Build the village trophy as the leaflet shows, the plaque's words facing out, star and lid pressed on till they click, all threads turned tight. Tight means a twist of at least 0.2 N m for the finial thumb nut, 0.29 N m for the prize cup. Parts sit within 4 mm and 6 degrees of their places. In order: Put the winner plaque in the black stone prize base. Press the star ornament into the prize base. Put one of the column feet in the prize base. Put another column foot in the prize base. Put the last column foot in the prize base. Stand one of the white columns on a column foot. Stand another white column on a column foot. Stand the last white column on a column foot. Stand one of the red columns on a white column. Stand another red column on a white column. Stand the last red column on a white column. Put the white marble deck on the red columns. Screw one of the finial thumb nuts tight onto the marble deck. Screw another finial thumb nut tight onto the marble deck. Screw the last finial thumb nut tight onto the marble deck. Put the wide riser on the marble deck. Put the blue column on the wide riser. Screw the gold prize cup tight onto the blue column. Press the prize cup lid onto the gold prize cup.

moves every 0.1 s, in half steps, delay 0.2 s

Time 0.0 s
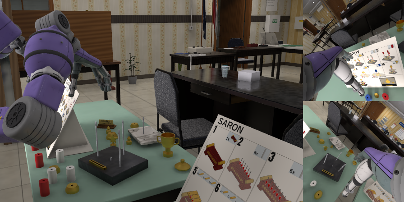C515 R450549474500600500572500569096t515488623i521606624m504606625r487607622e435551401 L378556570500600500428500431096t515512623i521394624m504394625r487393622e300541584

hold
R500496500 L500496500
R498486498e504494506 L498486500e510502502
R498472498e506486508 L498472498e516498503
R500464500e505476512 L500462498e518490503
R500454500e505468514 L500454498e516478499
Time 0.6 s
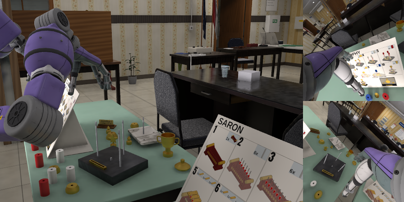C515 R450547473500600500572500569096t515488623i521606624m504606625r487607622e435551402 L378554570500600500428500431096t515512623i521394624m504394625r487393622e300541585

R500450500e505466516 L500450500e514472497
R498458500500500498500e503470512 L500460500502500500500e508476498
R500460500e502468508 L500462500e508472496
R500458500e500464506 L500458500e506468496
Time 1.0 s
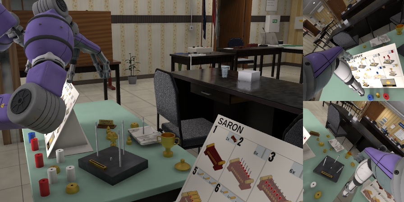C515 R450538473500600500572500569096t515488623i521606624m504606625r487607622e437544405 L378545570500600500428500431096t515512623i521394624m504394625r487393622e304537584

R500456500e500462508 L500456500e506468496
R500462500e502468508 L500462500e504472496
R500464500e502470508 L500464500e504472496
R500464500e500468506 L500462500e506470496
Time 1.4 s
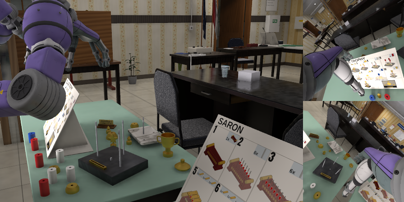C515 R450528473501600500572499569096t515488623i521606624m504606625r487607622e437537407 L378535570500600501428501431096t515512623i521394624m504394625r487393622e305530583

R500460500e500466506 L500462500e506470496
R500460502e502466508 L502460500e504470496
R500466502e500470506 L500466500e504474498
R502460500e500466506 L500460500e506468496
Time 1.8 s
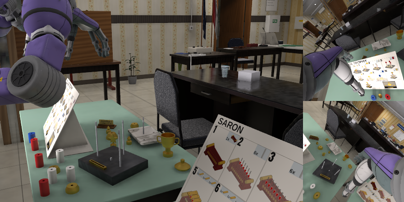C515 R450520473501600500572499569096t515488623i521606624m504606625r487607622e437530408 L378527570500600501428501431096t515512623i521394624m504394625r487393622e307524583

R500458500e500464508 L500458502e506468496
R500460500e502466508 L500458502e506470496
R500460500e502466508 L500460500e508472496
R502458500e498460504 L502460500e508470496
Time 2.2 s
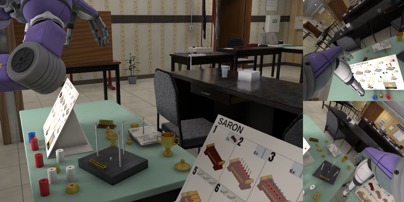C515 R450512473501600500572499569096t515488623i521606624m504606625r487607622e437523410 L378519570500600501428501431096t515512623i521394624m504394625r487393622e308517582

R502468500e496462494 L502470500e502472496
R502480502500500502500e496474494 L502480500498500500500e500480498
hold
L500500502
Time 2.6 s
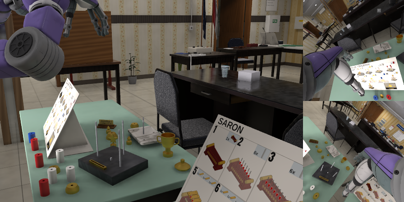C515 R450504473501600500572499569096t515488623i521606624m504606625r487607622e437515410 L378511570500600501428501431096t515512623i521394624m504394625r487393622e309511581

R500500500
hold
hold
hold
Rr500499500
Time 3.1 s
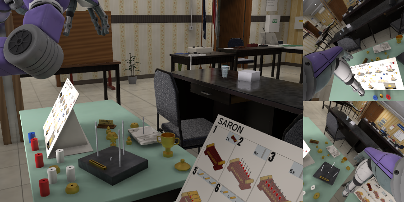C515 R450504474500600500572500569096t515488623i521606624m504606625r487607622e437514410 L378511570500600500428500431096t515512623i521394624m504394625r487393622e309511581

Ri501500500m501500500r500482501
Ri502500500r501452490
Rm502500500r502437461
Ri502500500r502454449
hold
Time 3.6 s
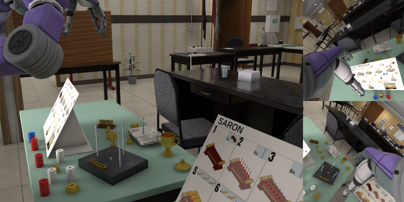C515 R450504474500600500572500569096t515488623i522605624m505606625r488573619e437514410 L378511570500600500428500431096t515512623i521394624m504394625r487393622e309511581

Rr501497479
Rr500500492
R498500502t500502501i500495501m500498500r500500495
R489506514t500507501i500489501m500492500e500498502
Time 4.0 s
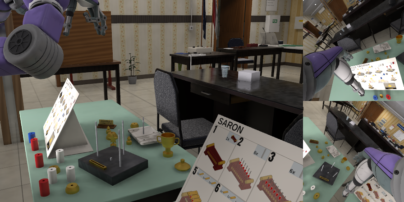C515 R450504474500600500572500569096t515488623i524605624m506606625r490540570e437514410 L378511570500600500428500431096t515512623i521394624m504394625r487393622e309511581

R479516531t500511501i500486501m500488500e500492504 L498500504e490492502
R465526556500496500500t500512501i500488500m500488500e500486510 L494500506e482488501
R453536576500492500500t500513500i500489500m500488500e503480518 L490500510e478488499
R446540584500488500500t500512500i500489500m500488500e508488534 L492500510e480492501
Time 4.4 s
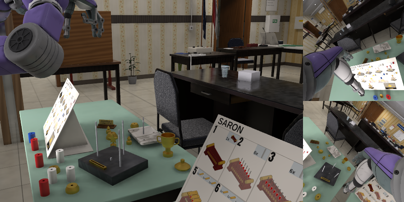C515 R447506478500600500572500569084t515496624i524593626m506597625r490540566e437513410 L378511570500600500428500431096t515512623i521394624m504394625r487393622e308510581

R444542588500484500500t500512500i500489500m500488500e514498551 L492498510e478492501
R444544590500480500500t500512500i500489500m500488500e515506563 L492500510e478494501
R444544588500480500500t500511500i500488500m500488500 L490500510e478494501
R442544589502478502500t500510500i500494500m500489500 L490500510e482490499
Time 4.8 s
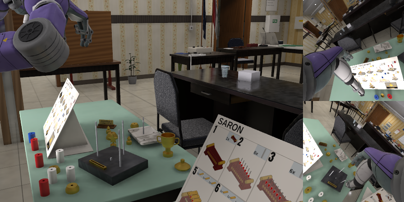C515 R436515496500600499565500576055t515511624i524579626m506582625r490540566e438511418 L376511572500600500428500431096t515512623i521394624m504394625r487393622e304508581

R442544589502478502500t500508500i500495500m500495500 L492498510e480490499
R444544588502476500500t500503500m500496500 L492500510e484494499
R444544590500476500500t500503500 L492500510e482494499
R444542588500476500500t500503499i500497499m500496499r500500499 L492498510e480492499
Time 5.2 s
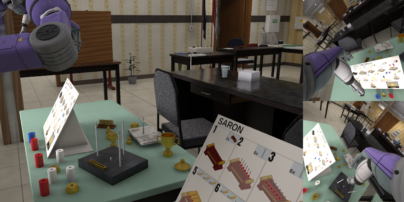C515 R425523512500600500554500584035t515521625i524571626m506571625r490540566e440512432 L374511574500600500428500431096t515512623i521394624m504394625r487393622e299506581

R442544587502476500500t500501500i500500499m500499500r501500500 L490500510e480488497
R444544588502476500500 L490500510e482490497
R444542588502476500500i500502500 L490500510e482496499
R444542588502478500500i500501501 L492500510e484498499
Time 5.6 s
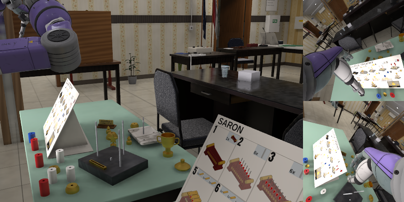C515 R412534533500600499536501593029t515525624i524568625m506568625r490540566e439516450 L372511576500600500428500431096t515512623i521394624m504394625r487393622e296505581

R444544588502478500500r499500500 L492500510
R444546590500480500500 L492498510
R446542588502482500500 L490498510
R446542586502484500500 L490500510
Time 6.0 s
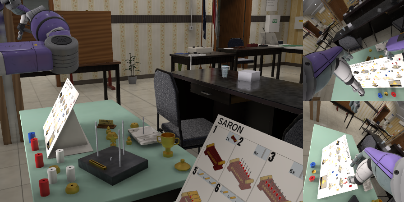C515 R400543551500600499520501598031t515524624i524570626m506569625r490540566e434520466 L370511578500600500428500431096t515512623i521394624m504394625r487393622e292504581

R448540584502486500500 L492500510
R459532568 L494500508
R470524549 L496500506
R485512525502500500500 L498500502
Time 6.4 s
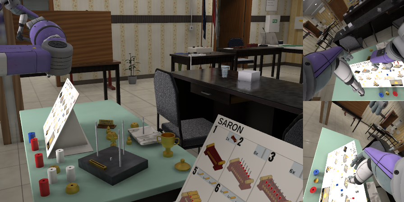C515 R388551569500600499509501600031t515524624i524570626m506569625r490540566e425524482 L368511580500600500428500431096t515512623i521394624m504394625r487393622e290505581

R496504510
hold
hold
hold
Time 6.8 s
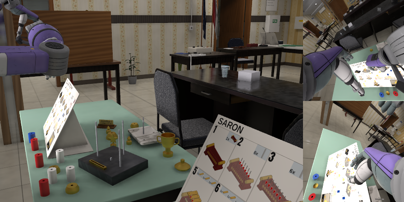C515 R385554574500600500509500600031t515524624i524570626m506569625r490540566e420526487 L368511581500600500428500431096t515512623i521394624m504394625r487393622e290505581

B505501499
B515504497
B528507494
B540510492
B549512490
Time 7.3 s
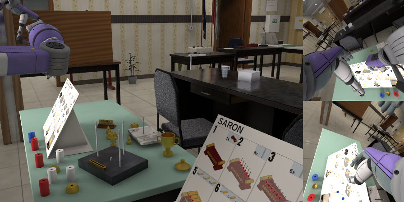C515 R387553575500600500510500600031t515524624i524570626m506569625r490540566e422526489 L369511582501600500428500431096t515512623i521394624m504394625r487393622e291505583

B557514489
B562516488
B565516487
B566516486
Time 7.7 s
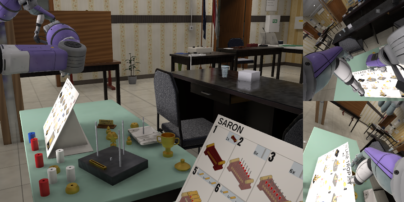C515 R401554590500600500512500599031t515524624i524570626m506569625r490540566e434526503 L383511598500600500426500433096t515512623i521394624m504394625r487393622e305505600

B563516487
B560515488
B554513489
B545511491
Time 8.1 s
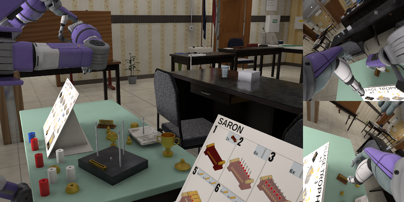C515 R422554611500600500516500599031t515524624i524570626m506569625r490540566e450526522 L404511619500600500423500436096t515512623i521394624m504394625r487393622e326505624

B535509493
B523506495
B511503497
hold
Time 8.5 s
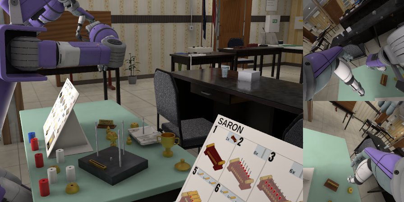C515 R437554626500600500519500598031t515524624i524570626m506569625r490540566e463526535 L420511634500600499422500438096t515512623i521394624m504394625r487393622e342505641

hold
hold
hold
hold
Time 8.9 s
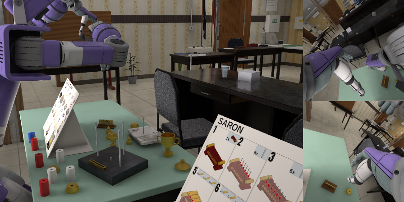C515 R439554627500600500519500598031t515524624i524570626m506569625r490540566e465526537 L422511635500600500421500438096t515512623i521394624m504394625r487393622e344505643

hold
hold
R500516500
R500538500
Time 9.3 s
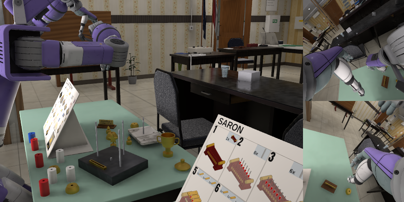C515 R439554627500600500519500598031t515524624i524570626m506569625r490540566e465526537 L422511636500600500421500438096t515512623i521394624m504394625r487393622e344505643

R500564500
R502582500
R502594500
R502598500e497548488
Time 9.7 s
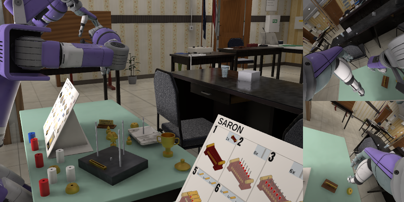C515 R439561627500600500519500598031t515524624i524570626m506569625r490540566e465530536 L422511636500600500421500438096t515512623i521394624m504394625r487393622e344505643

R502600500
R502600500
R500602500
R500600500
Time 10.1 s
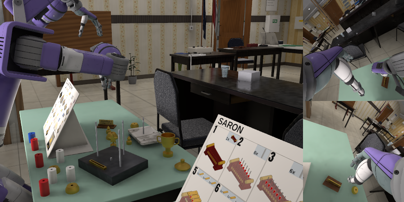C515 R439581627500600500519500598031t515524624i524570626m506569625r490540566e464541534 L422511636500600500421500438096t515512623i521394624m504394625r487393622e344505643

R500594500e486542493
R502590498
R502572500
R500552500
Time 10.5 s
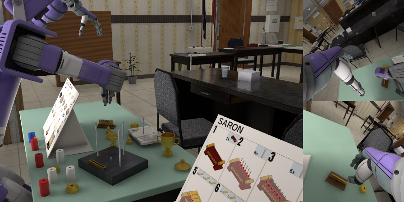C515 R439602627500600500519501598031t515524624i524570626m506569625r490540566e461551532 L422511636500600500421500438096t515512623i521394624m504394625r487393622e344505643

R500524500
hold
hold
hold
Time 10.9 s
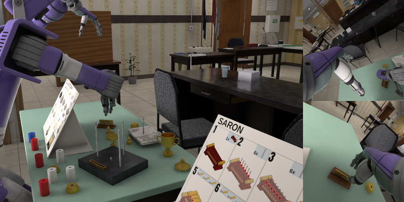C515 R440613627500600500519500598031t515524624i524570626m506569625r490540566e459557532 L422511636500600500421500438096t515512623i521394624m504394625r487393622e344505643

R496516498t500506500i500494500m500495500
R490532498
R488540497
R492540500t500504499i500497499m500498499
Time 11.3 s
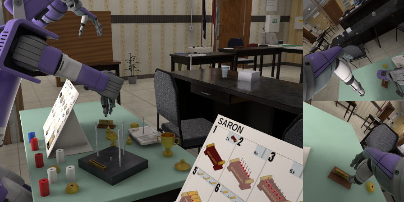C515 R439616627500600500519500598026t515526625i524567626m506567625r490540566e458557532 L422511636500600500421500438096t515512623i521394624m504394625r487393622e344505643

R496536500t500509498i499495499m500496499r500500498
R498528500500500498500t500501500i500499500m500499500r501500500
R498516500
Rt500496501i500502500r500500501
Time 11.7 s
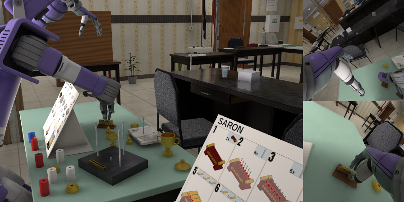C515 R438623627500600500519500598013t515534623i523561625m506562625r490540565e455562532 L422511636500600500421500438096t515512623i521394624m504394625r487393622e344505643

hold
Ri500501500
Rt500503500i500498500m500498500
Rt500505500i500496500m500495500
hold
Rt500504500i500496500m500495500
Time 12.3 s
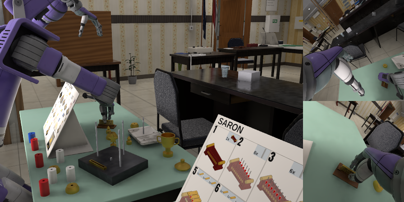C515 R438625627501600500519500598017t515531624i523563625m506563625r490540566e455563532 L422511636500600500421500438096t515512623i521394624m504394625r487393622e344505643

Rt500504500i500496500m500495500
Rt500504500i500496500m500495500
Rt500504500i500495500m500495500
Rt499500500i500495500m501500500
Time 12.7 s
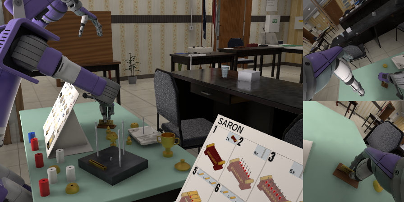C515 R438625627501600500519500598006t515536624i523558625m506556625r490540566e455562532 L422511636500600500421500438096t515512623i521394624m504394625r487393622e344505643

Ri500495500
Rt501508497i499498499m500496498r500500499
Rt502517494i499496497m499492496r500500497
Rt503523491i498493496m499490495
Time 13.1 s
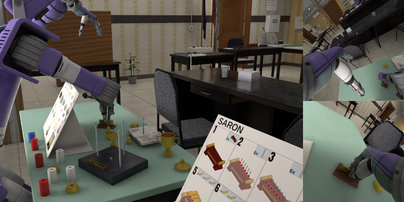C515 R438624627501600500519500598002t515536625i524553626m507554626r490540566e455562532 L422511636500600500421500438096t515512623i521394624m504394625r487393622e344505643

Rt502521492r500500497
Rt502519492i498491496r500500497
hold
Rr500500497
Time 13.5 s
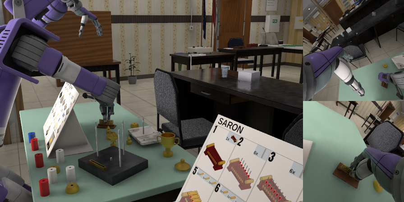C515 R438625627501600500519500598000t515540624i524554625m507553625r490540563e455562532 L422511636500600500421500438096t515512623i521394624m504394625r487393622e344505643

hold
R500498500r500501497
R500484498e510486500
R504466492
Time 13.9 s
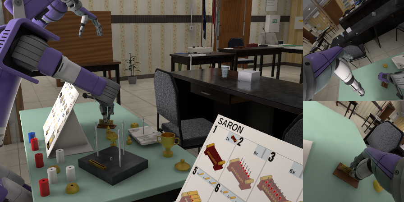C515 R438625627501600500519500598000t516540624i524554625m507553625r490540560e455562532 L422511636500600500421500438096t515512623i521394624m504394625r487393622e344505643

R518454467r500501498
R531452439500502500500
R540446424500504502500
R540446422500506502500t502519493r500501499
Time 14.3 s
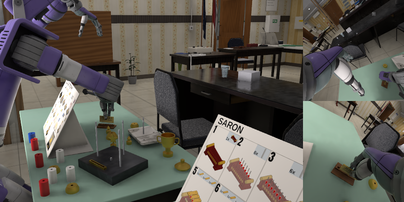C515 R439619624501600500519500598000t516540624i524554625m507553625r490541557e458559529 L422511636500600500421500438096t515512623i521394624m504394625r487393622e344505643

R542444420498506500500e547468424
R540444420498506500500e544462422
R540444420498506502500
R542442418498508502500
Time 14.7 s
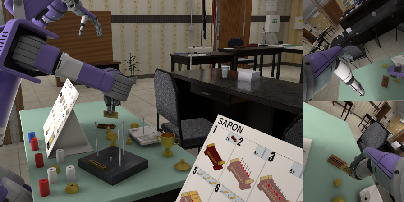C515 R448606606501600500523499597000t515540624i524554625m507553625r490543556e469555513 L422511636500600500421500438096t515512623i521394624m504394625r487393622e344505643

R540446420498508500500
R542444420500508500500
R542444420500506502500e514456415
R542444418498506502500e510452412
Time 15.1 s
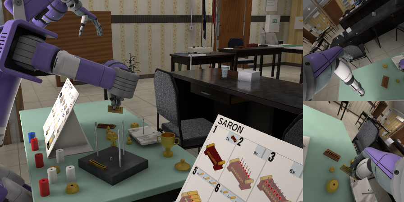C515 R456594589500600500529499596000t516540624i524554625m507553625r490543555e475548497 L422511636500600500421500438096t515512623i521394624m504394625r487393622e344505643

R538446422498506500500e502456418
R537448426e496460420
R531458441498502500500e493466436
R520474459498502502500
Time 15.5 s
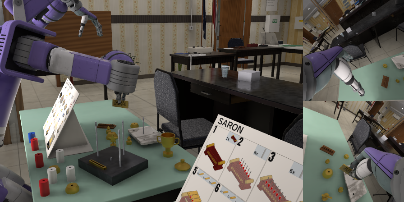C515 R465582573500600501533499594000t516540624i524554625m507553625r490543555e477539478 L422511636500600500421500438096t515512623i521394624m504394625r487393622e344505643

R511486480
hold
hold
hold
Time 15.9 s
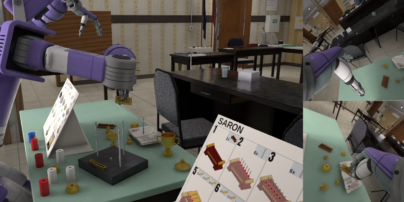C515 R468578565500600500534500594000t516540624i524554625m507553625r490543555e476534468 L422511636500600500421500438096t515512623i521394624m504394625r487393622e344505643

B499500499
B495502491
B488507477
B479512460
B472517445
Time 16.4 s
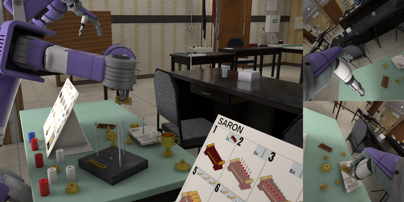C515 R468578565500600500534500594000t516540624i524554625m507553625r490543555e475534467 L422511635500600500421500439096t515512623i521394624m504394625r487393622e344505643

B467520436
B464522431
B464522430
B466521433
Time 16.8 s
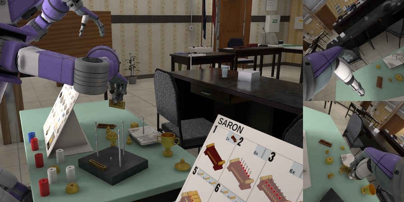C515 R461578546500600500548500588000t516540624i524554625m507553625r490543555e454534449 L426511623500600500413500451096t515512623i521394624m504394625r487393622e351505643

B470519440
B477515453
B484510468
Rm498490495 B493504486
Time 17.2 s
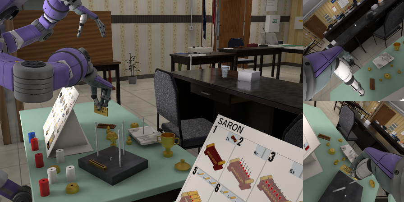C515 R448577524500600500564500577000t516540624i524554625m507553625r490543555e422534431 L428511607500600500405500469096t515512623i521394624m504394625r487393622e358505640

hold
hold
hold
hold
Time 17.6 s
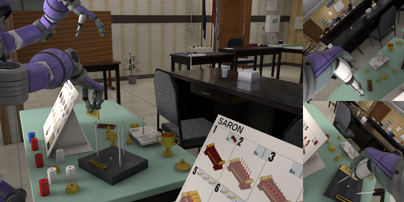C515 R443577519500600500568500573000t515540624i524554625m506553625r490543555e412534427 L428511602500600500403500475096t515512623i521394624m504394625r487393622e360505640

hold
hold
hold
R505500484
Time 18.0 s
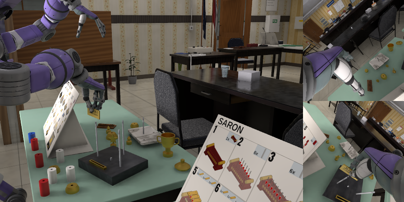C515 R444578519500600500568500573000t515540624i524554625m505553625r490543555e412534427 L429511602500600500403500475096t515512623i521394624m504394625r487393622e360505640

R510500464
R515500441
R519506427
R517534433
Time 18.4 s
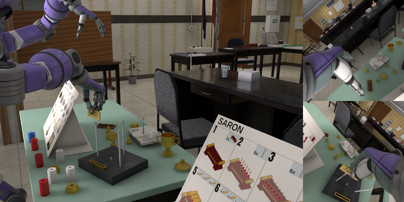C515 R445578514500600500568500573000t515540624i524554625m505553625r490543555e410533424 L429511602500600500403500475096t515512623i521394624m504394625r487393622e360505640

R512568453
R510590466
R507592476
R505594480
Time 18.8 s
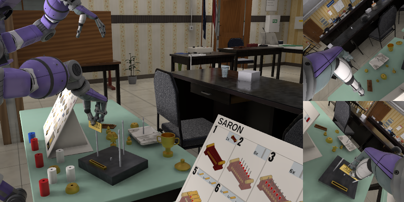C515 R448587502499600500568500573000t515540624i524554625m505553625r490543555e401533416 L429511602500600500403500475096t515512623i521394624m504394625r487393622e360505640

R503588484e496520502
R503568488
R502546492500500498500
R500524496
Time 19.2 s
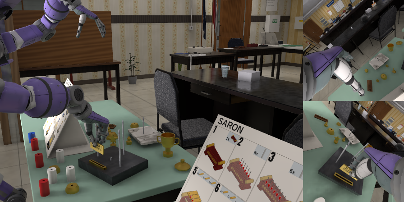C515 R449606498499600500568501573000t515540624i524554625m505553625r490543555e399538416 L429511602500600500403500475096t515512623i521394624m504394625r487393622e360505640

R500510498
hold
hold
R498502500498498496500
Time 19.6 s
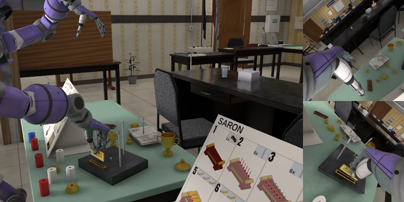C515 R449610497500600500568500573000t515540624i524554625m505553625r490543555e399540416 L429511602500600500403500475096t515512623i521394624m504394625r487393622e360505640

R496504500496498492500
R496506500494498490500
R496506500493496488500
R494508502493496488500
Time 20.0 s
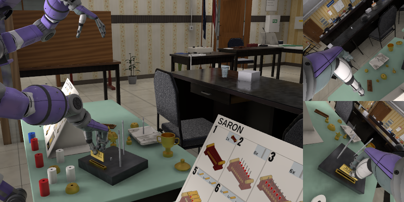C515 R449611497504600498567499574000t515540624i524554625m505553625r490543555e399540416 L429511602500600500403500475096t515512623i521394624m504394625r487393622e360505640

R494508502493496488500
R496508500493498488500
R496508500494498490500t501518492i497490496m500490494
hold
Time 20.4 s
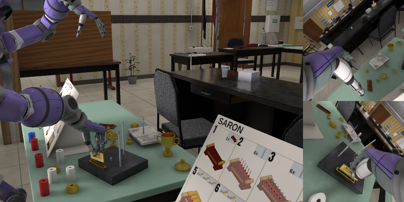C515 R449612497513599493565497576000t515540624i524554625m505553625r490543555e398542416 L429511602500600500403500475096t515512623i521394624m504394625r487393622e360505640

hold
hold
hold
R502500502500498500500
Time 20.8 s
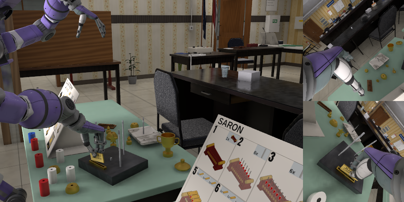C515 R448613497516598491565496576000t515539624i523553625m506552624r490543555e398543416 L429511602500600500403500475096t515512623i521394624m504394625r487393622e360505640

R502502502502498502500
R502506500
R500508498
R500506500
R500504502
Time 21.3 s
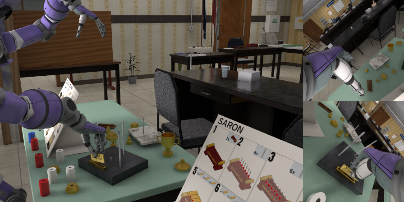C515 R449614497515599492564496577000t515539624i523553625m506552624r490543555e398543416 L429511602500600500403500475096t515512623i521394624m504394625r487393622e360505640

hold
R498502498
R498504498
R498504502
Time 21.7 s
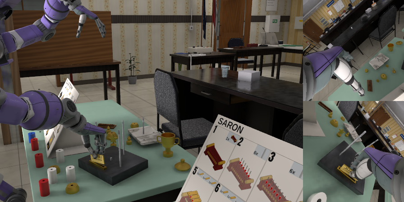C515 R448615497515599492564496577000t515539624i523553625m506553624r490543555e398543417 L429511602500600500403500475096t515512623i521394624m504394625r487393622e360505640

R500504504502498502500
R500504502504500504500
R500506498506500508500
R502506496508500510500
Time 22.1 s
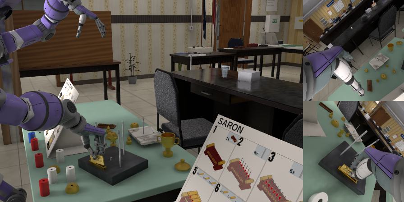C515 R448616497515599493563496577000t515539624i523553625m506552624r490543555e398544417 L429511602500600500403500475096t515512623i521394624m504394625r487393622e360505640

R504506496510500510500t501519493i499491496m500491496
R504506496510500508500
R504504496508500506500
R504504496508500506500
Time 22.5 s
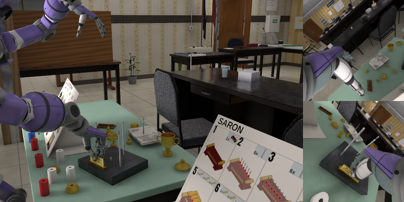C515 R448617497508600498564496577000t515539624i523553625m506553624r490543555e398543416 L429511602500600500403500475096t515512623i521394624m504394625r487393622e360505640

hold
R502502500502500502500
hold
R500500500
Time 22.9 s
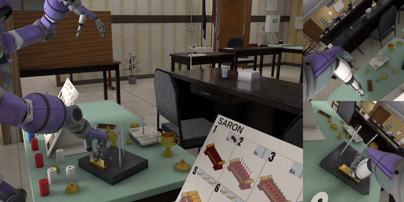C515 R449618496504600503564495577000t515539624i524553625m507553625r490543555e398542416 L429511602500600500403500475096t515512623i521394624m504394625r487393622e360505640

Rt500514495i498493498m499493497
Rt500505498i499498499m500498499
R500502500t500499500i500501500m500501500
Rt500499500
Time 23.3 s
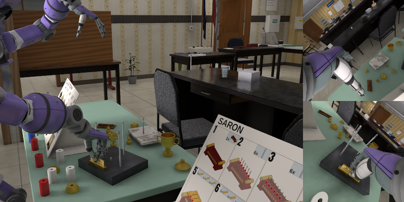C515 R449618496504600503564495577000t515539624i523554625m507553625r490543555e398542416 L429511602500600500403500475096t515512623i521394624m504394625r487393622e360505640

Rt500498500i500502500m500502500
Rt500498500i500502500m500502500
R500496500t500494500i500506500m500508500r500499502
R500478500t500489500i500511500m500512500r500499505
R502458504t500489500i500512500m500513500r500499505
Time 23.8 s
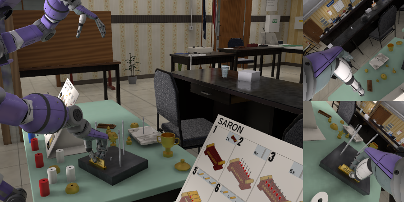C515 R449618496504600503564495577004t515536624i523556625m507555625r490543555e398542416 L429511602500600500403500475096t515512623i521394624m504394625r487393622e360505640

R513438523500498500500r500499505
R524422545500496502500r500499505
R531416559498490502500r500499505e547482532
R531416563498486502500e552480540
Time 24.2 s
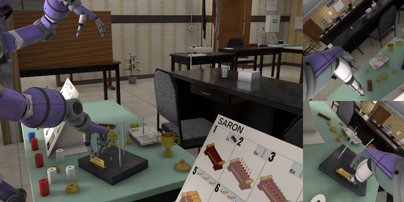C515 R450610498504600503564495577028t515525624i524568625m507568625r490541561e398540416 L429511602500600500403500475096t515512623i521394624m504394625r487393622e360505640

R535416568498484500500e554482546
R537424572500482500500e556486555
R540436580500480502500
R542450588498478502500
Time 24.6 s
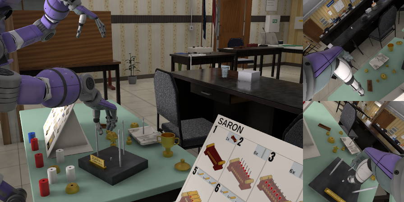C515 R456593511503600502557496582030t515524624i524569625m507570625r490540566e409536423 L429511602500600500403500475096t515512623i521394624m504394625r487393622e360505640

R540472596498478502500
R530492599498480500500
R505512600498480500500
R482530593500480500500e525514577
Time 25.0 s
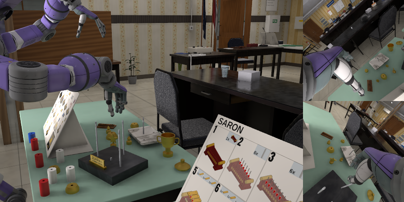C515 R464583527501600502545498589030t515524624i524569625m507570625r490540566e421535440 L429511602500600500403500475096t515512623i521394624m504394625r487393622e361505640

R472558579500480500500e513524563
R473578561500482500500
R474594553498484500500
R478592547500488500500
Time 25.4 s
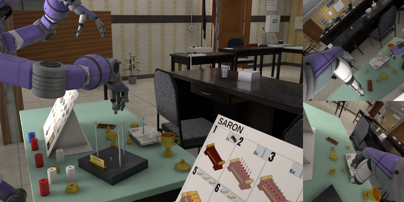C515 R464586547500600501531499595030t515524624i524569625m507570625r490540566e427538457 L429511602500600500403500475096t515512623i521394624m504394625r487393622e360505640

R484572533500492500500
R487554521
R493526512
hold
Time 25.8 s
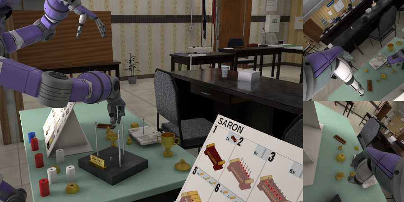C515 R458606558499600500520501598030t515524624i524569625m507570625r490540566e426548467 L429511602500600500403500475096t515512623i521394624m504394625r487393622e360505640

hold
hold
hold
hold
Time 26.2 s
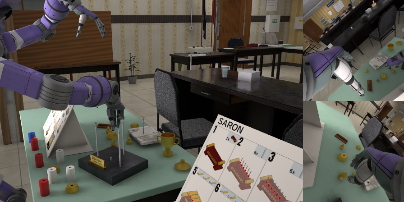C515 R458610560500600500520500598030t515524624i524569625m507570625r490540566e426549469 L429511602500600500403500475096t515512623i521394624m504394625r487393622e360505640

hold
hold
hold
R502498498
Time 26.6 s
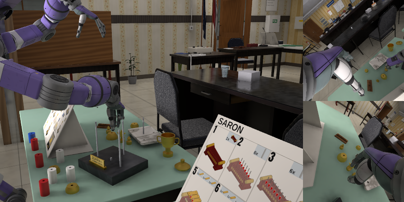C515 R458609560500600500520500598030t515524624i524569625m507570625r490540566e426549469 L429511602500600500403500475096t515512623i521394624m504394625r487393622e360505640

R509488488
R519474477
R530456459500504500500e506472466
R541444444500508500500e504464456
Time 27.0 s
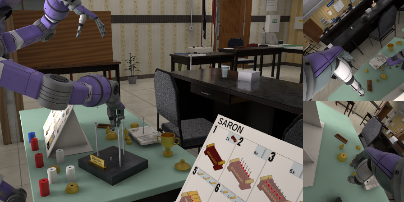C515 R458609559500600500520500598030t515524624i524569625m507570625r490540566e426549468 L429511602500600500403500475096t515512623i521394624m504394625r487393622e360505640

R547440436500512500500e500464452
R551438430500516500500
R553444426500518500500
R553454426500520500500
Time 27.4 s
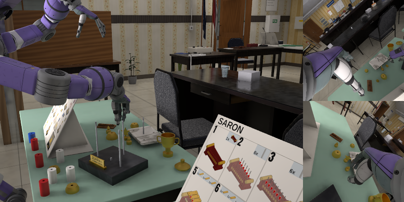C515 R465599550500600500524500597030t515524624i524569625m507570625r490540566e427542460 L429511602500600500403500475096t515512623i521394624m504394625r487393622e360505640

R560466419500522500500
R556484414500522500500
R546494408500522500500e486486455
R535500401500522500500
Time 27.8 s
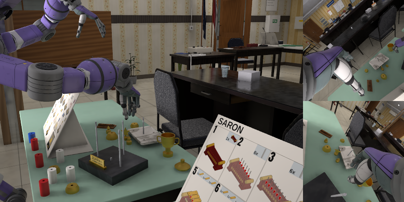C515 R478588532500600500539500592030t515524624i524569625m507570625r490540566e425538451 L429511602500600500403500475096t515512623i521394624m504394625r487393622e360505640

R519500397500522500500
R505506394500522500500
R497514396498522500500
R493526400498520500500
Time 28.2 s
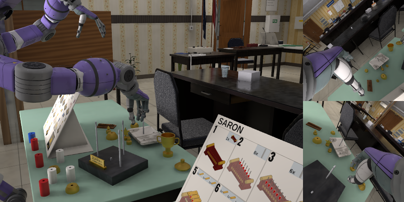C515 R485587512500600501553500585030t515524624i524569625m507570625r490540566e421536440 L429511602500600500403500475096t515512623i521394624m504394625r487393622e360505640

R490536401500520500500
R492544406500518500500e458498452
R492548410500516500500e460498458
R492548416500512500500e465502466
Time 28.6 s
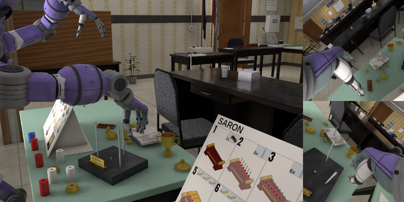C515 R484591493500600500564500577030t515524624i524569625m507570625r490540566e411536426 L429511602500600500403500475096t515512623i521394624m504394625r487393622e360505640

R493540434500508500500e475504477
R496528452
R499516476
R500506492
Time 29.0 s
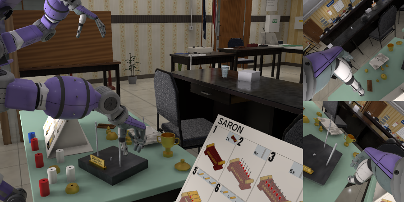C515 R483601475500600500572500570030t515524624i524569625m507570625r490540566e404536419 L429511602500600500403500475096t515512623i521394624m504394625r487393622e360505640

hold
hold
B500500501
B501500507
B504500519
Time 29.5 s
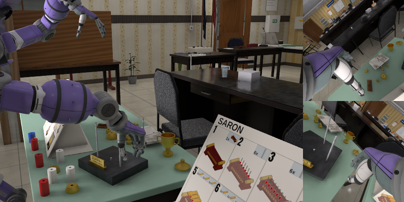C515 R482603470501600500572499569030t515524624i524569625m507570625r490540566e403537418 L429511602500600500403500475096t515512623i521394624m504394625r487393622e360505640

B506499534
B508499547
B510499558
B512500566
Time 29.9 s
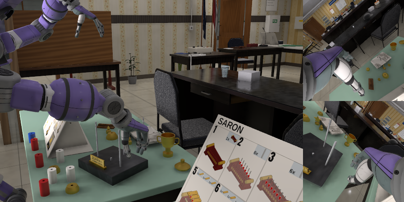C515 R486603478501600500569499573030t515524624i524569625m507570625r490540566e409537423 L426511607500600500405500470096t515512623i521394624m504394625r487393622e356505642

B513500573
B513500577
B513500576
B512500574
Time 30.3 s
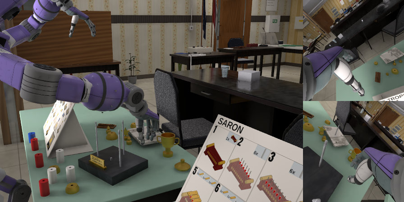C515 R494603506501600500556499583030t515524624i524569625m507570625r490540566e430537442 L414511623500600500411500455096t515512623i521394624m504394625r487393622e336505647

B512499571
B511499564
B509500553
B507500541
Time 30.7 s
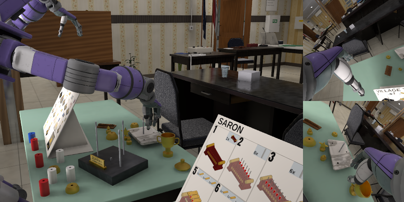C515 R498603550500600500534500594030t515524624i524569625m507570625r490540566e450537468 L391511644500600500424500435096t515512623i521394624m504394625r487393622e314505648

R498498500500500500500 B504500526
B502500512
hold
hold
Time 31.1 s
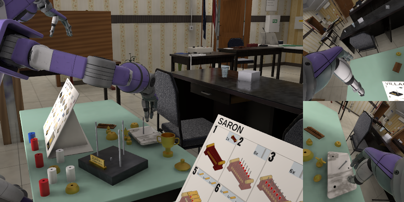C515 R495603572500600500522500598030t515524624i524569625m507570625r490540566e458537485 L378511653500600500433500425096t515512623i521394624m504394625r487393622e300505646

hold
hold
R490488502
R476476505
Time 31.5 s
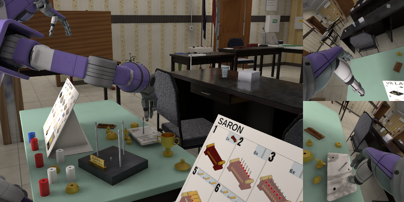C515 R495603573500600500522500598030t515524624i524569625m507570625r490540566e458537486 L378511653500600500434500425096t515512623i521394624m504394625r487393622e300505646

R454464508
R435464511
R421484512
R417510514
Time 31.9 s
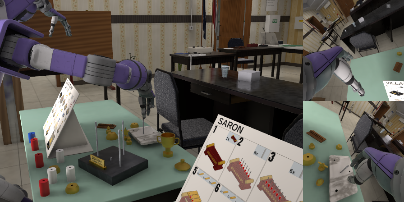C515 R490599574500600500522500598030t515524624i524569625m507570625r490540566e458535484 L378511653500600500434500425096t515512623i521394624m504394625r487393622e300505646

R429542513500498502500
R445560512
R462558506
R476544505
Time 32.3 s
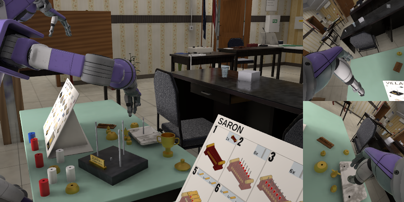C515 R474600577500600500521500598030t515524624i524569625m507570625r490540566e457535481 L377511653500600500434500425096t515512623i521394624m504394625r487393622e300505646

R490522502
hold
hold
R502512510t500503500i500498500m499497500
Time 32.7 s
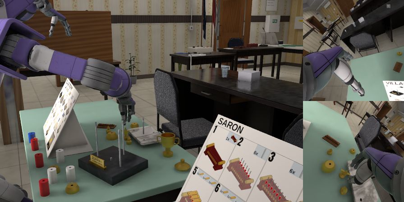C515 R469610578500600500521500598030t515524624i524569625m507570625r490540566e457539483 L378511653500600500434500425096t515512623i521394624m504394625r487393622e300505646

R501524520498498500500t500505500i500496500m499495500
R499536520t500505500e505514528
R497540512500498500500i500496500m500497500
R496538506t500505499i500499500m500498499
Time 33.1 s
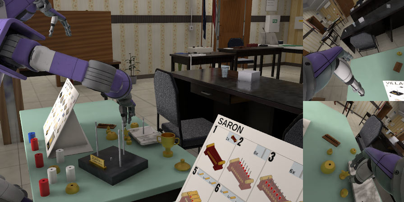C515 R469612580500600500520500598026t515526624i524568625m506567625r490540566e457541485 L378511653500600500434500425096t515512623i521394624m504394625r487393622e300505646

R496534502500496500500t500501500i500499500m500499500
R498528500t500504499i500499500m500498499
R498522500t501508498i499496499m500495499r500500497
R498514500t500499500i500499500m500500501r500500501
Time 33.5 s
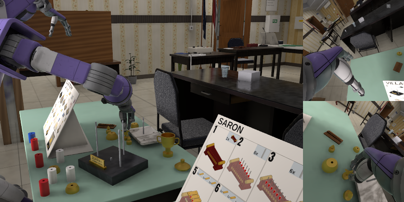C515 R468621581500600499518501598018t515531624i524564625m506564625r490540566e457544489 L378511653500600500434500425096t515512623i521394624m504394625r487393622e300505646

Rt500496501r500500501
Ri501502501m500503501
hold
Rt500502500i500498500m500496499
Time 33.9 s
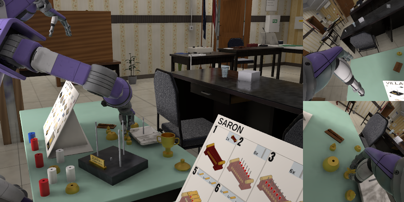C515 R468623581500600500518500598017t515531624i523563625m506563626r490540566e457545490 L378511653500600500434500425096t515512623i521394624m504394625r487393622e300505646

Rt500505500i500495500m500495500
Ri500495500m500495500
Rt500505500i500495500m500495500
Rt500504500i500495500m500495500
Rt500504500i500495500m500495500
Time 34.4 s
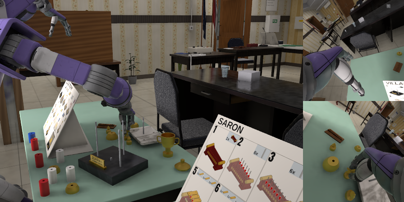C515 R468623581500600500518500598010t515534624i524559625m506559625r490540566e457545490 L378511653500600500434500425096t515512623i521394624m504394625r487393622e300505646

Rt500504500i500495500m500495500
Rt500501499i500499499m500499499
Rt501509497i499496498m500497498r500500499
Rt501517494i498493497m500494496r500500497
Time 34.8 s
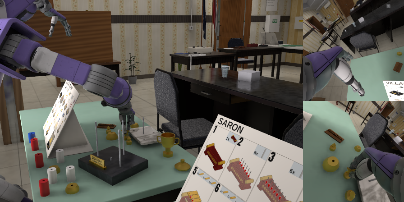C515 R468623581500600500518500598003t515536625i524555626m506554626r490540566e457545490 L378511653500600500434500425096t515512623i521394624m504394625r487393622e300505646

Rt502521492i498491496m499491495
Rt502519492r500500497
Ri498490496m499490495r500500497
hold
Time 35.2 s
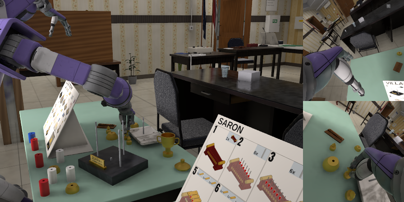C515 R468623581500600500518500598001t515539624i524555625m506554625r490540563e457545490 L378511653500600500434500425096t515512623i521394624m504394625r487393622e300505646

Rr500500497
R500496502r500501497
R500480502
R500458500r500501497
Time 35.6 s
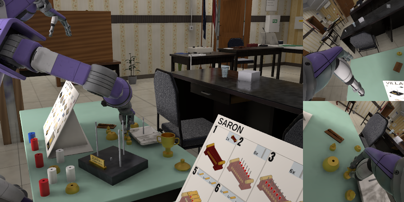C515 R468623581500600500518500598001t515539624i525554625m506554625r490541561e457545490 L378511653500600500434500425096t515512623i521394624m504394625r487393622e300505646

R500430500
R500408500
R500392500500504500500r500501499
R500392498500508500500
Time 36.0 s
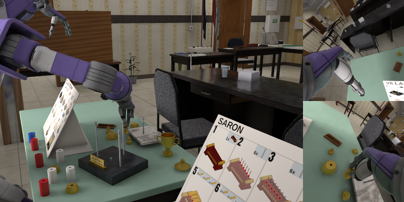C515 R468612581500600500518500598001t515539624i525554625m506554625r490542557e457542488 L378511653500600500434500425096t515512623i521394624m504394625r487393622e300505646

R498392494500512500500e503458484
R499394482500516500500
R494418450500520500500
R492448418500522502500
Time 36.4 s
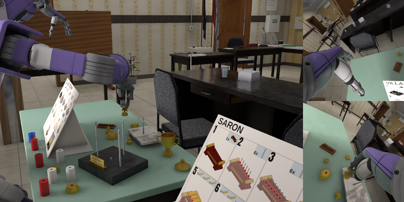C515 R468589580500600500525500597001t515539624i525554625m506554625r490543556e458534483 L378511653500600500434500425096t515512623i521394624m504394625r487393622e300505646

R491472399500522502500
R489488391500522500500
R489498391500524500500
R489502389498524502500
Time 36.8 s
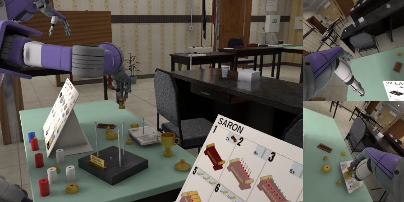C515 R466579563500600501540499592001t515539624i525554625m506554625r490543556e453526468 L378511653500600500434500425096t515512623i521394624m504394625r487393622e300505646

R489502389498524502500
R489500389500522500500e409454422
R489500389500522500500e401458427
R489502391500520500500
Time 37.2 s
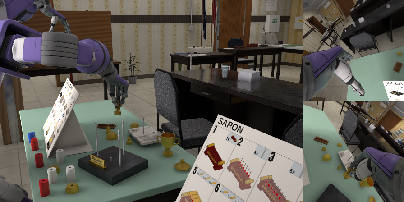C515 R464579543500600500553500585001t515539624i525554625m506554625r490543556e438516450 L378511653500600500434500425096t515512623i521394624m504394625r487393622e300505646

R489508393498516502500
R489518395498514502500
R491546424500510500500e445488479
R496576452e484522489
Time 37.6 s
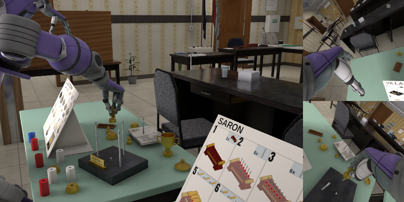C515 R461580517500600500566500575001t515539624i525554625m506554625r490543556e417507437 L378511653500600500434500425096t515512623i521394624m504394625r487393622e300505646

R501596478e516548497
R500600492e528560501
R500582500e526556503
R500558502
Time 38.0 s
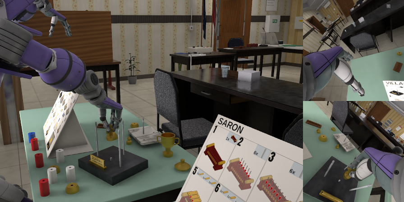C515 R461596508500600501568499573001t515539624i525554625m506554625r490543556e411509434 L378511653500600500434500425096t515512623i521394624m504394625r487393622e300505646

R500530502
hold
R500500500
hold
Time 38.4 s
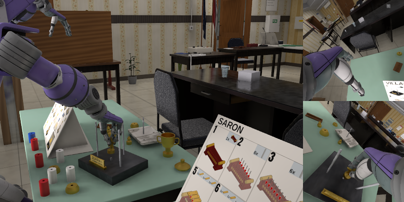C515 R461607509501600501568499573001t515539624i525554625m506554625r490543556e415518435 L378511653500600500434500425096t515512623i521394624m504394625r487393622e300505646

R500500498
R498508496502500498500
R496516496504500496500t503518493i497490496
R496520496504502494500
R496518496504502494500
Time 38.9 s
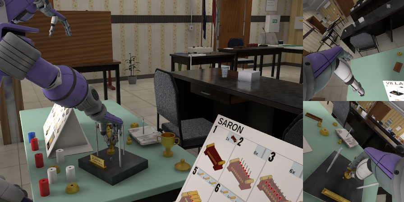C515 R460608508501600501568498573001t515539624i525554625m506554625r490543556e415518434 L378511653500600500434500425096t515512623i521394624m504394625r487393622e300505646

R498510498504500496500
hold
hold
R500502500
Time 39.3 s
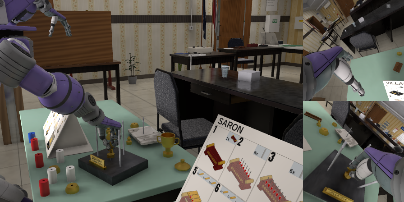C515 R460611508505600504568493573001t516539624i524554625m506554625r490543556e411523433 L378511653500600500434500425096t515512623i521394624m504394625r487393622e300505646

R500504500500498500500
R500506502500496500500
R500506502
R500508500
R500508500
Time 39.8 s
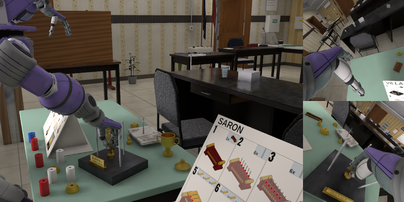C515 R460611508505600505568493573001t516539624i524554625m506554625r490543556e412523433 L378511653500600500434500425096t515512623i521394624m504394625r487393622e300505646

R500510500
R500510500
R500508500
hold
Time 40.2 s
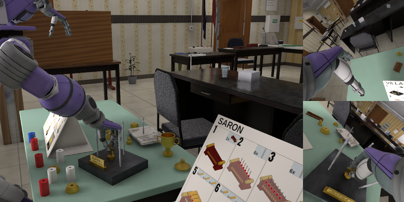C515 R460613508505600504567494574001t516539624i524554625m506554625r490543556e412524434 L378511653500600500434500425096t515512623i521394624m504394625r487393622e300505646

hold
R500504500
R500508500
R500514498
R500516498
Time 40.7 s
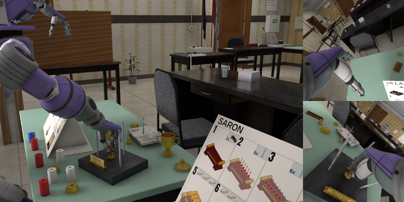C515 R460614508505600505567493574001t516539624i524554625m506554625r490543556e413525434 L378511653500600500434500425096t515512623i521394624m504394625r487393622e300505646

R500518498
R500518498
R500518498t502519493i498491497
hold
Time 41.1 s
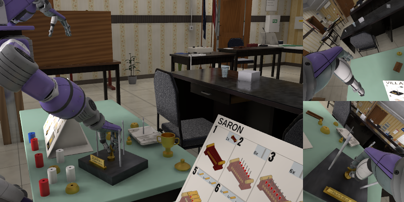C515 R460615508505600505567493574000t515538624i524554625m506554624r490543556e413526434 L377511653500600500434500425096t515512623i521394624m504394625r487393622e300505646

hold
R500510498t502515495i498493497m500494497
R500502498t501505498i499498499m500498499
R500502498t500499500i500501500m500501500
R500502498t500499500i500501500
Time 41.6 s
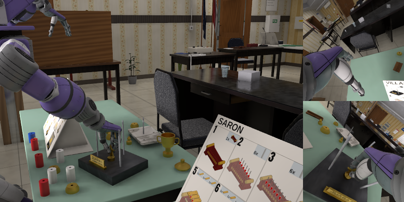C515 R460615508505600505567493574001t515538624i524554625m506554624r490543556e413526434 L377511653500600500434500425096t515512623i521394624m504394625r487393622e300505646

Rt500498500i500502500m500502500
R500500500t500498500i500502500m500502500
R500500500t500494500i500507500m500506500r500499501
Rt500493500i500509500m500509500r500499505
Rr500497506
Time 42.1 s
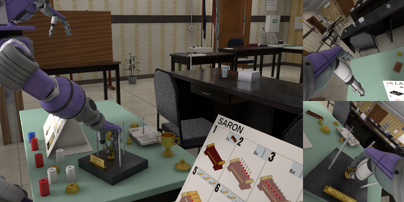C515 R460615508505600504567494574007t515535624i524557625m506557625r490543556e413525434 L378511653500600500434500425096t515512623i521394624m504394625r487393622e300505646

Ri500504500r500498506
R500494500m500501501r500499505
R500482500r500500504
R500466502
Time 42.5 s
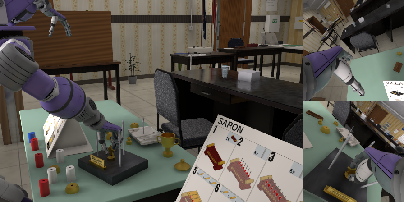C515 R460615508505600504567494574021t515529624i524565625m506565625r490540563e413525434 L378511653500600500434500425096t515512623i521394624m504394625r487393622e300505646

R500456502
R500446502502500498500
R500440500
R500434500
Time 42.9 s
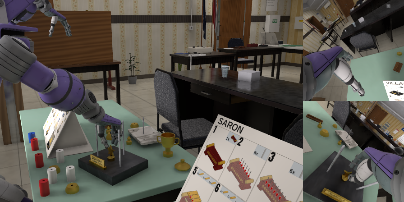C515 R460607508505600505567493574022t515529624i524565625m506565625r490540566e412520433 L378511653500600500434500425096t515512623i521394624m504394625r487393622e300505646

R500428500m500501500
R500430502e486436507
R500442502e486448507
R500460500
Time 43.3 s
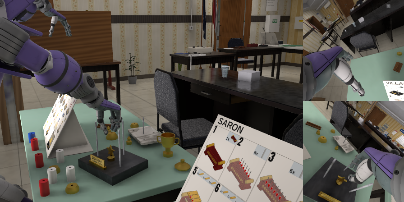C515 R460593508506600505567492574022t515529624i524565625m506565625r490540566e409508433 L378511653500600500434500425096t515512623i521394624m504394625r487393622e300505646

R500482500
hold
hold
hold
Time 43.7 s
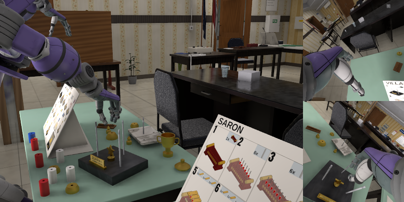C515 R460586508506600505567492574022t515529624i524565625m506566626r490540566e407500435 L378511653500600500434500425096t515512623i521394624m504394625r487393622e300505646

Rt500497501i500504501m500498498
Rt499486503i498516503m499487489
Rt500472502i498530502m499481472
Rt501469500i495531499m500481459
Rt501472496i495524495m501490465
Ri493512496m501498481
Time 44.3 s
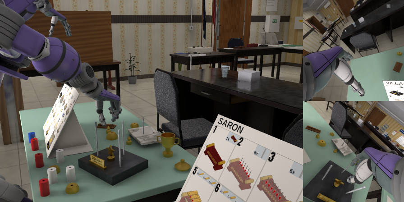C515 R460586508506600505567492574031t514521626i523575628m506558619r490540566e407500435 L378511653500600500434500425096t515512623i521394624m504394625r487393622e300505646

Rm500498492
Ri498505498m500500495
hold
Rm500501497
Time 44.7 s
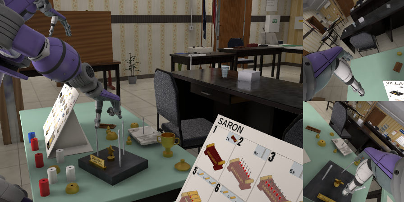C515 R460586508506600505567492574069t515489623i516603625m506543579r490540566e407500435 L378511653500600500434500425096t515512623i521394624m504394625r487393622e300505646

hold
Ri500502499
hold
hold
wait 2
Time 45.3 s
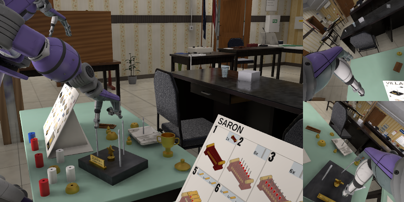C515 R460586508506600505567492574070t515488623i515603625m506544574r490540566e407500435 L378511653500600500434500425096t515512623i521394624m504394625r487393622e300505646

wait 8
R510482508t500509502i500498501
R519462521t500515502i500492501
R530450543t500517501i500489500
R537444564500496500500t500512500i500490499
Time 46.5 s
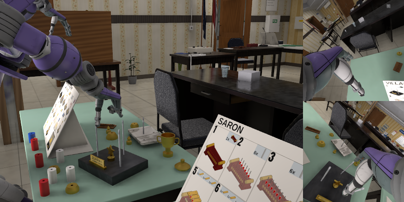C515 R461584509506600506567492574068t515489623i516601625m506544574r490540566e407499435 L378511653500600500434500425096t515512623i521394624m504394625r487393622e300505646

R540450584498494502500t500504500i500493499
R540462596498494502500t499502500e587542530
R537474604500494500500t500501500e594564538
R535482610500492500500e600576551
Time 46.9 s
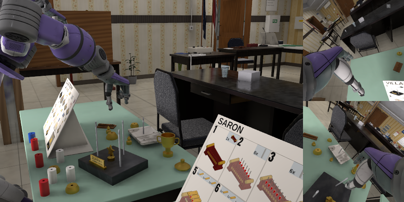C515 R469573524504600504565494576045t515506624i516588625m506544574r490540566e418497440 L378511653500600500434500425096t515512623i521394624m504394625r487393622e300505646

R531492610500490500500t500501500
R529496609500490500500
R527500611500490500500
R525502613498490500500
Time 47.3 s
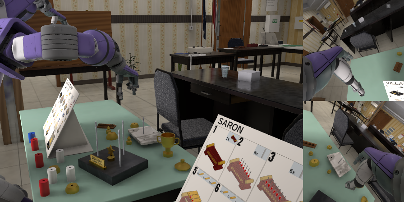C515 R476569546503600504560495580043t515507624i516587625m506544574r490540566e438512451 L378511653500600500434500425096t515512623i521394624m504394625r487393622e300505646

R523500611498490500500
R521500615500490500500
R519500613500490498500e537548614
R517500613498490498500e529534615
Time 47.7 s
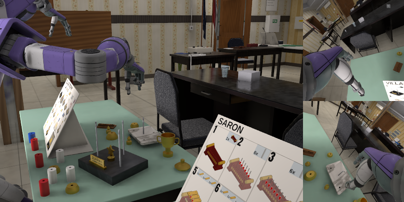C515 R480570567502600503555497583043t515507624i516587625m506544574r490540566e454530471 L378511653500600500434500425096t515512623i521394624m504394625r487393622e300505646

R513500613498490500500e521524617
R511502613500490500500
R509506613500490498500
R505514610500490498500
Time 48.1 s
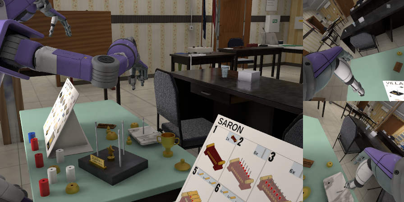C515 R484570594500600502548498588043t515507624i516587625m506544574r490540566e460538496 L378511653500600500434500425096t515512623i521394624m504394625r487393622e300505646

R499536602500490500500
R496560588500490500500
R493586566500490498500
R490602548500492498500
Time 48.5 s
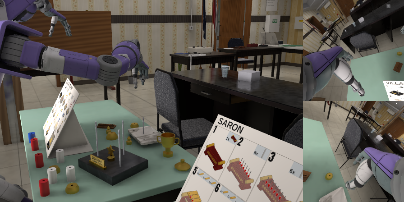C515 R484573614499600501542499591043t515507624i516587625m506544574r490540566e459541520 L378511653500600500434500425096t515512623i521394624m504394625r487393622e300505646

R489610528500492498500
R485614515500492498500e479540515
R488610505500494498500e480538507
R486608497500496500500e480540505
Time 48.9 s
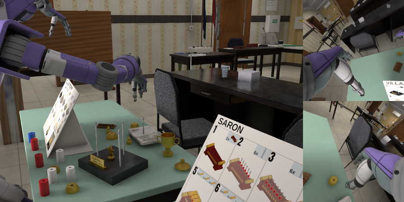C515 R482595625499600500535501594043t515507624i516587625m506544574r490540566e454548531 L378511653500600500434500425096t515512623i521394624m504394625r487393622e300505646

R488586495
R492564494
R496530498
R498510498
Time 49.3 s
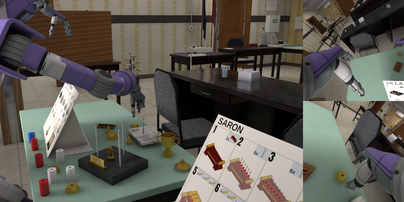C515 R479616625499600499532501595043t515507624i516587625m506544574r490540566e450556533 L378511653500600500434500425096t515512623i521394624m504394625r487393622e300505646

hold
hold
R498514502t500502500i499497500
R494528504t500504500i499495500
R492538504t500501500i500499500
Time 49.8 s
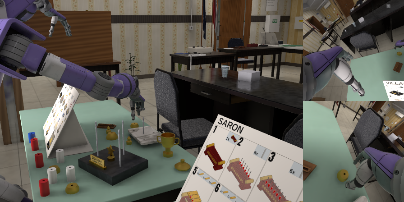C515 R479618625500600500533501595043t515507624i516587625m506544574r490540566e449558532 L378511653500600500434500425096t515512623i521394624m504394625r487393622e300505646

R492540504t500506500i500494500m500500499
R494538502500500498500t500501500i500499500m500500501
R496532500t500504500i500495500m500500499
R498526502t500499500i500501500m500500501
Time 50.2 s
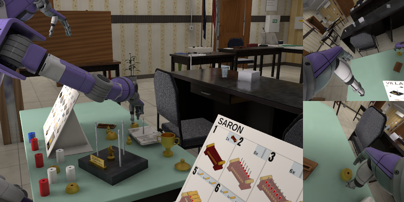C515 R477625626499600499533501595038t515510624i515583625m506544574r490540566e446560535 L378511653500600500434500425096t515512623i521394624m504394625r487393622e300505646

R500522500
R500512500502500500500t500499500
hold
hold
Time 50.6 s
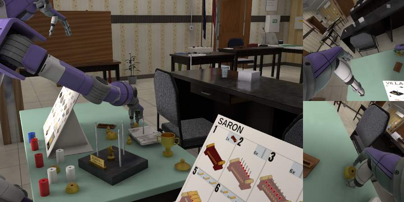C515 R477631626500600500533500595035t515512624i515581625m506543574r490540566e444563536 L378511653500600500434500425096t515512623i521394624m504394625r487393622e300505646

hold
Rt500503500i500497500
Rt500505500i500495500
hold
Rt500505500i500495500
Rt500504500i500495500
Rt500504500i500495500
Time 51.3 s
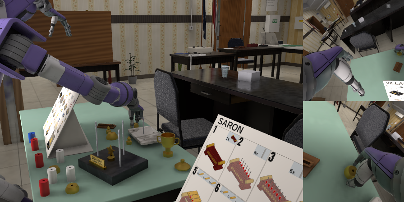C515 R477631626500600500533500595031t515514624i515578625m506543575r490540566e444563536 L378511653500600500434500425096t515512623i521394624m504394625r487393622e300505646

Rt500504500i500495500
Rt500505500i500495500
R500502500i500495500
Rt501500500i500494500
Rt501504499i501495499m500500499
Rt501509499i501491498m500500497r500501498
Rt500512498i501490498r500500497
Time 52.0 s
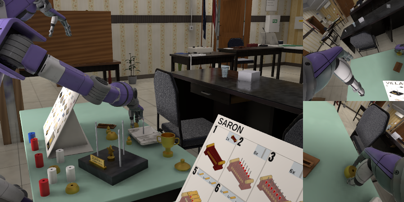C515 R477631626500600501533499595026t515517625i515573626m506543575r490540566e444563536 L378511653500600500434500425096t515512623i521394624m504394625r487393622e300505646

Rm500500497
Ri501490498m500500497r500500497
Rt501511498m500500497r500500497
Rm500500497
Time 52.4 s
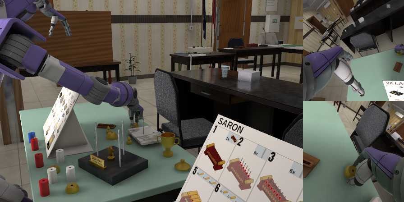C515 R477631626500600500533500595024t515518624i515571625m506543572r490540564e444563536 L378511653500600500434500425096t515512623i521394624m504394625r487393622e300505646

R500498500m500500497r500501497
R496482498
R492460496500502500500m500500497r500501497
R486436491500512500500
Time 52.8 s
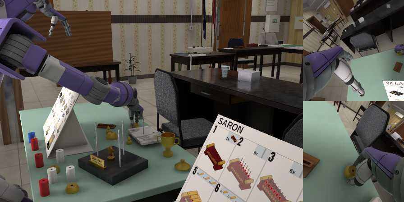C515 R477631626500600500533500595024t515519624i515571625m506544568r490540560e444563536 L378511653500600500434500425096t515512623i521394624m504394625r487393622e300505646

R481420487500522500500m500500497r500501498
R479418487500532500500
R479428487498536500500
R478432489498538500500t500511499m500501499r500501499
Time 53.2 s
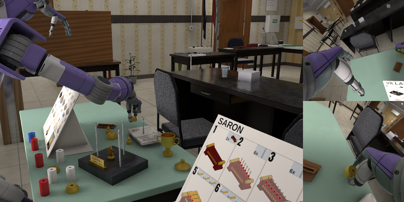C515 R474619624500600501540499592024t515519624i515571625m506544565r490542557e448561529 L378511653500600500434500425096t515512623i521394624m504394625r487393622e300505646

R480436489500538502500
R482442489500538502500e506486508
R482444489498538500500
R482446489498538500500
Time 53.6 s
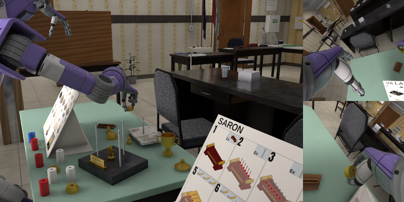C515 R470604622500600501563499578024t515518624i515571625m506544563r490543556e450559527 L378511653500600500434500425096t515512623i521394624m504394625r487393622e300505646

R480446489498538500500
R478448489498538500500
R476448489498538500500
R477450487498538502500
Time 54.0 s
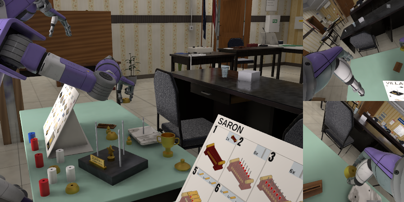C515 R466594619501600500580499560024t514518625i515571625m506545563r490543556e450557530 L378511653500600500434500425096t515512623i521394624m504394625r487393622e300505646

R473450485498538502500
R467456482498538500500
R457466480498536500500e495482528
R445478481500536502500e517436523
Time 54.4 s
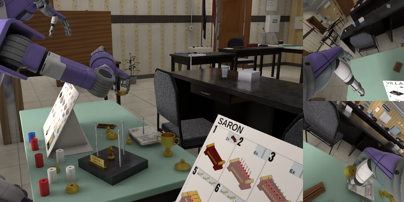C515 R461582616500600500595500532024t514518625i515571625m506545563r490543556e449555536 L378511653500600500434500425096t515512623i521394624m504394625r487393622e300505646

R439492487498536502500e527396527
R443500511496538502500e506396554
R446502540496536502500e477420575
R456500550498524502500e465448570
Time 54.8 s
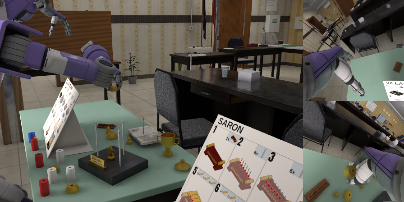C515 R450577612500600501600500507024t514519625i515571625m506545563r490543556e451544541 L378511653500600500434500425096t515512623i521394624m504394625r487393622e300505646

R468498543500512500500e470464551
R485498523e483480527
hold
hold
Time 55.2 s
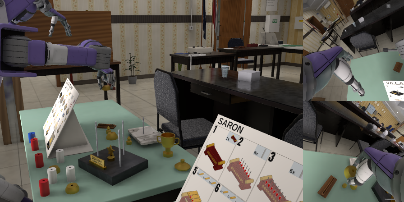C515 R441577621500600500599500488024t514519625i515571625m506545563r490543556e445531555 L377511653500600500434500425096t515512623i521394624m504394625r487393622e300505646

hold
B500500499
B499501495
B498504486
R498500500 B497506476
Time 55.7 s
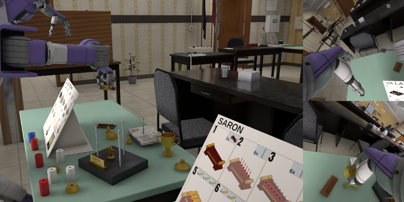C515 R441577622500600500599500488024t514519625i515571625m506545563r490543556e445530556 L378511653500600500434500425096t515512623i521394624m504394625r487393622e300505646

B496509465
B494511456
B493514448
B492516440
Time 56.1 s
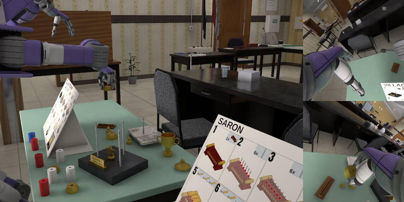C515 R443577617500600500599500483024t514518625i515571625m506545563r490543556e444530549 L382511651500600500430500429096t515512623i521394624m504394625r487393622e305505649

B492517434
B491519426
B491520423
R500500500 B490521420
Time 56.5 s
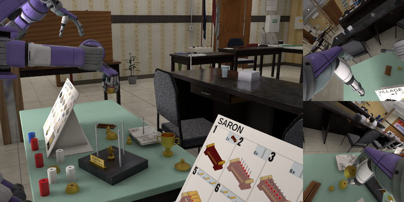C515 R451577598500600500594500465024t514519625i515571625m506545563r490543556e440530533 L397511643500600500418500443096t515512623i521394624m504394625r487393622e320505654

B490522418
B490522417
B490522417
B491521420
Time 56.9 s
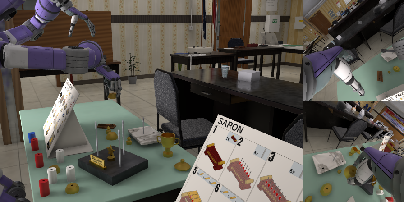C515 R455577576500600500585500447024t514519625i515571625m506545563r490543556e430530512 L412511631500600500408500460096t515512623i521394624m504394625r487393622e341505658

B491520422
B491519427
B492517433
B493515440
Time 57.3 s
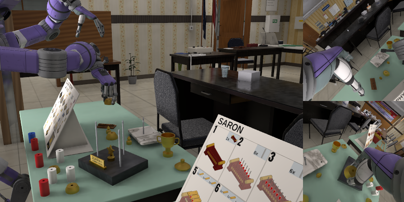C515 R455577549500600500569500428024t514519625i515571625m506545563r490543556e415530493 L425511613500600500401500483096t515512623i521394624m504394625r487393622e364505656

B493513447
B494512455
B495510464
B497507475
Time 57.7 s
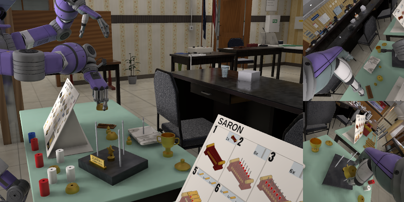C515 R449577527500600500553500415024t514519625i515571625m506545563r490543556e401530482 L434511595500600500400500504096t515512623i521394624m504394625r487393622e379505651

B498503485
hold
hold
hold
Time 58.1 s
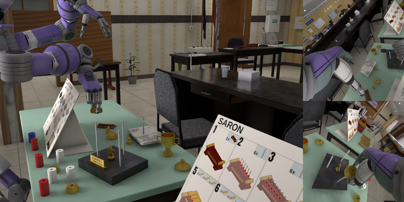C515 R446577519500600500546500411024t514519625i515571625m506545563r490543556e394530478 L436511589500600500401500512096t515512623i521394624m504394625r487393622e386505648

Rt502511498
hold
hold
R500512500
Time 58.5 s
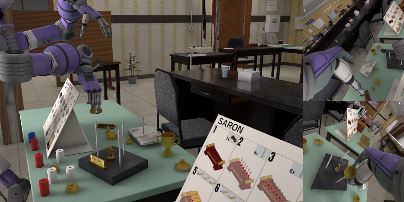C515 R446577518500600500546500411024t514518625i515571625m506545563r490543556e394530478 L436511588500600500401500512096t515512623i521394624m504394625r487393622e386505648

R498524500500502500500e500502500
R498530498
R500526498500502500500e500498500
R500518498
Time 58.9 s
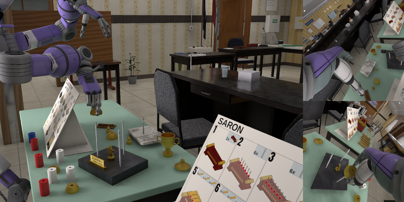C515 R446580518500600500545500411024t515519624i515571625m506545563r490543556e393531478 L436511588500600500401500512096t515512623i521394624m504394625r487393622e386505648

hold
hold
hold
R498500500
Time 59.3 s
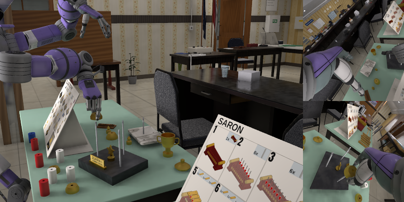C515 R445583518500600500545500410024t515519624i515571625m506545563r490543556e393531478 L436511588500600500401500513096t515512623i521394624m504394625r487393622e387505648

R498504496502500498500e498494492
R498506494t500511498e500488494
R498504492e498488492
R498506494e500490496
R498508498e500490498
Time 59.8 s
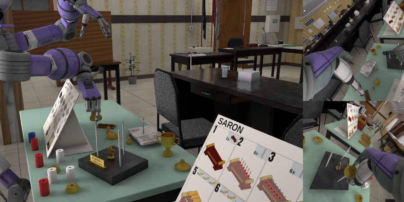C515 R445584517501600501545500411024t515519624i515571625m506545563r490543556e393530477 L436511588500600500401500513096t515512623i521394624m504394625r487393622e386505648

R498510500e502490502
R500508500e502490502
R500510500e502494502
R500510500
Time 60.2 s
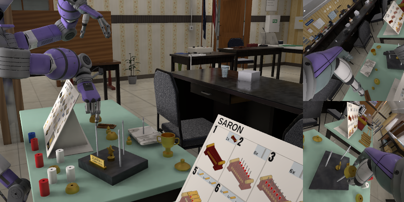C515 R445586517501600501545500411024t515519624i515571625m506545563r490543556e393527476 L436511588500600500401500512096t515512623i521394624m504394625r487393622e386505648

R500508500
hold
hold
hold
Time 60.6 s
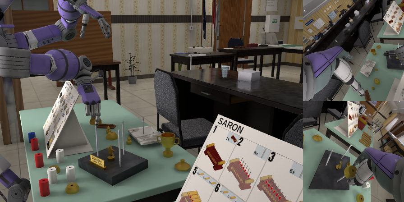C515 R445588517501600501545500410024t515519624i515571625m506545563r490543556e393527476 L436511588500600500401500513096t515512623i521394624m504394625r487393622e387505648

R500512500502500494500
R498526498505500488500
R496536498509500480500
R496538498513500475500
R494542496515500471500
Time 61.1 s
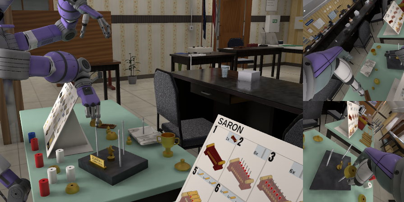C515 R445590517503600502545500410024t515519624i515571625m506545563r490543556e393529475 L436511588500600500401500513096t515512623i521394624m504394625r487393622e387505648

R494544496515500471500
R494542498515500471500e481528473
R494544498515500471500
R494546498513500471500
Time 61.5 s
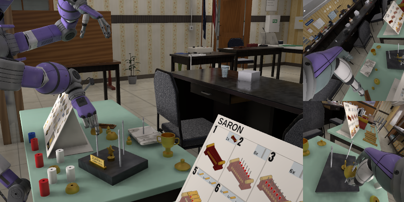C515 R445599516524596512545500410024t515519624i515571625m506545563r490543556e389536468 L436511588500600500401500513096t515512623i521394624m504394625r487393622e387505648

R494552500511500474500e477554485
R496566500509500484500e472568495
R498576500e472574507
R500566500e479556511
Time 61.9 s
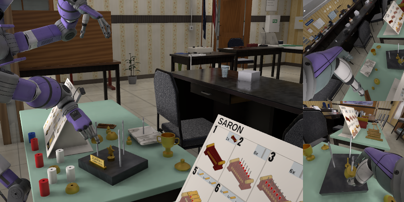C515 R444608516543588521545500410024t515519624i515571625m506545563r490543556e385544464 L436511588500600500401500512096t515512623i521394624m504394625r487393622e386505648

R500546500
R500522500t499510498i502489498
hold
hold
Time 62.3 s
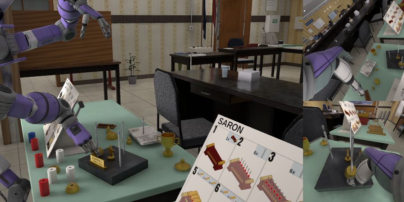C515 R444621516545587523545500410024t515519624i515571625m506545563r490543556e381555466 L436511588500600500401500512096t515512623i521394624m504394625r487393622e386505648

hold
Rt500505499i500494499
R500502500t501500500i499500500e494510500
Rt500499500i500501500e492514500
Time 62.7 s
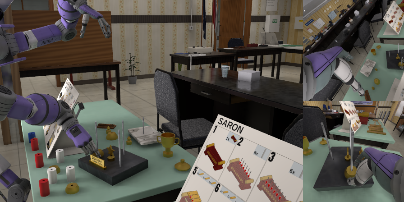C515 R444622516545586523545500410024t514519624i516571625m506545563r490543556e380556466 L436511588500600500401500513096t515512623i521394624m504394625r487393622e386505648

R500498500t500498500i500502500
R500482498t500498500i501502500
R498464498t500497500i500503500
R488446493t500492500i500509500m500499504r500498504
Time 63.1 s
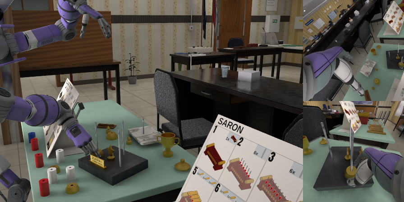C515 R444622516545587523545500411027t514517624i515574626m506545563r490543556e379557466 L436511588500600500401500513096t515512623i521394624m504394625r487393622e386505648

R476440489t501491500i500512500m500499507r500499505
R463452480498492504500m500499509r500499506
R455474476496480508500i500505500r500499506
R457492478494472510500m500500504
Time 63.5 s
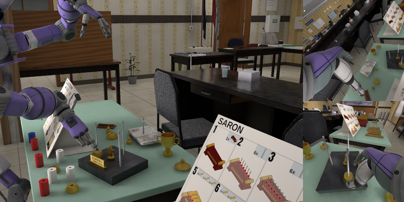C515 R441611515545587523545500411039t515509624i515583626m506543568r490542560e379554461 L436511588500600500401500513096t515512623i521394624m504394625r487393622e386505648

R463498480491466512500m500500502r500499504
R469500485491464512500m500500502e478468457
R473498485491464512500
R473500487489464512500
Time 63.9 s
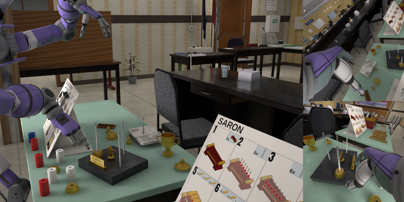C515 R433609511535590526560500420043t515507624i515586626m506543573r490541565e374549451 L436511588500600500401500513096t515512623i521394624m504394625r487393622e386505648

R475500487490464510500
R477498487488464509500
R476500489488464509500
R476500489488464507500e483472477
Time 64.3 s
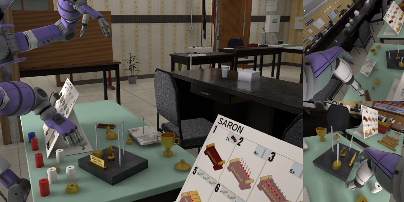C515 R426609508521594526579500439043t515507624i515586626m506543574r490540566e369543444 L436511588500600500401500513096t515512623i521394624m504394625r487393622e387505648

R476500489488464505500e483472479
R476500489488464505500
R474502491488464505500
R474508491486464505500
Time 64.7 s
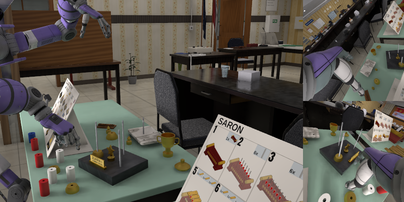C515 R420609505508598520593499464043t515507624i515586626m506543574r490540566e365538439 L436511588500600500401500513096t515512623i521394624m504394625r487393622e386505648

R476510489486464503500
R474514489486466501500
R474518489486466501500e486490489
R472522491486466499500e488492491
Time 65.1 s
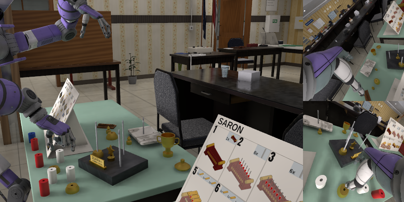C515 R415611503501599511600500490043t515507624i515586626m506543574r490540566e361535435 L436511588500600500401500513096t515512623i521394624m504394625r487393622e386505648

R472524489486466499500e486496491
R472524489490474500500e484500491
R478520491494486500500
R486514493498494500500
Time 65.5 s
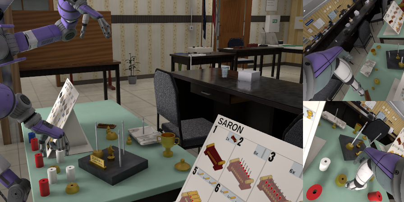C515 R409615500500600501599500515043t515507624i515586626m506543574r490540566e358534433 L436511588500600500401500513096t515512623i521394624m504394625r487393622e386505648

hold
R500500500
hold
hold
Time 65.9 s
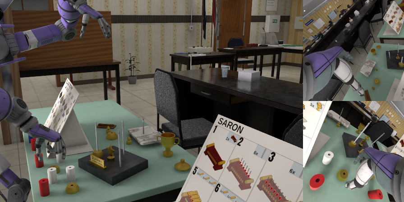C515 R407618499500600500598500519043t515507624i515586626m506543574r490540566e356534432 L436511588500600500401500513096t515512623i521394624m504394625r487393622e386505648

hold
R502514504t500505501i500496500
R502528508
R500538510t500504500
R498540510t500503500i500498500m500500499
R498538506t500499500m500501500
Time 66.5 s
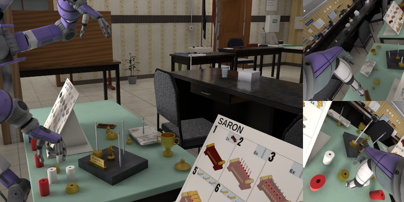C515 R407620500500600500598500519038t515510625i515584626m506543574r490540566e357536433 L436511588500600500401500512096t515512623i521394624m504394625r487393622e386505648

R500534504t500501500i500498500
R500528504t500505499i500493499m500500499r500500498e510512508
R500522502t499500500i499500500m500499500r500499500
R500512500500498500500i500502500r500500501
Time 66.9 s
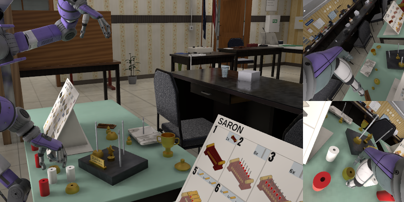C515 R407628501500600500598500519036t515511625i515582626m506544574r490540566e359542436 L436511588500600500401500513096t515512623i521394624m504394625r487393622e386505648

Rt500497500m500500501r500500501
Ri500503500
Ri500503500
Rt500503500i500498500
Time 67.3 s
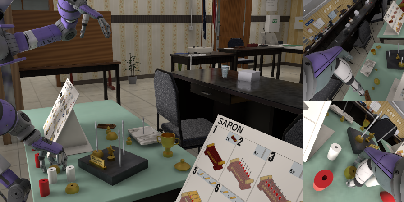C515 R407631502500600500598500520034t515512624i515580625m506543574r490540566e360542436 L436511588500600500401500513096t515512623i521394624m504394625r487393622e386505648

Rt500506500i500495500
hold
Ri500495500
Rt500504500i500495500
Rt500504500i500495500
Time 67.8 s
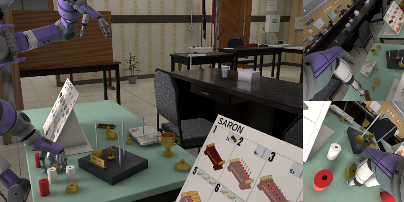C515 R407631501500600500598500520030t515516624i515578625m506543575r490540566e360542436 L436511588500600500401500513096t515512623i521394624m504394625r487393622e387505648

Ri500495500
Rt500504500i500494500
Rt500502500i501497500
Rt500506499i501493499m500500498r500500498
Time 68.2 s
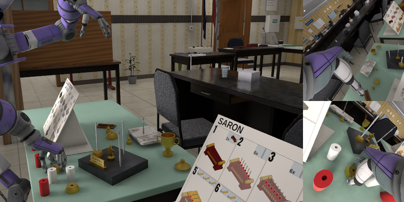C515 R407631502500600500598500520026t515518624i515575626m506543575r490540566e360542436 L436511588500600500401500513096t515512623i521394624m504394625r487393622e387505648

Rt500510498i501489498m500500497r500500497
R498502500m500500497
Rt500510498i501488498m500500497r500500497
Rm500500497r500500497
Rm500500497
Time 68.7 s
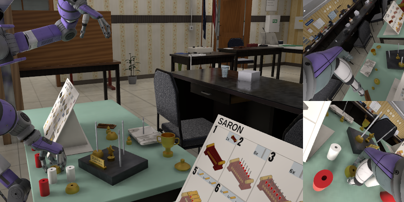C515 R407631501500600500598500520024t515520624i515574626m506544572r490540564e360542436 L436511588500600500401500513096t515512623i521394624m504394625r487393622e386505648

R500500500m500500497r500500497
R504484500
R512464499m500500497r500501497
R526436497500504500500
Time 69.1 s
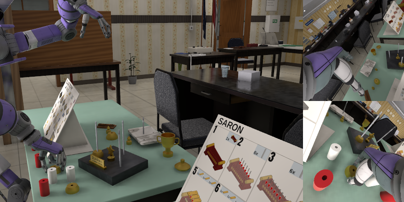C515 R407631501500600500598500520024t515520624i515574626m506544568r490540560e360542436 L436511588500600500401500513096t515512623i521394624m504394625r487393622e386505648

R536418496500508500500m500500497r500501498e510450494
R544410496500512500500e514444497
R548408496500516502500e518444503
R552404496500518502500m500501498r500501499
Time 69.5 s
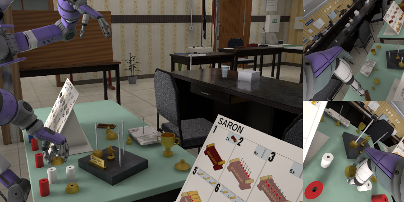C515 R411619501500600500599500517024t515520624i515573626m506544565r490541557e361535435 L436511588500600500401500513096t515512623i521394624m504394625r487393622e387505648

R554406496500520500500
R554410494500520500500
R558410495500522500500e525454519
R564414495500522500500e529448523
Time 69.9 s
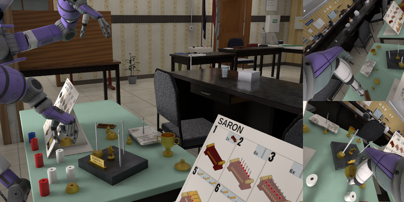C515 R422600500500600500600500504024t515520624i515573626m506544563r490542556e364525436 L436511588500600500401500513096t515512623i521394624m504394625r487393622e386505648

R568422495498522500500e533456530
R580438494498522500500e537472534
R592458492500522500500e542480542
R601480489500520500500
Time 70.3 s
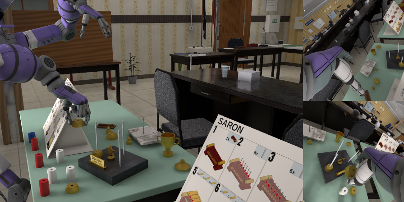C515 R433584499500600501600500490024t515520624i515573626m506545562r490542556e369515440 L436511588500600500401500512096t515512623i521394624m504394625r487393622e387505648

R603494487500518498500
R597520482500516500500
R587532482500514498500
R565538485498508498500
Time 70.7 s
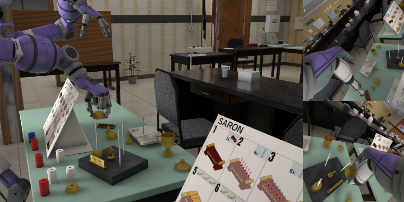C515 R455576497499600501596501474024t515520624i515573626m506545562r490542556e379513450 L436511588500600500401500512096t515512623i521394624m504394625r487393622e386504649

R543534488498504498500e521518529
R520522493
hold
hold
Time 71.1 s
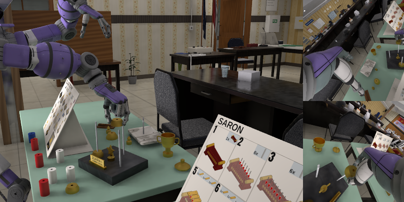C515 R469582494499600501594501467024t515520624i515573626m506545562r490542556e386518459 L436511588500600500401500512096t515512623i521394624m504394625r487393622e386505648

hold
hold
hold
R500502500500500498500
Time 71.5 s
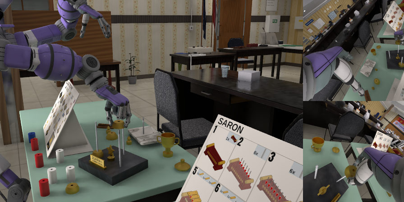C515 R470584494500600500594501467024t515520624i515573626m506545562r490542556e386519459 L436511588500600500401500513096t515512623i521394624m504394625r487393622e386505648

R500504500
R500506500500500498500
R500506502500500498500
R498506502
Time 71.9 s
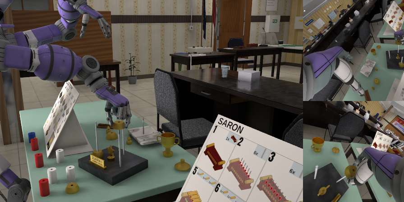C515 R470584493500600500594500467024t515520624i515573626m506545562r490542556e386519459 L436511588500600500401500513096t515512623i521394624m504394625r487393622e386505648

R498508500500500498500
R500508498
R500510500
R500510500
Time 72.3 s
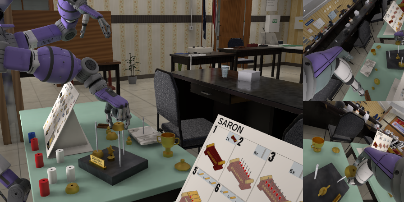C515 R470585494502600500594499467024t515520624i515573626m506545562r490542556e386520459 L436511588500600500401500513096t515512623i521394624m504394625r487393622e386505648

R500510500
R500508500
hold
hold
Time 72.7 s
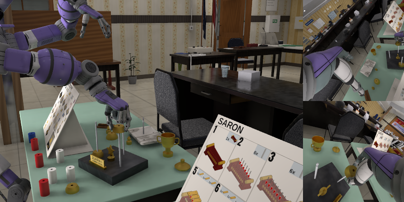C515 R470588494502600500594498467024t515520624i515573626m506545562r490542556e386521459 L436511588500600500401500513096t515512623i521394624m504394625r487393622e386505648

hold
R500512498504500498500
R500526498510500496500
R498536496520500493500
R498538494527500489500
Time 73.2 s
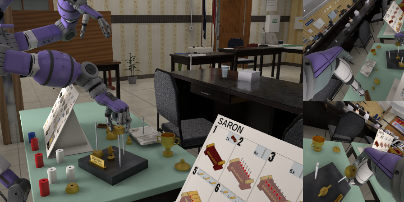C515 R470590494503600502594498467024t515520624i515573626m506545562r490542556e386522459 L436511588500600500401500513096t515512623i521394624m504394625r487393622e386505648

R498540494531498489500
R498542494533498489500e477532473
R498544494533500487500
R498544494531500489500
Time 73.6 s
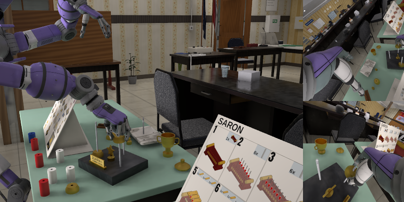C515 R470598493509597521595499467024t515520624i515573626m506545562r490542556e382529453 L436511588500600500401500513096t515512623i521394624m504394625r487393622e386505648

R498546494531500489500
R498552494527500489500t502511499r500501500
R498566496516500493500
R500576498
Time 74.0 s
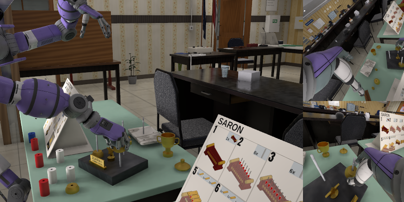C515 R470607493516589542594498467024t515519624i515573626m506545562r490542556e377537449 L436511588500600500401500513096t515512623i521394624m504394625r487393622e386505648

R500566500
R500542500
R500520500
hold
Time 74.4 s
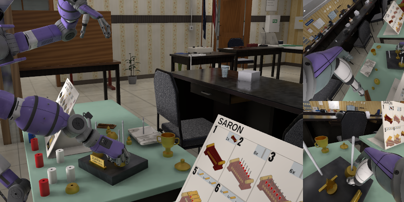C515 R470620493518587546594498467024t516520625i515573625m506545562r490543556e376546452 L436511588500600500401500512096t515512623i521394624m504394625r487393622e387505648

hold
hold
R500502500t500505499i501495499
Rt501500500i500499500
Rt500499500i500501500
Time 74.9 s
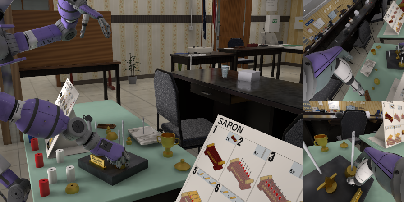C515 R470622493518587546594498467024t516520625i515573625m506545562r490543556e376548453 L436511588500600500401500513096t515512623i521394624m504394625r487393622e387505648

R500496500t500498500i500502500e504490500
R500484500t500498500i500502500
R500468500t500497500i500503500
R496454490t499492500i500508500m500499504r500498504
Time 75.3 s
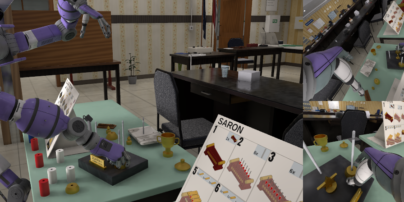C515 R470622493518587546594498467027t516518625i515575626m506545562r490543556e376547453 L436511588500600500401500513096t515512623i521394624m504394625r487393622e386505648

R491444482t499490500i500510500m500498507r500499505
R469452467496496502500t499492500m500499509r500499505
R450468460492490504500r500499505
R442484457484482507500m500501505r500499504
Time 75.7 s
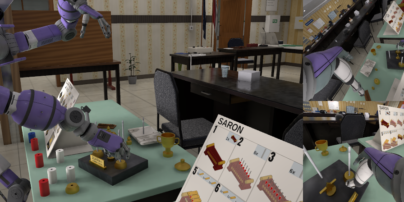C515 R469612490518587546594498467039t516510625i515584626m506543567r490542560e375542449 L436511588500600500401500513096t515512623i521394624m504394625r487393622e386505648

R444494463478476507500r500499504e475456467
R447498470476474507500
R449498472476474507500
R451498474476474505500
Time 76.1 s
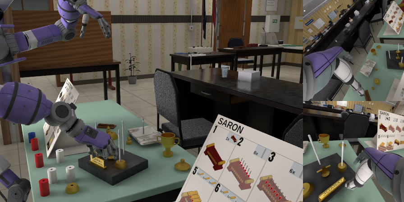C515 R458609482511592538597498478043t515507625i515586626m506544573r490541564e368534440 L436511588500600500401500512096t515512623i521394624m504394625r487393622e386505648

R453502474476474505500
R453508474476474503500
R453514472474474501500
R449526472474476501500
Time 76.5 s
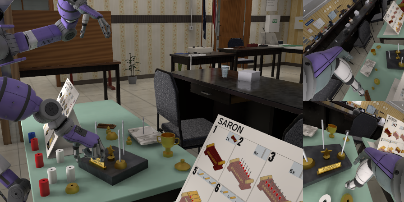C515 R447609476502598522600499496043t515507625i515586626m506544574r490541566e363528435 L436511588500600500401500513096t515512623i521394624m504394625r487393622e387505648

R453532474478478499500
R457536476484484499500
R469530481490490500500
R482516489
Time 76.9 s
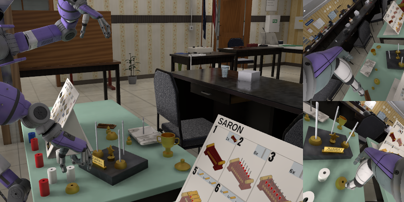C515 R436615469500600503599500516043t515507625i515586626m506544574r490541566e357528432 L436511588500600500401500513096t515512623i521394624m504394625r487393622e387505648

Re500494500
hold
hold
R500514504t500501500i500498500
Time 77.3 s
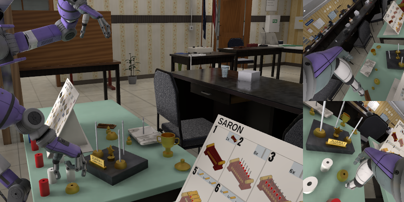C515 R433618466500600500598500519043t515507625i515586626m506544574r490541566e354529430 L436511588500600500401500513096t515512623i521394624m504394625r487393622e387505648

R500528508t500504500i500496500
R500538510500498500500
R500542510
R500538506t500501500i500498500
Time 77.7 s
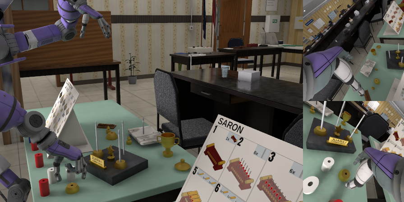C515 R433621468500600500598500519040t515509625i515583626m506544574r490541566e355530431 L436511588500600500401500513096t515512623i521394624m504394625r487393622e386505648

R500534504t500505500i501494500m500500499r500500499
R498528502t500499500i500499500m500500501r500499500
R498522502t500504500i500496500m500500499
R500512502t500499500i500503500m500500501r500500501
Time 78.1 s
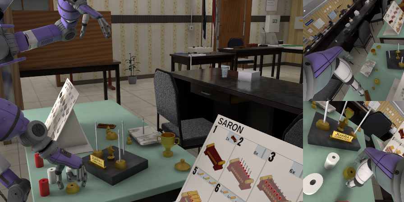C515 R433629469500600500598500519034t515512625i515579626m506544573r490541565e357536433 L436511588500600500401500512096t515512623i521394624m504394625r487393622e386505648

hold
Ri500504500
Ri500504500
Rt500502500i500498500
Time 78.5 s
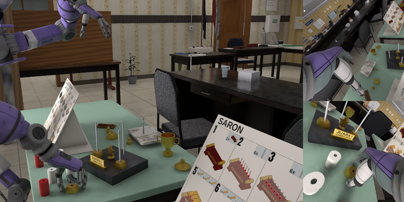C515 R433631469500600500598500519034t515513625i515580626m506544574r490540566e358538434 L436511588500600500401500513096t515512623i521394624m504394625r487393622e386505648

Rt500505500i500495500
Ri500495500
Ri500495500
Rt500505500i500495500
Ri500495500
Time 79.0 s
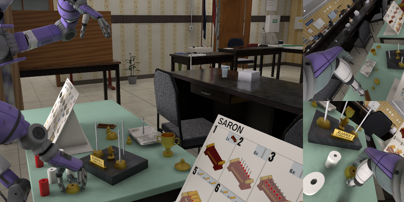C515 R433631469500600500598500519031t515515625i515578626m506544574r490540566e358538434 L436511588500600500401500513096t515512623i521394624m504394625r487393622e386505648

R498502500t500505500i500494500
Rt500505500i500494500
Rt501504499i501495499m500500499
R500502498t501508498i501491498m500500497r500500497
Rt501510498i502489498
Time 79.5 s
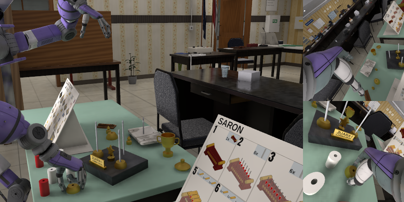C515 R433631469500600500598500519027t515517625i515575626m506544574r490540566e358538434 L436511588500600500401500513096t515512623i521394624m504394625r487393622e386505648

Ri501490498m500500497r500500497
Rt500511498i501490498m500500497r500500497
Rm500500497
R498502500m500500497r500500497
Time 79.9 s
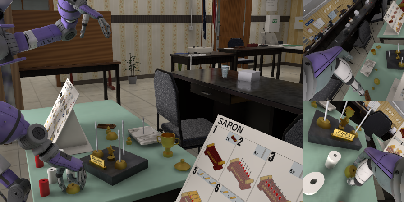C515 R433631469500600500598500519025t515518624i515574625m506544571r490540563e358538434 L436511588500600500401500513096t515512623i521394624m504394625r487393622e386505648

hold
Rt502510499m500500497r500501497
R500502500
hold
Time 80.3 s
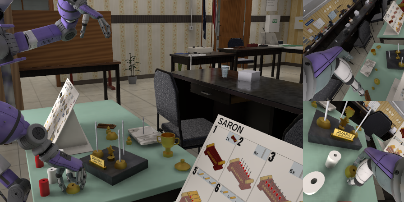C515 R433631469500600500598500519025t514519624i515574625m506544568r490541560e357538434 L436511588500600500401500513096t515512623i521394624m504394625r487393622e386505648

Rm500500497r500501498
hold
R500500500
R502484502m500501499r500501499
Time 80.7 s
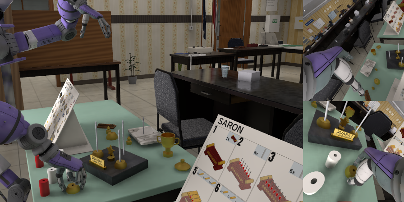C515 R433631469500600500598500519025t515519624i515574625m507544564r490542557e358538434 L436511588500600500401500513096t515512623i521394624m504394625r487393622e386505648

R506464506
R513438517500504500500
R517418523500508500500
R521408527500512500500
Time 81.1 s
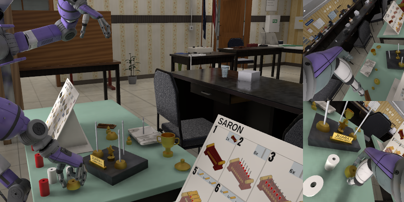C515 R433626470500600500598500519025t515519624i515574625m506545563r490543556e357536433 L436511588500600500401500513096t515512623i521394624m504394625r487393622e386505648

R523404529500514500500e514458503
R525406533500516502500
R526404535500520502500
R528408537500522500500
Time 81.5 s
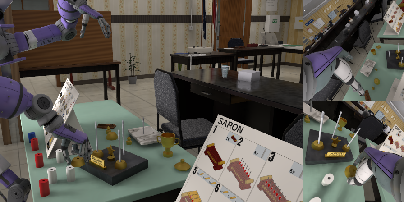C515 R438607475500600500600500510025t515519624i515574625m506545563r490543556e358528432 L436511588500600500401500513096t515512623i521394624m504394625r487393622e386505648

R532414542500522500500e539464526
R542430552500522500500
R551448566500522500500
R557476575500522500500
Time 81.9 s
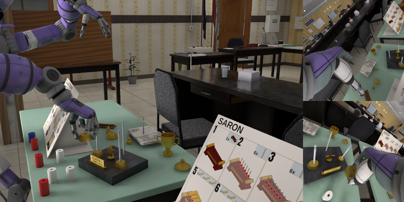C515 R444588484500600500600500494025t515519624i515574625m506545563r490543556e364521435 L436511588500600500401500513096t515512623i521394624m504394625r487393622e387505648

R560492579500520500500e576498580
R562500581500520500500e574500589
R564500581500518500500e568506595
R562500581500516498500e560506599
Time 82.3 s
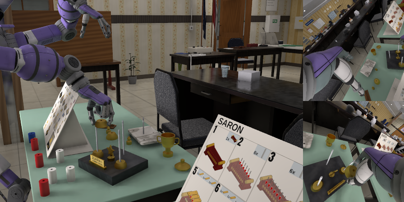C515 R456584499499600500598501479025t515519624i515574625m506545563r490543556e378518449 L436511588500600500401500512096t515512623i521394624m504394625r487393622e387505648

R557500575500512498500
R545500560498508498500
R530502539
R517500521500500498500
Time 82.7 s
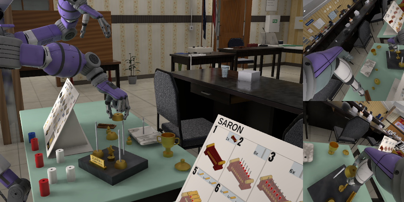C515 R467583514499600501595501469025t515519624i515574625m506545563r490543556e391519469 L436511588500600500401500512096t515512623i521394624m504394625r487393622e386505648

hold
hold
hold
hold
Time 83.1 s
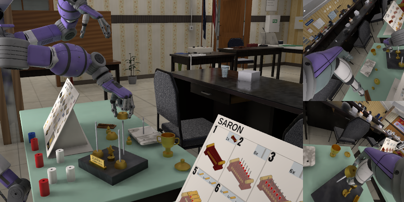C515 R471584520500600500595500468025t515519624i515574625m506545563r490543556e394521476 L436511588500600500401500513096t515512623i521394624m504394625r487393622e386505648

R500504500
R500506500
R498506500
R498506498
R498508498
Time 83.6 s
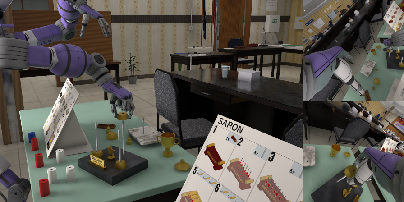C515 R471584520500600500595500468025t515519624i515574625m506545563r490543556e394521476 L436511588500600500401500513096t515512623i521394624m504394625r487393622e386505648

R500508500
R500508502
R500510500
R500510500
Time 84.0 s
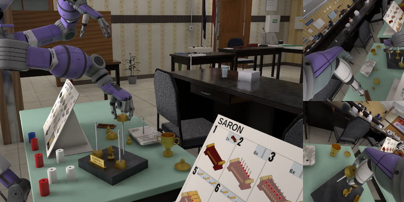C515 R471586519500600500595500468025t515519624i515574625m506545563r490543556e393522476 L436511588500600500401500513096t515512623i521394624m504394625r487393622e386505648

R500508500
hold
hold
hold
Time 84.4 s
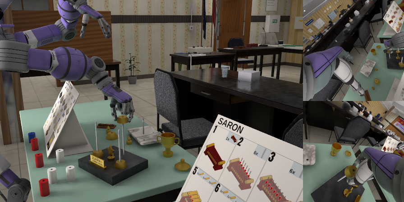C515 R471588520500600500595500468025t515519624i515574625m506545563r490543556e394523476 L436511588500600500401500513096t515512623i521394624m504394625r487393622e386505648

R500510498504500498500
R498522498508500496500
R498532496516500493500
R498534496522500491500
R498536494526500491500
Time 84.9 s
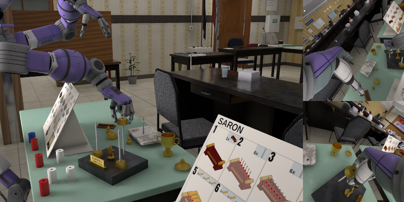C515 R471590519501600503595500468025t515519624i515574625m506545563r490543556e393525475 L436511588500600500401500513096t515512623i521394624m504394625r487393622e386505648

R498536494528500491500e482528463
R498536494528500491500e480528465
R498538494529500489500e479534467
R498538494529500489500
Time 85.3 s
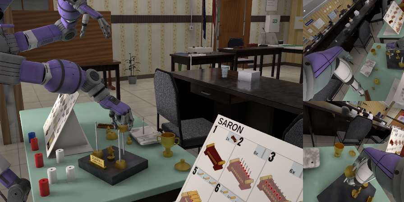C515 R471597519507598520595500468025t515519624i515573625m506545563r490543556e390531468 L436511588500600500401500512096t515512623i521394624m504394625r487393622e386505648

R498540494528500491500
R498544494524500493500
R498556496518502493500
R500564498
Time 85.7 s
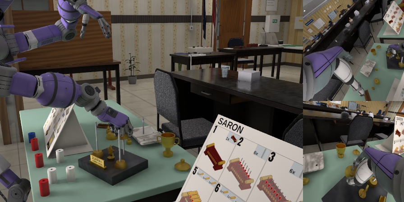C515 R471605519514591540595500468025t516519624i515573625m506545563r490543556e385538462 L436511588500600500401500513096t515512623i521394624m504394625r487393622e387505648

R500566500
R500552500
R500536500e501516516
R500516498
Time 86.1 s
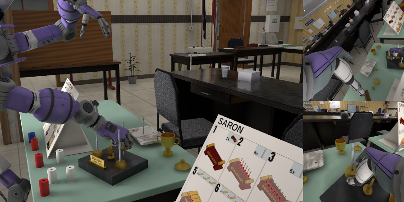C515 R471617519516587547595500467025t516519624i515573625m506545563r490543556e383548463 L436511588500600500401500513096t515512623i521394624m504394625r487393622e387505648

R500506500
hold
hold
Rt500507499i501493499
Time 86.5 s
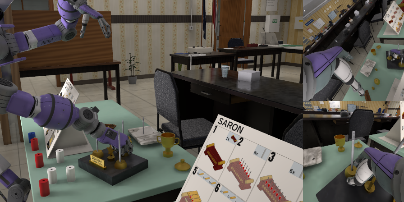C515 R471622519517587547594499467025t516519624i515573625m506545563r490543556e383550465 L436511588500600500401500513096t515512623i521394624m504394625r487393622e386505648

R500502500t500502500i500497500
Rt500499500i500501500
R500496500t500499500i500501500
R500484500t500498500i500502500
R500466498t500498500i500502500
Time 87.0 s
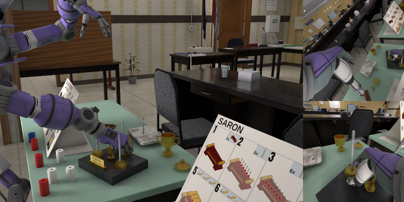C515 R471622519517587547594499467026t516519625i515574625m506545563r490543556e383551465 L436511588500600500401500513096t515512623i521394624m504394625r487393622e386505648

R496448490t500494500i500506500m500500502r500499501
R493434480t500492500i500508500m500499506r500499505
R495418482i500507500m500498507r500497507e496446462
R493406488m500499507r500498507e496438464
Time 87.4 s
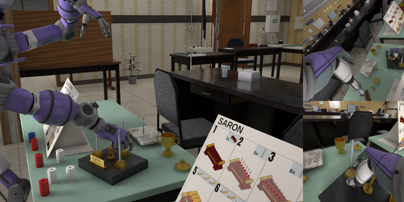C515 R471616518517587547594499467030t516516625i515577625m506545563r490543556e382547462 L436511588500600500401500513096t515512623i521394624m504394625r487393622e386505648

R471414485502496502500m500500506r500499505e482446453
R445434475500494502500r500500503e463458440
R422464464500492500500t499500500r500500502e445474431
R408482460500490500500
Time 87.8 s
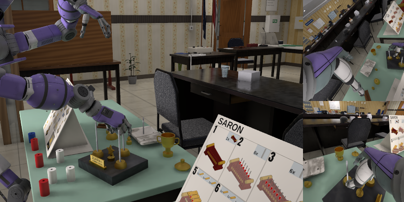C515 R469600515517587547594499467039t516509625i515584625m506543571r490540563e380536453 L436511588500600500401500513096t515512623i521394624m504394625r487393622e387505648

R400496455502486502500
R400500455502486502500
R402502454500486502500
R404502450500484502500e412480448
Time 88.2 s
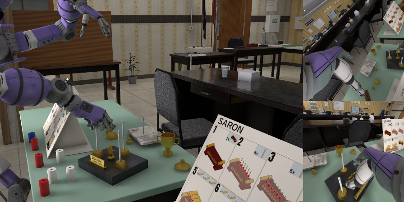C515 R450592506514587548597499474040t515509625i515584625m506544574r490540566e367532439 L436511588500600500401500513096t515512623i521394624m504394625r487393622e386505648

R406504444502484502500e406478454
R411502438502486500500e400476459
R421502430500486500500
R432504421500488502500
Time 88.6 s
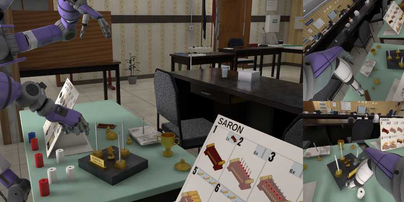C515 R429593496508587549599500484040t515509625i515584625m506544574r490540566e348529427 L436511588500600500401500513096t515512623i521394624m504394625r487393622e387505648

R442514415500492502500
R450528416500494502500
R470558447
R489584479500498500500
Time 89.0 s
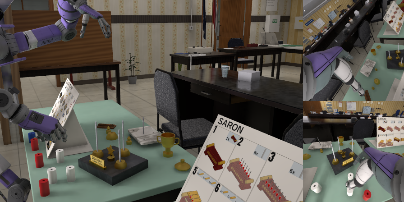C515 R414593480504587550600500492040t515509625i515584625m506544574r490540566e327525422 L436511588500600499401500513096t515512623i521394624m504394625r487393622e386505648

R498582498
R500560500
R500530500500500500500
hold
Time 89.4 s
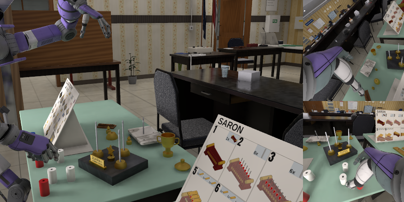C515 R410608473503587550600500493040t515509625i515584625m506544574r490540566e327528422 L436511588500600500401500512096t515512623i521394624m504394625r487393622e386505648

hold
hold
hold
R501510514t500502500i500497500
R503522528t500508500i500495500
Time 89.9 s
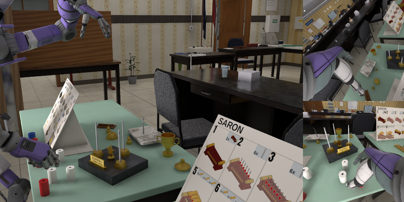C515 R410611473503586550600500493040t515509625i515584625m506544574r490540566e329529422 L436511588500600500401500513096t515512623i521394624m504394625r487393622e387505648

R502532534t500510500i500495500
R503534532t500504500i500495500
R501536528t500503500i500495500
R501532518t500503500i500495500
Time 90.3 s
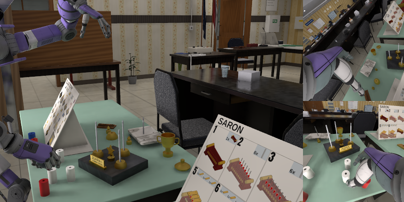C515 R411615477503587550600500494032t515515625i515580625m506544574r490540566e331533423 L436511588500600500401500513096t515512623i521394624m504394625r487393622e387505648

R501528512
R502522508t501501500
R500514504t500502500i500498500
Rt500501500i500499500
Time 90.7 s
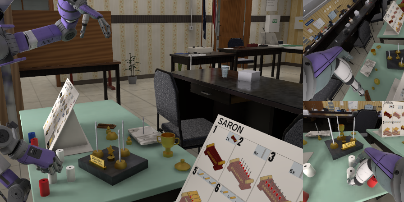C515 R411622482503587550600500494025t515519625i515574625m506544574r490540566e333540425 L436511588500600500401500513096t515512623i521394624m504394625r487393622e387505648

Ri500500501
R500500500i500501500
Rt500503500i500497500
Rt500505500i500493500
Rt500505500i500495500
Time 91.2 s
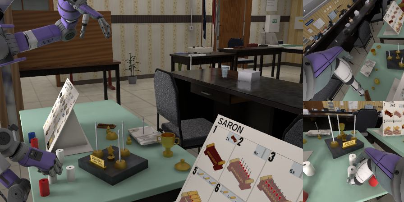C515 R411624482503587550600500493023t515520625i515574626m507544574r490540566e333541425 L436511588500600500401500513096t515512623i521394624m504394625r487393622e387505648

Rt500505500i500494500
Rt500505500i500494500
Rt500505500i500494500
Rt500502499i500497499
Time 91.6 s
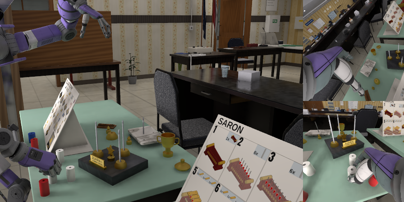C515 R411624482503587550600500493015t515526625i515567626m507544574r490540566e333541425 L436511588500600500401500513096t515512623i521394624m504394625r487393622e387505648

Rt501507498i501493498m500500499r500500499
Rt501511497i502489497m500500497r500500497
Rt501513497i502489497
Rt501513497i502488497m500500497r500500497
Rm500500497r500500497
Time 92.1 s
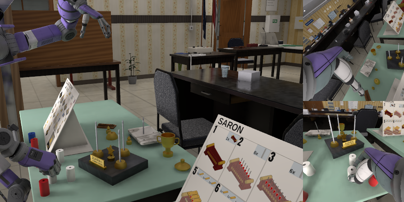C515 R411624482503587550600500493012t515527624i516565626m507544572r490540564e333541425 L436511588500600500401500513096t515512623i521394624m504394625r487393622e387505648

Rm500500497
Rm500500497r500500497
hold
R500496500m500500497r500501497
R504480500
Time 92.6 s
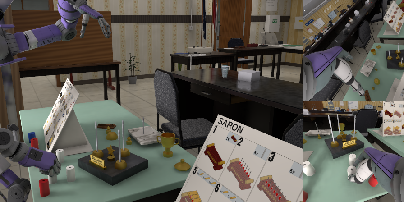C515 R411624482503587550600500493012t515528624i516565626m507544568r490540560e333541425 L436511588500600500401500513096t515512623i521394624m504394625r487393622e387505648

R510458500
R520432503m500501497r500501498
R530410505e506452492
R536400508500500500500e508454494
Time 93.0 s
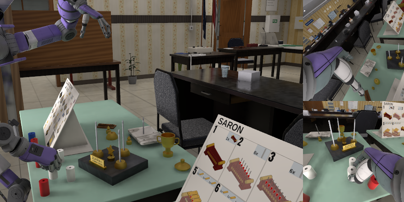C515 R412618483503587550600500493012t515528624i516565626m507544565r490541557e333539425 L436511588500600500401500513096t515512623i521394624m504394625r487393622e387505648

R540392508e508458496
R540396510e512464499
R546396510
R552402510
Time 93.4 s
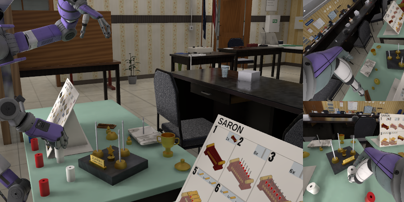C515 R419600484504587550600500493013t515528624i516565626m507545563r490542556e335530423 L436511588500600500401500513096t515512623i521394624m504394625r487393622e386505648

R564410511
R581444514
R599474519
R611492521e596498542
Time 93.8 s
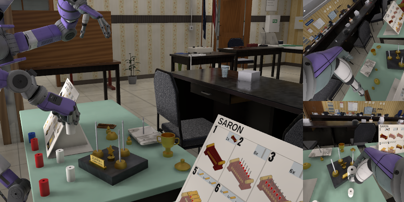C515 R430579486503587550600500493013t515528624i516565626m507545563r490542556e341524425 L436511588500600500401500513096t515512623i521394624m504394625r487393622e387505648

R611500521e596500550
R607500519e586504554
R603502517e583510560
R583502514
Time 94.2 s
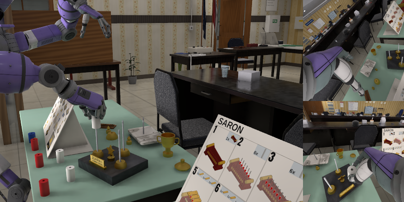C515 R451576490503586550600501494013t515528624i516565626m507545563r490542556e359523433 L436511588500600500401500512096t515512623i521394624m504394625r487393622e386505648

R558504509
R532502503t503512497i501488496r500501500
hold
hold
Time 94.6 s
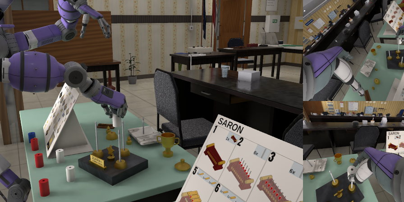C515 R470576493503586550600501494013t515528624i516565626m507545563r490542556e373525444 L436511588500600500401500512096t515512623i521394624m504394625r487393622e386505648

hold
hold
Rt500512497
hold
R500504498498502498500
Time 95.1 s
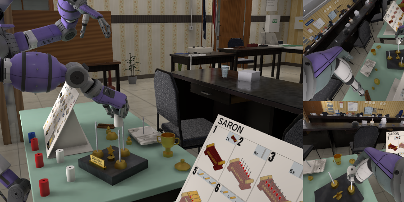C515 R470576493503587550600500493013t517527625i515565625m507545563r490543556e374526445 L436511588500600500401500513096t515512623i521394624m504394625r487393622e386505648

R500506498
R500506498498500498500
R500506498
R500508498
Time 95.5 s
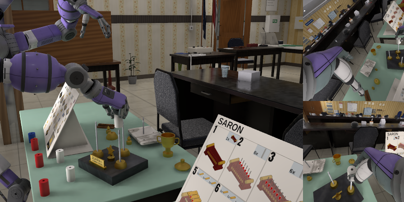C515 R470577493505587549600499492013t516527624i515565625m507545563r490543556e374526444 L436511588500600500401500513096t515512623i521394624m504394625r487393622e386505648

R500510500
R500510500
R500508500
R500508500
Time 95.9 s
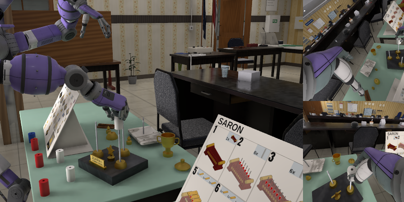C515 R470578493505587549600498493013t516527624i515565625m507545563r490543556e374526444 L436511588500600500401500513096t515512623i521394624m504394625r487393622e386505648

R500508500
R500510500t499512497
R500508500
hold
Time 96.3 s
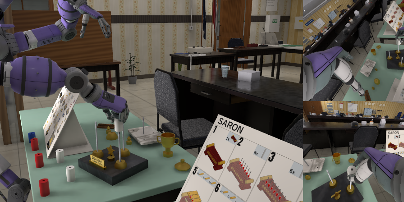C515 R470580493505587549600498493013t516527624i515565625m507545563r490543556e374527445 L436511588500600500401500513096t515512623i521394624m504394625r487393622e386505648

hold
hold
R500514500
R500532500
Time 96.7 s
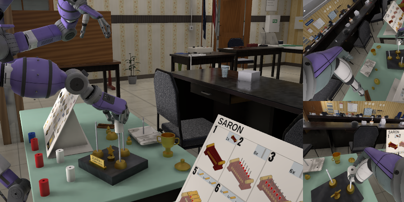C515 R470581493505587549600498493013t515527624i515565625m507545563r490543556e374528445 L436511588500600500401500513096t515512623i521394624m504394625r487393622e386505648

R500554500
R500570500e505530512
R502578500e509534516
R500578500
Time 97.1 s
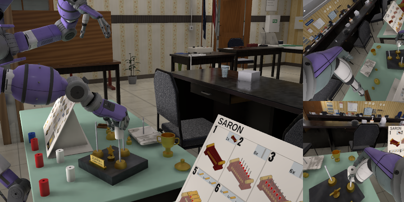C515 R470587493505587549600498493013t515527624i515565625m507545563r490543556e375531446 L436511588500600500401500513096t515512623i521394624m504394625r487393622e386505648

R498574498
R500562500
R500546500
R500530500
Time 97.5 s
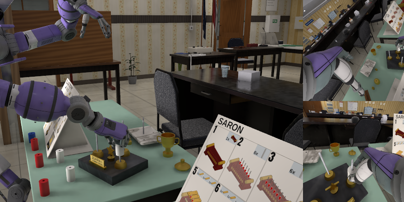C515 R470605493505587549600499493013t515527624i515565625m507545563r490543556e376539449 L436511588500600500401500512096t515512623i521394624m504394625r487393622e386505648

R500516498
hold
hold
hold
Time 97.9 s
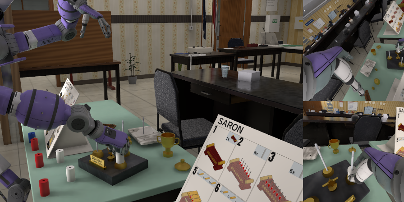C515 R470610493505587549600498493013t515527624i515565625m507545563r490543556e376544451 L436511588500600500401500513096t515512623i521394624m504394625r487393622e386505648

hold
hold
R502498498
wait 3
R500500498t501506499i501494499
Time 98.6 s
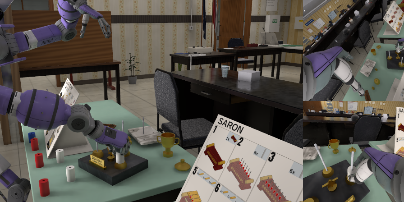C515 R470610493505587549600498493013t515527624i515565625m507545563r490543556e376544452 L436511588500600500401500513096t515512623i521394624m504394625r487393622e386505648

R500502498t499500500i500499500
R500500498t500499500i500501500
R500496500t499499500i500502500
R500484500t500498500i500502500
R500466498t500498500i500503500
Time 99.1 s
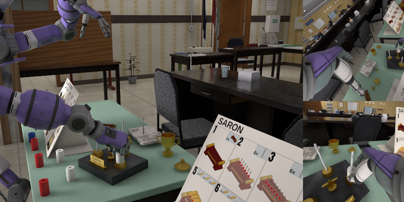C515 R470610493505587549600498493015t515525625i515566625m507545563r490543556e376544452 L436511588500600500401500513096t515512623i521394624m504394625r487393622e386505648

R499448488t500492500i500508500m500499504r500499504
R497434482t500491500i500510500m500499506r500498506e491458476
R499414482m500500507r500497507e489448473
R494404492m500500506r500499505e487446473
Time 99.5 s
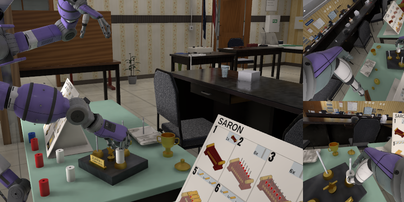C515 R470602491505587549600498493022t515521625i515572626m507544565r490542558e375541449 L436511588500600500401500513096t515512623i521394624m504394625r487393622e386505648

R470412507500498500500m499500505r500499504
R441434521500494500500m499499504
R416462532502492502500r500500502
R404488538502490502500
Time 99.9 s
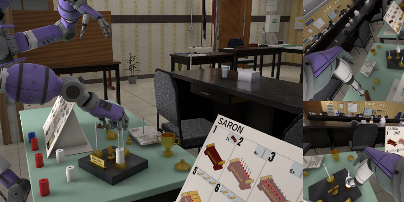C515 R466584490505587548600498493030t515516625i515578626m506544572r490540565e372530443 L436511588500600500401500513096t515512623i521394624m504394625r487393622e387505648

R398498541502486502500e446488461
R396500541502486502500e449490468
R396500541502486502500
R398502539500484502500
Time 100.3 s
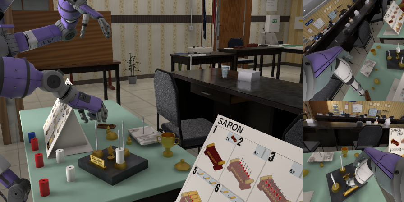C515 R446581498501587549600498501030t515515625i515578626m506543574r490540566e361525434 L436511588500600500401500513096t515512623i521394624m504394625r487393622e387505648

R398504539500484502500
R396506541502486502500
R398514541502486502500
R406528538502488502500e468508489
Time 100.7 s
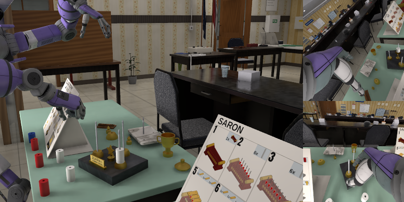C515 R427581505496587549600499510030t515515625i515578626m506543574r490540566e351525428 L436511588500600500401500513096t515512623i521394624m504394625r487393622e386505648

R437560525500490502500
R473588511500494502500
R492608504
R498604502
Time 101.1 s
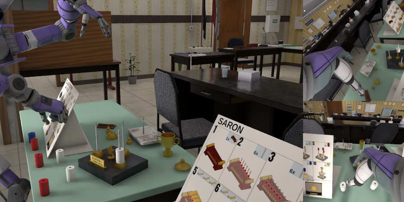C515 R408590512492587549598499518030t515515625i515578626m506543574r490540566e344528426 L436511588500600500401500513096t515512623i521394624m504394625r487393622e387505648

R498584500
R500558500
R500530500
R500510498500500500500
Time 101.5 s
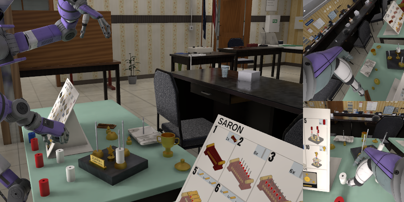C515 R408609513491587549598500519030t515515625i515578626m506543574r490540566e347538428 L436511588500600500401500513096t515512623i521394624m504394625r487393622e387505648

hold
R500500500
R500502504t500504500i500497500
R499510514t500504499
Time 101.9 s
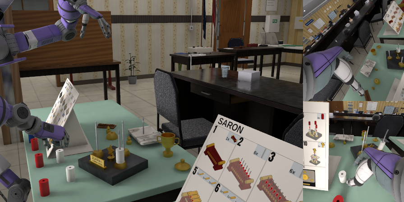C515 R408612513491587549598500519030t515515625i515578626m506543574r490540566e347540429 L436511588500600500401500513096t515512623i521394624m504394625r487393622e387505648

R497520528t500508499i500492499m500500498r500500498
R494530536t500501500i500499500m500500501r500499500
R492534534t500504499i500495499m500501500r500500499
R495536526t500499500i500501500m500501502r500500501
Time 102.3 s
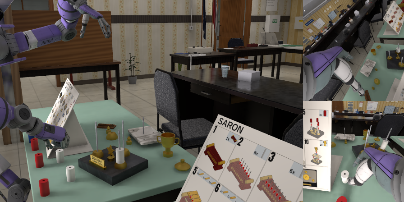C515 R407614516490587549598500519022t515521624i515573625m506543573r490540565e348543430 L436511588500600500401500513096t515512623i521394624m504394625r487393622e387505648

R497534518t500499500
R497528512e507518512
R498524510
hold
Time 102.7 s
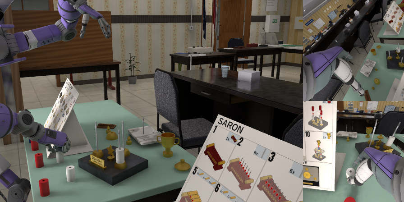C515 R406622522490587549598500519023t515521624i516574625m506544574r490540566e350551434 L436511588500600500401500513096t515512623i521394624m504394625r487393622e387505648

R498506502
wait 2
Rt500502500i499498500
Rt500504500i499496500
Rt500504500
Rt500504500i500496500
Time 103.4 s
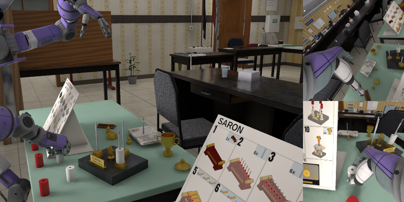C515 R406624523491587549598500519024t515520624i515574625m506544575r490540566e351553435 L436511588500600500401500513096t515512623i521394624m504394625r487393622e386505648

Rt500504500i500496500
Ri500496500
Rt500503500i500496500
Rt500504500i500495500
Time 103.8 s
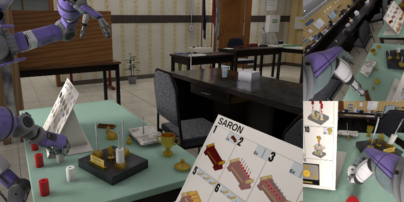C515 R406624522491587549598500519017t515525624i515570625m506544575r490540566e351553435 L436511588500600500401500513096t515512623i521394624m504394625r487393622e386505648

Rt500501500i500498500
Rt500506498i501494498m500500498r500500499
Rt501510497i502490497m500500497r500500497
Rt501511497i502490497
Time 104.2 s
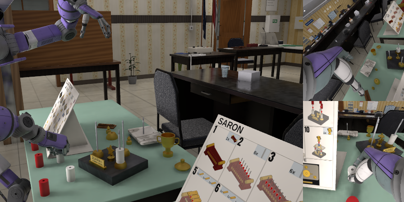C515 R406624522491587549598500519014t515527625i515567626m506544575r490540566e351553435 L436511588500600500401500513096t515512623i521394624m504394625r487393622e386505648

Ri501490498m500500497r500500497
Rm500500497r500500497
Rm500500497
Ri501490497m500500497r500500497
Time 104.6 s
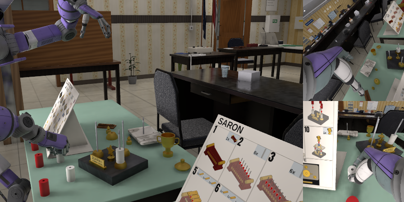C515 R406624522491587549598500519012t515528624i516566625m506544572r490540563e351553435 L436511588500600500401500513096t515512623i521394624m504394625r487393622e386505648

hold
R502496500m500500497r500501497
R506480500
R514462499m500500497r500501498
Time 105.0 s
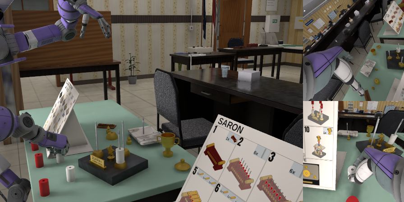C515 R406624522491587549598500519012t515528624i515566625m506544568r490540559e351553435 L436511588500600500401500513096t515512623i521394624m504394625r487393622e386505648

R530436499500504500500
R544418502500508500500m500501497r500501499
R552408502500514500500
R556404503500518500500e530458501
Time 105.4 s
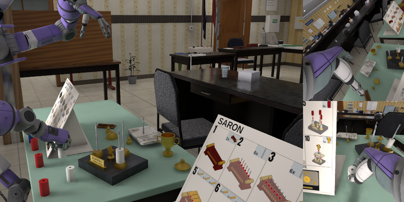C515 R409616522491587549598500518012t515528624i515566625m506544565r490541557e352548434 L436511588500600500401500513096t515512623i521394624m504394625r487393622e387505648

R560406503500522500500e534458506
R562408503500522500500
R566410501500524500500
R570418501500524500500
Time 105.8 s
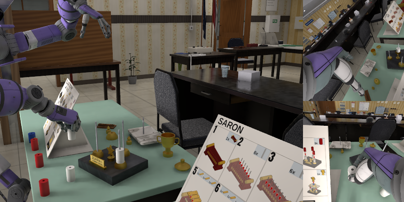C515 R421597523497587550600500505013t515528624i515566625m506545563r490542556e358540435 L436511588500600500401500513096t515512623i521394624m504394625r487393622e387505648

R582430502500526500500
R590446504500524500500e552480538
R600470503500524500500e554484544
R608488499500522498500e554492550
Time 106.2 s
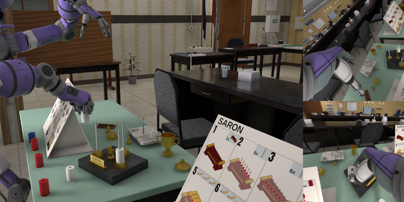C515 R436580523506586550599500488013t515528624i515566625m506545563r490542556e367534439 L436511588500600500401500513096t515512623i521394624m504394625r487393622e387505648

R605500489498520498500e546500548
R601500479498516498500e540500546
R579500478500510498500e528500535
R557502483e519498525
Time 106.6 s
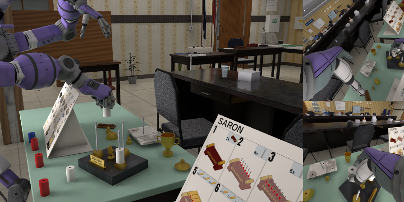C515 R458576523513587548596500472013t515528624i515566625m506545563r490542556e378532449 L436511588500600500401500512096t515512623i521394624m504394625r487393622e387505648

R529502489500502498500e509500512
R510502494
hold
hold
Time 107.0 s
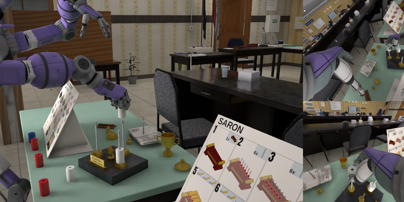C515 R471576519516586548595500468013t515528624i515566625m506545563r490542556e382531455 L436511588500600500401500513096t515512623i521394624m504394625r487393622e386505648

hold
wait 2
R498502502t502510498r500501499
hold
hold
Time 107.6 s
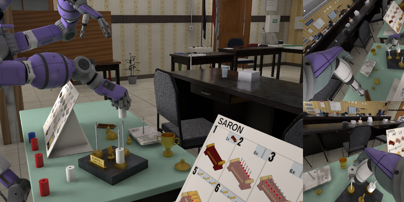C515 R471576519517586548595500468013t515528624i515566625m506545563r490542556e382532455 L436511588500600500401500513096t515512623i521394624m504394625r487393622e386505648

hold
hold
R500504500498500502500
R502506500
R502506500
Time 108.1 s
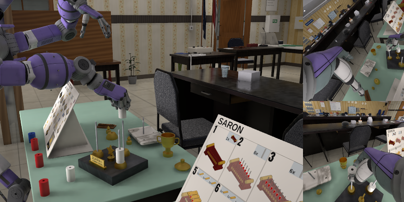C515 R471576519517586548595500468013t516528624i515566625m506545563r490543556e382532455 L436511588500600500401500513096t515512623i521394624m504394625r487393622e386505648

R500506500
R500508500
R500510500
R500512500
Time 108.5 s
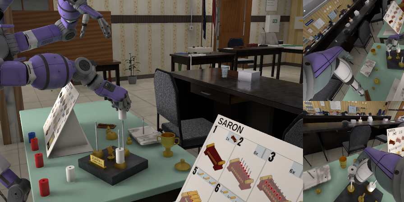C515 R471578519516587547595500468013t516528624i515566625m506545563r490543556e382532455 L436511588500600500401500513096t515512623i521394624m504394625r487393622e386505648

R500512500
R500510500
R500508500
hold
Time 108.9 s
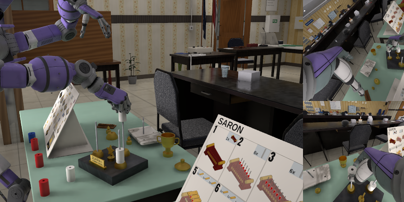C515 R471580519516587547595500468013t516528624i515566625m506545563r490543556e382533455 L436511588500600500401500513096t515512623i521394624m504394625r487393622e386505648

hold
hold
R500516500
R500532500
R500554500
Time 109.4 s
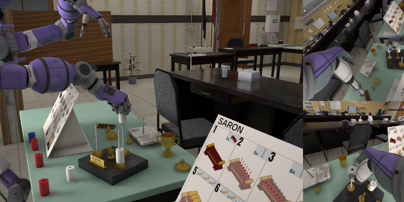C515 R471581519516587547595500468013t516528624i515566625m506545563r490543556e382534455 L436511588500600500401500513096t515512623i521394624m504394625r487393622e386505648

R500566502
R500576500e499532512
R500578500
R500572498
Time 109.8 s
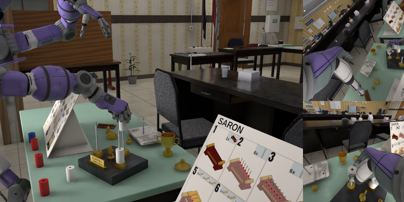C515 R471591519516587547595500468013t516528624i515566625m506545563r490543556e382539457 L436511588500600500401500513096t515512623i521394624m504394625r487393622e386505648

R500564500
R500546500
R498532500
R498516500
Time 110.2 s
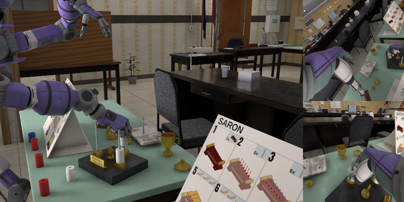C515 R471606519516587547595500468013t516528624i515566625m506545563r490543556e381547460 L436511588500600500401500513096t515512623i521394624m504394625r487393622e387505648

R500506500
hold
hold
hold
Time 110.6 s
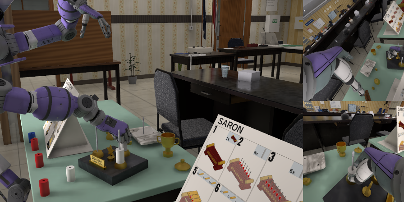C515 R471610519516587547595500468013t516528624i515566625m506545563r490543556e381549461 L436511588500600500401500513096t515512623i521394624m504394625r487393622e387505648

hold
R500498498
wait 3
Rt500505499i500495499
R502502500t499500500i500499500
R500500500t500499500i500501500
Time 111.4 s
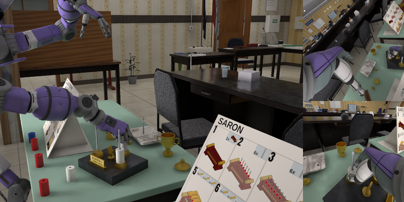C515 R471610519516587547595500468013t516528624i515566625m506545563r490543556e381549461 L436511588500600500401500513096t515512623i521394624m504394625r487393622e387505648

R500496500t500498500i500502500
R500484500i500502500
R500470498t500497500i500503500e502478490
R496452492t500491500i500508500m500499504r500498504
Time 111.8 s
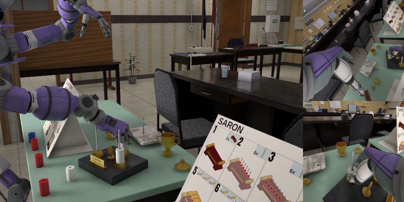C515 R471610519516587547595500468016t515525624i515568625m506545563r490543556e381549461 L436511588500600500401500513096t515512623i521394624m504394625r487393622e387505648

R493438484t500491500i500509500m500499506r500497506
R491424480r500497507
R487412479500496500500m500500506r500499506
R473414471500486500500m500500506r500500504e480442453
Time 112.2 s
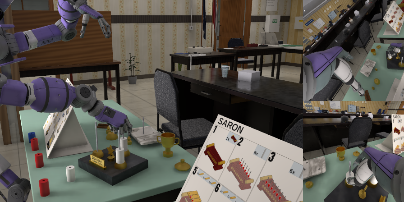C515 R470599517516587547595500468028t515518624i515576625m506544567r490541560e381544457 L436511588500600500401500513096t515512623i521394624m504394625r487393622e386505648

R458428456500478502500t500499500r500500503e463446440
R445452439500474502500e445462433
R433478429500470502500m500500501r500500501e431478433
R429494427502466500500e425484437
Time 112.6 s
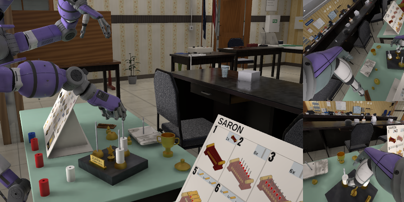C515 R463582509511587548597500478030t515516624i515578625m506544573r490540565e376533447 L436511588500600499401500513096t515512623i521394624m504394625r487393622e387505648

R427500427502464500500
R427502425502464502500
R429506425500464502500
R433524429500464500500
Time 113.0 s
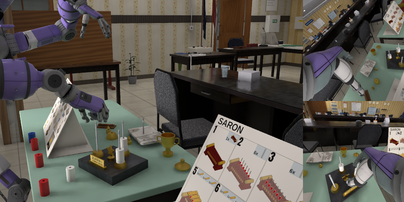C515 R448580494500587549600500501031t515515624i515578625m506544574r490540566e361530434 L436511588500600500401500513096t515512623i521394624m504394625r487393622e387505648

R441546439502464500500
R456572452502466502500
R473588471500470502500
R485600483500474500500
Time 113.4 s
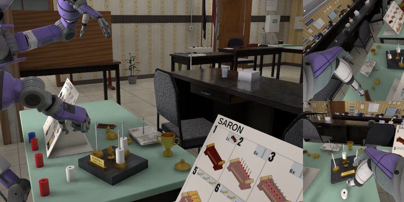C515 R435587480487587548597500526031t515515624i515578625m506544574r490540566e349532428 L436511588500600500401500513096t515512623i521394624m504394625r487393622e387505648

R492596490500478500500e525544523
R494580496500486500500e523534521
R498556498
R498530500498498500500
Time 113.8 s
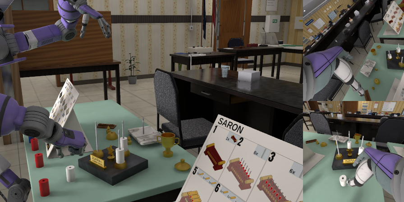C515 R431606477478586545590500543031t515515624i515578625m506544574r490540566e351541431 L436511588500600500401500513096t515512623i521394624m504394625r487393622e387505648

R500510500
hold
hold
R493510512t500501500i500499500
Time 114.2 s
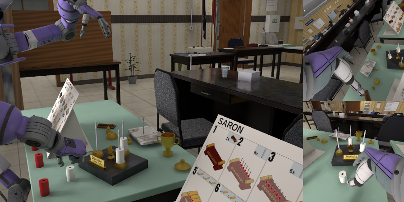C515 R431612477478587545590500544031t515515624i515578625m506544574r490540566e353545433 L436511588500600500401500513096t515512623i521394624m504394625r487393622e386505648

R487522523t500505500i500495500
R485532531t500502500i500498500
R487534529500502500500t500502500i500498500
R487536523t500506499i500494499m500500499r500500499
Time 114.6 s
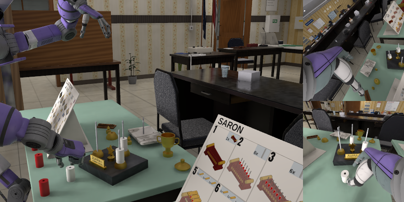C515 R429615480478587544590500544027t515518624i515576625m506544574r490540566e352546433 L436511588500600500401500513096t515512623i521394624m504394625r487393622e386505648

R491532516t500501500i500499500m500500501r500500501
R493528512t500505500i500495500m500500499r500500499
R498522508t500498501i500502501m500500501r500500501
R498514504t500499500i500501500
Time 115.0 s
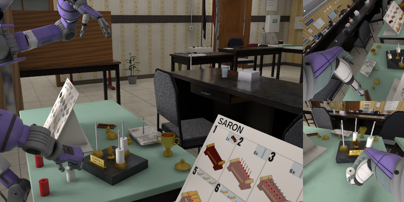C515 R427622485478587545590501543022t515521624i515573625m506544574r490540566e352549435 L436511588500600500401500513096t515512623i521394624m504394625r487393622e386505648

hold
R500500500
hold
Rt500502500i500498500
Rt500504500i500496500
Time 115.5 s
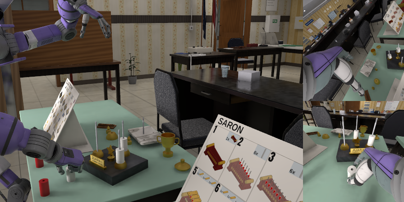C515 R427624485478587545590500543024t515520624i515574625m506544574r490540566e352551435 L436511588500600500401500513096t515512623i521394624m504394625r487393622e386505648

Rt500504500i500496500
Rt500504500i500496500
Rt500503500i500496500
Rt500503500i500496500
Rt500503500i500496500
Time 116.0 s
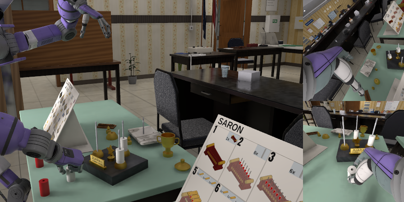C515 R427624486478587545590500543017t515524624i515570625m506544574r490540566e352551435 L436511588500600500401500513096t515512623i521394624m504394625r487393622e386505648

Rt500503500i500496500
Rt499500500i500499500
Rt500504499i500496499m500500499r500500499
Rt500508498i501491498m500500497r500500497
Rt501511497i501489497
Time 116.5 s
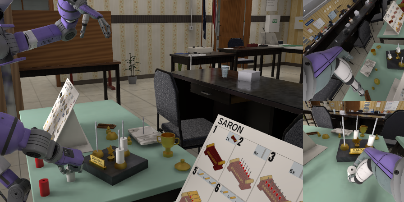C515 R427624486478587545590500543014t515526624i515567626m506544574r490540566e352551435 L436511588500600500401500513096t515512623i521394624m504394625r487393622e386505648

Rm500500497r500500497
Rt501511497i501489497m500500497r500500497
Rm500500497
Rm500500497r500500497
Rm500500497r500501497
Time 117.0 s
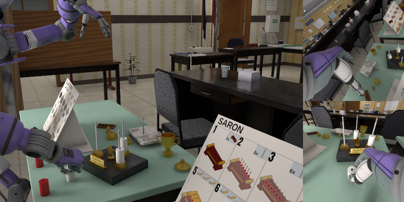C515 R427624485478587545590500543012t515528624i515565625m506544570r490540562e352551435 L436511588500600500401500513096t515512623i521394624m504394625r487393622e386505648

R500498500
R502482502t501511498m500500497r500501497
R504462504
R506436508502502500500m500500497r500501498e497462482
R507416514502506500500
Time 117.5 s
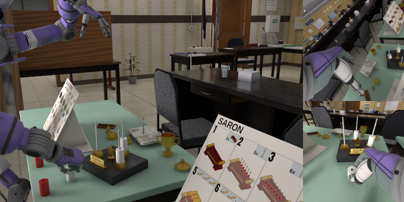C515 R427623486478587545590500543012t515527624i515565625m506544566r490541558e352550435 L436511588500600500401500513096t515512623i521394624m504394625r487393622e386505648

R509404516500510500500
R511398519500510500500m500501499r500501499
R511400521500512500500
R513400523500512500500
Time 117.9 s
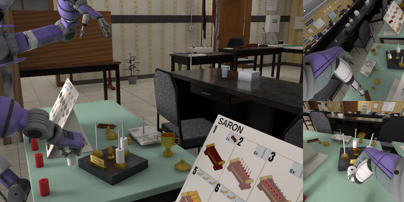C515 R428606488480587546592500540012t515528624i515565625m507544563r490542556e351541431 L436511588500600500401500513096t515512623i521394624m504394625r487393622e387505648

R515400527502514500500e504454494
R519408533502514500500
R530434551502514500500
R543466570500512500500
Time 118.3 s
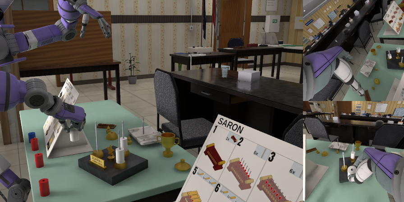C515 R431585493485587547595500531013t515528624i515565625m507545563r490543556e350532429 L436511588500600500401500513096t515512623i521394624m504394625r487393622e387505648

R550488582500510500500
R548496580500510500500e568494543
R537500562e552494536
R526500543
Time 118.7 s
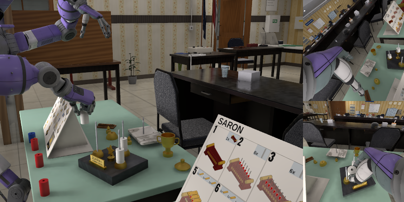C515 R438576504489587549597500523013t515528624i515565625m507545563r490543556e360528434 L436511588500600500401500512096t515512623i521394624m504394625r487393622e387505648

R513500521
R506498508
hold
R500500500500502500500
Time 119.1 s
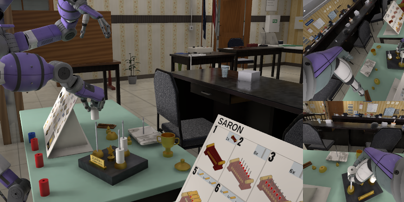C515 R445576516490587549598500520013t515528624i515565625m507545563r490543556e369528440 L436511588500600500401500512096t515512623i521394624m504394625r487393622e386505648

hold
hold
hold
R500502500
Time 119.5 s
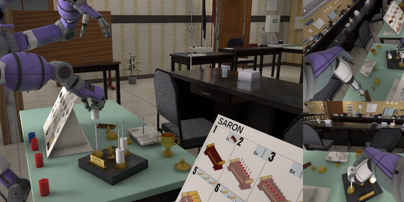C515 R446576516491587549598500519013t515528624i515565625m507545563r490543556e369528440 L436511588500600500401500513096t515512623i521394624m504394625r487393622e386505648

R500506500
R500508500
R500506500
R500508500
R500510500
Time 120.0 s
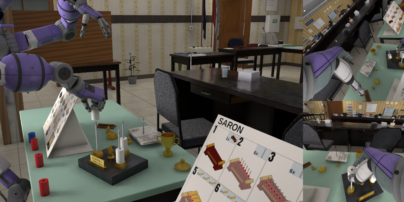C515 R446577516491587549598500519013t515528624i515565625m507545563r490543556e369528440 L436511588500600500401500513096t515512623i521394624m504394625r487393622e386505648

R500512500
R500512500
R500512500
R500510500
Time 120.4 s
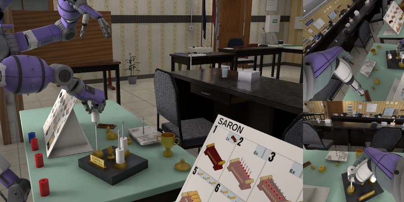C515 R446578516491587549598500519013t515528624i515565625m507545563r490543556e369529440 L436511588500600500401500513096t515512623i521394624m504394625r487393622e386505648

hold
R500502498
hold
hold
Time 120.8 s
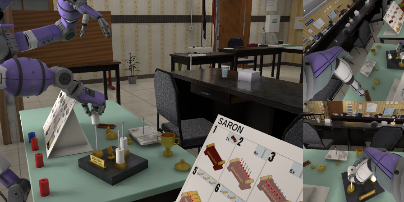C515 R446581517491587549598500519013t515528624i515565625m507545563r490543556e369530440 L436511588500600500401500513096t515512623i521394624m504394625r487393622e386505648

R500514500
R500532500
R500554500t500511497i502489497
R500566502
R500576502e507528512
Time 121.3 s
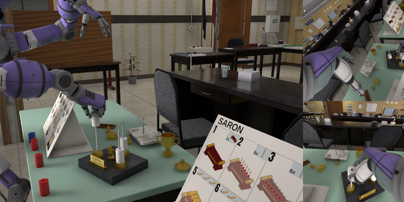C515 R446584516491587549598500519013t515528624i515565625m507545563r490543556e369532440 L436511588500600500401500513096t515512623i521394624m504394625r487393622e386505648

R500576500
R500572498
R498562500
R500548500
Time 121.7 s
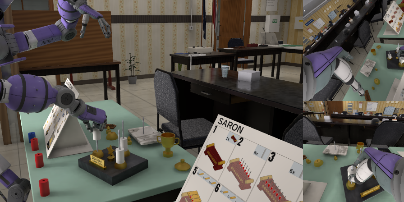C515 R446599516490587549598500519013t514528624i515565625m507545563r490543556e370538443 L436511588500600500401500512096t515512623i521394624m504394625r487393622e386505648

R500530500
R500514500
hold
hold
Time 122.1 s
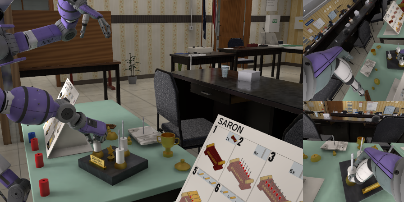C515 R446609516491587549598500519013t514528624i515565625m507545563r490543556e370543445 L436511588500600500401500513096t515512623i521394624m504394625r487393622e386505648

hold
R500500500t501506499i501495499
R500502500t499500500i500499500
Rt500499500i500501500
R500496500t500498500i500501500
R500482500t500498500i500502500
R502466498t500497500i500503500
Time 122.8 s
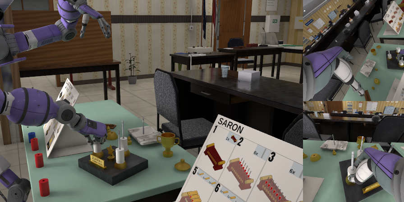C515 R446610516491587549598500519014t514526624i515567626m507545563r490543556e370544445 L436511588500600500401500513096t515512623i521394624m504394625r487393622e386505648

R503450488t500492500i500508500m500499504r500499504
R505434478t501491500i500510500m500499506r500499505e491462480
R503412480r500499505e493452480
R497400488m500500506r500499505e491448480
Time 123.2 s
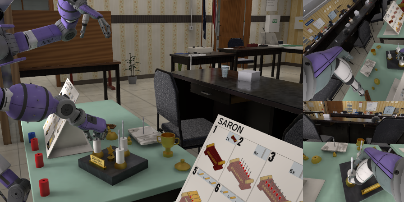C515 R446604516491587549598500519020t514523624i515570626m507545563r490543556e370541443 L436511588500600500401500513096t515512623i521394624m504394625r487393622e386505648

R470416493500496502500t500498500m500500506r500499505e475460473
R442434489500492500500r500499504
R415464486500490500500r500499503
R399486483500488502500
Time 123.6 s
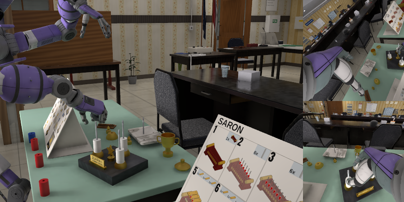C515 R445587513491587549598500519030t515516624i515578626m507544570r490541562e366531438 L436511588500600500401500513096t515512623i521394624m504394625r487393622e386505648

R391498483500484502500
R393502485500484502500
R391502485502484502500
R389504483502484502500
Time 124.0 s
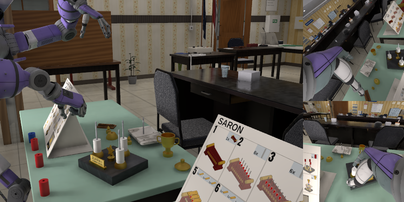C515 R424581509487587548596500528031t515515624i515578626m507544574r490540566e352529429 L436511588500600500401500513096t515512623i521394624m504394625r487393622e386505648

R393514483500484502500
R403530486500484500500
R438562491500488500500
R470594497500492502500e504516502
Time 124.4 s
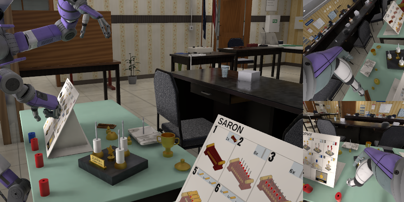C515 R401582505481587546593500538031t515515624i515578626m507544574r490540566e334527423 L436511588500600500401500513096t515512623i521394624m504394625r487393622e386505648

R492608500
R500602500500498500500
R498584500
R500558498
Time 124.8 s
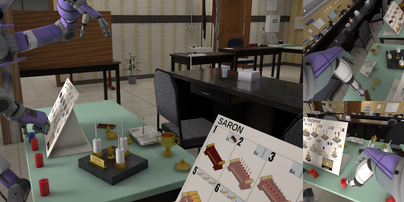C515 R393598504478587545590500544031t515515624i515578626m507544574r490540566e332530423 L436511588500600500401500513096t515512623i521394624m504394625r487393622e386505648

R500532498
hold
hold
hold
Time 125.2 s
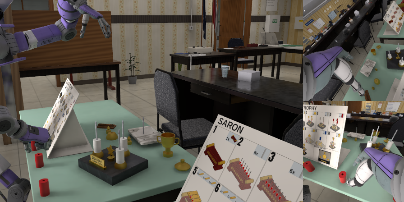C515 R393611504478587545590500544031t515515624i515578626m507544574r490540566e336536425 L436511588500600500401500513096t515512623i521394624m504394625r487393622e386505648

R495508512t500501500i500498500
R489520526t500505500i500495500r500500499
R485530531t500502500i500498500r500501500
R485534531t500502500i500498500r500501500
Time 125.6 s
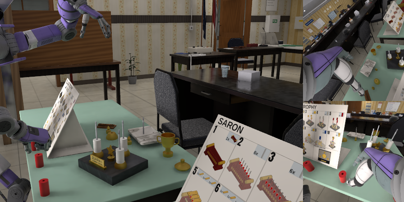C515 R392612505478587545590500544031t515515624i515578626m507544574r490540566e336536425 L436511588500600500401500513096t515512623i521394624m504394625r487393622e386505648

R489534524t500507499i500493499m500500499r500500499
R491532518t500501500i500498500m500500501r500499500
R494528510t500506499i500494499m500500499r500500499
R496524508t500498500i500503500m500500501r500500501
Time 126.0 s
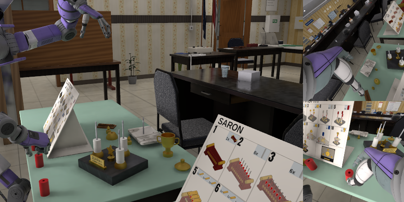C515 R389619511478587545590500544025t515519624i515574625m507544574r490541566e338542427 L436511588500600500401500512096t515512623i521394624m504394625r487393622e386505648

hold
hold
hold
R500500500
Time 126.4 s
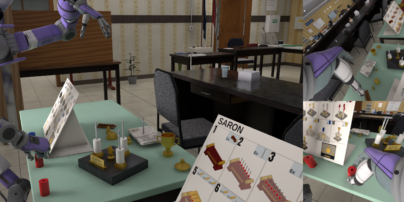C515 R388624513478587545590500544021t515522624i515572625m507544574r490540566e339546428 L436511588500600500401500513096t515512623i521394624m504394625r487393622e386505648

Rt500502500i500498500
Rt500504500i500496500
hold
Rt500504500i500496500
Rt500503500i500496500
hold
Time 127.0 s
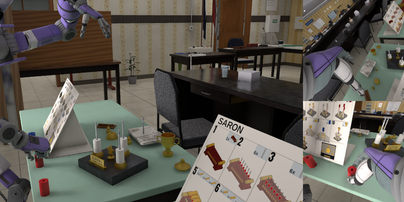C515 R388624513478587545590500544019t515523624i515571625m507544574r490540566e339546428 L436511588500600500401500513096t515512623i521394624m504394625r487393622e386505648

Rt500503500i500496500
Rt500501500i500499500
Rt500505499i500495499m500500498r500500499
Rt501509498i501491498m500500497r500500497
Rt501510497i501490497m500500497
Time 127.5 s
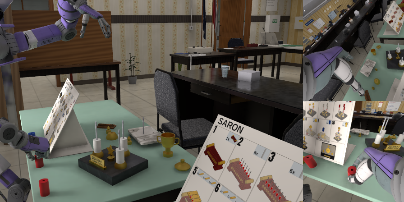C515 R388624513478587545590500544016t515525624i515568625m507544574r490540566e339546428 L436511588500600500401500513096t515512623i521394624m504394625r487393622e386505648

Rt501511497i502489497m500500497r500500497
Ri501489497m500500497r500500497
Rt500511498m500500497
Rm500500497r500500497
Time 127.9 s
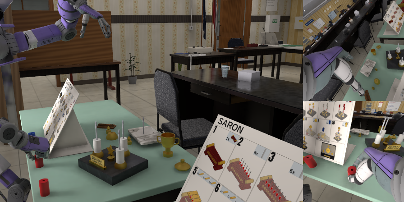C515 R388624513478587545590500544014t515526624i515566625m507544571r490540563e339546428 L436511588500600500401500513096t515512623i521394624m504394625r487393622e386505648

R502498500m500500497r500501497
R506482500
R514462501m500500497r500501497e510476494
R530438501500502500500
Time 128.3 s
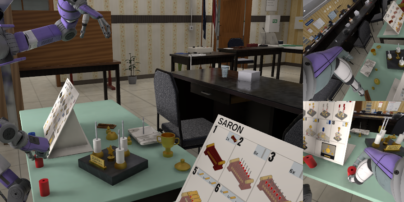C515 R388624513478587545590500544014t515526624i515566625m507544568r490540560e339545428 L436511588500600500401500513096t515512623i521394624m504394625r487393622e386505648

R544418504500506502500
R554406506500510500500m500501498r500501499
R556408507500512500500
R558406505500514500500
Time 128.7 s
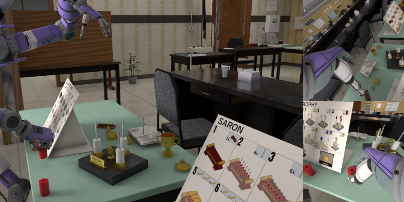C515 R394612513479587545591500542014t515527624i515566625m507544564r490542557e341540427 L436511588500600500401500513096t515512623i521394624m504394625r487393622e387505648

R560408505502516500500
R562410507502518500500
R566412507500520500500e538470510
R572416507500520500500e545474516
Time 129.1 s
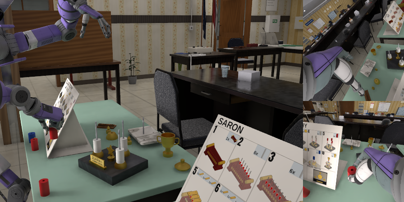C515 R406592515484587547595500533014t515527624i515566625m507545563r490543556e344535427 L436511588500600500401500513096t515512623i521394624m504394625r487393622e387505648

R578422508500520500500e549478520
R584440508500520500500e555484527
R594456508500520498500e561488533
R602478509500518498500e564494539
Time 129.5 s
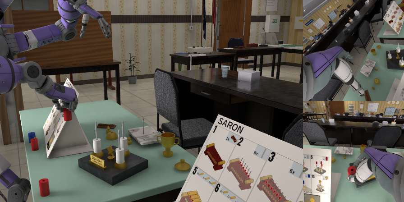C515 R421575516490586549598501519014t515527624i515566625m507545563r490543556e353530430 L436511588500600500401500513096t515512623i521394624m504394625r487393622e386505648

R608492509500518500500
R610500507500518500500
R608506505500518498500
R600524503498516498500
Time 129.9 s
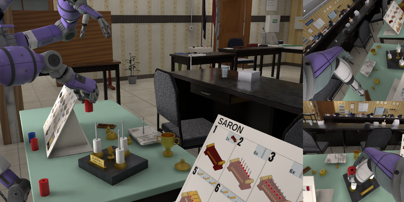C515 R443569518497586550600501505014t515527624i515566625m507545563r490543556e367528438 L436511588500600500401500512096t515512623i521394624m504394625r487393622e387505648

R594536502498512498500e551514558
R574536501500508498500e538512548
R550528500
R526520499
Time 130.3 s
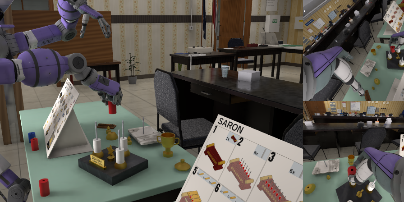C515 R464572519502586550600501495014t515527624i515566625m507545563r490543556e379530450 L436511588500600500401500512096t515512623i521394624m504394625r487393622e387505648

hold
hold
hold
hold
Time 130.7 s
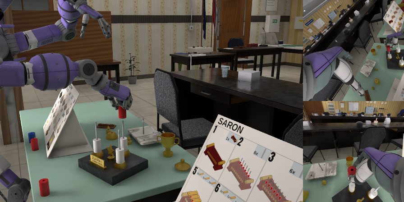C515 R471576519503586551600500493014t515527624i515566625m507545563r490543556e382532455 L436511588500600500401500513096t515512623i521394624m504394625r487393622e387505648

hold
R500502498
R500504498498500500500
R500506498
R500506500
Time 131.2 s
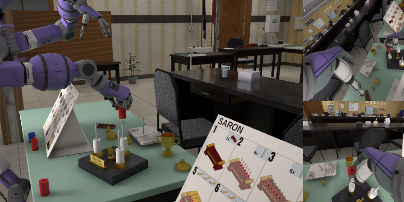C515 R471576519503586550600500493014t515527624i515566625m507545563r490543556e382532455 L436511588500600500401500513096t515512623i521394624m504394625r487393622e387505648

R500508500
R500510500
R500510500
R500510500t499511497i502490498
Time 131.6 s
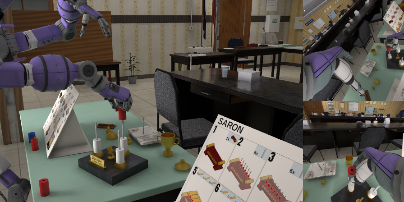C515 R471578519503587550600500493014t515527624i515566625m507545563r490543556e382533455 L436511588500600500401500513096t515512623i521394624m504394625r487393622e387505648

R500510500
R500510500
hold
hold
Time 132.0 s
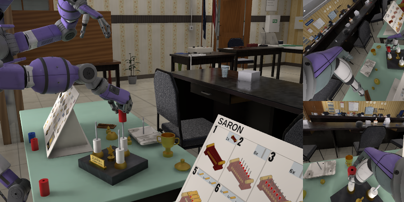C515 R471580519504587550600500493014t514527624i515567625m507545563r490543556e382534455 L436511588500600500401500513096t515512623i521394624m504394625r487393622e386505648

R500500500
hold
R500504500
R500520500
R500540500t502510498
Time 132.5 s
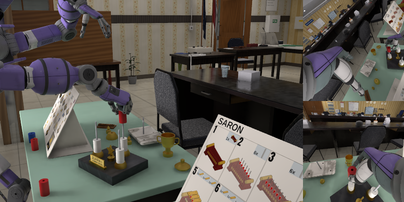C515 R471581519503587550600500493014t514527624i515567625m507545563r490543556e382534455 L436511588500600500401500513096t515512623i521394624m504394625r487393622e387505648

R500560500
R500570500
R500558502500500500500e501522512
R500540500
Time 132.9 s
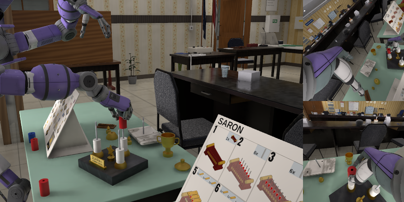C515 R471588519503587550600500493014t514527624i516567625m507545563r490543556e382538456 L436511588500600500401500513096t515512623i521394624m504394625r487393622e386505648

R500520500
hold
hold
R500500500t501508498i501492498
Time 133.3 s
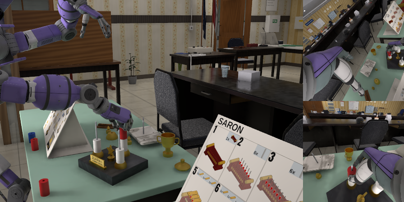C515 R471597519503587550600500493014t515527624i516567625m507545563r490543556e382542458 L436511588500600500401500513096t515512623i521394624m504394625r487393622e386505648

R500502500t500503499i500497499
R500500500t500499500i500501500
R500496500t500499500i500501500
R500484500t500498500i500502500
R500466498t500498500i500502500
R501446488t500494500i500506500m500500502r500499501
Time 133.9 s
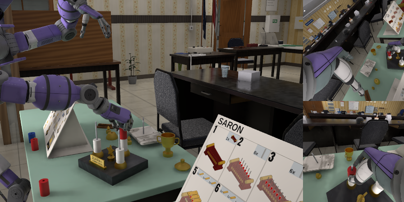C515 R471597519503587550600500493016t514525624i515568625m507545563r490543556e382542458 L436511588500600500401500513096t515512623i521394624m504394625r487393622e386505648

R495440474t500491500i500509500m500499505r500499505
R472454453m500498507r500498506
R447476436500498502500m499499508r500498506e451480434
R432490421500494502500r500499505e433484425
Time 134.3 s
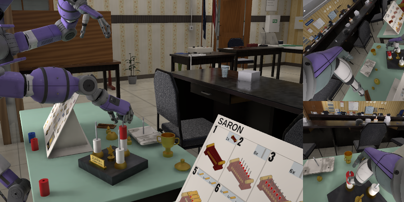C515 R471588516504587550600500493024t514520624i515574625m507545565r490542558e381538455 L436511588500600500401500513096t515512623i521394624m504394625r487393622e386505648

R426498419500492500500t501499500m500500504r500500504e423488426
R422500418500490500500m500500502
R424502420502488502500
R424500420502488502500
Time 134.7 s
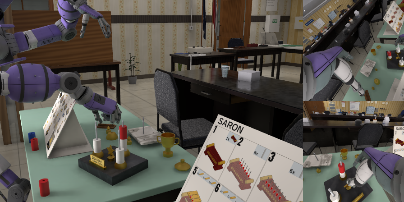C515 R458584501502587549600500496030t514516624i515578625m506543573r490540565e368534440 L436511588500600499401500513096t515512623i521394624m504394625r487393622e386505648

R424502420500488500500
R424504418500488500500
R426508421500488502500
R429528423500488502500
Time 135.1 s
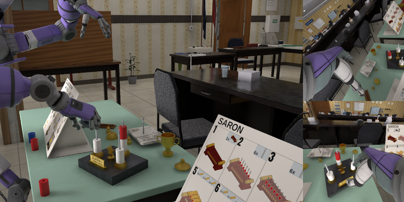C515 R444584487499587550600500503030t515515624i515578625m506543574r490540566e351533429 L436511588500600500401500513096t515512623i521394624m504394625r487393622e386505648

R435548431502488502500
R441566435502488500500
R445574439500490500500
R449580444500492500500
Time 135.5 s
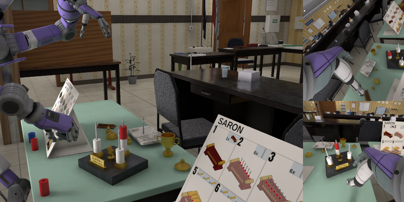C515 R427590469494587549599500512030t515515624i515578625m506543574r490540566e336532424 L436511588500600500401500513096t515512623i521394624m504394625r487393622e386505648

R452576450500492500500
R462564460
R475544475e498504500
R489524487
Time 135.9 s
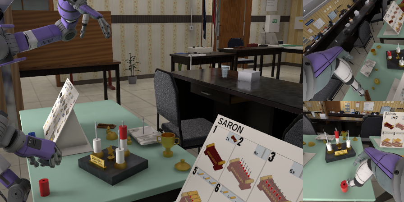C515 R416605457491586549598500518030t515515624i515578625m506543574r490540566e329535423 L436511588500600500401500513096t515512623i521394624m504394625r487393622e386505648

hold
R500502500
hold
R500500500
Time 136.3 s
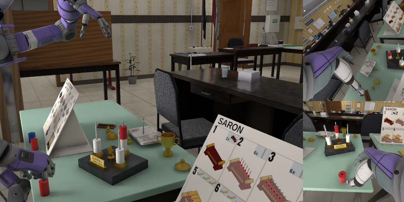C515 R413611453491587549598500519030t515515624i515578625m506543574r490540566e329536423 L436511588500600500401500513096t515512623i521394624m504394625r487393622e387505648

hold
R498506508t500501500i500499500
R495516522t500505500i500495500
R493526532t500502500i500498500
R492532536t500502500i500498500
R493536530t500506499i500494499m500500499r500500499
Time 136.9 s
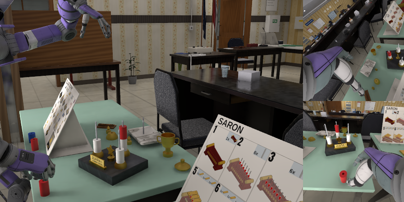C515 R412613455491587549598500519029t515516624i515577625m506543574r490540566e329536424 L436511588500600500401500513096t515512623i521394624m504394625r487393622e387505648

R495536522t500501500i500499500m500500501r500500501
R497532516t500504500i500495500m500500499r500500499
R497526512t500498501i500502501m500500501r500500501
R498518508i500501500
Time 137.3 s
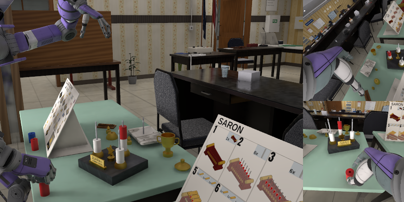C515 R411620462491587549598500519021t515521624i515572625m506543573r490540565e330540424 L436511588500600500401500513096t515512623i521394624m504394625r487393622e387505648

R500510502
hold
hold
hold
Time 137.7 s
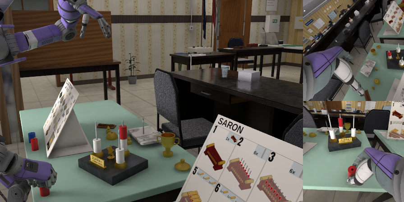C515 R411624463491587549598500519024t515520625i515574625m506543574r490540566e331542425 L436511588500600500401500513096t515512623i521394624m504394625r487393622e387505648

Rt500506500i500496500
hold
Ri500496500
Rt500505500i500496500
Rt500504500i500496500
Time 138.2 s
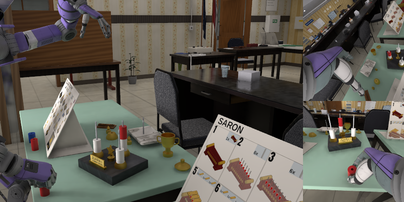C515 R411624463491587549598500519018t515524625i516571625m506543574r490540566e332542425 L436511588500600500401500513096t515512623i521394624m504394625r487393622e387505648

Rt500505500i500496500
Rt500501500i500499500
Rt500505499i500495499m500500499r500500499
Rt501509497i501491497m500500497r500500497
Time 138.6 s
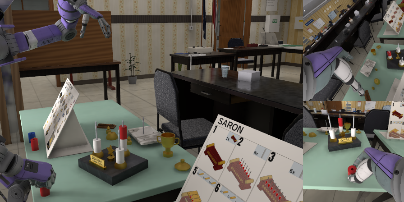C515 R411624463491587549598500519013t515528625i516568626m506543574r490540566e331542425 L436511588500600500401500513096t515512623i521394624m504394625r487393622e387505648

Rt501511497i501489497
Rm500500497r500500497
Rt501512497i501489498m500500497r500500497
Rm500500497
Rm500500497r500500497
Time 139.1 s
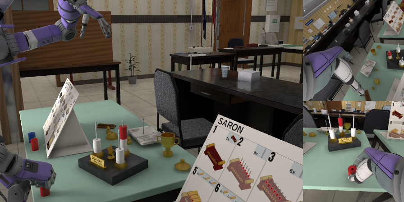C515 R411624463491587549598500519012t515529624i516567625m506543572r490540564e331542425 L436511588500600500401500513096t515512623i521394624m504394625r487393622e387505648

hold
R500490502t501511497m500500497r500501497
R502474504
R508450510m500500497r500501497
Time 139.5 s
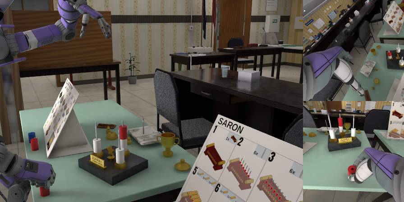C515 R411624463491587549598500519011t515529624i515567625m506543568r490541560e331542425 L436511588500600500401500513096t515512623i521394624m504394625r487393622e387505648

R515426521
R519410527
R521404531m500501498r500501499
R521406533
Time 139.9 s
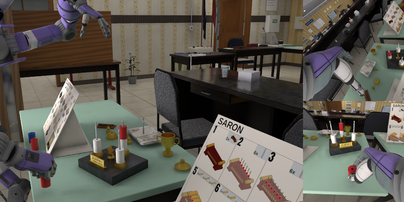C515 R412617465491587549598500519011t515529624i515567626m506543565r490542557e330537424 L436511588500600500401500513096t515512623i521394624m504394625r487393622e387505648

R523406533
R526404537e512474499
R526408541
R532420549
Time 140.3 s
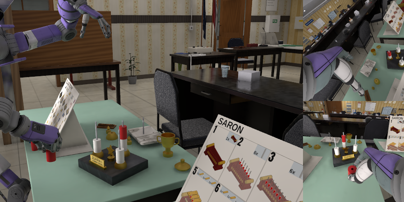C515 R416597471491587549598500519012t515529624i515567626m506544563r490543556e330531423 L436511588500600500401500513096t515512623i521394624m504394625r487393622e387505648

R539440560
R551460574
R554484583
R556498585
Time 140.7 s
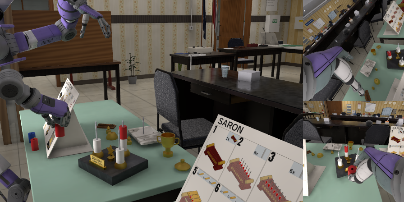C515 R422579480491587549598500519012t515529624i515567626m506544563r490543556e336528424 L436511588500600500401500513096t515512623i521394624m504394625r487393622e387505648

R556500587500500500500e582506536
R556500587
R552500582
R545500570
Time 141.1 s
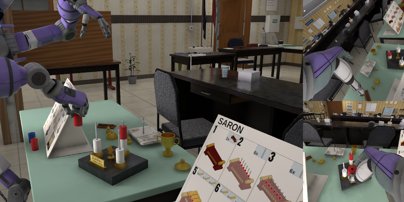C515 R433576498490587549598500519012t515529624i515567626m506544563r490543556e353531430 L436511588500600500401500512096t515512623i521394624m504394625r487393622e387505648

R536500554
R523500531
R509500512
hold
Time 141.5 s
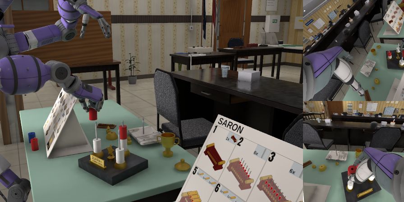C515 R444576515490587549598501519012t515529624i515567626m506544563r490543556e367532439 L436511588500600500401500512096t515512623i521394624m504394625r487393622e387505648

hold
hold
R498502500502500498500
R496504498502500496500
R496506498t500510498i502488497m500501500
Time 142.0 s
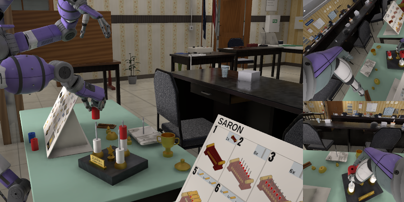C515 R446576517490587549598500519012t515529624i515567626m506544563r490543556e369532440 L436511588500600500401500513096t515512623i521394624m504394625r487393622e387505648

R496506498500500496500
R498510500
R498512500
R500512500
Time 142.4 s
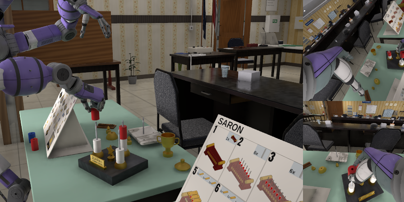C515 R445577516492586550598498519012t515529624i516567625m506545563r490543556e367533439 L436511588500600500401500513096t515512623i521394624m504394625r487393622e387505648

R500510500
R500510500
R500510500
R500508500
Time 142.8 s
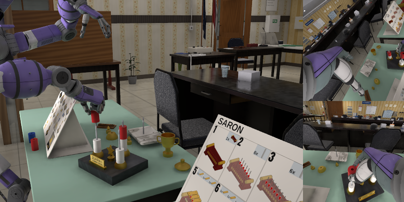C515 R445579516493586550598497519013t514529625i516567625m506545563r490543556e367534439 L436511588500600500401500513096t515512623i521394624m504394625r487393622e387505648

Rt502511497
hold
hold
R500518500e502500502
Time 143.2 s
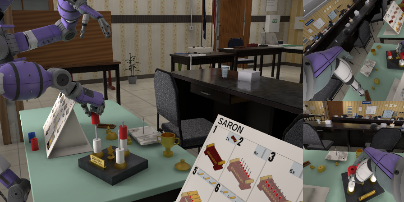C515 R445581516493586550598497519013t514529625i516567625m506545563r490543556e367535439 L436511588500600500401500513096t515512623i521394624m504394625r487393622e387505648

R500540500
R500562500
R500572500
R500562498
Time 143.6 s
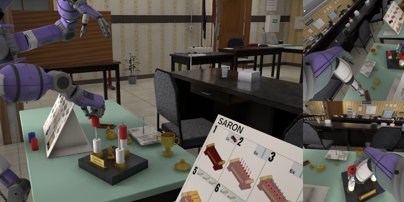C515 R445585516493586550598497519012t515529624i516567625m506545563r490543556e367536440 L436511588500600500401500513096t515512623i521394624m504394625r487393622e386505648

R500540500
R500518500
R500506500
hold
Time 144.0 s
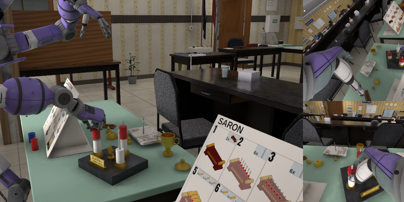C515 R445597516493586550598497519012t515529624i516567625m506545563r490543556e367542442 L436511588500600500401500513096t515512623i521394624m504394625r487393622e386505648

hold
R500500500t501505499i500494499
R500502500t500501500i500499500
Rt500499500i500501500
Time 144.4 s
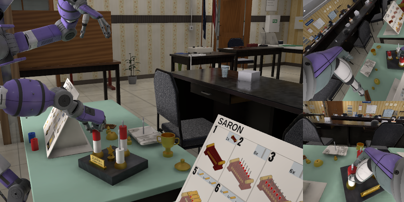C515 R445598516493586550598497519012t515529624i516567625m506545563r490543556e367542442 L436511588500600500401500513096t515512623i521394624m504394625r487393622e386505648

R500496500t500498500i501502500
R500482500t500498500i500502500
R500466498t500497500i500502500
R501448488t500491500i500508500m500499504r500499504e497470488
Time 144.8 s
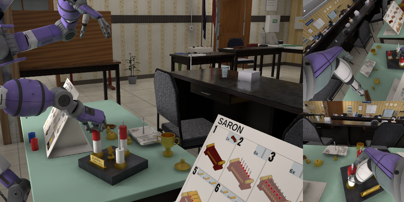C515 R445598516493586550598497519015t515527625i516569626m506545563r490543556e367542442 L436511588500600500401500513096t515512623i521394624m504394625r487393622e386505648

R497438482t500489500i499508500m500498507r500499505
R470438495500498500500m500498508r500499506
R437450519500494500500m500499507r500499505
R416462536500490500500m500500505r500499505
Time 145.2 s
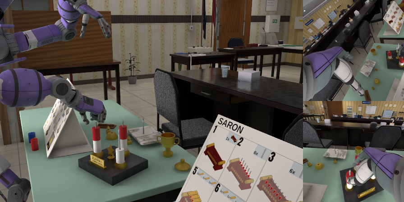C515 R444586514493586550598497519027t515518625i515577626m506544568r490542560e366537439 L436511588500600500401500513096t515512623i521394624m504394625r487393622e386505648

R408468544500486502500
R404478546500482502500e479488485
R402486548500480502500e483490487
R402496550500478502500e488496491
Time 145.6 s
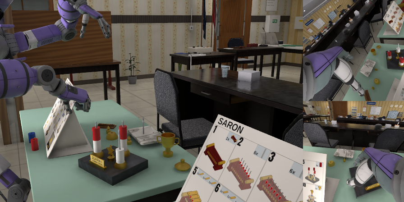C515 R426578521489587549596497526030t515515625i515578626m506543574r490541565e360534434 L436511588500600500401500513096t515512623i521394624m504394625r487393622e386505648

R400502549500476502500
R404510548500476502500
R406522546500476504500
R416546542500476504500
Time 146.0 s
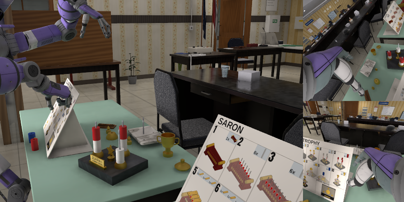C515 R405577531482587546591497541031t515515625i515578626m506543574r490541566e357533432 L436511588500600500401500513096t515512623i521394624m504394625r487393622e387505648

R426568537500476502500
R437584531500478502500e503544514
R443588529500480500500e503548518
R447590528500484500500e501552520
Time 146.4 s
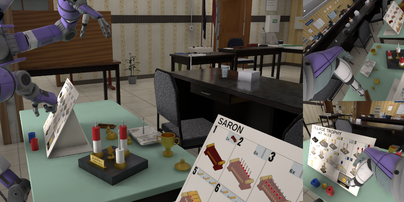C515 R388588539473587542583499556031t515515625i515578626m506543574r490541566e357539434 L436511588500600500401500513096t515512623i521394624m504394625r487393622e387505648

R449588524500486502500
R461570518
R473550513500496500500
R486526505
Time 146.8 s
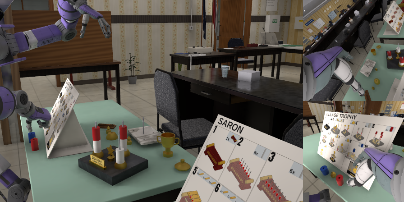C515 R378605544468586539577500564031t515515625i515578626m506543574r490541566e357550438 L436511588500600500401500512096t515512623i521394624m504394625r487393622e387505648

R496508502
hold
hold
R493510512t500502500i500498500
R485522521t501506499i501493499
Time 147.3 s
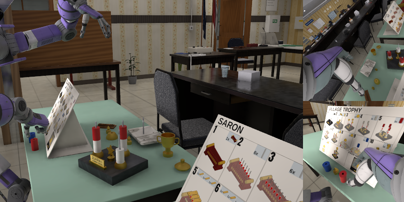C515 R374612546467586538575500566031t515515625i515578626m506543574r490541566e356555439 L436511588500600500401500513096t515512623i521394624m504394625r487393622e387505648

R479532527t500503500i500497500
R479536527t500503500i500497500
R483536521498500500500t500506499i500494499m500500499r500500499
R487532513t500501500i500499500m500500501r500500501
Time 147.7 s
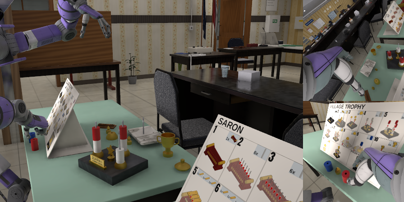C515 R372615550467586538575500566024t515519624i515573625m506543574r490541566e356560442 L436511588500600500401500513096t515512623i521394624m504394625r487393622e387505648

R492528508i500501500
R494524506
R496514504
hold
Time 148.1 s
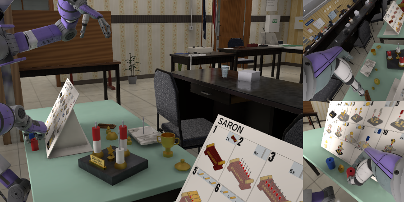C515 R369622553467587537575500566020t515522624i515571625m506543574r490540566e354566446 L436511588500600500401500513096t515512623i521394624m504394625r487393622e387505648

R500500500
hold
Rt500503500i500497500
Rt500505500i500495500
Ri500495500
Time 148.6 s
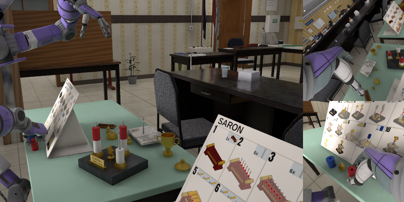C515 R369624553467587537575500566023t515520624i515573625m506543575r490541566e354567446 L436511588500600500401500513096t515512623i521394624m504394625r487393622e387505648

Rt500504500i500495500
Rt500504500i500495500
Ri500495500
Rt500504500i500497500
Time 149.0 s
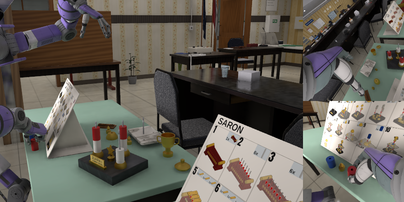C515 R369624553467587537575500566015t515525624i515568626m506543575r490541566e354567446 L436511588500600500401500513096t515512623i521394624m504394625r487393622e387505648

Rt500503499i500496499m500500499r500500499
Rt501507498i501492497m500500497r500500497
Rt501511497i502488496
Rm500500497r500500497
Rm500500497r500500497
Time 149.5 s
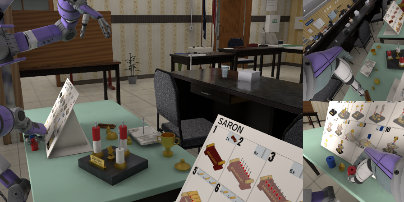C515 R369624553467587537575500566013t515526624i515566625m506543574r490541565e353567446 L436511588500600500401500513096t515512623i521394624m504394625r487393622e387505648

Rm500500497
Rm500500497r500500497
hold
R500496500m500500497r500501497
R506482496
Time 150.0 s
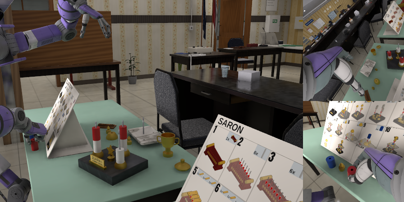C515 R369624553467587537575500566012t515527624i516565625m507543569r490541561e353567446 L436511588500600500401500513096t515512623i521394624m504394625r487393622e387505648

R516462491500502500500m500500497r500501497
R531438481500504500500e521454479
R543418474500506500500m500501497r500501498
R551410468500510500500
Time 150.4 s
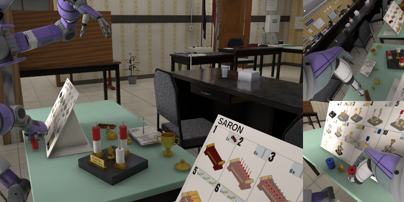C515 R370620552467587538576500565012t515527624i516565625m507543566r490542558e354565445 L436511588500600500401500513096t515512623i521394624m504394625r487393622e387505648

R556410466500514500500
R560410465500518500500
R560412463500518500500
R564414461500520500500e501438476
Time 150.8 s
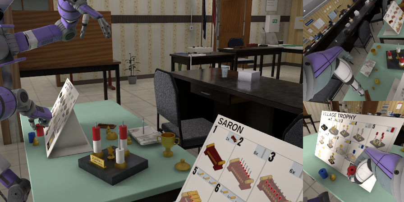C515 R381602546470587540580500560013t515527624i516565625m507544563r490543556e358552439 L436511588500600500401500513096t515512623i521394624m504394625r487393622e387505648

R568420459500522500500e499440478
R574428455500524500500
R580442452500524500500
R589464446500524500500
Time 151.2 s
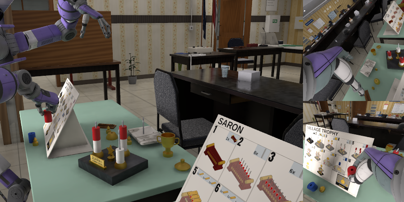C515 R394584538477587544588500547013t515527624i516565625m507544563r490543556e358540434 L436511588500600500401500512096t515512623i521394624m504394625r487393622e387505648

R595484442500524500500
R597496440500526500500
R595500442500524498500e506494502
R597502442500524498500e512490505
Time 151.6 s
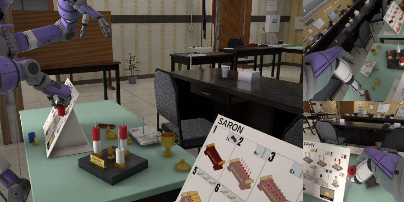C515 R412576527484587547595500531013t515527624i516565625m507544563r490543556e357534432 L436511588500600500401500513096t515512623i521394624m504394625r487393622e387505648

R597502442500524500500
R595500442500524500500
R595500442500522498500
R595500442500520498500
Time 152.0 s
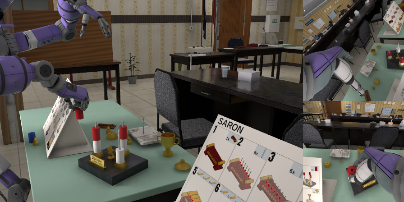C515 R433576515493586550599500514013t515527624i516565625m507544563r490543556e359533434 L436511588500600500401500513096t515512623i521394624m504394625r487393622e387505648

R595502442500520500500
R595500442498518500500e537496528
R591500446498514498500e541496532
R574500457498508498500e535498530
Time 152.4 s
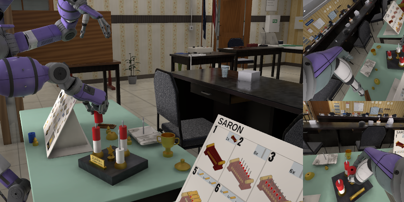C515 R453576503500586551600500499013t515527624i516565625m507544563r490543556e365534438 L436511588500600500401500512096t515512623i521394624m504394625r487393622e387505648

R553502468
R527500483
Rt502512497i501490498m500501500r500501500
hold
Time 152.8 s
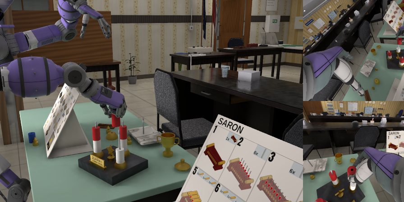C515 R469576494503587550600500493013t515527624i516565625m507544563r490543556e373534444 L436511588500600500401500512096t515512623i521394624m504394625r487393622e387505648

hold
hold
R502502500
R502504500
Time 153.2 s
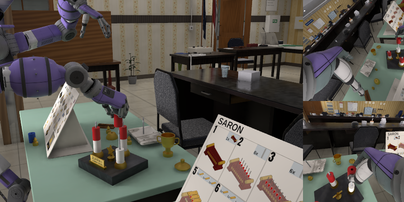C515 R470576493504587550600500493013t516527624i515565626m507545563r490543556e373534445 L436511588500600500401500513096t515512623i521394624m504394625r487393622e387505648

R502506502498500502500
R502506500t500510498
R500506500
R500508500
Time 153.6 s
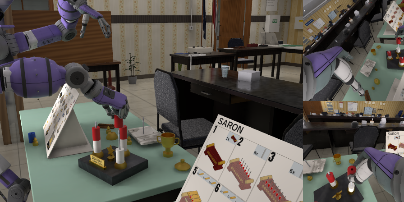C515 R470577493503587549600500493013t516528624i515565626m507545563r490544556e374534445 L436511588500600500401500513096t515512623i521394624m504394625r487393622e387505648

R500510500
R500510500
R500510500
R500508500
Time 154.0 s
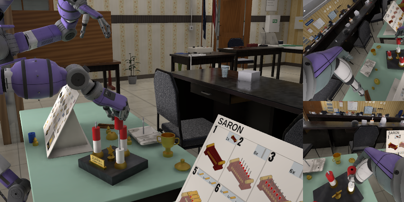C515 R470578493503587549600500493013t516527624i515565626m507545563r490544556e374534446 L436511588500600500401500513096t515512623i521394624m504394625r487393622e387505648

R500508500
R500508500
hold
hold
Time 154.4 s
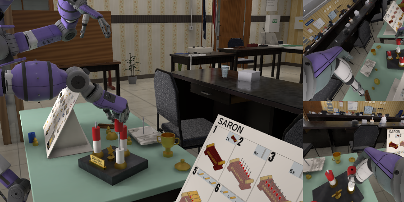C515 R470580493503587549600501493013t516527624i515565626m507545563r490544556e374535446 L436511588500600500401500513096t515512623i521394624m504394625r487393622e387505648

hold
R500520500
R500540500
R500564500
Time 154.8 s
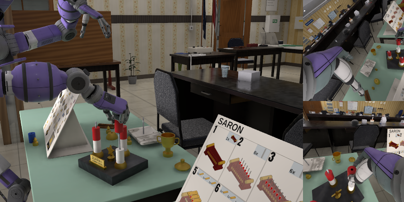C515 R470581493503587549600501493013t516527624i515565626m507545563r490544556e374536446 L436511588500600500401500513096t515512623i521394624m504394625r487393622e387505648

R500568500
R500560500
R500538500
R500520500
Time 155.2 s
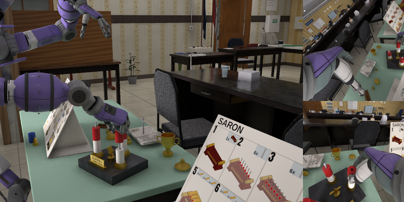C515 R470593493503587549600501493013t516527624i515565626m507545563r490544556e374541448 L436511588500600500401500513096t515512623i521394624m504394625r487393622e387505648

hold
hold
hold
Rt500506499i501494499 L492518504t500495501i500505501m500506500r500506500
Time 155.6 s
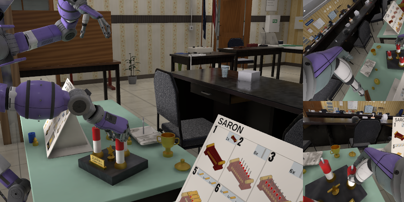C515 R470598493503587549600501493013t516527624i515565626m507545563r490544556e374544449 L436511588500600500401500513096t515512623i521394624m504394625r487393622e387505648

R500502500t500499500i500499500 L482538505500496504500t500489501i500511501m500511500r500511500
R500500500i500501500 L469562511501490514500t500489501i500512501m500512500r500512500
R500498500t500498500i500502500 L461576512503484522500t500487500i500512500m500512500r500512500
R500484500t500498500i500502500e502484496 L461582514503480528500t500488500i500511500m500512500r500512500
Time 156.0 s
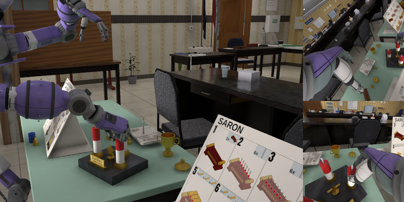C515 R471598493503587549600500493015t516526624i515566626m507545563r490544556e374544449 L433516588498600500401498511088t515505624i521403626m504402625r488401622e385507650

R500468498t500497500i500503500 L463578512501478530500t500488500i500511500m500512500r500512500
R500450490t500492500i500508500m500499504r500498504 L465572512499476532500t500487500i500511500m500512500r500512500
R497440482t500493500i500508500m500498507r500497506 L467570513497476532500t500488500i500512500m500512500r500512500
R499422482m500498507r500497507 L467572515497478530500t500499500i500503500m500503500r500506500
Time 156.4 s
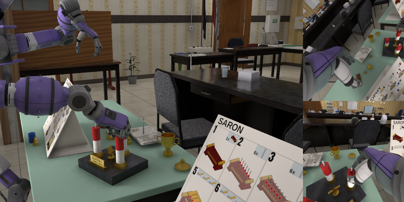C515 R470594493503587549600500493019t515523624i515569626m507545563r490543556e374541448 L424533591478598499402478496059t515490624i521416626m504416625r488416622e383512653

R499414488m500499507r500499505 L465576514497478530500t500492499i500505499m500503499r500505500e483522515
R500424494r500500504 L463580516495478530500t500501500i500503500m500502500r500502500e475520521
R500448498 L463578516495480526500t500497500i500504500m500505500r500503500
R500472500m500501502r500500502 L467568513495486518500t500497500i500502500m500501500
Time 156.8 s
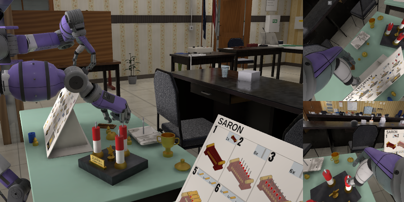C515 R470577490503587549600500493027t515517624i515576626m507543572r490540564e373535445 L416548594458590491412457481043t515482624i521425625m504423625r488425622e381517656

L476550509498492510500t501482496i500509498m500504499
L488524503t500499500i500501500m500501500
L496508502t500492499i500505500m500504500
Lt499508502i500496501m500500501
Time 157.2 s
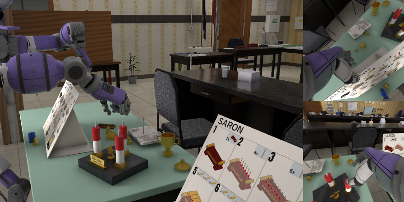C515 R470572489503587549600500493028t515517624i515576626m507544574r490540566e373532444 L410560596449585484419447475028t516472623i521431624m504427625r488427622e375522660

L500500500
hold
Li500498500m500499500
L496506496t500494500i500505500m500505500r500505500
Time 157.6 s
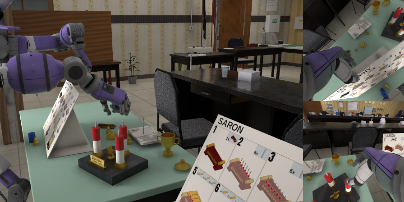C515 R470572489503587549600500493028t515517624i515576626m507544574r490540566e373532444 L410561596449585484419447475034t515477624i521429625m504428625r488427622e375522660

L487516487t500494500i500505500
L479526481m500505500r500505500
L477532483t501497500m500501500r500503500
L479536487t501490498i500505499m500503499r500502500
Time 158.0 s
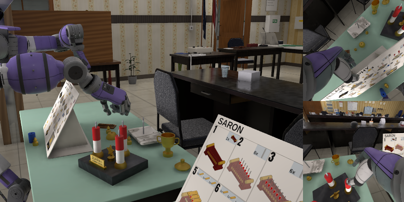C515 R470572489503587549600500493028t515517624i515576626m507544574r490540566e373532444 L408563594449585485419447475026t515473624i521432625m504432626r488431622e375523660

L482536493t500498500i500501500m500501500
L488530495t500493498i500504499m500503499
L492526498t500505501i500499501m500500501
L496518498
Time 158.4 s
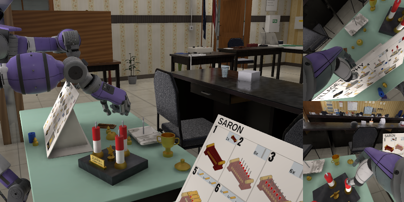C515 R470572489503587549600500493028t515517624i515576626m507544574r490540566e373532444 L404570592449585485419447475018t515468624i521435625m504435625r488434622e374525660

L498508500498502498500t500505501m500499500
hold
L500500500500500500500
L500500500
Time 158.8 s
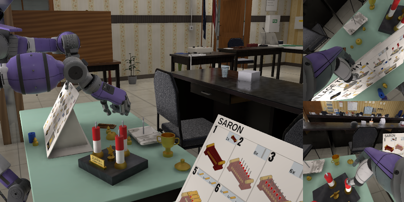C515 R470572489503587549600501493028t515517624i515576626m507544574r490540566e373532444 L403573592449585484419447475022t515471624i521435626m504435626r488434622e374526661

hold
Lt500495500i500506499m500504500r500505500
hold
Li500506500m500504500r500505500
Lt500496500i500504500m500504500r500505500
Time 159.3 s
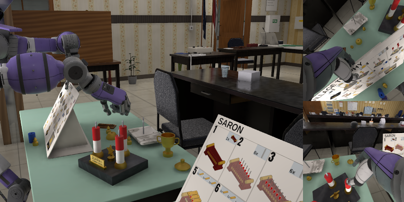C515 R470572489503587549600500493028t515517624i515576626m507544574r490540566e373532444 L403573592449585484419447475022t515471624i521435626m504435625r488434622e374526661

Lt500496500i500504500m500504500r500505500
Li500505500m500504500r500505500
Lt500496500i500505500m500505500r500505500
Lt500496500i500505500m500505500r500505500
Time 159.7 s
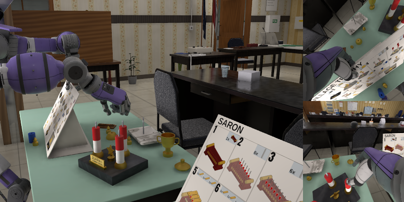C515 R470572489503587549600500493028t515517624i515576626m507544574r490540566e373532444 L403573592449585484419447475009t515465624i521443625m504441625r488442622e374526661

Lt499496500i500500499m500505500r500505500
Lt499499500m500505500
Lt501488496i499509497m500502499r500504500
Lt503476489i499517494m500505496r501504498
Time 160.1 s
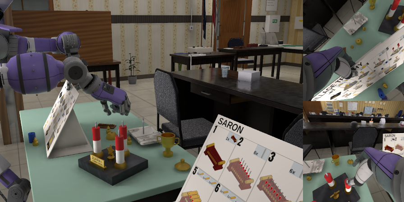C515 R470572489503587549600500493028t515517624i515576626m507544574r490540566e373532444 L403573592450585484419447475001t516462625i521446626m504446625r488447622e374526661

Lt505466482i498521491m501508494r501506497
Lr501506497
Li496521490m501508496r501505498
hold
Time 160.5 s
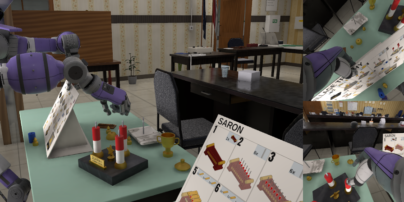C515 R470572489503587549600500493028t515517624i515576626m507544574r490540566e373532444 L403573592449585484419447476000t516460624i522447626m504447624r488449622e373526661

hold
L488494495
L476486491
L471480487
L469478487
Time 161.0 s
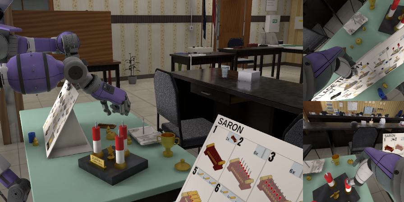C515 R470572489503587549600501493028t515517624i515576626m507544574r490540566e373532444 L402573591450585484419447476000t516460624i523447626m505448624r488449622e373526661

L470472489
L476468491
L486466493
L496468498i497522489m499506497r500504498
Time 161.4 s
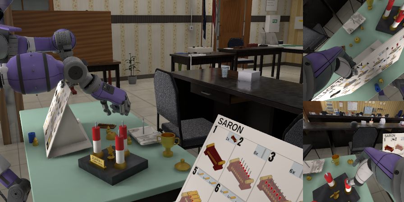C515 R470572489503587549600501493028t515517624i515576626m507544574r490540566e373532444 L396568589450585484418448475000t517460624i523447626m505448624r488450622e374525661

L500478500
hold
hold
hold
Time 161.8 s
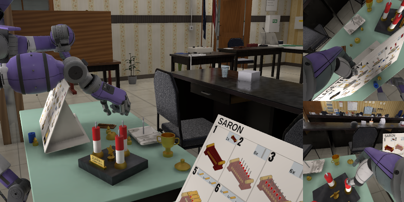C515 R470572489503587549600500493028t515517624i515576626m507544574r490540566e373532444 L394563588450585484418448475000t516460624i521447626m504448624r488451621e375523660

L518496503
L538490508500502502500
L563482513500510502500e514492491
L581478516500520500500
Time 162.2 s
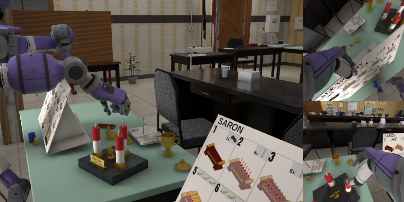C515 R470572489503587549600500493028t515517624i515576626m507544574r490540566e373532444 L395562588450585485419447476000t516460624i520447626m504449624r488452621e375523660

L593476516500528500500
L595476516500532500500
L597474516500534498500
L597474516500534498500
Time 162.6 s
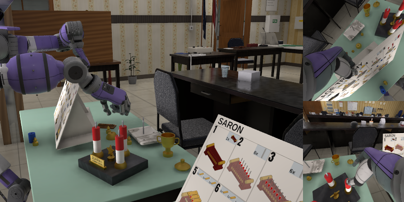C515 R470572489503587549600500493028t515517624i515576626m507544574r490540566e373532444 L411558592447584491417446486000t516460624i520447626m504449624r488452621e380522657

L597474516500534500500e542486458
L595474516502534500500t503467482i499523488m501505498r500502499e542482454
L595474516502532498500e540482450
L591476514500526498500e541482446
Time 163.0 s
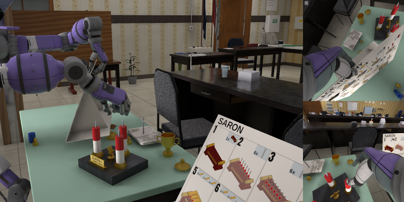C515 R470572489503587549600500493028t515517624i515576626m507544574r490540566e373532444 L431553596446584504416446507000t516460624i520447626m504449624r488452621e388521649

L570482511500516498500
L548488510502508498500
L526490505
hold
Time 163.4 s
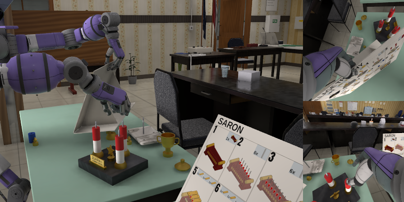C515 R470573489503587549600501493028t515517624i515576626m507544574r490540566e373532444 L449549599448584513419446522000t516460624i521448626m504448625r487450621e396517638

L500500500500500500500
hold
B500500501
B502502507
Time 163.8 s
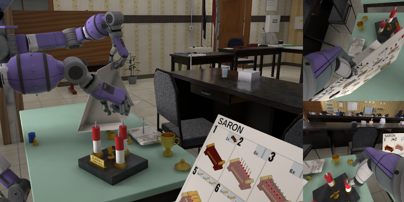C515 R470572489503587549600500493028t515517624i515576626m507544574r490540566e373532444 L453548600449585515419447523000t516460624i521448625m504448625r487450621e398516636

L500498500 B506506520
B510511534
R504502506500500502500 B514516547
R502500504 B517521559
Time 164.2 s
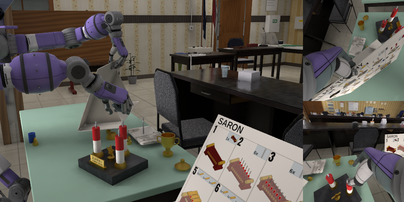C515 R472572494502587549600500495028t515517624i515576626m507544574r490540566e377532447 L452547604449585514418447521000t516460624i521448625m504448625r487450621e397516639

B519523567
B520525574
B520525575
B521526576
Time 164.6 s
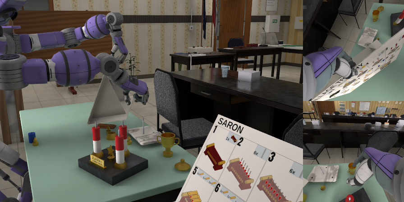C515 R487572529493587549599501512028t515517624i515576626m507544574r490540566e400532467 L449548634447585505416447507000t516460624i521448625m504448625r487450621e388516660

B520525573
B519523569
B517520560
B513516547
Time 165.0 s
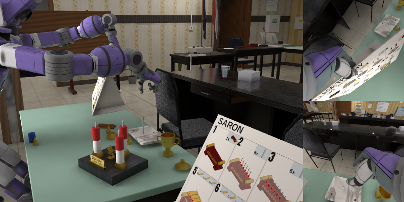C515 R497572579483587546594501533028t515517624i515576626m507544574r490540566e425532499 L437548673447585493416447489000t516460624i521448625m504448625r487450621e372516685

B510512535
B506507522
Lt502467483i498524488m500504498r501503499
hold
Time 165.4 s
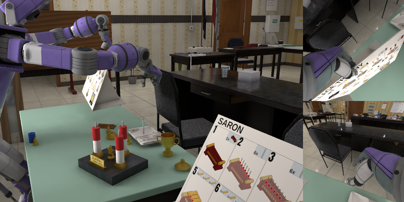C515 R497572613476587543589501546028t515517624i515576626m507544574r490540566e438532524 L424548698449585485419447477000t516460624i521448626m504448625r487451621e358516700

hold
hold
hold
L500512502
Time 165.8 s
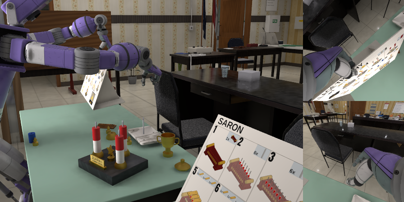C515 R497572616476587543588501548028t515517624i515576626m507544574r490540566e439532526 L422548699449585485419447476000t515460624i520447626m504448625r487451621e357516701

L498526502
L498544504
L496556508500498500500
L498550506
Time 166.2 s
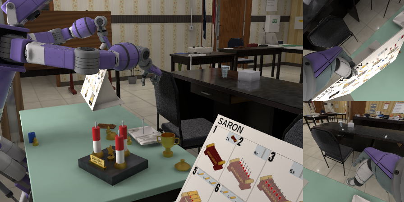C515 R497572616476587543588501548028t515517624i515576626m507544574r490540566e439532526 L422549700449585485419447476000t515460624i520448626m504448625r487450622e356517701

L498536504
L500518502
hold
hold
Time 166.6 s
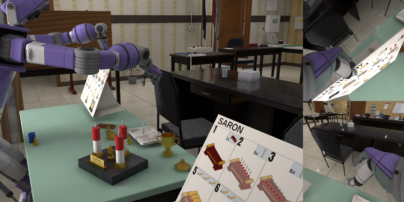C515 R497572616476587543588501548028t515517624i515576626m507544574r490540566e439532526 L422560701449585484419447475000t515460624i520448626m504448625r488450622e354522702

hold
hold
hold
L500498498i499524487
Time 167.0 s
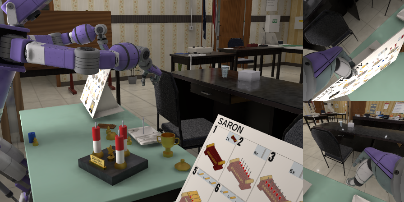C515 R497572616476587543588501548028t515517624i515576626m507544574r490540566e439532526 L422561701449585484419447475000t515460624i520448626m504448625r488450622e354523702

hold
hold
hold
L500512500498500498500
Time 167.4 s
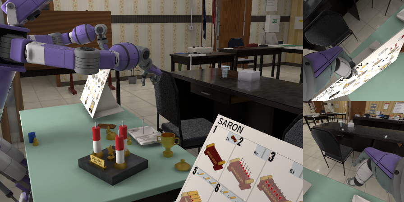C515 R497572616476587543588501548028t515517624i515576626m507544574r490540566e439532526 L422561701449585484419447475000t515460624i520448626m504448625r487450622e354523702

L500526502496500496500
L500534502496500496500
L506532502496500498500i498524487m501503499
L516526507
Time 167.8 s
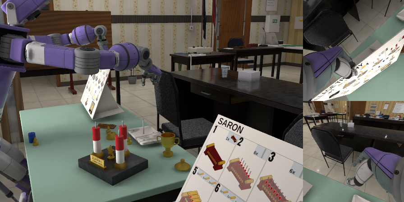C515 R497572616476587543588501548028t515517624i515576626m507544574r490540566e439532526 L422564701451585483418448476000t515460624i521448625m504448625r487450622e353524703

L526518509
L530514511
L528514511
L524512509
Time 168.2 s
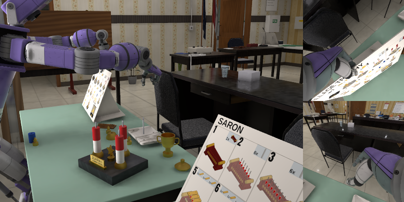C515 R497572616476587543588501548028t515517624i515576626m507544574r490540566e439532526 L425570702451586482418448476000t515460624i521448625m505448625r488450622e355527702

L520510509
L512506505
hold
L500500500500500498500
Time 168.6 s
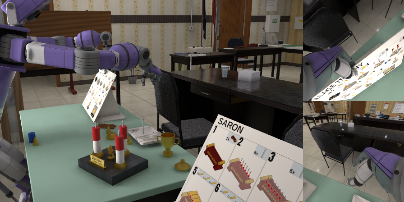C515 R497572616476587543588501548028t515517624i515576626m507544574r490540566e439532526 L429572704451585482418448476000t515460624i521448625m505448625r487450622e360527699

hold
hold
Lt502474488i498519491m500502499r500503499
Lt500491497i499507498m500501500r500501500
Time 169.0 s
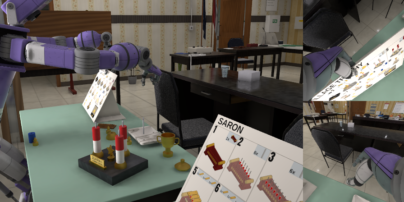C515 R497572616476587543588501548028t515517624i515576626m507544574r490540566e439532526 L430573705452586482417449476000t515460624i521448626m505448625r487450622e360528698

Lt500501500i500499500m500499500r500499500
Lm500499500r500499500
Lt500502500i500498500m500498500r500498500
Lt500502500i500498500m500497500r500497500
Lt500505500i500492500m500494500r500493500
Lt500510500i500487500m500489500r501487500
Lt500515500i500484500m500485500r500483500
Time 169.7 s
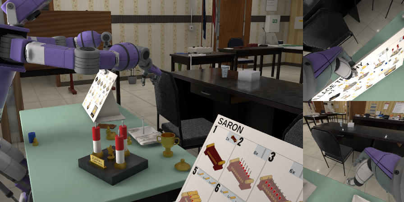C515 R497572616476587543588501548028t515517624i515576626m507544574r490540566e439532526 L430573705452586482417449476003t515463625i521445626m505446625r487448622e360528699

Lt500512500m500487500r501489499
Li500494499r500491499
hold
hold
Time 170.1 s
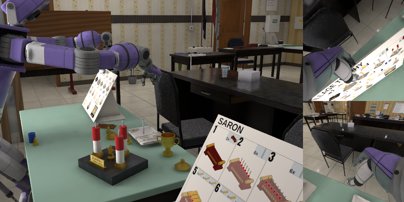C515 R497572616476587543588501548028t515517624i515576626m507544574r490540566e439532526 L430573705452586482417449476031t515476625i521430626m505431625r488432622e360528699

hold
Lm499500500
hold
L500498500
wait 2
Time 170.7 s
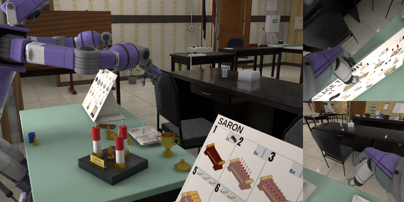C515 R497572616476587543588501548028t515517624i515576626m507544574r490540566e439532526 L430573705452586482417449476036t515479625i521428625m504428625r488427621e360528699

hold
L512484501
L522466503
L526458505
L524462507
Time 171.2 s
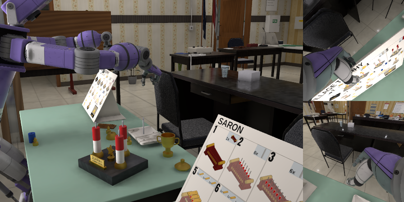C515 R497572616476587543588501548028t515517624i515576626m507544574r490540566e439532526 L430573705452586482417449476036t515479625i521428625m504428625r488427621e361527698

L514474505
hold
hold
hold
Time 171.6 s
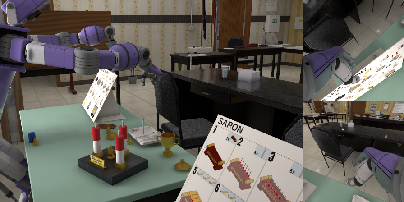C515 R497572616476587543588501548028t515517624i515576626m507544574r490540566e439532526 L436564706452586482417449477036t515479625i521428625m504428625r488427621e368522694

hold
hold
L502502502
hold
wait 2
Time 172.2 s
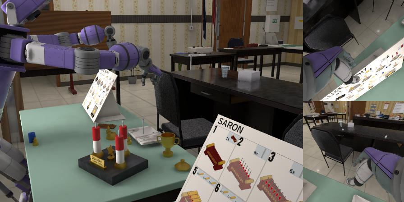C515 R497572616476587543588501548028t515517624i515576626m507544574r490540566e439532526 L436564706452586482417449476036t515479625i521428625m504428625r488427621e368522694

Lt500501500i500498501
Lt500507501i499490502m501508496r500505498
Lt500519501i497478501m501525477r501521487
Lt500528499i495475499m502526462r502532466
Lt500526497i497478497m499519459r502526456
Lt500517497i496485497m500506475r502512463
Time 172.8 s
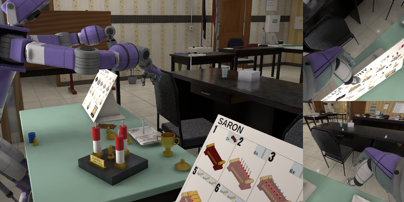C515 R497572616476587543588501548028t515517624i515576626m507544574r490540566e439532526 L436564706452586482417449476043t515486626i520418627m506438619r488434618e368522694

Li497493498m501502489r501502478
Lm501500494
Li499500500m501500495r500500495
Ri500502500
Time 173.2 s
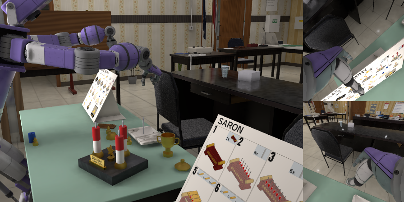C515 R497572616476587543588501548028t515517624i515576626m507544574r490540566e439532526 L436564706452586482417449476071t515512623i516395624m505456579r490460571e368522694

Rt499493501i499509501
Rt499483501i499519500
Rt500476500i500524499
Rt501477498i501520497
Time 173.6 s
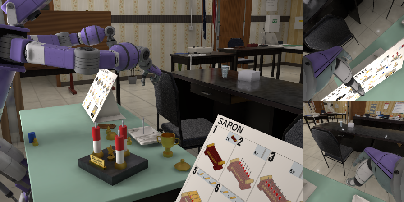C515 R497572616476587543588501548029t515517624i515577626m507544574r490540566e439532526 L436564706452586482417449476072t515513623i515394624m506456574r490460567e368522694

Rt501486497
Rt500494498
hold
Ri500501500
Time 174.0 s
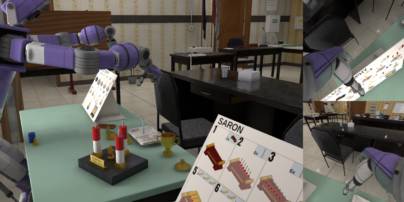C515 R497572616476587543588501548069t515490624i515604624m507544574r490540566e439532526 L436564706452586482417449476072t515513623i515394624m506456574r490460566e368522694

hold
hold
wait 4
Rt500507502i500498501 L511500482t500492502i500502501e508490496
Rt500513502i500493502 L522500463502502500500t500487502i500507502e514490491
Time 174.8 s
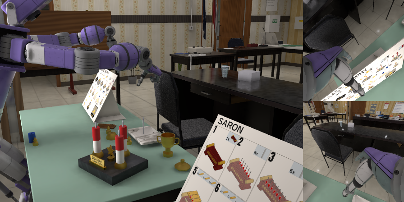C515 R497572616476587543588501548072t515488623i515606624m507544574r490540566e439532526 L436564706452586482417449476072t515513623i515394624m506456574r490460566e368522694

Rt500515500i500489502 L537498438502506494500t500485500i500511501e517502487
Rt500512497i500488501 L546498418503510486500t500488496i500512501e517512489
Rt500509491i500488495 L552500406505516480500t500490491i500512495e510510490
R500504500t501511484i500490491 L552500404507518476500t501488484i500512488
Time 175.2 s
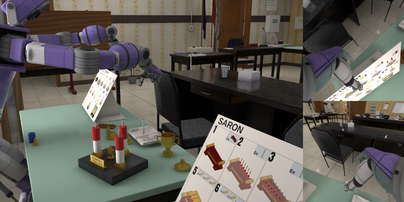C515 R497572616476587543588501548053t515502624i516597626m507544574r490540566e439532526 L442564697454587484415451478053t515499624i515404626m506456574r490460566e370521693

R498512498498504500500i500489484 L550498406505520472500i500512483
R496526496494508502500t499503498i499496497 L546498406503522470500t500493500i500507497m500500499r500500499
R492538496486518503500t499504499i500495498m500500498r500500498 L536500408503524470500t499500499i499499499m499500500
R492540498482526505500t499501498i500498495m499500500r500499500 L524498409501524468500t499500499i500501499
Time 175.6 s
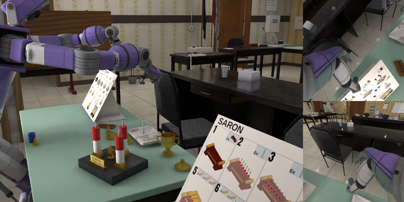C515 R497574616476588542589502546033t516514609i516581614m507544574r490540566e439532526 L453564678469595494406468489032t516485609i515421612m506456574r490460566e373524690

R492536500480530507500t500502497i501498497r500499500 L508500408499522468500t500492495i501510494m500500498r500499498
R494534498478530509500t500503499i500498499m500500498r500500499 L496502412499522470500t501484495i503518492m501500497r500500497e479522513
R496532498477532511500t500499499i500501498m500500501r500501501 L488514413497522470500t500502501i500498500m501500501r500500501e475526515
R496532498479532513500t500501499i500499498m500499500r500501500 L482526417495524470500t500506498i499493498m500500502
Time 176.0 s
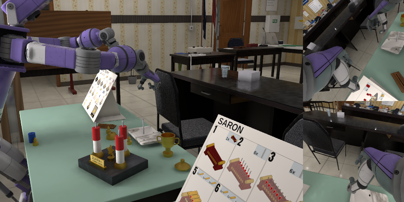C515 R495581615479591536595510531030t515516609i516578611m506544574r490540565e440532527 L458564661487599499401487503029t515483609i515423611m506456574r490460565e372528690

R496532498479532513500t500503499i500497498m500500499r500500499 L479544425495524470500t500511500i499489500
R496530498479530513500t500499499i500501498m500500501r500500501 L479556431493524470500
R496530498481530515500m500500501r500500501 L481568437491522472500i500498500
R496532498483532517500 L483578437491522472500
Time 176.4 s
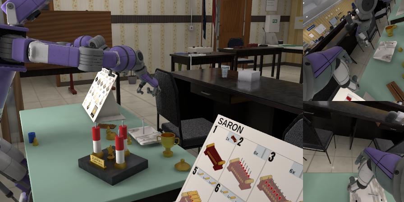C515 R494589614478594526597522503027t515518608i516577610m506544573r490540565e441532535 L455571642512599497403512522029t516484607i516422608m506456574r490460566e367536693

R496534498483532519500t500498500 L485584439491522472500
R496536498485530519500 L483590439491522472500
R496538496487530519500 L483592441489520475500
R496540494489528518500 L486588447491516480500e473568473
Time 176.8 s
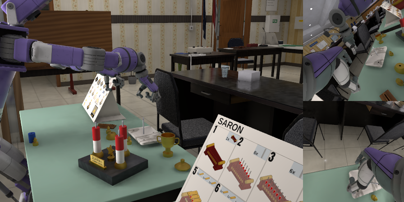C515 R493595613472594521593532481031t515515607i516579608m506543574r490540566e441533545 L453584630528595489411530534031t516485608i516421608m506456574r490460566e360550692

R496536496491522514500 L490570457495508488500
R494532498494514510500 L493548470
R496518498 L497526484
L500508496500500500500
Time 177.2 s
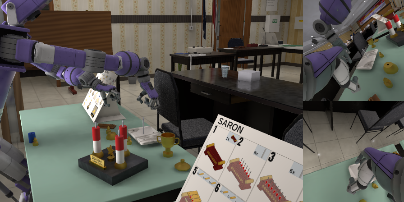C515 R492603612463591520581542460031t515515607i516579608m506543574r490541566e439536556 L450603618540589480421545541031t516485608i516421608m506456574r490460566e355565687

hold
R500500500
hold
hold
hold
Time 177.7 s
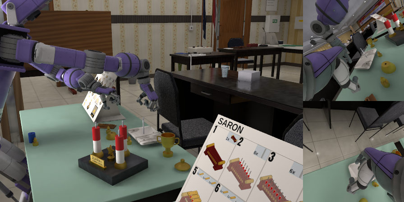C515 R492605612463591520580542458031t515515607i516579608m506543574r490541566e439537558 L450605617540589480421545541031t516485608i516421608m506456574r490460566e355568685

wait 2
R500502498 B500498500
Re502492500 B500495500
B500490500
B500484501
R500500500 B500479501
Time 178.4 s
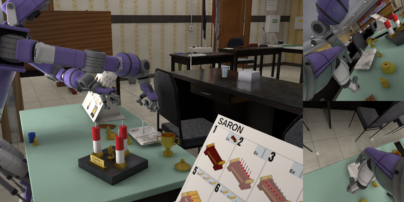C515 R492605611463591519580542458031t515515607i516579608m506543574r490541566e439537557 L450605616540589480421545541031t516485608i516421608m506456574r490460566e355567684

B500474501
B501470501
B501467502
B501465502
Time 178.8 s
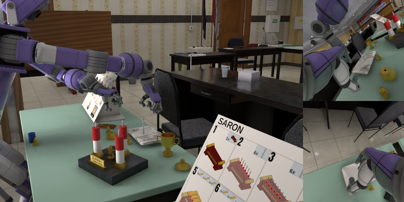C515 R496605603463591519581542459031t515515607i516579608m506543574r490541566e443536550 L454605608540589480420545541031t516485608i516421608m506456574r490460566e358567677

B501463502
B501463502
B500463502
B500463502
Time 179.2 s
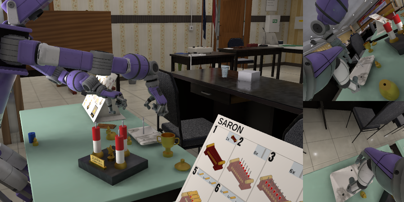C515 R503605590462591519581542459031t515515607i516579608m506543574r490541566e450536537 L461605595540589480420545540031t516485608i516421608m506456574r490460566e364567664

B501465502
B501467502
B501471502
B500475501
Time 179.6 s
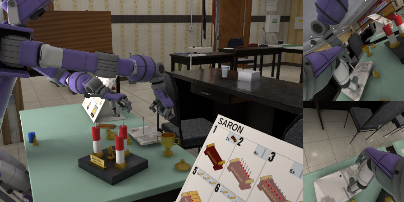C515 R509605578462591519581542460031t515515607i516579608m506543574r490541566e457536524 L468605582541589481420545540031t516485608i516421608m506456574r490460566e371567650

L498500500 B500480501
B500485501
B500490501
B500495500
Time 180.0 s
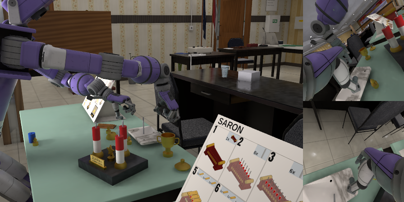C515 R513605570462591519581542460031t515515607i516579608m506543574r490541566e462536515 L472605574540589481420545540031t516485608i516421608m506456574r490460566e375567641

hold
hold
R494500498 L510488508
R488500493 L523472515
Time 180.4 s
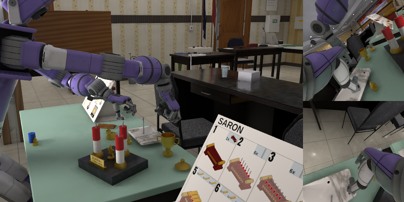C515 R515605568462591519581542460031t515515607i516579608m506543574r490541566e463536513 L473605572541589481420545539031t516485608i516421608m506456574r490460566e376568638

R481500487 L543454526
R473500483 L556444537
R469500483 L568440545
R467502482 L572448549
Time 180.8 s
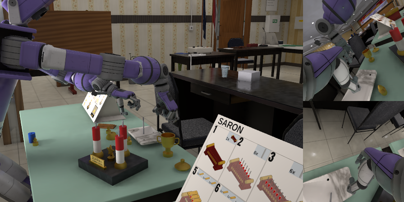C515 R511605566462591519581542460031t515515607i516579608m506543574r490541566e464536509 L479598576541589481420545539031t516485608i516421608m506456574r490460566e380563640

R467504482 L576466555
R471508485 L569488563500502500500
R478518489 L535516570
R484528491 L503538574e497476512
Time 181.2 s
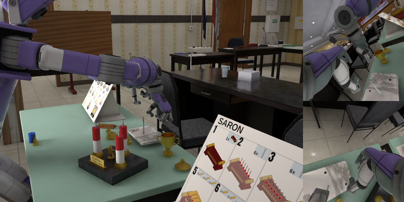C515 R505605563463591519581542460031t515515607i516579608m506543574r490541566e465536500 L494589586540589480420545540031t516485608i516421608m506456574r490460566e390548642

R488534495 L483568559498498500500
R494536498 L482586543
R498538498 L482598533
R498534500e498510508 L485594529
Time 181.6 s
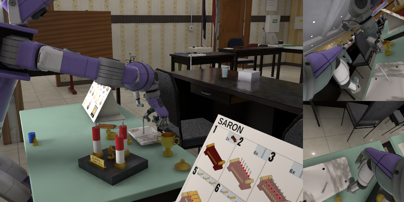C515 R502610561462591519581542460031t515515607i516579608m506543574r490541566e464539497 L495597599541589480420545540031t516485608i516421608m506456574r490460566e391543643

R498526500 L489576522
R500518500 L491552516
R500510498 L496526508
R500504500
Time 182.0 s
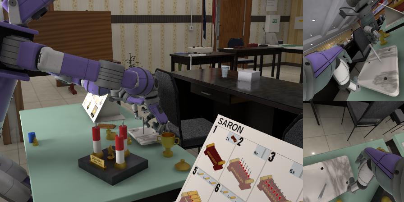C515 R501618561462591519581542460031t515515607i516579608m506543574r490541566e463541498 L492616605540589479420545539031t516485608i516421608m506456574r490460566e385562637

hold
hold
hold
hold
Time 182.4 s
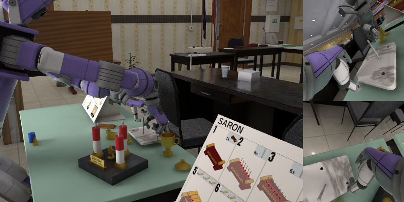C515 R501619561462591519581542460031t515515607i516579608m506543574r490541566e463542498 L492619606541589480420545539031t516485608i516421608m506456574r490460566e384565635

hold
L502498500
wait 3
R498512498500502502500 L500512500
R498524498 L502526502498502498500
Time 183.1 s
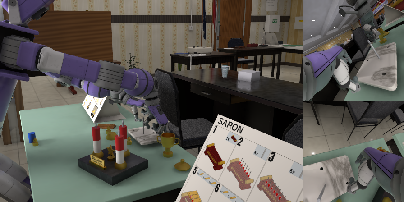C515 R501619561462591519581542460031t515515607i516579608m506543574r490541566e463542498 L492618606541589480420545539031t516485608i516421608m506456574r490460566e384565635

R498534500 L500538502
R500538502 L500542500
R498540500 L500538500
R500534500 L500536498
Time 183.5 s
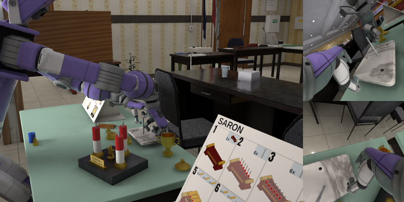C515 R501623561461590519580543459031t515515607i516579608m506543574r490541566e463544499 L492623606541589479421546540031t516485608i516421608m506456574r490460566e384569631

R500526500 L502528496
R498518506 L502520492
R496510510 L507508488
R493506514 L509506482
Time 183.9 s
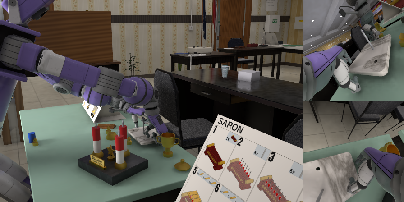C515 R501630561461590519580543459031t515515607i516579608m506543574r490541566e461548502 L492630606541589479421546540031t516485608i516421608m506456574r490460566e386573625

R495502514 L511504476
R495502516 L509504474
R495502514 L509504476t502499500
R493502514 L507504478
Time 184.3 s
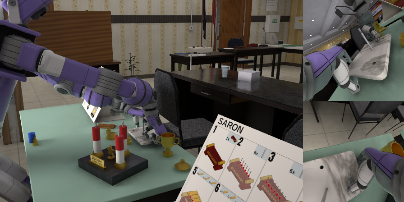C515 R500631563462590519581543459031t515515607i516579608m506543574r490541566e461549504 L494631603541589479421546540032t514486608i516421608m506456574r490460566e388573623

R494502510 L505504486
Lt503498499
hold
Lt504498499
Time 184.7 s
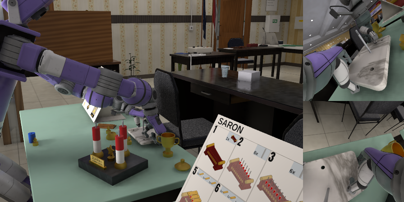C515 R499631564462590519580543459032t515515607i516579608m506544574r490541566e460549505 L495631600541589480421545540032t514486608i516421608m506456574r490460566e389573622

R496504508502498502500i500499500 Lt503499500i500503499
R495504512 L503504486500498500500t502498500i500502500e502496502
R493504514 L503502482500498502500t501496500i500503500m500500497r500500497
R491500514502496502500 L503496482500498502500t502496499i500502500
R491492514m500499501 L505488484m500500497r500500497
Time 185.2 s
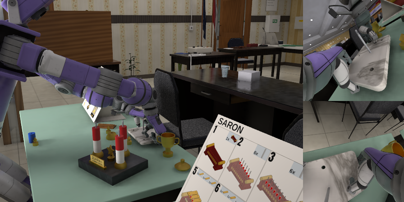C515 R499631565462590519580543459032t515515607i516579608m506544574r490541566e460549505 L495631600540590481420544540031t513486608i516423608m506456574r490460566e389572622

R493484512 L505478486m500500497r500500497
R494474510i501496499e506482498 L505470488m500500497r500500497
R496468508i501493499e508478496 L504466490m500500497
R496468510i501490498 L502470492m500500497r500499498
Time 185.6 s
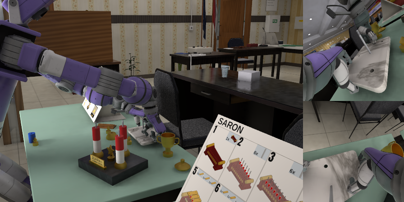C515 R499629565460590519580544460034t515515607i515585609m506543575r490541566e461549505 L495629599540590481420544540030t512485608i516425608m506456570r490460562e389571625

R496480510m500499499 L502480492
Ri502489497
Ri502488497
R496494510i502487496
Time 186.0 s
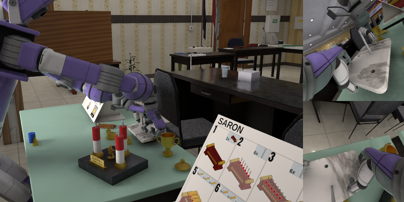C515 R499625565460590519580544460034t515515607i515584609m506543575r490541566e462546504 L495624599540590481420545540030t512485608i516425607m506456567r490459559e389568629

hold
Ri502487496
Rm500501500 Le504502494
R496492510i502487495m500501501 Le502506490
R497480512 L506484492e504498498
R499464512i502487495m500501502 L508466494500498504500e507482512
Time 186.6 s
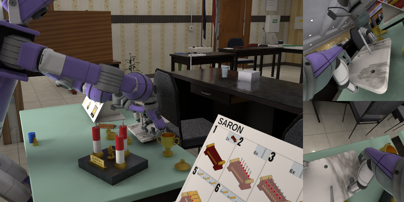C515 R499625565460590519580544460032t515515607i515581609m506542573r490541566e462546504 L495624599540589481420545540030t512485608i516425607m506456566r490459559e388568629

R501440514 L510442494e511462529
R505422514i502486494 L512426495e514446537
R509408514500494498500m499502503 L514412495498496502500e516434541
R507402512500492500500 L512408495498494502500e514432537
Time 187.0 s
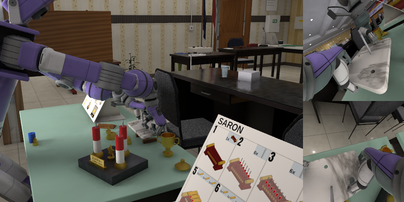C515 R500619565460590519580544459032t515515607i515581609m507543573r490541566e463543503 L495619599539590481420544540030t512485608i516425607m506456566r490459559e388566631

R507400512500492500500i503485494 L510404492498492502500e511440531
R508402508500490500500 L509404488498492504500
R508402504500490500500i503485493m500502504 L509404484498492504500
R506400502500490500500i502484493 L507404482500492504500
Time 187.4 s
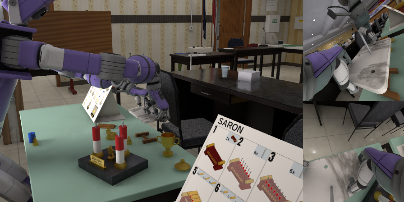C515 R502601566459590518581544461032t515515607i515581609m506543573r490541566e465534501 L497601599540590481419545537030t512485608i516425607m506456566r490459559e389554639

R504402496500488500500m500502504 L503404476498490504500
R501406488500488500500e503450486 L499408468498490504500
R495414474500488500500i503484492m499501504 L494416452498490502500
R490422459500488500500 L489424437498490502500
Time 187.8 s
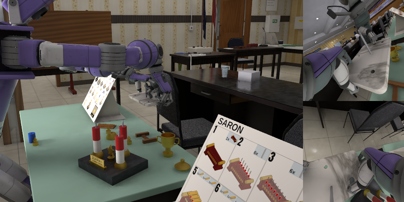C515 R505582564458589514582545465032t515515607i515580609m507544573r490541566e466525500 L498582597540590482416544532030t511485608i516424607m506456566r490459559e390548642

R480448445498488500500m499501505 L480450421498490504500
R475468433498488500500 L472470409498490504500
R469486427500488500500i502483492 L466490402498490504500e525520469
R467490426500486500500 L464494402498490502500e528522465
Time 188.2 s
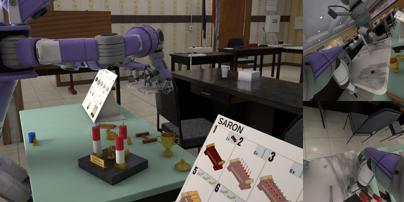C515 R504568556456589511584545469032t515515607i516580609m506543573r490541566e466518491 L496569589541590483414544527030t511485608i516424607m506456566r490459559e392546641

R463494428500486500500m500502504 L458496404498488504500e528524459
R459494430498486502500 L454496404498488504500e530524453
R457494430498488500500 L454494404498490504500e532522449
R455496430500488500500 L454498406498490504500e535522446
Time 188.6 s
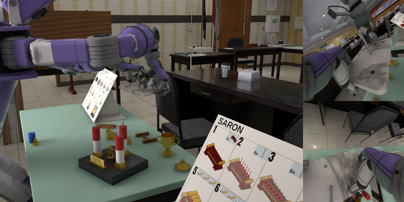C515 R498567537455589507586545475032t515515607i516580609m506543574r490541566e463519474 L488568570541590485412543520030t511485608i516425607m506456566r490459559e395552635

R453494432500488500500 L452496408498490504500e537518442
R451494434498488500500 L450496410498490504500e539506444
R449496434498486500500m499503504 L448498410498490504500e539504438
R447498434500486500500i503482491 L448500410498490504500e537510428
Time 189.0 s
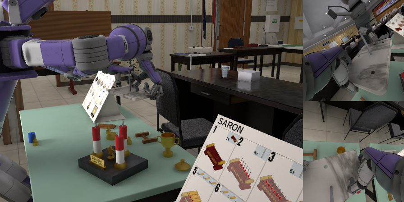C515 R490566521454589503587546479032t515515607i515580609m507543574r490541566e456519458 L478568553541590486411543514030t511485608i516425607m506456566r490459559e400557626

R447506436500488500500 L446506411498490504500e532518423
R445512435498490500500m499502505 L444512411498492504500e526520419
R443524441498490502500 L446524417498492504500e525510427
R442534447500490500500 L447534426498492502500e525500435
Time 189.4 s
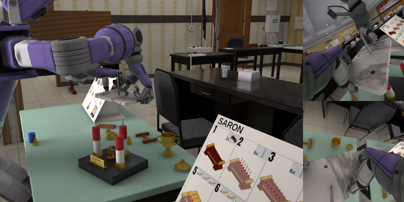C515 R483567507454589499588546484032t515515607i515580609m506544573r490541566e445519444 L468568538541590487410542508030t511485608i516425607m506456566r490459559e406560614

R446544456500490500500 L453542438498494502500e509516442
R450550466500492500500i503481491 L456548448498494504500e490536446
R457546480 L468546462e478546455
R468536491 L479536475e473544467
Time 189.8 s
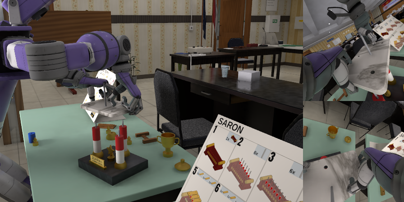C515 R471574493453588496588546487032t515515607i516580609m506544574r490541566e433521433 L455576522542590488410543504030t510486608i516424607m506456566r490459559e409563602

R480520501m499501505 L493518486500498502500e483528479
R486508505 L500506492
Ri503480491
hold
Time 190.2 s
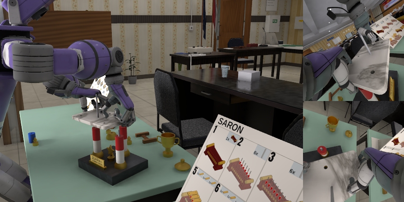C515 R466582488453588495588546488032t515515607i516580609m506544574r490541566e427522429 L450584517541590488409542503030t510486608i516424607m506456566r490459559e404571597

Rm500502505 L504494494
R495488512 L508486498
R499478518 L514474503
R509466526 L521464513
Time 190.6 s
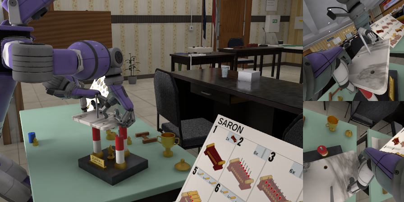C515 R466582488453588495588547488032t515515607i516580609m506543574r490541566e427522429 L449584517541590488409542503030t510486608i516424607m506456566r490459559e403572597

R516462535 L529458521
R526482545502496500500 L539480532500498504500e513476527
R530510549m499502504 L544508538e506476538
R524538543502496502500 L539534532498498506500e494492534
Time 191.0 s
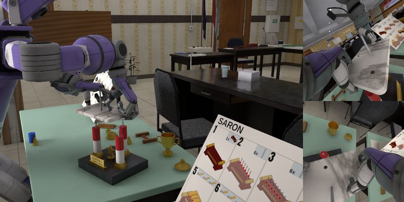C515 R470576492453588495588546488032t515515607i516580609m506543574r490541566e431521432 L453577521541590488409542503030t510486608i516424607m506456566r490459559e405569599

R514550535i503480491 L527546519e487506521
R505546522 L516544509
R499534518m500503504 L512532503
R495516514 L508516500
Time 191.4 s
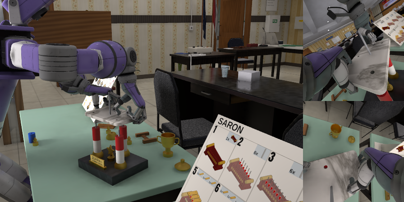C515 R476582499451587495587548488032t515515607i516580609m506543574r490541566e440523438 L459584528540591488409540503030t510486608i516424607m506456566r490459559e403568607

R493504512 L506504496500498502500
hold
Rm499502505
hold
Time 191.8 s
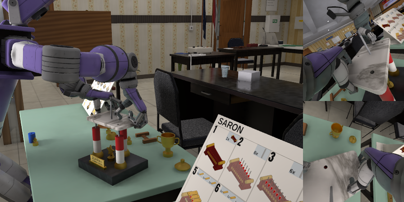C515 R477587500451587495587548488032t515515607i516579609m507544574r490541566e441524439 L460589529540591488409541504030t510486608i516424607m506456566r490459559e401569609

R492502508m499502505 L504498494
R494508510504496498500 L504500492502496502500
R494510510 L504504492
R492510508 L504506492
R492510510m499501505 L504508494
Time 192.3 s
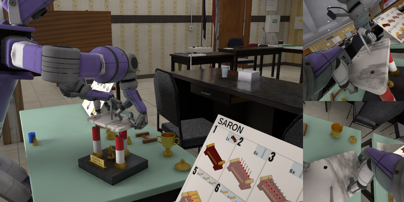C515 R477588500452587496587548488032t515515607i516579609m506544574r490541566e441524439 L460590529540591489409541503030t510486608i516424607m506456566r490459559e401570608

R492510510 L504508494
Ri503482491
R492500510502496500500 L504498494
hold
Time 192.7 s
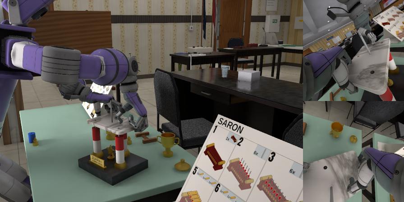C515 R477591500452587496587548489031t515515607i516579609m506543574r490541566e441525439 L460592529540591490409541503030t510486608i516424607m506456566r490459559e401571608

hold
R492508508 L504504492
R492516508 L504514492
R492520508 L504518494
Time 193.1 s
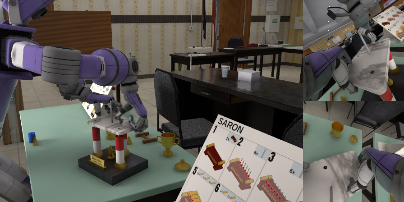C515 R477591500451587496587548489031t515515607i516579609m506543574r490541566e441525440 L460592529540591490409541503030t510486608i516424607m506456566r490459559e400571608

R492516510 L504514494e504498492
R492508510
Ri502483491
hold
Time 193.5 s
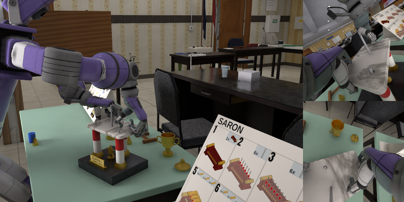C515 R477595500451587496587548489031t515515607i516579609m506543574r490541566e441526440 L460596529540591490409541503030t510486608i516424607m506456566r490459559e399572608

hold
Rt500498503i502484496m500502505 Lt506497500i500500501
Ri502484497 Lt505499501i499498503m500500503r500500503
Rt500498503i501484498 Lt505501502i499495504m500500506r500501506
Lt505502502i499494504m500500506
Ri501485497 Lt506501502i499494504m500500505r500501504
Ri501486497m499501503 Lt507500501i499496503
R496500504i501487497m499501502 L502498498t508499501i499497503r500500501
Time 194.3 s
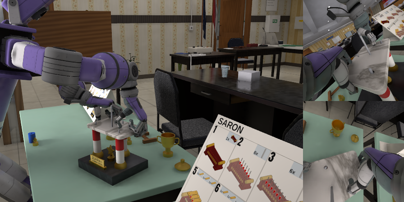C515 R477595500451587496587548489033t515513610i515578611m506544576r490541566e441526440 L460596529540591490409541503033t510487610i516422609m506456571r490460563e400571608

R500500498i501488497 L496498504t509498500
R508500492i501489496 L488498509t509497500
R515500485i501492497m500501502 L481498515t507497500
R521490479i500495497m500501501 L477492519i500502500
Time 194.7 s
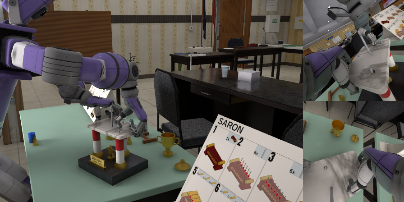C515 R477595500451587496587548490032t515512611i515576612m506543575r490541566e441526440 L460596529540591490409541503038t513489611i515416613m506456574r490460566e399571609

R525474475i499500498 L475476521
R519464481i499502499m500500499 L481466517t499499499i501503499
R508464490i499509502m500500498 L490460510t498499499e512484507
R502472498i499510502 L498472502t496500500e514484501
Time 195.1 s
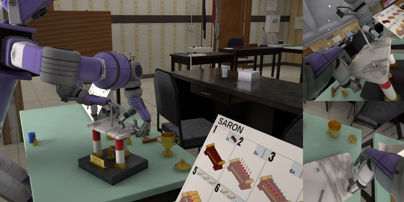C515 R481593496451587496587548491029t515512611i517570609m506544577r490541566e440525439 L456595533540591490408540502036t520487612i514417613m506456574r490460566e397572612

Ri499508502m500499499 L500486500t496501500i500500499
R500496500
hold
hold
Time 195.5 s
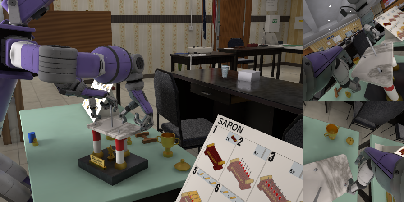C515 R482588495452587496587548491034t515512611i515580611m506544575r490541566e440524438 L454589534539591490408540502035t517487611i515419612m506456574r490460566e399569613

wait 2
Rt500498503i500504504m500500503r500499501
Rt502492510i501511511m499505522r500498513
Rt501484512i503519512m498528543r499507537
Rt501480509i504517508m499552545r497544553
Rt499484503i502512502m501552528r498562543
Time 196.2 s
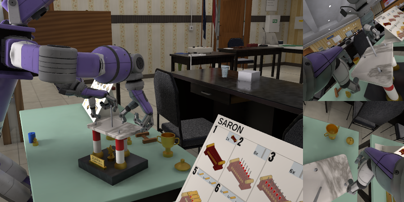C515 R482587495452587496587548491037t515511613i515583614m506543577r490540567e440524438 L454589534539591490408540502035t515487611i515418612m506456574r490460566e399569613

Rt500492500i503504500m499535508r499553519
Rt499496499i502502499m500518500r500525502
Ri502501500m499510500r500514497
hold
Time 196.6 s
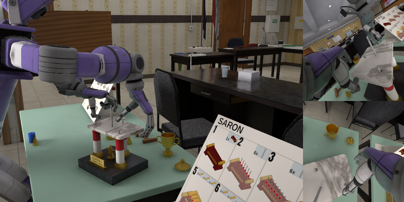C515 R482587495452587496587548491094t516490624i519605624m505593625r488586624e440524438 L454589534539591490408540502035t515487611i515418612m506456574r490460566e399569613

hold
Rr500502500
R502498502t499508502i500497501m500497500r500496500 L500498500
R506482508t499514502i500492502m500491500r500490500 L500482500
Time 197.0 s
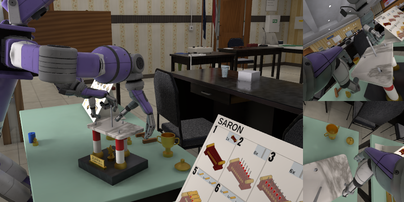C515 R482587495452587496587548491096t516488623i521606624m504606625r488606622e440524438 L454589534539591490408540502035t515487611i515418612m506456574r490460566e399569613

R509464520t500517501i500489501m500488500r500488500 L502468506
R506446544500496498500t500512500i500487500m500488500r500488500e527488525 L501466530
R495438568500494496500t500510500i500490500m500488500r500488500e535484534 L501474558
R478444587500490494500t500511500i500489500m500488500r500488500e538484540 L502482580
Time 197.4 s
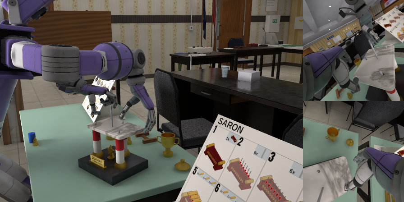C515 R484583498452588496587548491079t515503625i521596626m504597625r488596621e441523439 L454584535539591490408540502035t515487611i515418612m506456574r490460566e400568613

R464460596500488492500t500506500i500488500m500488500r500488500e540488546 L502492588
R454476598500486492500t500504500i500490500m500489500r500490500e542492552 L502496590500502500500
R446488596502484492500t500503500i500496500m500495500r500495500e540496554 L502500590
R440494595502482490500i500496500m500496500r500497500e539496560 L500500592500504502500
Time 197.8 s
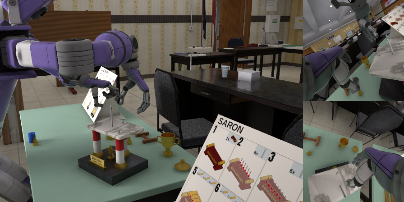C515 R480573514456590493590544497056t515513625i521584626m504584625r488583622e449520448 L455581549539591490408540502035t515487611i515418612m506456574r490460566e394564627

R436496595503482488500t500503500e539494566 L496500592
R436498591505480488500t500500499i500499500m500499500 L492500590500504500500
R432502589504480490500t500505499i500496499m500497499 L486502589
R430500587504480490500t500501500i500499500m500499500 L482500589500504500500
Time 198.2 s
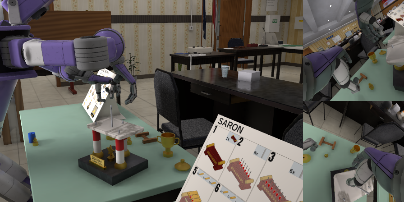C515 R466571536466593489593535510046t515516625i521577626m504577625r488577622e457519461 L454581571538592489408539505035t515487611i515418612m506456574r490460566e380557643

R428500587507480488500t500505500i500497500m500498500e528496595 L478500589500504500500e416452548
R426500585507478488500t500499500i500501500m500501500e521492601 L472500585500504500500
R422498583507478488500m500501500 L466500585500504500500
R420498578506480490500t500498500 L462500582500504500500
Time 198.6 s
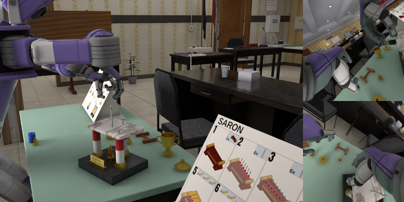C515 R452571554476596488593527525041t515519624i521575625m504575625r488577622e464519479 L450581590538592488408539507035t515487611i515418612m506456574r490460566e362549654

R418500576506480490500 L460500580500504500500
R416502576508478490500e489492616 L456500580500504500500
R413506574508478490500e477470619 L454500580500504500500
R415516570508480490500e471478613 L450500578
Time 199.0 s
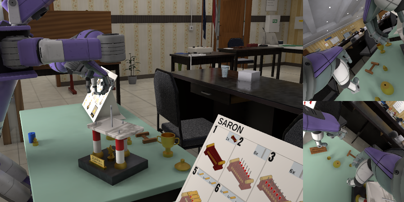C515 R435571571485598489590518540044t515517624i521576625m504576625r488577622e466519503 L442581606538592487409540510035t515487611i515418612m506456574r490460566e343539659

R417530562508482490500e465502605 L451500576500502500500
R422550552508482492500e462526594 L451502576500502502500
R428564541508482492500e464536578 L453506574500502502500
R447570526508486494500e469552555 L459510562
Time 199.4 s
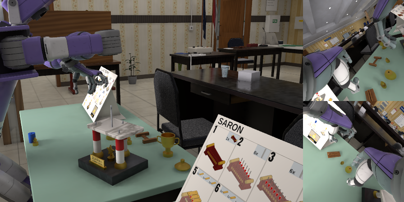C515 R417576585494600493584509554044t515517624i521576625m504576625r488577622e460516527 L432581623538591486409540512035t515487611i515418612m506456574r490460566e326529659

R459566514506490496500e481566531 L468510553
R468566507506490498500e481582515 L472512545
R472576503504490496500e482602501 L479536531
R472590499504490496500e477620487 L487562515
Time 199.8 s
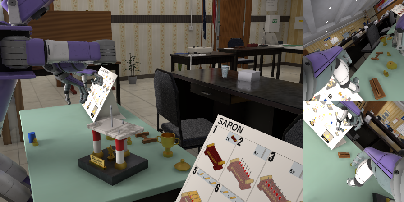C515 R408588590498600497579504561044t515517624i521576625m504576625r488577622e453526539 L424582634537592486409539512035t515487611i515418612m506456574r490460566e315523656

R476582495504494498500e477604479 L498566504
R486566491e483570481 L500554502
R494536494 L500530502
hold
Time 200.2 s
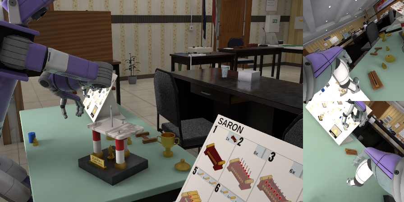C515 R402605590500600499575500566044t515517624i521576625m504576625r488577622e449548538 L421593639537592485409539512035t515487611i515418612m506456574r490460566e316525656

L498502500500500498500
hold
R500500500
hold
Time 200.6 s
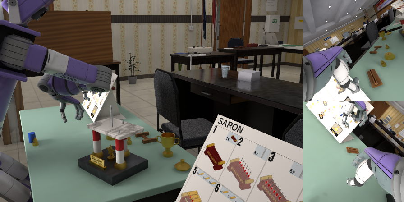C515 R401610590500600500575500566044t515517624i521576625m504576625r488577622e448552537 L421597639537592486409539512035t515487611i515418612m506456574r490460566e318526656

hold
L500500500500500500500
B494502500
B483506500
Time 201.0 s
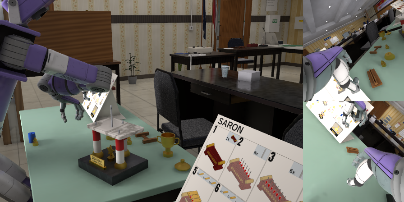C515 R401610590500600500575500566044t515517624i521576625m504576625r488577622e448552537 L421597639537592486409539512035t515487611i515418612m506456574r490460566e317526656

B469512499
B457517499
B448520499
B443521499
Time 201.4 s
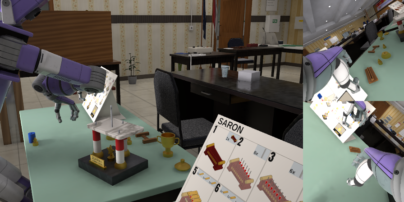C515 R395610589500600500575500566044t515517624i521576625m504576625r488577622e441552536 L415597638537592486409539512035t515487611i515418612m506456574r490460566e311526656

B443521499
B447520499
B456517499
B466513499
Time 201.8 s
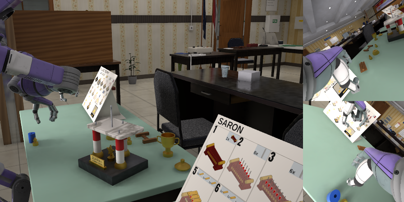C515 R367610586500600500575500566044t515517624i521576625m504576625r488577622e417552533 L387597635538592486409539513035t515487611i515418612m506456574r490460566e287526653

B481508500
hold
hold
hold
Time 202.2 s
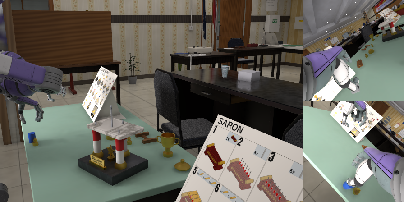C515 R353610585500600500575500566044t515517624i521576625m504576625r488577622e401552532 L373596634538592486409540513035t515487611i515418612m506456574r490460566e271526652

hold
hold
hold
hold
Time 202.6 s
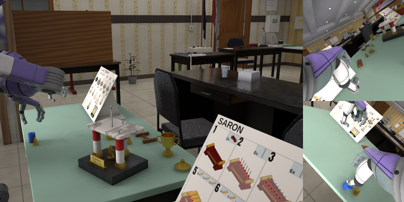C515 R354610585500600500575500566044t515517624i521576625m504576625r488577622e401552532 L375597634537592486409539513035t515487611i515418612m506456574r490460566e271526652

R507504488
R513508475
R522514455
R529518441e530498447
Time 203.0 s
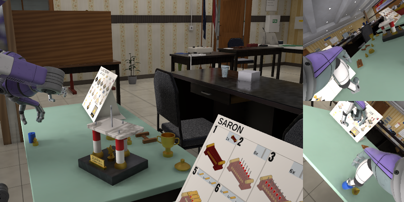C515 R355610583500600500575500566044t515517624i521576625m504576625r488577622e401552531 L375597634537592486409539513035t515487611i515418612m506456574r490460566e271526652

R533520435e531494441
R533520437e529492439
R526516449e522494449
R518512465e514496467
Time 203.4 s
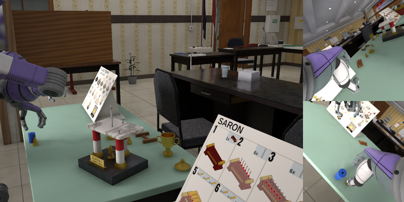C515 R361614571500600500575500566044t515517624i521576625m504576625r488577622e407552521 L375597634537592486409539513035t515487611i515418612m506456574r490460566e271526652

R509506480
hold
hold
hold
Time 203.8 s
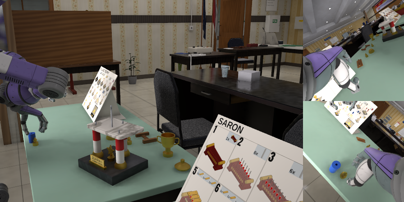C515 R364616565500600500575500566044t515517624i521576625m504576625r488577622e410551513 L375597634537592486409539513035t515487611i515418612m506456574r490460566e271526652

hold
hold
R502500502
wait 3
R498516504t500505500i500496500m500495500r500495500
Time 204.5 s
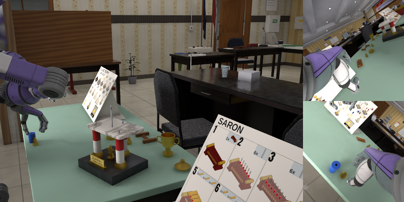C515 R365616565500600500575500566044t515517624i521576625m504576625r488577622e410551513 L375597634537592486409539513035t515487611i515418612m506456574r490460566e271526652

R496532506i500498500m500499500
R494544506t500502500m500499500r500498500
R496546506t500501500i500499500m500499500r500499500
R496540504t500504500i500497500m500497500e485538485
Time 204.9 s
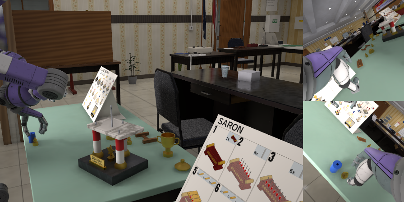C515 R364618566500600500575500566040t515519624i521574625m504574625r488575622e409553513 L375597634537592486409539513035t515487611i515418612m506456574r490460566e271526652

R498534502t500500501i501500500m499500500
R498530502t500505500i500498500m500499500
R500524502t500499500i501500500
R500514500
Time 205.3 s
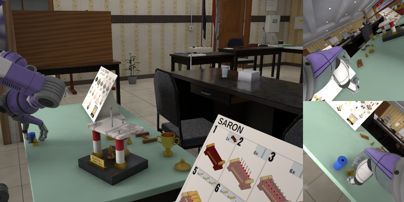C515 R363628567500600500575500566034t515523624i521572625m504572625r488573622e406560511 L375597634537592486409539513035t515487611i515418612m506456574r490460566e271526652

hold
R500500500
Ri499500500
Rt500502500i499498500m500497500r500497500
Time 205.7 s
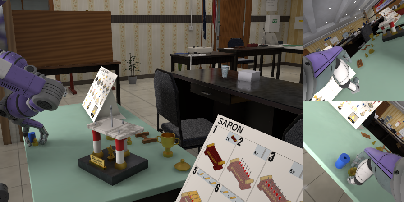C515 R363631567500600500575500566034t515522624i522571625m504572625r488573622e405561511 L375597634537592486409539513035t515487611i515418612m506456574r490460566e271526652

Rt500505500i500496500m500495500r500495500
Ri500496500
Rt500504500i500496500m500495500r500495500
Rt500504500i500496500m500495500r500495500
Rt500504500i500496500m500495500r500495500
Rt500504500i500496500m500495500r500495500
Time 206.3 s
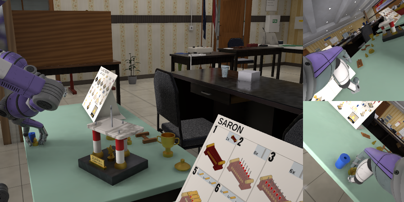C515 R363631567500600500575500566026t515527624i521567625m504567625r488568622e405561511 L375597634537592486409539513035t515487611i515418612m506456574r490460566e271526652

Rt500499500i500501500m500495500r500495500
Rt500503499i500499500m500500499
Rt500508498i500497499m500499499
Rt500510498i500496499m500500499
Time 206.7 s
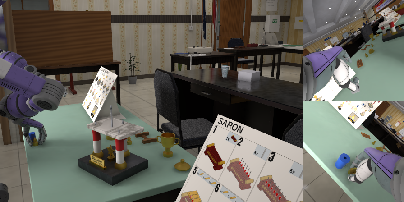C515 R363631567500600500575500566020t515528625i521564625m504562626r488561622e405561511 L375597634537592486409539513035t515487611i515418612m506456574r490460566e271526652

Rt500507498
Rm500498499
Ri499496499m500497499
Rt501507499i499495499m500496499r500499500
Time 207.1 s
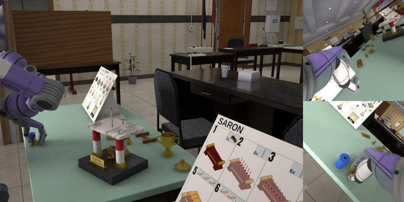C515 R363631567500600500575500566019t515530624i521565625m504563625r488559622e405561511 L375597634537592486409539513035t515487611i515418612m506456574r490460566e271526652

R500498500
R508484500
R518464501500502500500t501509498i500495499
R538442500500504500500e529454483
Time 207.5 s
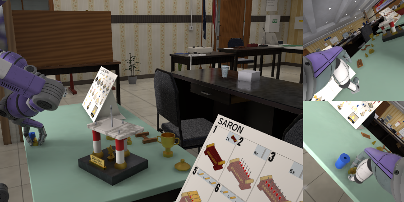C515 R363631567500600500575500566019t515530624i521564625m504563625r488559622e405561511 L375597634537592486409539513035t515487611i515418612m506456574r490460566e271526652

R558428499500506500500e535438474
R568422499500512500500i500494498e536434468
R572418499500520500500t500509497e530438467
R574420499498524500500e525442469
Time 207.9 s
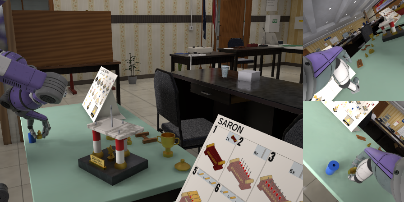C515 R369622567500600500576500565019t515530624i521564626m504563625r488558622e411553507 L375597634537592486409539513035t515487611i515418612m506456574r490460566e271526652

R576420499498526500500e521442469
R578422500500528500500e517444469
R578424500500530500500e513448473
R580428500500532500500e509452476
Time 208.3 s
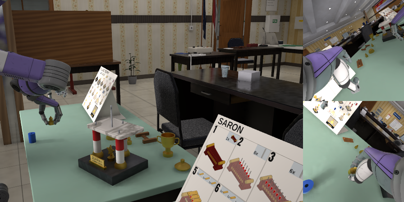C515 R386603567500600500586500551018t515530624i521564625m504563625r488558622e416540500 L375597634537592486409539513035t515487611i515418612m506456574r490460566e271526652

R584428500500534500500e507454478
R588434498500534498500e505458480
R592438498500534498500e503464486
R594448498500534500500e503468488
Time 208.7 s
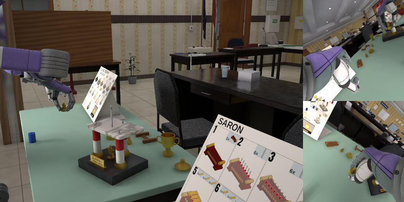C515 R403588567499600500595501530018t515530624i521564625m504563625r488558622e418530495 L375597634537592486409539513035t515487611i515418612m506456574r490460566e271526652

R598460498500534500500
R604476499500536500500
R606490495498536498500
R607498485500534498500t501510497i499494498m500496498
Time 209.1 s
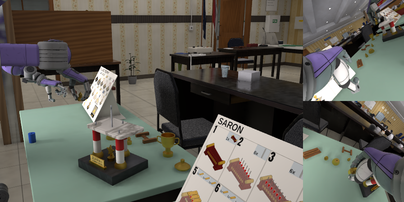C515 R423577566499600500600501505018t515530624i521564625m504563625r488558622e419523492 L375597634537592486409539513035t515487611i515418612m506456574r490460566e271526652

R605500473500534498500e500496498
R592500454500532498500e499494482
R579500436500532498500t500510498e499496470
R566506415500530498500e498502454
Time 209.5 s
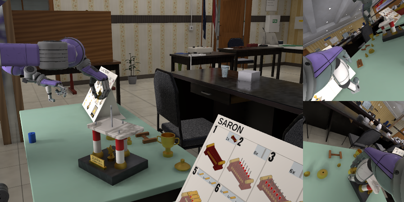C515 R445575563499600500598501480018t515530624i521564625m504562625r488558622e419523492 L375597634537592486409539513035t515487611i515418612m506456574r490460566e271526652

R552510406500528498500e496504446
R546514402500528498500e493506440
R544520404500524500500e491508444
R542524406500520500500e488508445
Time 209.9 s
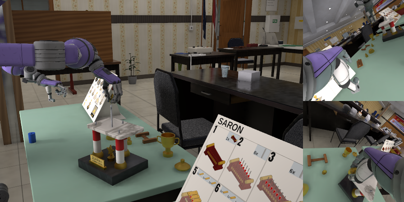C515 R460576547500600500591500459018t515530624i521564625m503562625r488558622e418523484 L375597634537592486409539513035t515487611i515418612m506456574r490460566e271526652

R540526410498516500500
R533522427498510500500
R522516449
R511508474
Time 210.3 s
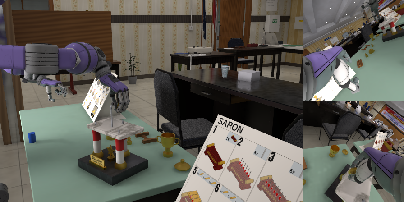C515 R467580530500600501584501446018t515530624i521564625m503562625r488558622e416525472 L375597634537592486409539513035t515487611i515418612m506456574r490460566e271526652

hold
hold
hold
R500500500
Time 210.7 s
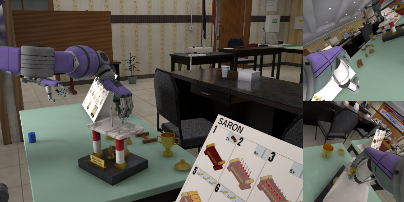C515 R472583521500600500583500444018t515530624i521564625m503562625r488558622e415526468 L375597634537592486409539513035t515487611i515418612m506456574r490460566e271526652

R500502500502500498500
R498506498
R498506498502500498500
R498508498
R500508500
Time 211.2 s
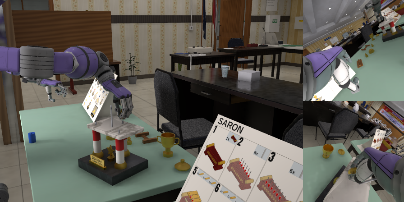C515 R471584520501600501583500444018t515530624i521564625m503562625r488558622e415526468 L375597634537592486409539513035t515487611i515418612m506456574r490460566e271526652

R500510500
R500512500
R498512500
R500510500
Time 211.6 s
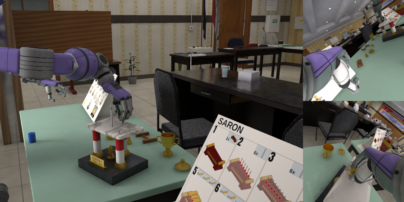C515 R471586520501600501583500444018t515530624i521564625m503562625r488558622e415527467 L375597634537592486409539513035t515487611i515418612m506456574r490460566e271526652

R500510502
R500510500
R500508500
hold
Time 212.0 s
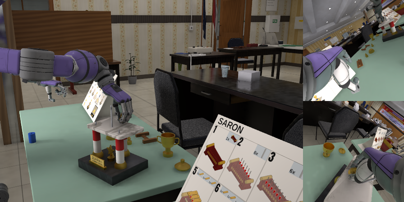C515 R471588520501600501583500444018t515530624i521564625m503563625r488558622e415528468 L375597634537592486409539513035t515487611i515418612m506456574r490460566e271526652

hold
Rt500505499i500497500m501498500
R500504500502500500500t500499500i500499500m500499500
R500504498504500498500i500501500m500501500r500501500
R498504498504500496500t500498500i500502500m500502500r500502500
R498506498506500496500t500498500i500503500m500503500r500503500
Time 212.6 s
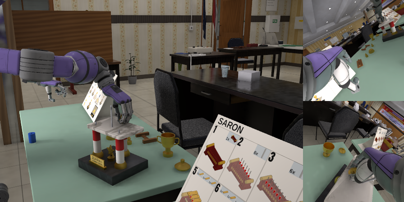C515 R471588520501600502583500444019t515530624i521564625m504563625r488558622e414528468 L375597634537592486409539513035t515487611i515418612m506456574r490460566e271526652

R500504498508500494500t500498500i500503500m500503500r500504500
R516502497t500493500i500507500m500507500r500510500
R530500503t500494500i500505500m500509500r500510500e505494512
R529500531m500509501r500509500
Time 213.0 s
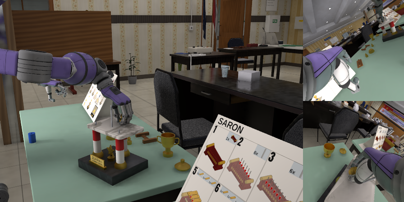C515 R471589520504600506583500444024t515527624i521567625m504565625r488561622e413529465 L375597634537592486409539513035t515487611i515418612m506456574r490460566e271526652

R517500557t502500500m501507501
R494500554t501501500m501501501
R473502531
R464500490m500498500
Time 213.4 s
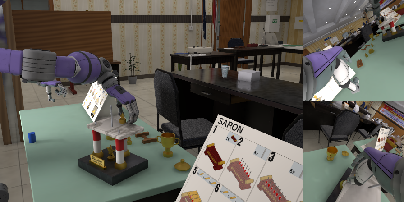C515 R476589526505600507583500444038t515521624i521572625m504574625r488572622e416529472 L375597634537592486409539513035t515487611i515418612m506456574r490460566e271526652

R464500456m500498500
R459502434
R461504434m499497499r499493499e475492433
R497504442m499494498r499498500e482490455
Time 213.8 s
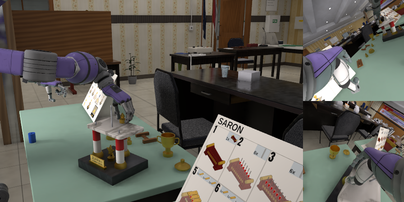C515 R471589526506600507583499444038t515521625i521572625m505575626r488578622e415529469 L375597634537592486409539513035t515487611i515418612m506456574r490460566e271526652

R536502460i499494499m499497499r499500500
R552502500i500498500m499499500r500501500
R542500542m500500501
R525500569i500501500m500502501
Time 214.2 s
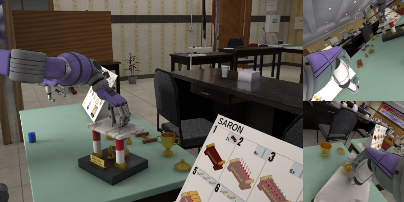C515 R468589515505600507583499444036t515521625i521573625m504572625r487572622e411528460 L374597634537592486409539513035t515487611i515418612m506456574r490460566e271526652

R515500577502500498500t510505500
R493502558
R475502531t501501500
R466500490e495494478
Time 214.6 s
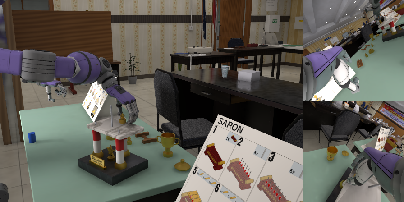C515 R476589524504600507583500444037t513519625i521572625m504572625r487573622e416529471 L374597634537592486409539513035t515487611i515418612m506456574r490460566e271526652

R464500456e486490449
R457502434t499500500r499493499e477494431
R456504420r499490499e475494433
R488514415r500489498
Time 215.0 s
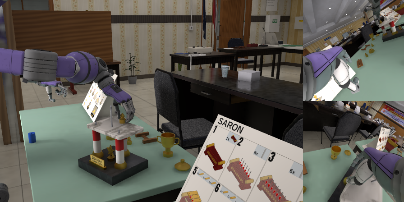C515 R472589529506599509584500445037t516521624i521573625m506573626r488580622e415529469 L375597634537592486409539513035t515487611i515418612m506456574r490460566e271526652

R523524427m493496500r500487498
R537524470t500503500i500499500m494499500r500497499
R531510515t500499500i500501500m495498499r500494499
R517500557t501500500m498497499
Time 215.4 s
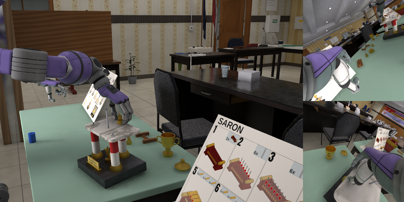C515 R471588518507599509585499447037t515521624i521572625m509574626r487577622e412528460 L375597634537592486409539513035t515487611i515418612m506456574r490460566e271526652

R513500573
R493500558m500499500r501500500
R475500529r500501500
R464498488e495492478
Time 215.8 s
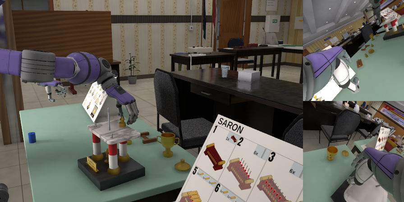C515 R476589526505600507583500444036t515521624i521573625m504572625r487572621e415529471 L375597634537592486409539513035t515487611i515418612m506456574r490460566e271526652

R464500456
R465500438
R469502437
R501504432r499502501
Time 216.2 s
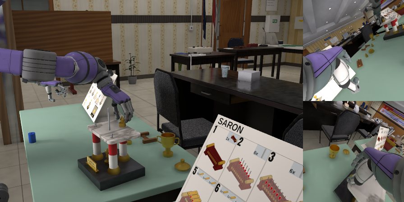C515 R470589526505600507583500444036t515521624i521573625m504572625r487573621e415529468 L375597634537592486409539513035t515487611i515418612m506456574r490460566e271526652

R537506434r496507502
R555510468m500501500r497513504
R554514510m499505501r497516504e516500541
R538514550m498506501r496519504
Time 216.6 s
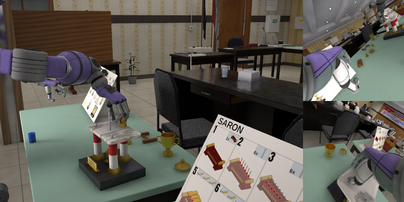C515 R469587519506600507584499446034t515521624i521573625m505568624r490557618e412528461 L374597635538591486409540513035t515487611i515418612m506456574r490460566e271526652

R529516569m499502501r497523505
R501512556r498518502
R476498537r501503500
R477498515r502497499
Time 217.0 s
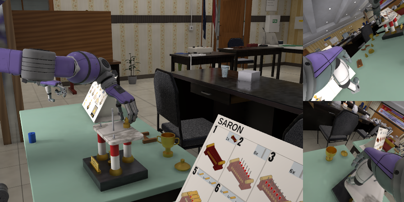C515 R476589525505600506582499443037t515521624i521573625m504573625r486573622e416529471 L375597634537592486409539513035t515487611i515418612m506456574r490460566e271526652

Rr502494499
hold
R500500500
R498496500
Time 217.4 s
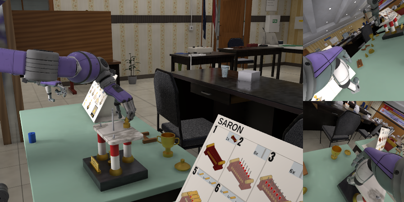C515 R473589530505600507583500444037t515521624i521573625m503573626r487574621e416529474 L375597634537592486409539513035t515487611i515418612m506456574r490460566e271526652

R498482500
R500464500
R502440492500498500500e499468486
R505424478500494500500
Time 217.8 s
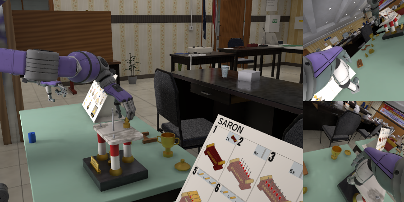C515 R473588530505600507583500444037t515521624i521573625m503573626r487573621e416529474 L375597634537592486409539513035t515487611i515418612m506456574r490460566e271526652

R506428450500484500500
R509444428500476500500
R512484412500470500500
R512518416500470500500
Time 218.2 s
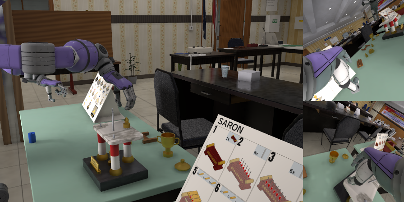C515 R473574526505600508586500448037t515521624i521573625m503573626r488573621e415523467 L375597634537592486409539513035t515487611i515418612m506456574r490460566e271526652

R509536436500480502500
R506532460500490500500
R503522480500496500500
hold
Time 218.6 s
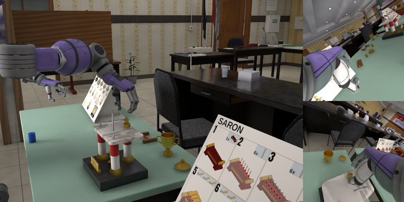C515 R476575509503600508594500466037t515521624i521573625m503573626r488573621e407523451 L375597634537592486409539513035t515487611i515418612m506456574r490460566e271526652

hold
hold
R502516502e502498502
R502532502
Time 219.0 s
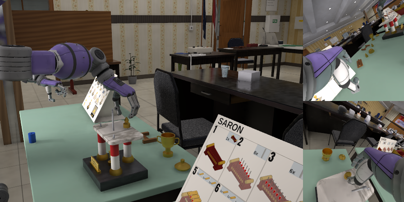C515 R476578507503600508595500468037t515521624i521573625m503573626r488573621e406524449 L375597634537592486409539513035t515487611i515418612m506456574r490460566e271526652

R500540500
R500540500
R500536500
R500528500
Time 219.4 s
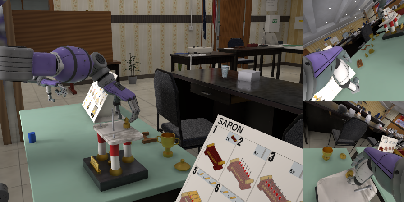C515 R476583507503600508595500468037t515521624i521573625m503573626r488573621e406525450 L375597634537592486409539513035t515487611i515418612m506456574r490460566e271526652

R500516498
hold
R500500500
hold
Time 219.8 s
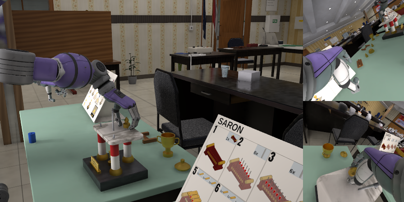C515 R476589507503600508595500467037t515521624i521573625m503573626r488573621e407527451 L375597634537592486409539513035t515487611i515418612m506456574r490460566e271526652

R502500502
R516500505
R527502513
R518502537
R497500558
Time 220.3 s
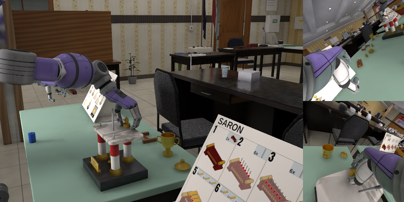C515 R478589507503600508595500467037t515521624i521573625m503573626r488573621e407527452 L375597634537592486409539513035t515487611i515418612m506456574r490460566e271526652

R478500549m501500500e513496525
R467498525
R471500481
R476502447
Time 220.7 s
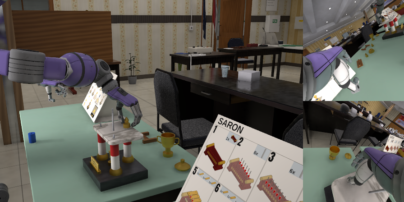C515 R477589517503600508595500468037t515521624i521573625m504573626r488573621e411528458 L375597634537592486409539513035t515487611i515418612m506456574r490460566e271526652

R475502427
R477502427m499497499r499493499
R511502442m499493498r500498500
R545502470i499493500
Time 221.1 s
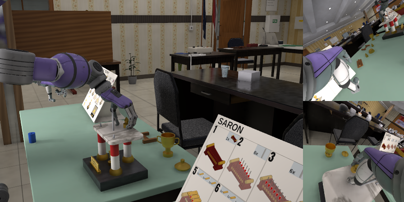C515 R473589507504600509595499468041t515521624i522577626m505576626r488574621e406527450 L375597634537592486409539513035t515487611i515418612m506456574r490460566e271526652

R549500514i500498500
R530500551m500501500
R509498572t501501500e532500553
R496498578t507505500e528498549
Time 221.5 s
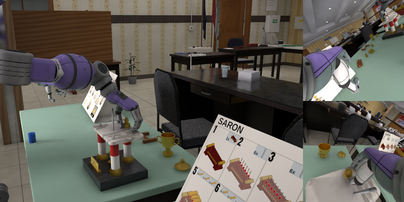C515 R479589503502600508595500468036t514520624i521572625m504572625r488572621e406527449 L375597634537592486409539513035t515487611i515418612m506456574r490460566e271526652

R480500553
R467502523t501501500
R469498481
R476500447t499500500
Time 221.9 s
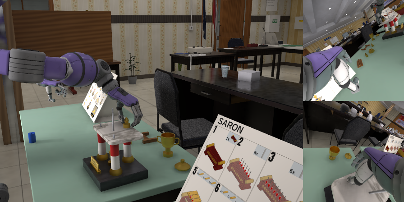C515 R478589516503600508595500468036t515521624i521572625m504572625r488572621e411527458 L375597634537592486409539513035t515487611i515418612m506456574r490460566e271526652

R475502425
R477502427m499498500r499493499
R511502444m499493499r500498500
R545502468i498494499m500498500r500501500
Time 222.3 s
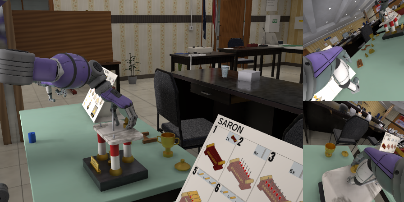C515 R473589507504600509595499468040t515521624i523577626m505576626r488573622e406527450 L375597634537592486409539513035t515487611i515418612m506456574r490460566e271526652

R551500512i499498500r500501500e524498535
R530500551e532498549
R507498572e532502553
R494500580500500498500t508505500e528504551
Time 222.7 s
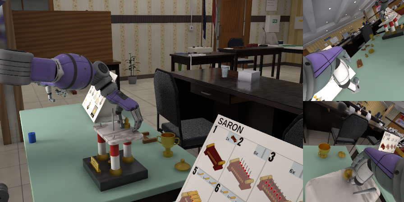C515 R479589502502600508595500467036t513521624i521572625m504572625r488573622e406527449 L375597634537592486409539513035t515487611i515418612m506456574r490460566e271526652

R479502555
R469500521t501501500
R469498481
R476500447
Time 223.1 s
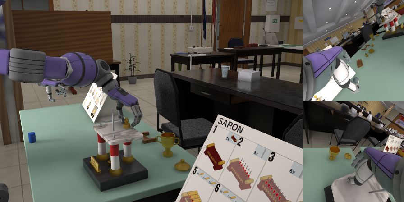C515 R477589517503600508595500468035t515522624i521572625m504572625r487573621e411527458 L375597634537592486409539513035t515487611i515418612m506456574r490460566e271526652

R475502427r499494499
R477502425r499493499
R511502444i500499500m499493499r500498500
R545502470i499494499m499498499
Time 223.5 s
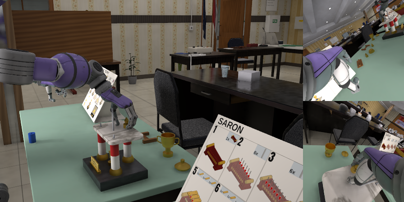C515 R473589507504600508595499468040t515521624i522577626m505576626r487573621e406527450 L375597634537592486409539513035t515487611i515418612m506456574r490460566e271526652

R549500514r500501500
R530502551m500501500r500501500e532500549
R507500572i500501500e532498553
R494498578t508505500
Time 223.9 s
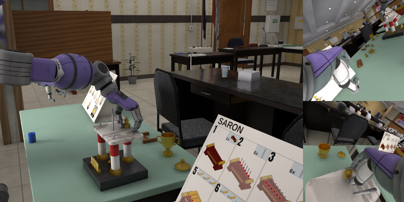C515 R479589504502600508595500467038t509519624i521572625m504572625r487572621e406527449 L375597634537592486409539513035t515487611i515418612m506456574r490460566e271526652

R480500553
R467500523t501501500
R469500481
R476500447
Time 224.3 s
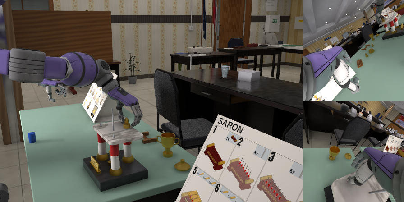C515 R477589517503600508595500468036t516521624i521572625m504572625r487573621e411527458 L375597634537592486409539513035t515487611i515418612m506456574r490460566e271526652

R475504427r499494499
R477502425r500493499
R511502442i500499500m499493499
R546502464i499493499r500499500
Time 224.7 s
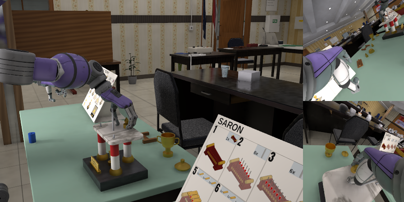C515 R473589507504600508595499468040t516522624i522577626m504576626r487573621e406527450 L375597634537592486409539513035t515487611i515418612m506456574r490460566e271526652

R543500486i500498500m500499500r500501500
R518500497
Rm500501500
R500500498
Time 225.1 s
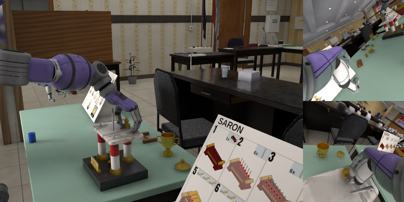C515 R479589501503600508595500468035t516521624i521572625m504571625r488572621e405527448 L375597634537592486409539513035t515487611i515418612m506456574r490460566e271526652

R502500504
R507500528e515496521
R512500555e526498541
R507500574e530502551
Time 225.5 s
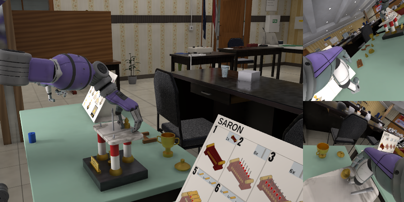C515 R479589501503600508595500467036t515522624i521572625m504572625r488573621e405527448 L375597634537592486409539513035t515487611i515418612m506456574r490460566e271526652

R496500580t508504500e528504551
R479502555t504504500
R467500521t501501500
R469498481
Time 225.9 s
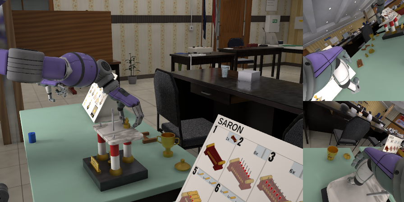C515 R479589514503600508595500468037t515521624i521572625m504572625r488573621e410527457 L375597634537592486409539513035t515487611i515418612m506456574r490460566e271526652

R476500449t499500500
R475502427r499494499
R477502427r499493499
R511502444m500493499r500498500
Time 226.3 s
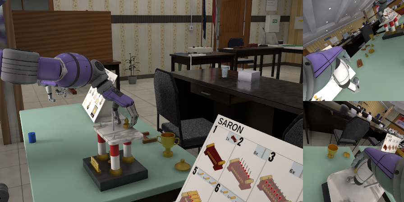C515 R474589513504600508595499468037t516522624i521572625m504575626r488578622e408527453 L375597634537592486409539513035t515487611i515418612m506456574r490460566e271526652

R547502470i499494499m500498500
R551500514r500501500
R530500551m500501500e532498549
R507498572e532498551
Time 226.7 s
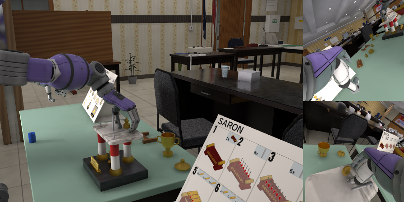C515 R476589501503600508595500467035t515522624i521572625m504572625r488572621e404527447 L374597634537592486409539513035t515487611i515418612m506456574r490460566e271526652

R494500580t508504500e528500549
R480502553t505504500
R469498523t501501500
R469500481
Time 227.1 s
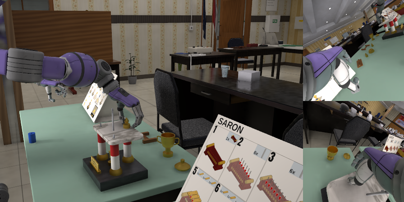C515 R479589514503600508595500468036t514521624i521572625m504572625r487573621e410527457 L374597634537592486409539513035t515487611i515418612m506456574r490460566e271526652

R476502449r500499500
R475502427
R477502427r500493499
R511502444m499493499r500498500
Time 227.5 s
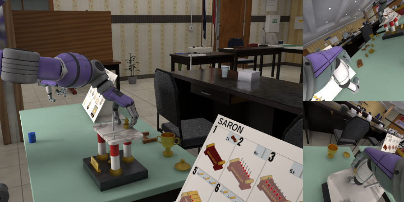C515 R474589511504600508595499468038t515522624i521572625m505578626r487576622e408527453 L375597634537592486409539513035t515487611i515418612m506456574r490460566e271526652

R545502468m500498500
R551500512r500501500
R530500551e532498549
R507500574
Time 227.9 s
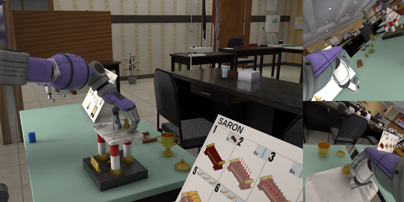C515 R478589501503600508595500467035t515522624i521572625m504572625r487572621e404527447 L375597634537592486409539513035t515487611i515418612m506456574r490460566e271526652

R494498578t508505500
R480502553t504504500
R469500523t501501500
R469498481
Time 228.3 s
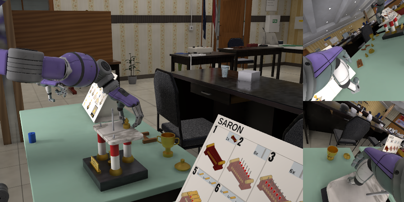C515 R479589515503600508595500468036t515521624i521572625m504572626r488573621e410527457 L375597634537592486409539513035t515487611i515418612m506456574r490460566e271526652

R476500449r500499500
R475502427
R477502425m499498499r499493499
R511502444m499494498r500498500
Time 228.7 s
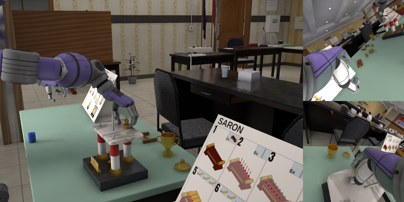C515 R474589511504600508595499468038t515522624i521572625m505578627r488576622e408527453 L375597634537592486409539513035t515487611i515418612m506456574r490460566e271526652

R545502470
R551500514r500501500e524496535
R532500549
R507498572m500501501
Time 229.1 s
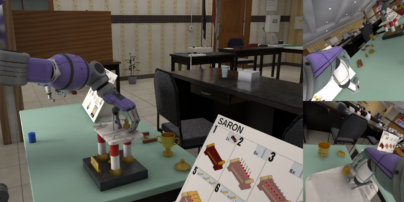C515 R478589501503600508595500467035t515522624i521572625m504572625r488572622e404527447 L375597634537592486409539513035t515487611i515418612m506456574r490460566e271526652

R494498580
R479500557t504504500
R469500525t501501500
R469500481
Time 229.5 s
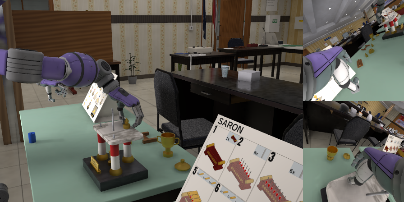C515 R479589515503600508595500468036t515521624i521572625m504573625r487573621e410527457 L375597634537592486409539513035t515487611i515418612m506456574r490460566e271526652

R476502447
R475502425r499494499
R475502427r500493499
R496502450m499493498r500498500e481490471
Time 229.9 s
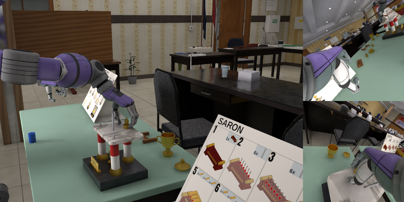C515 R474589511504600508595499468038t515522624i521572625m505578627r487576622e408527453 L375597634537592486409539513035t515487611i515418612m506456574r490460566e271526652

R517502475
R522500495r500501500
Rm500501500r500501500
hold
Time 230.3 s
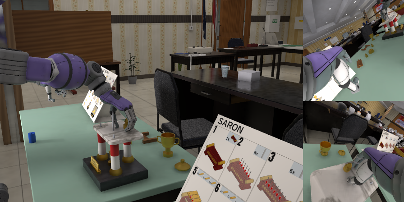C515 R474589502503600508595500468035t515522624i521572625m504572625r487572621e404526447 L374597634537592486409539513035t515487611i515418612m506456574r490460566e271526652

hold
R505500518492500504500
R510500535484500505500
R509500530486500503500
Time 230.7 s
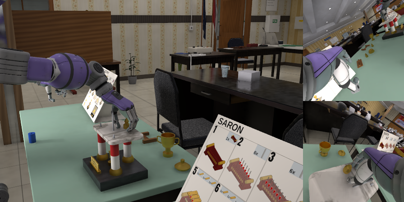C515 R475589502503600507595500467036t515522624i521572625m504573625r487573621e404526447 L375597634537592486409539513035t515487611i515418612m506456574r490460566e271526652

hold
hold
hold
Rt500501500m500499500r500499500
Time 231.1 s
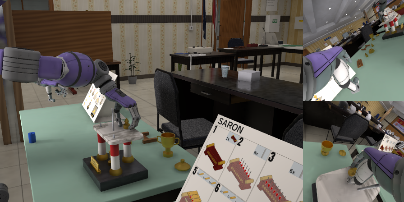C515 R476589507500600500595500467036t515522624i521572625m504573625r487573621e409526454 L375597634537592486409539513035t515487611i515418612m506456574r490460566e271526652

Rt500504499i500499500
R500500500500494500500t500501500
R500500500500462500500t500503499i500499500
R500500500500426502500t499498500
R498500498500408502500
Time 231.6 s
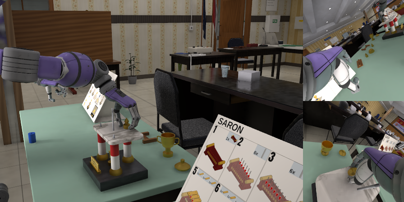C515 R476589507500600500595499469033t516524624i521571625m504572625r487572621e409526454 L375597634537592486409539513035t515487611i515418612m506456574r490460566e271526652

R500498498500408500500e472490461
R502498498502442498500
R502496500502476498500
hold
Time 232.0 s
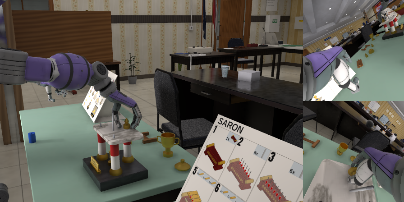C515 R476589507499600499597501526034t515522624i521571625m504572625r487572621e403525445 L375597634537592486409539513035t515487611i515418612m506456574r490460566e271526652

R500500500
Rt500502500i500499500m500498500r500498500
Rt500504500i500496500m500496500r500496500
Rr500496500
Rt500503500i500496500m500496500r500496500
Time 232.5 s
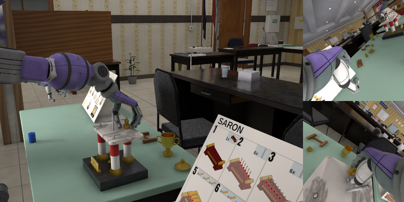C515 R476589507500600500593500536034t515522624i521571625m504571625r487572621e402525444 L375597634537592486409539513035t515487611i515418612m506456574r490460566e271526652

Rt500503500i500496500m500496500r500496500
Ri500496500m500496500r500496500
Rt500503500i500496500m500496500r500496500
Rt500503500i500501500m500496500r500496500
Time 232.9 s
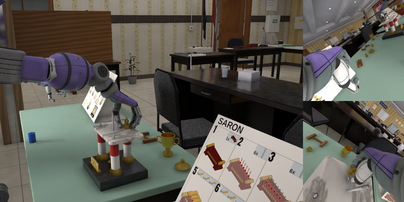C515 R476589507500600500593500536025t515526624i521566625m504566625r487567621e402525444 L375597634537592486409539513035t515487611i515418612m506456574r490460566e271526652

Rt500499500m500496500r500496500
Rt500499500i500499500m500501500r500496500
Rt501511497i500492498m500498499
Rt502521494i499487497m501495498
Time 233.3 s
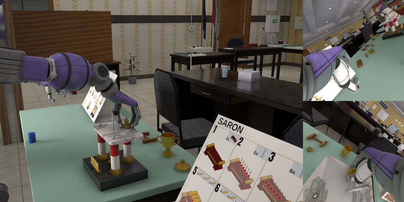C515 R476589507500600500593500536021t515528624i521566625m504563625r487562621e402525444 L375597634537592486409539513035t515487611i515418612m506456574r490460566e271526652

Rt501514497i499491498m500496499
Rt501513496i499491497
Rt501516495i499489496m500495498
Rt502519494i500487496m501494498
hold
R500500500500504500500t502520493i499487496m501493497r500498500
R500500500500518500500
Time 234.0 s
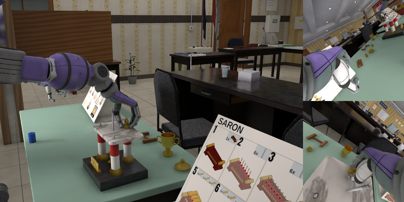C515 R476589507500600500593500536018t515530624i521564625m504562625r487559621e402525444 L375597634537592486409539513035t515487611i515418612m506456574r490460566e271526652

R500500500500532500500
R500500500500542500500t502521493i499486496
R502500500500544500500t504522492i499486495
R502500498500544500500t506525491i499484495m500491497
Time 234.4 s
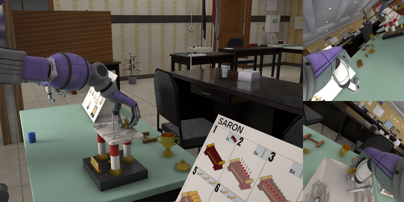C515 R476589507500600500596500528017t515531624i521563625m504562625r487557621e403525445 L375597634537592486409539513035t515487611i515418612m506456574r490460566e271526652

R500500498500544500500t507528489i499483494m500490496
R500500498498544500500t508529488e519496527
R500500498498544500500
R500500498500544500500
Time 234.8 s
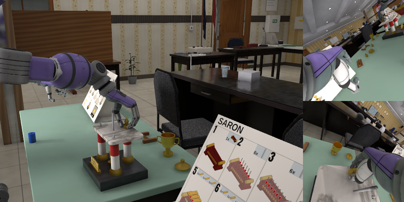C515 R476589507501600500600500494016t512531624i522562625m504562625r487557621e405526449 L375597634537592486409539513035t515487611i515418612m506456574r490460566e271526652

R500500498500546502500
R500500498500544502500t510528489i497483493
R500500498500542502500
R500500496500532500500t512528488
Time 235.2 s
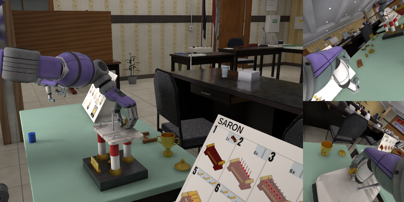C515 R476589507501600500593499462015t511532623i523562625m504562625r487557621e409526455 L375597634537592486409539513035t515487611i515418612m506456574r490460566e271526652

R500500496498522500500
R498498498498516502500
R498498498500516502500t514529488
R500500498500516500500
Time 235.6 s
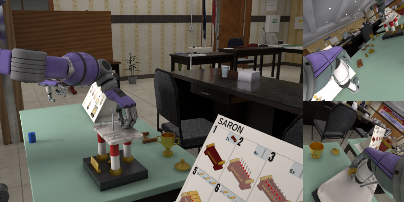C515 R476589507501600500582499442015t510531623i522562625m504561625r487557621e412527460 L375597634537592486409539513035t515487611i515418612m506456574r490460566e271526652

R500498498500516500500e505494512
R500498500500514502500
R500498500500514502500t515529488i498482493m500492497
R500498500500516500500
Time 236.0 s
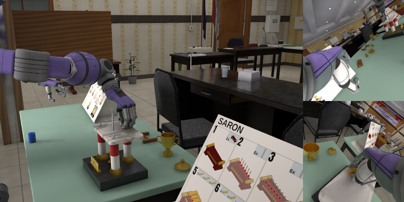C515 R476589507501600500575499434015t510532623i522562625m504561625r487557621e413527463 L375597634537592486409539513035t515487611i515418612m506456574r490460566e271526652

R500498500500516500500
R500498500500516500500t517529488
R500500500500494500500
hold
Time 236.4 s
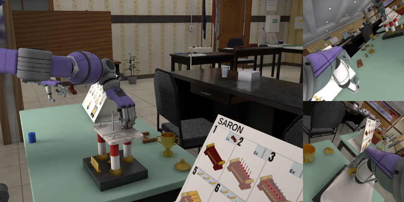C515 R476589507501600500568499426015t510532623i523562625m503561625r487557621e414528466 L375597634537592486409539513035t515487611i515418612m506456574r490460566e271526652

hold
hold
Rt516529487i497481492m501494497
Rt509515496i498490497m501497499
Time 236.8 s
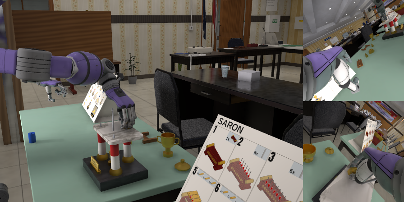C515 R476589507501600499570499429015t512532623i523563625m503560625r487557621e414528465 L375597634537592486409539513035t515487611i515418612m506456574r490460566e271526652

R500498500t499500500i501500500m500499500
R500496500t500499500i501501500m500501500r500501500
Rt501499500i500502500m499501500r500502500
Rt502499500i500502500m500502500r500503500
R500498502t501498500i500502500m500503500r500504500
Rt502492500i499508500m500509500r500510500
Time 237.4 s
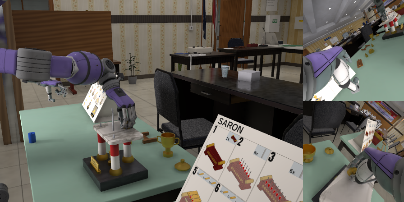C515 R476589506501600499570499428018t511529624i524564625m503561625r487557621e414528465 L375597634537592486409539513035t515487611i515418612m506456574r490460566e271526652

Rt503490500m500510500r500510500
Rt503493500i498506500r500511500
R500500500m501504500r500507500
R500496500i499501500m501502500r500505500
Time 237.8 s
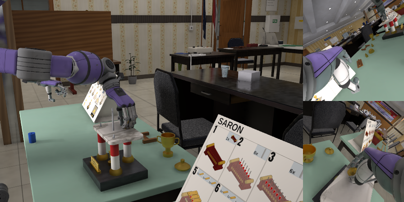C515 R476588507501600500570499428029t512525624i523569626m503567625r487565621e414527465 L375597634537592486409539513035t515487611i515418612m506456574r490460566e271526652

R500480500t500497500i499503500m501504500r500505500
R500460500m500503500
R498438508
R493424524500498500500i500501500
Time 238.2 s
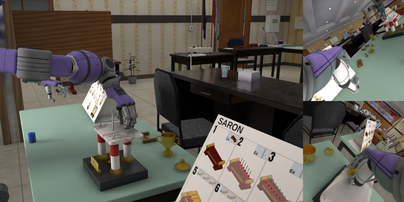C515 R476588507501600500570499428039t515520624i521573625m504573625r487574621e414527465 L375597634537592486409539513035t515487611i515418612m506456574r490460566e271526652

R481436555500490500500e509470522
R472458585500484500500e514476541
R467480599500476500500e516488549
R469490605500470500500e514496551
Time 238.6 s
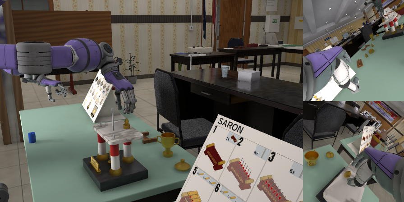C515 R474573512501600500572499430044t515517624i521576626m504576625r487577621e414522466 L375597634537592486409539513035t515487611i515418612m506456574r490460566e271526652

R467498603500466502500e512498551
R467500601500464502500e510498550
R469500599500462500500e508500548
R472500593500462500500e506500546
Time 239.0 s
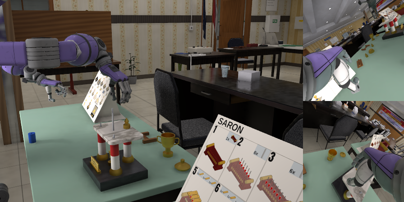C515 R467570533501600500584499446044t515517624i521576626m504576625r487577621e417520477 L375597634537592486409539513035t515487611i515418612m506456574r490460566e271526652

R472500591502460500500e504500542
R472500587502462500500e502500540
R472500583502462500500e502500542
R472500585500462500500e500500544
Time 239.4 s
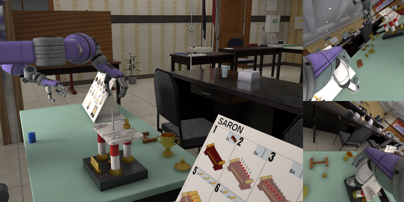C515 R462570551501600499595499468044t515517624i521576626m504576625r487577621e419520487 L375597634537592486409539513035t515487611i515418612m506456574r490460566e271526652

R474500585500462500500e500500548
R474500585502462500500e498502546
R474508583502462500500e496506546
R474516581500462500500e494510544
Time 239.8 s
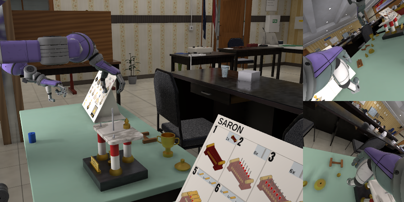C515 R456570569501600500600499495044t515517624i521576626m504576625r487577621e419520497 L375597634537592486409539513035t515487611i515418612m506456574r490460566e271526652

R477536575500462500500e494520544
R477554571502462500500e492530536
R481574559502464500500e493540530
R486586547502464500500e491546520
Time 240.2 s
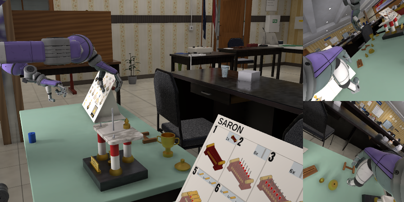C515 R450574588500600500596500526044t515517624i521576626m504576625r487577621e418522506 L375597634537592486409539513035t515487611i515418612m506456574r490460566e271526652

R488600534500464500500e491554514
R491606524500464500500e489556512
R495608514502470500500e488556507
R498602508502476500500e486552509
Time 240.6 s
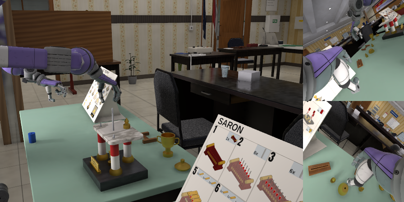C515 R446591599500600500586500551044t515517624i521576626m504576625r487577621e416531512 L375597634537592486409539513035t515487611i515418612m506456574r490460566e271526652

R500582502502486500500
R500560500
R500530500
hold
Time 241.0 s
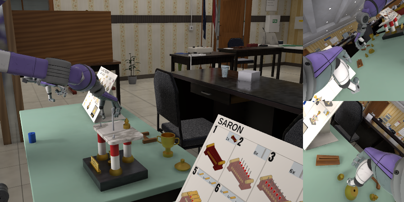C515 R446612601499600500575501566044t515517624i521576626m504576625r487577621e413542514 L375597634537592486409539513035t515487611i515418612m506456574r490460566e271526652

hold
hold
R496518502t500505500i500496500m500496500r500495500
R492534504t501508500m500498500
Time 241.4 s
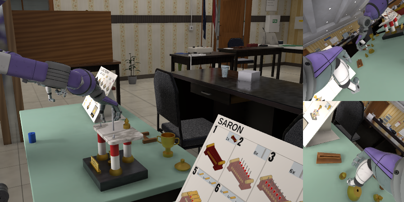C515 R446616602499600501575500566044t515517624i521576626m504576625r487577621e412544515 L375597634537592486409539513035t515487611i515418612m506456574r490460566e271526652

R492544506498500498500t500502500i500498500r500499500
R494544508t500503500i500497500m500499500r500499500
R494544506t501511498i500492498m500495499
R496536504t500501500i500498500m500499500
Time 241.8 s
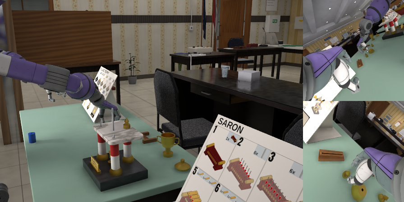C515 R444623602500600500575500566036t515522624i521573626m504574625r487574621e410547517 L375597634537592486409539513035t515487611i515418612m506456574r490460566e271526652

R500530500t500498500i500502500m500499500
R498524500t499494501m500501501
R498514500e498502506
hold
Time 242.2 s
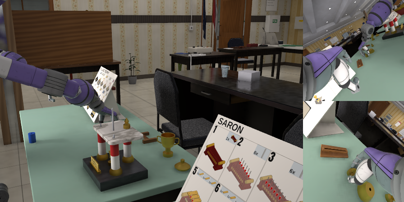C515 R444630603500600500575500566032t515524624i521571625m504572625r487573621e407552520 L375597634537592486409539513035t515487611i515418612m506456574r490460566e271526652

hold
hold
Rt500505500i500496500m500495500r500496500
hold
Ri500496500m500495500r500496500
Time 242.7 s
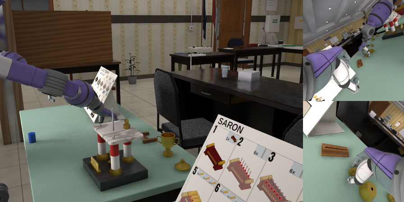C515 R443631603500600500575500566034t515522624i521572625m504571625r487573621e407552520 L375597634537592486409539513035t515487611i515418612m506456574r490460566e271526652

Rt500504500i500496500m500495500r500496500
Ri500496500m500495500r500496500
Rt500503500i500496500m500495500r500496500
Rt500501500i500495500m500494500r500496500
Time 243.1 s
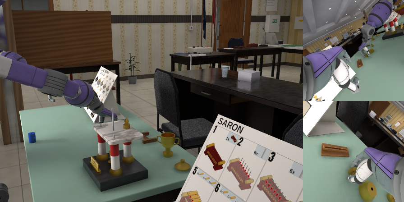C515 R443631603500600500575500566023t515528624i521567625m504565626r487567621e407552520 L375597634537592486409539513035t515487611i515418612m506456574r490460566e271526652

Ri500499500m500499500r500494500
Rt501506498i500498499m500499499
Rt501512497i500497498m500499498
Rt501512497i500495499
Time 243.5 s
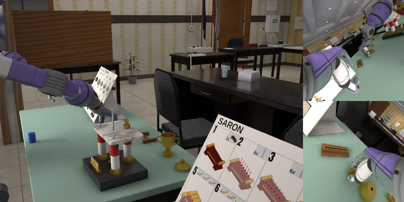C515 R444631603500600500575500566021t515527625i521564626m504562626r487561621e407552520 L375597634537592486409539513035t515487611i515418612m506456574r490460566e271526652

Ri500494499m500496499r500499500
hold
hold
hold
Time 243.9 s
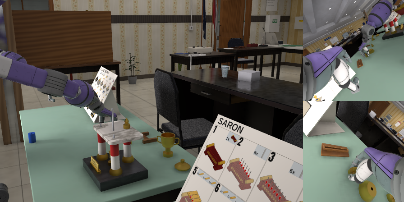C515 R443631603500600500575500566018t515530624i521565626m504563625r487559621e407552520 L375597634537592486409539513035t515487611i515418612m506456574r490460566e271526652

R500480496
R503458486
R503430472
R504414456500498500500e539446436
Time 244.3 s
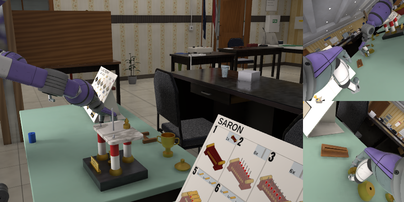C515 R444628602501600500575500566018t515530624i521565626m504562626r487559621e407552519 L375597634537592486409539513035t515487611i515418612m506456574r490460566e271526652

R504402448500494500500
R505402444500492502500
R505402442500492502500
R505404438498492502500e517438427
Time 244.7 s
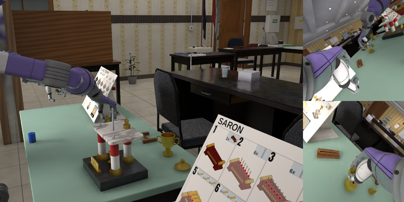C515 R444613595501600500574499567018t515530624i521564626m504562626r487559621e415542507 L375597634537592486409539513035t515487611i515418612m506456574r490460566e271526652

R505406432498490502500
R503416426500490502500
R506434414500490502500
R506458402498490502500
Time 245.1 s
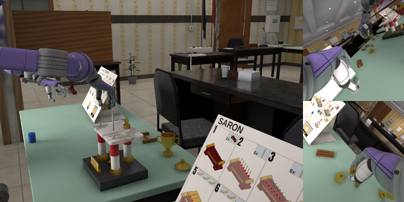C515 R445591580501600500569499572018t515530624i521564626m504562626r487559621e418530490 L375597634537592486409539513035t515487611i515418612m506456574r490460566e271526652

R509480392498490502500e477480397
R509494386500490500500e467486394
R509500386500490502500e460492400
R509500384500490502500e454496406
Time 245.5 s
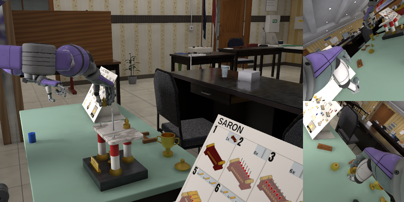C515 R447583559501600500564500577018t515530624i521564626m504562626r487559621e416524470 L375597634537592486409539513035t515487611i515418612m506456574r490460566e271526652

R509500388500492502500e450496412
R507500386500492500500
R507500388500494500500
R507500394498494502500
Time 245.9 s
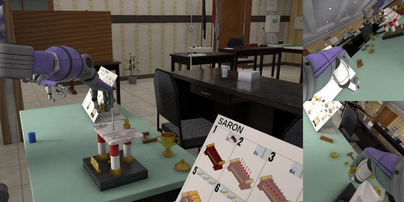C515 R449583535500600500559499581018t515530624i521564626m504562626r487559621e406523450 L375597634537592486409539513035t515487611i515418612m506456574r490460566e271526652

R508500412498496502500t500509498i499493498m501496498
R505500440
R503502470
hold
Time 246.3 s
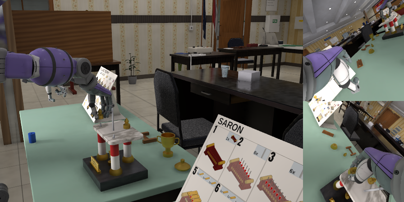C515 R450583515500600500556500583018t515530624i521564625m504562626r487559621e395523436 L375597634537592486409539513035t515487611i515418612m506456574r490460566e271526652

R500500500
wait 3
R502502500
R502504500502500500500
R502506498504500500500
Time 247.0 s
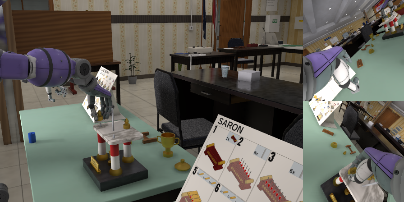C515 R450583512500600500556500583018t515530624i521564625m504562625r487559621e393523434 L375597634537592486409539513035t515487611i515418612m506456574r490460566e271526652

R502506498504500500500
R502506498
R502510500
R500512500
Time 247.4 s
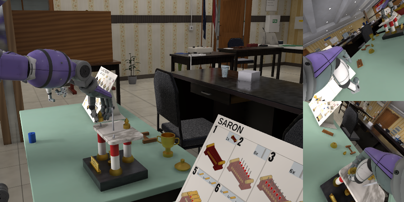C515 R451584512500600502556499583018t515530624i521564625m504562625r487559621e393523434 L375597634537592486409539513035t515487611i515418612m506456574r490460566e271526652

R500512500
R500510500
R500510500
R500512500
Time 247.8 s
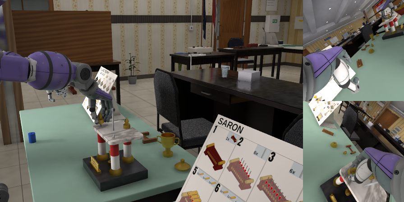C515 R451586512500600502556499583018t515530624i521564625m504562625r487559621e393524434 L375597634537592486409539513035t515487611i515418612m506456574r490460566e271526652

R500512500
R500508500
R500504500
R500500500
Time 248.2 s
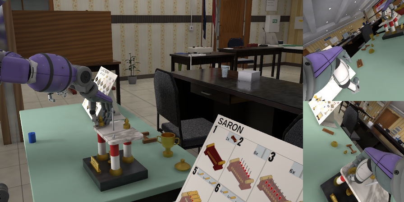C515 R451588512500600502556499583018t515530624i521564625m504562625r487559621e393524434 L375597634537592486409539513035t515487611i515418612m506456574r490460566e271526652

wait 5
Rt501505499i500497499m500499500
R500500500502500502500t500501500i500499500m500499500
R502502500502500504500t500499500i500501500m500501500r500501500
R502504498502500506500t500498500i500502500m500502500r500502500
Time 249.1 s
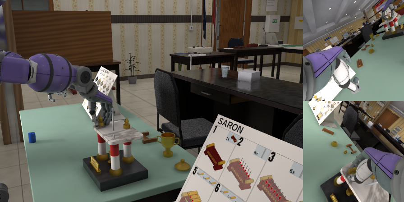C515 R451588512500600502556498583019t515529624i521564625m504562625r487559621e393524434 L375597634537592486409539513035t515487611i515418612m506456574r490460566e271526652

R502504498504500508500t500498500i500503500m500503500r500503500
R502504502504500510500t500497500i500503500m500503500r500504500
R501502516t500494500i500506500m500508500r500510500
R495500532502500502500m500508500r500510500
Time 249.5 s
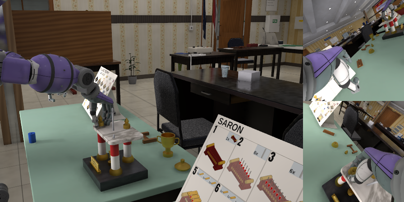C515 R451589512494600504556500583024t515527624i521567625m504564626r487561621e394525435 L375597634537592486409539513035t515487611i515418612m506456574r490460566e271526652

R469500529m500508500r500509500
R443500515m500506500
R446500492
R469500475
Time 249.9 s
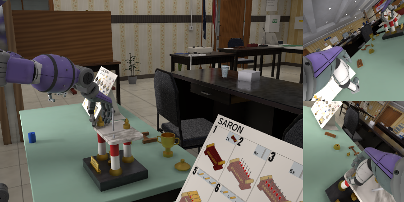C515 R449589517493600505556500583037t514520624i521572625m504572625r487571621e395525436 L375597634537592486409539513035t515487611i515418612m506456574r490460566e271526652

R510500466m500499500
R544502464m500498500r500499500
R564502457m500497500r499495500
R564502461r500494499
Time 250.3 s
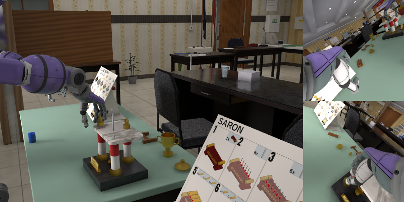C515 R443589513493600506556499583037t515521624i521572625m504575625r488578622e390525432 L374597634537592486409539513035t515487611i515418612m506456574r490460566e271526652

R556502497m499494499r500498500
R542500536i499495499r501500500
R502500554m499500500r500501500e529496527
R460500540m500501500
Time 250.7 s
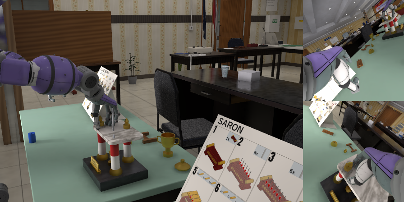C515 R455589510492600506556500583036t515521624i521573626m504572625r488572621e394525435 L375597634537592486409539513035t515487611i515418612m506456574r490460566e271526652

R431498527
R423500517t508505500
R442500493
R469500475t501501500
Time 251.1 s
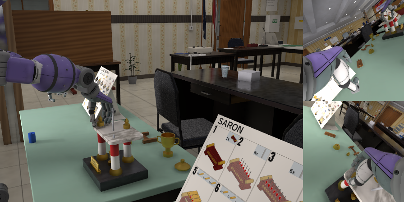C515 R447589517493600505556500583037t513520624i521572625m504572625r488573621e395525437 L375597634537592486409539513035t515487611i515418612m506456574r490460566e271526652

R510500464
R544500464
R564502457r499494499
R566502459r499493499
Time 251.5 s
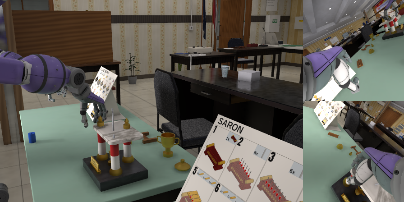C515 R443589513493600506556499583036t515521624i521572625m504572625r488579622e390524432 L374597634537592486409539513035t515487611i515418612m506456574r490460566e271526652

R558502495m500494499r500498500
R540502536i499495500m500498500r500500501
R500500554
R460500544m500501500r500501500
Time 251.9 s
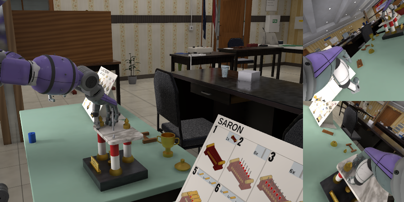C515 R455589509492600506556500583036t515521624i521573625m504572625r487572621e394525435 L375597634537592486409539513035t515487611i515418612m506456574r490460566e271526652

R433498527
R423500517t508505500
R442500493i500501500
R469500475t501501500
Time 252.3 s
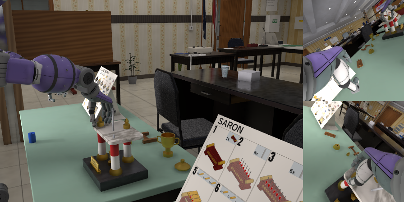C515 R449589517493600505556500583039t512518625i521572626m504572625r487573622e395525436 L375597634537592486409539513035t515487611i515418612m506456574r490460566e271526652

R510500464
R544502462t499500500
R564502457r499494499
R566502459r500494499e515494513
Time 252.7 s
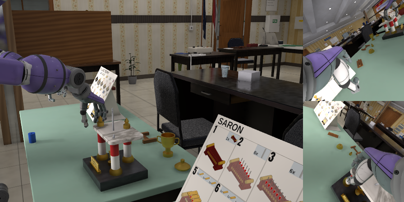C515 R442589514493600506556499583036t516521624i521573626m504573625r488578622e390525432 L375597634537592486409539513035t515487611i515418612m506456574r490460566e271526652

R558502497i500499500m499494499r500499500
R542500536i499494499
R500500554m500499500
R460500542i500499500
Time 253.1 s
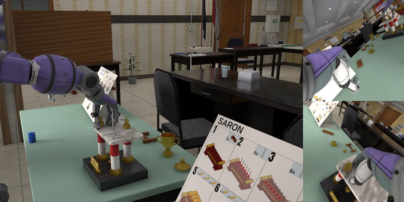C515 R455589509492600506556500583036t515522624i521573626m504572625r487572621e394524435 L375597634537592486409539513035t515487611i515418612m506456574r490460566e271526652

R433500525
R423498517t509505500i500501500m500501500
R442500495
R465500478t501501500
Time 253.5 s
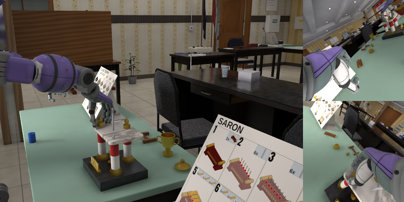C515 R447589517493600505556500583037t513520624i521572626m504572625r487573622e396524437 L375597634537592486409539513035t515487611i515418612m506456574r490460566e271526652

R485500479
hold
hold
Rr500495499
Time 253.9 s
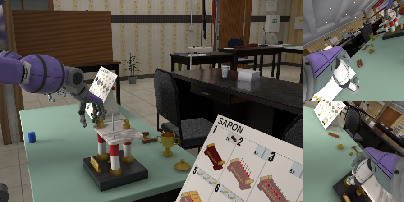C515 R440589514493600505556499583036t516522624i521572625m504572625r487576622e390524432 L375597634537592486409539513035t515487611i515418612m506456574r490460566e271526652

R504500494
R525502481r500494499
R549502468498500500500
R566502455r499492499
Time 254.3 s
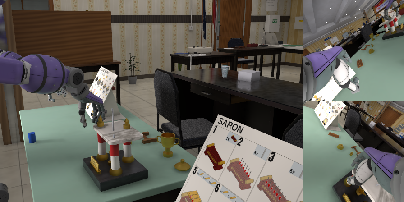C515 R441589514493600506556500583036t516521624i521572625m504572625r488576622e390524432 L375597634537592486409539513035t515487611i515418612m506456574r490460566e271526652

R564502459r500491499
R556502495m499494499r500499500
R542502536i499494499m500498500r500503500e540498538
R500500552i500498500
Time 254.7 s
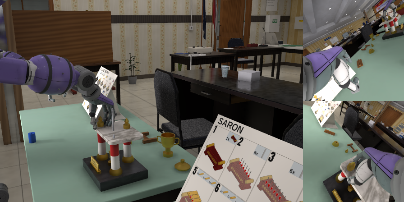C515 R453589507492600505556500583038t515521624i521576626m504573625r487569621e392524434 L375597634537592486409539513035t515487611i515418612m506456574r490460566e271526652

R460498542
R433500525m500501500
R425500517t507505500
R442500493m500501500
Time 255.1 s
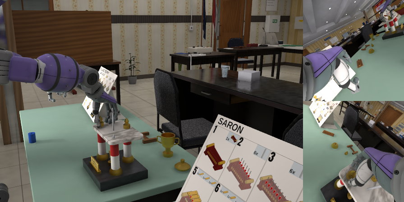C515 R451589516493600504556500583040t510517624i521572625m504571625r487573621e397524438 L375597634537592486409539513035t515487611i515418612m506456574r490460566e271526652

R469500475t500501500
R510500464
R544500464
R564502457r499494500
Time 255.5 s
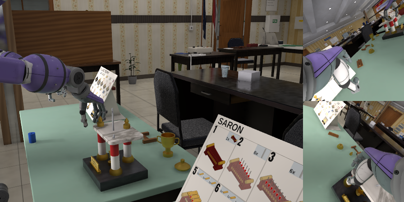C515 R441589514493600505556500583036t515522624i521572625m504572625r488576622e391524432 L375597634537592486409539513035t515487611i515418612m506456574r490460566e271526652

R566504459r500493500
R556502495m499494499r500498500
R540502536m500498500r500500499
R502500554r500501500e527498525
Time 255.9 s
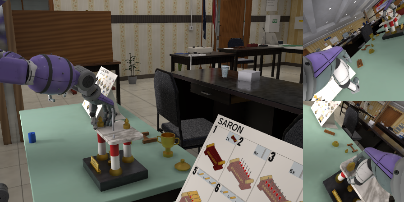C515 R451589508493600505555500583039t515522624i522577626m504574625r487573622e392524434 L375597634537592486409539513035t515487611i515418612m506456574r490460566e271526652

R460500540e502492500
R433500525m500502501
R423500517t508504500
R442500495t504503500
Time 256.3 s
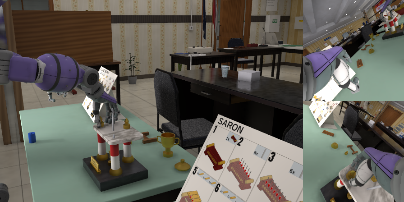C515 R453589515493600504556500583039t508518624i521572625m504571625r487573622e397524438 L375597634537592486409539513035t515487611i515418612m506456574r490460566e271526652

R469500475t501501500
R510502464
R544502462
R564502455
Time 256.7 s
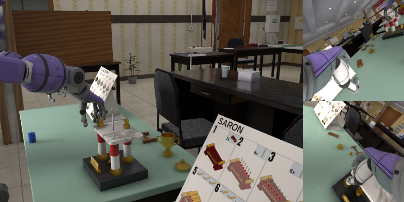C515 R441589514493600505556500583036t516522624i521572625m504573626r488576622e391524432 L375597634537592486409539513035t515487611i515418612m506456574r490460566e271526652

R564502459r499494499
R560502493m499493498r500499500
R561502523m495492498
R510504548m498497499
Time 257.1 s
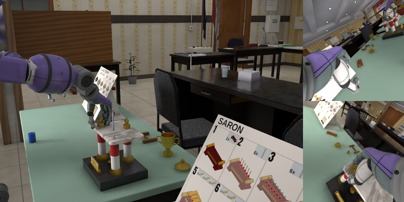C515 R451589509492600505554500584040t515522624i522575626m508578627r487572622e392524434 L374597634538592486409539513035t515487611i515418612m506456574r490460566e271526652

R462500542e502492502
R431498527m500503501
R423500517t507504500m500502501
R442502493
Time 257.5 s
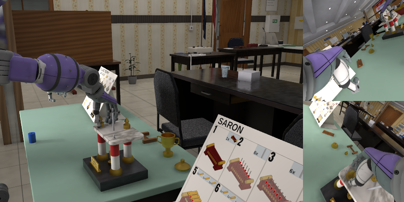C515 R453589515493600504556501583039t509518624i521572625m504571625r488573622e397524438 L375597634537592486409539513035t515487611i515418612m506456574r490460566e271526652

R469500475
R510500464t499500500
R544500460t499500500m500496499
R568502451m499493498
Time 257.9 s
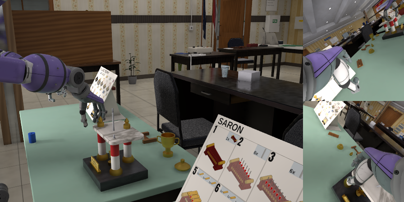C515 R441589514493600505556500583039t516521624i521572625m504578627r488574622e391524433 L375597634537592486409539513035t515487611i515418612m506456574r490460566e271526652

R582502448m495491497r499496499
R577504477m492483496r499494499
R561504515m489477495r500491498
R515502529m490474494r500491498
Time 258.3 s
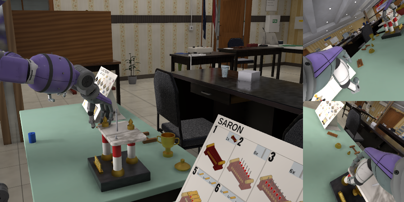C515 R451589511491599506552500585045t515521624i521572625m513590628r487579623e393524434 L374597635538592486409539513035t515487611i515418612m506456574r490460566e271526652

R475500525m493475493r500499500e500488498
R443500513m497478492r500502501
R430500505m500483493
R442500489m500503501
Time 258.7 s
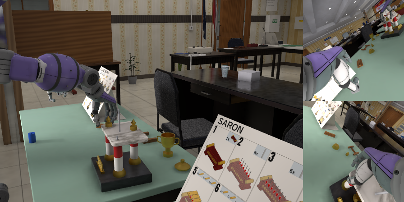C515 R451589517492600505555500584034t515521624i521572625m502568624r487570621e397524438 L375597634537592486409539513035t515487611i515418612m506456574r490460566e271526652

R465500478m500511505
R487500481m501512505
R496500492m501508503
Rm501504501
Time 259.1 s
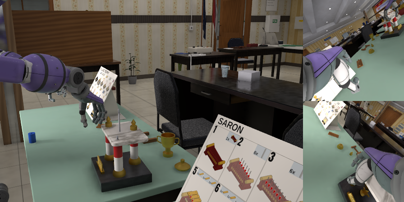C515 R441589514493600505556500583033t515522624i521572625m503567623r487572622e391523432 L375597634537592486409539513035t515487611i515418612m506456574r490460566e271526652

R500500500
R500498500
R500484500
R500468500
R506446500
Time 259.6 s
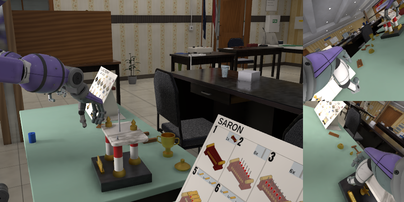C515 R440589514493600505556500583036t515522624i521572625m504572625r487572622e390523432 L375597634537592486409539513035t515487611i515418612m506456574r490460566e271526652

R514430499500504500500
R534428494500514500500
R556440491500526500500
R566480491500530500500
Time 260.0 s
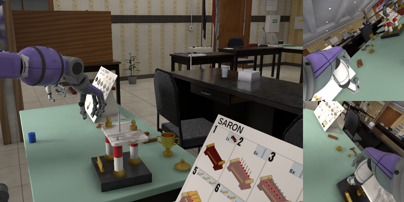C515 R441581514493600505556500583036t515521624i521572625m504572625r487572622e389522431 L375597634537592486409539513035t515487611i515418612m506456574r490460566e271526652

R568516491500530500500
R550536494500520500500
R532536495498512500500
R514524497
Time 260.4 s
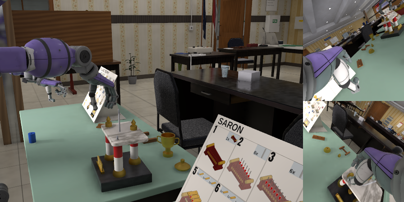C515 R454573512494600506572500570036t515521624i521572625m504572625r487572622e393521434 L375597634537592486409539513035t515487611i515418612m506456574r490460566e271526652

R504508498500502498500
R500500500
hold
R500504500
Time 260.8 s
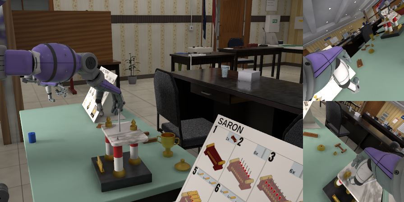C515 R459578511494600506575501566036t515521624i521572625m504572625r487572622e395522436 L375597634537592486409539513035t515487611i515418612m506456574r490460566e271526652

R500516500
R498530500
R498538502
R500540502e506502506
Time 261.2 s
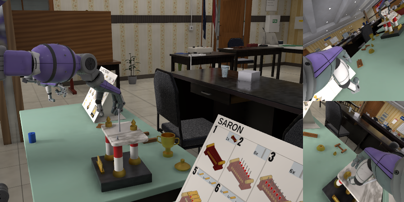C515 R459579511494600506575500566036t515521624i521572625m504572625r487572622e395522436 L375597634537592486409539513035t515487611i515418612m506456574r490460566e271526652

R500536500
R500526500
R498516498
R500506500
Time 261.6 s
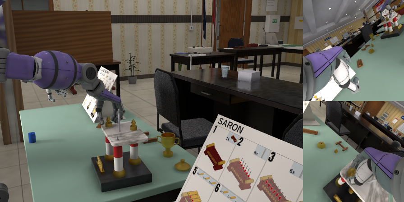C515 R458586511494600506575500566036t515521624i521572625m504572625r487572622e396523437 L375597634537592486409539513035t515487611i515418612m506456574r490460566e271526652

hold
R500500500
hold
Rt500501500i500499500m500499500
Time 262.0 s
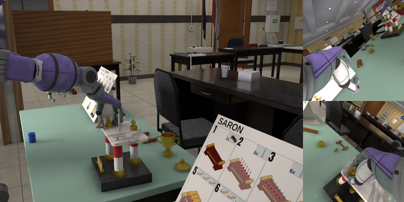C515 R458589511494600506575500566036t515521624i521572625m504572625r487572622e396523437 L375597634537592486409539513035t515487611i515418612m506456574r490460566e271526652

R502500498500494500500
R502500498500470498500
R502502500502446498500
R500500500504430496500
R500500500506422494500
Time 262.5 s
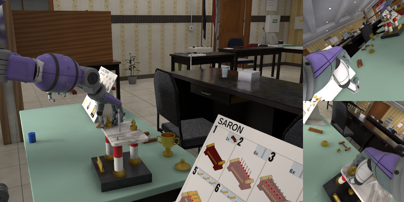C515 R459589511494600505566500576034t515522624i521571625m504571625r487572622e396524437 L375597634537592486409539513035t515487611i515418612m506456574r490460566e271526652

R500500500506440494500
R500500502
R500500502500494500500
hold
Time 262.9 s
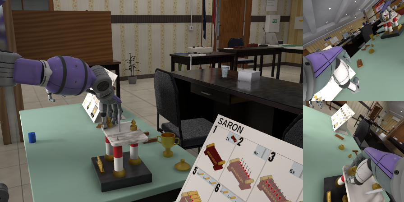C515 R459589511495600507526495596034t515522624i521571625m504571625r487572622e400526441 L375597634537592486409539513035t515487611i515418612m506456574r490460566e271526652

Ri500499500r500499500
Rt500504500i500495500m500496500r500495500
R502502500
Rt500505500i500495500m500496500r500495500
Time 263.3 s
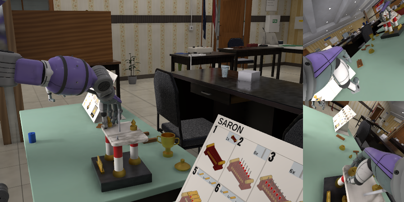C515 R458589511494600507525495597034t515522624i521571625m504571625r487572622e400526442 L375597634537592486409539513035t515487611i515418612m506456574r490460566e271526652

Rt500504500i500495500m500496500r500495500
Rt500504500i500495500m500496500r500495500
Rt500505500i500500499m500496501r500495500
Rt500505500i500501500m500496501r500494500
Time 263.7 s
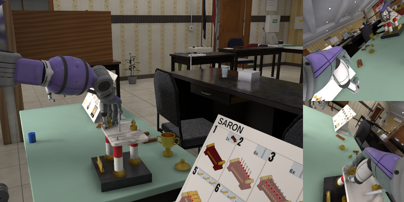C515 R459589511494600507526495597025t515526624i521566626m504567625r487566622e400526442 L375597634537592486409539513035t515487611i515418612m506456574r490460566e271526652

Rt499500500m500495500r500495500
Rt500499500m500494500r500494500
Rt500509498i500495499m500497499r500499500
Rt502521493i499489496m501495497
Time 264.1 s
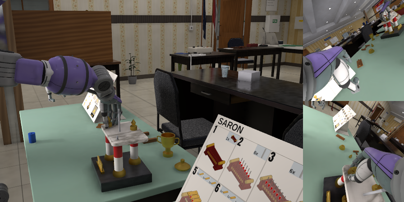C515 R459589511494600506526495597020t515529625i521567626m504562626r487559622e400526442 L375597634537592486409539513035t515487611i515418612m506456574r490460566e271526652

Rt503532487i499484494m501493495
Rt503531487i499483494m501491496
R500500502
hold
R500500502500512500500
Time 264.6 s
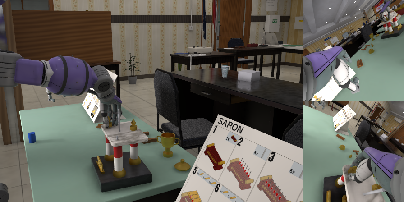C515 R459589511494600506526495597016t516532624i521565625m504561625r487558622e400526442 L375597634537592486409539513035t515487611i515418612m506456574r490460566e271526652

R500500502498528502500
R500500502498540502500e487484483
R500500502498542502500
R500500502498542502500t505528489i499484495
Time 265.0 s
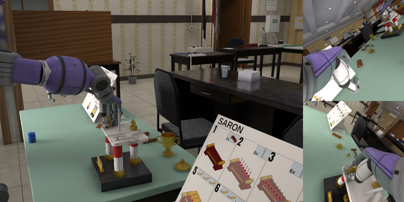C515 R459589511494600506534496594016t514532624i521565625m504561625r487558622e399526441 L375597634537592486409539513035t515487611i515418612m506456574r490460566e271526652

R502500502498544504500t504522492i499488496m500492496
R502500500498544504500t505525491i499487496
R502500500498542502500t506528489i499485495m500491496
R502500500498544502500t506529488
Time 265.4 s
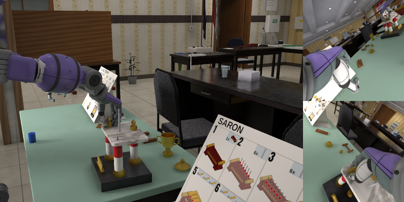C515 R459589511494600506564499577016t514531624i521564625m504561625r487558622e397523438 L375597634537592486409539513035t515487611i515418612m506456574r490460566e271526652

R502500500498544504500t504523492i499488497m501494498
R502500502498542504500t504525490i499487495m501493497
R502500502498544504500t504523492i499488496m501494498
R500500500496544504500t504526490i500487495m500493497
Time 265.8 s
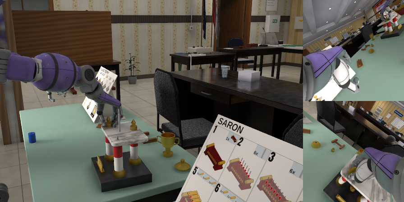C515 R459589511494600507585501553016t515531624i521564625m504560625r487558622e396523437 L375597634537592486409539513035t515487611i515418612m506456574r490460566e271526652

R500500500496542504500t505529488i500486495m500492497
R500500500498542504500t505530487i499485495e515494515
R502500500498544504500t505529488i499486495
R502500500498544504500t506530487i499485495
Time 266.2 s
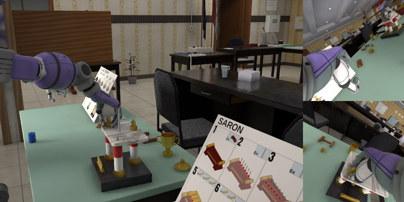C515 R459589511494600506597504525016t514531624i522564625m504560625r487558622e398524439 L375597634537592486409539513035t515487611i515418612m506456574r490460566e271526652

R502500500496542504500t506529488i499486495m501493497
R502500500498530502500t506531487i499485495
R502500500498514502500
R502498500500504502500
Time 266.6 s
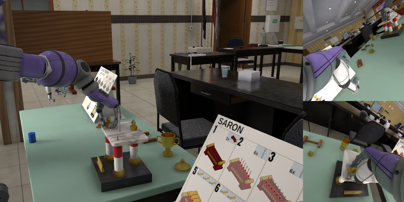C515 R459589511495600506600505498016t515531624i522564625m504560625r487558622e401523443 L375597634537592486409539513035t515487611i515418612m506456574r490460566e271526652

hold
Rt505528489i499487496
Rt502513496i499494498m500497499
R502500502t500499500i500501500m500501500
Rr500501500
Rt501499500i500502500m500502500r500502500
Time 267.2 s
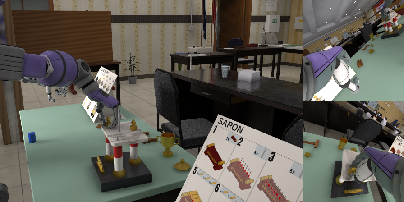C515 R459589511495600506600506492016t515531624i522564625m504560625r487558622e402523444 L375597634537592486409539513035t515487611i515418612m506456574r490460566e271526652

Rt501499499i500502500m500503500r500503500
Rt501497499i500504500m500505500r500505500
R500500500t501492499i500508500m500511500r500512500
Rt501493500i500506501m500509501r500510500
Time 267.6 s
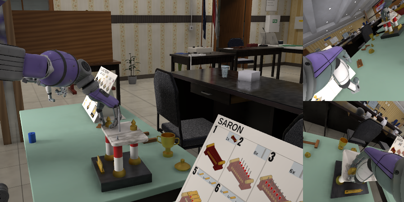C515 R459589512495600506600506492022t514527624i522566625m504563625r487561622e402523444 L375597634537592486409539513035t515487611i515418612m506456574r490460566e271526652

Rt500496501i499503501m500505501r500508500
Rt500500501i499499501m500502501
hold
Ri500499500m500502501
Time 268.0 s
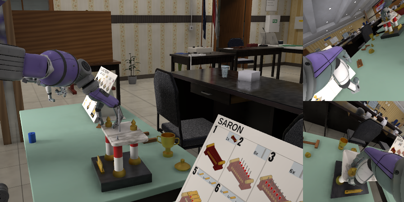C515 R459589512494600506600506492036t515521624i521573626m504570625r487572622e402523444 L375597634537592486409539513035t515487611i515418612m506456574r490460566e271526652

R500502500
hold
R502502502502474498500
R500502502502440496500m500503501
R500502498504418496500
R500502498506412496500
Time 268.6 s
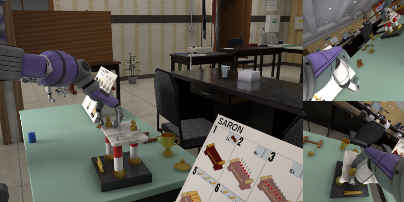C515 R459589512495600506600505504034t515522625i521571626m504570625r487572622e402523443 L375597634537592486409539513035t515487611i515418612m506456574r490460566e271526652

R500502500506416496500e485494483
R500502500506422494500
R502502502506426494500
R502502500506426496500m500503501
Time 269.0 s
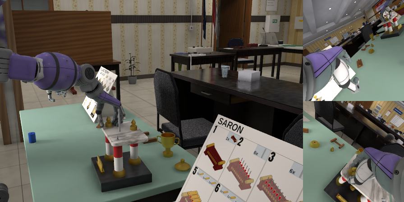C515 R459589511494600505580502560034t515522625i521571626m504571625r487572622e397523438 L375597634537592486409539513035t515487611i515418612m506456574r490460566e271526652

R502500502504428496500
R502500502504446496500t500501500
R500500502504474498500
Rm500498500
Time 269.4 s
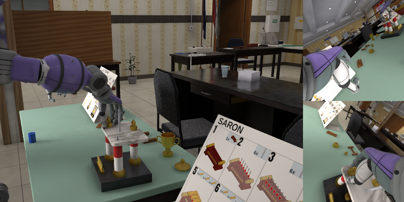C515 R459589512495600506540497592036t515522625i521571626m504574626r487572622e399524440 L375597634537592486409539513035t515487611i515418612m506456574r490460566e271526652

Rt499501499m500498499
Rt499503499i500498499m500497499r500498500
Rt499506500i500494500m500494500r500494500
R498500498t500504500m500495500
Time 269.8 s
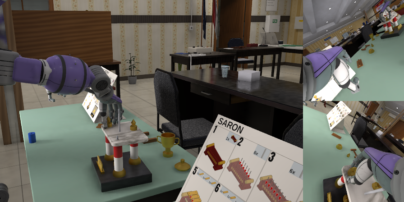C515 R459589512495600507534496594034t515523624i521571626m504572626r487572622e399525441 L375597634537592486409539513035t515487611i515418612m506456574r490460566e271526652

Rt500503500m500495500r500494500
Rt500504500i500494500m500494500r500494500
Rt500504500i500494500r500494500
Rt500499500i500498500m500495500r500494500
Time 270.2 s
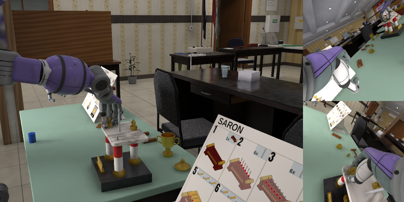C515 R459589511494600507534496594024t515527624i521565626m504566625r487566622e399525441 L375597634537592486409539513035t515487611i515418612m506456574r490460566e271526652

Rm500494500r500494500
Rm500497500r500494500
Rt501511498i500491498m500497499
Rt502523493i499485495m500495496
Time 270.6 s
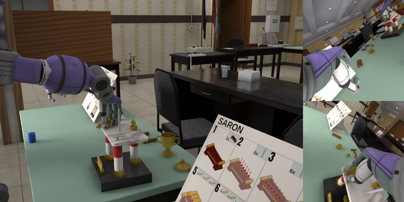C515 R459589512495600507534496594021t515526624i521564626m504561626r487558622e399525441 L375597634537592486409539513035t515487611i515418612m506456574r490460566e271526652

Rt503530489i499480493m501492495
Rt503527490i499482493
Ri499481493m501491497
R500500500t504525491
Rt504520493i499484494m500493497
R500500500498512502500
R500500500498530502500t504521493
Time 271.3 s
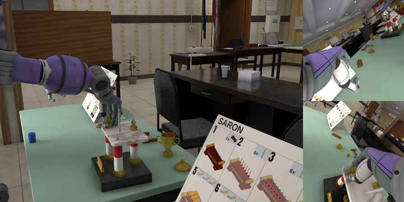C515 R459589511494600507534496594017t514530624i522562626m504561625r487555622e399525441 L375597634537592486409539513035t515487611i515418612m506456574r490460566e271526652

R500500500498540502500
R500500500498542502500t504522493
R500500500498542502500t504524492i498483494
R500500500498542502500t504522493i498484495m500494498
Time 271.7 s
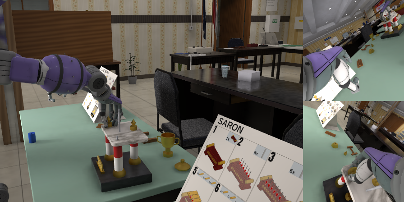C515 R459589511494600506550497586017t514530624i522562626m504561625r487555622e398524439 L375597634537592486409539513035t515487611i515418612m506456574r490460566e271526652

R498500500498544504500
R500500500498544504500
R500500500498544504500i499483494
R500500500498542502500t504525491i499482493m501493497
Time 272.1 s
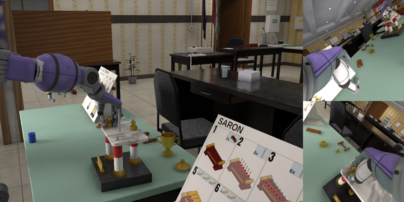C515 R459589511495600506574500567017t515530624i522562626m504561625r487555622e396524437 L375597634537592486409539513035t515487611i515418612m506456574r490460566e271526652

R500500500498542502500
R500500500498544504500
R498500500496544504500
R498500500496542504500
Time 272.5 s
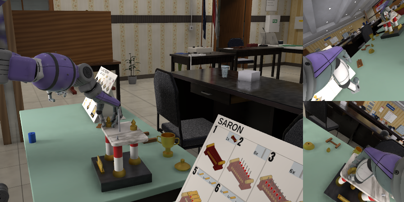C515 R459589511495600507589501545017t515529624i522562626m504560625r487555622e397524438 L375597634537592486409539513035t515487611i515418612m506456574r490460566e271526652

R500500500498542504500t505527490i497481493
R498500502498542504500t505530488i497480492m500493497e521496523
R498500500498544504500
R500500500498542504500
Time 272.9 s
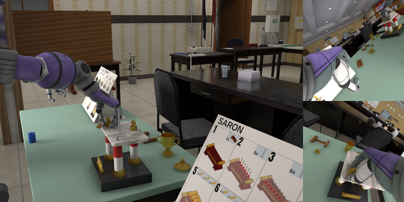C515 R459589511495600506599504515017t515529624i523561626m504560625r487555622e399524441 L375597634537592486409539513035t515487611i515418612m506456574r490460566e271526652

R500500500498530504500t505531487
R498500500498512502500
hold
hold
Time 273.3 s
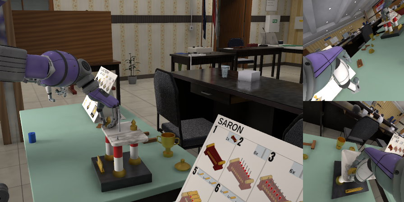C515 R459589511495600507598506483017t515529624i520562626m504560625r487555622e403524445 L375597634537592486409539513035t515487611i515418612m506456574r490460566e271526652

R500500500500500502500t502521493i500486495m500496498
Rt500505499i500497499m500499500
Rt500499500i500501500m500501500r500501500
Rt500499500i500501500m500502500r500502500
Rt500498500i500502500m500502500r500503500
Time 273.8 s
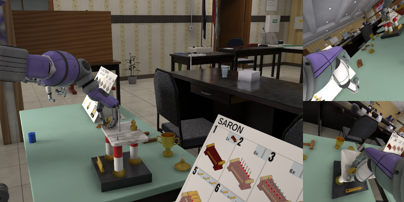C515 R459589511495600506598506482018t515529625i520563626m504560625r487555622e404524446 L375597634537592486409539513035t515487611i515418612m506456574r490460566e271526652

Rt500498500i500502500m500503500r500503500
Rt500494500i500507500m500507500r500509500
Ri500509500m500508500r500511499
Rt500496500i500510499m500507500
Rt500499500i501507499r500508500
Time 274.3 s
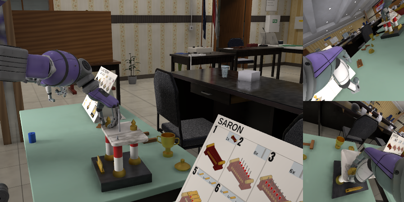C515 R459589511494600506598507482025t515525625i520566626m504564625r487559622e404524446 L375597634537592486409539513035t515487611i515418612m506456574r490460566e271526652

hold
Ri501498501m501502501
Rt500501500i500496501
R498502498m501502501
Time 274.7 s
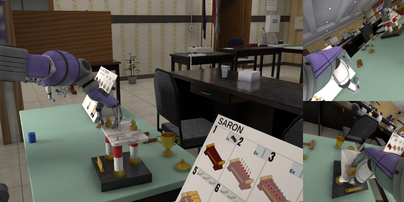C515 R459589511494600506598507482036t515522625i521575625m504570625r487571622e404524446 L375597634537592486409539513035t515487611i515418612m506456574r490460566e271526652

Rm500502501
hold
R500502500500488500500
R500502500502452498500
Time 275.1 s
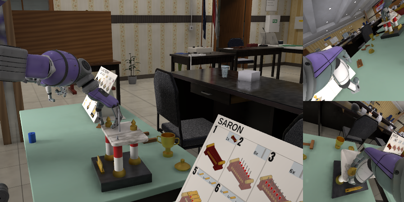C515 R459589511495600506598506482034t515522625i521572626m505571625r487572622e403524446 L375597634537592486409539513035t515487611i515418612m506456574r490460566e271526652

R498502500504418496500m500502501
R498502498506408494500m500503501
R500502498506410494500e473492471
R502502500506418496500
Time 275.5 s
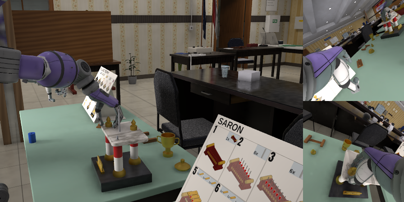C515 R458589511494600505599505514033t515522625i521571626m504570625r487572622e399524441 L375597634537592486409539513035t515487611i515418612m506456574r490460566e271526652

R502502500506424496500
R502502500506426496500m500503501
R502502500506426494500
R502500502504424494500
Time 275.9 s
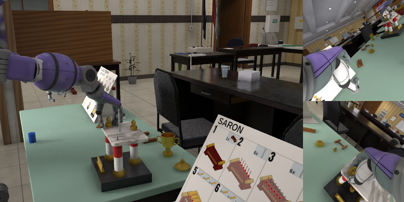C515 R458589511494600505573501568034t515522625i521571626m504571625r487572622e396523437 L375597634537592486409539513035t515487611i515418612m506456574r490460566e271526652

R500500502504434496500e519528525
R500500502504462498500m500500499
Rm500498499
hold
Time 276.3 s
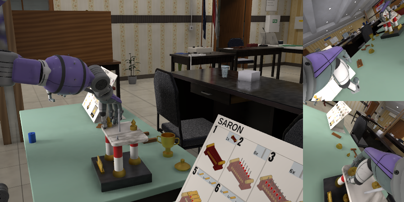C515 R459589511495600506530496595035t515522625i521571626m504574626r487572622e399527441 L375597634537592486409539513035t515487611i515418612m506456574r490460566e271526652

Rm500498500
hold
Rt499499500
R500502498
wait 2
Rt499501500i500497500m500498500r500498500
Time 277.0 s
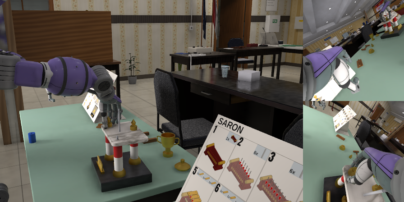C515 R458589511494600506525495597033t515523624i521571626m504571625r487572622e400528442 L375597634537592486409539513035t515487611i515418612m506456574r490460566e271526652

Rt500505500i500494500m500495500r500495500
R500502500i500494500m500495500r500495500
Rt500505500i500494500m500495500r500495500
Rt500505500i500498500m500495500r500495500
Rt500505500m500495500r500495500
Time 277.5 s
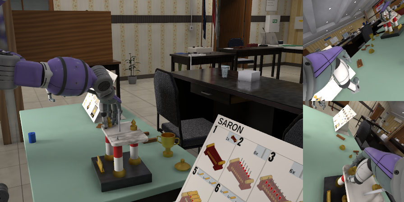C515 R458589511494600506525495597026t515526625i521567626m504567625r487567622e400528442 L375597634537592486409539513035t515487611i515418612m506456574r490460566e271526652

Rt499505500m500495500r500495500
Rt499506499m500500499r500495500
Rt500509497i500492498m500497498r500495500
Rt502520493i499486496m500493497r500497500
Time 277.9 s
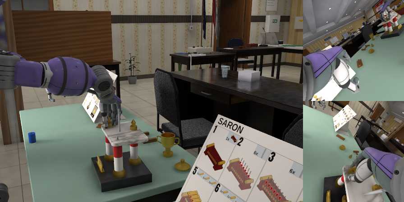C515 R458589511495600506525495597021t515529625i521566626m504563626r487561622e400528442 L375597634537592486409539513035t515487611i515418612m506456574r490460566e271526652

Rt503530488i499480493m500489496
Rt503530488
Ri499481493m501490496
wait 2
R500500500498518502500
R500502500498534502500
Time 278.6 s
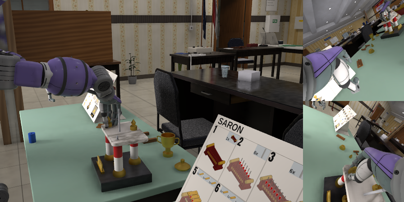C515 R458589511494600506525495597017t515531624i521564626m504562625r487557622e400528442 L375597634537592486409539513035t515487611i515418612m506456574r490460566e271526652

R500502500498542502500
R500500500498544502500
R502500500498542502500
R502500500498542504500
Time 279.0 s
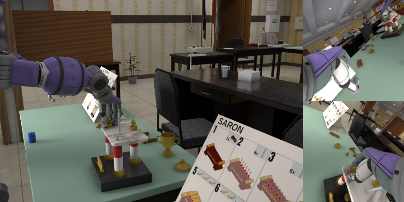C515 R458589511494600506540496592017t515531624i521564626m504563625r487557622e398527439 L375597634537592486409539513035t515487611i515418612m506456574r490460566e271526652

R500500500498544504500
R500502500498544502500
R500500500498544502500
R502500500498542504500
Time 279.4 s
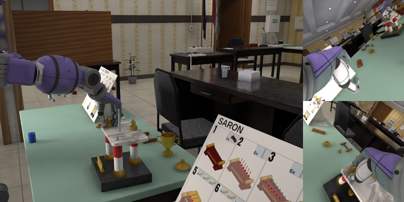C515 R458589511494600506569499573017t515531624i521564626m504562625r487557622e396526437 L375597634537592486409539513035t515487611i515418612m506456574r490460566e271526652

R502502500498542504500
R502500498498542504500
R500500498498544504500t504530487e512496511
R500502500496544504500t504527489i499483494m500493497
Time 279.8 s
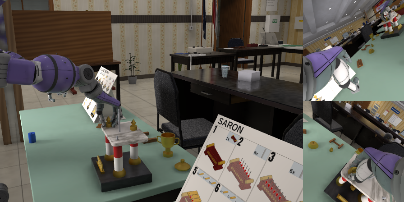C515 R458589511494600507587502549017t515531624i521564625m504562625r487557622e396526437 L375597634537592486409539513035t515487611i515418612m506456574r490460566e271526652

R500500500496544502500t503524491i499485495m500494498
R500500498498542504500t502522492i499486495
R500502500498542504500
R500502498498540504500m500495498
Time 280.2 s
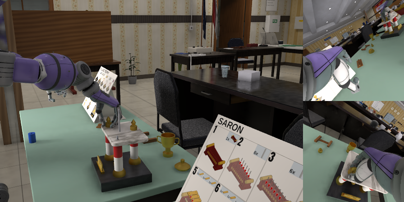C515 R458589511495600506597504522017t516531624i521564625m504561625r487557622e398526440 L375597634537592486409539513035t515487611i515418612m506456574r490460566e271526652

R500500498498526502500
Ri499487496
Rt502526490i499485495m501494498
Rt503529489i499483495
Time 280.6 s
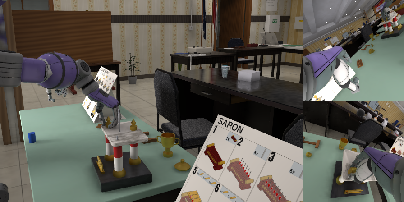C515 R458589511495600507600506493017t516530624i521563625m504561625r487557622e401527443 L375597634537592486409539513035t515487611i515418612m506456574r490460566e271526652

Rt502523492i499486496m501495499
Rt500508498i500495499m500498499
R502502500t500499500i500501500m499500500r500501500
Rt500499500i500502500m499501500r500502500
Rt500499500i500503500m499503500r500503500
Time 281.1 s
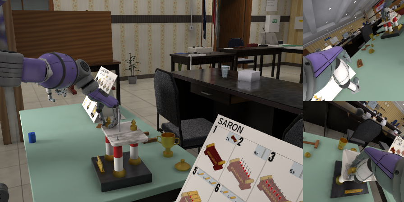C515 R458589511495600507600505492017t516530625i521564626m504561625r487557622e401527443 L375597634537592486409539513035t515487611i515418612m506456574r490460566e271526652

Rt500499500i500503500m500503500r500503500
Rt499495499i500507500m500507500r500507500
Rt499493499i499510500m501510500r500512500
Rt499495500i499510500m501511501r500510500
Rt499498500i499509500m501509501
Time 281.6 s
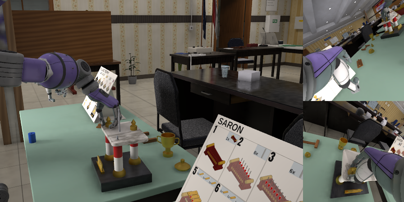C515 R459589511495600506600506492024t516526625i522566625m503564624r487562622e402527443 L375597634537592486409539513035t515487611i515418612m506456574r490460566e271526652

Rm500506501
Rm500505501
Ri500501500
Ri500499500
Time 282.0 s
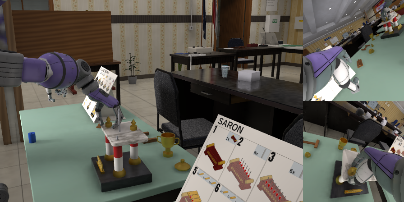C515 R459589511495600506600506492038t515522624i520577625m504573624r487571622e402527443 L375597634537592486409539513035t515487611i515418612m506456574r490460566e271526652

R502502502500494500500i501496500m500503502
R502502502502462498500
R500502500504426496500i500496500m500502502
R498502500506410496500i500497500
R498504500506412496500e479490477
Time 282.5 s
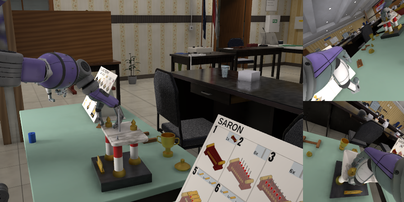C515 R459589512495600506600505502037t515522624i521575625m504573625r487572622e401527442 L375597634537592486409539513035t515487611i515418612m506456574r490460566e271526652

R500504502506418496500m500502501
R500504502506422496500m500502501
R502504500506424494500m500501501
R502502500506422494500
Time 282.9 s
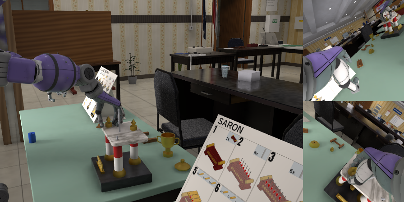C515 R458589511494600505580502560036t515522624i521572625m504573625r487572622e396525437 L375597634537592486409539513035t515487611i515418612m506456574r490460566e271526652

R500502502504422496500
R500502504504442498500
hold
R500502500502494500500m500499499
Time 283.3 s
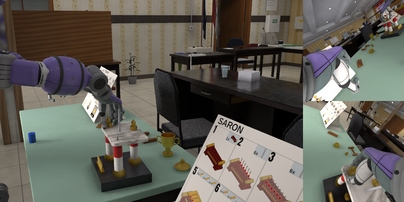C515 R459589511495600505536497593035t515522624i521572625m504573626r487572622e399527440 L375597634537592486409539513035t515487611i515418612m506456574r490460566e271526652

Rt499501500m500498499
R500502500500500500500
Rt499501500m500498500r500498500
Rt499505500i500496500m500495500r500495500
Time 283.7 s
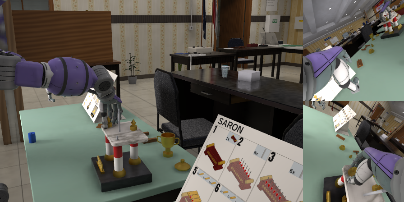C515 R459589511494600506525495597035t516522624i521572625m504572625r487572622e400528442 L375597634537592486409539513035t515487611i515418612m506456574r490460566e271526652

Rm500495500r500495500
Ri500496500m500495500r500495500
Rt500505500i500496500m500495500r500494500
Rt500505500i500496500m500495500r500494500
Rt500506500i500496500m500495500r500494500
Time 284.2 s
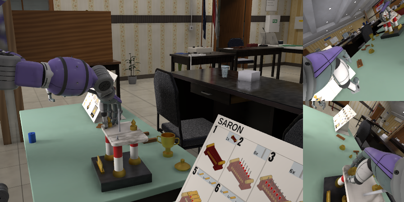C515 R459589511494600506525496597028t515525625i521568625m504567625r487566622e400528442 L375597634537592486409539513035t515487611i515418612m506456574r490460566e271526652

Rt500506500i500498500m500494500r500494500
Rt500503499i500499500m500499499r500497500
Rt501515496i499493498m500496498
Rt502526490i499487495m500493496
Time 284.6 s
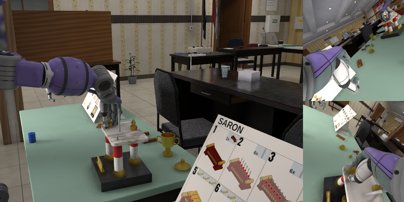C515 R459589511494600506525496597021t515528625i521565625m504562626r487559622e400528442 L375597634537592486409539513035t515487611i515418612m506456574r490460566e271526652

Rt503531487i499483494m500490496
hold
Ri499483494m501489496
hold
Rt502528489
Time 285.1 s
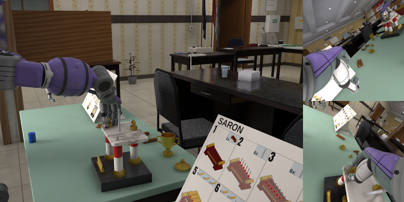C515 R458589511494600506525496597017t516531624i520564625m503562625r487558622e400528442 L375597634537592486409539513035t515487611i515418612m506456574r490460566e271526652

Ri500483494
hold
R502500502500514500500
R502500502498532502500
R502500500498542502500
R502500500498544502500t501526490i499486495m501491496
R502500500498546502500t501527489i499485495
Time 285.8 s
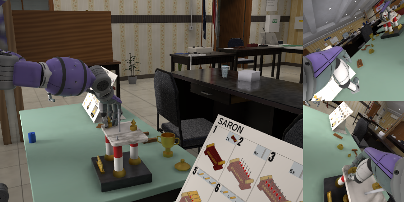C515 R459589511494600506535496594017t516531624i521563625m504562625r487558622e399528440 L375597634537592486409539513035t515487611i515418612m506456574r490460566e271526652

R502500500498548504500t501526490i499486495
R502500500498546504500t502529488i498485494m501490495
R502500500498546502500t503529488
R502500500498546502500t504529488m500489496
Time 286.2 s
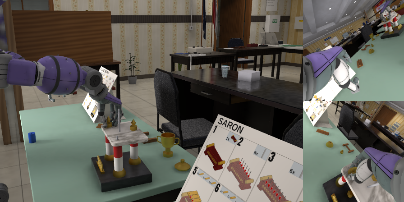C515 R459589511494600506563499577017t514531624i522563625m504562625r487558622e396526437 L375597634537592486409539513035t515487611i515418612m506456574r490460566e271526652

R502500498496548504500i499485495
R502500498496548504500t505530488
R502500498496546504500t505529488
R502500498498546504500t505528489i499486495m501490496
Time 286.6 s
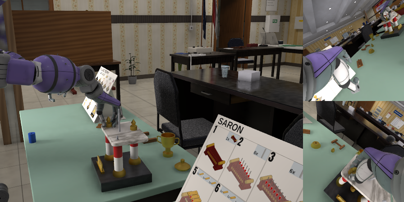C515 R458589512495600507585501553017t514531624i521562624m504562625r487558622e396526437 L375597634537592486409539513035t515487611i515418612m506456574r490460566e271526652

R502502498498546504500t504525491i499488496m501491497
R502502498496546504500t505528489i499486495m501490496
R500500498496546504500t505530488i499485495e521498523
R500502498496548504500
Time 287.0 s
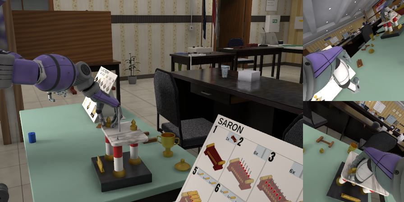C515 R459589512495600507597503526017t514530624i521562625m504562625r487558622e398527439 L375597634537592486409539513035t515487611i515418612m506456574r490460566e271526652

R500502498498546504500
R500500498498532504500
R500500498498516504500
hold
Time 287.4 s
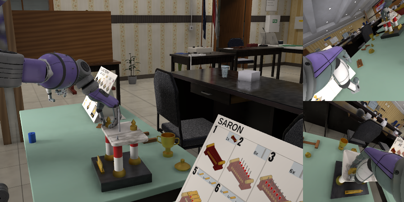C515 R459589512496600507599505489017t514530624i521562625m504562625r487558622e402527444 L375597634537592486409539513035t515487611i515418612m506456574r490460566e271526652

hold
Rt504521493i499490497m500493498
Rt501505499i500498500m500498500
Rt500499500i500501500m500501500r500501500
Rt500499500i500501500m500502500r500502500
Rt500499500i500502500m500502500r500503500
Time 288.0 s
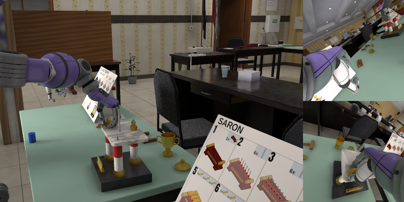C515 R459589512495600506598506482019t513529625i521562625m504562625r487558622e403528446 L375597634537592486409539513035t515487611i515418612m506456574r490460566e271526652

Rt500499500i500502500m500503500r500503500
Rt500494499i500507500m500508500r500509500
Rt501493499i499510500m500510500r500509500
Rt501495500m500510500r500510500
Rt501499500i500504500m500508500
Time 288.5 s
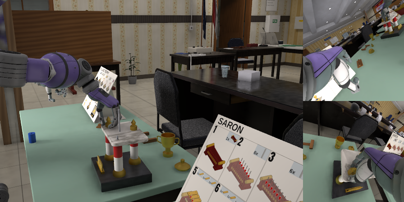C515 R459589511494600506598507482025t513526625i522566625m504565625r487562622e403528446 L375597634537592486409539513035t515487611i515418612m506456574r490460566e271526652

Rm500505501r500503500
Ri500499500
Rm500501501
Ri500498500
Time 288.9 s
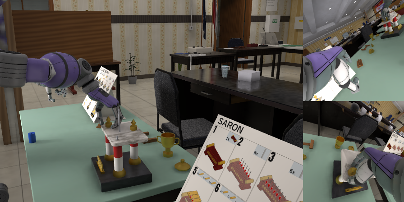C515 R459589511494600506598507482037t514522624i521573625m504575625r487572622e403528446 L375597634537592486409539513035t515487611i515418612m506456574r490460566e271526652

R500502502502488500500i500498500m500500501
R500502502504450498500m500499501
R500504500506416496500
R500504498506406494500
R500504500506406494500m501501502
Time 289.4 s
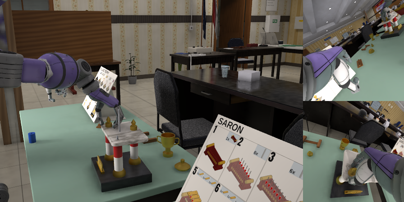C515 R459589512494600506600506497035t515522624i521571625m504573625r487572622e401527443 L375597634537592486409539513035t515487611i515418612m506456574r490460566e271526652

R500502500506414494500
R500502500506420494500e498494498
R502502500506422496500
R502502500506422496500m500503501
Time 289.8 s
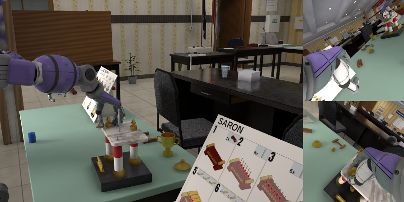C515 R458589511494600505577501564034t515522624i521571625m504570625r487572622e396527437 L375597634537592486409539513035t515487611i515418612m506456574r490460566e271526652

R502502502506422494500m500503501
R500502502506440496500
R500500502504470498500
R500500500500492500500m500500499
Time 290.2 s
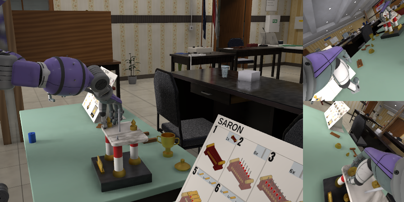C515 R459589512495600506532496595035t515522624i521571625m505572626r487572622e398528440 L375597634537592486409539513035t515487611i515418612m506456574r490460566e271526652

R500502500m499498498
Rm499497499r500499500
Rt500504500i500496500m500494499r500494500
R500502498m500495500
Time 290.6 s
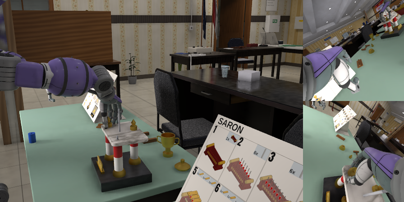C515 R459589512494600507525495597035t515522624i521571625m504572625r487572622e400529442 L375597634537592486409539513035t515487611i515418612m506456574r490460566e271526652

Ri500496500m500495500r500494500
Rt500504500i500496500m500496500r500494500
Rt500504500i500496500m500495500r500494500
Rt500504500i500496500m500495500r500494500
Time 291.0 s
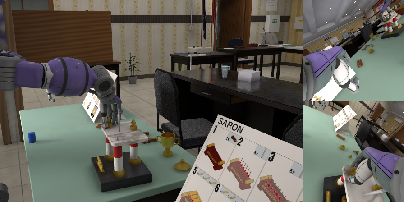C515 R459589511494600506525495597027t515524624i521567625m504566625r487566622e400529442 L375597634537592486409539513035t515487611i515418612m506456574r490460566e271526652

Rt500505500i500501500m500495500r500494500
Rt500505500m500495500r500494500
Rt500505500m500501500r500494500
Rt500502500i500499500m500499500r500499500
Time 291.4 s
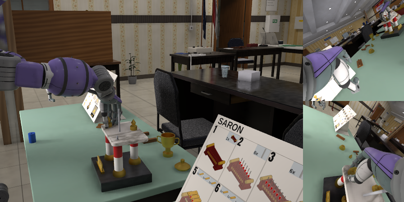C515 R459589512494600506525495597021t515527624i521565626m504562625r487559622e400529442 L375597634537592486409539513035t515487611i515418612m506456574r490460566e271526652

Rt501513496i500492498m500495498r500502499
Rt502523492i499486496m501491496
Rt503530487i499482494m501489495
Rt502526490i499485495m501491496
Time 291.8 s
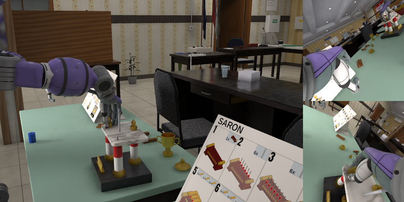C515 R459589511494600506525495597019t516529625i521566625m504562626r487555622e400529442 L375597634537592486409539513035t515487611i515418612m506456574r490460566e271526652

Rt502528488i499483494m501490495
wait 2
R500500502498518502500
R500500502498538502500
R500500500498546502500
R500500500498546502500t503521493i500488497m500492497
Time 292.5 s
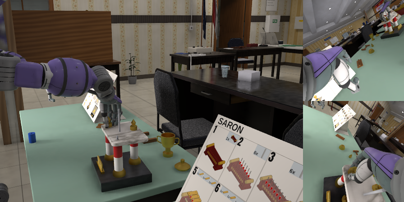C515 R459589511494600506526495596016t516531624i520565625m504561625r487557621e399529441 L375597634537592486409539513035t515487611i515418612m506456574r490460566e271526652

R502500500498546504500t505519494i500490497
R502500500498546504500t507519494
R502500500498546504500t508521493i499490497m500491497
R500500500498546504500t508525491i499488496m500490496
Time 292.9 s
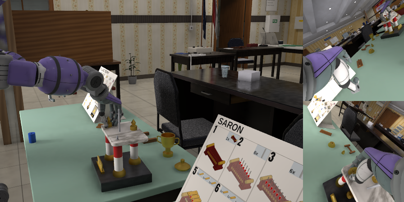C515 R458589512495600506555498583016t511531624i521563625m505562625r487557621e396527438 L375597634537592486409539513035t515487611i515418612m506456574r490460566e271526652

R500500498498548502500t509528489i499487495
R500500498496548502500t509529488i499486495m500489496
R502500500496548504500t510529488
R502500500498548504500
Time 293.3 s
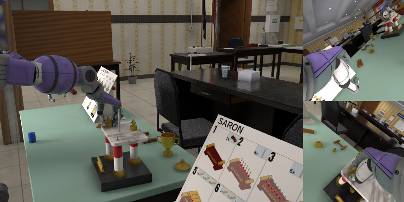C515 R459589512495600507582500558016t512531624i522563625m504561625r487557621e395526437 L375597634537592486409539513035t515487611i515418612m506456574r490460566e271526652

R500500500498546504500
R500500500498546504500
R500500500498548504500
R500500500498546504500t512529488m501491496
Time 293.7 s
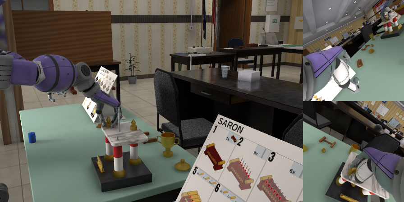C515 R459589512495600506596503528015t512531624i522563625m503560625r487557621e397527439 L375597634537592486409539513035t515487611i515418612m506456574r490460566e271526652

R500500500498534504500
R500500500498522504500
R500500500498518504500
R500500500498516502500t513530487
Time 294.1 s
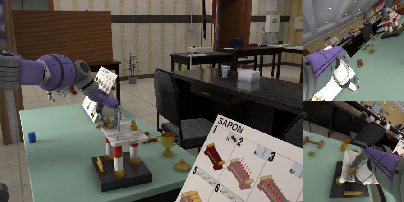C515 R459589512495600507600505498015t511531624i522562625m504560625r487557621e400529442 L375597634537592486409539513035t515487611i515418612m506456574r490460566e271526652

R500500500500516502500
R500500500500516502500
Re508494508
hold
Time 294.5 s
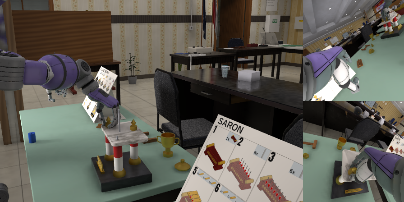C515 R459589512495600506599505488015t512531624i522562625m504560625r487557621e402529444 L375597634537592486409539513035t515487611i515418612m506456574r490460566e271526652

Rt514530487i498486495
hold
R500500500500502502500
hold
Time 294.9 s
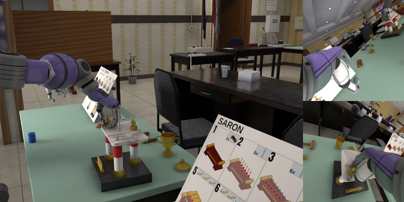C515 R459589511496600506598505483015t512531624i522562625m504560625r487557621e403528445 L375597634537592486409539513035t515487611i515418612m506456574r490460566e271526652

Rt508516495i499493498m500495498
Rt499500500i500499500m500499500
Rt500499500i500501500m500501500r500501500
R500500500t500499500i500502500m500502500r500502500
Rt501499500i500502500m500503500r500503500
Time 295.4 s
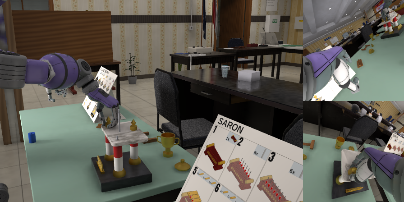C515 R459589511495600506598506483016t513530624i522563625m504560625r487557621e403528445 L375597634537592486409539513035t515487611i515418612m506456574r490460566e271526652

Rt501498500i500503500m500503500r500504500
Rt502492499i500508500m500510500r500510500
Rt502493500m500511501r500510500
Rt502496500i499507500m501511500r500509500
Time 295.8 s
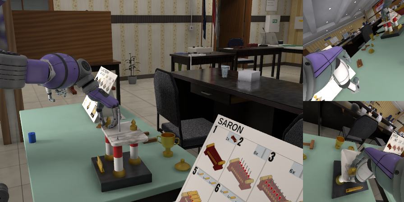C515 R459589511495600506598506482021t512528624i522566625m504563625r487560621e403528445 L375597634537592486409539513035t515487611i515418612m506456574r490460566e271526652

Rm501508501
Ri499500500
Ri500498500
Rt501500500
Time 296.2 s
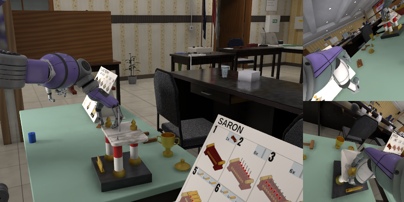C515 R459589511495600506598506482037t514522624i521573625m504574624r487571621e403528445 L375597634537592486409539513035t515487611i515418612m506456574r490460566e271526652

Rm500502501
R500502498502480500500m500501502
R500502498504444498500
R500502500504418496500m500501502
R498504500504410494500m500501501
R498504500506410494500m500501501
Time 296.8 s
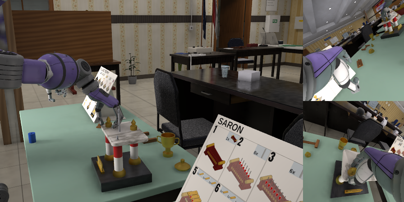C515 R459589511494600506600506500035t515522624i521572625m504573625r487571621e400528442 L375597634537592486409539513035t515487611i515418612m506456574r490460566e271526652

R500504500506414496500
R502502500506426496500
R502502500504458496500
hold
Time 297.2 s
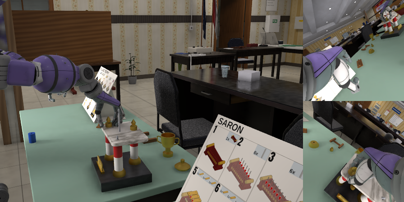C515 R458589511494600505581502559035t515522624i521572625m504571625r487571621e396527437 L375597634537592486409539513035t515487611i515418612m506456574r490460566e271526652

hold
Ri500501501m500501501
Rt500504500i500497500m500495500r500496500
R500502502i500496500
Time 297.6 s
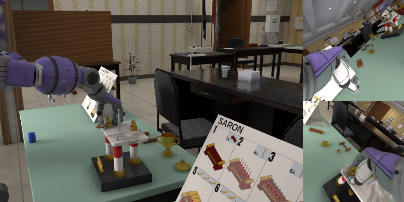C515 R459589511495600506569499573035t515522624i521572625m504572626r487571621e395527437 L375597634537592486409539513035t515487611i515418612m506456574r490460566e271526652

R500502502i500495500m500494499r500496500
Rt500504500i500496500m500494499r500496500
Ri500496500m500494500r500496500
Rt500503500i500495500r500496500
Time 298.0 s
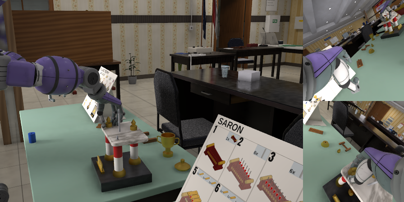C515 R459589512495600506569499573028t515526624i521569625m504568626r487568621e396527437 L375597634537592486409539513035t515487611i515418612m506456574r490460566e271526652

Rt500503500i500496500m500496500r500496500
Rt500499500i500499500m500495500r500496500
Rt500505499i500496499m500498499r500495500
Rt501517495i500490497m500496498
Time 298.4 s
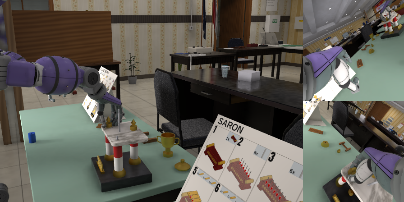C515 R459589512495600506569499573021t515528624i521565626m504563626r487563621e396527437 L375597634537592486409539513035t515487611i515418612m506456574r490460566e271526652

Rt503528489i499484494m500493496
Rt503529488i499483493m500491496
Rt503528489i499482494r500499500
hold
hold
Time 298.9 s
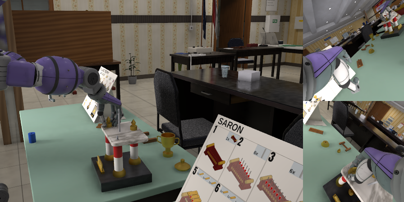C515 R458589512495600506569499573016t515531623i521564625m504561625r487558621e396527437 L375597634537592486409539513035t515487611i515418612m506456574r490460566e271526652

Ri498482493
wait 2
R502500500500518502500
R502500500498536502500
R502500500498546502500e502492500
R502500498498546504500
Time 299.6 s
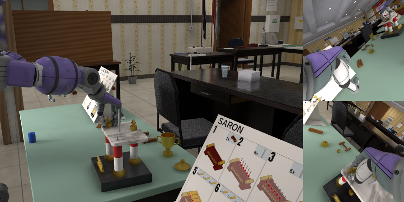C515 R458589512494600506572500570016t514531624i521563625m503561625r487557621e395527437 L375597634537592486409539513035t515487611i515418612m506456574r490460566e271526652

R502500498498546504500t508528489i499483494m501491497
R502500498496548504500
R502500496496548504500
R502500496496544504500t514529489m500489496
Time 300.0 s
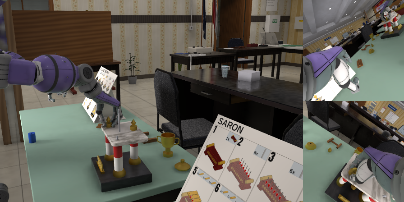C515 R458589512494600507588502547016t510531623i521562625m504562625r487557621e396527437 L374597634537592486409539513035t515487611i515418612m506456574r490460566e271526652

R502502494498534502500
R500502494498526502500t518529489i498487495
R500500498500492500500t519530488m500488496
Rt521530488
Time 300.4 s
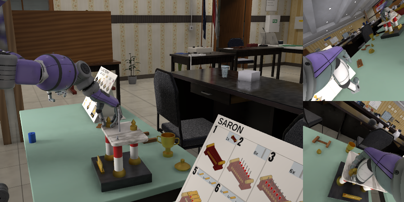C515 R459589512495600507599504516015t506531623i522559625m504563625r487557621e399528440 L375597634537592486409539513035t515487611i515418612m506456574r490460566e271526652

hold
hold
Rt520530487i499486494m501489496
Rt513519494i499491497m500493498
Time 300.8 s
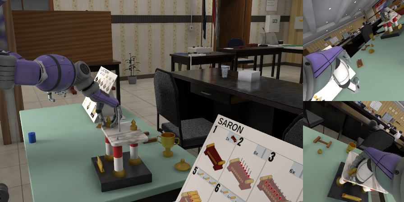C515 R459589512495600507598503520016t508531623i521560625m504562625r487557621e398528440 L375597634537592486409539513035t515487611i515418612m506456574r490460566e271526652

R500498500t502503500i500498500m500499500
R500498500t500499500i500501500m500501500r500501500
R500498500t500499500i500501500m500501500r500502500
R500496500t501499500i500502500m500502500r500503500
Rt501498500i499502500m500503500r500503500
R500498500t503493500i499508500m500507500r500510500
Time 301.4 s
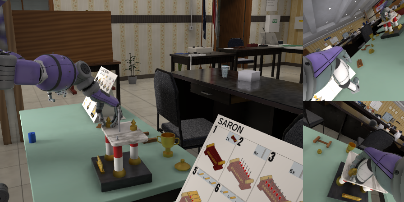C515 R459589512495600507598504520020t507528624i522562625m504564626r487558621e398528440 L375597634537592486409539513035t515487611i515418612m506456574r490460566e271526652

Rt506490500i499512499m500509499r500513500
Rt506493501i500509500m500507500
Rt505497501i500504500r500506500
hold
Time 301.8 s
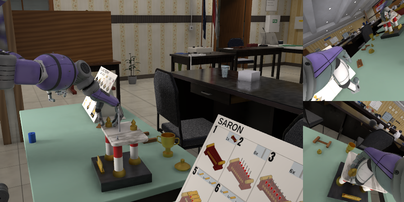C515 R459588512495600507598504519032t510523624i521569625m504570625r487567621e398528440 L375597634537592486409539513035t515487611i515418612m506456574r490460566e271526652

R498500502t501501500r500501500
hold
hold
hold
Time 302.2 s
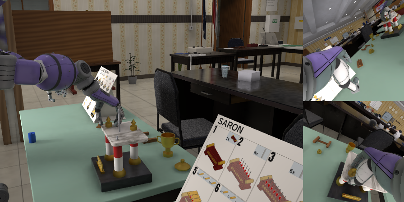C515 R459588512495600507598504519039t514519625i521574625m504574626r487573621e398528440 L375597634537592486409539513035t515487611i515418612m506456574r490460566e271526652

R500482500t500497500i500503500m500503500r500503500
R504460500
R514438507504498500500
R525432515508494500500
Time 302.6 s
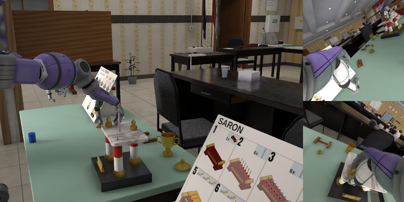C515 R458587512495600507598504519039t514520624i521574625m504574626r487574621e398527440 L375597634537592486409539513035t515487611i515418612m506456574r490460566e271526652

R539442524516488503500t501500500
R549464528524484505500
R557480533530482505500
R557494533532480505500e521504527
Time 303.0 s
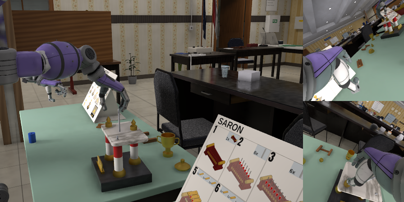C515 R464574516493599514597503525044t515517624i521576625m504577626r487576621e400525441 L375597634537592486409539513035t515487611i515418612m506456574r490460566e271526652

R559500533532480507500
R557502533528484507500
R551504530522488505500
R539502524514492503500
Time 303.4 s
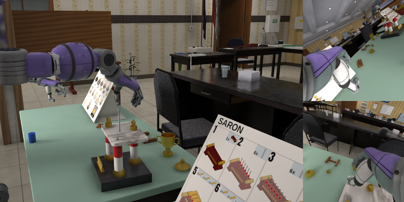C515 R475572523485594532592502538044t515517624i521577625m504577626r487576621e404526447 L375597634537592486409539513035t515487611i515418612m506456574r490460566e271526652

R521502513
hold
R500500500
R500500500500500500500
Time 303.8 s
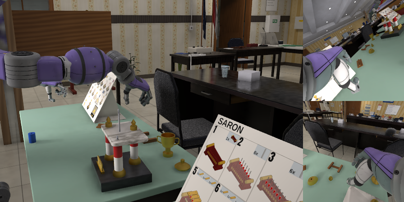C515 R483572529480589541590500544044t515517624i521577625m504577626r487576621e409529456 L375597634537592486409539513035t515487611i515418612m506456574r490460566e271526652

R500500500
hold
hold
B502496497
B506490491
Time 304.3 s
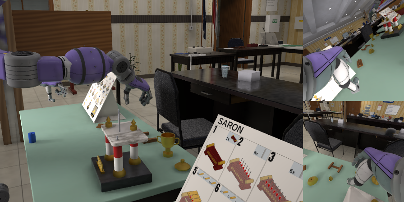C515 R483572529480589541590500544044t515517624i521577625m504577626r487576621e409530456 L375597634537592486409539513035t515487611i515418612m506456574r490460566e271526652

B509483485
B513476480
B515470475
B517467471
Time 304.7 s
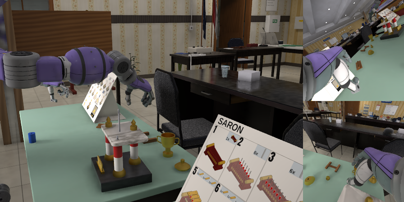C515 R485572524481589541590500543044t515517624i521577625m504577626r487576621e411530451 L378597631537592485409539514035t515487611i515418612m506456574r490460566e277526650

B518466470
B518465470
B517466471
B516470474
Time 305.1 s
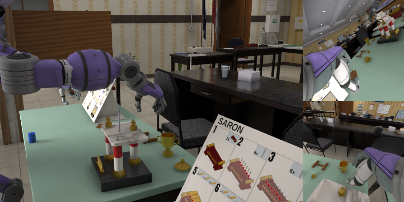C515 R497572498484589543594500535044t515517624i521577625m504577626r487576621e416530434 L400597614536592482411539522035t515487611i515418612m506456574r490460566e299526643

B514475478
B510481484
B506488489
B502495495
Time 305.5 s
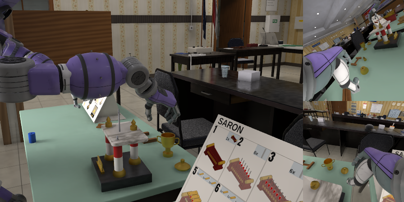C515 R506572474488589544596500527044t515517624i521577625m504577626r487576621e421530416 L418597598534592480413539529035t515487611i515418612m506456574r490460566e320526634

hold
hold
hold
hold
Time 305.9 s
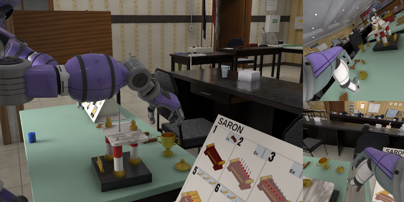C515 R508572468488589544597500525044t515517624i521577625m504577626r487576621e421530412 L422597593534592479413539531035t515487611i515418612m506456574r490460566e325526632

hold
hold
hold
R478500499
R454500498
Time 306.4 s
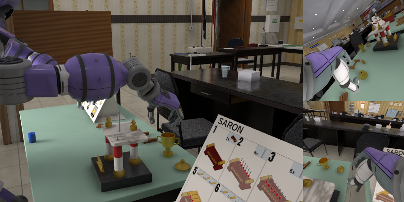C515 R508572469488589544597500525044t515517624i521577625m504577626r487576621e421530412 L422597593534592479413539531035t515487611i515418612m506456574r490460566e324526632

R424500495
R408502492
R414518488
R440540489
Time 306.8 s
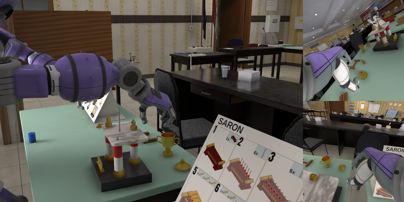C515 R499572468489589544597500525044t515517624i521577625m504577626r487576621e415529405 L422597593534592479413539531035t515487611i515418612m506456574r490460566e324526632

R476574493500498502500
R508596498
R522608501e527532525
R524610499500498500500e527536529
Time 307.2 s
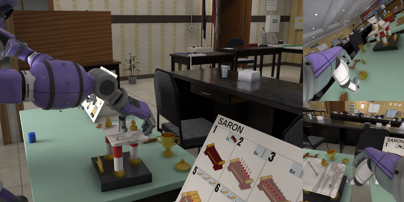C515 R486580466489589544597500526044t515517624i521577625m504577626r487576621e406529398 L422597593534592479413539531035t515487611i515418612m506456574r490460566e324526632

R522608499e527544533
R520606499
R516584501
R512560501
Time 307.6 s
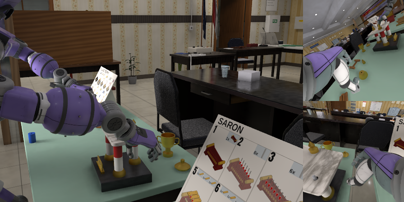C515 R491603466487589544596500527044t515517624i521577625m504577626r487576621e412538404 L422597593534592479413539531035t515487611i515418612m506456574r490460566e324526632

R506532498
hold
hold
hold
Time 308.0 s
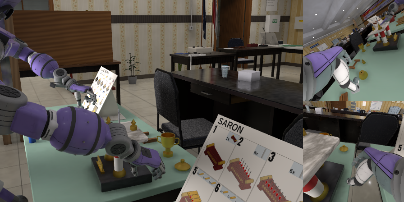C515 R493617466487589544596500527044t515517624i521577625m504577626r487576621e414545409 L422597593534592479413539531035t515487611i515418612m506456574r490460566e324526632

R496516508
R493532516
R489540520
R491534518
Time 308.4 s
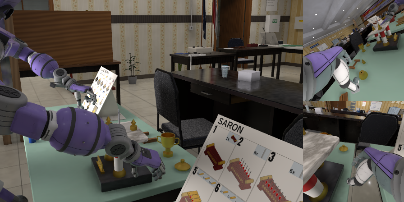C515 R493618466488589544596500527044t515517624i521577625m504577626r487576621e414546409 L422597593534592479413539531035t515487611i515418612m506456574r490460566e324526632

R491526518
R493518518
R493510518
R493506518
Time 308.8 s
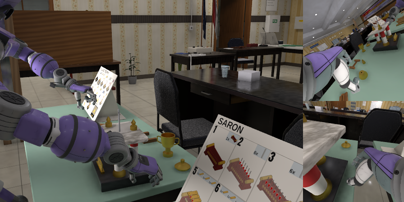C515 R491625470488589544596500527044t515517624i521577625m504577626r487576621e415550412 L422597593534592479413539531035t515487611i515418612m506456574r490460566e324526632

R497502518500496500500
R501500514500494500500
R501500514500494500500
R499500516500492500500
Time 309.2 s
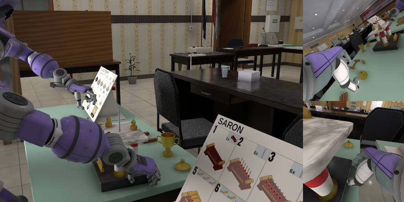C515 R490627474487589543596500528044t515517624i520576625m504577626r487576621e416550413 L422597593534592479413539531035t515487611i515418612m506456574r490460566e324526632

R499500520500492500500i502502501
R499500524502490500500i502503501
R499502528502490500500i504504501
R497502532502490502500i504506501
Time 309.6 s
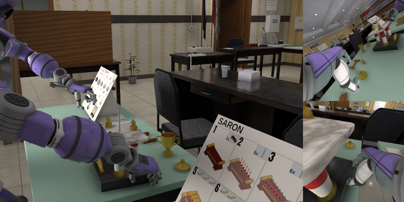C515 R491627474486590542595500531043t515517624i519573625m504577626r487576621e416551414 L423597593534592479413539531035t515487611i515418612m506456574r490460566e325526632

R494502536502488502500i505508502e511504517
R492502540504486502500i506510502
R492502544504486502500i507512502
R490502546502488502500i507511502
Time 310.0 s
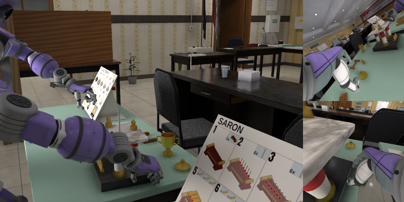C515 R492627475485590541594500534041t515517624i518570624m504577626r487576621e417552416 L423597593534592479413539531035t515487611i515418612m506456574r490460566e325526632

R490502548502486502500i508511502
R490502548504484502500i509511502
R488502547504484502500i509511501
R488502547504484502500i510510501
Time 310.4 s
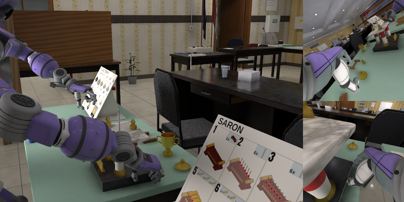C515 R492627477484590540592500538043t515517624i518573625m504577626r487576621e418552418 L423597593534592479413539531035t515487611i515418612m506456574r490460566e324526632

R488502549504484502500
R486500549504484502500i510508501
R486502547504484502500
R486502549504484502500i510506500
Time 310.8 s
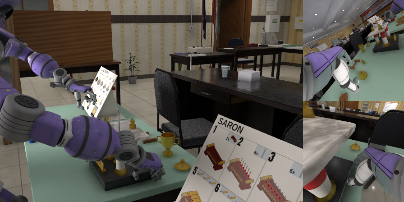C515 R493627479482590539590500543044t515517624i519577625m504577626r487576621e420554421 L423597593534592479413539531035t515487611i515418612m506456574r490460566e324526632

R484502547504484504500i510505500
R484502547504484504500
R484500547504482502500i510503501
R484500547502482502500i510502501
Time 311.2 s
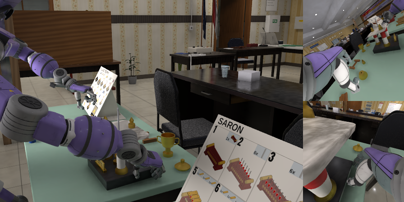C515 R493627483480590539588500548046t515517624i520580625m504577626r487576621e421555423 L423597593534592479413539531035t515487611i515418612m506456574r490460566e324526632

R482500547502482504500i510501501
R482502547504482504500i510500501
R482502547504482502500
R480502547504482502500i510499500
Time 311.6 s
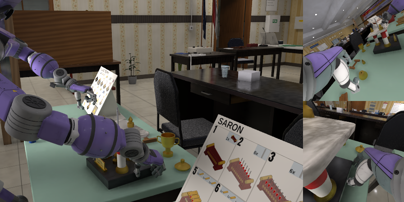C515 R493627486478590537585500552046t515517624i520580626m504577626r487576621e422555426 L423597593534592479413539531035t515487611i515418612m506456574r490460566e324526632

R478502547504482504500i510499500
R478502547504482504500
R478500545502482502500i509498500
R478500543502482502500i508498500
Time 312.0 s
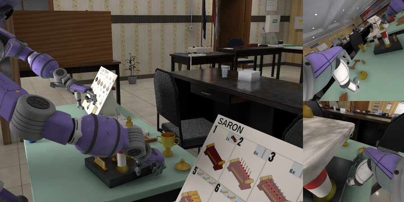C515 R494627489476590536583500556046t515517624i521579626m504577626r487576621e423556429 L423597593534592479413539531035t515487611i515418612m506456574r490460566e324526632

Ri507497500
hold
hold
Ri506496500
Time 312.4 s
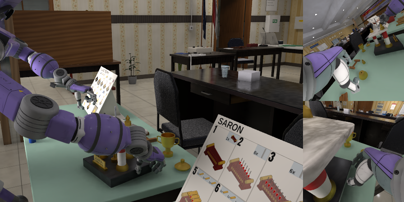C515 R493627491474590535580500560045t515517624i522578625m504577626r487576621e424557432 L423597593534592479413539531035t515487611i515418612m506456574r490460566e324526632

hold
Ri505494500
hold
Ri504493500
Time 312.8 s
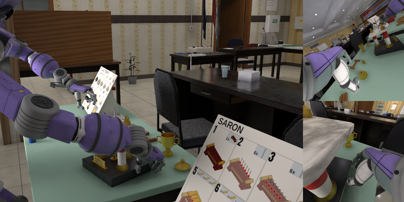C515 R493627492474590535580500560046t515517624i523580626m504577626r487576621e425557432 L423597593534592479413539531035t515487611i515418612m506456574r490460566e324526632

R483500515i504492500
R490494504i503491500
R496484490i503490499
R505458476
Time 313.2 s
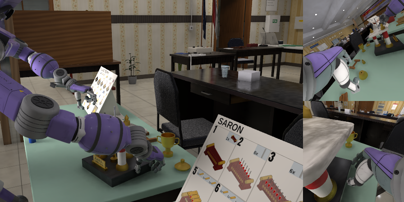C515 R493627492474590535580500561046t515517624i523580626m504577626r487576621e425557432 L423597593534592479413539531035t515487611i515418612m506456574r490460566e324526632

R509436468i502492499e505464474 L500496500
R509420474i498501500 L506486502
R504414490i497505500 L512474505500498500500
R500422500500500500500i497506500 L514474507500496502500
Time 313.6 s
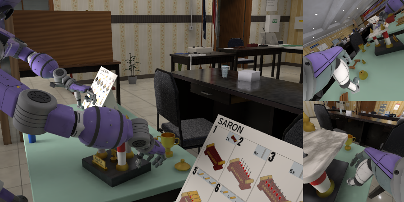C515 R494617488472589535578500563041t515517624i526570625m504577626r487576621e425553429 L423596593534592479413539531035t515487611i515418612m506456574r490460566e324526632

R500436504498502498500i497504500 L516480507502492504500
R498446506 L518488507504488504500
R498448506498504500500 L520488509504486502500
R496440510496504498500e501462482 L524490511502484504500
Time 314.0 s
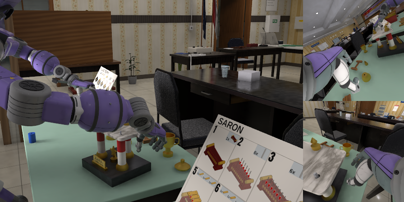C515 R494603487473590535578500563044t515517624i522576625m504577626r487576621e425545423 L425592595533592479412538529035t515487611i515418612m506456574r490460566e325525632

R493420520494506496500e501450480 L535490516502480506500
R488408536494508496500 L543494520504474506500
R484408551492510496500 L547496522504468508500
R477424569490510494500 L547496522504466508500e544510502
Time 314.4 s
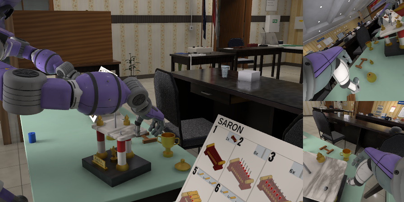C515 R493587490476592532580500559044t515517624i521576625m504577626r487576621e425537419 L432590598532594486408534518035t515487611i515418612m506456574r490460566e327526632

R472452585490512494500 L547498522504464510500
R466474597490512496500 L547498522504464510500
R465490599490512496500 L543502518502464510500
R465494603490512494500e531482559 L545498520502464510500
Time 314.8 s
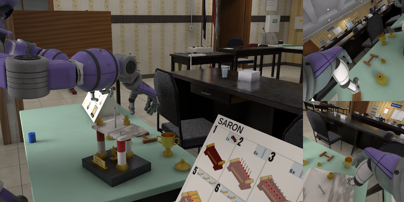C515 R488574505483595528585500553044t515517624i521576625m504577626r487576621e427529420 L441589603528596496404528495035t515487611i515418612m506456574r490460566e337529632

R465498601490512496500 L545500518500464510500
R468496597490512496500 L543500520500464510500
R468498597490512496500 L543500518500464510500
R465500599488510495500e524488595 L543500520500464510500
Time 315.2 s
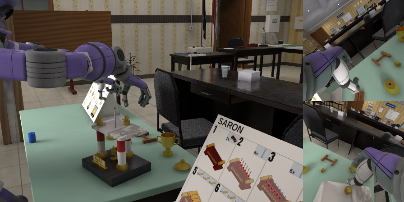C515 R481573526488597522589501545044t515517624i521576625m504577626r487576621e434526433 L450589607521598502407521470035t515487611i515418612m506456574r490460566e348533631

R465500599488510495500e517486601 L543500520498466510500
R465508599488512495500e511492609 L545500520498466510500
R468530593490512496500e503506608 L547502520498466510500
R472554583490510496500e495520602 L547506520498466510500
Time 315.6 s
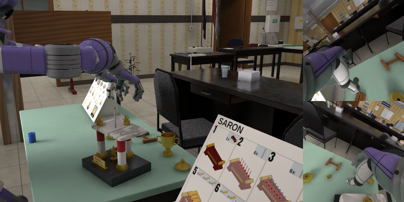C515 R474573546493599515593501538044t515517624i521576625m504577626r487576621e439524453 L459589611513599504416513447035t515487611i515418612m506456574r490460566e362535627

R479574565490510496500e488532588 L545510520496468508500
R482592549490510496500e483546573 L541518520496470508500
R486602533490510498500e479554563 L535528518496470506500
R491604522492508498500e480552553 L527536513498474506500
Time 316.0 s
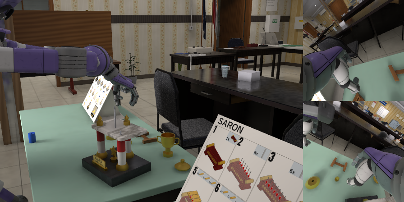C515 R469585562497600507595501530044t515517624i521576625m504577626r487576621e438527474 L469591616505600503431506428035t515487611i515418612m506456574r490460566e375537621

R493602514494506498500e478552543 L520542509498480504500
R496590510496504498500e479548531 L512538507498486502500
R498570504e483538521 L506530504500492500500
R498546502 L502522502
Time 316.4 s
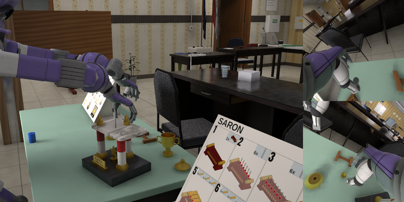C515 R467607566498600502597502525044t515517624i521576625m504577626r487576621e434538486 L474599618500600501444501417035t515487611i515418612m506456574r490460566e385540613

R500520500 L500510500
hold
hold
hold
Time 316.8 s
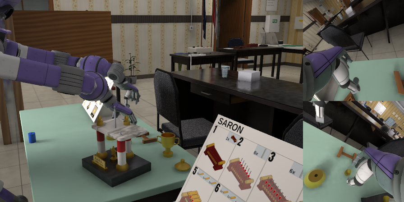C515 R467615567498600501597501524044t515517624i521576625m504577626r487576621e431544489 L474603619500600501446501416035t515487611i515418612m506456574r490460566e387542611

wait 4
R510510498500502500500t500504500i500496500m500495500r500496500
R522520497t500508499m500497499e492520508
R526532497498504498500t500502500i500499500m500498500r500499500e483534511
R522538499498504498500t500505499i500498499m500498499r500499500e477540515
R514540503498504498500t501512498i500493499m500495499e473540519
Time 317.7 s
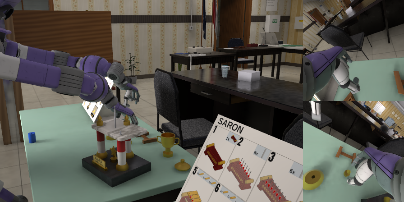C515 R470617566499600501597501523038t515521624i521573625m504573625r487574621e430545489 L474602619500600501446501416035t515487611i515418612m506456574r490460566e387542611

R506538504500504498500t500502500i500498500m500499500e475536519
R500536504500504498500t500507499i500496500m500498500e477530517 L500502500
R500530502t499492501i500503501m500502501e479524513
R498524502e485518511
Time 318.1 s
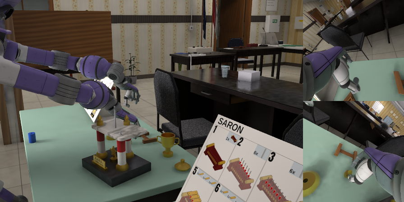C515 R473625567499600500598501520025t516530623i521568624m504570624r487573621e425553493 L474602619500600501446501416035t515487611i515418612m506456574r490460566e387542611

R498522502
R500514502
hold
hold
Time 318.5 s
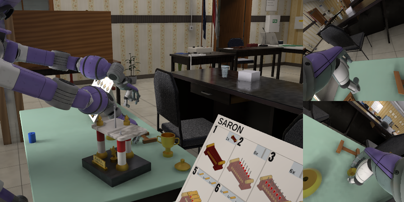C515 R472630567500600500598500519034t515523624i521571625m504572625r487573621e422557495 L474603619500600501446501416035t515487611i515418612m506456574r490460566e387542611

hold
Rt500504501i500495500m500495500r500496500
hold
Rt500505500i500495500m500495500r500496500
Rt500506500i500495500m500494500r500496500
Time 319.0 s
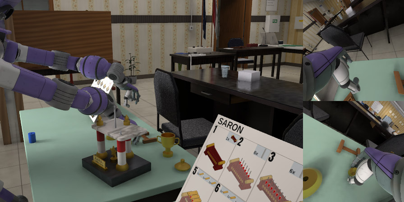C515 R473631567500600500598500520031t515523624i521569626m504570626r487571621e421557496 L474603619500600501446501416035t515487611i515418612m506456574r490460566e387542611

Rt500506500i500495500m500495500r500496500
Ri500495500m500494500r500496500
Rt500500499i500499500m500494500r500496500
Rt500505498i500497499m500498499r500492500
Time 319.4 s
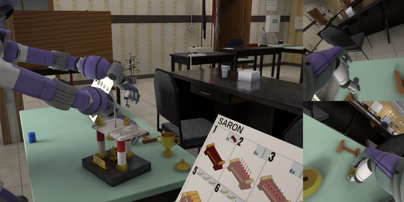C515 R473631567500600500598500520020t515528625i521564626m504564626r487566621e421557496 L474603619500600501446501416035t515487611i515418612m506456574r490460566e387542611

Rt501510497i500495498
Rt501511497
Rt501510498m501498499
hold
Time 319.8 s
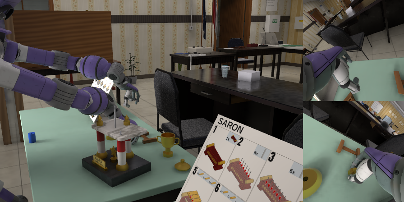C515 R473631567500600500598500519019t515529624i521563625m504562626r487559621e421557496 L474603619500600501446501416035t515487611i515418612m506456574r490460566e387542611

Rt500508498m500496498
Ri499494498
hold
R502490498t501509498 L500498498
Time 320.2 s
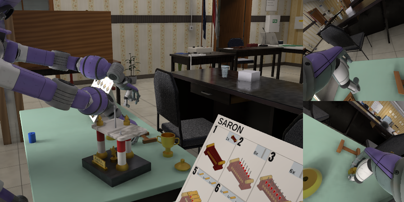C515 R473631567500600500598500519018t515530624i522563625m504563625r487557621e421557496 L474603619500600501446501416035t515487611i515418612m506456574r490460566e387542611

R504470496m501497499 L504498496498500502500
R514444493t501510498 L504496494
R523422489 L504498496
R531408483500498500500t501511497i500494499e537452470
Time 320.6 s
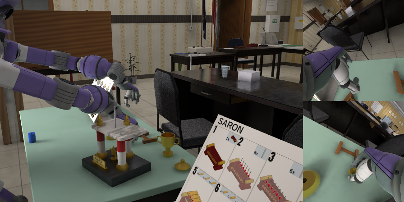C515 R473627567500600500598500519018t515530624i521563625m504563625r487557621e423556494 L474602618500600500446500416035t515487611i515418612m506456574r490460566e387542611

R535400482500496500500m500496499
R537396482498494500500t501511497i500493498
R537400482498494502500
R541398480500494500500m500495498
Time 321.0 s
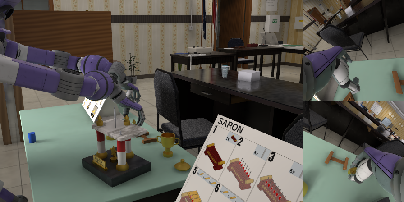C515 R480607563501600500598499521018t515530624i522563626m504563626r487557621e430547488 L475602618500600500446500416035t515487611i515418612m506456574r490460566e388541610

R545402476500492500500e521446477
R551406472500492500500e517444481
R559414469500492500500
R560438455500492500500
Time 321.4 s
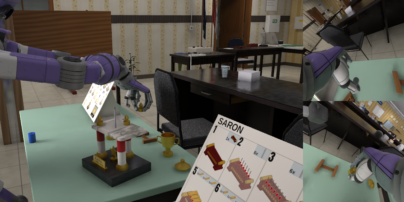C515 R487589559501600500597499526018t515530624i522563625m504563625r487557621e435537483 L475602618500600500446500416035t515487611i515418612m506456574r490460566e388542610

R553472432500492500500
R530492411500492500500
R490500401500492500500e511506384
R463502398500492500500
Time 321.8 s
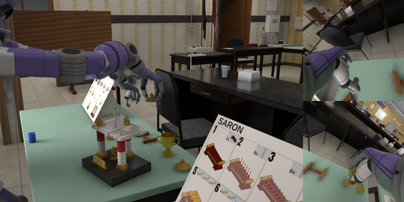C515 R500575547501600500595499532018t515530624i522563625m504563625r487557621e437530477 L475602618500600500446500416035t515487611i515418612m506456574r490460566e388541610

R446504401500492502500
R444508407500492502500
R442514405500494502500
R442518405500494502500e467504392
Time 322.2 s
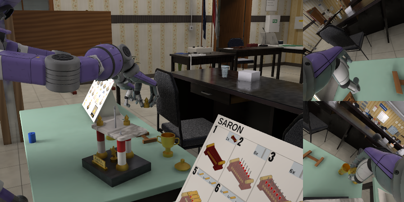C515 R493576527501600500593499537018t515530624i522563625m504563625r487557621e438532452 L475602618500600500446500416035t515487611i515418612m506456574r490460566e388541610

R442518405500494502500e459500396
R444520407498494502500e452502402
R444522409e446500405
R451520424500496502500
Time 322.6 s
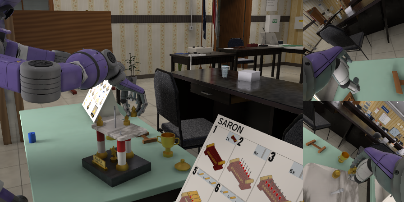C515 R481579507502600500591499542018t515530624i522563625m504563625r487557621e431533429 L475602618500600500446500416035t515487611i515418612m506456574r490460566e388541610

R463516440
R478510463
R491506484
hold
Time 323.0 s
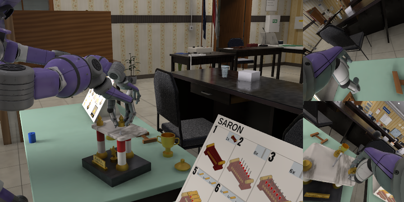C515 R472582492501600500590499544018t515530624i522563625m504563625r487557621e421533412 L475602618500600500446500416035t515487611i515418612m506456574r490460566e388541610

hold
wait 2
R502502500
R502506500502500500500
R502508500504500498500
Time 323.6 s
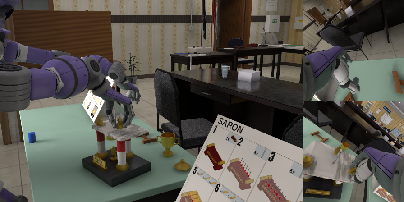C515 R471583491501600500590499544018t515530624i522563625m504563625r487557621e419533410 L475602618500600500446500416035t515487611i515418612m506456574r490460566e388541610

R500508498
R500508498
R500510500
R500512500
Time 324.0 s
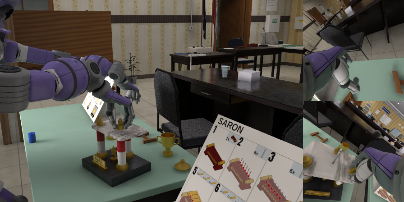C515 R472584491502600502590498544018t515530624i522563625m504563625r487557621e419534410 L475602618500600500446500416035t515487611i515418612m506456574r490460566e388541610

R500512500
R500510500
R500510500
R500512500
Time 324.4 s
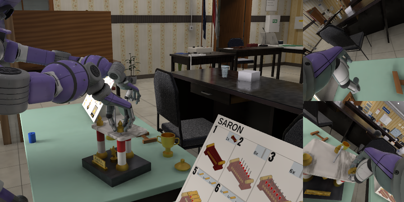C515 R472587491501600502590498544018t515530624i522563625m504563625r487557621e418535410 L475602618500600500446500416035t515487611i515418612m506456574r490460566e388541610

R500510500
hold
R500500500
hold
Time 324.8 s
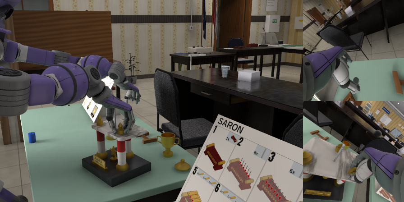C515 R472588491502600502590498544018t515530624i522563625m504563625r487557621e418535410 L475602618500600500446500416035t515487611i515418612m506456574r490460566e388541610

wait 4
Rt500506499i499496499m501497499
Rt500501500i500499500m500499500
Rt500499500i500501500m500501500r500501500
R500502498502500502500t500499500i500502500m500502500r500502500
R500502498504500502500t500498500i500502500m500503500r500503500
R502502498504500504500t500497500i500503500m500503500r500504500
R502502498506500504500t500493500i500508500m500508500r500510500
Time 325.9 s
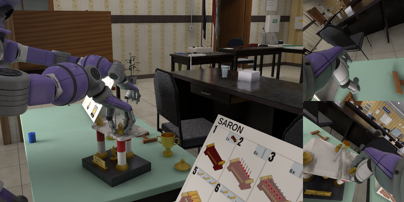C515 R472588491501600502590498544021t515529625i522565625m504564625r487558621e418535410 L475602618500600500446500416035t515487611i515418612m506456574r490460566e388541610

R502502498506500504500r500510500
R500504498506500504500i499504500m500505500r500510500
R502502502504500504500
R507500514
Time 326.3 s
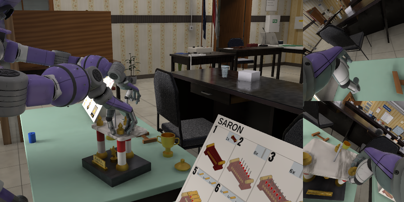C515 R472589491498600506590499544035t515522625i522572626m504572626r487569621e417535409 L475602618500600500446500416035t515487611i515418612m506456574r490460566e388541610

R511500529
R490500540
R466500541m501500500
R457500520
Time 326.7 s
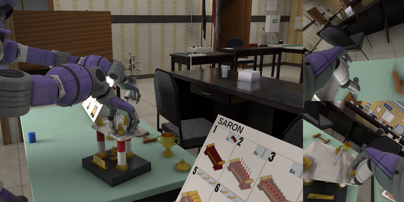C515 R473589494496600508590500544037t515521625i521572626m504572625r487573621e419536411 L475602618500600500446500416035t515487611i515418612m506456574r490460566e388541610

R466500496
R493500468
R516502449
R529502433m499500500r500497500
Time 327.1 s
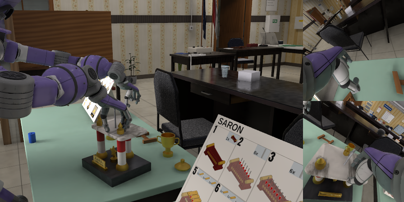C515 R466589497497600508590500544036t515521624i521572626m505572625r487574621e420537412 L475602618500600500446500416035t515487611i515418612m506456574r490460566e388541610

R533502433
R544502466m499496499e498486494
R548502506e523498523
R520500543500500500500e531508533
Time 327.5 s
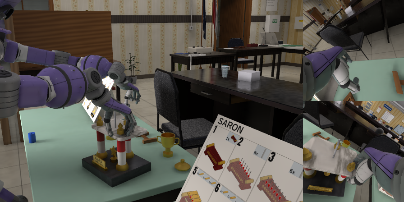C515 R472589486496600508590500544037t515521624i521574626m504573625r487573622e414535406 L475602618500600500446500416035t515487611i515418612m506456574r490460566e388541610

R485500555
R459500556
R452500550t506504500
R455500524
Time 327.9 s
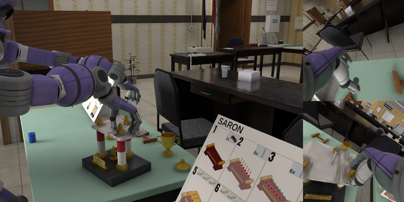C515 R474589493496600508590500544040t511517625i521572626m504572625r487573622e419536411 L475602618500600500446500416035t515487611i515418612m506456574r490460566e388542610

R468500495t501501500
R491500468
R516500449t499500500
R529502435
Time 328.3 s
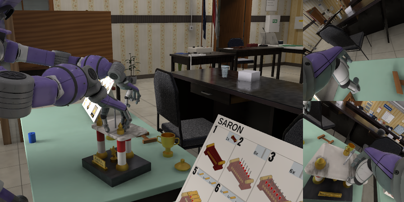C515 R466589497497600508590500544036t516521625i521572626m504572625r488575622e420537412 L475602618500600500446500416035t515487611i515418612m506456574r490460566e388542611

R533502435r500497499
R544502468
R548500506e523498523
R520498543r500501500e531502533
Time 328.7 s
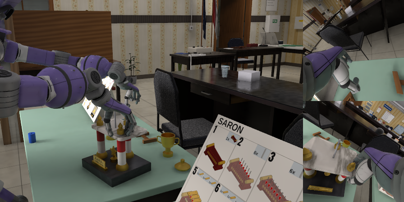C515 R471589487496600508590500544038t515521624i521576626m504573625r488573622e415535406 L475602618500600500446500416035t515487611i515418612m506456574r490460566e387542611

R485500555e525506529
R459500556
R452500550t506504500
R457500524
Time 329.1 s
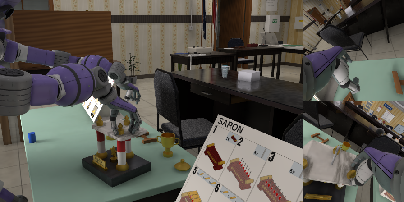C515 R475589492496600508590500544039t510518624i521572626m504572625r488573621e419536411 L475602618500600500446500416035t515487611i515418612m506456574r490460566e388541610

R466502496t501501500
R491500468
R516500449
R529502435r500496500
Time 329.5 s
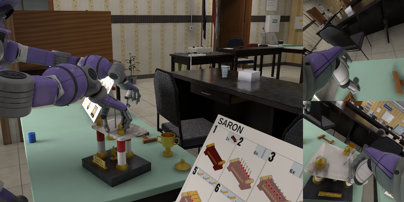C515 R466589497497600508590500544036t515522624i521572626m504572625r488575621e420537412 L475602618500600500446500416035t515487611i515418612m506456574r490460566e388541610

R533502435
R542502468r500499500
R548500506
R522500543e532506536
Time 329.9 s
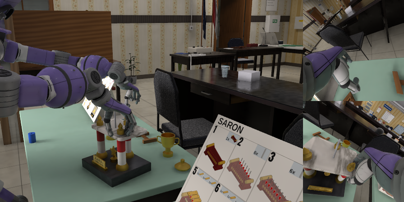C515 R471589487496600508590500544038t515522625i521576626m504573625r488573622e415535406 L475602618500600500446500416035t515487611i515418612m506456574r490460566e387541611

R490500554e527504531
R480498537
R489500520
Rt505505500
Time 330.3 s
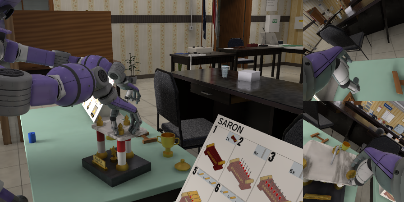C515 R474589493496600507590500544040t511517625i521572626m504572625r488573621e419536411 L475602618500600500446500416035t515487611i515418612m506456574r490460566e388541610

Rt503505499
Rt502505499
R485500513
R467500531t500504499
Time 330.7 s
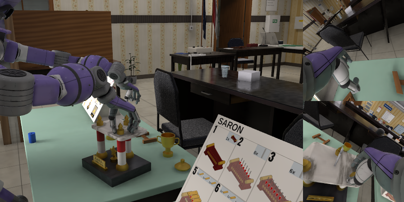C515 R474589494496600508590500544037t516520625i521572626m504572625r488573621e420536412 L475602618500600500446500416035t515487611i515418612m506456574r490460566e388541610

R459500526502498500500t499501500
R464500502t498499500
R483500473500500500500t498498501
R510500452
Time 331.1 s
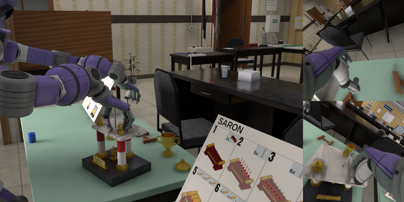C515 R467589499496600509590499544034t517524624i521572626m504572625r488573621e420537413 L475602618500600500446500416035t515487611i515418612m506456574r490460566e388541610

R527502439
R533502431
R540502454
R548500496e519498519
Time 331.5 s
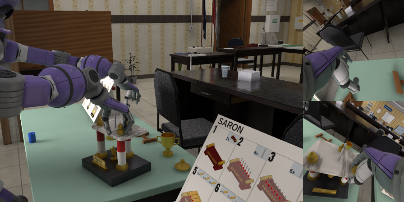C515 R468589491497600509589499545037t515522625i521572626m504576626r488574621e416536408 L475602618500600500446500416035t515487611i515418612m506456574r490460566e387541610

R530498535e533502534
R498500554e529504531
R465500554e519510525
R449500556
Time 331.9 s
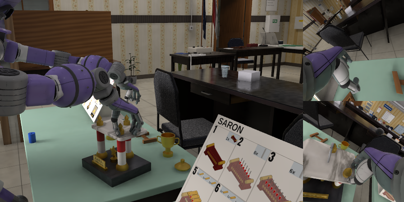C515 R476589490496600508590500544037t513521625i521572626m504572625r488573621e418535409 L475602618499600500446500416035t515487611i515418612m506456574r490460566e388541610

R454500536t505504499
R464502504t501501500
R485500473
R508500452
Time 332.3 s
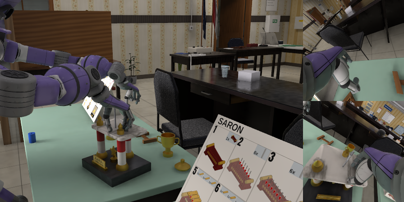C515 R467589499497600508590499544035t515522624i521572626m504572625r488573621e420537413 L475602618500600500446500416035t515487611i515418612m506456574r490460566e388541610

R525500439
R531502431
R542502454
R548502496
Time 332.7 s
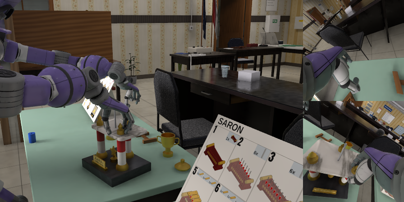C515 R469589489497600509589499545038t515521625i521574626m504575626r488573621e416536407 L475602618500600500446500416035t515487611i515418612m506456574r490460566e387541610

R530500535e533502534
R496500554
R467498557
R451500556
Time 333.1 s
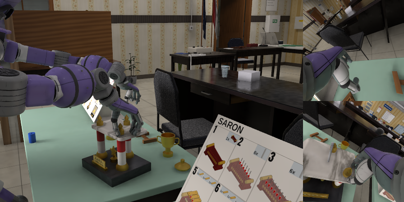C515 R476589490496600508590500544037t513520625i521572626m504572625r488573621e417535409 L475602618499600500446500416035t515487611i515418612m506456574r490460566e388541610

R452500536t505504499
R462500504t501501500
R485500473
R510500452
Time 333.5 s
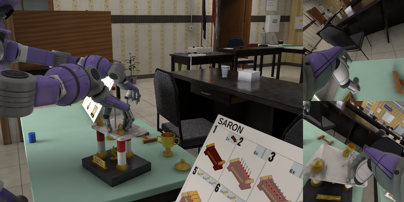C515 R468589499496600508590499544036t515521625i521572626m504572625r488573621e420537413 L475602618500600500446500416035t515487611i515418612m506456574r490460566e388541610

R525502439
R531502431
R540502456
R548502496e519496519
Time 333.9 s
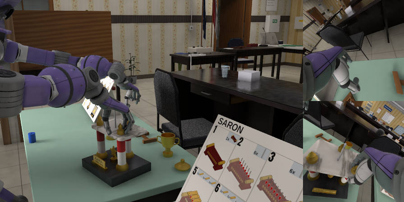C515 R469589490497600509589499545038t515521625i521574626m504575626r488573621e416536407 L475602618500600500446500416035t515487611i515418612m506456574r490460566e387541611

R530500535
R496500554
R465500556
R449500556
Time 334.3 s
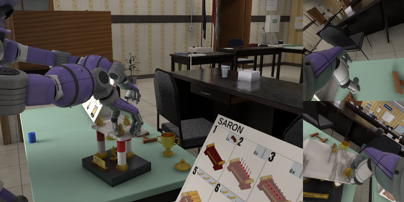C515 R476589489496600508590500544036t515521625i521572626m504572625r488573621e418535409 L475602618500600500446500416035t515487611i515418612m506456574r490460566e388541610

R454500534t504504499
R464500504
R485500473
R508500452
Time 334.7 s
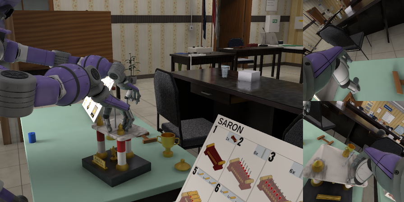C515 R468589499497600508590499544036t515521625i521572626m504572625r488573621e420537413 L475602618500600500446500416035t515487611i515418612m506456574r490460566e388541610

R527502437t500499500
R531502431
R540502454e492486490
R550500496
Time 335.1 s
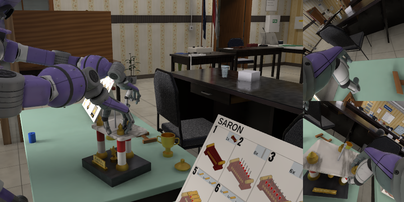C515 R469589489497600509589499545038t515521624i521574626m504575626r488573621e416536408 L475602618500600500446500416035t515487611i515418612m506456574r490460566e387541610

R530500535
R498500554
R480500543
Rt504503501
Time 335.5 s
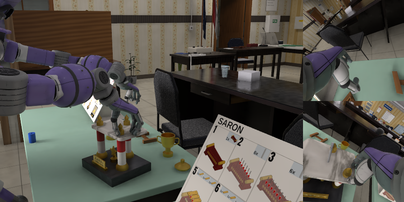C515 R476589490496600508590500544037t514520624i521572626m504572625r488573621e418535409 L475602618499600500446500416035t515487611i515418612m506456574r490460566e388541610

Rt504506501
Rt503506500
R500500500t502506499
R485500513t501506499
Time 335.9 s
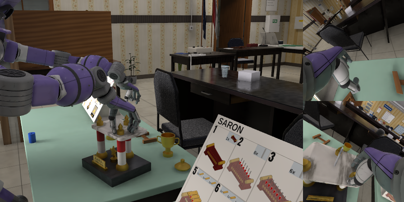C515 R474589494496600508590500544039t515518625i521572626m504572625r488573621e420536412 L475602618500600500446500416035t515487611i515418612m506456574r490460566e388541610

R466500533
R457500528t499502500
R462500504t499498500
R485500473
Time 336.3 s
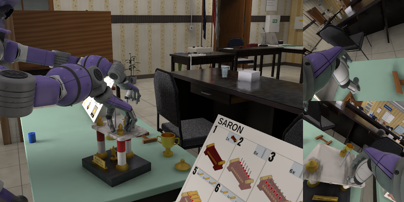C515 R471589497496600508590499544033t517524624i521572626m504572625r488573621e420537413 L475602618500600500446500416035t515487611i515418612m506456574r490460566e388541610

R510500452
R527502439t499499500e475480469
R531500433
R540500456
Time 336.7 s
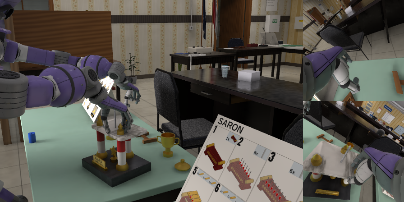C515 R467589494497600508590499545035t516522624i521572626m504573625r488576622e417536409 L475602618500600500446500416035t515487611i515418612m506456574r490460566e388541610

R550502494
R530500535
R496500554
R465498556
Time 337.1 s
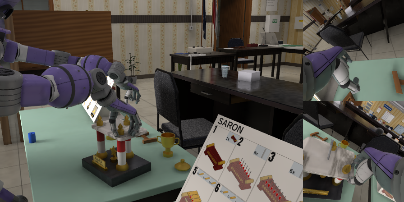C515 R476589487496600509590500544036t515522624i521572626m504572625r488573621e416534407 L475602618500600500446500416035t515487611i515418612m506456574r490460566e388541610

R451500556t506503500
R454500534e508502510
R462500504t501501500
R483500473
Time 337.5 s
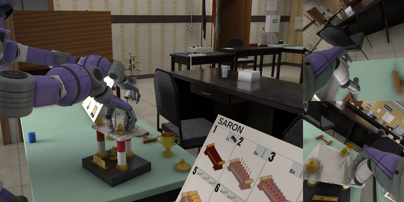C515 R469589498496600508590499544036t515521624i521572626m504572625r488573621e420537413 L475602618500600500446500416035t515487611i515418612m506456574r490460566e388541610

R510500452
R527502439
R531502433
R530502453
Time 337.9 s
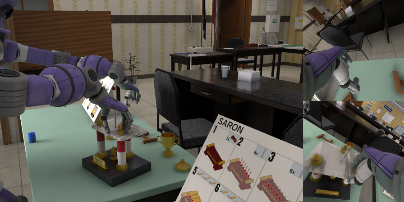C515 R468589493497600509589499545037t515521624i521572626m504575626r488574622e417536409 L475602618500600500446500416035t515487611i515418612m506456574r490460566e387541610

R529500487
R513500523492500498500
R494500538484500493500
R487500529486502493500
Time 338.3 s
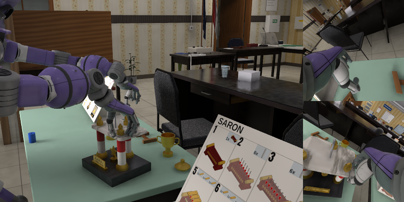C515 R473589486496600509590500544036t515521624i521572626m504572625r488573621e415534406 L475602618500600500446500416035t515487611i515418612m506456574r490460566e388541610

hold
hold
hold
R507500512508498504500
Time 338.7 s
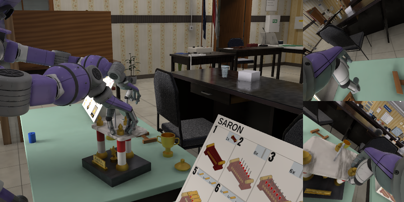C515 R472589491500600500590500543036t515521624i521572626m504572625r488573621e419536411 L475602618500600500446500416035t515487611i515418612m506456574r490460566e388541610

R511498527516498507500e508498508
R490500538e510500510
R464500538
R457500522
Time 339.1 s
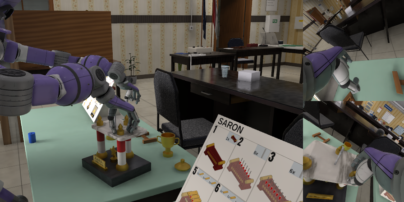C515 R473589494497600506590500544037t515520624i521572626m504572625r488573621e420536412 L475602618500600500446500416035t515487611i515418612m506456574r490460566e388541610

R466500496
R494500466
R516500449502500502500
R529500435
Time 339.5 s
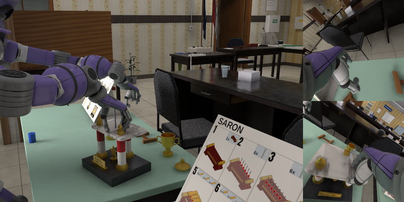C515 R466589497497600507590499544036t515521624i521572626m504572625r488574622e420537412 L475602618500600500446500416035t515487611i515418612m506456574r490460566e388541610

R535502434r499496500
R544502466r500499500
R548500506
R520498543r500501500e532504536
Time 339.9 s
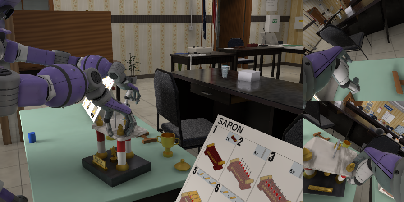C515 R472589485496600508590500544037t515521624i521574626m504573625r487572622e415534406 L475602618500600500446500416035t515487611i515418612m506456574r490460566e388541610

R485500557e527504531
R459500556
R450500552t505504500
R457500522
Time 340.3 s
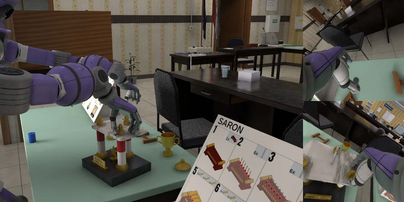C515 R474589494496600508590500544040t511518624i521572626m504572625r487573622e419535411 L475602618500600500446500416035t515487611i515418612m506456574r490460566e388541610

R468500495
R494500466
R516500449
R531502435r500496499
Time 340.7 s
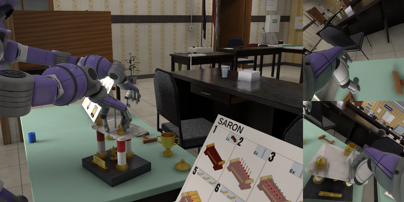C515 R466589497496600508590500544036t515521624i521572626m504572625r487575622e420537412 L475602618500600500446500416035t515487611i515418612m506456574r490460566e388541610

R535502434r500496499
R542502466r500499500
R546500506
R522500545e533504534
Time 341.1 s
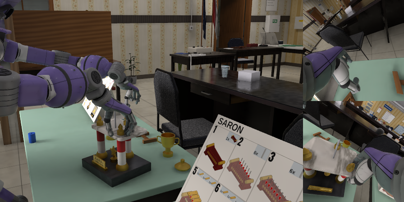C515 R471589487496600508589500545038t515522624i521576626m504573625r487573621e414534406 L475602618500600500446500416035t515487611i515418612m506456574r490460566e387541610

R485500557
R459498556t501500500
R450500552t507503500
R455500526t503503500
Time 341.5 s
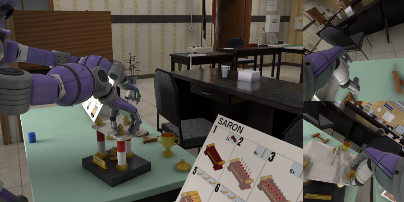C515 R475589492496600508590500544039t509518624i521572626m504572625r487573622e419535411 L475602618499600500446500416035t515487611i515418612m506456574r490460566e388542610

R468500495t501501500
R494500466
R516500449
R529502435t499500500
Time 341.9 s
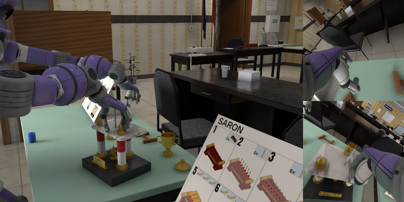C515 R466589497496600508590500544035t516522624i521572626m504572625r487574622e420537412 L475602618500600500446500416035t515487611i515418612m506456574r490460566e388541610

R533502433r500497499
R530502461
R524502497498500500500e512494511
R507500528490500496500
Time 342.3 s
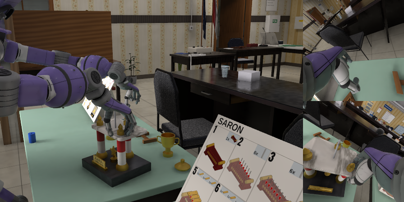C515 R472589485496600508590500544037t515522624i521574626m504573625r487573621e414535406 L475602618500600500446500416035t515487611i515418612m506456574r490460566e387541611

R492500538484500491500
R487500525486500493500
hold
hold
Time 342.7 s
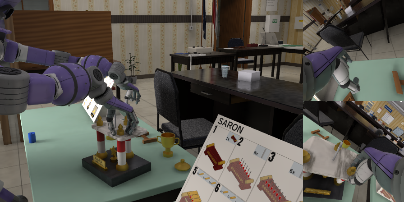C515 R472589491500600501589500545036t515522624i521572626m504572625r487572621e418535409 L475602618500600500446500416035t515487611i515418612m506456574r490460566e388541610

hold
Rt500503500i500496500m500497500r500498500
R502500502t500505500i500494500m500495500r500496500
hold
Rt500504500i500494500m500495500r500496500
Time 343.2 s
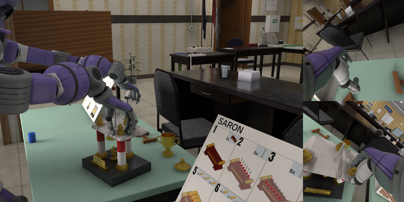C515 R472589491500600500590500545033t515523624i521570626m504571625r487571621e419535411 L475602618500600500446500416035t515487611i515418612m506456574r490460566e388541610

Rt500504500i500494500m500495500r500496500
Rt500504500i500494500m500495500r500496500
Rt500499500i500499500m500495500r500496500
Rt500499500m500495500r500496500
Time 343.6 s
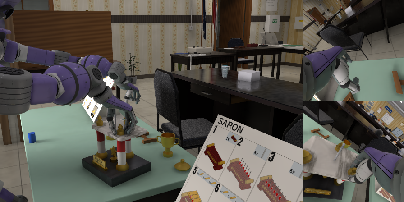C515 R472589491500600500590500545022t515527625i521564626m504565625r487566621e419535411 L475602618500600500446500416035t515487611i515418612m506456574r490460566e388541610

Rm500495500r500496500
Rt500503500i500496499m500500499r500495500
Rt501513496i500491497m500497498r500494500
Rt502523493i500486495m500495497
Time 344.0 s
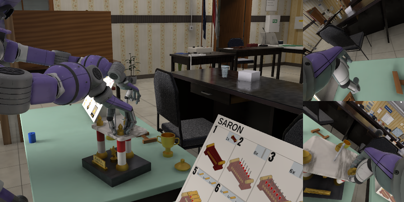C515 R472589491500600500589500545021t515526625i521564626m504561626r487562621e419535411 L475602618500600500446500416035t515487611i515418612m506456574r490460566e388541610

Rt503524492i499485495m501493497
Rt503521493
hold
hold
R500498500500520500500
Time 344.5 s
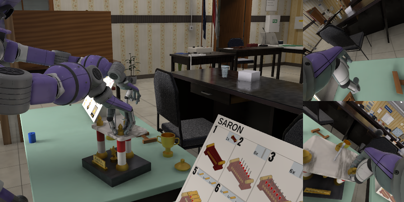C515 R472589491500600500589500545017t514530624i521562626m504560625r487556621e419535411 L475602618500600500446500416035t515487611i515418612m506456574r490460566e388541610

R500498500500538500500
R500500500500546500500
R500500500500546500500t505523492i499484494m500492497
R500498500500546500500t505520493i499486495m500493497
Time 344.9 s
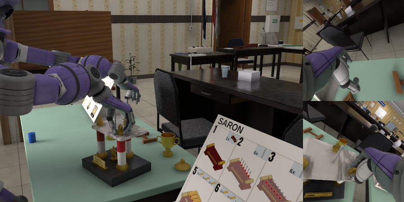C515 R472589491500600500596500529017t513530624i521562626m505561625r487556621e420536412 L475602618500600500446500416035t515487611i515418612m506456574r490460566e388541610

R500498500500546500500t506522493i499485495e521506531
R500500500500546500500t506525491i499483494m500492497
R500500500498546500500t507528489i499482493m500491496
R500500500498546500500t507529488i499481492
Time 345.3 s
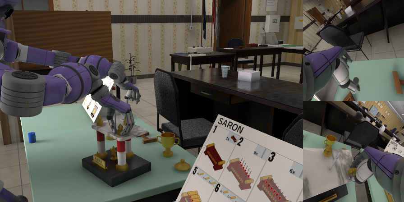C515 R472589491500600501600500496017t513529624i521562626m504561625r487556621e424538418 L475602618500600500446500416035t515487611i515418612m506456574r490460566e388541610

R500500500498546500500t508529489i499481493
R500498500500546500500t509529489
R500498500500546500500e518506539
R500500500500546500500
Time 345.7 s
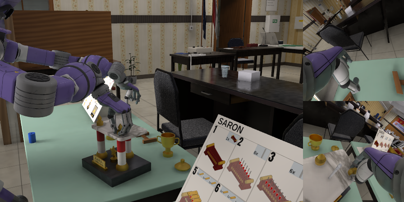C515 R472589491500600500593500464016t511530624i521561625m504561625r487556621e428541426 L475602618500600500446500416035t515487611i515418612m506456574r490460566e388541610

R500500500500548500500t512530488m501490496e518496541
R498500498500548502500e518484539
R498500498498544502500e518476535
R498500498498534500500t514529488m500488495e515480527
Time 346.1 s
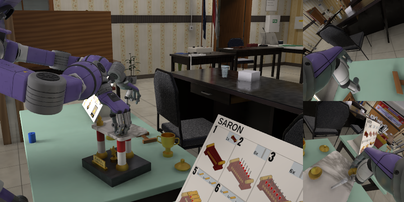C515 R472589491501600501576500435016t510530624i521561625m504562625r487556621e431542434 L475602618500600500446500416035t515487611i515418612m506456574r490460566e388541610

R498498498500524500500
R498498498500518502500e505490512
R498500498500516502500t516529489m501490496
R498498498500516500500e506490510
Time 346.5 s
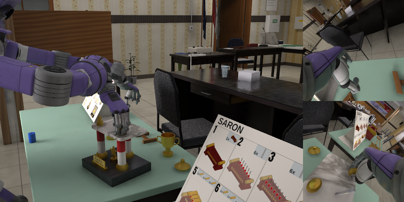C515 R472589491501600500560500420015t509531623i522561625m503561625r487556621e434538439 L475602618499600500446500416035t515487611i515418612m506456574r490460566e388542610

R498498498500516500500
R498498498500516502500t517529488e506488510
R498498498500516502500e506484510
R498498498500516500500
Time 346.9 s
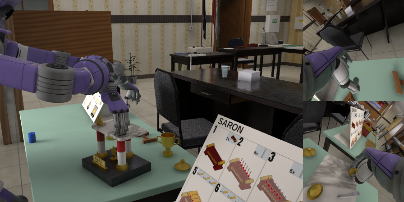C515 R472589491501600500552499414015t510530624i522560625m503561625r487556621e435537442 L475602618499600500446500416035t515487611i515418612m506456574r490460566e388542610

R498498498500516500500e504486508
R498498498500516502500
R500500500500496500500t518530487i498482492e498506498
hold
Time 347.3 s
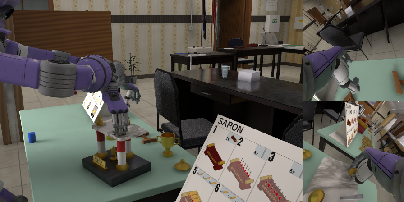C515 R472589491501600500541499409015t510530624i522560625m503561625r487556621e436534444 L475602618500600500446500416035t515487611i515418612m506456574r490460566e388541610

hold
hold
hold
R500498500t509521493i498487495m501493497
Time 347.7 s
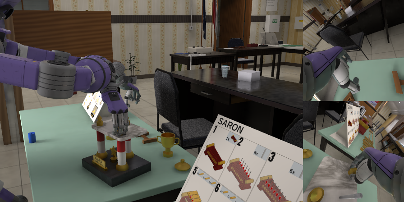C515 R472589491501600499545499411015t514531624i522560625m503561625r487556621e436535444 L475602618500600500446500416035t515487611i515418612m506456574r490460566e388541610

R500496500t502506499i499496499m500498499
Rt498499500i500501500m500501500r500501500e504484502
R498496500t498499500i500502500m500501500r500502500
R498496500500502500500t499499500i500502500m500502500r500503500
Rt500498500i500502500m500502500r500503500
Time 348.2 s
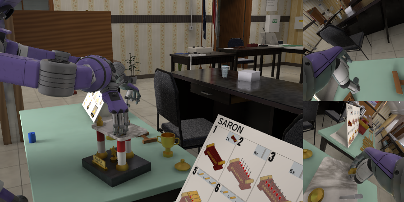C515 R472589491501600500544499410018t514529624i523562626m503562626r487556621e436534444 L475602618499600500446500416035t515487611i515418612m506456574r490460566e388541610

Rt500495500i500506500m500506500r500509500
Rt501490500i499512500m501510500r500513500
Rt501493500i499509500r500513500
Rt501497500
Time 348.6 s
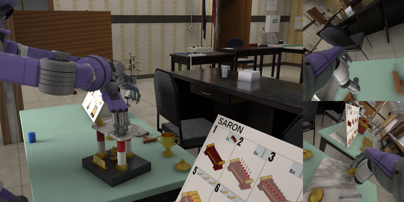C515 R472588491501600500544499410026t514525624i523566626m503567626r487563621e437533444 L475602618500600500446500416035t515487611i515418612m506456574r490460566e388542611

Ri499500500
R500496500
R500480500e502476498
R500464500e504456498
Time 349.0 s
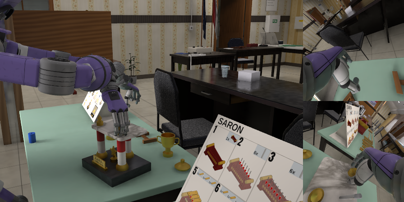C515 R472588491501600500544499410039t515520624i521574626m504574626r487573621e437533444 L475602618500600500446500416035t515487611i515418612m506456574r490460566e388542611

R500446500500498500500e504438496
R500436500e502430496
R500424500e500422502
R500420500e496420504
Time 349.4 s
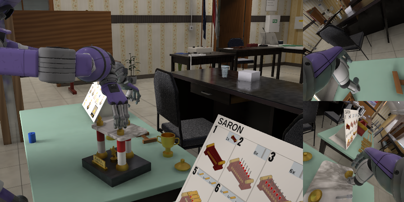C515 R472580491501600500545499410038t515520624i521573626m504574626r487574621e437525444 L475602618499600500446500416035t515487611i515418612m506456574r490460566e388541610

R500430500e494430502
R500448500e492448502
R500474500e496472504
hold
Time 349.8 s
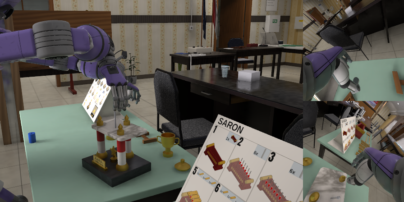C515 R472566491502600500544499410038t515520624i521573626m504574626r487574621e436509444 L475602618500600500446500416035t515487611i515418612m506456574r490460566e388541610

hold
hold
Ri500501500
Rt500496501i499506501m500494497r500499500
Rt500486502i498517502m501480485r501485493
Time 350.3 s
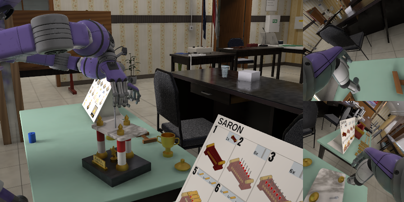C515 R472563491501600499544499410038t515520624i521573626m504574626r487574621e436506444 L475602618500600500446500416035t515487611i515418612m506456574r490460566e388541610

Rt500475500i496523500m502473468r502471476
Rt500474498i495523498m502477456r502469456
Rt500480497i496517496m502488468r503482455
Rr502495470
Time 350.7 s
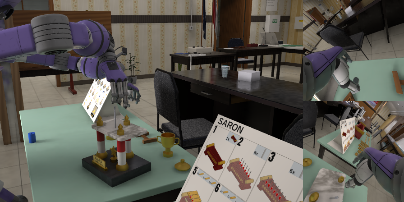C515 R472563491501600499544499410053t515503626i518593627m505550602r487551606e436506444 L475602618500600500446500416035t515487611i515418612m506456574r490460566e388541610

Rm500499494r500499490
Rm500501495r500500495
hold
hold
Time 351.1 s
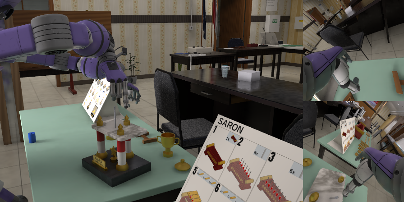C515 R472563491501600499544499410071t515488623i515606624m506543577r491540569e436506444 L475602618500600500446500416035t515487611i515418612m506456574r490460566e388541610

hold
R489500516t500501501i500494502e501492514
R476500535500498500500t500507502i500489502e501476530
R461500560500490500500t500512501i500491501e498456550
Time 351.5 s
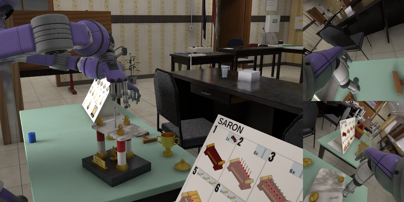C515 R472563491501600499544499410072t515488623i515606624m506544574r490540566e436506444 L475602618500600500446500416035t515487611i515418612m506456574r490460566e388541610

R450498578500482500500t500512501i500495500e493444566
R448498582500472500500t501503500i500497500e487440569
R448498580500466500500i500497500e487456561
R451500574500464502500t500499499e492476550
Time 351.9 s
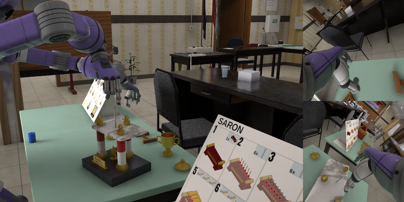C515 R465563502501600499550499414056t515498625i515595625m506544574r490540566e435498454 L475602618499600500446500416035t515487611i515418612m506456574r490460566e388542611

R455500570502464502500t500503500
R463500568502464500500t500502500i500497500
R471500571500462500500t500507501i500491501m500500498r500500499
R481498571500462500500t500499500i500499500m500499500r500500501
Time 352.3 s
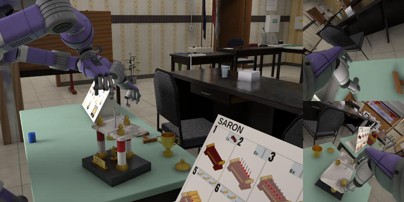C515 R453563520501600500573499432053t515500625i515592625m506544574r490540566e433492465 L475602618500600500446500416035t515487611i515418612m506456574r490460566e388541610

R489498572500462500500t500501500i500503500m500500501r500500501
R495500570502462500500r500500501
R499502568502464502500
R503510564502464500500
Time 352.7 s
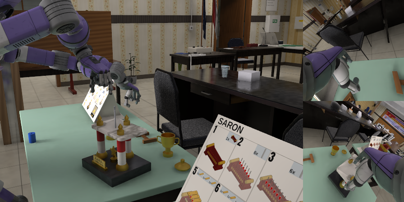C515 R450563533501600500587499451050t515501625i515589626m506543574r490540566e433492474 L475602618500600500446500416035t515487611i515418612m506456574r490460566e388541610

R505522562500462500500
R505534556500462500500
R506542552502462500500
R504546548502462500500
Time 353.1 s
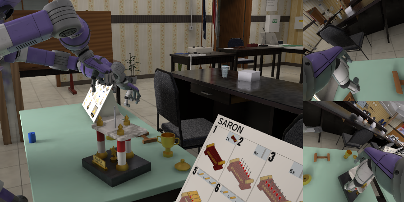C515 R450565547501600500597499476051t515502625i515592626m506544575r490540566e432495481 L475602618500600500446500416035t515487611i515418612m506456574r490460566e388541610

R504550546502462500500
R504554544502464498500
R504558542500464498500e501530516
R504560540500464500500
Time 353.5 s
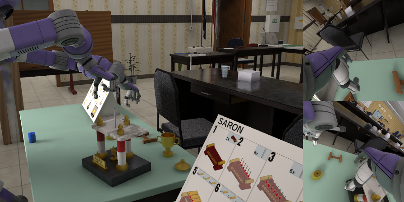C515 R451575559500600500600500507051t515502625i515592626m506544575r490540566e433502485 L475602618500600500446500416035t515487611i515418612m506456574r490460566e388541610

R504562540500462500500
R504566540502462500500e506562508
R504568540502464500500e506582504
R502574544502462500500e502602500
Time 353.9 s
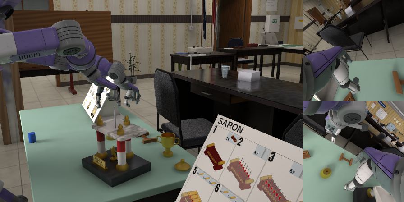C515 R452586567500600499595500530051t515502625i515592626m506544575r490540566e433510489 L475602618500600500446500416035t515487611i515418612m506456574r490460566e388542611

R504582546502462500500e494614504
R506586546502466500500e481614511
R504586544502472500500e471604519
R502572536502482498500e467586523
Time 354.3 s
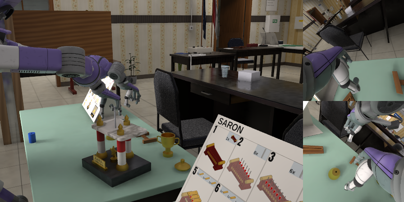C515 R452603577500600500582500557051t515502625i515592626m506544575r490540566e433529490 L475602618500600500446500416035t515487611i515418612m506456574r490460566e388542610

R503554526e469562521
R503528512e481532513
R500512502500500500500e494514504
hold
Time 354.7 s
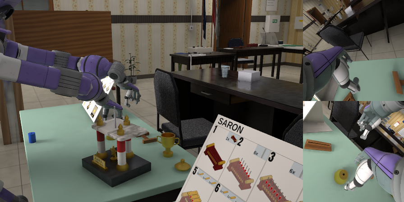C515 R453617584500600500575500566051t515502625i515592626m506544575r490540566e427547495 L475602618500600500446500416035t515487611i515418612m506456574r490460566e388541611

R500500500
R500502500i500498500
R496514502t500502500i500496500e492516502
R492528504e482532505
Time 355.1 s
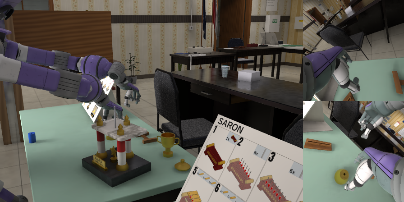C515 R453617584500600500575500566051t515502625i515592626m506544575r490540566e426548495 L475602618500600500446500416035t515487611i515418612m506456574r490460566e388542611

R492540506t500502500e476542507
R492544508t500502500e473540511
R494540504t500498500e477530511
R496532504t500505500i500493500m500500499r500500499
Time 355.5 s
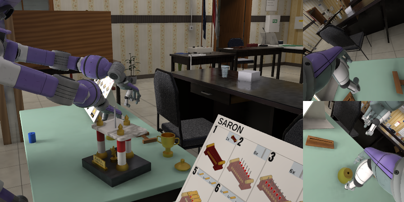C515 R452624585500600500575500566048t515504625i515588626m506544575r490540566e423554496 L475602618500600500446500416035t515487611i515418612m506456574r490460566e388541610

R498528502500502500500t500500499i500499500r500501500
R500522502t500503500i500496500
R500514500i500504500
Rm500500501
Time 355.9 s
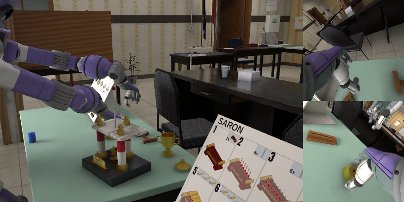C515 R451630586500600500576500565044t516506625i515585626m506544574r490540566e419558499 L475602618500600500446500416035t515487611i515418612m506456574r490460566e388541610

Rr500499500
hold
Ri500499500
Rt500502500i500496500
R500502500
Ri500496500
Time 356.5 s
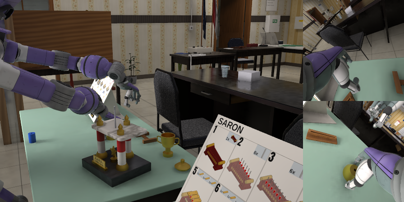C515 R451631586500600500576500565043t516507625i515586626m506544575r490540566e418559499 L475602618500600500446500416035t515487611i515418612m506456574r490460566e388541610

Rt499502500i500496500
Ri500496500
Rt500502500i500496500
Rt500502500i500495500
Rt500502500
Rt500503500i500495500
Ri500495500
Rt500503500i500495500
Rt500503500i500495500
Rt500501500i501498500
Rt500505499i501493499m500500498r500500498
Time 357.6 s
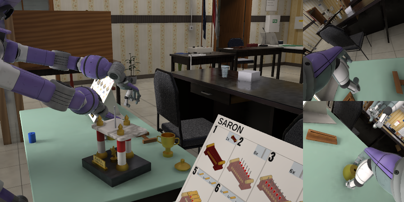C515 R451631586500600500576500565037t515510625i514579626m506544575r490540566e418559499 L475602618500600500446500416035t515487611i515418612m506456574r490460566e388541610

Rt500509499i501489498m500500497r500500497
hold
Rt501511500i501489499m500500497r500500497
R500500500m500500497r500500497
Rt501511499m500500497
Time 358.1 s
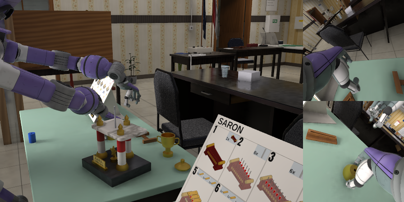C515 R451631586500600500576500565035t515510624i515577625m506544572r490540564e418559499 L475602618500600500446500416035t515487611i515418612m506456574r490460566e388541610

Rm500500497r500500497
R500498500
R500482496m500500497r500501497
R498460490
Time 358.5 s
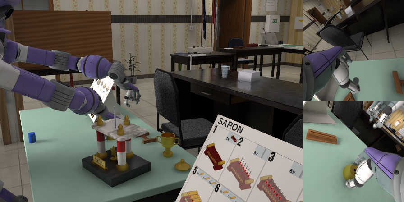C515 R451631586500600500576500565035t515511624i515577625m506544569r490540561e418559499 L475602618500600500446500416035t515487611i515418612m506456574r490460566e388541610

R497432480500504500500m500500497r500501498
R497412468500510500500
R498398462500518500500m500501497r500501499e542460456
R496398460500526502500e536456466
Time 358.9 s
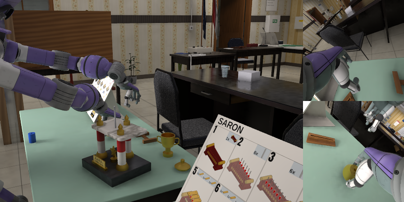C515 R451626584500600500576500565035t515511624i515577625m506544566r490541558e422557495 L475602618500600500446500416035t515487611i515418612m506456574r490460566e388541610

R494396460500532502500e529458475
R494398458498534502500r499501499e523460483
R494400458498536502500e519460489
R496402456498538502500e516458493
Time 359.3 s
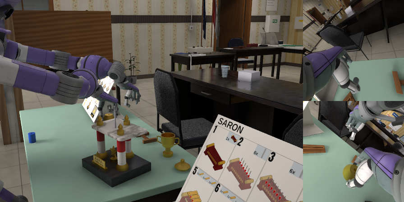C515 R450602576500600501586499550035t515511624i515577625m506545563r490542557e430549486 L475602618500600500446500416035t515487611i515418612m506456574r490460566e388541610

R494406456498538502500e512460497
R494406454498538500500e512456499
R494412452498538500500e514436497
R494414448498540502500e516412491
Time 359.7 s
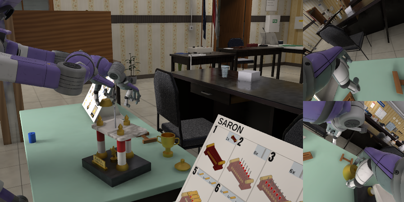C515 R449581566500600501597500526035t515511624i515577625m506545563r489543556e433541484 L475602618500600500446500416035t515487611i515418612m506456574r490460566e388542611

R493420442498538502500e515402481
R491430432498540502500e511402470
R494456416498540502500e508416456
R498480402498540502500e505424440
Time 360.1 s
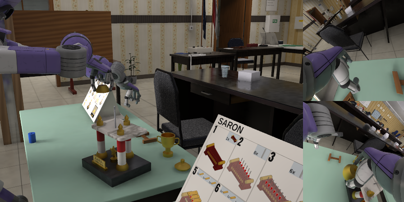C515 R448566557500600501600500502035t515511624i515577625m506545563r489543556e437525481 L475602618500600500446500416035t515487611i515418612m506456574r490460566e388541610

R511494394498538502500e503432428
R527500395500538502500e495434424
R545510402500536502500e491444426
R556512410498532502500e487448435
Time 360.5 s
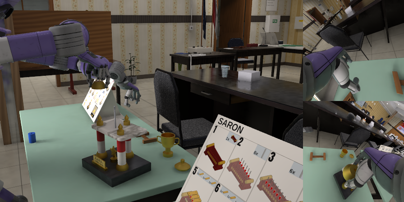C515 R447558536500600501596500471035t515511624i515577625m506545563r489543556e438509469 L475602618500600500446500416035t515487611i515418612m506456574r490460566e388541610

R562524413498528502500e491478442
R560528421500524500500e496506446
R547530436500514500500e498516452
R532520455
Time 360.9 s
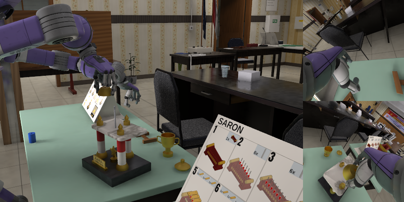C515 R458561517500600501587501450035t515511624i515577625m506545563r489543556e436500455 L475602618500600500446500416035t515487611i515418612m506456574r490460566e388542611

R515512477
hold
hold
hold
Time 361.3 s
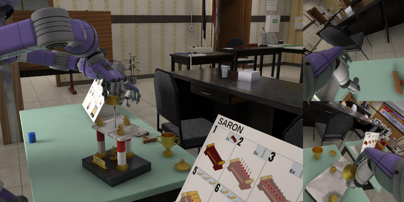C515 R465565506499600501583501445035t515511624i515577625m506545563r489543556e436502447 L475602618500600500446500416035t515487611i515418612m506456574r490460566e388542611

R502500500
R502504502498500498500
R502506502t502511500
R502506504498500496500
R504506502
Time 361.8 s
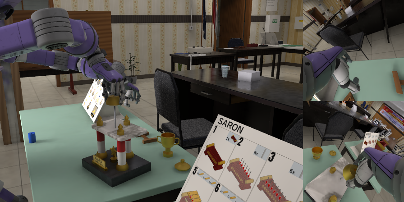C515 R466566506500600500583500445035t515511624i515577625m506545563r489543556e436502447 L475602618500600500446500416035t515487611i515418612m506456574r490460566e388542611

R502508500
R500508500
R500508500
R500510500
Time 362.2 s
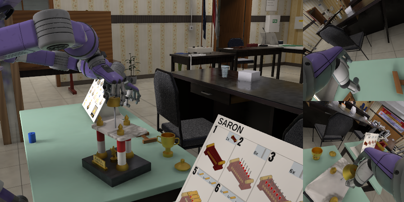C515 R466567507502600499583498445035t516511625i515577625m506545563r489543556e436503448 L475602618500600500446500416035t515487611i515418612m506456574r490460566e388542611

R500510500
R500508500
hold
hold
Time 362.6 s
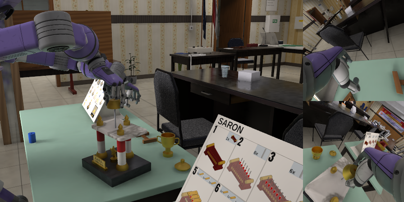C515 R466569507502600499583498445035t516511625i515577625m506545563r489543556e436504448 L475602618500600500446500416035t515487611i515418612m506456574r490460566e388542611

hold
R498510500504500496500
R498524498510500492500
R498536496517500489500
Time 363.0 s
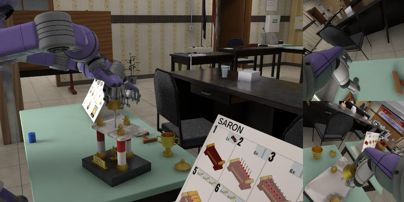C515 R466570507502600500583498445035t516511625i515577625m506545563r489543556e436505448 L475602618500600500446500416035t515487611i515418612m506456574r490460566e388542611

R498540494523500485500
R496542496527500483500t500511499e496530464
R496540496529500483500e494530464
R496540496527500483500e493532468
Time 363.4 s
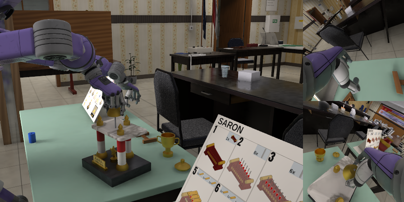C515 R466577507511599513583498444035t516511625i515577625m506545563r489543556e436509443 L475602618500600500446500416035t515487611i515418612m506456574r490460566e388542611

R498538496523498485500
R498536498512498491500
R498536498
R500520500
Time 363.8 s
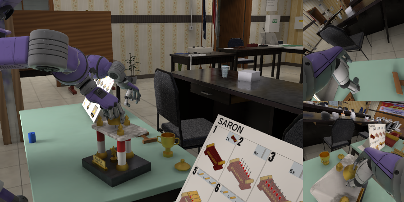C515 R466585506522593530583498445035t515511625i515577625m506545563r489543556e435516436 L475602618500600500446500416035t515487611i515418612m506456574r490460566e388541611

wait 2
R500500500
Rt501508499i501492499
R500502500t500503500i500497500
Rt500499500i500501500
Rt500499500
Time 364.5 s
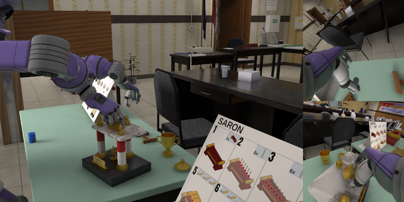C515 R466589507522593530583498445035t515511625i515577625m506545563r489543556e435519436 L475602618500600500446500416035t515487611i515418612m506456574r490460566e388542611

R500496500t500498500i500502500
R500484500t500497500i500502500
R500468500t500494500i500507500m500499502r500499502
R496450496t500492500i500511500m500499506r500499505e494468490
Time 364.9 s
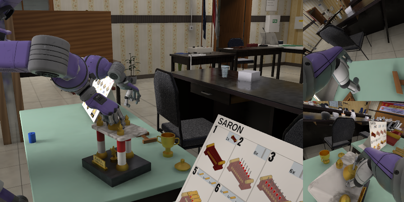C515 R466589507522593530583498445037t515510624i515579626m506545563r489543556e435519436 L475602618500600500446500416035t515487611i515418612m506456574r490460566e388542611

R492438494t500496500i500509500m500498507e491460484
R484428507m500499507r501499506e496458498
R479424529m500500506r501499505e501456518
R471432555500494502500r501499505e508466542
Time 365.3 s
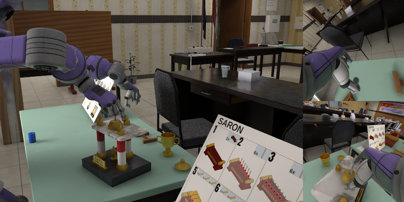C515 R465579506522593530583498445049t515503625i515589626m506543568r489542560e434514434 L475602618499600500446500416035t515487611i515418612m506456574r490460566e387542611

R470428577502488500500e510462554
R468440587502480500500m500500501e507462564
R466442589502474498500
R466440589502470498500
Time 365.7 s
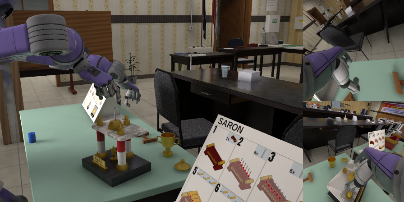C515 R460564516521592532585498448049t515503625i515590626m506543573r490540566e435505441 L475602618500600500446500416035t515487611i515418612m506456574r490460566e388541610

R466444593502468500500
R466454595504466500500e498474554
R466462595504464500500e498480550
R464472596504462500500e498488552
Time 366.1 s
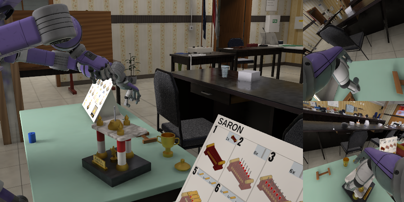C515 R452552535514592536594498467048t515503625i515590626m506543574r490540566e436499453 L475602618500600500446500416035t515487611i515418612m506456574r490460566e388542611

R459486598504460500500e500500554
R454496590504460500500e500506550
R444498580504460500500e498508548
R429500565504462500500e498506536
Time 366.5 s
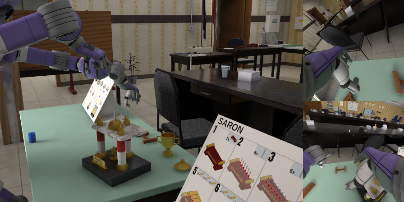C515 R444546556504591541600499493048t515503625i515590626m506543574r490540566e435496465 L475602618499600500446500416035t515487611i515418612m506456574r490460566e388542610

R420502546504462500500e499508526
R413502528504462502500e499504514
R407508516504460502500e502508508
R412524508504462502500e504518508
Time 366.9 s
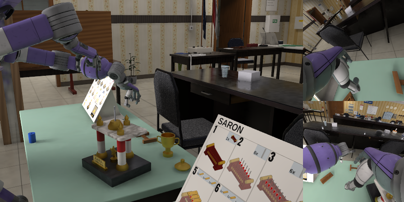C515 R432546569494591542598499517048t515503625i515590626m506543574r490540566e435497473 L475602618499600500446500416035t515487611i515418612m506456574r490460566e388542611

R416544504504462502500e508532508
R422560502504460502500e510540506
R428568503502460502500
R434576503502462504500
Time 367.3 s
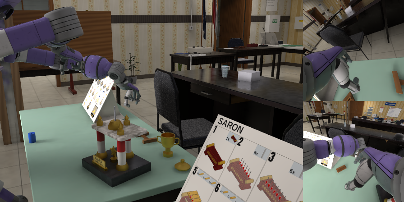C515 R412549572481589540590499544048t515503625i515590626m506543574r490540566e435501476 L475602618499600500446500416035t515487611i515418612m506456574r490460566e388542610

R434582503502462504500
R438588503502462504500e503566516
R440590503502462502500e499566518
R440594503502464502500e497568520
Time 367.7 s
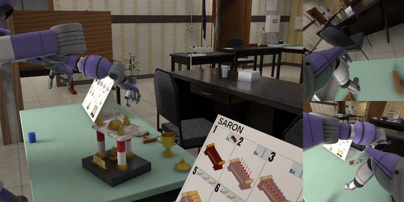C515 R395566572467588534571500570048t515503625i515590626m506543574r490540566e437513478 L475602618500600500446500416035t515487611i515418612m506456574r490460566e388541610

R442592503502468502500e493566522
R444594503502470504500e487566525
R446594504502472502500
R448596504500476502500
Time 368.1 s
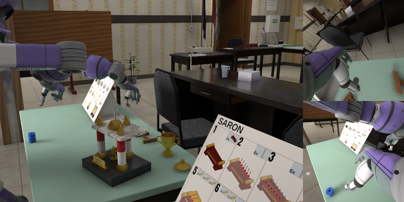C515 R382586573458587525550500586048t515503625i515590626m506543574r490540566e436526483 L475602618499600500446500416035t515487611i515418612m506456574r490460566e388542611

R450588502500482502500
R460572500500490502500
R472552501500496500500e478566497
R486526501
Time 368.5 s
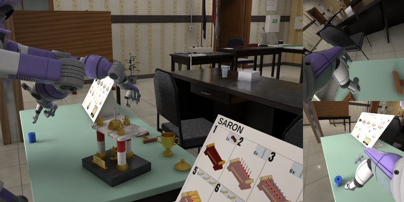C515 R370605573453587517534500594048t515503625i515590626m506543574r490540566e432541488 L475602618500600500446500416035t515487611i515418612m506456574r490460566e388542611

R496508500
hold
hold
R488512503t500502500i500498500e488528499
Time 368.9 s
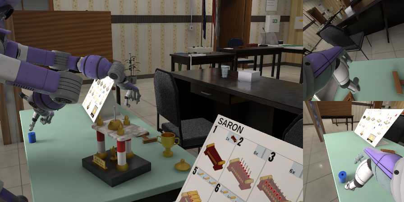C515 R366612573453587516532500595048t515503625i515590626m506543574r490540566e429550488 L475602618500600500446500416035t515487611i515418612m506456574r490460566e388541610

R474524507t500508500i500493500e476552499
R465532510t500511500i500489500e466564498
R467534511t500511500i500489500e462564496
R474534509t500504500i500494500e464558492
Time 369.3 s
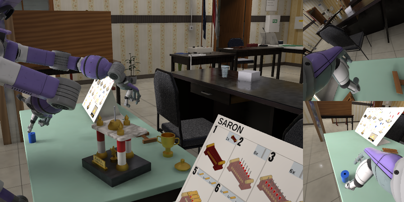C515 R363616574453587516532500595042t515507625i515586626m506543574r490540566e427555487 L475602618500600500446500416035t515487611i515418612m506456574r490460566e388542610

R482534505t500503500i500496500r500500499e466554488
R490528504t500499500i500497500r499500500e472542489
R492522502t500503500i500497500e478530491
R496514502t500500499r500500501e488516495
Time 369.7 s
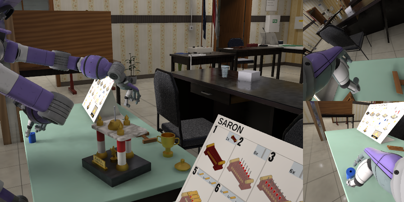C515 R358623576452587516532500595030t515515625i515577626m506543574r490540566e419567486 L475602618500600500446500416035t515487611i515418612m506456574r490460566e388542610

Rt500505499i500494499m500500499r500500499e494506498
Rt500502500i500499500m500500501r501500500
Rt500503500i500497499m500501500
Ri500498500m500500501r500500501
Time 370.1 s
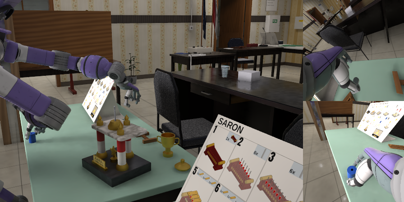C515 R357625576453587516532500595026t515517624i515573625m506543573r490540566e416571485 L475602618500600500446500416035t515487611i515418612m506456574r490460566e388542611

Rt500504500i500495500
Rt500504500
Rt500504500i500496500
Rt500504500i500495500
Rt500504500i500495500
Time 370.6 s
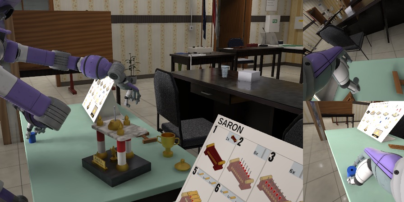C515 R357625576453587516532500595019t515522624i515569625m506543574r490540566e416571485 L475602618500600500446500416035t515487611i515418612m506456574r490460566e388541610

Rt500499500i500499500
Rt500504499i501496498m500500499r500500499
Rt500508498i501492497m500500497r500500497
Rt501512497i502490497
Rt501511498i501491498m500500497r500500497
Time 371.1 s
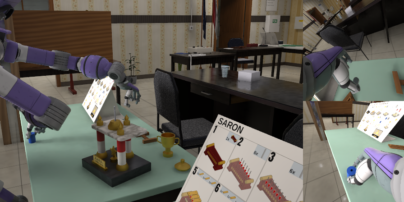C515 R357625576453587516532500595018t515522624i515567625m506543574r490540566e416571485 L475602618500600500446500416035t515487611i515418612m506456574r490460566e388541610

Rm500500497r500500497
Ri501490498m500500497
Rm500500497r500500497
Rm500500497r500500497
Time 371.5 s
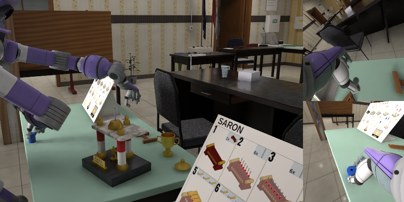C515 R357625576453587516532500595015t515525624i515567625m507543570r490541562e416571485 L475602618500600500446500416035t515487611i515418612m506456574r490460566e388541610

R500496500
R504482498m500500497r500501497
R512462497
R526438491500502500500e534462494
R541420486500504500500m500501498r500501499e545446488
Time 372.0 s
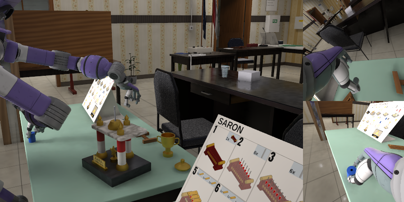C515 R357624576453587516532500595015t515524624i515566625m507543567r490541559e417571485 L475602618500600500446500416035t515487611i515418612m506456574r490460566e388541610

R547410484500506500500e547442482
R549408484500510500500e541444478
R551406482500512500500e539442476
R553406482500514500500e537440474
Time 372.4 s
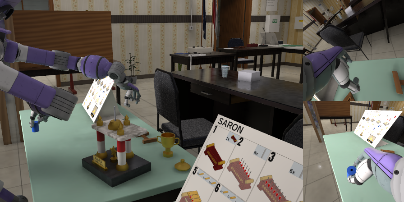C515 R365608574453587518535500594016t515524624i515566625m507544564r490542556e425561482 L475602618500600500446500416035t515487611i515418612m506456574r490460566e388541610

R553410482500516500500e533440473
R557408481500516500500
R559410481500516500500
R561412479500518500500
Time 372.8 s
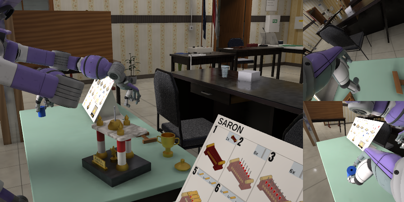C515 R376588570455587523545499589016t515524624i515566625m507544563r490542556e433549477 L475602618500600500446500416035t515487611i515418612m506456574r490460566e388542611

R563420479498518500500
R569422477498518500500e516438457
R577434473500518500500e510444448
R585448470500518500500e507456438
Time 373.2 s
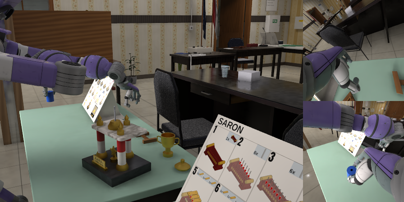C515 R389570566459587528556500583016t515524624i515566625m507544563r490542556e437537469 L475602618500600500446500416035t515487611i515418612m506456574r490460566e388542611

R592470466500518500500e501476432
R596488460500520500500e495490428
R598498450500520500500e490496421
R593502444500520500500e486498421
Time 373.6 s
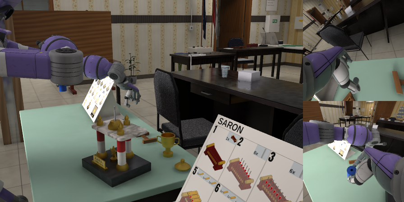C515 R404559561462587533565500576016t515524624i515566625m507544563r490542556e439528457 L475602618500600500446500416035t515487611i515418612m506456574r490460566e388542611

R585500436500520500500
R579500428500518500500
R576500421500518500500
R572500421500518500500
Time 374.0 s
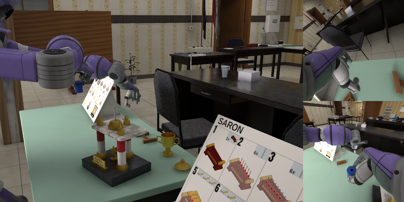C515 R426559549468586539577500564016t515524624i515566625m507544563r490542556e436527440 L475602618500600500446500416035t515487611i515418612m506456574r490460566e388541610

R572502419498518500500t502510498m500501499r500501499e465490428
R572502419498516500500e463488432
R572500419500514500500e461492438
R572498421500512500500
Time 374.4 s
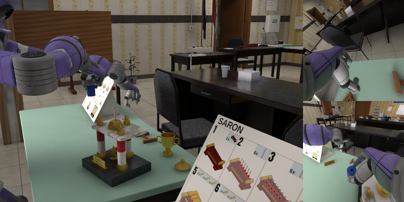C515 R442559532473586542584500554016t515524624i515566625m507545563r490543556e429527423 L475602618500600500446500416035t515487611i515418612m506456574r490460566e388542610

R570500421500512500500
R565502425500510500500
R551502440
R538500458
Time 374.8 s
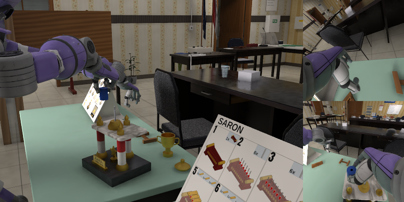C515 R455559517477586545589500546016t516524624i515566625m507545562r490543555e421526411 L475602618500600500446500416035t515487611i515418612m506456574r490460566e388541610

R521500479
hold
hold
hold
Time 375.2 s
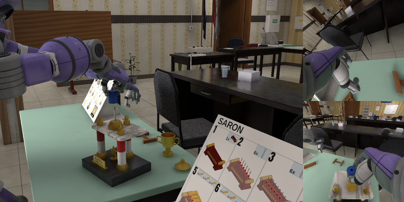C515 R466559506478586545590500544016t516524624i515566625m507545562r490543555e418526407 L475602618500600500446500416035t515487611i515418612m506456574r490460566e388541610

hold
R502502502498500500500
R504506502
R504506504
R502508502
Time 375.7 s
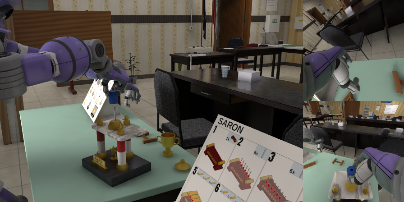C515 R466559506478587545590500544016t516524624i515566625m507545562r490543555e418526408 L475602618500600500446500416035t515487611i515418612m506456574r490460566e388541610

R500510502
R500512500
R500512500
R500510500
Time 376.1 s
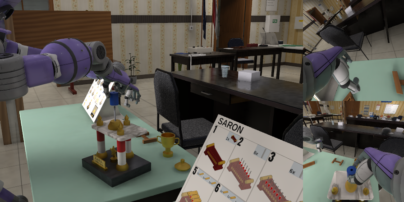C515 R466561506478587545590500544016t516524624i515566625m507545562r490543555e418527408 L475602618500600500446500416035t515487611i515418612m506456574r490460566e388541610

R500510500
R500508500
hold
hold
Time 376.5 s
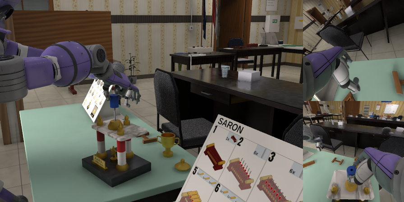C515 R466563506478587545590500544016t516524624i515566625m507545562r490543555e418527408 L475602618500600500446500416035t515487611i515418612m506456574r490460566e388541610

hold
R500516500
R500532500
R500546500e500510502
R500550500e500510502
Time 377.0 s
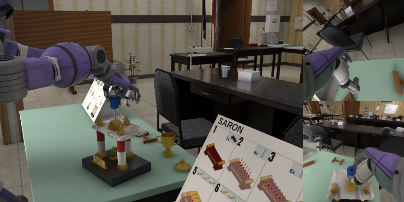C515 R466565506478587545590500544016t516524624i515566625m507545562r490543555e418528408 L475602618500600500446500416035t515487611i515418612m506456574r490460566e388541610

R500546500
R500532500
R500514500
hold
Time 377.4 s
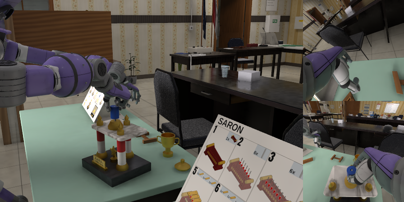C515 R466573506478587544590500544016t516524624i515566625m507545562r490543555e418531408 L475602618500600500446500416035t515487611i515418612m506456574r490460566e388542610

hold
hold
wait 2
R502500498
hold
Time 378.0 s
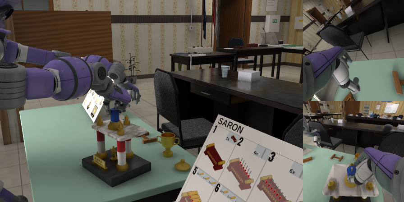C515 R466576507478587545590500544016t516524624i515566625m507545562r490543555e418531408 L475602618500600500446500416035t515487611i515418612m506456574r490460566e388541610

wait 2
Lt500501501i500499502m500500501
Lt501505506i500494508m499499512r500501505
Lt502512511i503485512m498488532r499498526
Lt500519511i505480510m498459547r497471551
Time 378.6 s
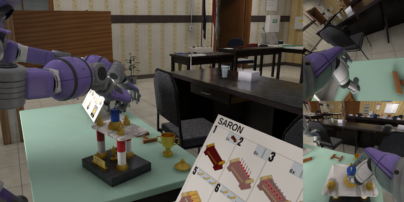C515 R466576506478587545590500544016t516524624i515566625m507545562r490543555e418531408 L475602618500600500446500416035t515488611i515418612m506456574r490460566e388541610

Lt498519506m499446539r496443550
Lt502513502i504494502m500454519r498441529
Lt500505500i502497500m500472503r500458506
Lt500502499m500487499r501483498
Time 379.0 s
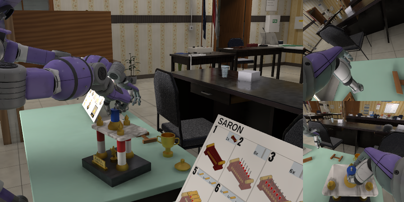C515 R466576506478587545590500544016t516524624i515566625m507545562r490543555e418531408 L475602618500600500446500416081t516506624i519397624m504423622r488437616e388541610

Lt498500500r500491498
Rt500505499i500495499 Lm500497500r500496499
Rt500499500i500499500
Ri500501500
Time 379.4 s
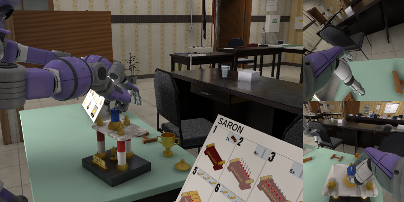C515 R466576506478587545590500544016t516524624i515566625m507545562r490543555e418531408 L475602618500600500446500416096t516512623i521394624m504395625r487396622e388541610

Rt500498500i500502500
R500490500t500498500i500502500
R500476500t500497500i500503500
R502460490t500494500i500508500m500499504r500498504
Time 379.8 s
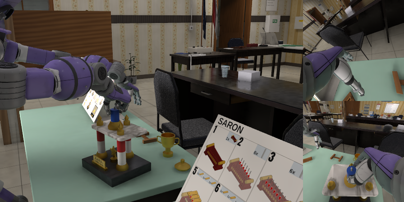C515 R466576506478587545590500544019t516522624i515568625m507545562r490543555e418531408 L475602618500600500446500416096t515512623i521394624m504394625r487393621e388541610

R507450470t500495500i500508500m500498507r500497506
R512442453m500499508r500498508
R515444443t499499500m500499507
R514450447m500500505r500500504
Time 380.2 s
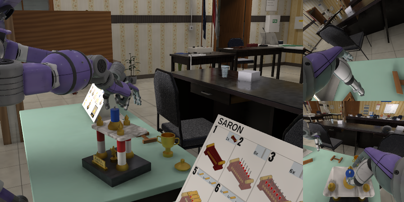C515 R467569504478587545590500543027t516518624i515575625m507544566r490541559e417529407 L475602618500600500446500416096t515512623i521394624m504394625r487393621e388541610

R510464460r500500503
R507478476
hold
Rm500500501
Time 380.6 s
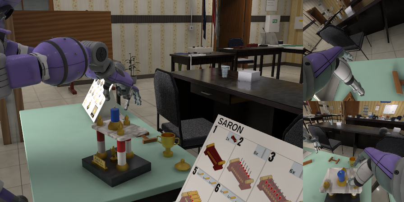C515 R470559494478587545590500543029t515516624i515577625m507543573r490541564e412525402 L475602618500600500446500416096t515512623i521394624m504394625r487393621e388541610

R500502500
hold
B500499496
B502496485
B504492469
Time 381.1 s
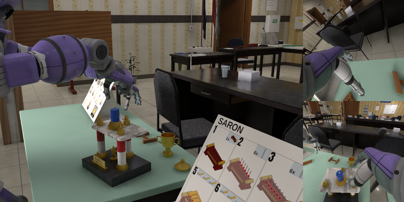C515 R470558492478587545590500544029t515516624i515577625m507543574r490541566e412525402 L475602618500600500446500416096t515512623i521394624m504394625r487393621e388541611

B505487453
B506483439
B506481432
B507481429
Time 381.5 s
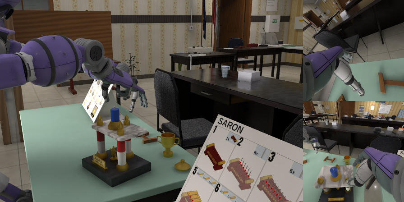C515 R471558482481587546592500538029t515516624i515577625m507543574r490541566e405525393 L483602608500600500441500419096t515512623i521394624m504394625r487393621e398541603

B507481430
B506483436
B505485445
B504489459
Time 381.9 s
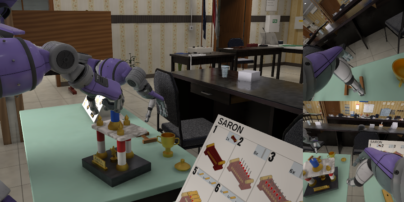C515 R468558447491587549598500519029t515516624i515577625m507543574r490541566e386525373 L505602568499600500426500432096t515512623i521394624m504394625r487393621e421541580

R498498502498500500500 B503493474
hold
hold
hold
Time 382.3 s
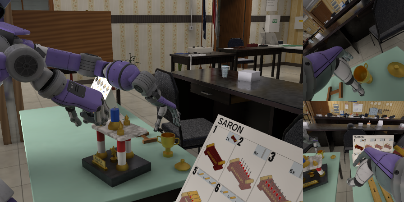C515 R461558421498587550600500504029t515516624i515577625m507543574r490541566e371525362 L516602535500600501417500445096t515512623i521394624m504394625r487393621e433541563

hold
hold
hold
hold
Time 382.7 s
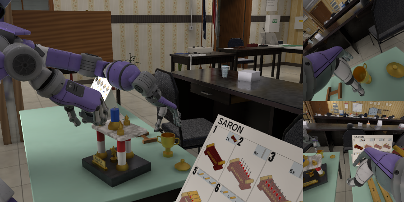C515 R461558422498587549600500504029t515516624i515577625m507543574r490541566e371525362 L516602535500600500417500445096t515512623i521394624m504394625r487393621e433541563

L502516504t500499500i500504501m500501500r500501500
L502532506t500494501i500511501m500507500r500507500
L502542502500498500500t500489501i500515501m500512500r500512500
L502540496t500485501i500512500m500512500r500512500
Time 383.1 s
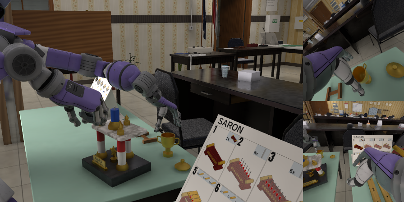C515 R461558421498587549600500504029t515516624i515577625m507543574r490541566e371525362 L516602535500600500417500445096t515512623i521394624m504394625r487393621e433542563

L502536496t500492500i500505500m500511500r500511500
L502528498t500495500i500502500m500505500r500505500
L500516498i500501500m500500499r500504500
L500506498t500494500i500504500m500500499
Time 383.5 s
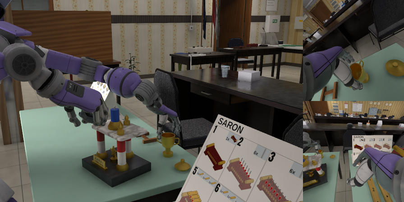C515 R461558421498587549600500503029t515516624i515577625m507543574r490541566e371525362 L517610535500600500417500444076t515499625i521410625m504406625r487405621e433546560

Lt500498500i500501500m500502500
Lt500496500i500502500
Li500503500m500503501r500503500
Lt500495500i500505500m500505500r500505500
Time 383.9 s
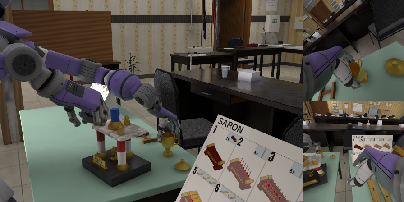C515 R461558421498587549600500504029t515516624i515577625m507543574r490541566e371525362 L517613535500600500417500444068t515494624i521413625m504409625r487411621e433547559

Li500505500m500505500r500505500
Lt500496500i500505500m500505500r500505500
Lt500496500i500505500m500505500r500505500
Lt500496500i500505500m500505500r500505500
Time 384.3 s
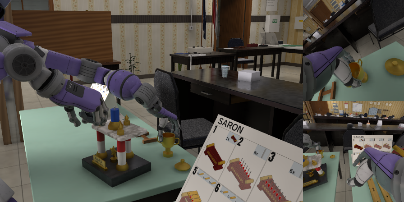C515 R461558421498587549600500503029t515516624i515577625m507543574r490541566e371525362 L517613535500600500417500444060t515490624i521417625m504414625r488415621e433547559

Lt500501500i501500500m500505500r500505500
Li500499500m500505500r500505500
Lt500496500i500502500m500501500r500504500
Lt500487499i499507499m500501499r500503500
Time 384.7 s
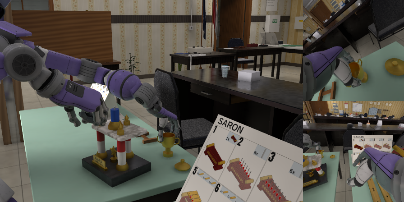C515 R461558421498587549600500503029t515516624i515577625m507543574r490541566e371525362 L517613535500600500417500444054t515489624i521420625m504419625r488420622e433547559

Lt501480498i500510499m500502499
Li500510499m500504499
Lt501482498i500511499m500507499r500502500
Li499512499
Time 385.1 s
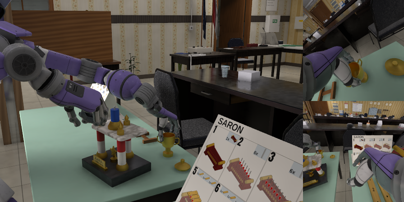C515 R461558421498587549600500503029t515516624i515577625m507543574r490541566e371525362 L517613535500600500417500444052t515487624i521421625m504419625r488425622e433547559

hold
hold
L496482500
L492460498500498500500
L484432495500492500500
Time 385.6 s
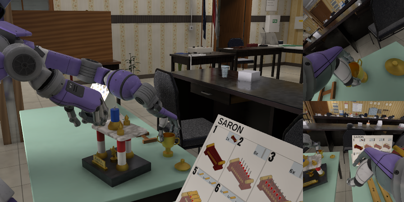C515 R461558421498587549600500503029t515516624i515577625m507543574r490541566e371525362 L517613535500600500417500444052t515487625i521421626m504420625r488427622e433547559

L474416493500486500500e501462526
L466404490500478500500e503456520
L464402490500472500500e506460510
L464402488500468502500e508462498
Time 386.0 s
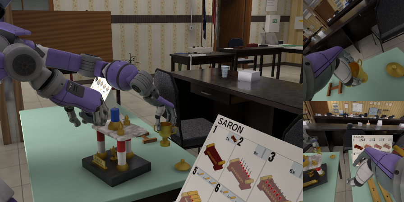C515 R461558421498587549600500504029t515516624i515577625m507543574r490541566e371525362 L513598534501600500421501438052t515487625i521421626m504420625r488427622e433542564

L464404488500464502500e513466489
L464406488500462502500e513464485
L462414488500464502500e513460485
L463414486500464502500e513448483
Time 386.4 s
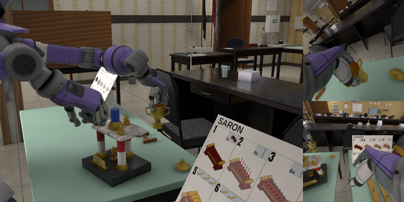C515 R461558421498587549600500504029t515516624i515577625m507543574r490541566e371525362 L505578532501600500439500421052t515487625i521421626m504420625r488427622e435534565

L461414486502462502500e511426482
L459418486502464502500e507400482
Re500498500 L453422486500464500500e497380484
L441426483500462500500e487372481
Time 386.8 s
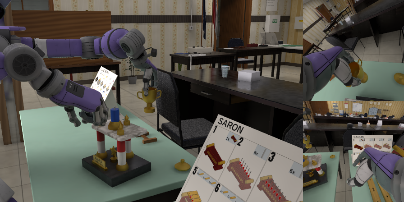C515 R461558421498587549600500504029t515516624i515577625m507543574r490541566e371525362 L497561529501600500461500408051t515487625i521421626m504420625r488427622e437523562

L429442479500462502500e481390479
L415466470500464502500e481414479
L412488460500466502500e485436473
L423498440500468502500e492442448
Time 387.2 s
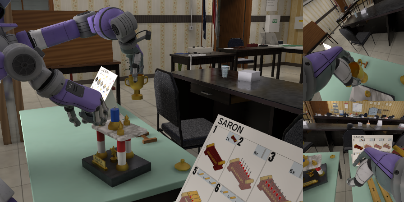C515 R461558421498587549600500504029t515516624i515577625m507543574r490541566e371525362 L484547525501600500486500401051t515487625i521421626m504420625r488427622e435499559

L439500425500474502500e495446428
L459498430500484502500e495454428
L474498451e494468448
L487500475500498502500e495482472
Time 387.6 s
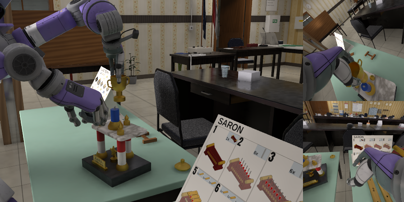C515 R461558421498587549600500504029t515516624i515577625m507543574r490541566e371525362 L469547512501600501506501400051t515487625i521421626m504420625r488427622e432486550

hold
hold
L500498498
hold
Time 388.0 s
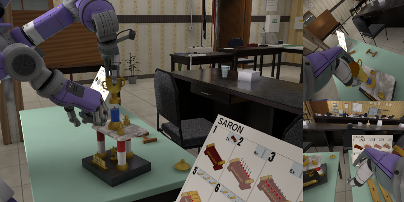C515 R461558421498587549600500504029t515516624i515577625m507543574r490541566e371525362 L467547508501600501508501400051t515487625i521421626m504420625r488427622e431482543

L498502500500498500500
L498506500
L498506500500496500500
L498506500
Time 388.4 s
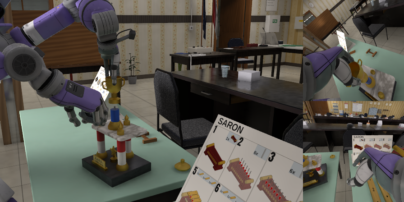C515 R461558421498587549600500504029t515516624i515577625m507543574r490541566e371525362 L467547507500600501508501400051t515487625i521421626m504420625r488427622e431482543

L500508502
L500510500
L500510500
L500510500
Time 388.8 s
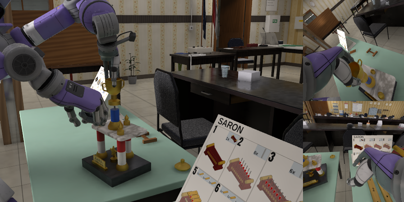C515 R461558421498587549600500503029t515516624i515577625m507543574r490541566e371525362 L467549508500600501510501401051t515487625i521421626m504420625r488427622e432483543

L500512500
L500512500
L500512500
L500510500
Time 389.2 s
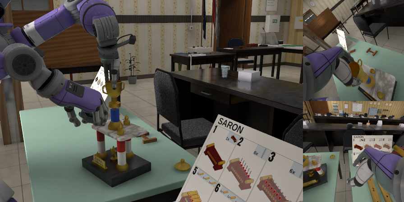C515 R461558421498587549600500503029t515516624i515577625m507543574r490541566e371525362 L467551508500600501510501401051t515487625i521421626m504420625r488427622e433484543

hold
L500500500
hold
hold
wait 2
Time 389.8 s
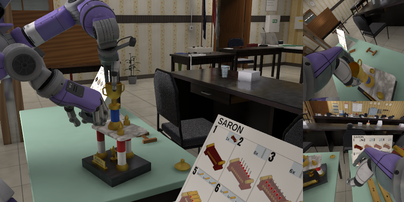C515 R461558421498587549600500503029t515516624i515577625m507543574r490541566e371525362 L467552508500600501510501401051t515487625i521421626m504420625r488427622e433485543

hold
L502506498498502500500t501486498i500509498m500505499
L502512498498504500500t500494500i500503500m500502500
L502512498498504500500t500501500i500499500m500499500
L502512500t500502500m500499500r500498500
L502508502t500502500i500499500m500498500r500497500
L502504504t500503500i500498500m500498500r500497500
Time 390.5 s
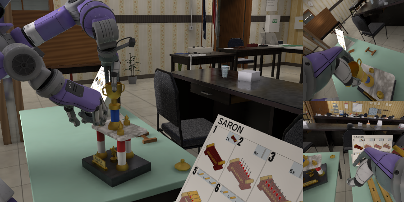C515 R461558421498587549600500503029t515516624i515577625m507543574r490541566e371525362 L467554508501600500508500400054t515488625i521420626m504419625r488426622e433485543

L500500504t500505500i500494500m500495500r500494500
L498500504t500509500i500489500m500490500r500485500
L488500503t500513500i500486500m500486500r500483500
L476500505t500515500i500484500m500484500r500479500
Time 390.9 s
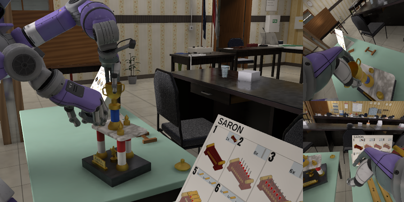C515 R461558421498587549600500503029t515516624i515577625m507543574r490541566e371525362 L467554508501600500508500400062t515492625i521416626m504415625r488421622e433486544

L457498512
L445498524
L448500544
L463500560500500502500r500499500
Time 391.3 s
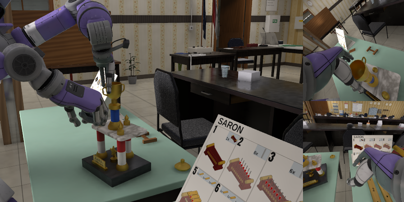C515 R461558421498587549600500504029t515516624i515577625m507543574r490541566e371525362 L460554510501600500508500400095t515508624i521398625m503398625r487399622e432484547

L485502571
L507500572e477504559
L527500565e482504543
L546500554
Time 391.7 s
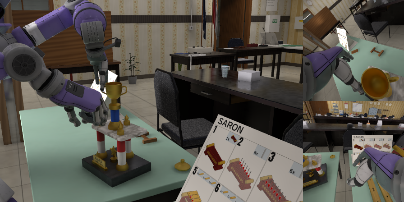C515 R461558421498587549600500504029t515516624i515577625m507543574r490541566e371525362 L454554521501600499508499400096t515510624i521398625m503398625r487397622e428484559

L559500533t500498501
L566502511t501497501
L565500485
L560500465t502498501
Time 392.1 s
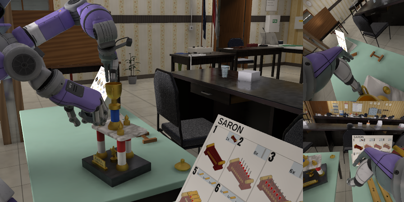C515 R461558421498587549600500503029t515516624i515577625m507543574r490541566e371525362 L464554532500600499508499400096t513510624i521398625m503398625r487397622e426485566

L544500448t503499500
L525500437t503500500
L501500432t504501500e515496443
L481500435e508492452
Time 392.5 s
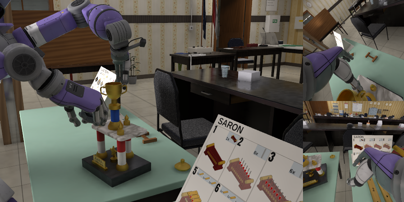C515 R461558421498587549600500503029t515516624i515577625m507543574r490541566e371525362 L474554526499600500508500400094t513507625i521398625m503398625r487397622e431488556

L460500446t505505499e501490470
L446500461e497488488
L437500483t500506498
L432500505t498505499
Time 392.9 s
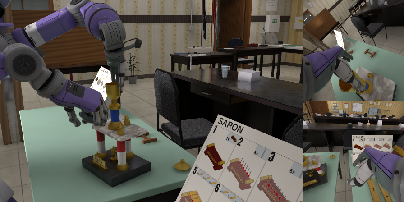C515 R461558421498587549600500504029t515516624i515577625m507543574r490541566e371525362 L471554513500600500508500400092t517505625i521398625m503398625r487397622e433487546

L439500527
L450500544t496502499
L467500559t496499500
L487500567t496498500
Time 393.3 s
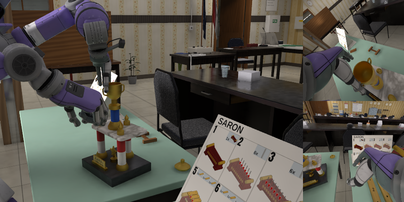C515 R461558421498587549600500504029t515516624i515577625m507543574r490541566e371525362 L457554514501600500508499400096t518512623i521398625m503398625r487397622e431484551

L511500569t496497501e478502553
L531500559t497496501
L550500544t498495501
L563500527t500494501
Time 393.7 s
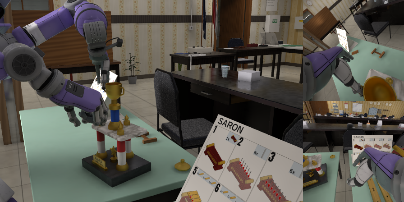C515 R461558421498587549600500503029t515516624i515577625m507543574r490541566e371525362 L456554527500600499508499400096t514513623i521398625m503398625r487397622e426484563

L568502505t502495501
L567500483
L554500460t504498501
L539500446t504499501
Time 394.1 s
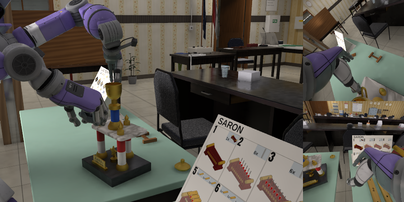C515 R461558421498587549600500503029t515516624i515577625m507543574r490541566e371525362 L468554532499600499508500400095t512507624i521398625m503398625r487397622e427487564

L519500437t504499500
L499500432e515496443
L477500439t503501499e506490456
L458498448
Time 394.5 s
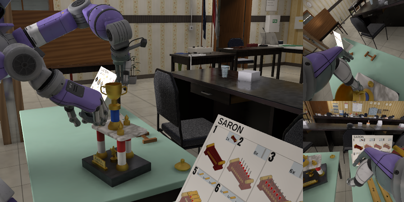C515 R461558421498587549600500503029t515516624i515577625m507543574r490541566e371525362 L475554520500600500508500400091t515503625i521398625m503398625r487397622e433488553

L442500465
L437500483t499502500
L458500496t498501500
Lt497501500
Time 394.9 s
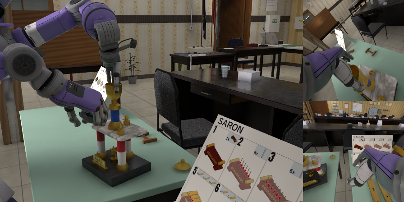C515 R461558421498587549600500504029t515516624i515577625m507543574r490541566e371525362 L467554511500600500508500400091t518503624i521398625m503398625r487397622e433486546

hold
Lt497500500
L496500502t497500500
L475500515t497500500
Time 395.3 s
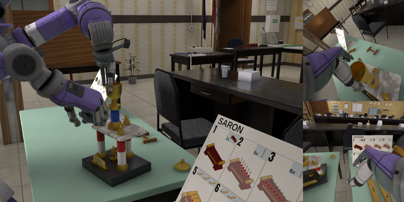C515 R461558421498587549600500503029t515516624i515577625m507543574r490541566e371525362 L462554511500600500508500400092t517504624i521398625m503398625r487397622e432485548

L455500530t496500500
L454500548
L471500561502500502500e477492555
L493500568
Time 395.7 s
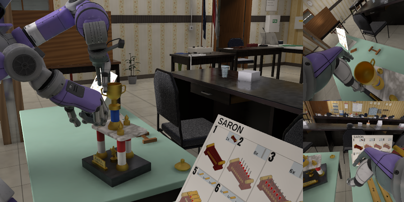C515 R461558421498587549600500504029t515516624i515577625m507543574r490541566e371525362 L456554515500600500508499400093t516505624i521398625m503398625r487397622e431484552

L515500565
L536500556
L552500544500500500500
L563500523t501498500
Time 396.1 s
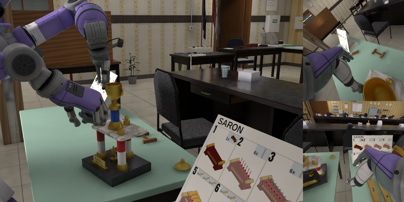C515 R461558421498587549600500503029t515516624i515577625m507543574r490541566e371524362 L456554528499600500508500400093t513506624i521398625m503398625r487397622e426484563

L566500501t502498500
L563500477t503499500
L554500458t504500500e527504441
L537500442t504501500e523500435
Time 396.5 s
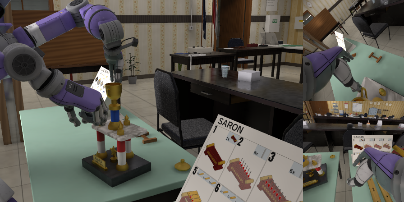C515 R461558421498587549600500503029t515516624i515577625m507543574r490541566e371524362 L469554532499600500508500400091t512504624i521398625m503397625r487397622e428487564

L517500435t504502500
L493500434
L473500439
L452500452t501502500
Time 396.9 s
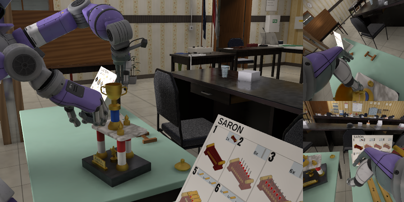C515 R461558421498587549600500503029t515516624i515577625m507543574r490541566e371525362 L475554520499600500508500400090t516503624i521398625m503398625r487397622e433488551

L439500467
L434500491t499501500e489482512
L435500511t498501500
L442500533t497501500
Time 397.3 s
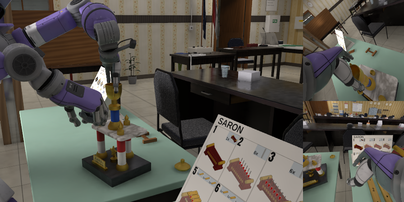C515 R461558421498587549600500504029t515516624i515577625m507543574r490541566e371525362 L465554511500600500508500400091t519503625i521398625m503398625r487397622e433487547

L456500550t496500500
L475500563t495499500
L497500568
L519500565t497498500
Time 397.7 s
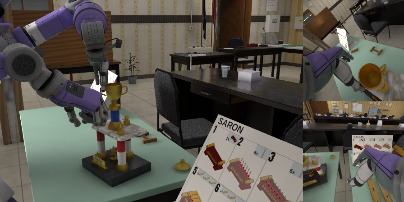C515 R461558421498587549600500504029t515516624i515577625m507543574r490541566e371525362 L454554518500600500508500400094t518506624i521398625m503398625r487397622e430484555

L538500556t498498500
L554500539e498506510
L565500519t501498500
L568500495
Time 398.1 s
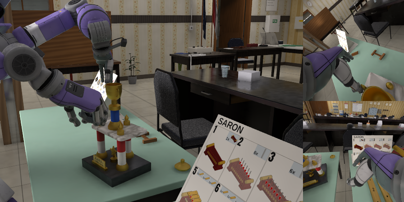C515 R461558421498587549600500503029t515516624i515577625m507543574r490541566e371524362 L458554530499600500508500400093t513506624i521398625m503398625r487397622e426486566

L563500475t503499500
L548500454t504500500
L533500441t504501500
L511500434
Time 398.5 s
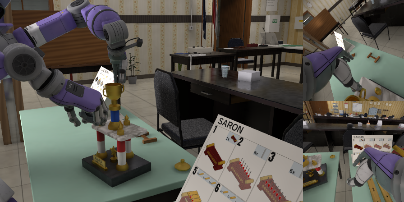C515 R461558421498587549600500503029t515516624i515577625m507543574r490541566e371525362 L472554529499600500508500400091t513503624i521398625m503397625r487397622e429488561

L491500432t503502500e513494445
L471500441
L452500452
L437500475
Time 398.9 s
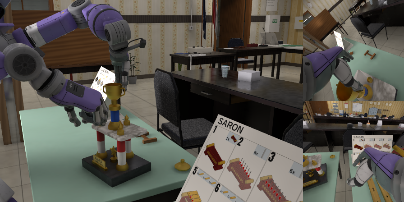C515 R461558421498587549600500504029t515516624i515577625m507543574r490541566e371525362 L474554516499600500508500400090t517502624i521398625m503398625r487397622e434488549

L436500495
L452500508t498501500
L469500511t497500500
Lt496500500
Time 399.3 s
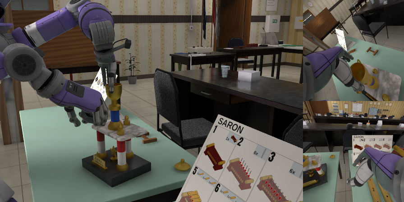C515 R461558421498587549600500504029t515516624i515577625m507543574r490541566e371525362 L462554511500600500508500400092t519504624i521398625m503398625r487397622e433486548

L502500498
L512500491t496499500
L517500487t497499500
L521500489t499503500
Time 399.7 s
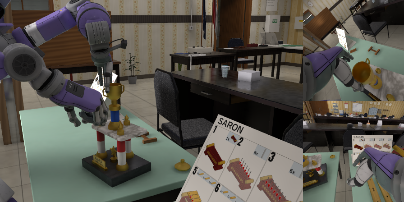C515 R461558421498587549600500503029t515516624i515577625m507543574r490541566e371525362 L459554512500600500508500400092t517505624i521398625m503397625r487397622e432485550

L524500495t500504500
L526500501t501504500
L524500503
L514500503
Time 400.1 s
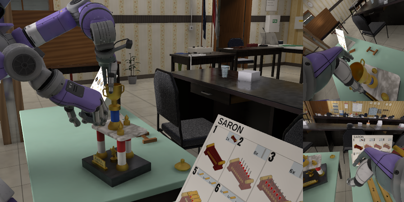C515 R461558421498587549600500503029t515516624i515577625m507543574r490541566e371525362 L464554510499600500508500400095t514508624i521398625m503398625r487397622e433487547

hold
hold
L500498498t500496500i500503500m501503500r500502500
L500498494t500491500i500509500m501508500r500508500
L498498492t500487500i500512500m500512500r500511500
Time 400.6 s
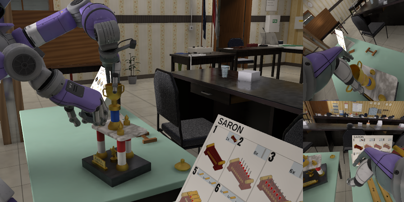C515 R461558421498587549600500503029t515516624i515577625m507543574r490541566e371525362 L467554511499600500508500400096t515509624i521398625m503398625r487397622e434487547

L498498492500500498500t500488500i500511500m500512500r500511500
L498496492t500497500i500501500m500501500
L498496494t500490500i500505500m500503500r500505500
L498498496t500498500i500503500m500503500
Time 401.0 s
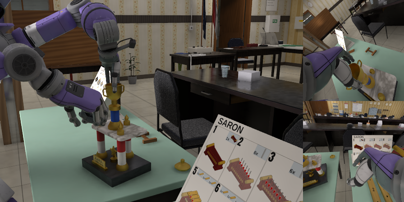C515 R461558421498587549600500503029t515516624i515577625m507543574r490541566e371525362 L467554509500600500508500400070t515495624i521411626m504410625r487409622e434487545

Lt500492500i500503500m500503500
L500500498t500488500i500504500m500503500r500503500
Lt499501500i500500499r500501500
Lt499503500
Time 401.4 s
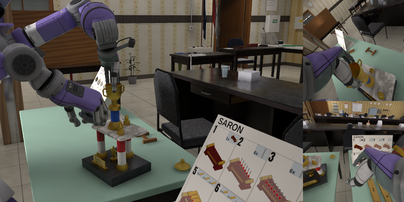C515 R461558421498587549600500503029t515516624i515577625m507543574r490541566e371525362 L466553508500600500508500400063t515491624i521414626m504412625r487412622e434487545

Lt499505500i500498500
L500500502500502500500
Lt500501500
Lt500496500i500505500m500505500r500505500
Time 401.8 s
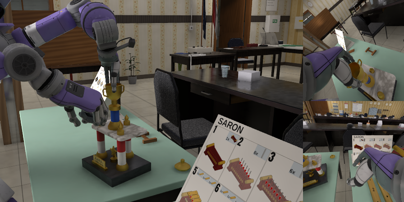C515 R461558421498587549600500504029t515516624i515577625m507543574r490541566e371525362 L466553508500600500508500400064t515493625i521413625m504413625r488414622e434487545

Lt500497500
Lt500496500i500505500m500505500r500505500
Lt500501500i500505500m500505500r500505500
Li500505500m500505500r500505500
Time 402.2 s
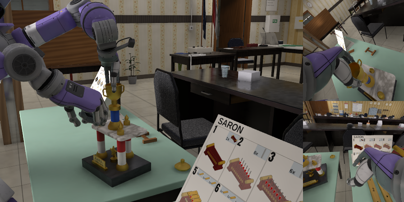C515 R461558421498587549600500503029t515516624i515577625m507543574r490541566e371525362 L466553508500600500507500400060t515492625i521417625m504417625r488417622e434487545

Li500505500m500505500r500505500
Li500505500m500501500r500505500
Lt501488499i500506499m500503499
Lt502475497i500512498m500507498
Lt502464493i499518496m500510497
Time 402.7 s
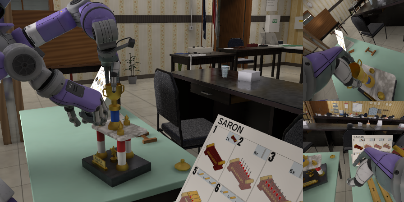C515 R461558421498587549600500504029t515516624i515577625m507543574r490541566e371525362 L466553508500600500507500400056t515493625i521422625m504422626r488423622e434487545

Lt502467493i499519496m500510497
Lt502465492i499522495m500514497r500504500
Li499523495
Lm501514497
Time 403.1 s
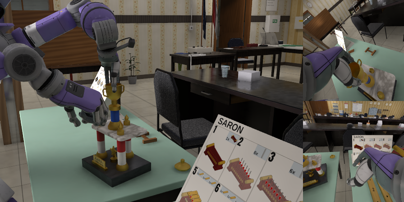C515 R461558421498587549600500503029t515516624i515577625m507543574r490541566e371525362 L466553508500600500507500400051t515488624i521423625m504422625r488426622e434487545

hold
L500500500500514500500e494490502
L500500500500540500500
L498500500500560500500
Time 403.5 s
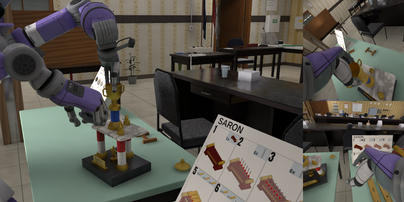C515 R461558421498587549600500503029t515516624i515577625m507543574r490541566e371525362 L466553508500600500507500400051t515489625i521424625m504423625r488429622e434487545

L500500500500566500500
L500500500500566500500t499465492i500522495
L498498502500568500500e482490545
L498498502500568500500
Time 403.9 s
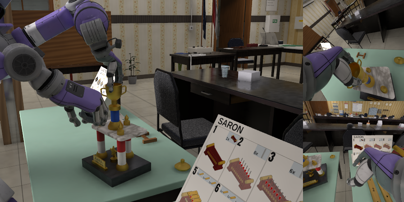C515 R461558421498587549600500504029t515516624i515577625m507543574r490541566e371525362 L467553508500600500465500406051t517489625i521424625m504423625r488430622e432485549

L498500502502568500500e485510557
L500500504500568500500e487528563
L500500504500568500500e485538573
L500498504500568500500e483544569
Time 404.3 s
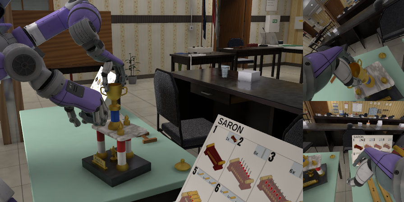C515 R461558421498587549600500503029t515516624i515577625m507543574r490541566e371525362 L467553507500600500425501434051t517489625i522424625m504423625r488430622e428484559

L500498506500568500500t496464492m500512497
L500500506500568500500
L500498506500568500500
L500498506500554500500
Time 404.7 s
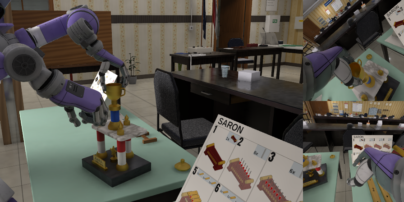C515 R461558421498587549600500503029t515516624i515577625m507543574r490541566e371525362 L466553507500600500403500477051t519489625i522424625m504424625r488430622e425492573

L500498506500528498500t492464491
hold
Lt489464491m501511497
hold
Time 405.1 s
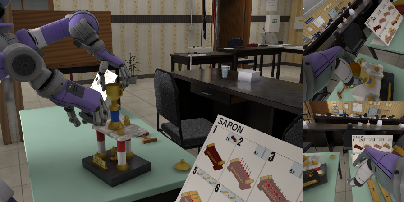C515 R461558421498587549600500503029t515516624i515577625m507543574r490541566e371525362 L466553507501600500400501506050t521489625i521423626m503424626r488430622e420497582

Lt495482498i500512498m501506499
Lt501500500i500501500m500501500
L502496506t500501500i500499500m500499500r500499500
Lt499501500i500499500m500498500r500498500
L500496504t498501500i500498500m500498500r500497500
Lt498502500i500498500m500497500r500496500e496492500
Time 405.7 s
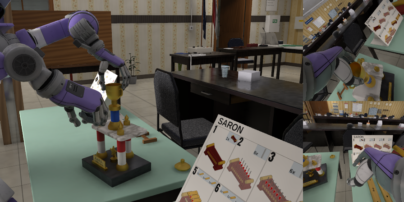C515 R461558421498587549600500504029t515516624i515577625m507543574r490541566e371525362 L466553508501600500400501507054t524491625i522422626m504423626r488430622e420497582

Lt496506499i500492499m500491499r500488500
Lt495508499i499489499m500488499r500482500
Lt495504500i499491500r500486500
Lr500492499
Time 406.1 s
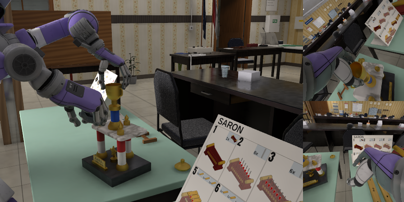C515 R461558421498587549600500504029t515516624i515577625m507543574r490541566e371525362 L466553508501600500400501507060t521493625i522418626m504419626r488424622e419496582

Lt498499500m500499500
R498510494t500505500i500495500 L500490498i500501500
R497528486 L500474496t499499500r500499500
R495552474494504500500 L500450494e500494496
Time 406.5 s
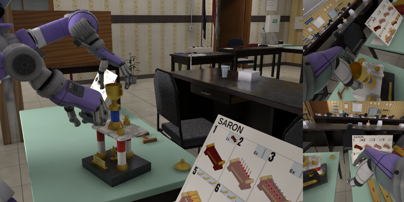C515 R461558421498587549600500504029t515516624i515577625m507543574r490541566e371525362 L466553508501600500400501507074t516498624i521409626m504409625r487410621e419496582

R494576464488508499500t500504500i500496500m500500499 L500430496e500494496
R492592458482510499500t500501500i500499500m499500500 L500426498e500494496
R492596454478512501500t500502500i500497500 L500440500e500494496
R492598454476514501500t500499500i500501500 L500462500
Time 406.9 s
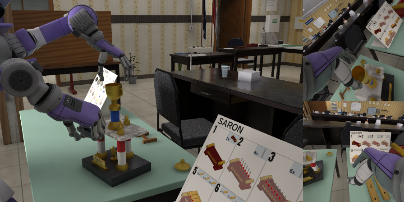C515 R461565417499589546600500502022t515521624i515572625m507543574r490541566e368527362 L466545507501600500400501507072t515497624i521410626m504410625r487409621e419495582

R492598454474516501500
R490598454476514503500t500499500
R492598454478512503500
R494584460484510501500
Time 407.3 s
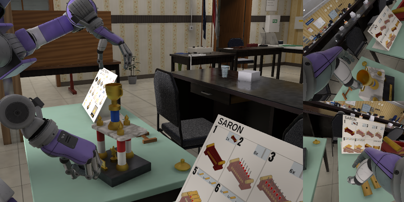C515 R459586407502595532600500493020t515522624i515571625m506543574r490541566e366530362 L466534507501600500400501507072t515497624i521410626m504410625r487409621e419493581

R493566468490506500500
R495540480494504500500
R498516492
hold
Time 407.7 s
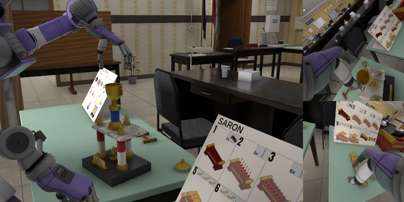C515 R457606397503598518599500484021t515522624i515572625m506543574r490541566e366535362 L466535507501600500400501507072t515497624i521410626m504410625r487409621e419493581

hold
R500500500
B496498504
B486492514
B472483528
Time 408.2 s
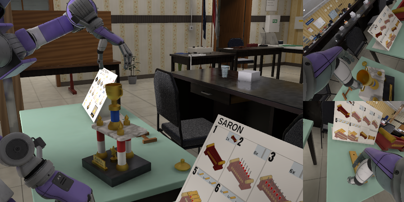C515 R457608396503598517599500484021t515522624i515572625m506543574r490541566e366536363 L466535507501600500400501507072t515497624i521410626m504410625r487409621e419493581

B462476538
L492494496 B457473542
B460475539
B471482529
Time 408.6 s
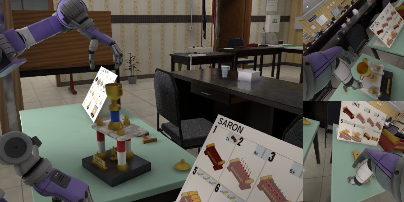C515 R454609399502598517599500489021t515522624i515572625m506543574r490541566e365536360 L458535511500600500400500501072t515497624i521410626m504410625r487409621e402493582

L506504502500500502500 B486491515
B498499511
B505502522
B508503540
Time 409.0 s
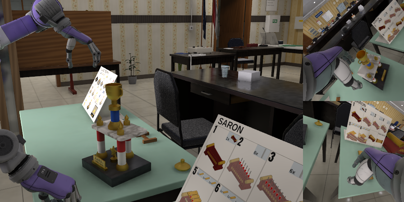C515 R445608404500598518600500499021t515522624i515572625m506543574r490541566e362536357 L437534515501600500400501491072t515497624i521410626m504410625r487409621e380493581

B509503555
L498498498 B510504564
B510504566
B509503559
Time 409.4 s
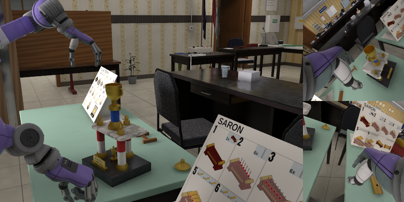C515 R455608418498598517600500509021t515522624i515572625m506543574r490541566e376536363 L436534529500600500402500481072t515497624i521410626m504410625r487409621e372493588

B507503548
B504502533
B502501515
B509501509
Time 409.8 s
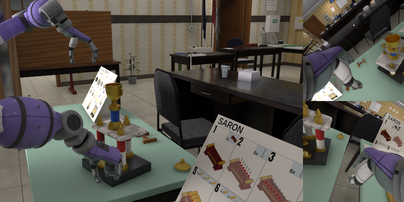C515 R467608446495598517596500527021t515522624i515572625m506543574r490541566e399536378 L429534551500600500407500464072t515497624i521410626m504410625r487409621e355493598

B523502513
B539503524
B550505532
B555506536
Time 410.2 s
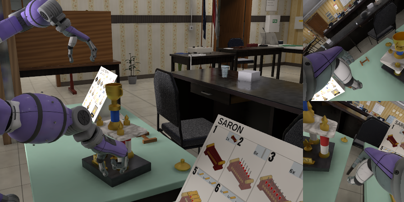C515 R472608454495598517595499531021t515522624i515572625m506543574r490541566e407536383 L429534557501600500408501460072t515497624i521410626m504410625r487409621e354493601

B553506535
B545504530
B531503521
B514501510
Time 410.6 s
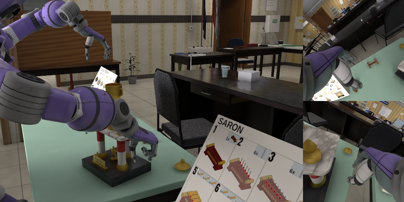C515 R495609478493598516592500540021t515522624i515572625m506543574r490541566e436536401 L442534576500600500413500452072t515497624i521410626m504410625r487409621e362493613

hold
hold
hold
hold
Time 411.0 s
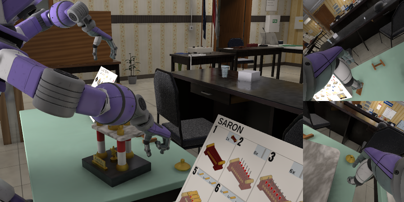C515 R502609488492598515590500543021t515522624i515572625m506543574r490541566e447536408 L446535584500600500414500448072t515497624i521410626m504410625r487409621e364493617

hold
hold
hold
R518504509
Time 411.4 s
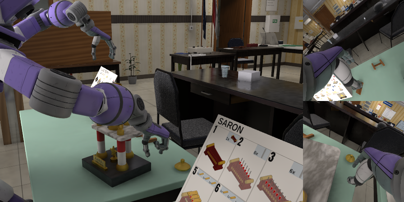C515 R502609487492598516590500543021t515522624i515572625m506543574r490541566e446536408 L446534584500600500414500448072t515497624i521410626m504410625r487409621e364493617

R541508520
R567512533
R586516542
R596520546
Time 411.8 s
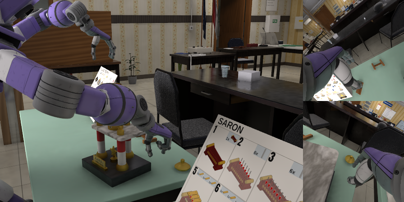C515 R505609489492598516590500543021t515522624i515572625m506543574r490541566e449537411 L445534584500600500414500448072t515497624i521410626m504410625r487409621e364493617

R592520544
R576514538e534512580
R555510527500500498500
R531504513
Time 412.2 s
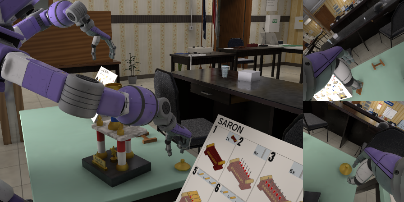C515 R524613498492598516590501543021t515522624i515572625m506543574r490541566e458543427 L445534584500600500414500448072t515497624i521410626m504410625r487409621e364493617

hold
R502500500500500498500
hold
hold
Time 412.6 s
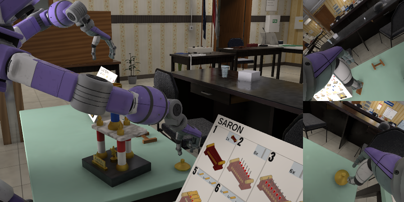C515 R531614502492598516590500544021t515522624i515572625m506543574r490541566e461544436 L445534584500600500414500448072t515497624i521410626m504410625r487409621e364493617

hold
hold
R498500498
R498502498
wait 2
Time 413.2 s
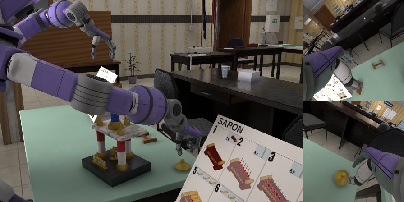C515 R531614502493598516590500544021t515522624i515572625m506543574r490541566e461544435 L445534584500600500414500448072t515497624i521410626m504410625r487409621e364493617

hold
R496514510t500505500i500495500
R491530518t500504499i500496499m500500499
R491540520t500501500i500498500m501500500
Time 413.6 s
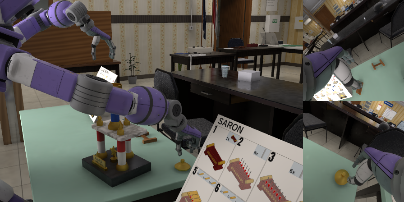C515 R531615501493598516590500544021t515522624i515572625m506543574r490541566e460544435 L445534584500600500414500448072t515497624i521410626m504410625r487409621e364493617

R495540516t500501500i500499500
R496536510t500504499i500495499m500500499r500500499
R496530506t500499500i499500500m500500501r500499500
R500516502t500503500i500496500m499500500
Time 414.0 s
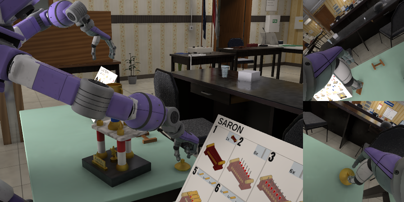C515 R530623505492598516590500544016t515525624i516569625m507543574r490541566e460548439 L445534584500600500414500448072t515497624i521410626m504410625r487409621e364493617

Rt500499501i500501501m500500501r500500501
R500500500498500500500t500501500i500498499
Ri500501500
hold
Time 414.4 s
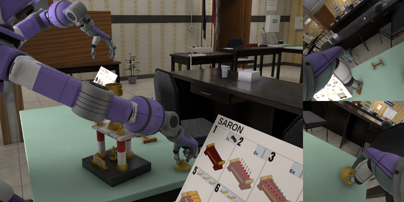C515 R529626506493598516590500544013t515527624i516566625m506543574r490540566e460550441 L445534584500600500414500448072t515497624i521410626m504410625r487409621e364493617

Rt500501501i500499501
Rt500503500i500496500
Ri500495500
Rt500505500i500494500
Ri500495500
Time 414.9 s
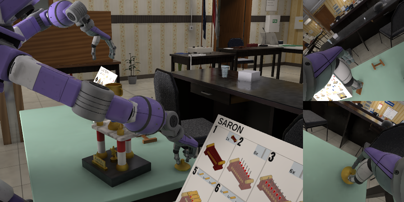C515 R529626506492599515590500544012t515527624i516565626m506543574r490540566e460550441 L445534584500600500414500448072t515497624i521410626m504410625r487409621e364493617

Ri501495500
Ri501496500
Rt500504499i501495499m500500499r500500499
R500500500t501508498i501492497m500500497r500500497
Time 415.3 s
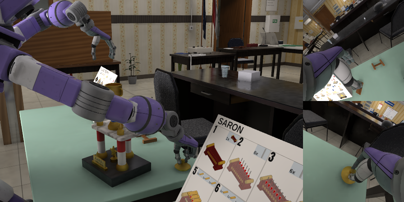C515 R529626506493599515590500544005t515531624i516560626m506543574r490540566e460550441 L445534584500600500414500448072t515497624i521410626m504410625r487409621e364493617

Rt501509497
Rt501510497i501491497m500500497r500500497
Rm500500497r500500497
Ri501490497m500500497
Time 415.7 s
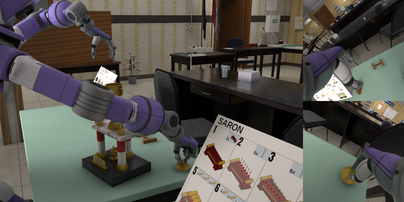C515 R529626506492599515590500544004t515532624i516558626m506543572r490540564e460550441 L445534584500600500414500448072t515497624i521410626m504410625r487409621e364493617

Rm500500497r500500497
hold
R500498500m500500497r500501497
R498482500
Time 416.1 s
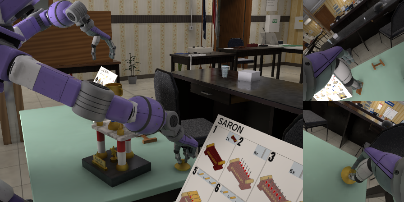C515 R529626506493599515590500544004t515532624i516558626m507544569r490540561e460550441 L445534584500600500414500448072t515497624i521410626m504410625r487409621e364493617

R494460500
R486430497m500500497r500501498
R478412497500498502500e500452454
R472398497502496502500e498446452
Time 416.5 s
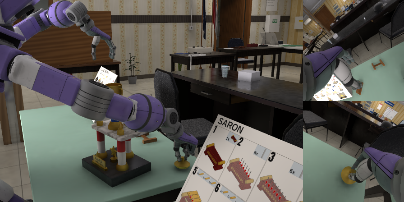C515 R529623506493599515590500544004t515532624i516558626m507544566r490541558e460548439 L445534584500600500414500448072t515497624i521410626m504410625r487409621e364493617

R470396497500494500500m500501499r500501499e494450454
R470398497500494500500e494454460
R470398497500492502500
R470396497500492502500
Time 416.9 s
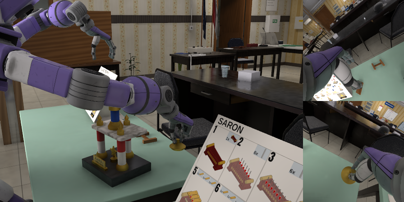C515 R524602505493599515589500546004t515532624i516558626m507544563r490542556e460538429 L445534584500600500414500448072t515497624i521410626m504410625r487409621e364493617

R468392497500492502500
R468398497500492502500
R468398497500490502500
R466398496500490502500e493460484
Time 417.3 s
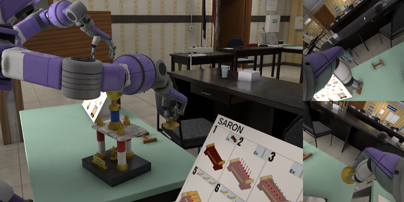C515 R517580504492599515587500550004t515532624i516558626m507545563r490543556e458530422 L445534584500600500414500448072t515497624i521410626m504410625r487409621e364493617

R464396496500492502500
R460398494500492502500
R458400494500490500500
R454402494500490500500
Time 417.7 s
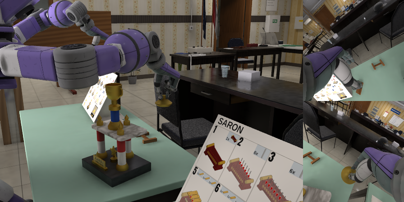C515 R510559503491599514584500555004t515532624i516558626m507545563r490543556e456522418 L445534584500600500414500448072t515497624i521410626m504410625r487409621e364493617

R448410494500492502500
R432428493500492502500
R416452492500492500500e481480475
R404476498500494500500e477486473
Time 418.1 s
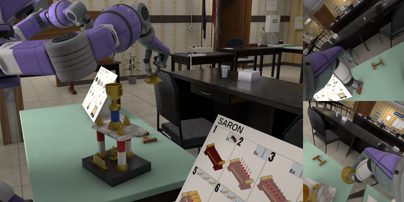C515 R500539502490598514580500560004t515532624i516558626m507545563r490543556e455516416 L445534584500600500414500448072t515497624i521410626m504410625r487409621e364493617

R398494507500494502500e481492475
R403518522500494504500
R416532532500494502500
R439536531
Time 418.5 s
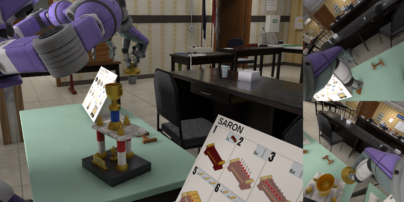C515 R484532501490599514577499563004t515532624i516558626m507545563r490543556e451513411 L445535584500600500414500448072t515497624i521410626m504410625r487409621e364493617

R457532522
R479518511
hold
hold
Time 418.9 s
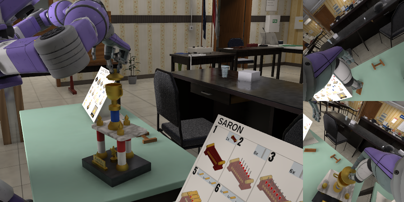C515 R467539507489598513576500566004t515532624i516558626m507545563r490543556e451514412 L445534584500600500414500448072t515497624i521410626m504410625r487409621e364493617

hold
R500502500
R500504500500500498500
R500506500
R500506500500500496500
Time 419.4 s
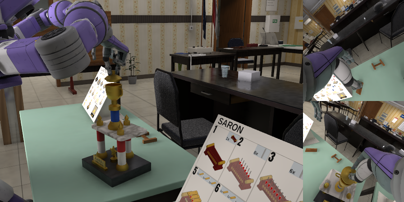C515 R466540507488598513575500566004t515532624i516558626m507545563r490543556e452514412 L445534584500600500414500448072t515497624i521410626m504410625r487409621e364493617

R500506498
R500508498
R500510500
R500510500
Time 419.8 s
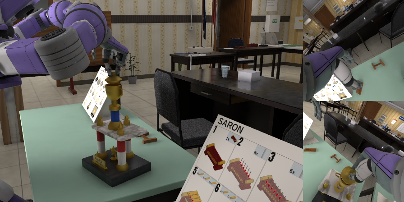C515 R466541507491599513575498566004t515532624i516558626m507545563r490543556e451515411 L445534584500600500414500448072t515497624i521410626m504410625r487409621e364493617

R500508500
R500508500
R500508500
R500508500
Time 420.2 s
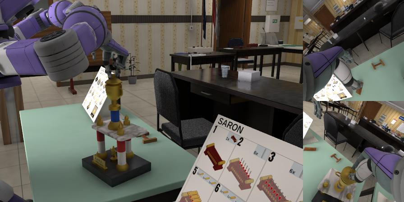C515 R466543507491599513575498566004t515532624i516558626m507545563r490543556e451516411 L445534584500600500414500448072t515497624i521410626m504410625r487409621e364493617

R500508500
hold
R500500500
hold
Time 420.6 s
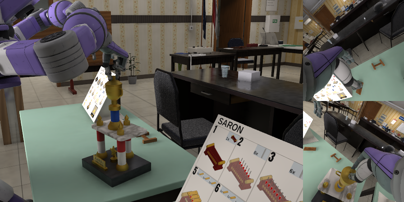C515 R466544507491599514575498566004t515532624i516558626m507545563r490543556e451516411 L445534584500600500414500448072t515497624i521410626m504410625r487409621e364493617

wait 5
R498504500t501514496i502486495
R498510500t501515496i503485495
R500516500
R500520500
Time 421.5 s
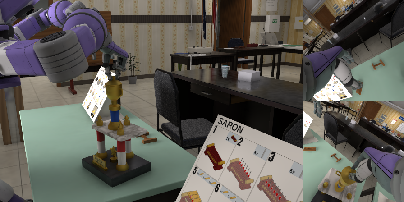C515 R466544507491599514575498566004t515532624i516558626m507545563r490543556e451516411 L445534584500600500414500448072t515497624i521410626m504410625r487409621e364493617

R500522500
R500524500i502485494
hold
hold
R500516502t500510498i501490497
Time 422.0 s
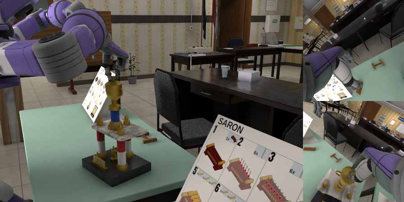C515 R466545507491599514576497565004t516533624i517558626m507545563r490543556e450517410 L445534583500600500414500448072t515497624i521410626m504410625r487409621e364493617

R498508502t500502499i500497499
R498506502t500499500i500501500
R500504500t500498500i500502500
Rt500498500i500502500
Rt500497500i500503500
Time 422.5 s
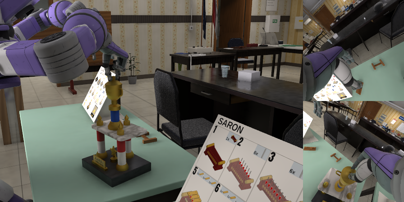C515 R466545507491599513575498566005t515532624i516559626m507545563r490543556e451516411 L445534584500600500414500448072t515497624i521410626m504410625r487409621e364493617

Rt500493500i499509500m500500502r500499502
Rt500490500i499514500m500499505r500498506
Rt500494500i499514499m500499504r500497507
Rt500498500i499505500m500499507r500498506
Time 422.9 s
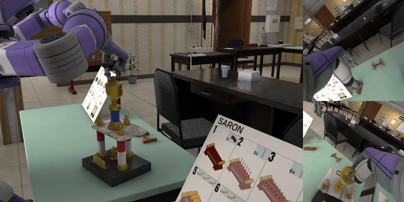C515 R466545507491599513575498566008t515529624i517560625m507545563r490543556e451517411 L445534584500600500414500448072t515497624i521410626m504410625r487409621e364493617

R500496500i500499500m499500506r500499504 L502502502t500497500i500502500m500503500r500503500
R500482500i500497500m499500506r500500503 L514510511498502502500t500492500i500508500m500508500r500509500
R500460500502500498500 L527520523496504508500t500488500i500511500m500512500r500512500
R500434500 L539530534491508516500t500488500i500511500m500512500r500512500
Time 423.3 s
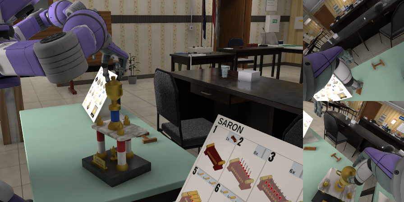C515 R466545507491599513575498566021t515522624i515573625m507543571r490540564e451517411 L446534584500600500414500448071t515496624i521410626m504410625r487409621e364493617

R500418500 L546538540487512523500t500489500i500511500m500511500r500510500
R500426502 L550538540485514527500t500498500i500502500m500501500r500505500
R500446500 L548536540485514531500t500487498i500508499m500504499r500504500
R500472500 L546534538487516531500t499499500i500502500m500502500
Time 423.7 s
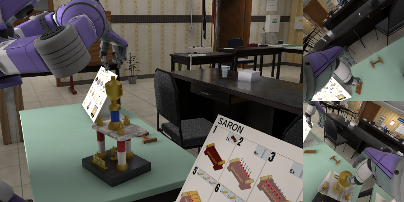C515 R466532507492599514575497566020t515523624i516572625m506543574r490540566e452513413 L452540590489599494412488454045t516483624i521423626m504424625r487423622e369497617

L546534538489516532500t500495499i500505499e572512467
R500500500 L548536540489516530500t501486497i500510498m500506499e580514458
Re496494496 L550538540491514528500t500501500i500499500m500501500
L542534536493510522500m500499500
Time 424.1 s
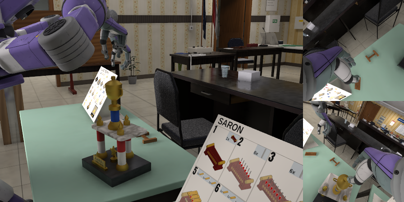C515 R466525507491599514575497566020t515523624i516572625m506543574r490540566e453510415 L461547598465593486414463466035t515477624i521428625m504427625r487427622e384500612

L535526530497506514500
L517516517
L506506506
hold
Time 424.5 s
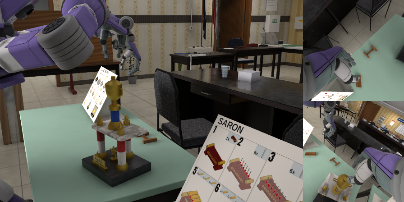C515 R466525507491599514575497566020t515523624i516572625m506543574r490540566e453509415 L469553604450585484418448475033t515476624i521429625m504428625r487427622e400505601

hold
L502500502500500500500
hold
R502500500 L500500500
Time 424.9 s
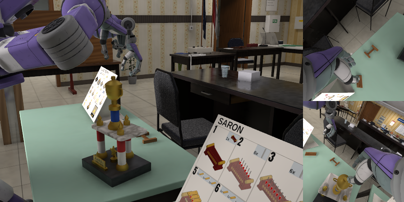C515 R466525507491599514575497566020t515523624i516572625m506543574r490540566e453509415 L470555606449585485419447475036t515478624i521428625m504427625r487427622e401505600

R502500502
hold
hold
hold
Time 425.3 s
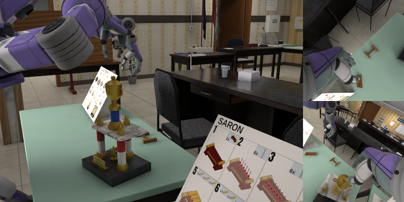C515 R466525507491599514575497566020t515523624i516572625m506543574r490540566e453509415 L470555606449585485419447476036t515478624i521428625m504427625r487427622e402505600

hold
B500503500
B501506500
B502510500
B502513500
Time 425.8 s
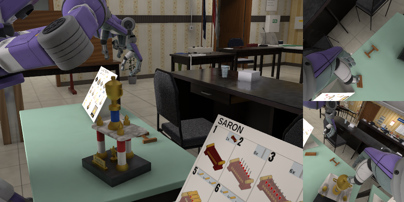C515 R466525508491599514575497566020t515523624i516572625m506543574r490540566e453509415 L470554606449585485419447475036t515478624i521428625m504427625r487427622e401505600

B502517500
B503520500
B503522500
B504525500
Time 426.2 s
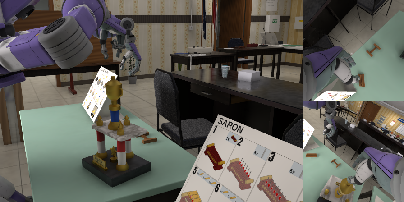C515 R464525513491599514575497566020t515523624i516572625m506543574r490540566e451509420 L468555612449585485419447475036t515478624i521428625m504427625r487427622e400505605

B504527500
B504529500
B504532501
B505534501
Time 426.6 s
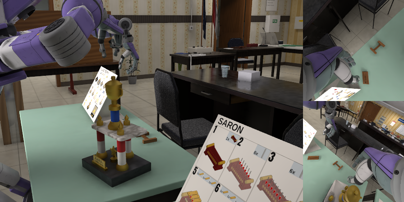C515 R462525522491599514575497566020t515523624i516572625m506543574r490540566e448509430 L466555621449585485419447475036t515478624i521428625m504427625r487427622e397505615

L500500500 B506536500
B506538500
B505538500
B505539500
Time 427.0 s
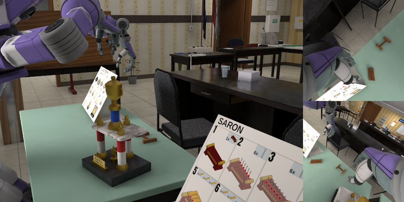C515 R457525536491599514575497566020t515523624i516572625m506543574r490540566e444509444 L461554635449585485419447475036t515478624i521428625m504427625r487427622e392505629

B506540500
B506540500
B506541500
B506540500
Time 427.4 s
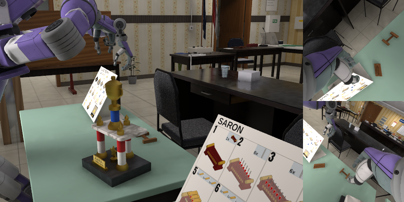C515 R451525554491599514575497566020t515523624i516572625m506543574r490540566e439509460 L455554653449585485419447475036t515478624i521428625m504427625r487427622e387505645

B506539501
B506540501
B505538500
B505538500
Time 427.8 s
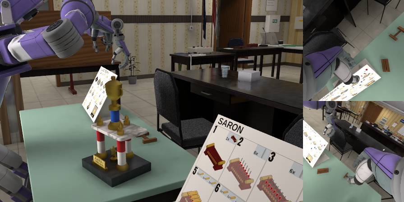C515 R447525569491599514575497566020t515523624i516572625m506543574r490540566e433509476 L451554667449585485419447475036t515478624i521428625m504427625r487427622e382505661

B505536500
B505534500
B505532500
B504530500
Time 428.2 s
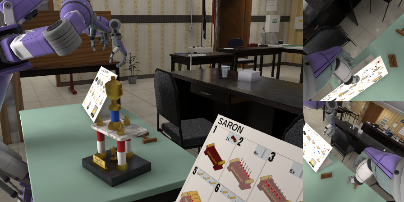C515 R442525584491599514575497566020t515523624i516572625m506543574r490540566e429509491 L445554682449585485419447475036t515478624i521428625m504427625r487427622e377505676

B504527500
B504524500
B503521501
R502500498 B502518501
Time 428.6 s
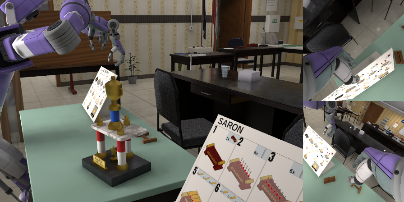C515 R438525596491599514575497566020t515523624i516572625m506543574r490540566e425509504 L442555695449585485419447475036t515478624i521428625m504427625r487427622e373505689

B502515500
B502512500
B502509500
B501505500
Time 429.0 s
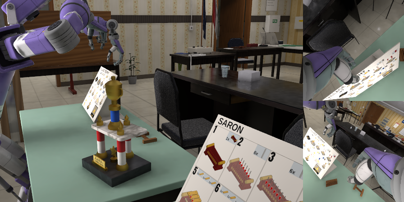C515 R435525605491599514575497566020t515523624i516572625m506543574r490540566e422509511 L439554703449585484419447475036t515478624i521428625m504427625r487427622e370505696

hold
hold
hold
hold
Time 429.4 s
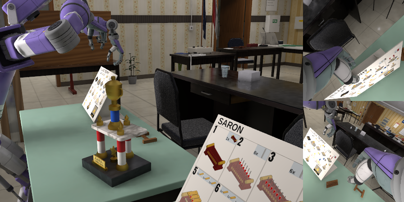C515 R435525606491599514575497566020t515523624i516572625m506543574r490540566e422509514 L438555705449585484419447475036t515478624i521428625m504427625r487427622e370505699

hold
hold
hold
L496512506
L491524514
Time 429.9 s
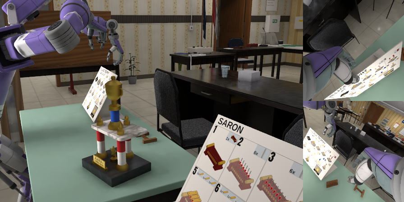C515 R435525606491599514575497566020t515523624i516572625m506543574r490540566e422509514 L438555705449585485419447475036t515478624i521428625m504427625r487427622e370505699

L487530517
L489526516
L494518510
hold
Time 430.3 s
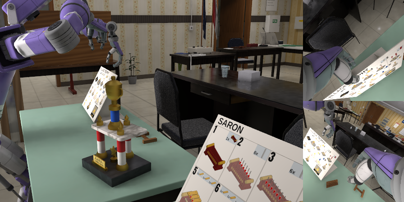C515 R435525606491599514575497566020t515523624i516572625m506543574r490540566e422509514 L437558707449585485419447475036t515478624i521428625m504427625r487427622e368507701

hold
hold
L492510490t500496500i500504500m500504500r500505500
L487522481
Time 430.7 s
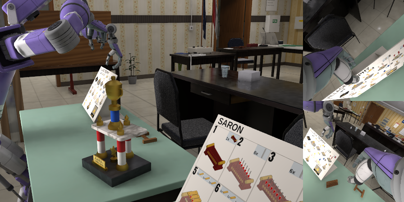C515 R435525606491599514575497566020t515523624i516572625m506543574r490540566e422509514 L436561708449585484419447475036t515478624i521428625m504427625r487427622e367509702

L481534481500498500500i500504500m500504500r500505500
L479536487t500497500i500504500m500504500r500503500
L482536491t500501500i501500500m500499500
L488532495t501492499i500504499m500502500
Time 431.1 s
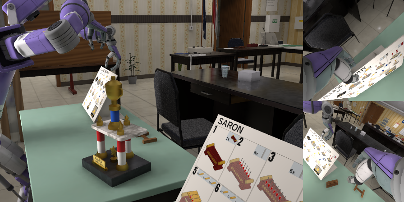C515 R435525606491599514575497566020t515523624i516572625m506543574r490540566e422509514 L434565705449585485419447475029t515475624i521431625m504431625r487432621e364510705

L492528496t500500501i500502500
L494522498t500496500i500503500m500501500
L496512500t501487496i500508498m500505499
L498506500t500497499i500501500m500501500e494498502
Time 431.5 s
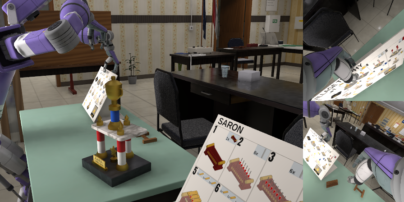C515 R435525606491599514575497566020t515523624i516572625m506543574r490540566e422509514 L431572704449585484419447474022t516470624i521435625m504433625r488434622e361513708

Lt499503501i500498501e498494500
hold
hold
Lt500499500i500503500m500502500r500503500
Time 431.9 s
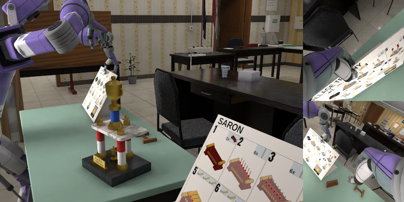C515 R435525606491599514575497566020t515523624i516572625m506543574r490540566e422509514 L430574704449585484419447474015t516466623i521437625m504435625r488434622e361513708

Lt500495500i500506500m500504501r500505500
Lr500505500
Lt500495500i500506500m500505500r500505500
Lt500495500i500506500m500506500r500505500
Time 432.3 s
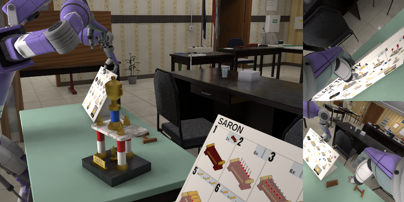C515 R435525606491599514575497566020t515523624i516572625m506543574r490540566e422510514 L430573704450585484419447474019t515470624i521436626m504436625r487435622e361513708

Li500506500m500506500r500505500
Lt500496500i500507500m500505500r500505500
Lt500495500i500503500m500506500r500505500
Lt500495500i500501499m500505500r500505500
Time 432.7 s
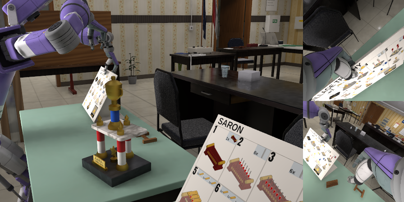C515 R435525606491599514575497566020t515523624i516572625m506543574r490540566e422510514 L430573704450585484419447474005t515463624i521445626m504443626r487442622e361513708

Lt501493498i499507498m500502499r500508500
Lt502481491i499515494m501504496
Lt504470484i498522490m501508494r501505498
Lt505466482i498522489m501508495r502507497
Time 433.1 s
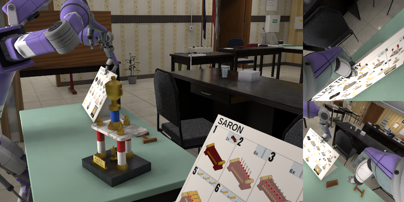C515 R435525606491599514575497566020t515523624i516572625m506543574r490540566e422510514 L430573704450585484419447474000t515461625i521446626m504447626r487448622e361513708

L498498500
L488492495m500507497r501505497
L478484491r501506497
L470478489
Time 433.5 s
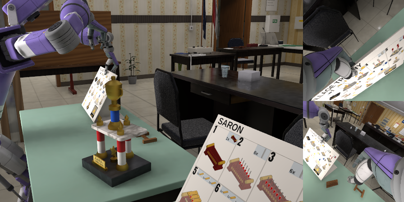C515 R435525606491599514575497566020t515523624i516572625m506543574r490540566e422510514 L430573704449585484419447474000t515461624i521448626m504449624r488450622e360513708

L468474489
L472472489500500500500
L478470489
L486466493
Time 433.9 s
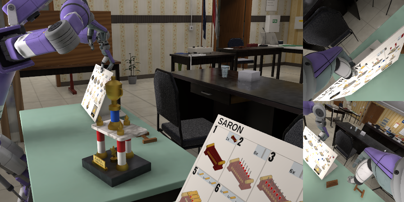C515 R435525606491599514575497566020t515523624i516572625m506543574r490540566e422510514 L424569701450585484419447474000t515461624i521448626m503449624r488451622e355510711

L494468498t504466482i498522489m501505498r500503498
L500478500
hold
L500498500
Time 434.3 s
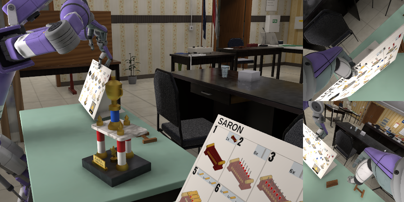C515 R435525606491599514575497566020t515523624i516572625m506543574r490540566e422510514 L421563700450585484419448474000t516461624i521448626m503450624r488452621e351508713

hold
L498498496
R500500498 L495496482e496492500
R502500494 L490492459e494486500
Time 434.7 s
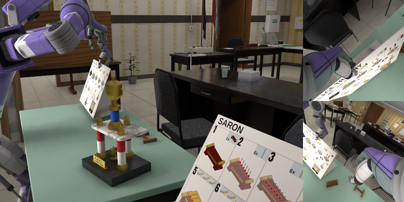C515 R435525606491599514575497566020t515523624i516572625m506543574r490540566e422510514 L421563700450585484419447474000t516461624i521448626m504449624r487451621e352507712

R504500490 L483492431e498484498
R507500488 L476496409e498488498
R507500486 L475496397e504488494
R507500486 L473496393e515486489
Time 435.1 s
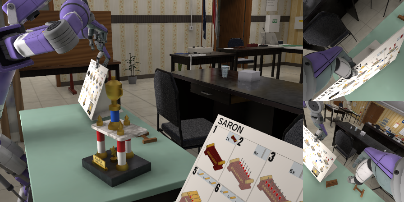C515 R435525605491599514575497566020t515523624i516572625m506543574r490540566e421509513 L419562692450585484419448474000t516461624i521448626m504449624r487451621e351505712

R505500486 L473498391e521486485
R507500486 L473498393e527488481
R507500486 L473498393498500502500e535486474
R507498486 L473496393e537482470
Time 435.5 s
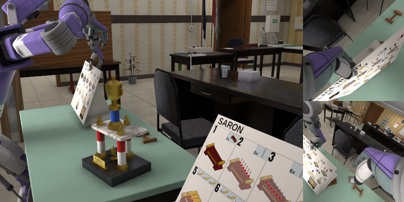C515 R437525602491599514575497566020t515523624i516572625m506543574r490540566e420510511 L413561667450585485419448474000t516461624i521448626m504449624r487451621e353502710

R507500488 L473498393t503466482m501504498r501504498e542486466
R507502486 L471500393e546488460
R507500486 L473498395e548484452
R505500486 L473498393498502502500e551480444
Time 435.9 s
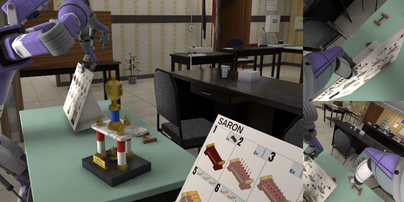C515 R438525600491599514575497566020t515523624i516572625m506543574r490540566e418511509 L407561645450585484419447474000t516461624i522448626m504449624r487451621e361499704

R505500486 L473498393
R507500488 L471498393
R507500486 L473500393
R507500486 L473498393
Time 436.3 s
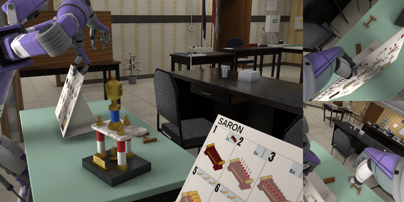C515 R439525597491599514575497566020t515523624i516572625m506543574r490540566e416511506 L401561622449585484419447475000t516461624i522448626m505449624r487451621e371496693

R507500486 L473498395
R507500488 L474498403
R504500490 L479500423
R502500494 L487498443e522516453
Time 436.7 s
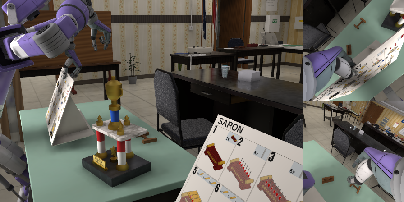C515 R441525594491599514575497566020t515523624i516572625m506543574r490540566e415512505 L396561600449585485419447475000t516461624i522448626m505449624r487451621e382494676

L493498472e513518479
Le506514494
R500498500
hold
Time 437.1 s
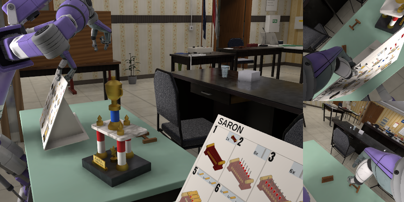C515 R441525593491599514575497566020t515523624i516572625m506543574r490540566e414513504 L393561590449585484419447475000t516461624i522448626m505449624r487451621e386495665

L500502500
L502512500500502500500
L504526502500502498500e508528504
L504536504500502498500t502466482m500503499r501505497e512546507
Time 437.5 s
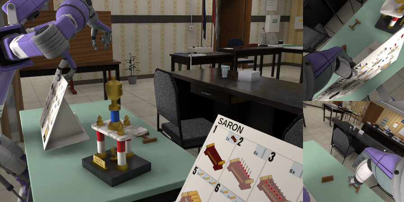C515 R442525593491599514575497566020t515523624i516572625m506543574r490540566e414513504 L393561590449585484419447475000t516461624i522448626m505449624r487451621e387496666

L508536504500502498500e512552509
L518528507e510548508
L526518509e504534508
L530514511e502524508
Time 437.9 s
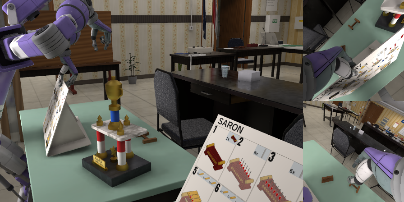C515 R442525593491599514575497566020t515523624i516572625m506543574r490540566e414513504 L394568590450585485418448477000t515461624i522448626m505449625r487451621e389504666

L528512511
L526514511
L522512509e500518508
L514508507e500516506
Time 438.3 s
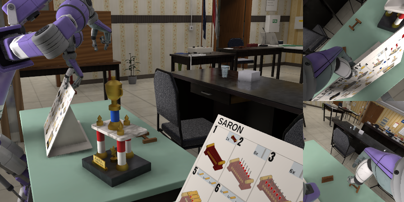C515 R442525593491599514575497566020t515523624i516572625m506543574r490540566e414513504 L400572593450585485418448477000t515461624i522448626m505449625r487451621e389510668

Le500508504
L500500500
hold
Lt502473488i498517493m500503499r501505498
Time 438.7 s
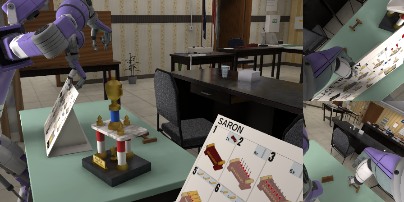C515 R442525593491599514575497566020t515523624i516572625m506543574r490540566e414512504 L403574594450585485418448477000t515460624i522448626m505449625r487451621e389513669

Lt500491497i499506498m500501500r500502499
Lt500501500i501500500m500499500r500499500
Lt500501500i501499500
Lt500502500i501497500m500498500r500498500
Lt500502500i500497500m500497500r500497500
Lt500505500i500492500m500494500r500493500
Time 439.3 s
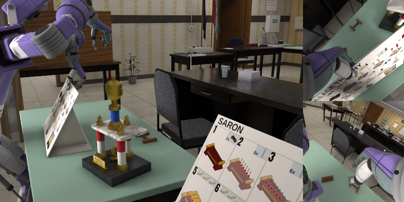C515 R442525593491599514575497566020t515523624i516572625m506543574r490540566e414513504 L403573594450586485418448477001t515463624i522446626m504447625r487449622e389513669

Lt500510500i500487500m500489500r500486500
Lt500515500i500484500m500487500r500483500
Lt500511500i500488499m500487500r501487500
Lm500491500r501491500
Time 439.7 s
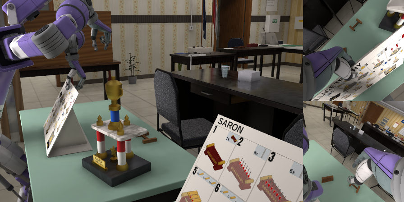C515 R442525593491599514575497566020t515523624i516572625m506543574r490540566e414513504 L403573594450585485418448477012t515467624i521439626m504441625r487442621e389513669

hold
hold
hold
hold
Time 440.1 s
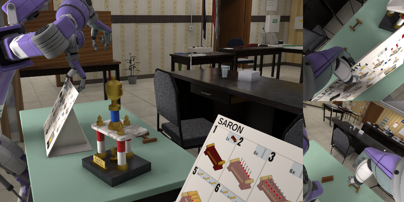C515 R442525593491599514575497566020t515523624i516572625m506543574r490540566e414513504 L403573594450585485418448477035t515478624i521427625m504428625r488428622e389513669

L500498500i500501500
hold
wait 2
L508488502
L516476505
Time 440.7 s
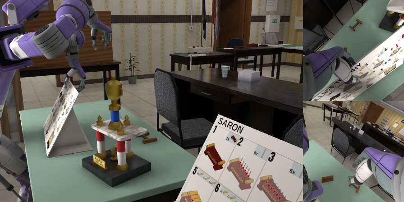C515 R442525593491599514575497566020t515523624i516572625m506543574r490540566e414513504 L403573594450585485418448477036t515478624i521428625m504428625r488427622e389513669

L522464507
L524456509
L520446507
L510440502
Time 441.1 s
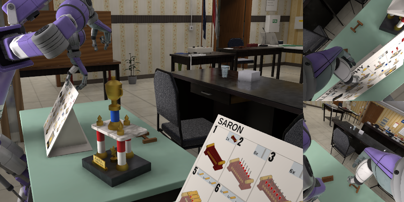C515 R442525593491599514575497566020t515523624i516572625m506543574r490540566e414513504 L405569595450585485418448477036t515478624i521428625m504428625r488427622e389511669

L502446500
L500460500
L500478500500500500500
hold
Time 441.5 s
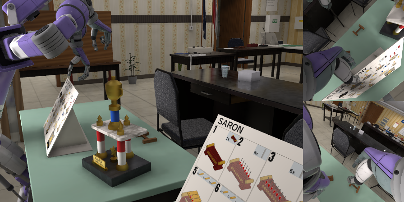C515 R442525593491599514575497566020t515523624i516572625m506543574r490540566e414513504 L408557596450586485418448477036t515478624i521428625m504428625r488427622e388505669

hold
hold
hold
hold
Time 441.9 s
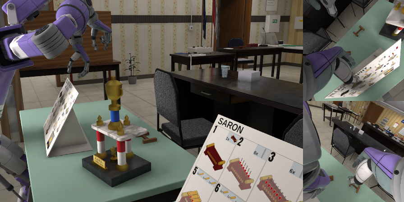C515 R442525593491599514575497566020t515523624i516572625m506543574r490540566e414513504 L408554596451586485418448477036t515478624i521428625m504428625r488427622e388504669

hold
hold
hold
hold
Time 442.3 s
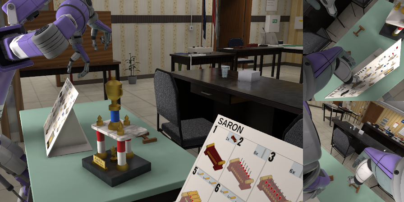C515 R442525593491599514575497566020t515523624i516572625m506543574r490540566e414513504 L408555596451586485418448477036t515478624i521428625m504428625r488427622e388504669

hold
hold
hold
hold
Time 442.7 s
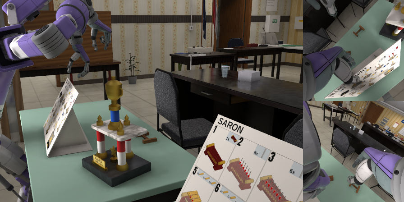C515 R442525593491599514575497566020t515523624i516572625m506543574r490540566e414513504 L408555596450586485418448477036t515478624i521428625m504428625r488427622e388504669

done
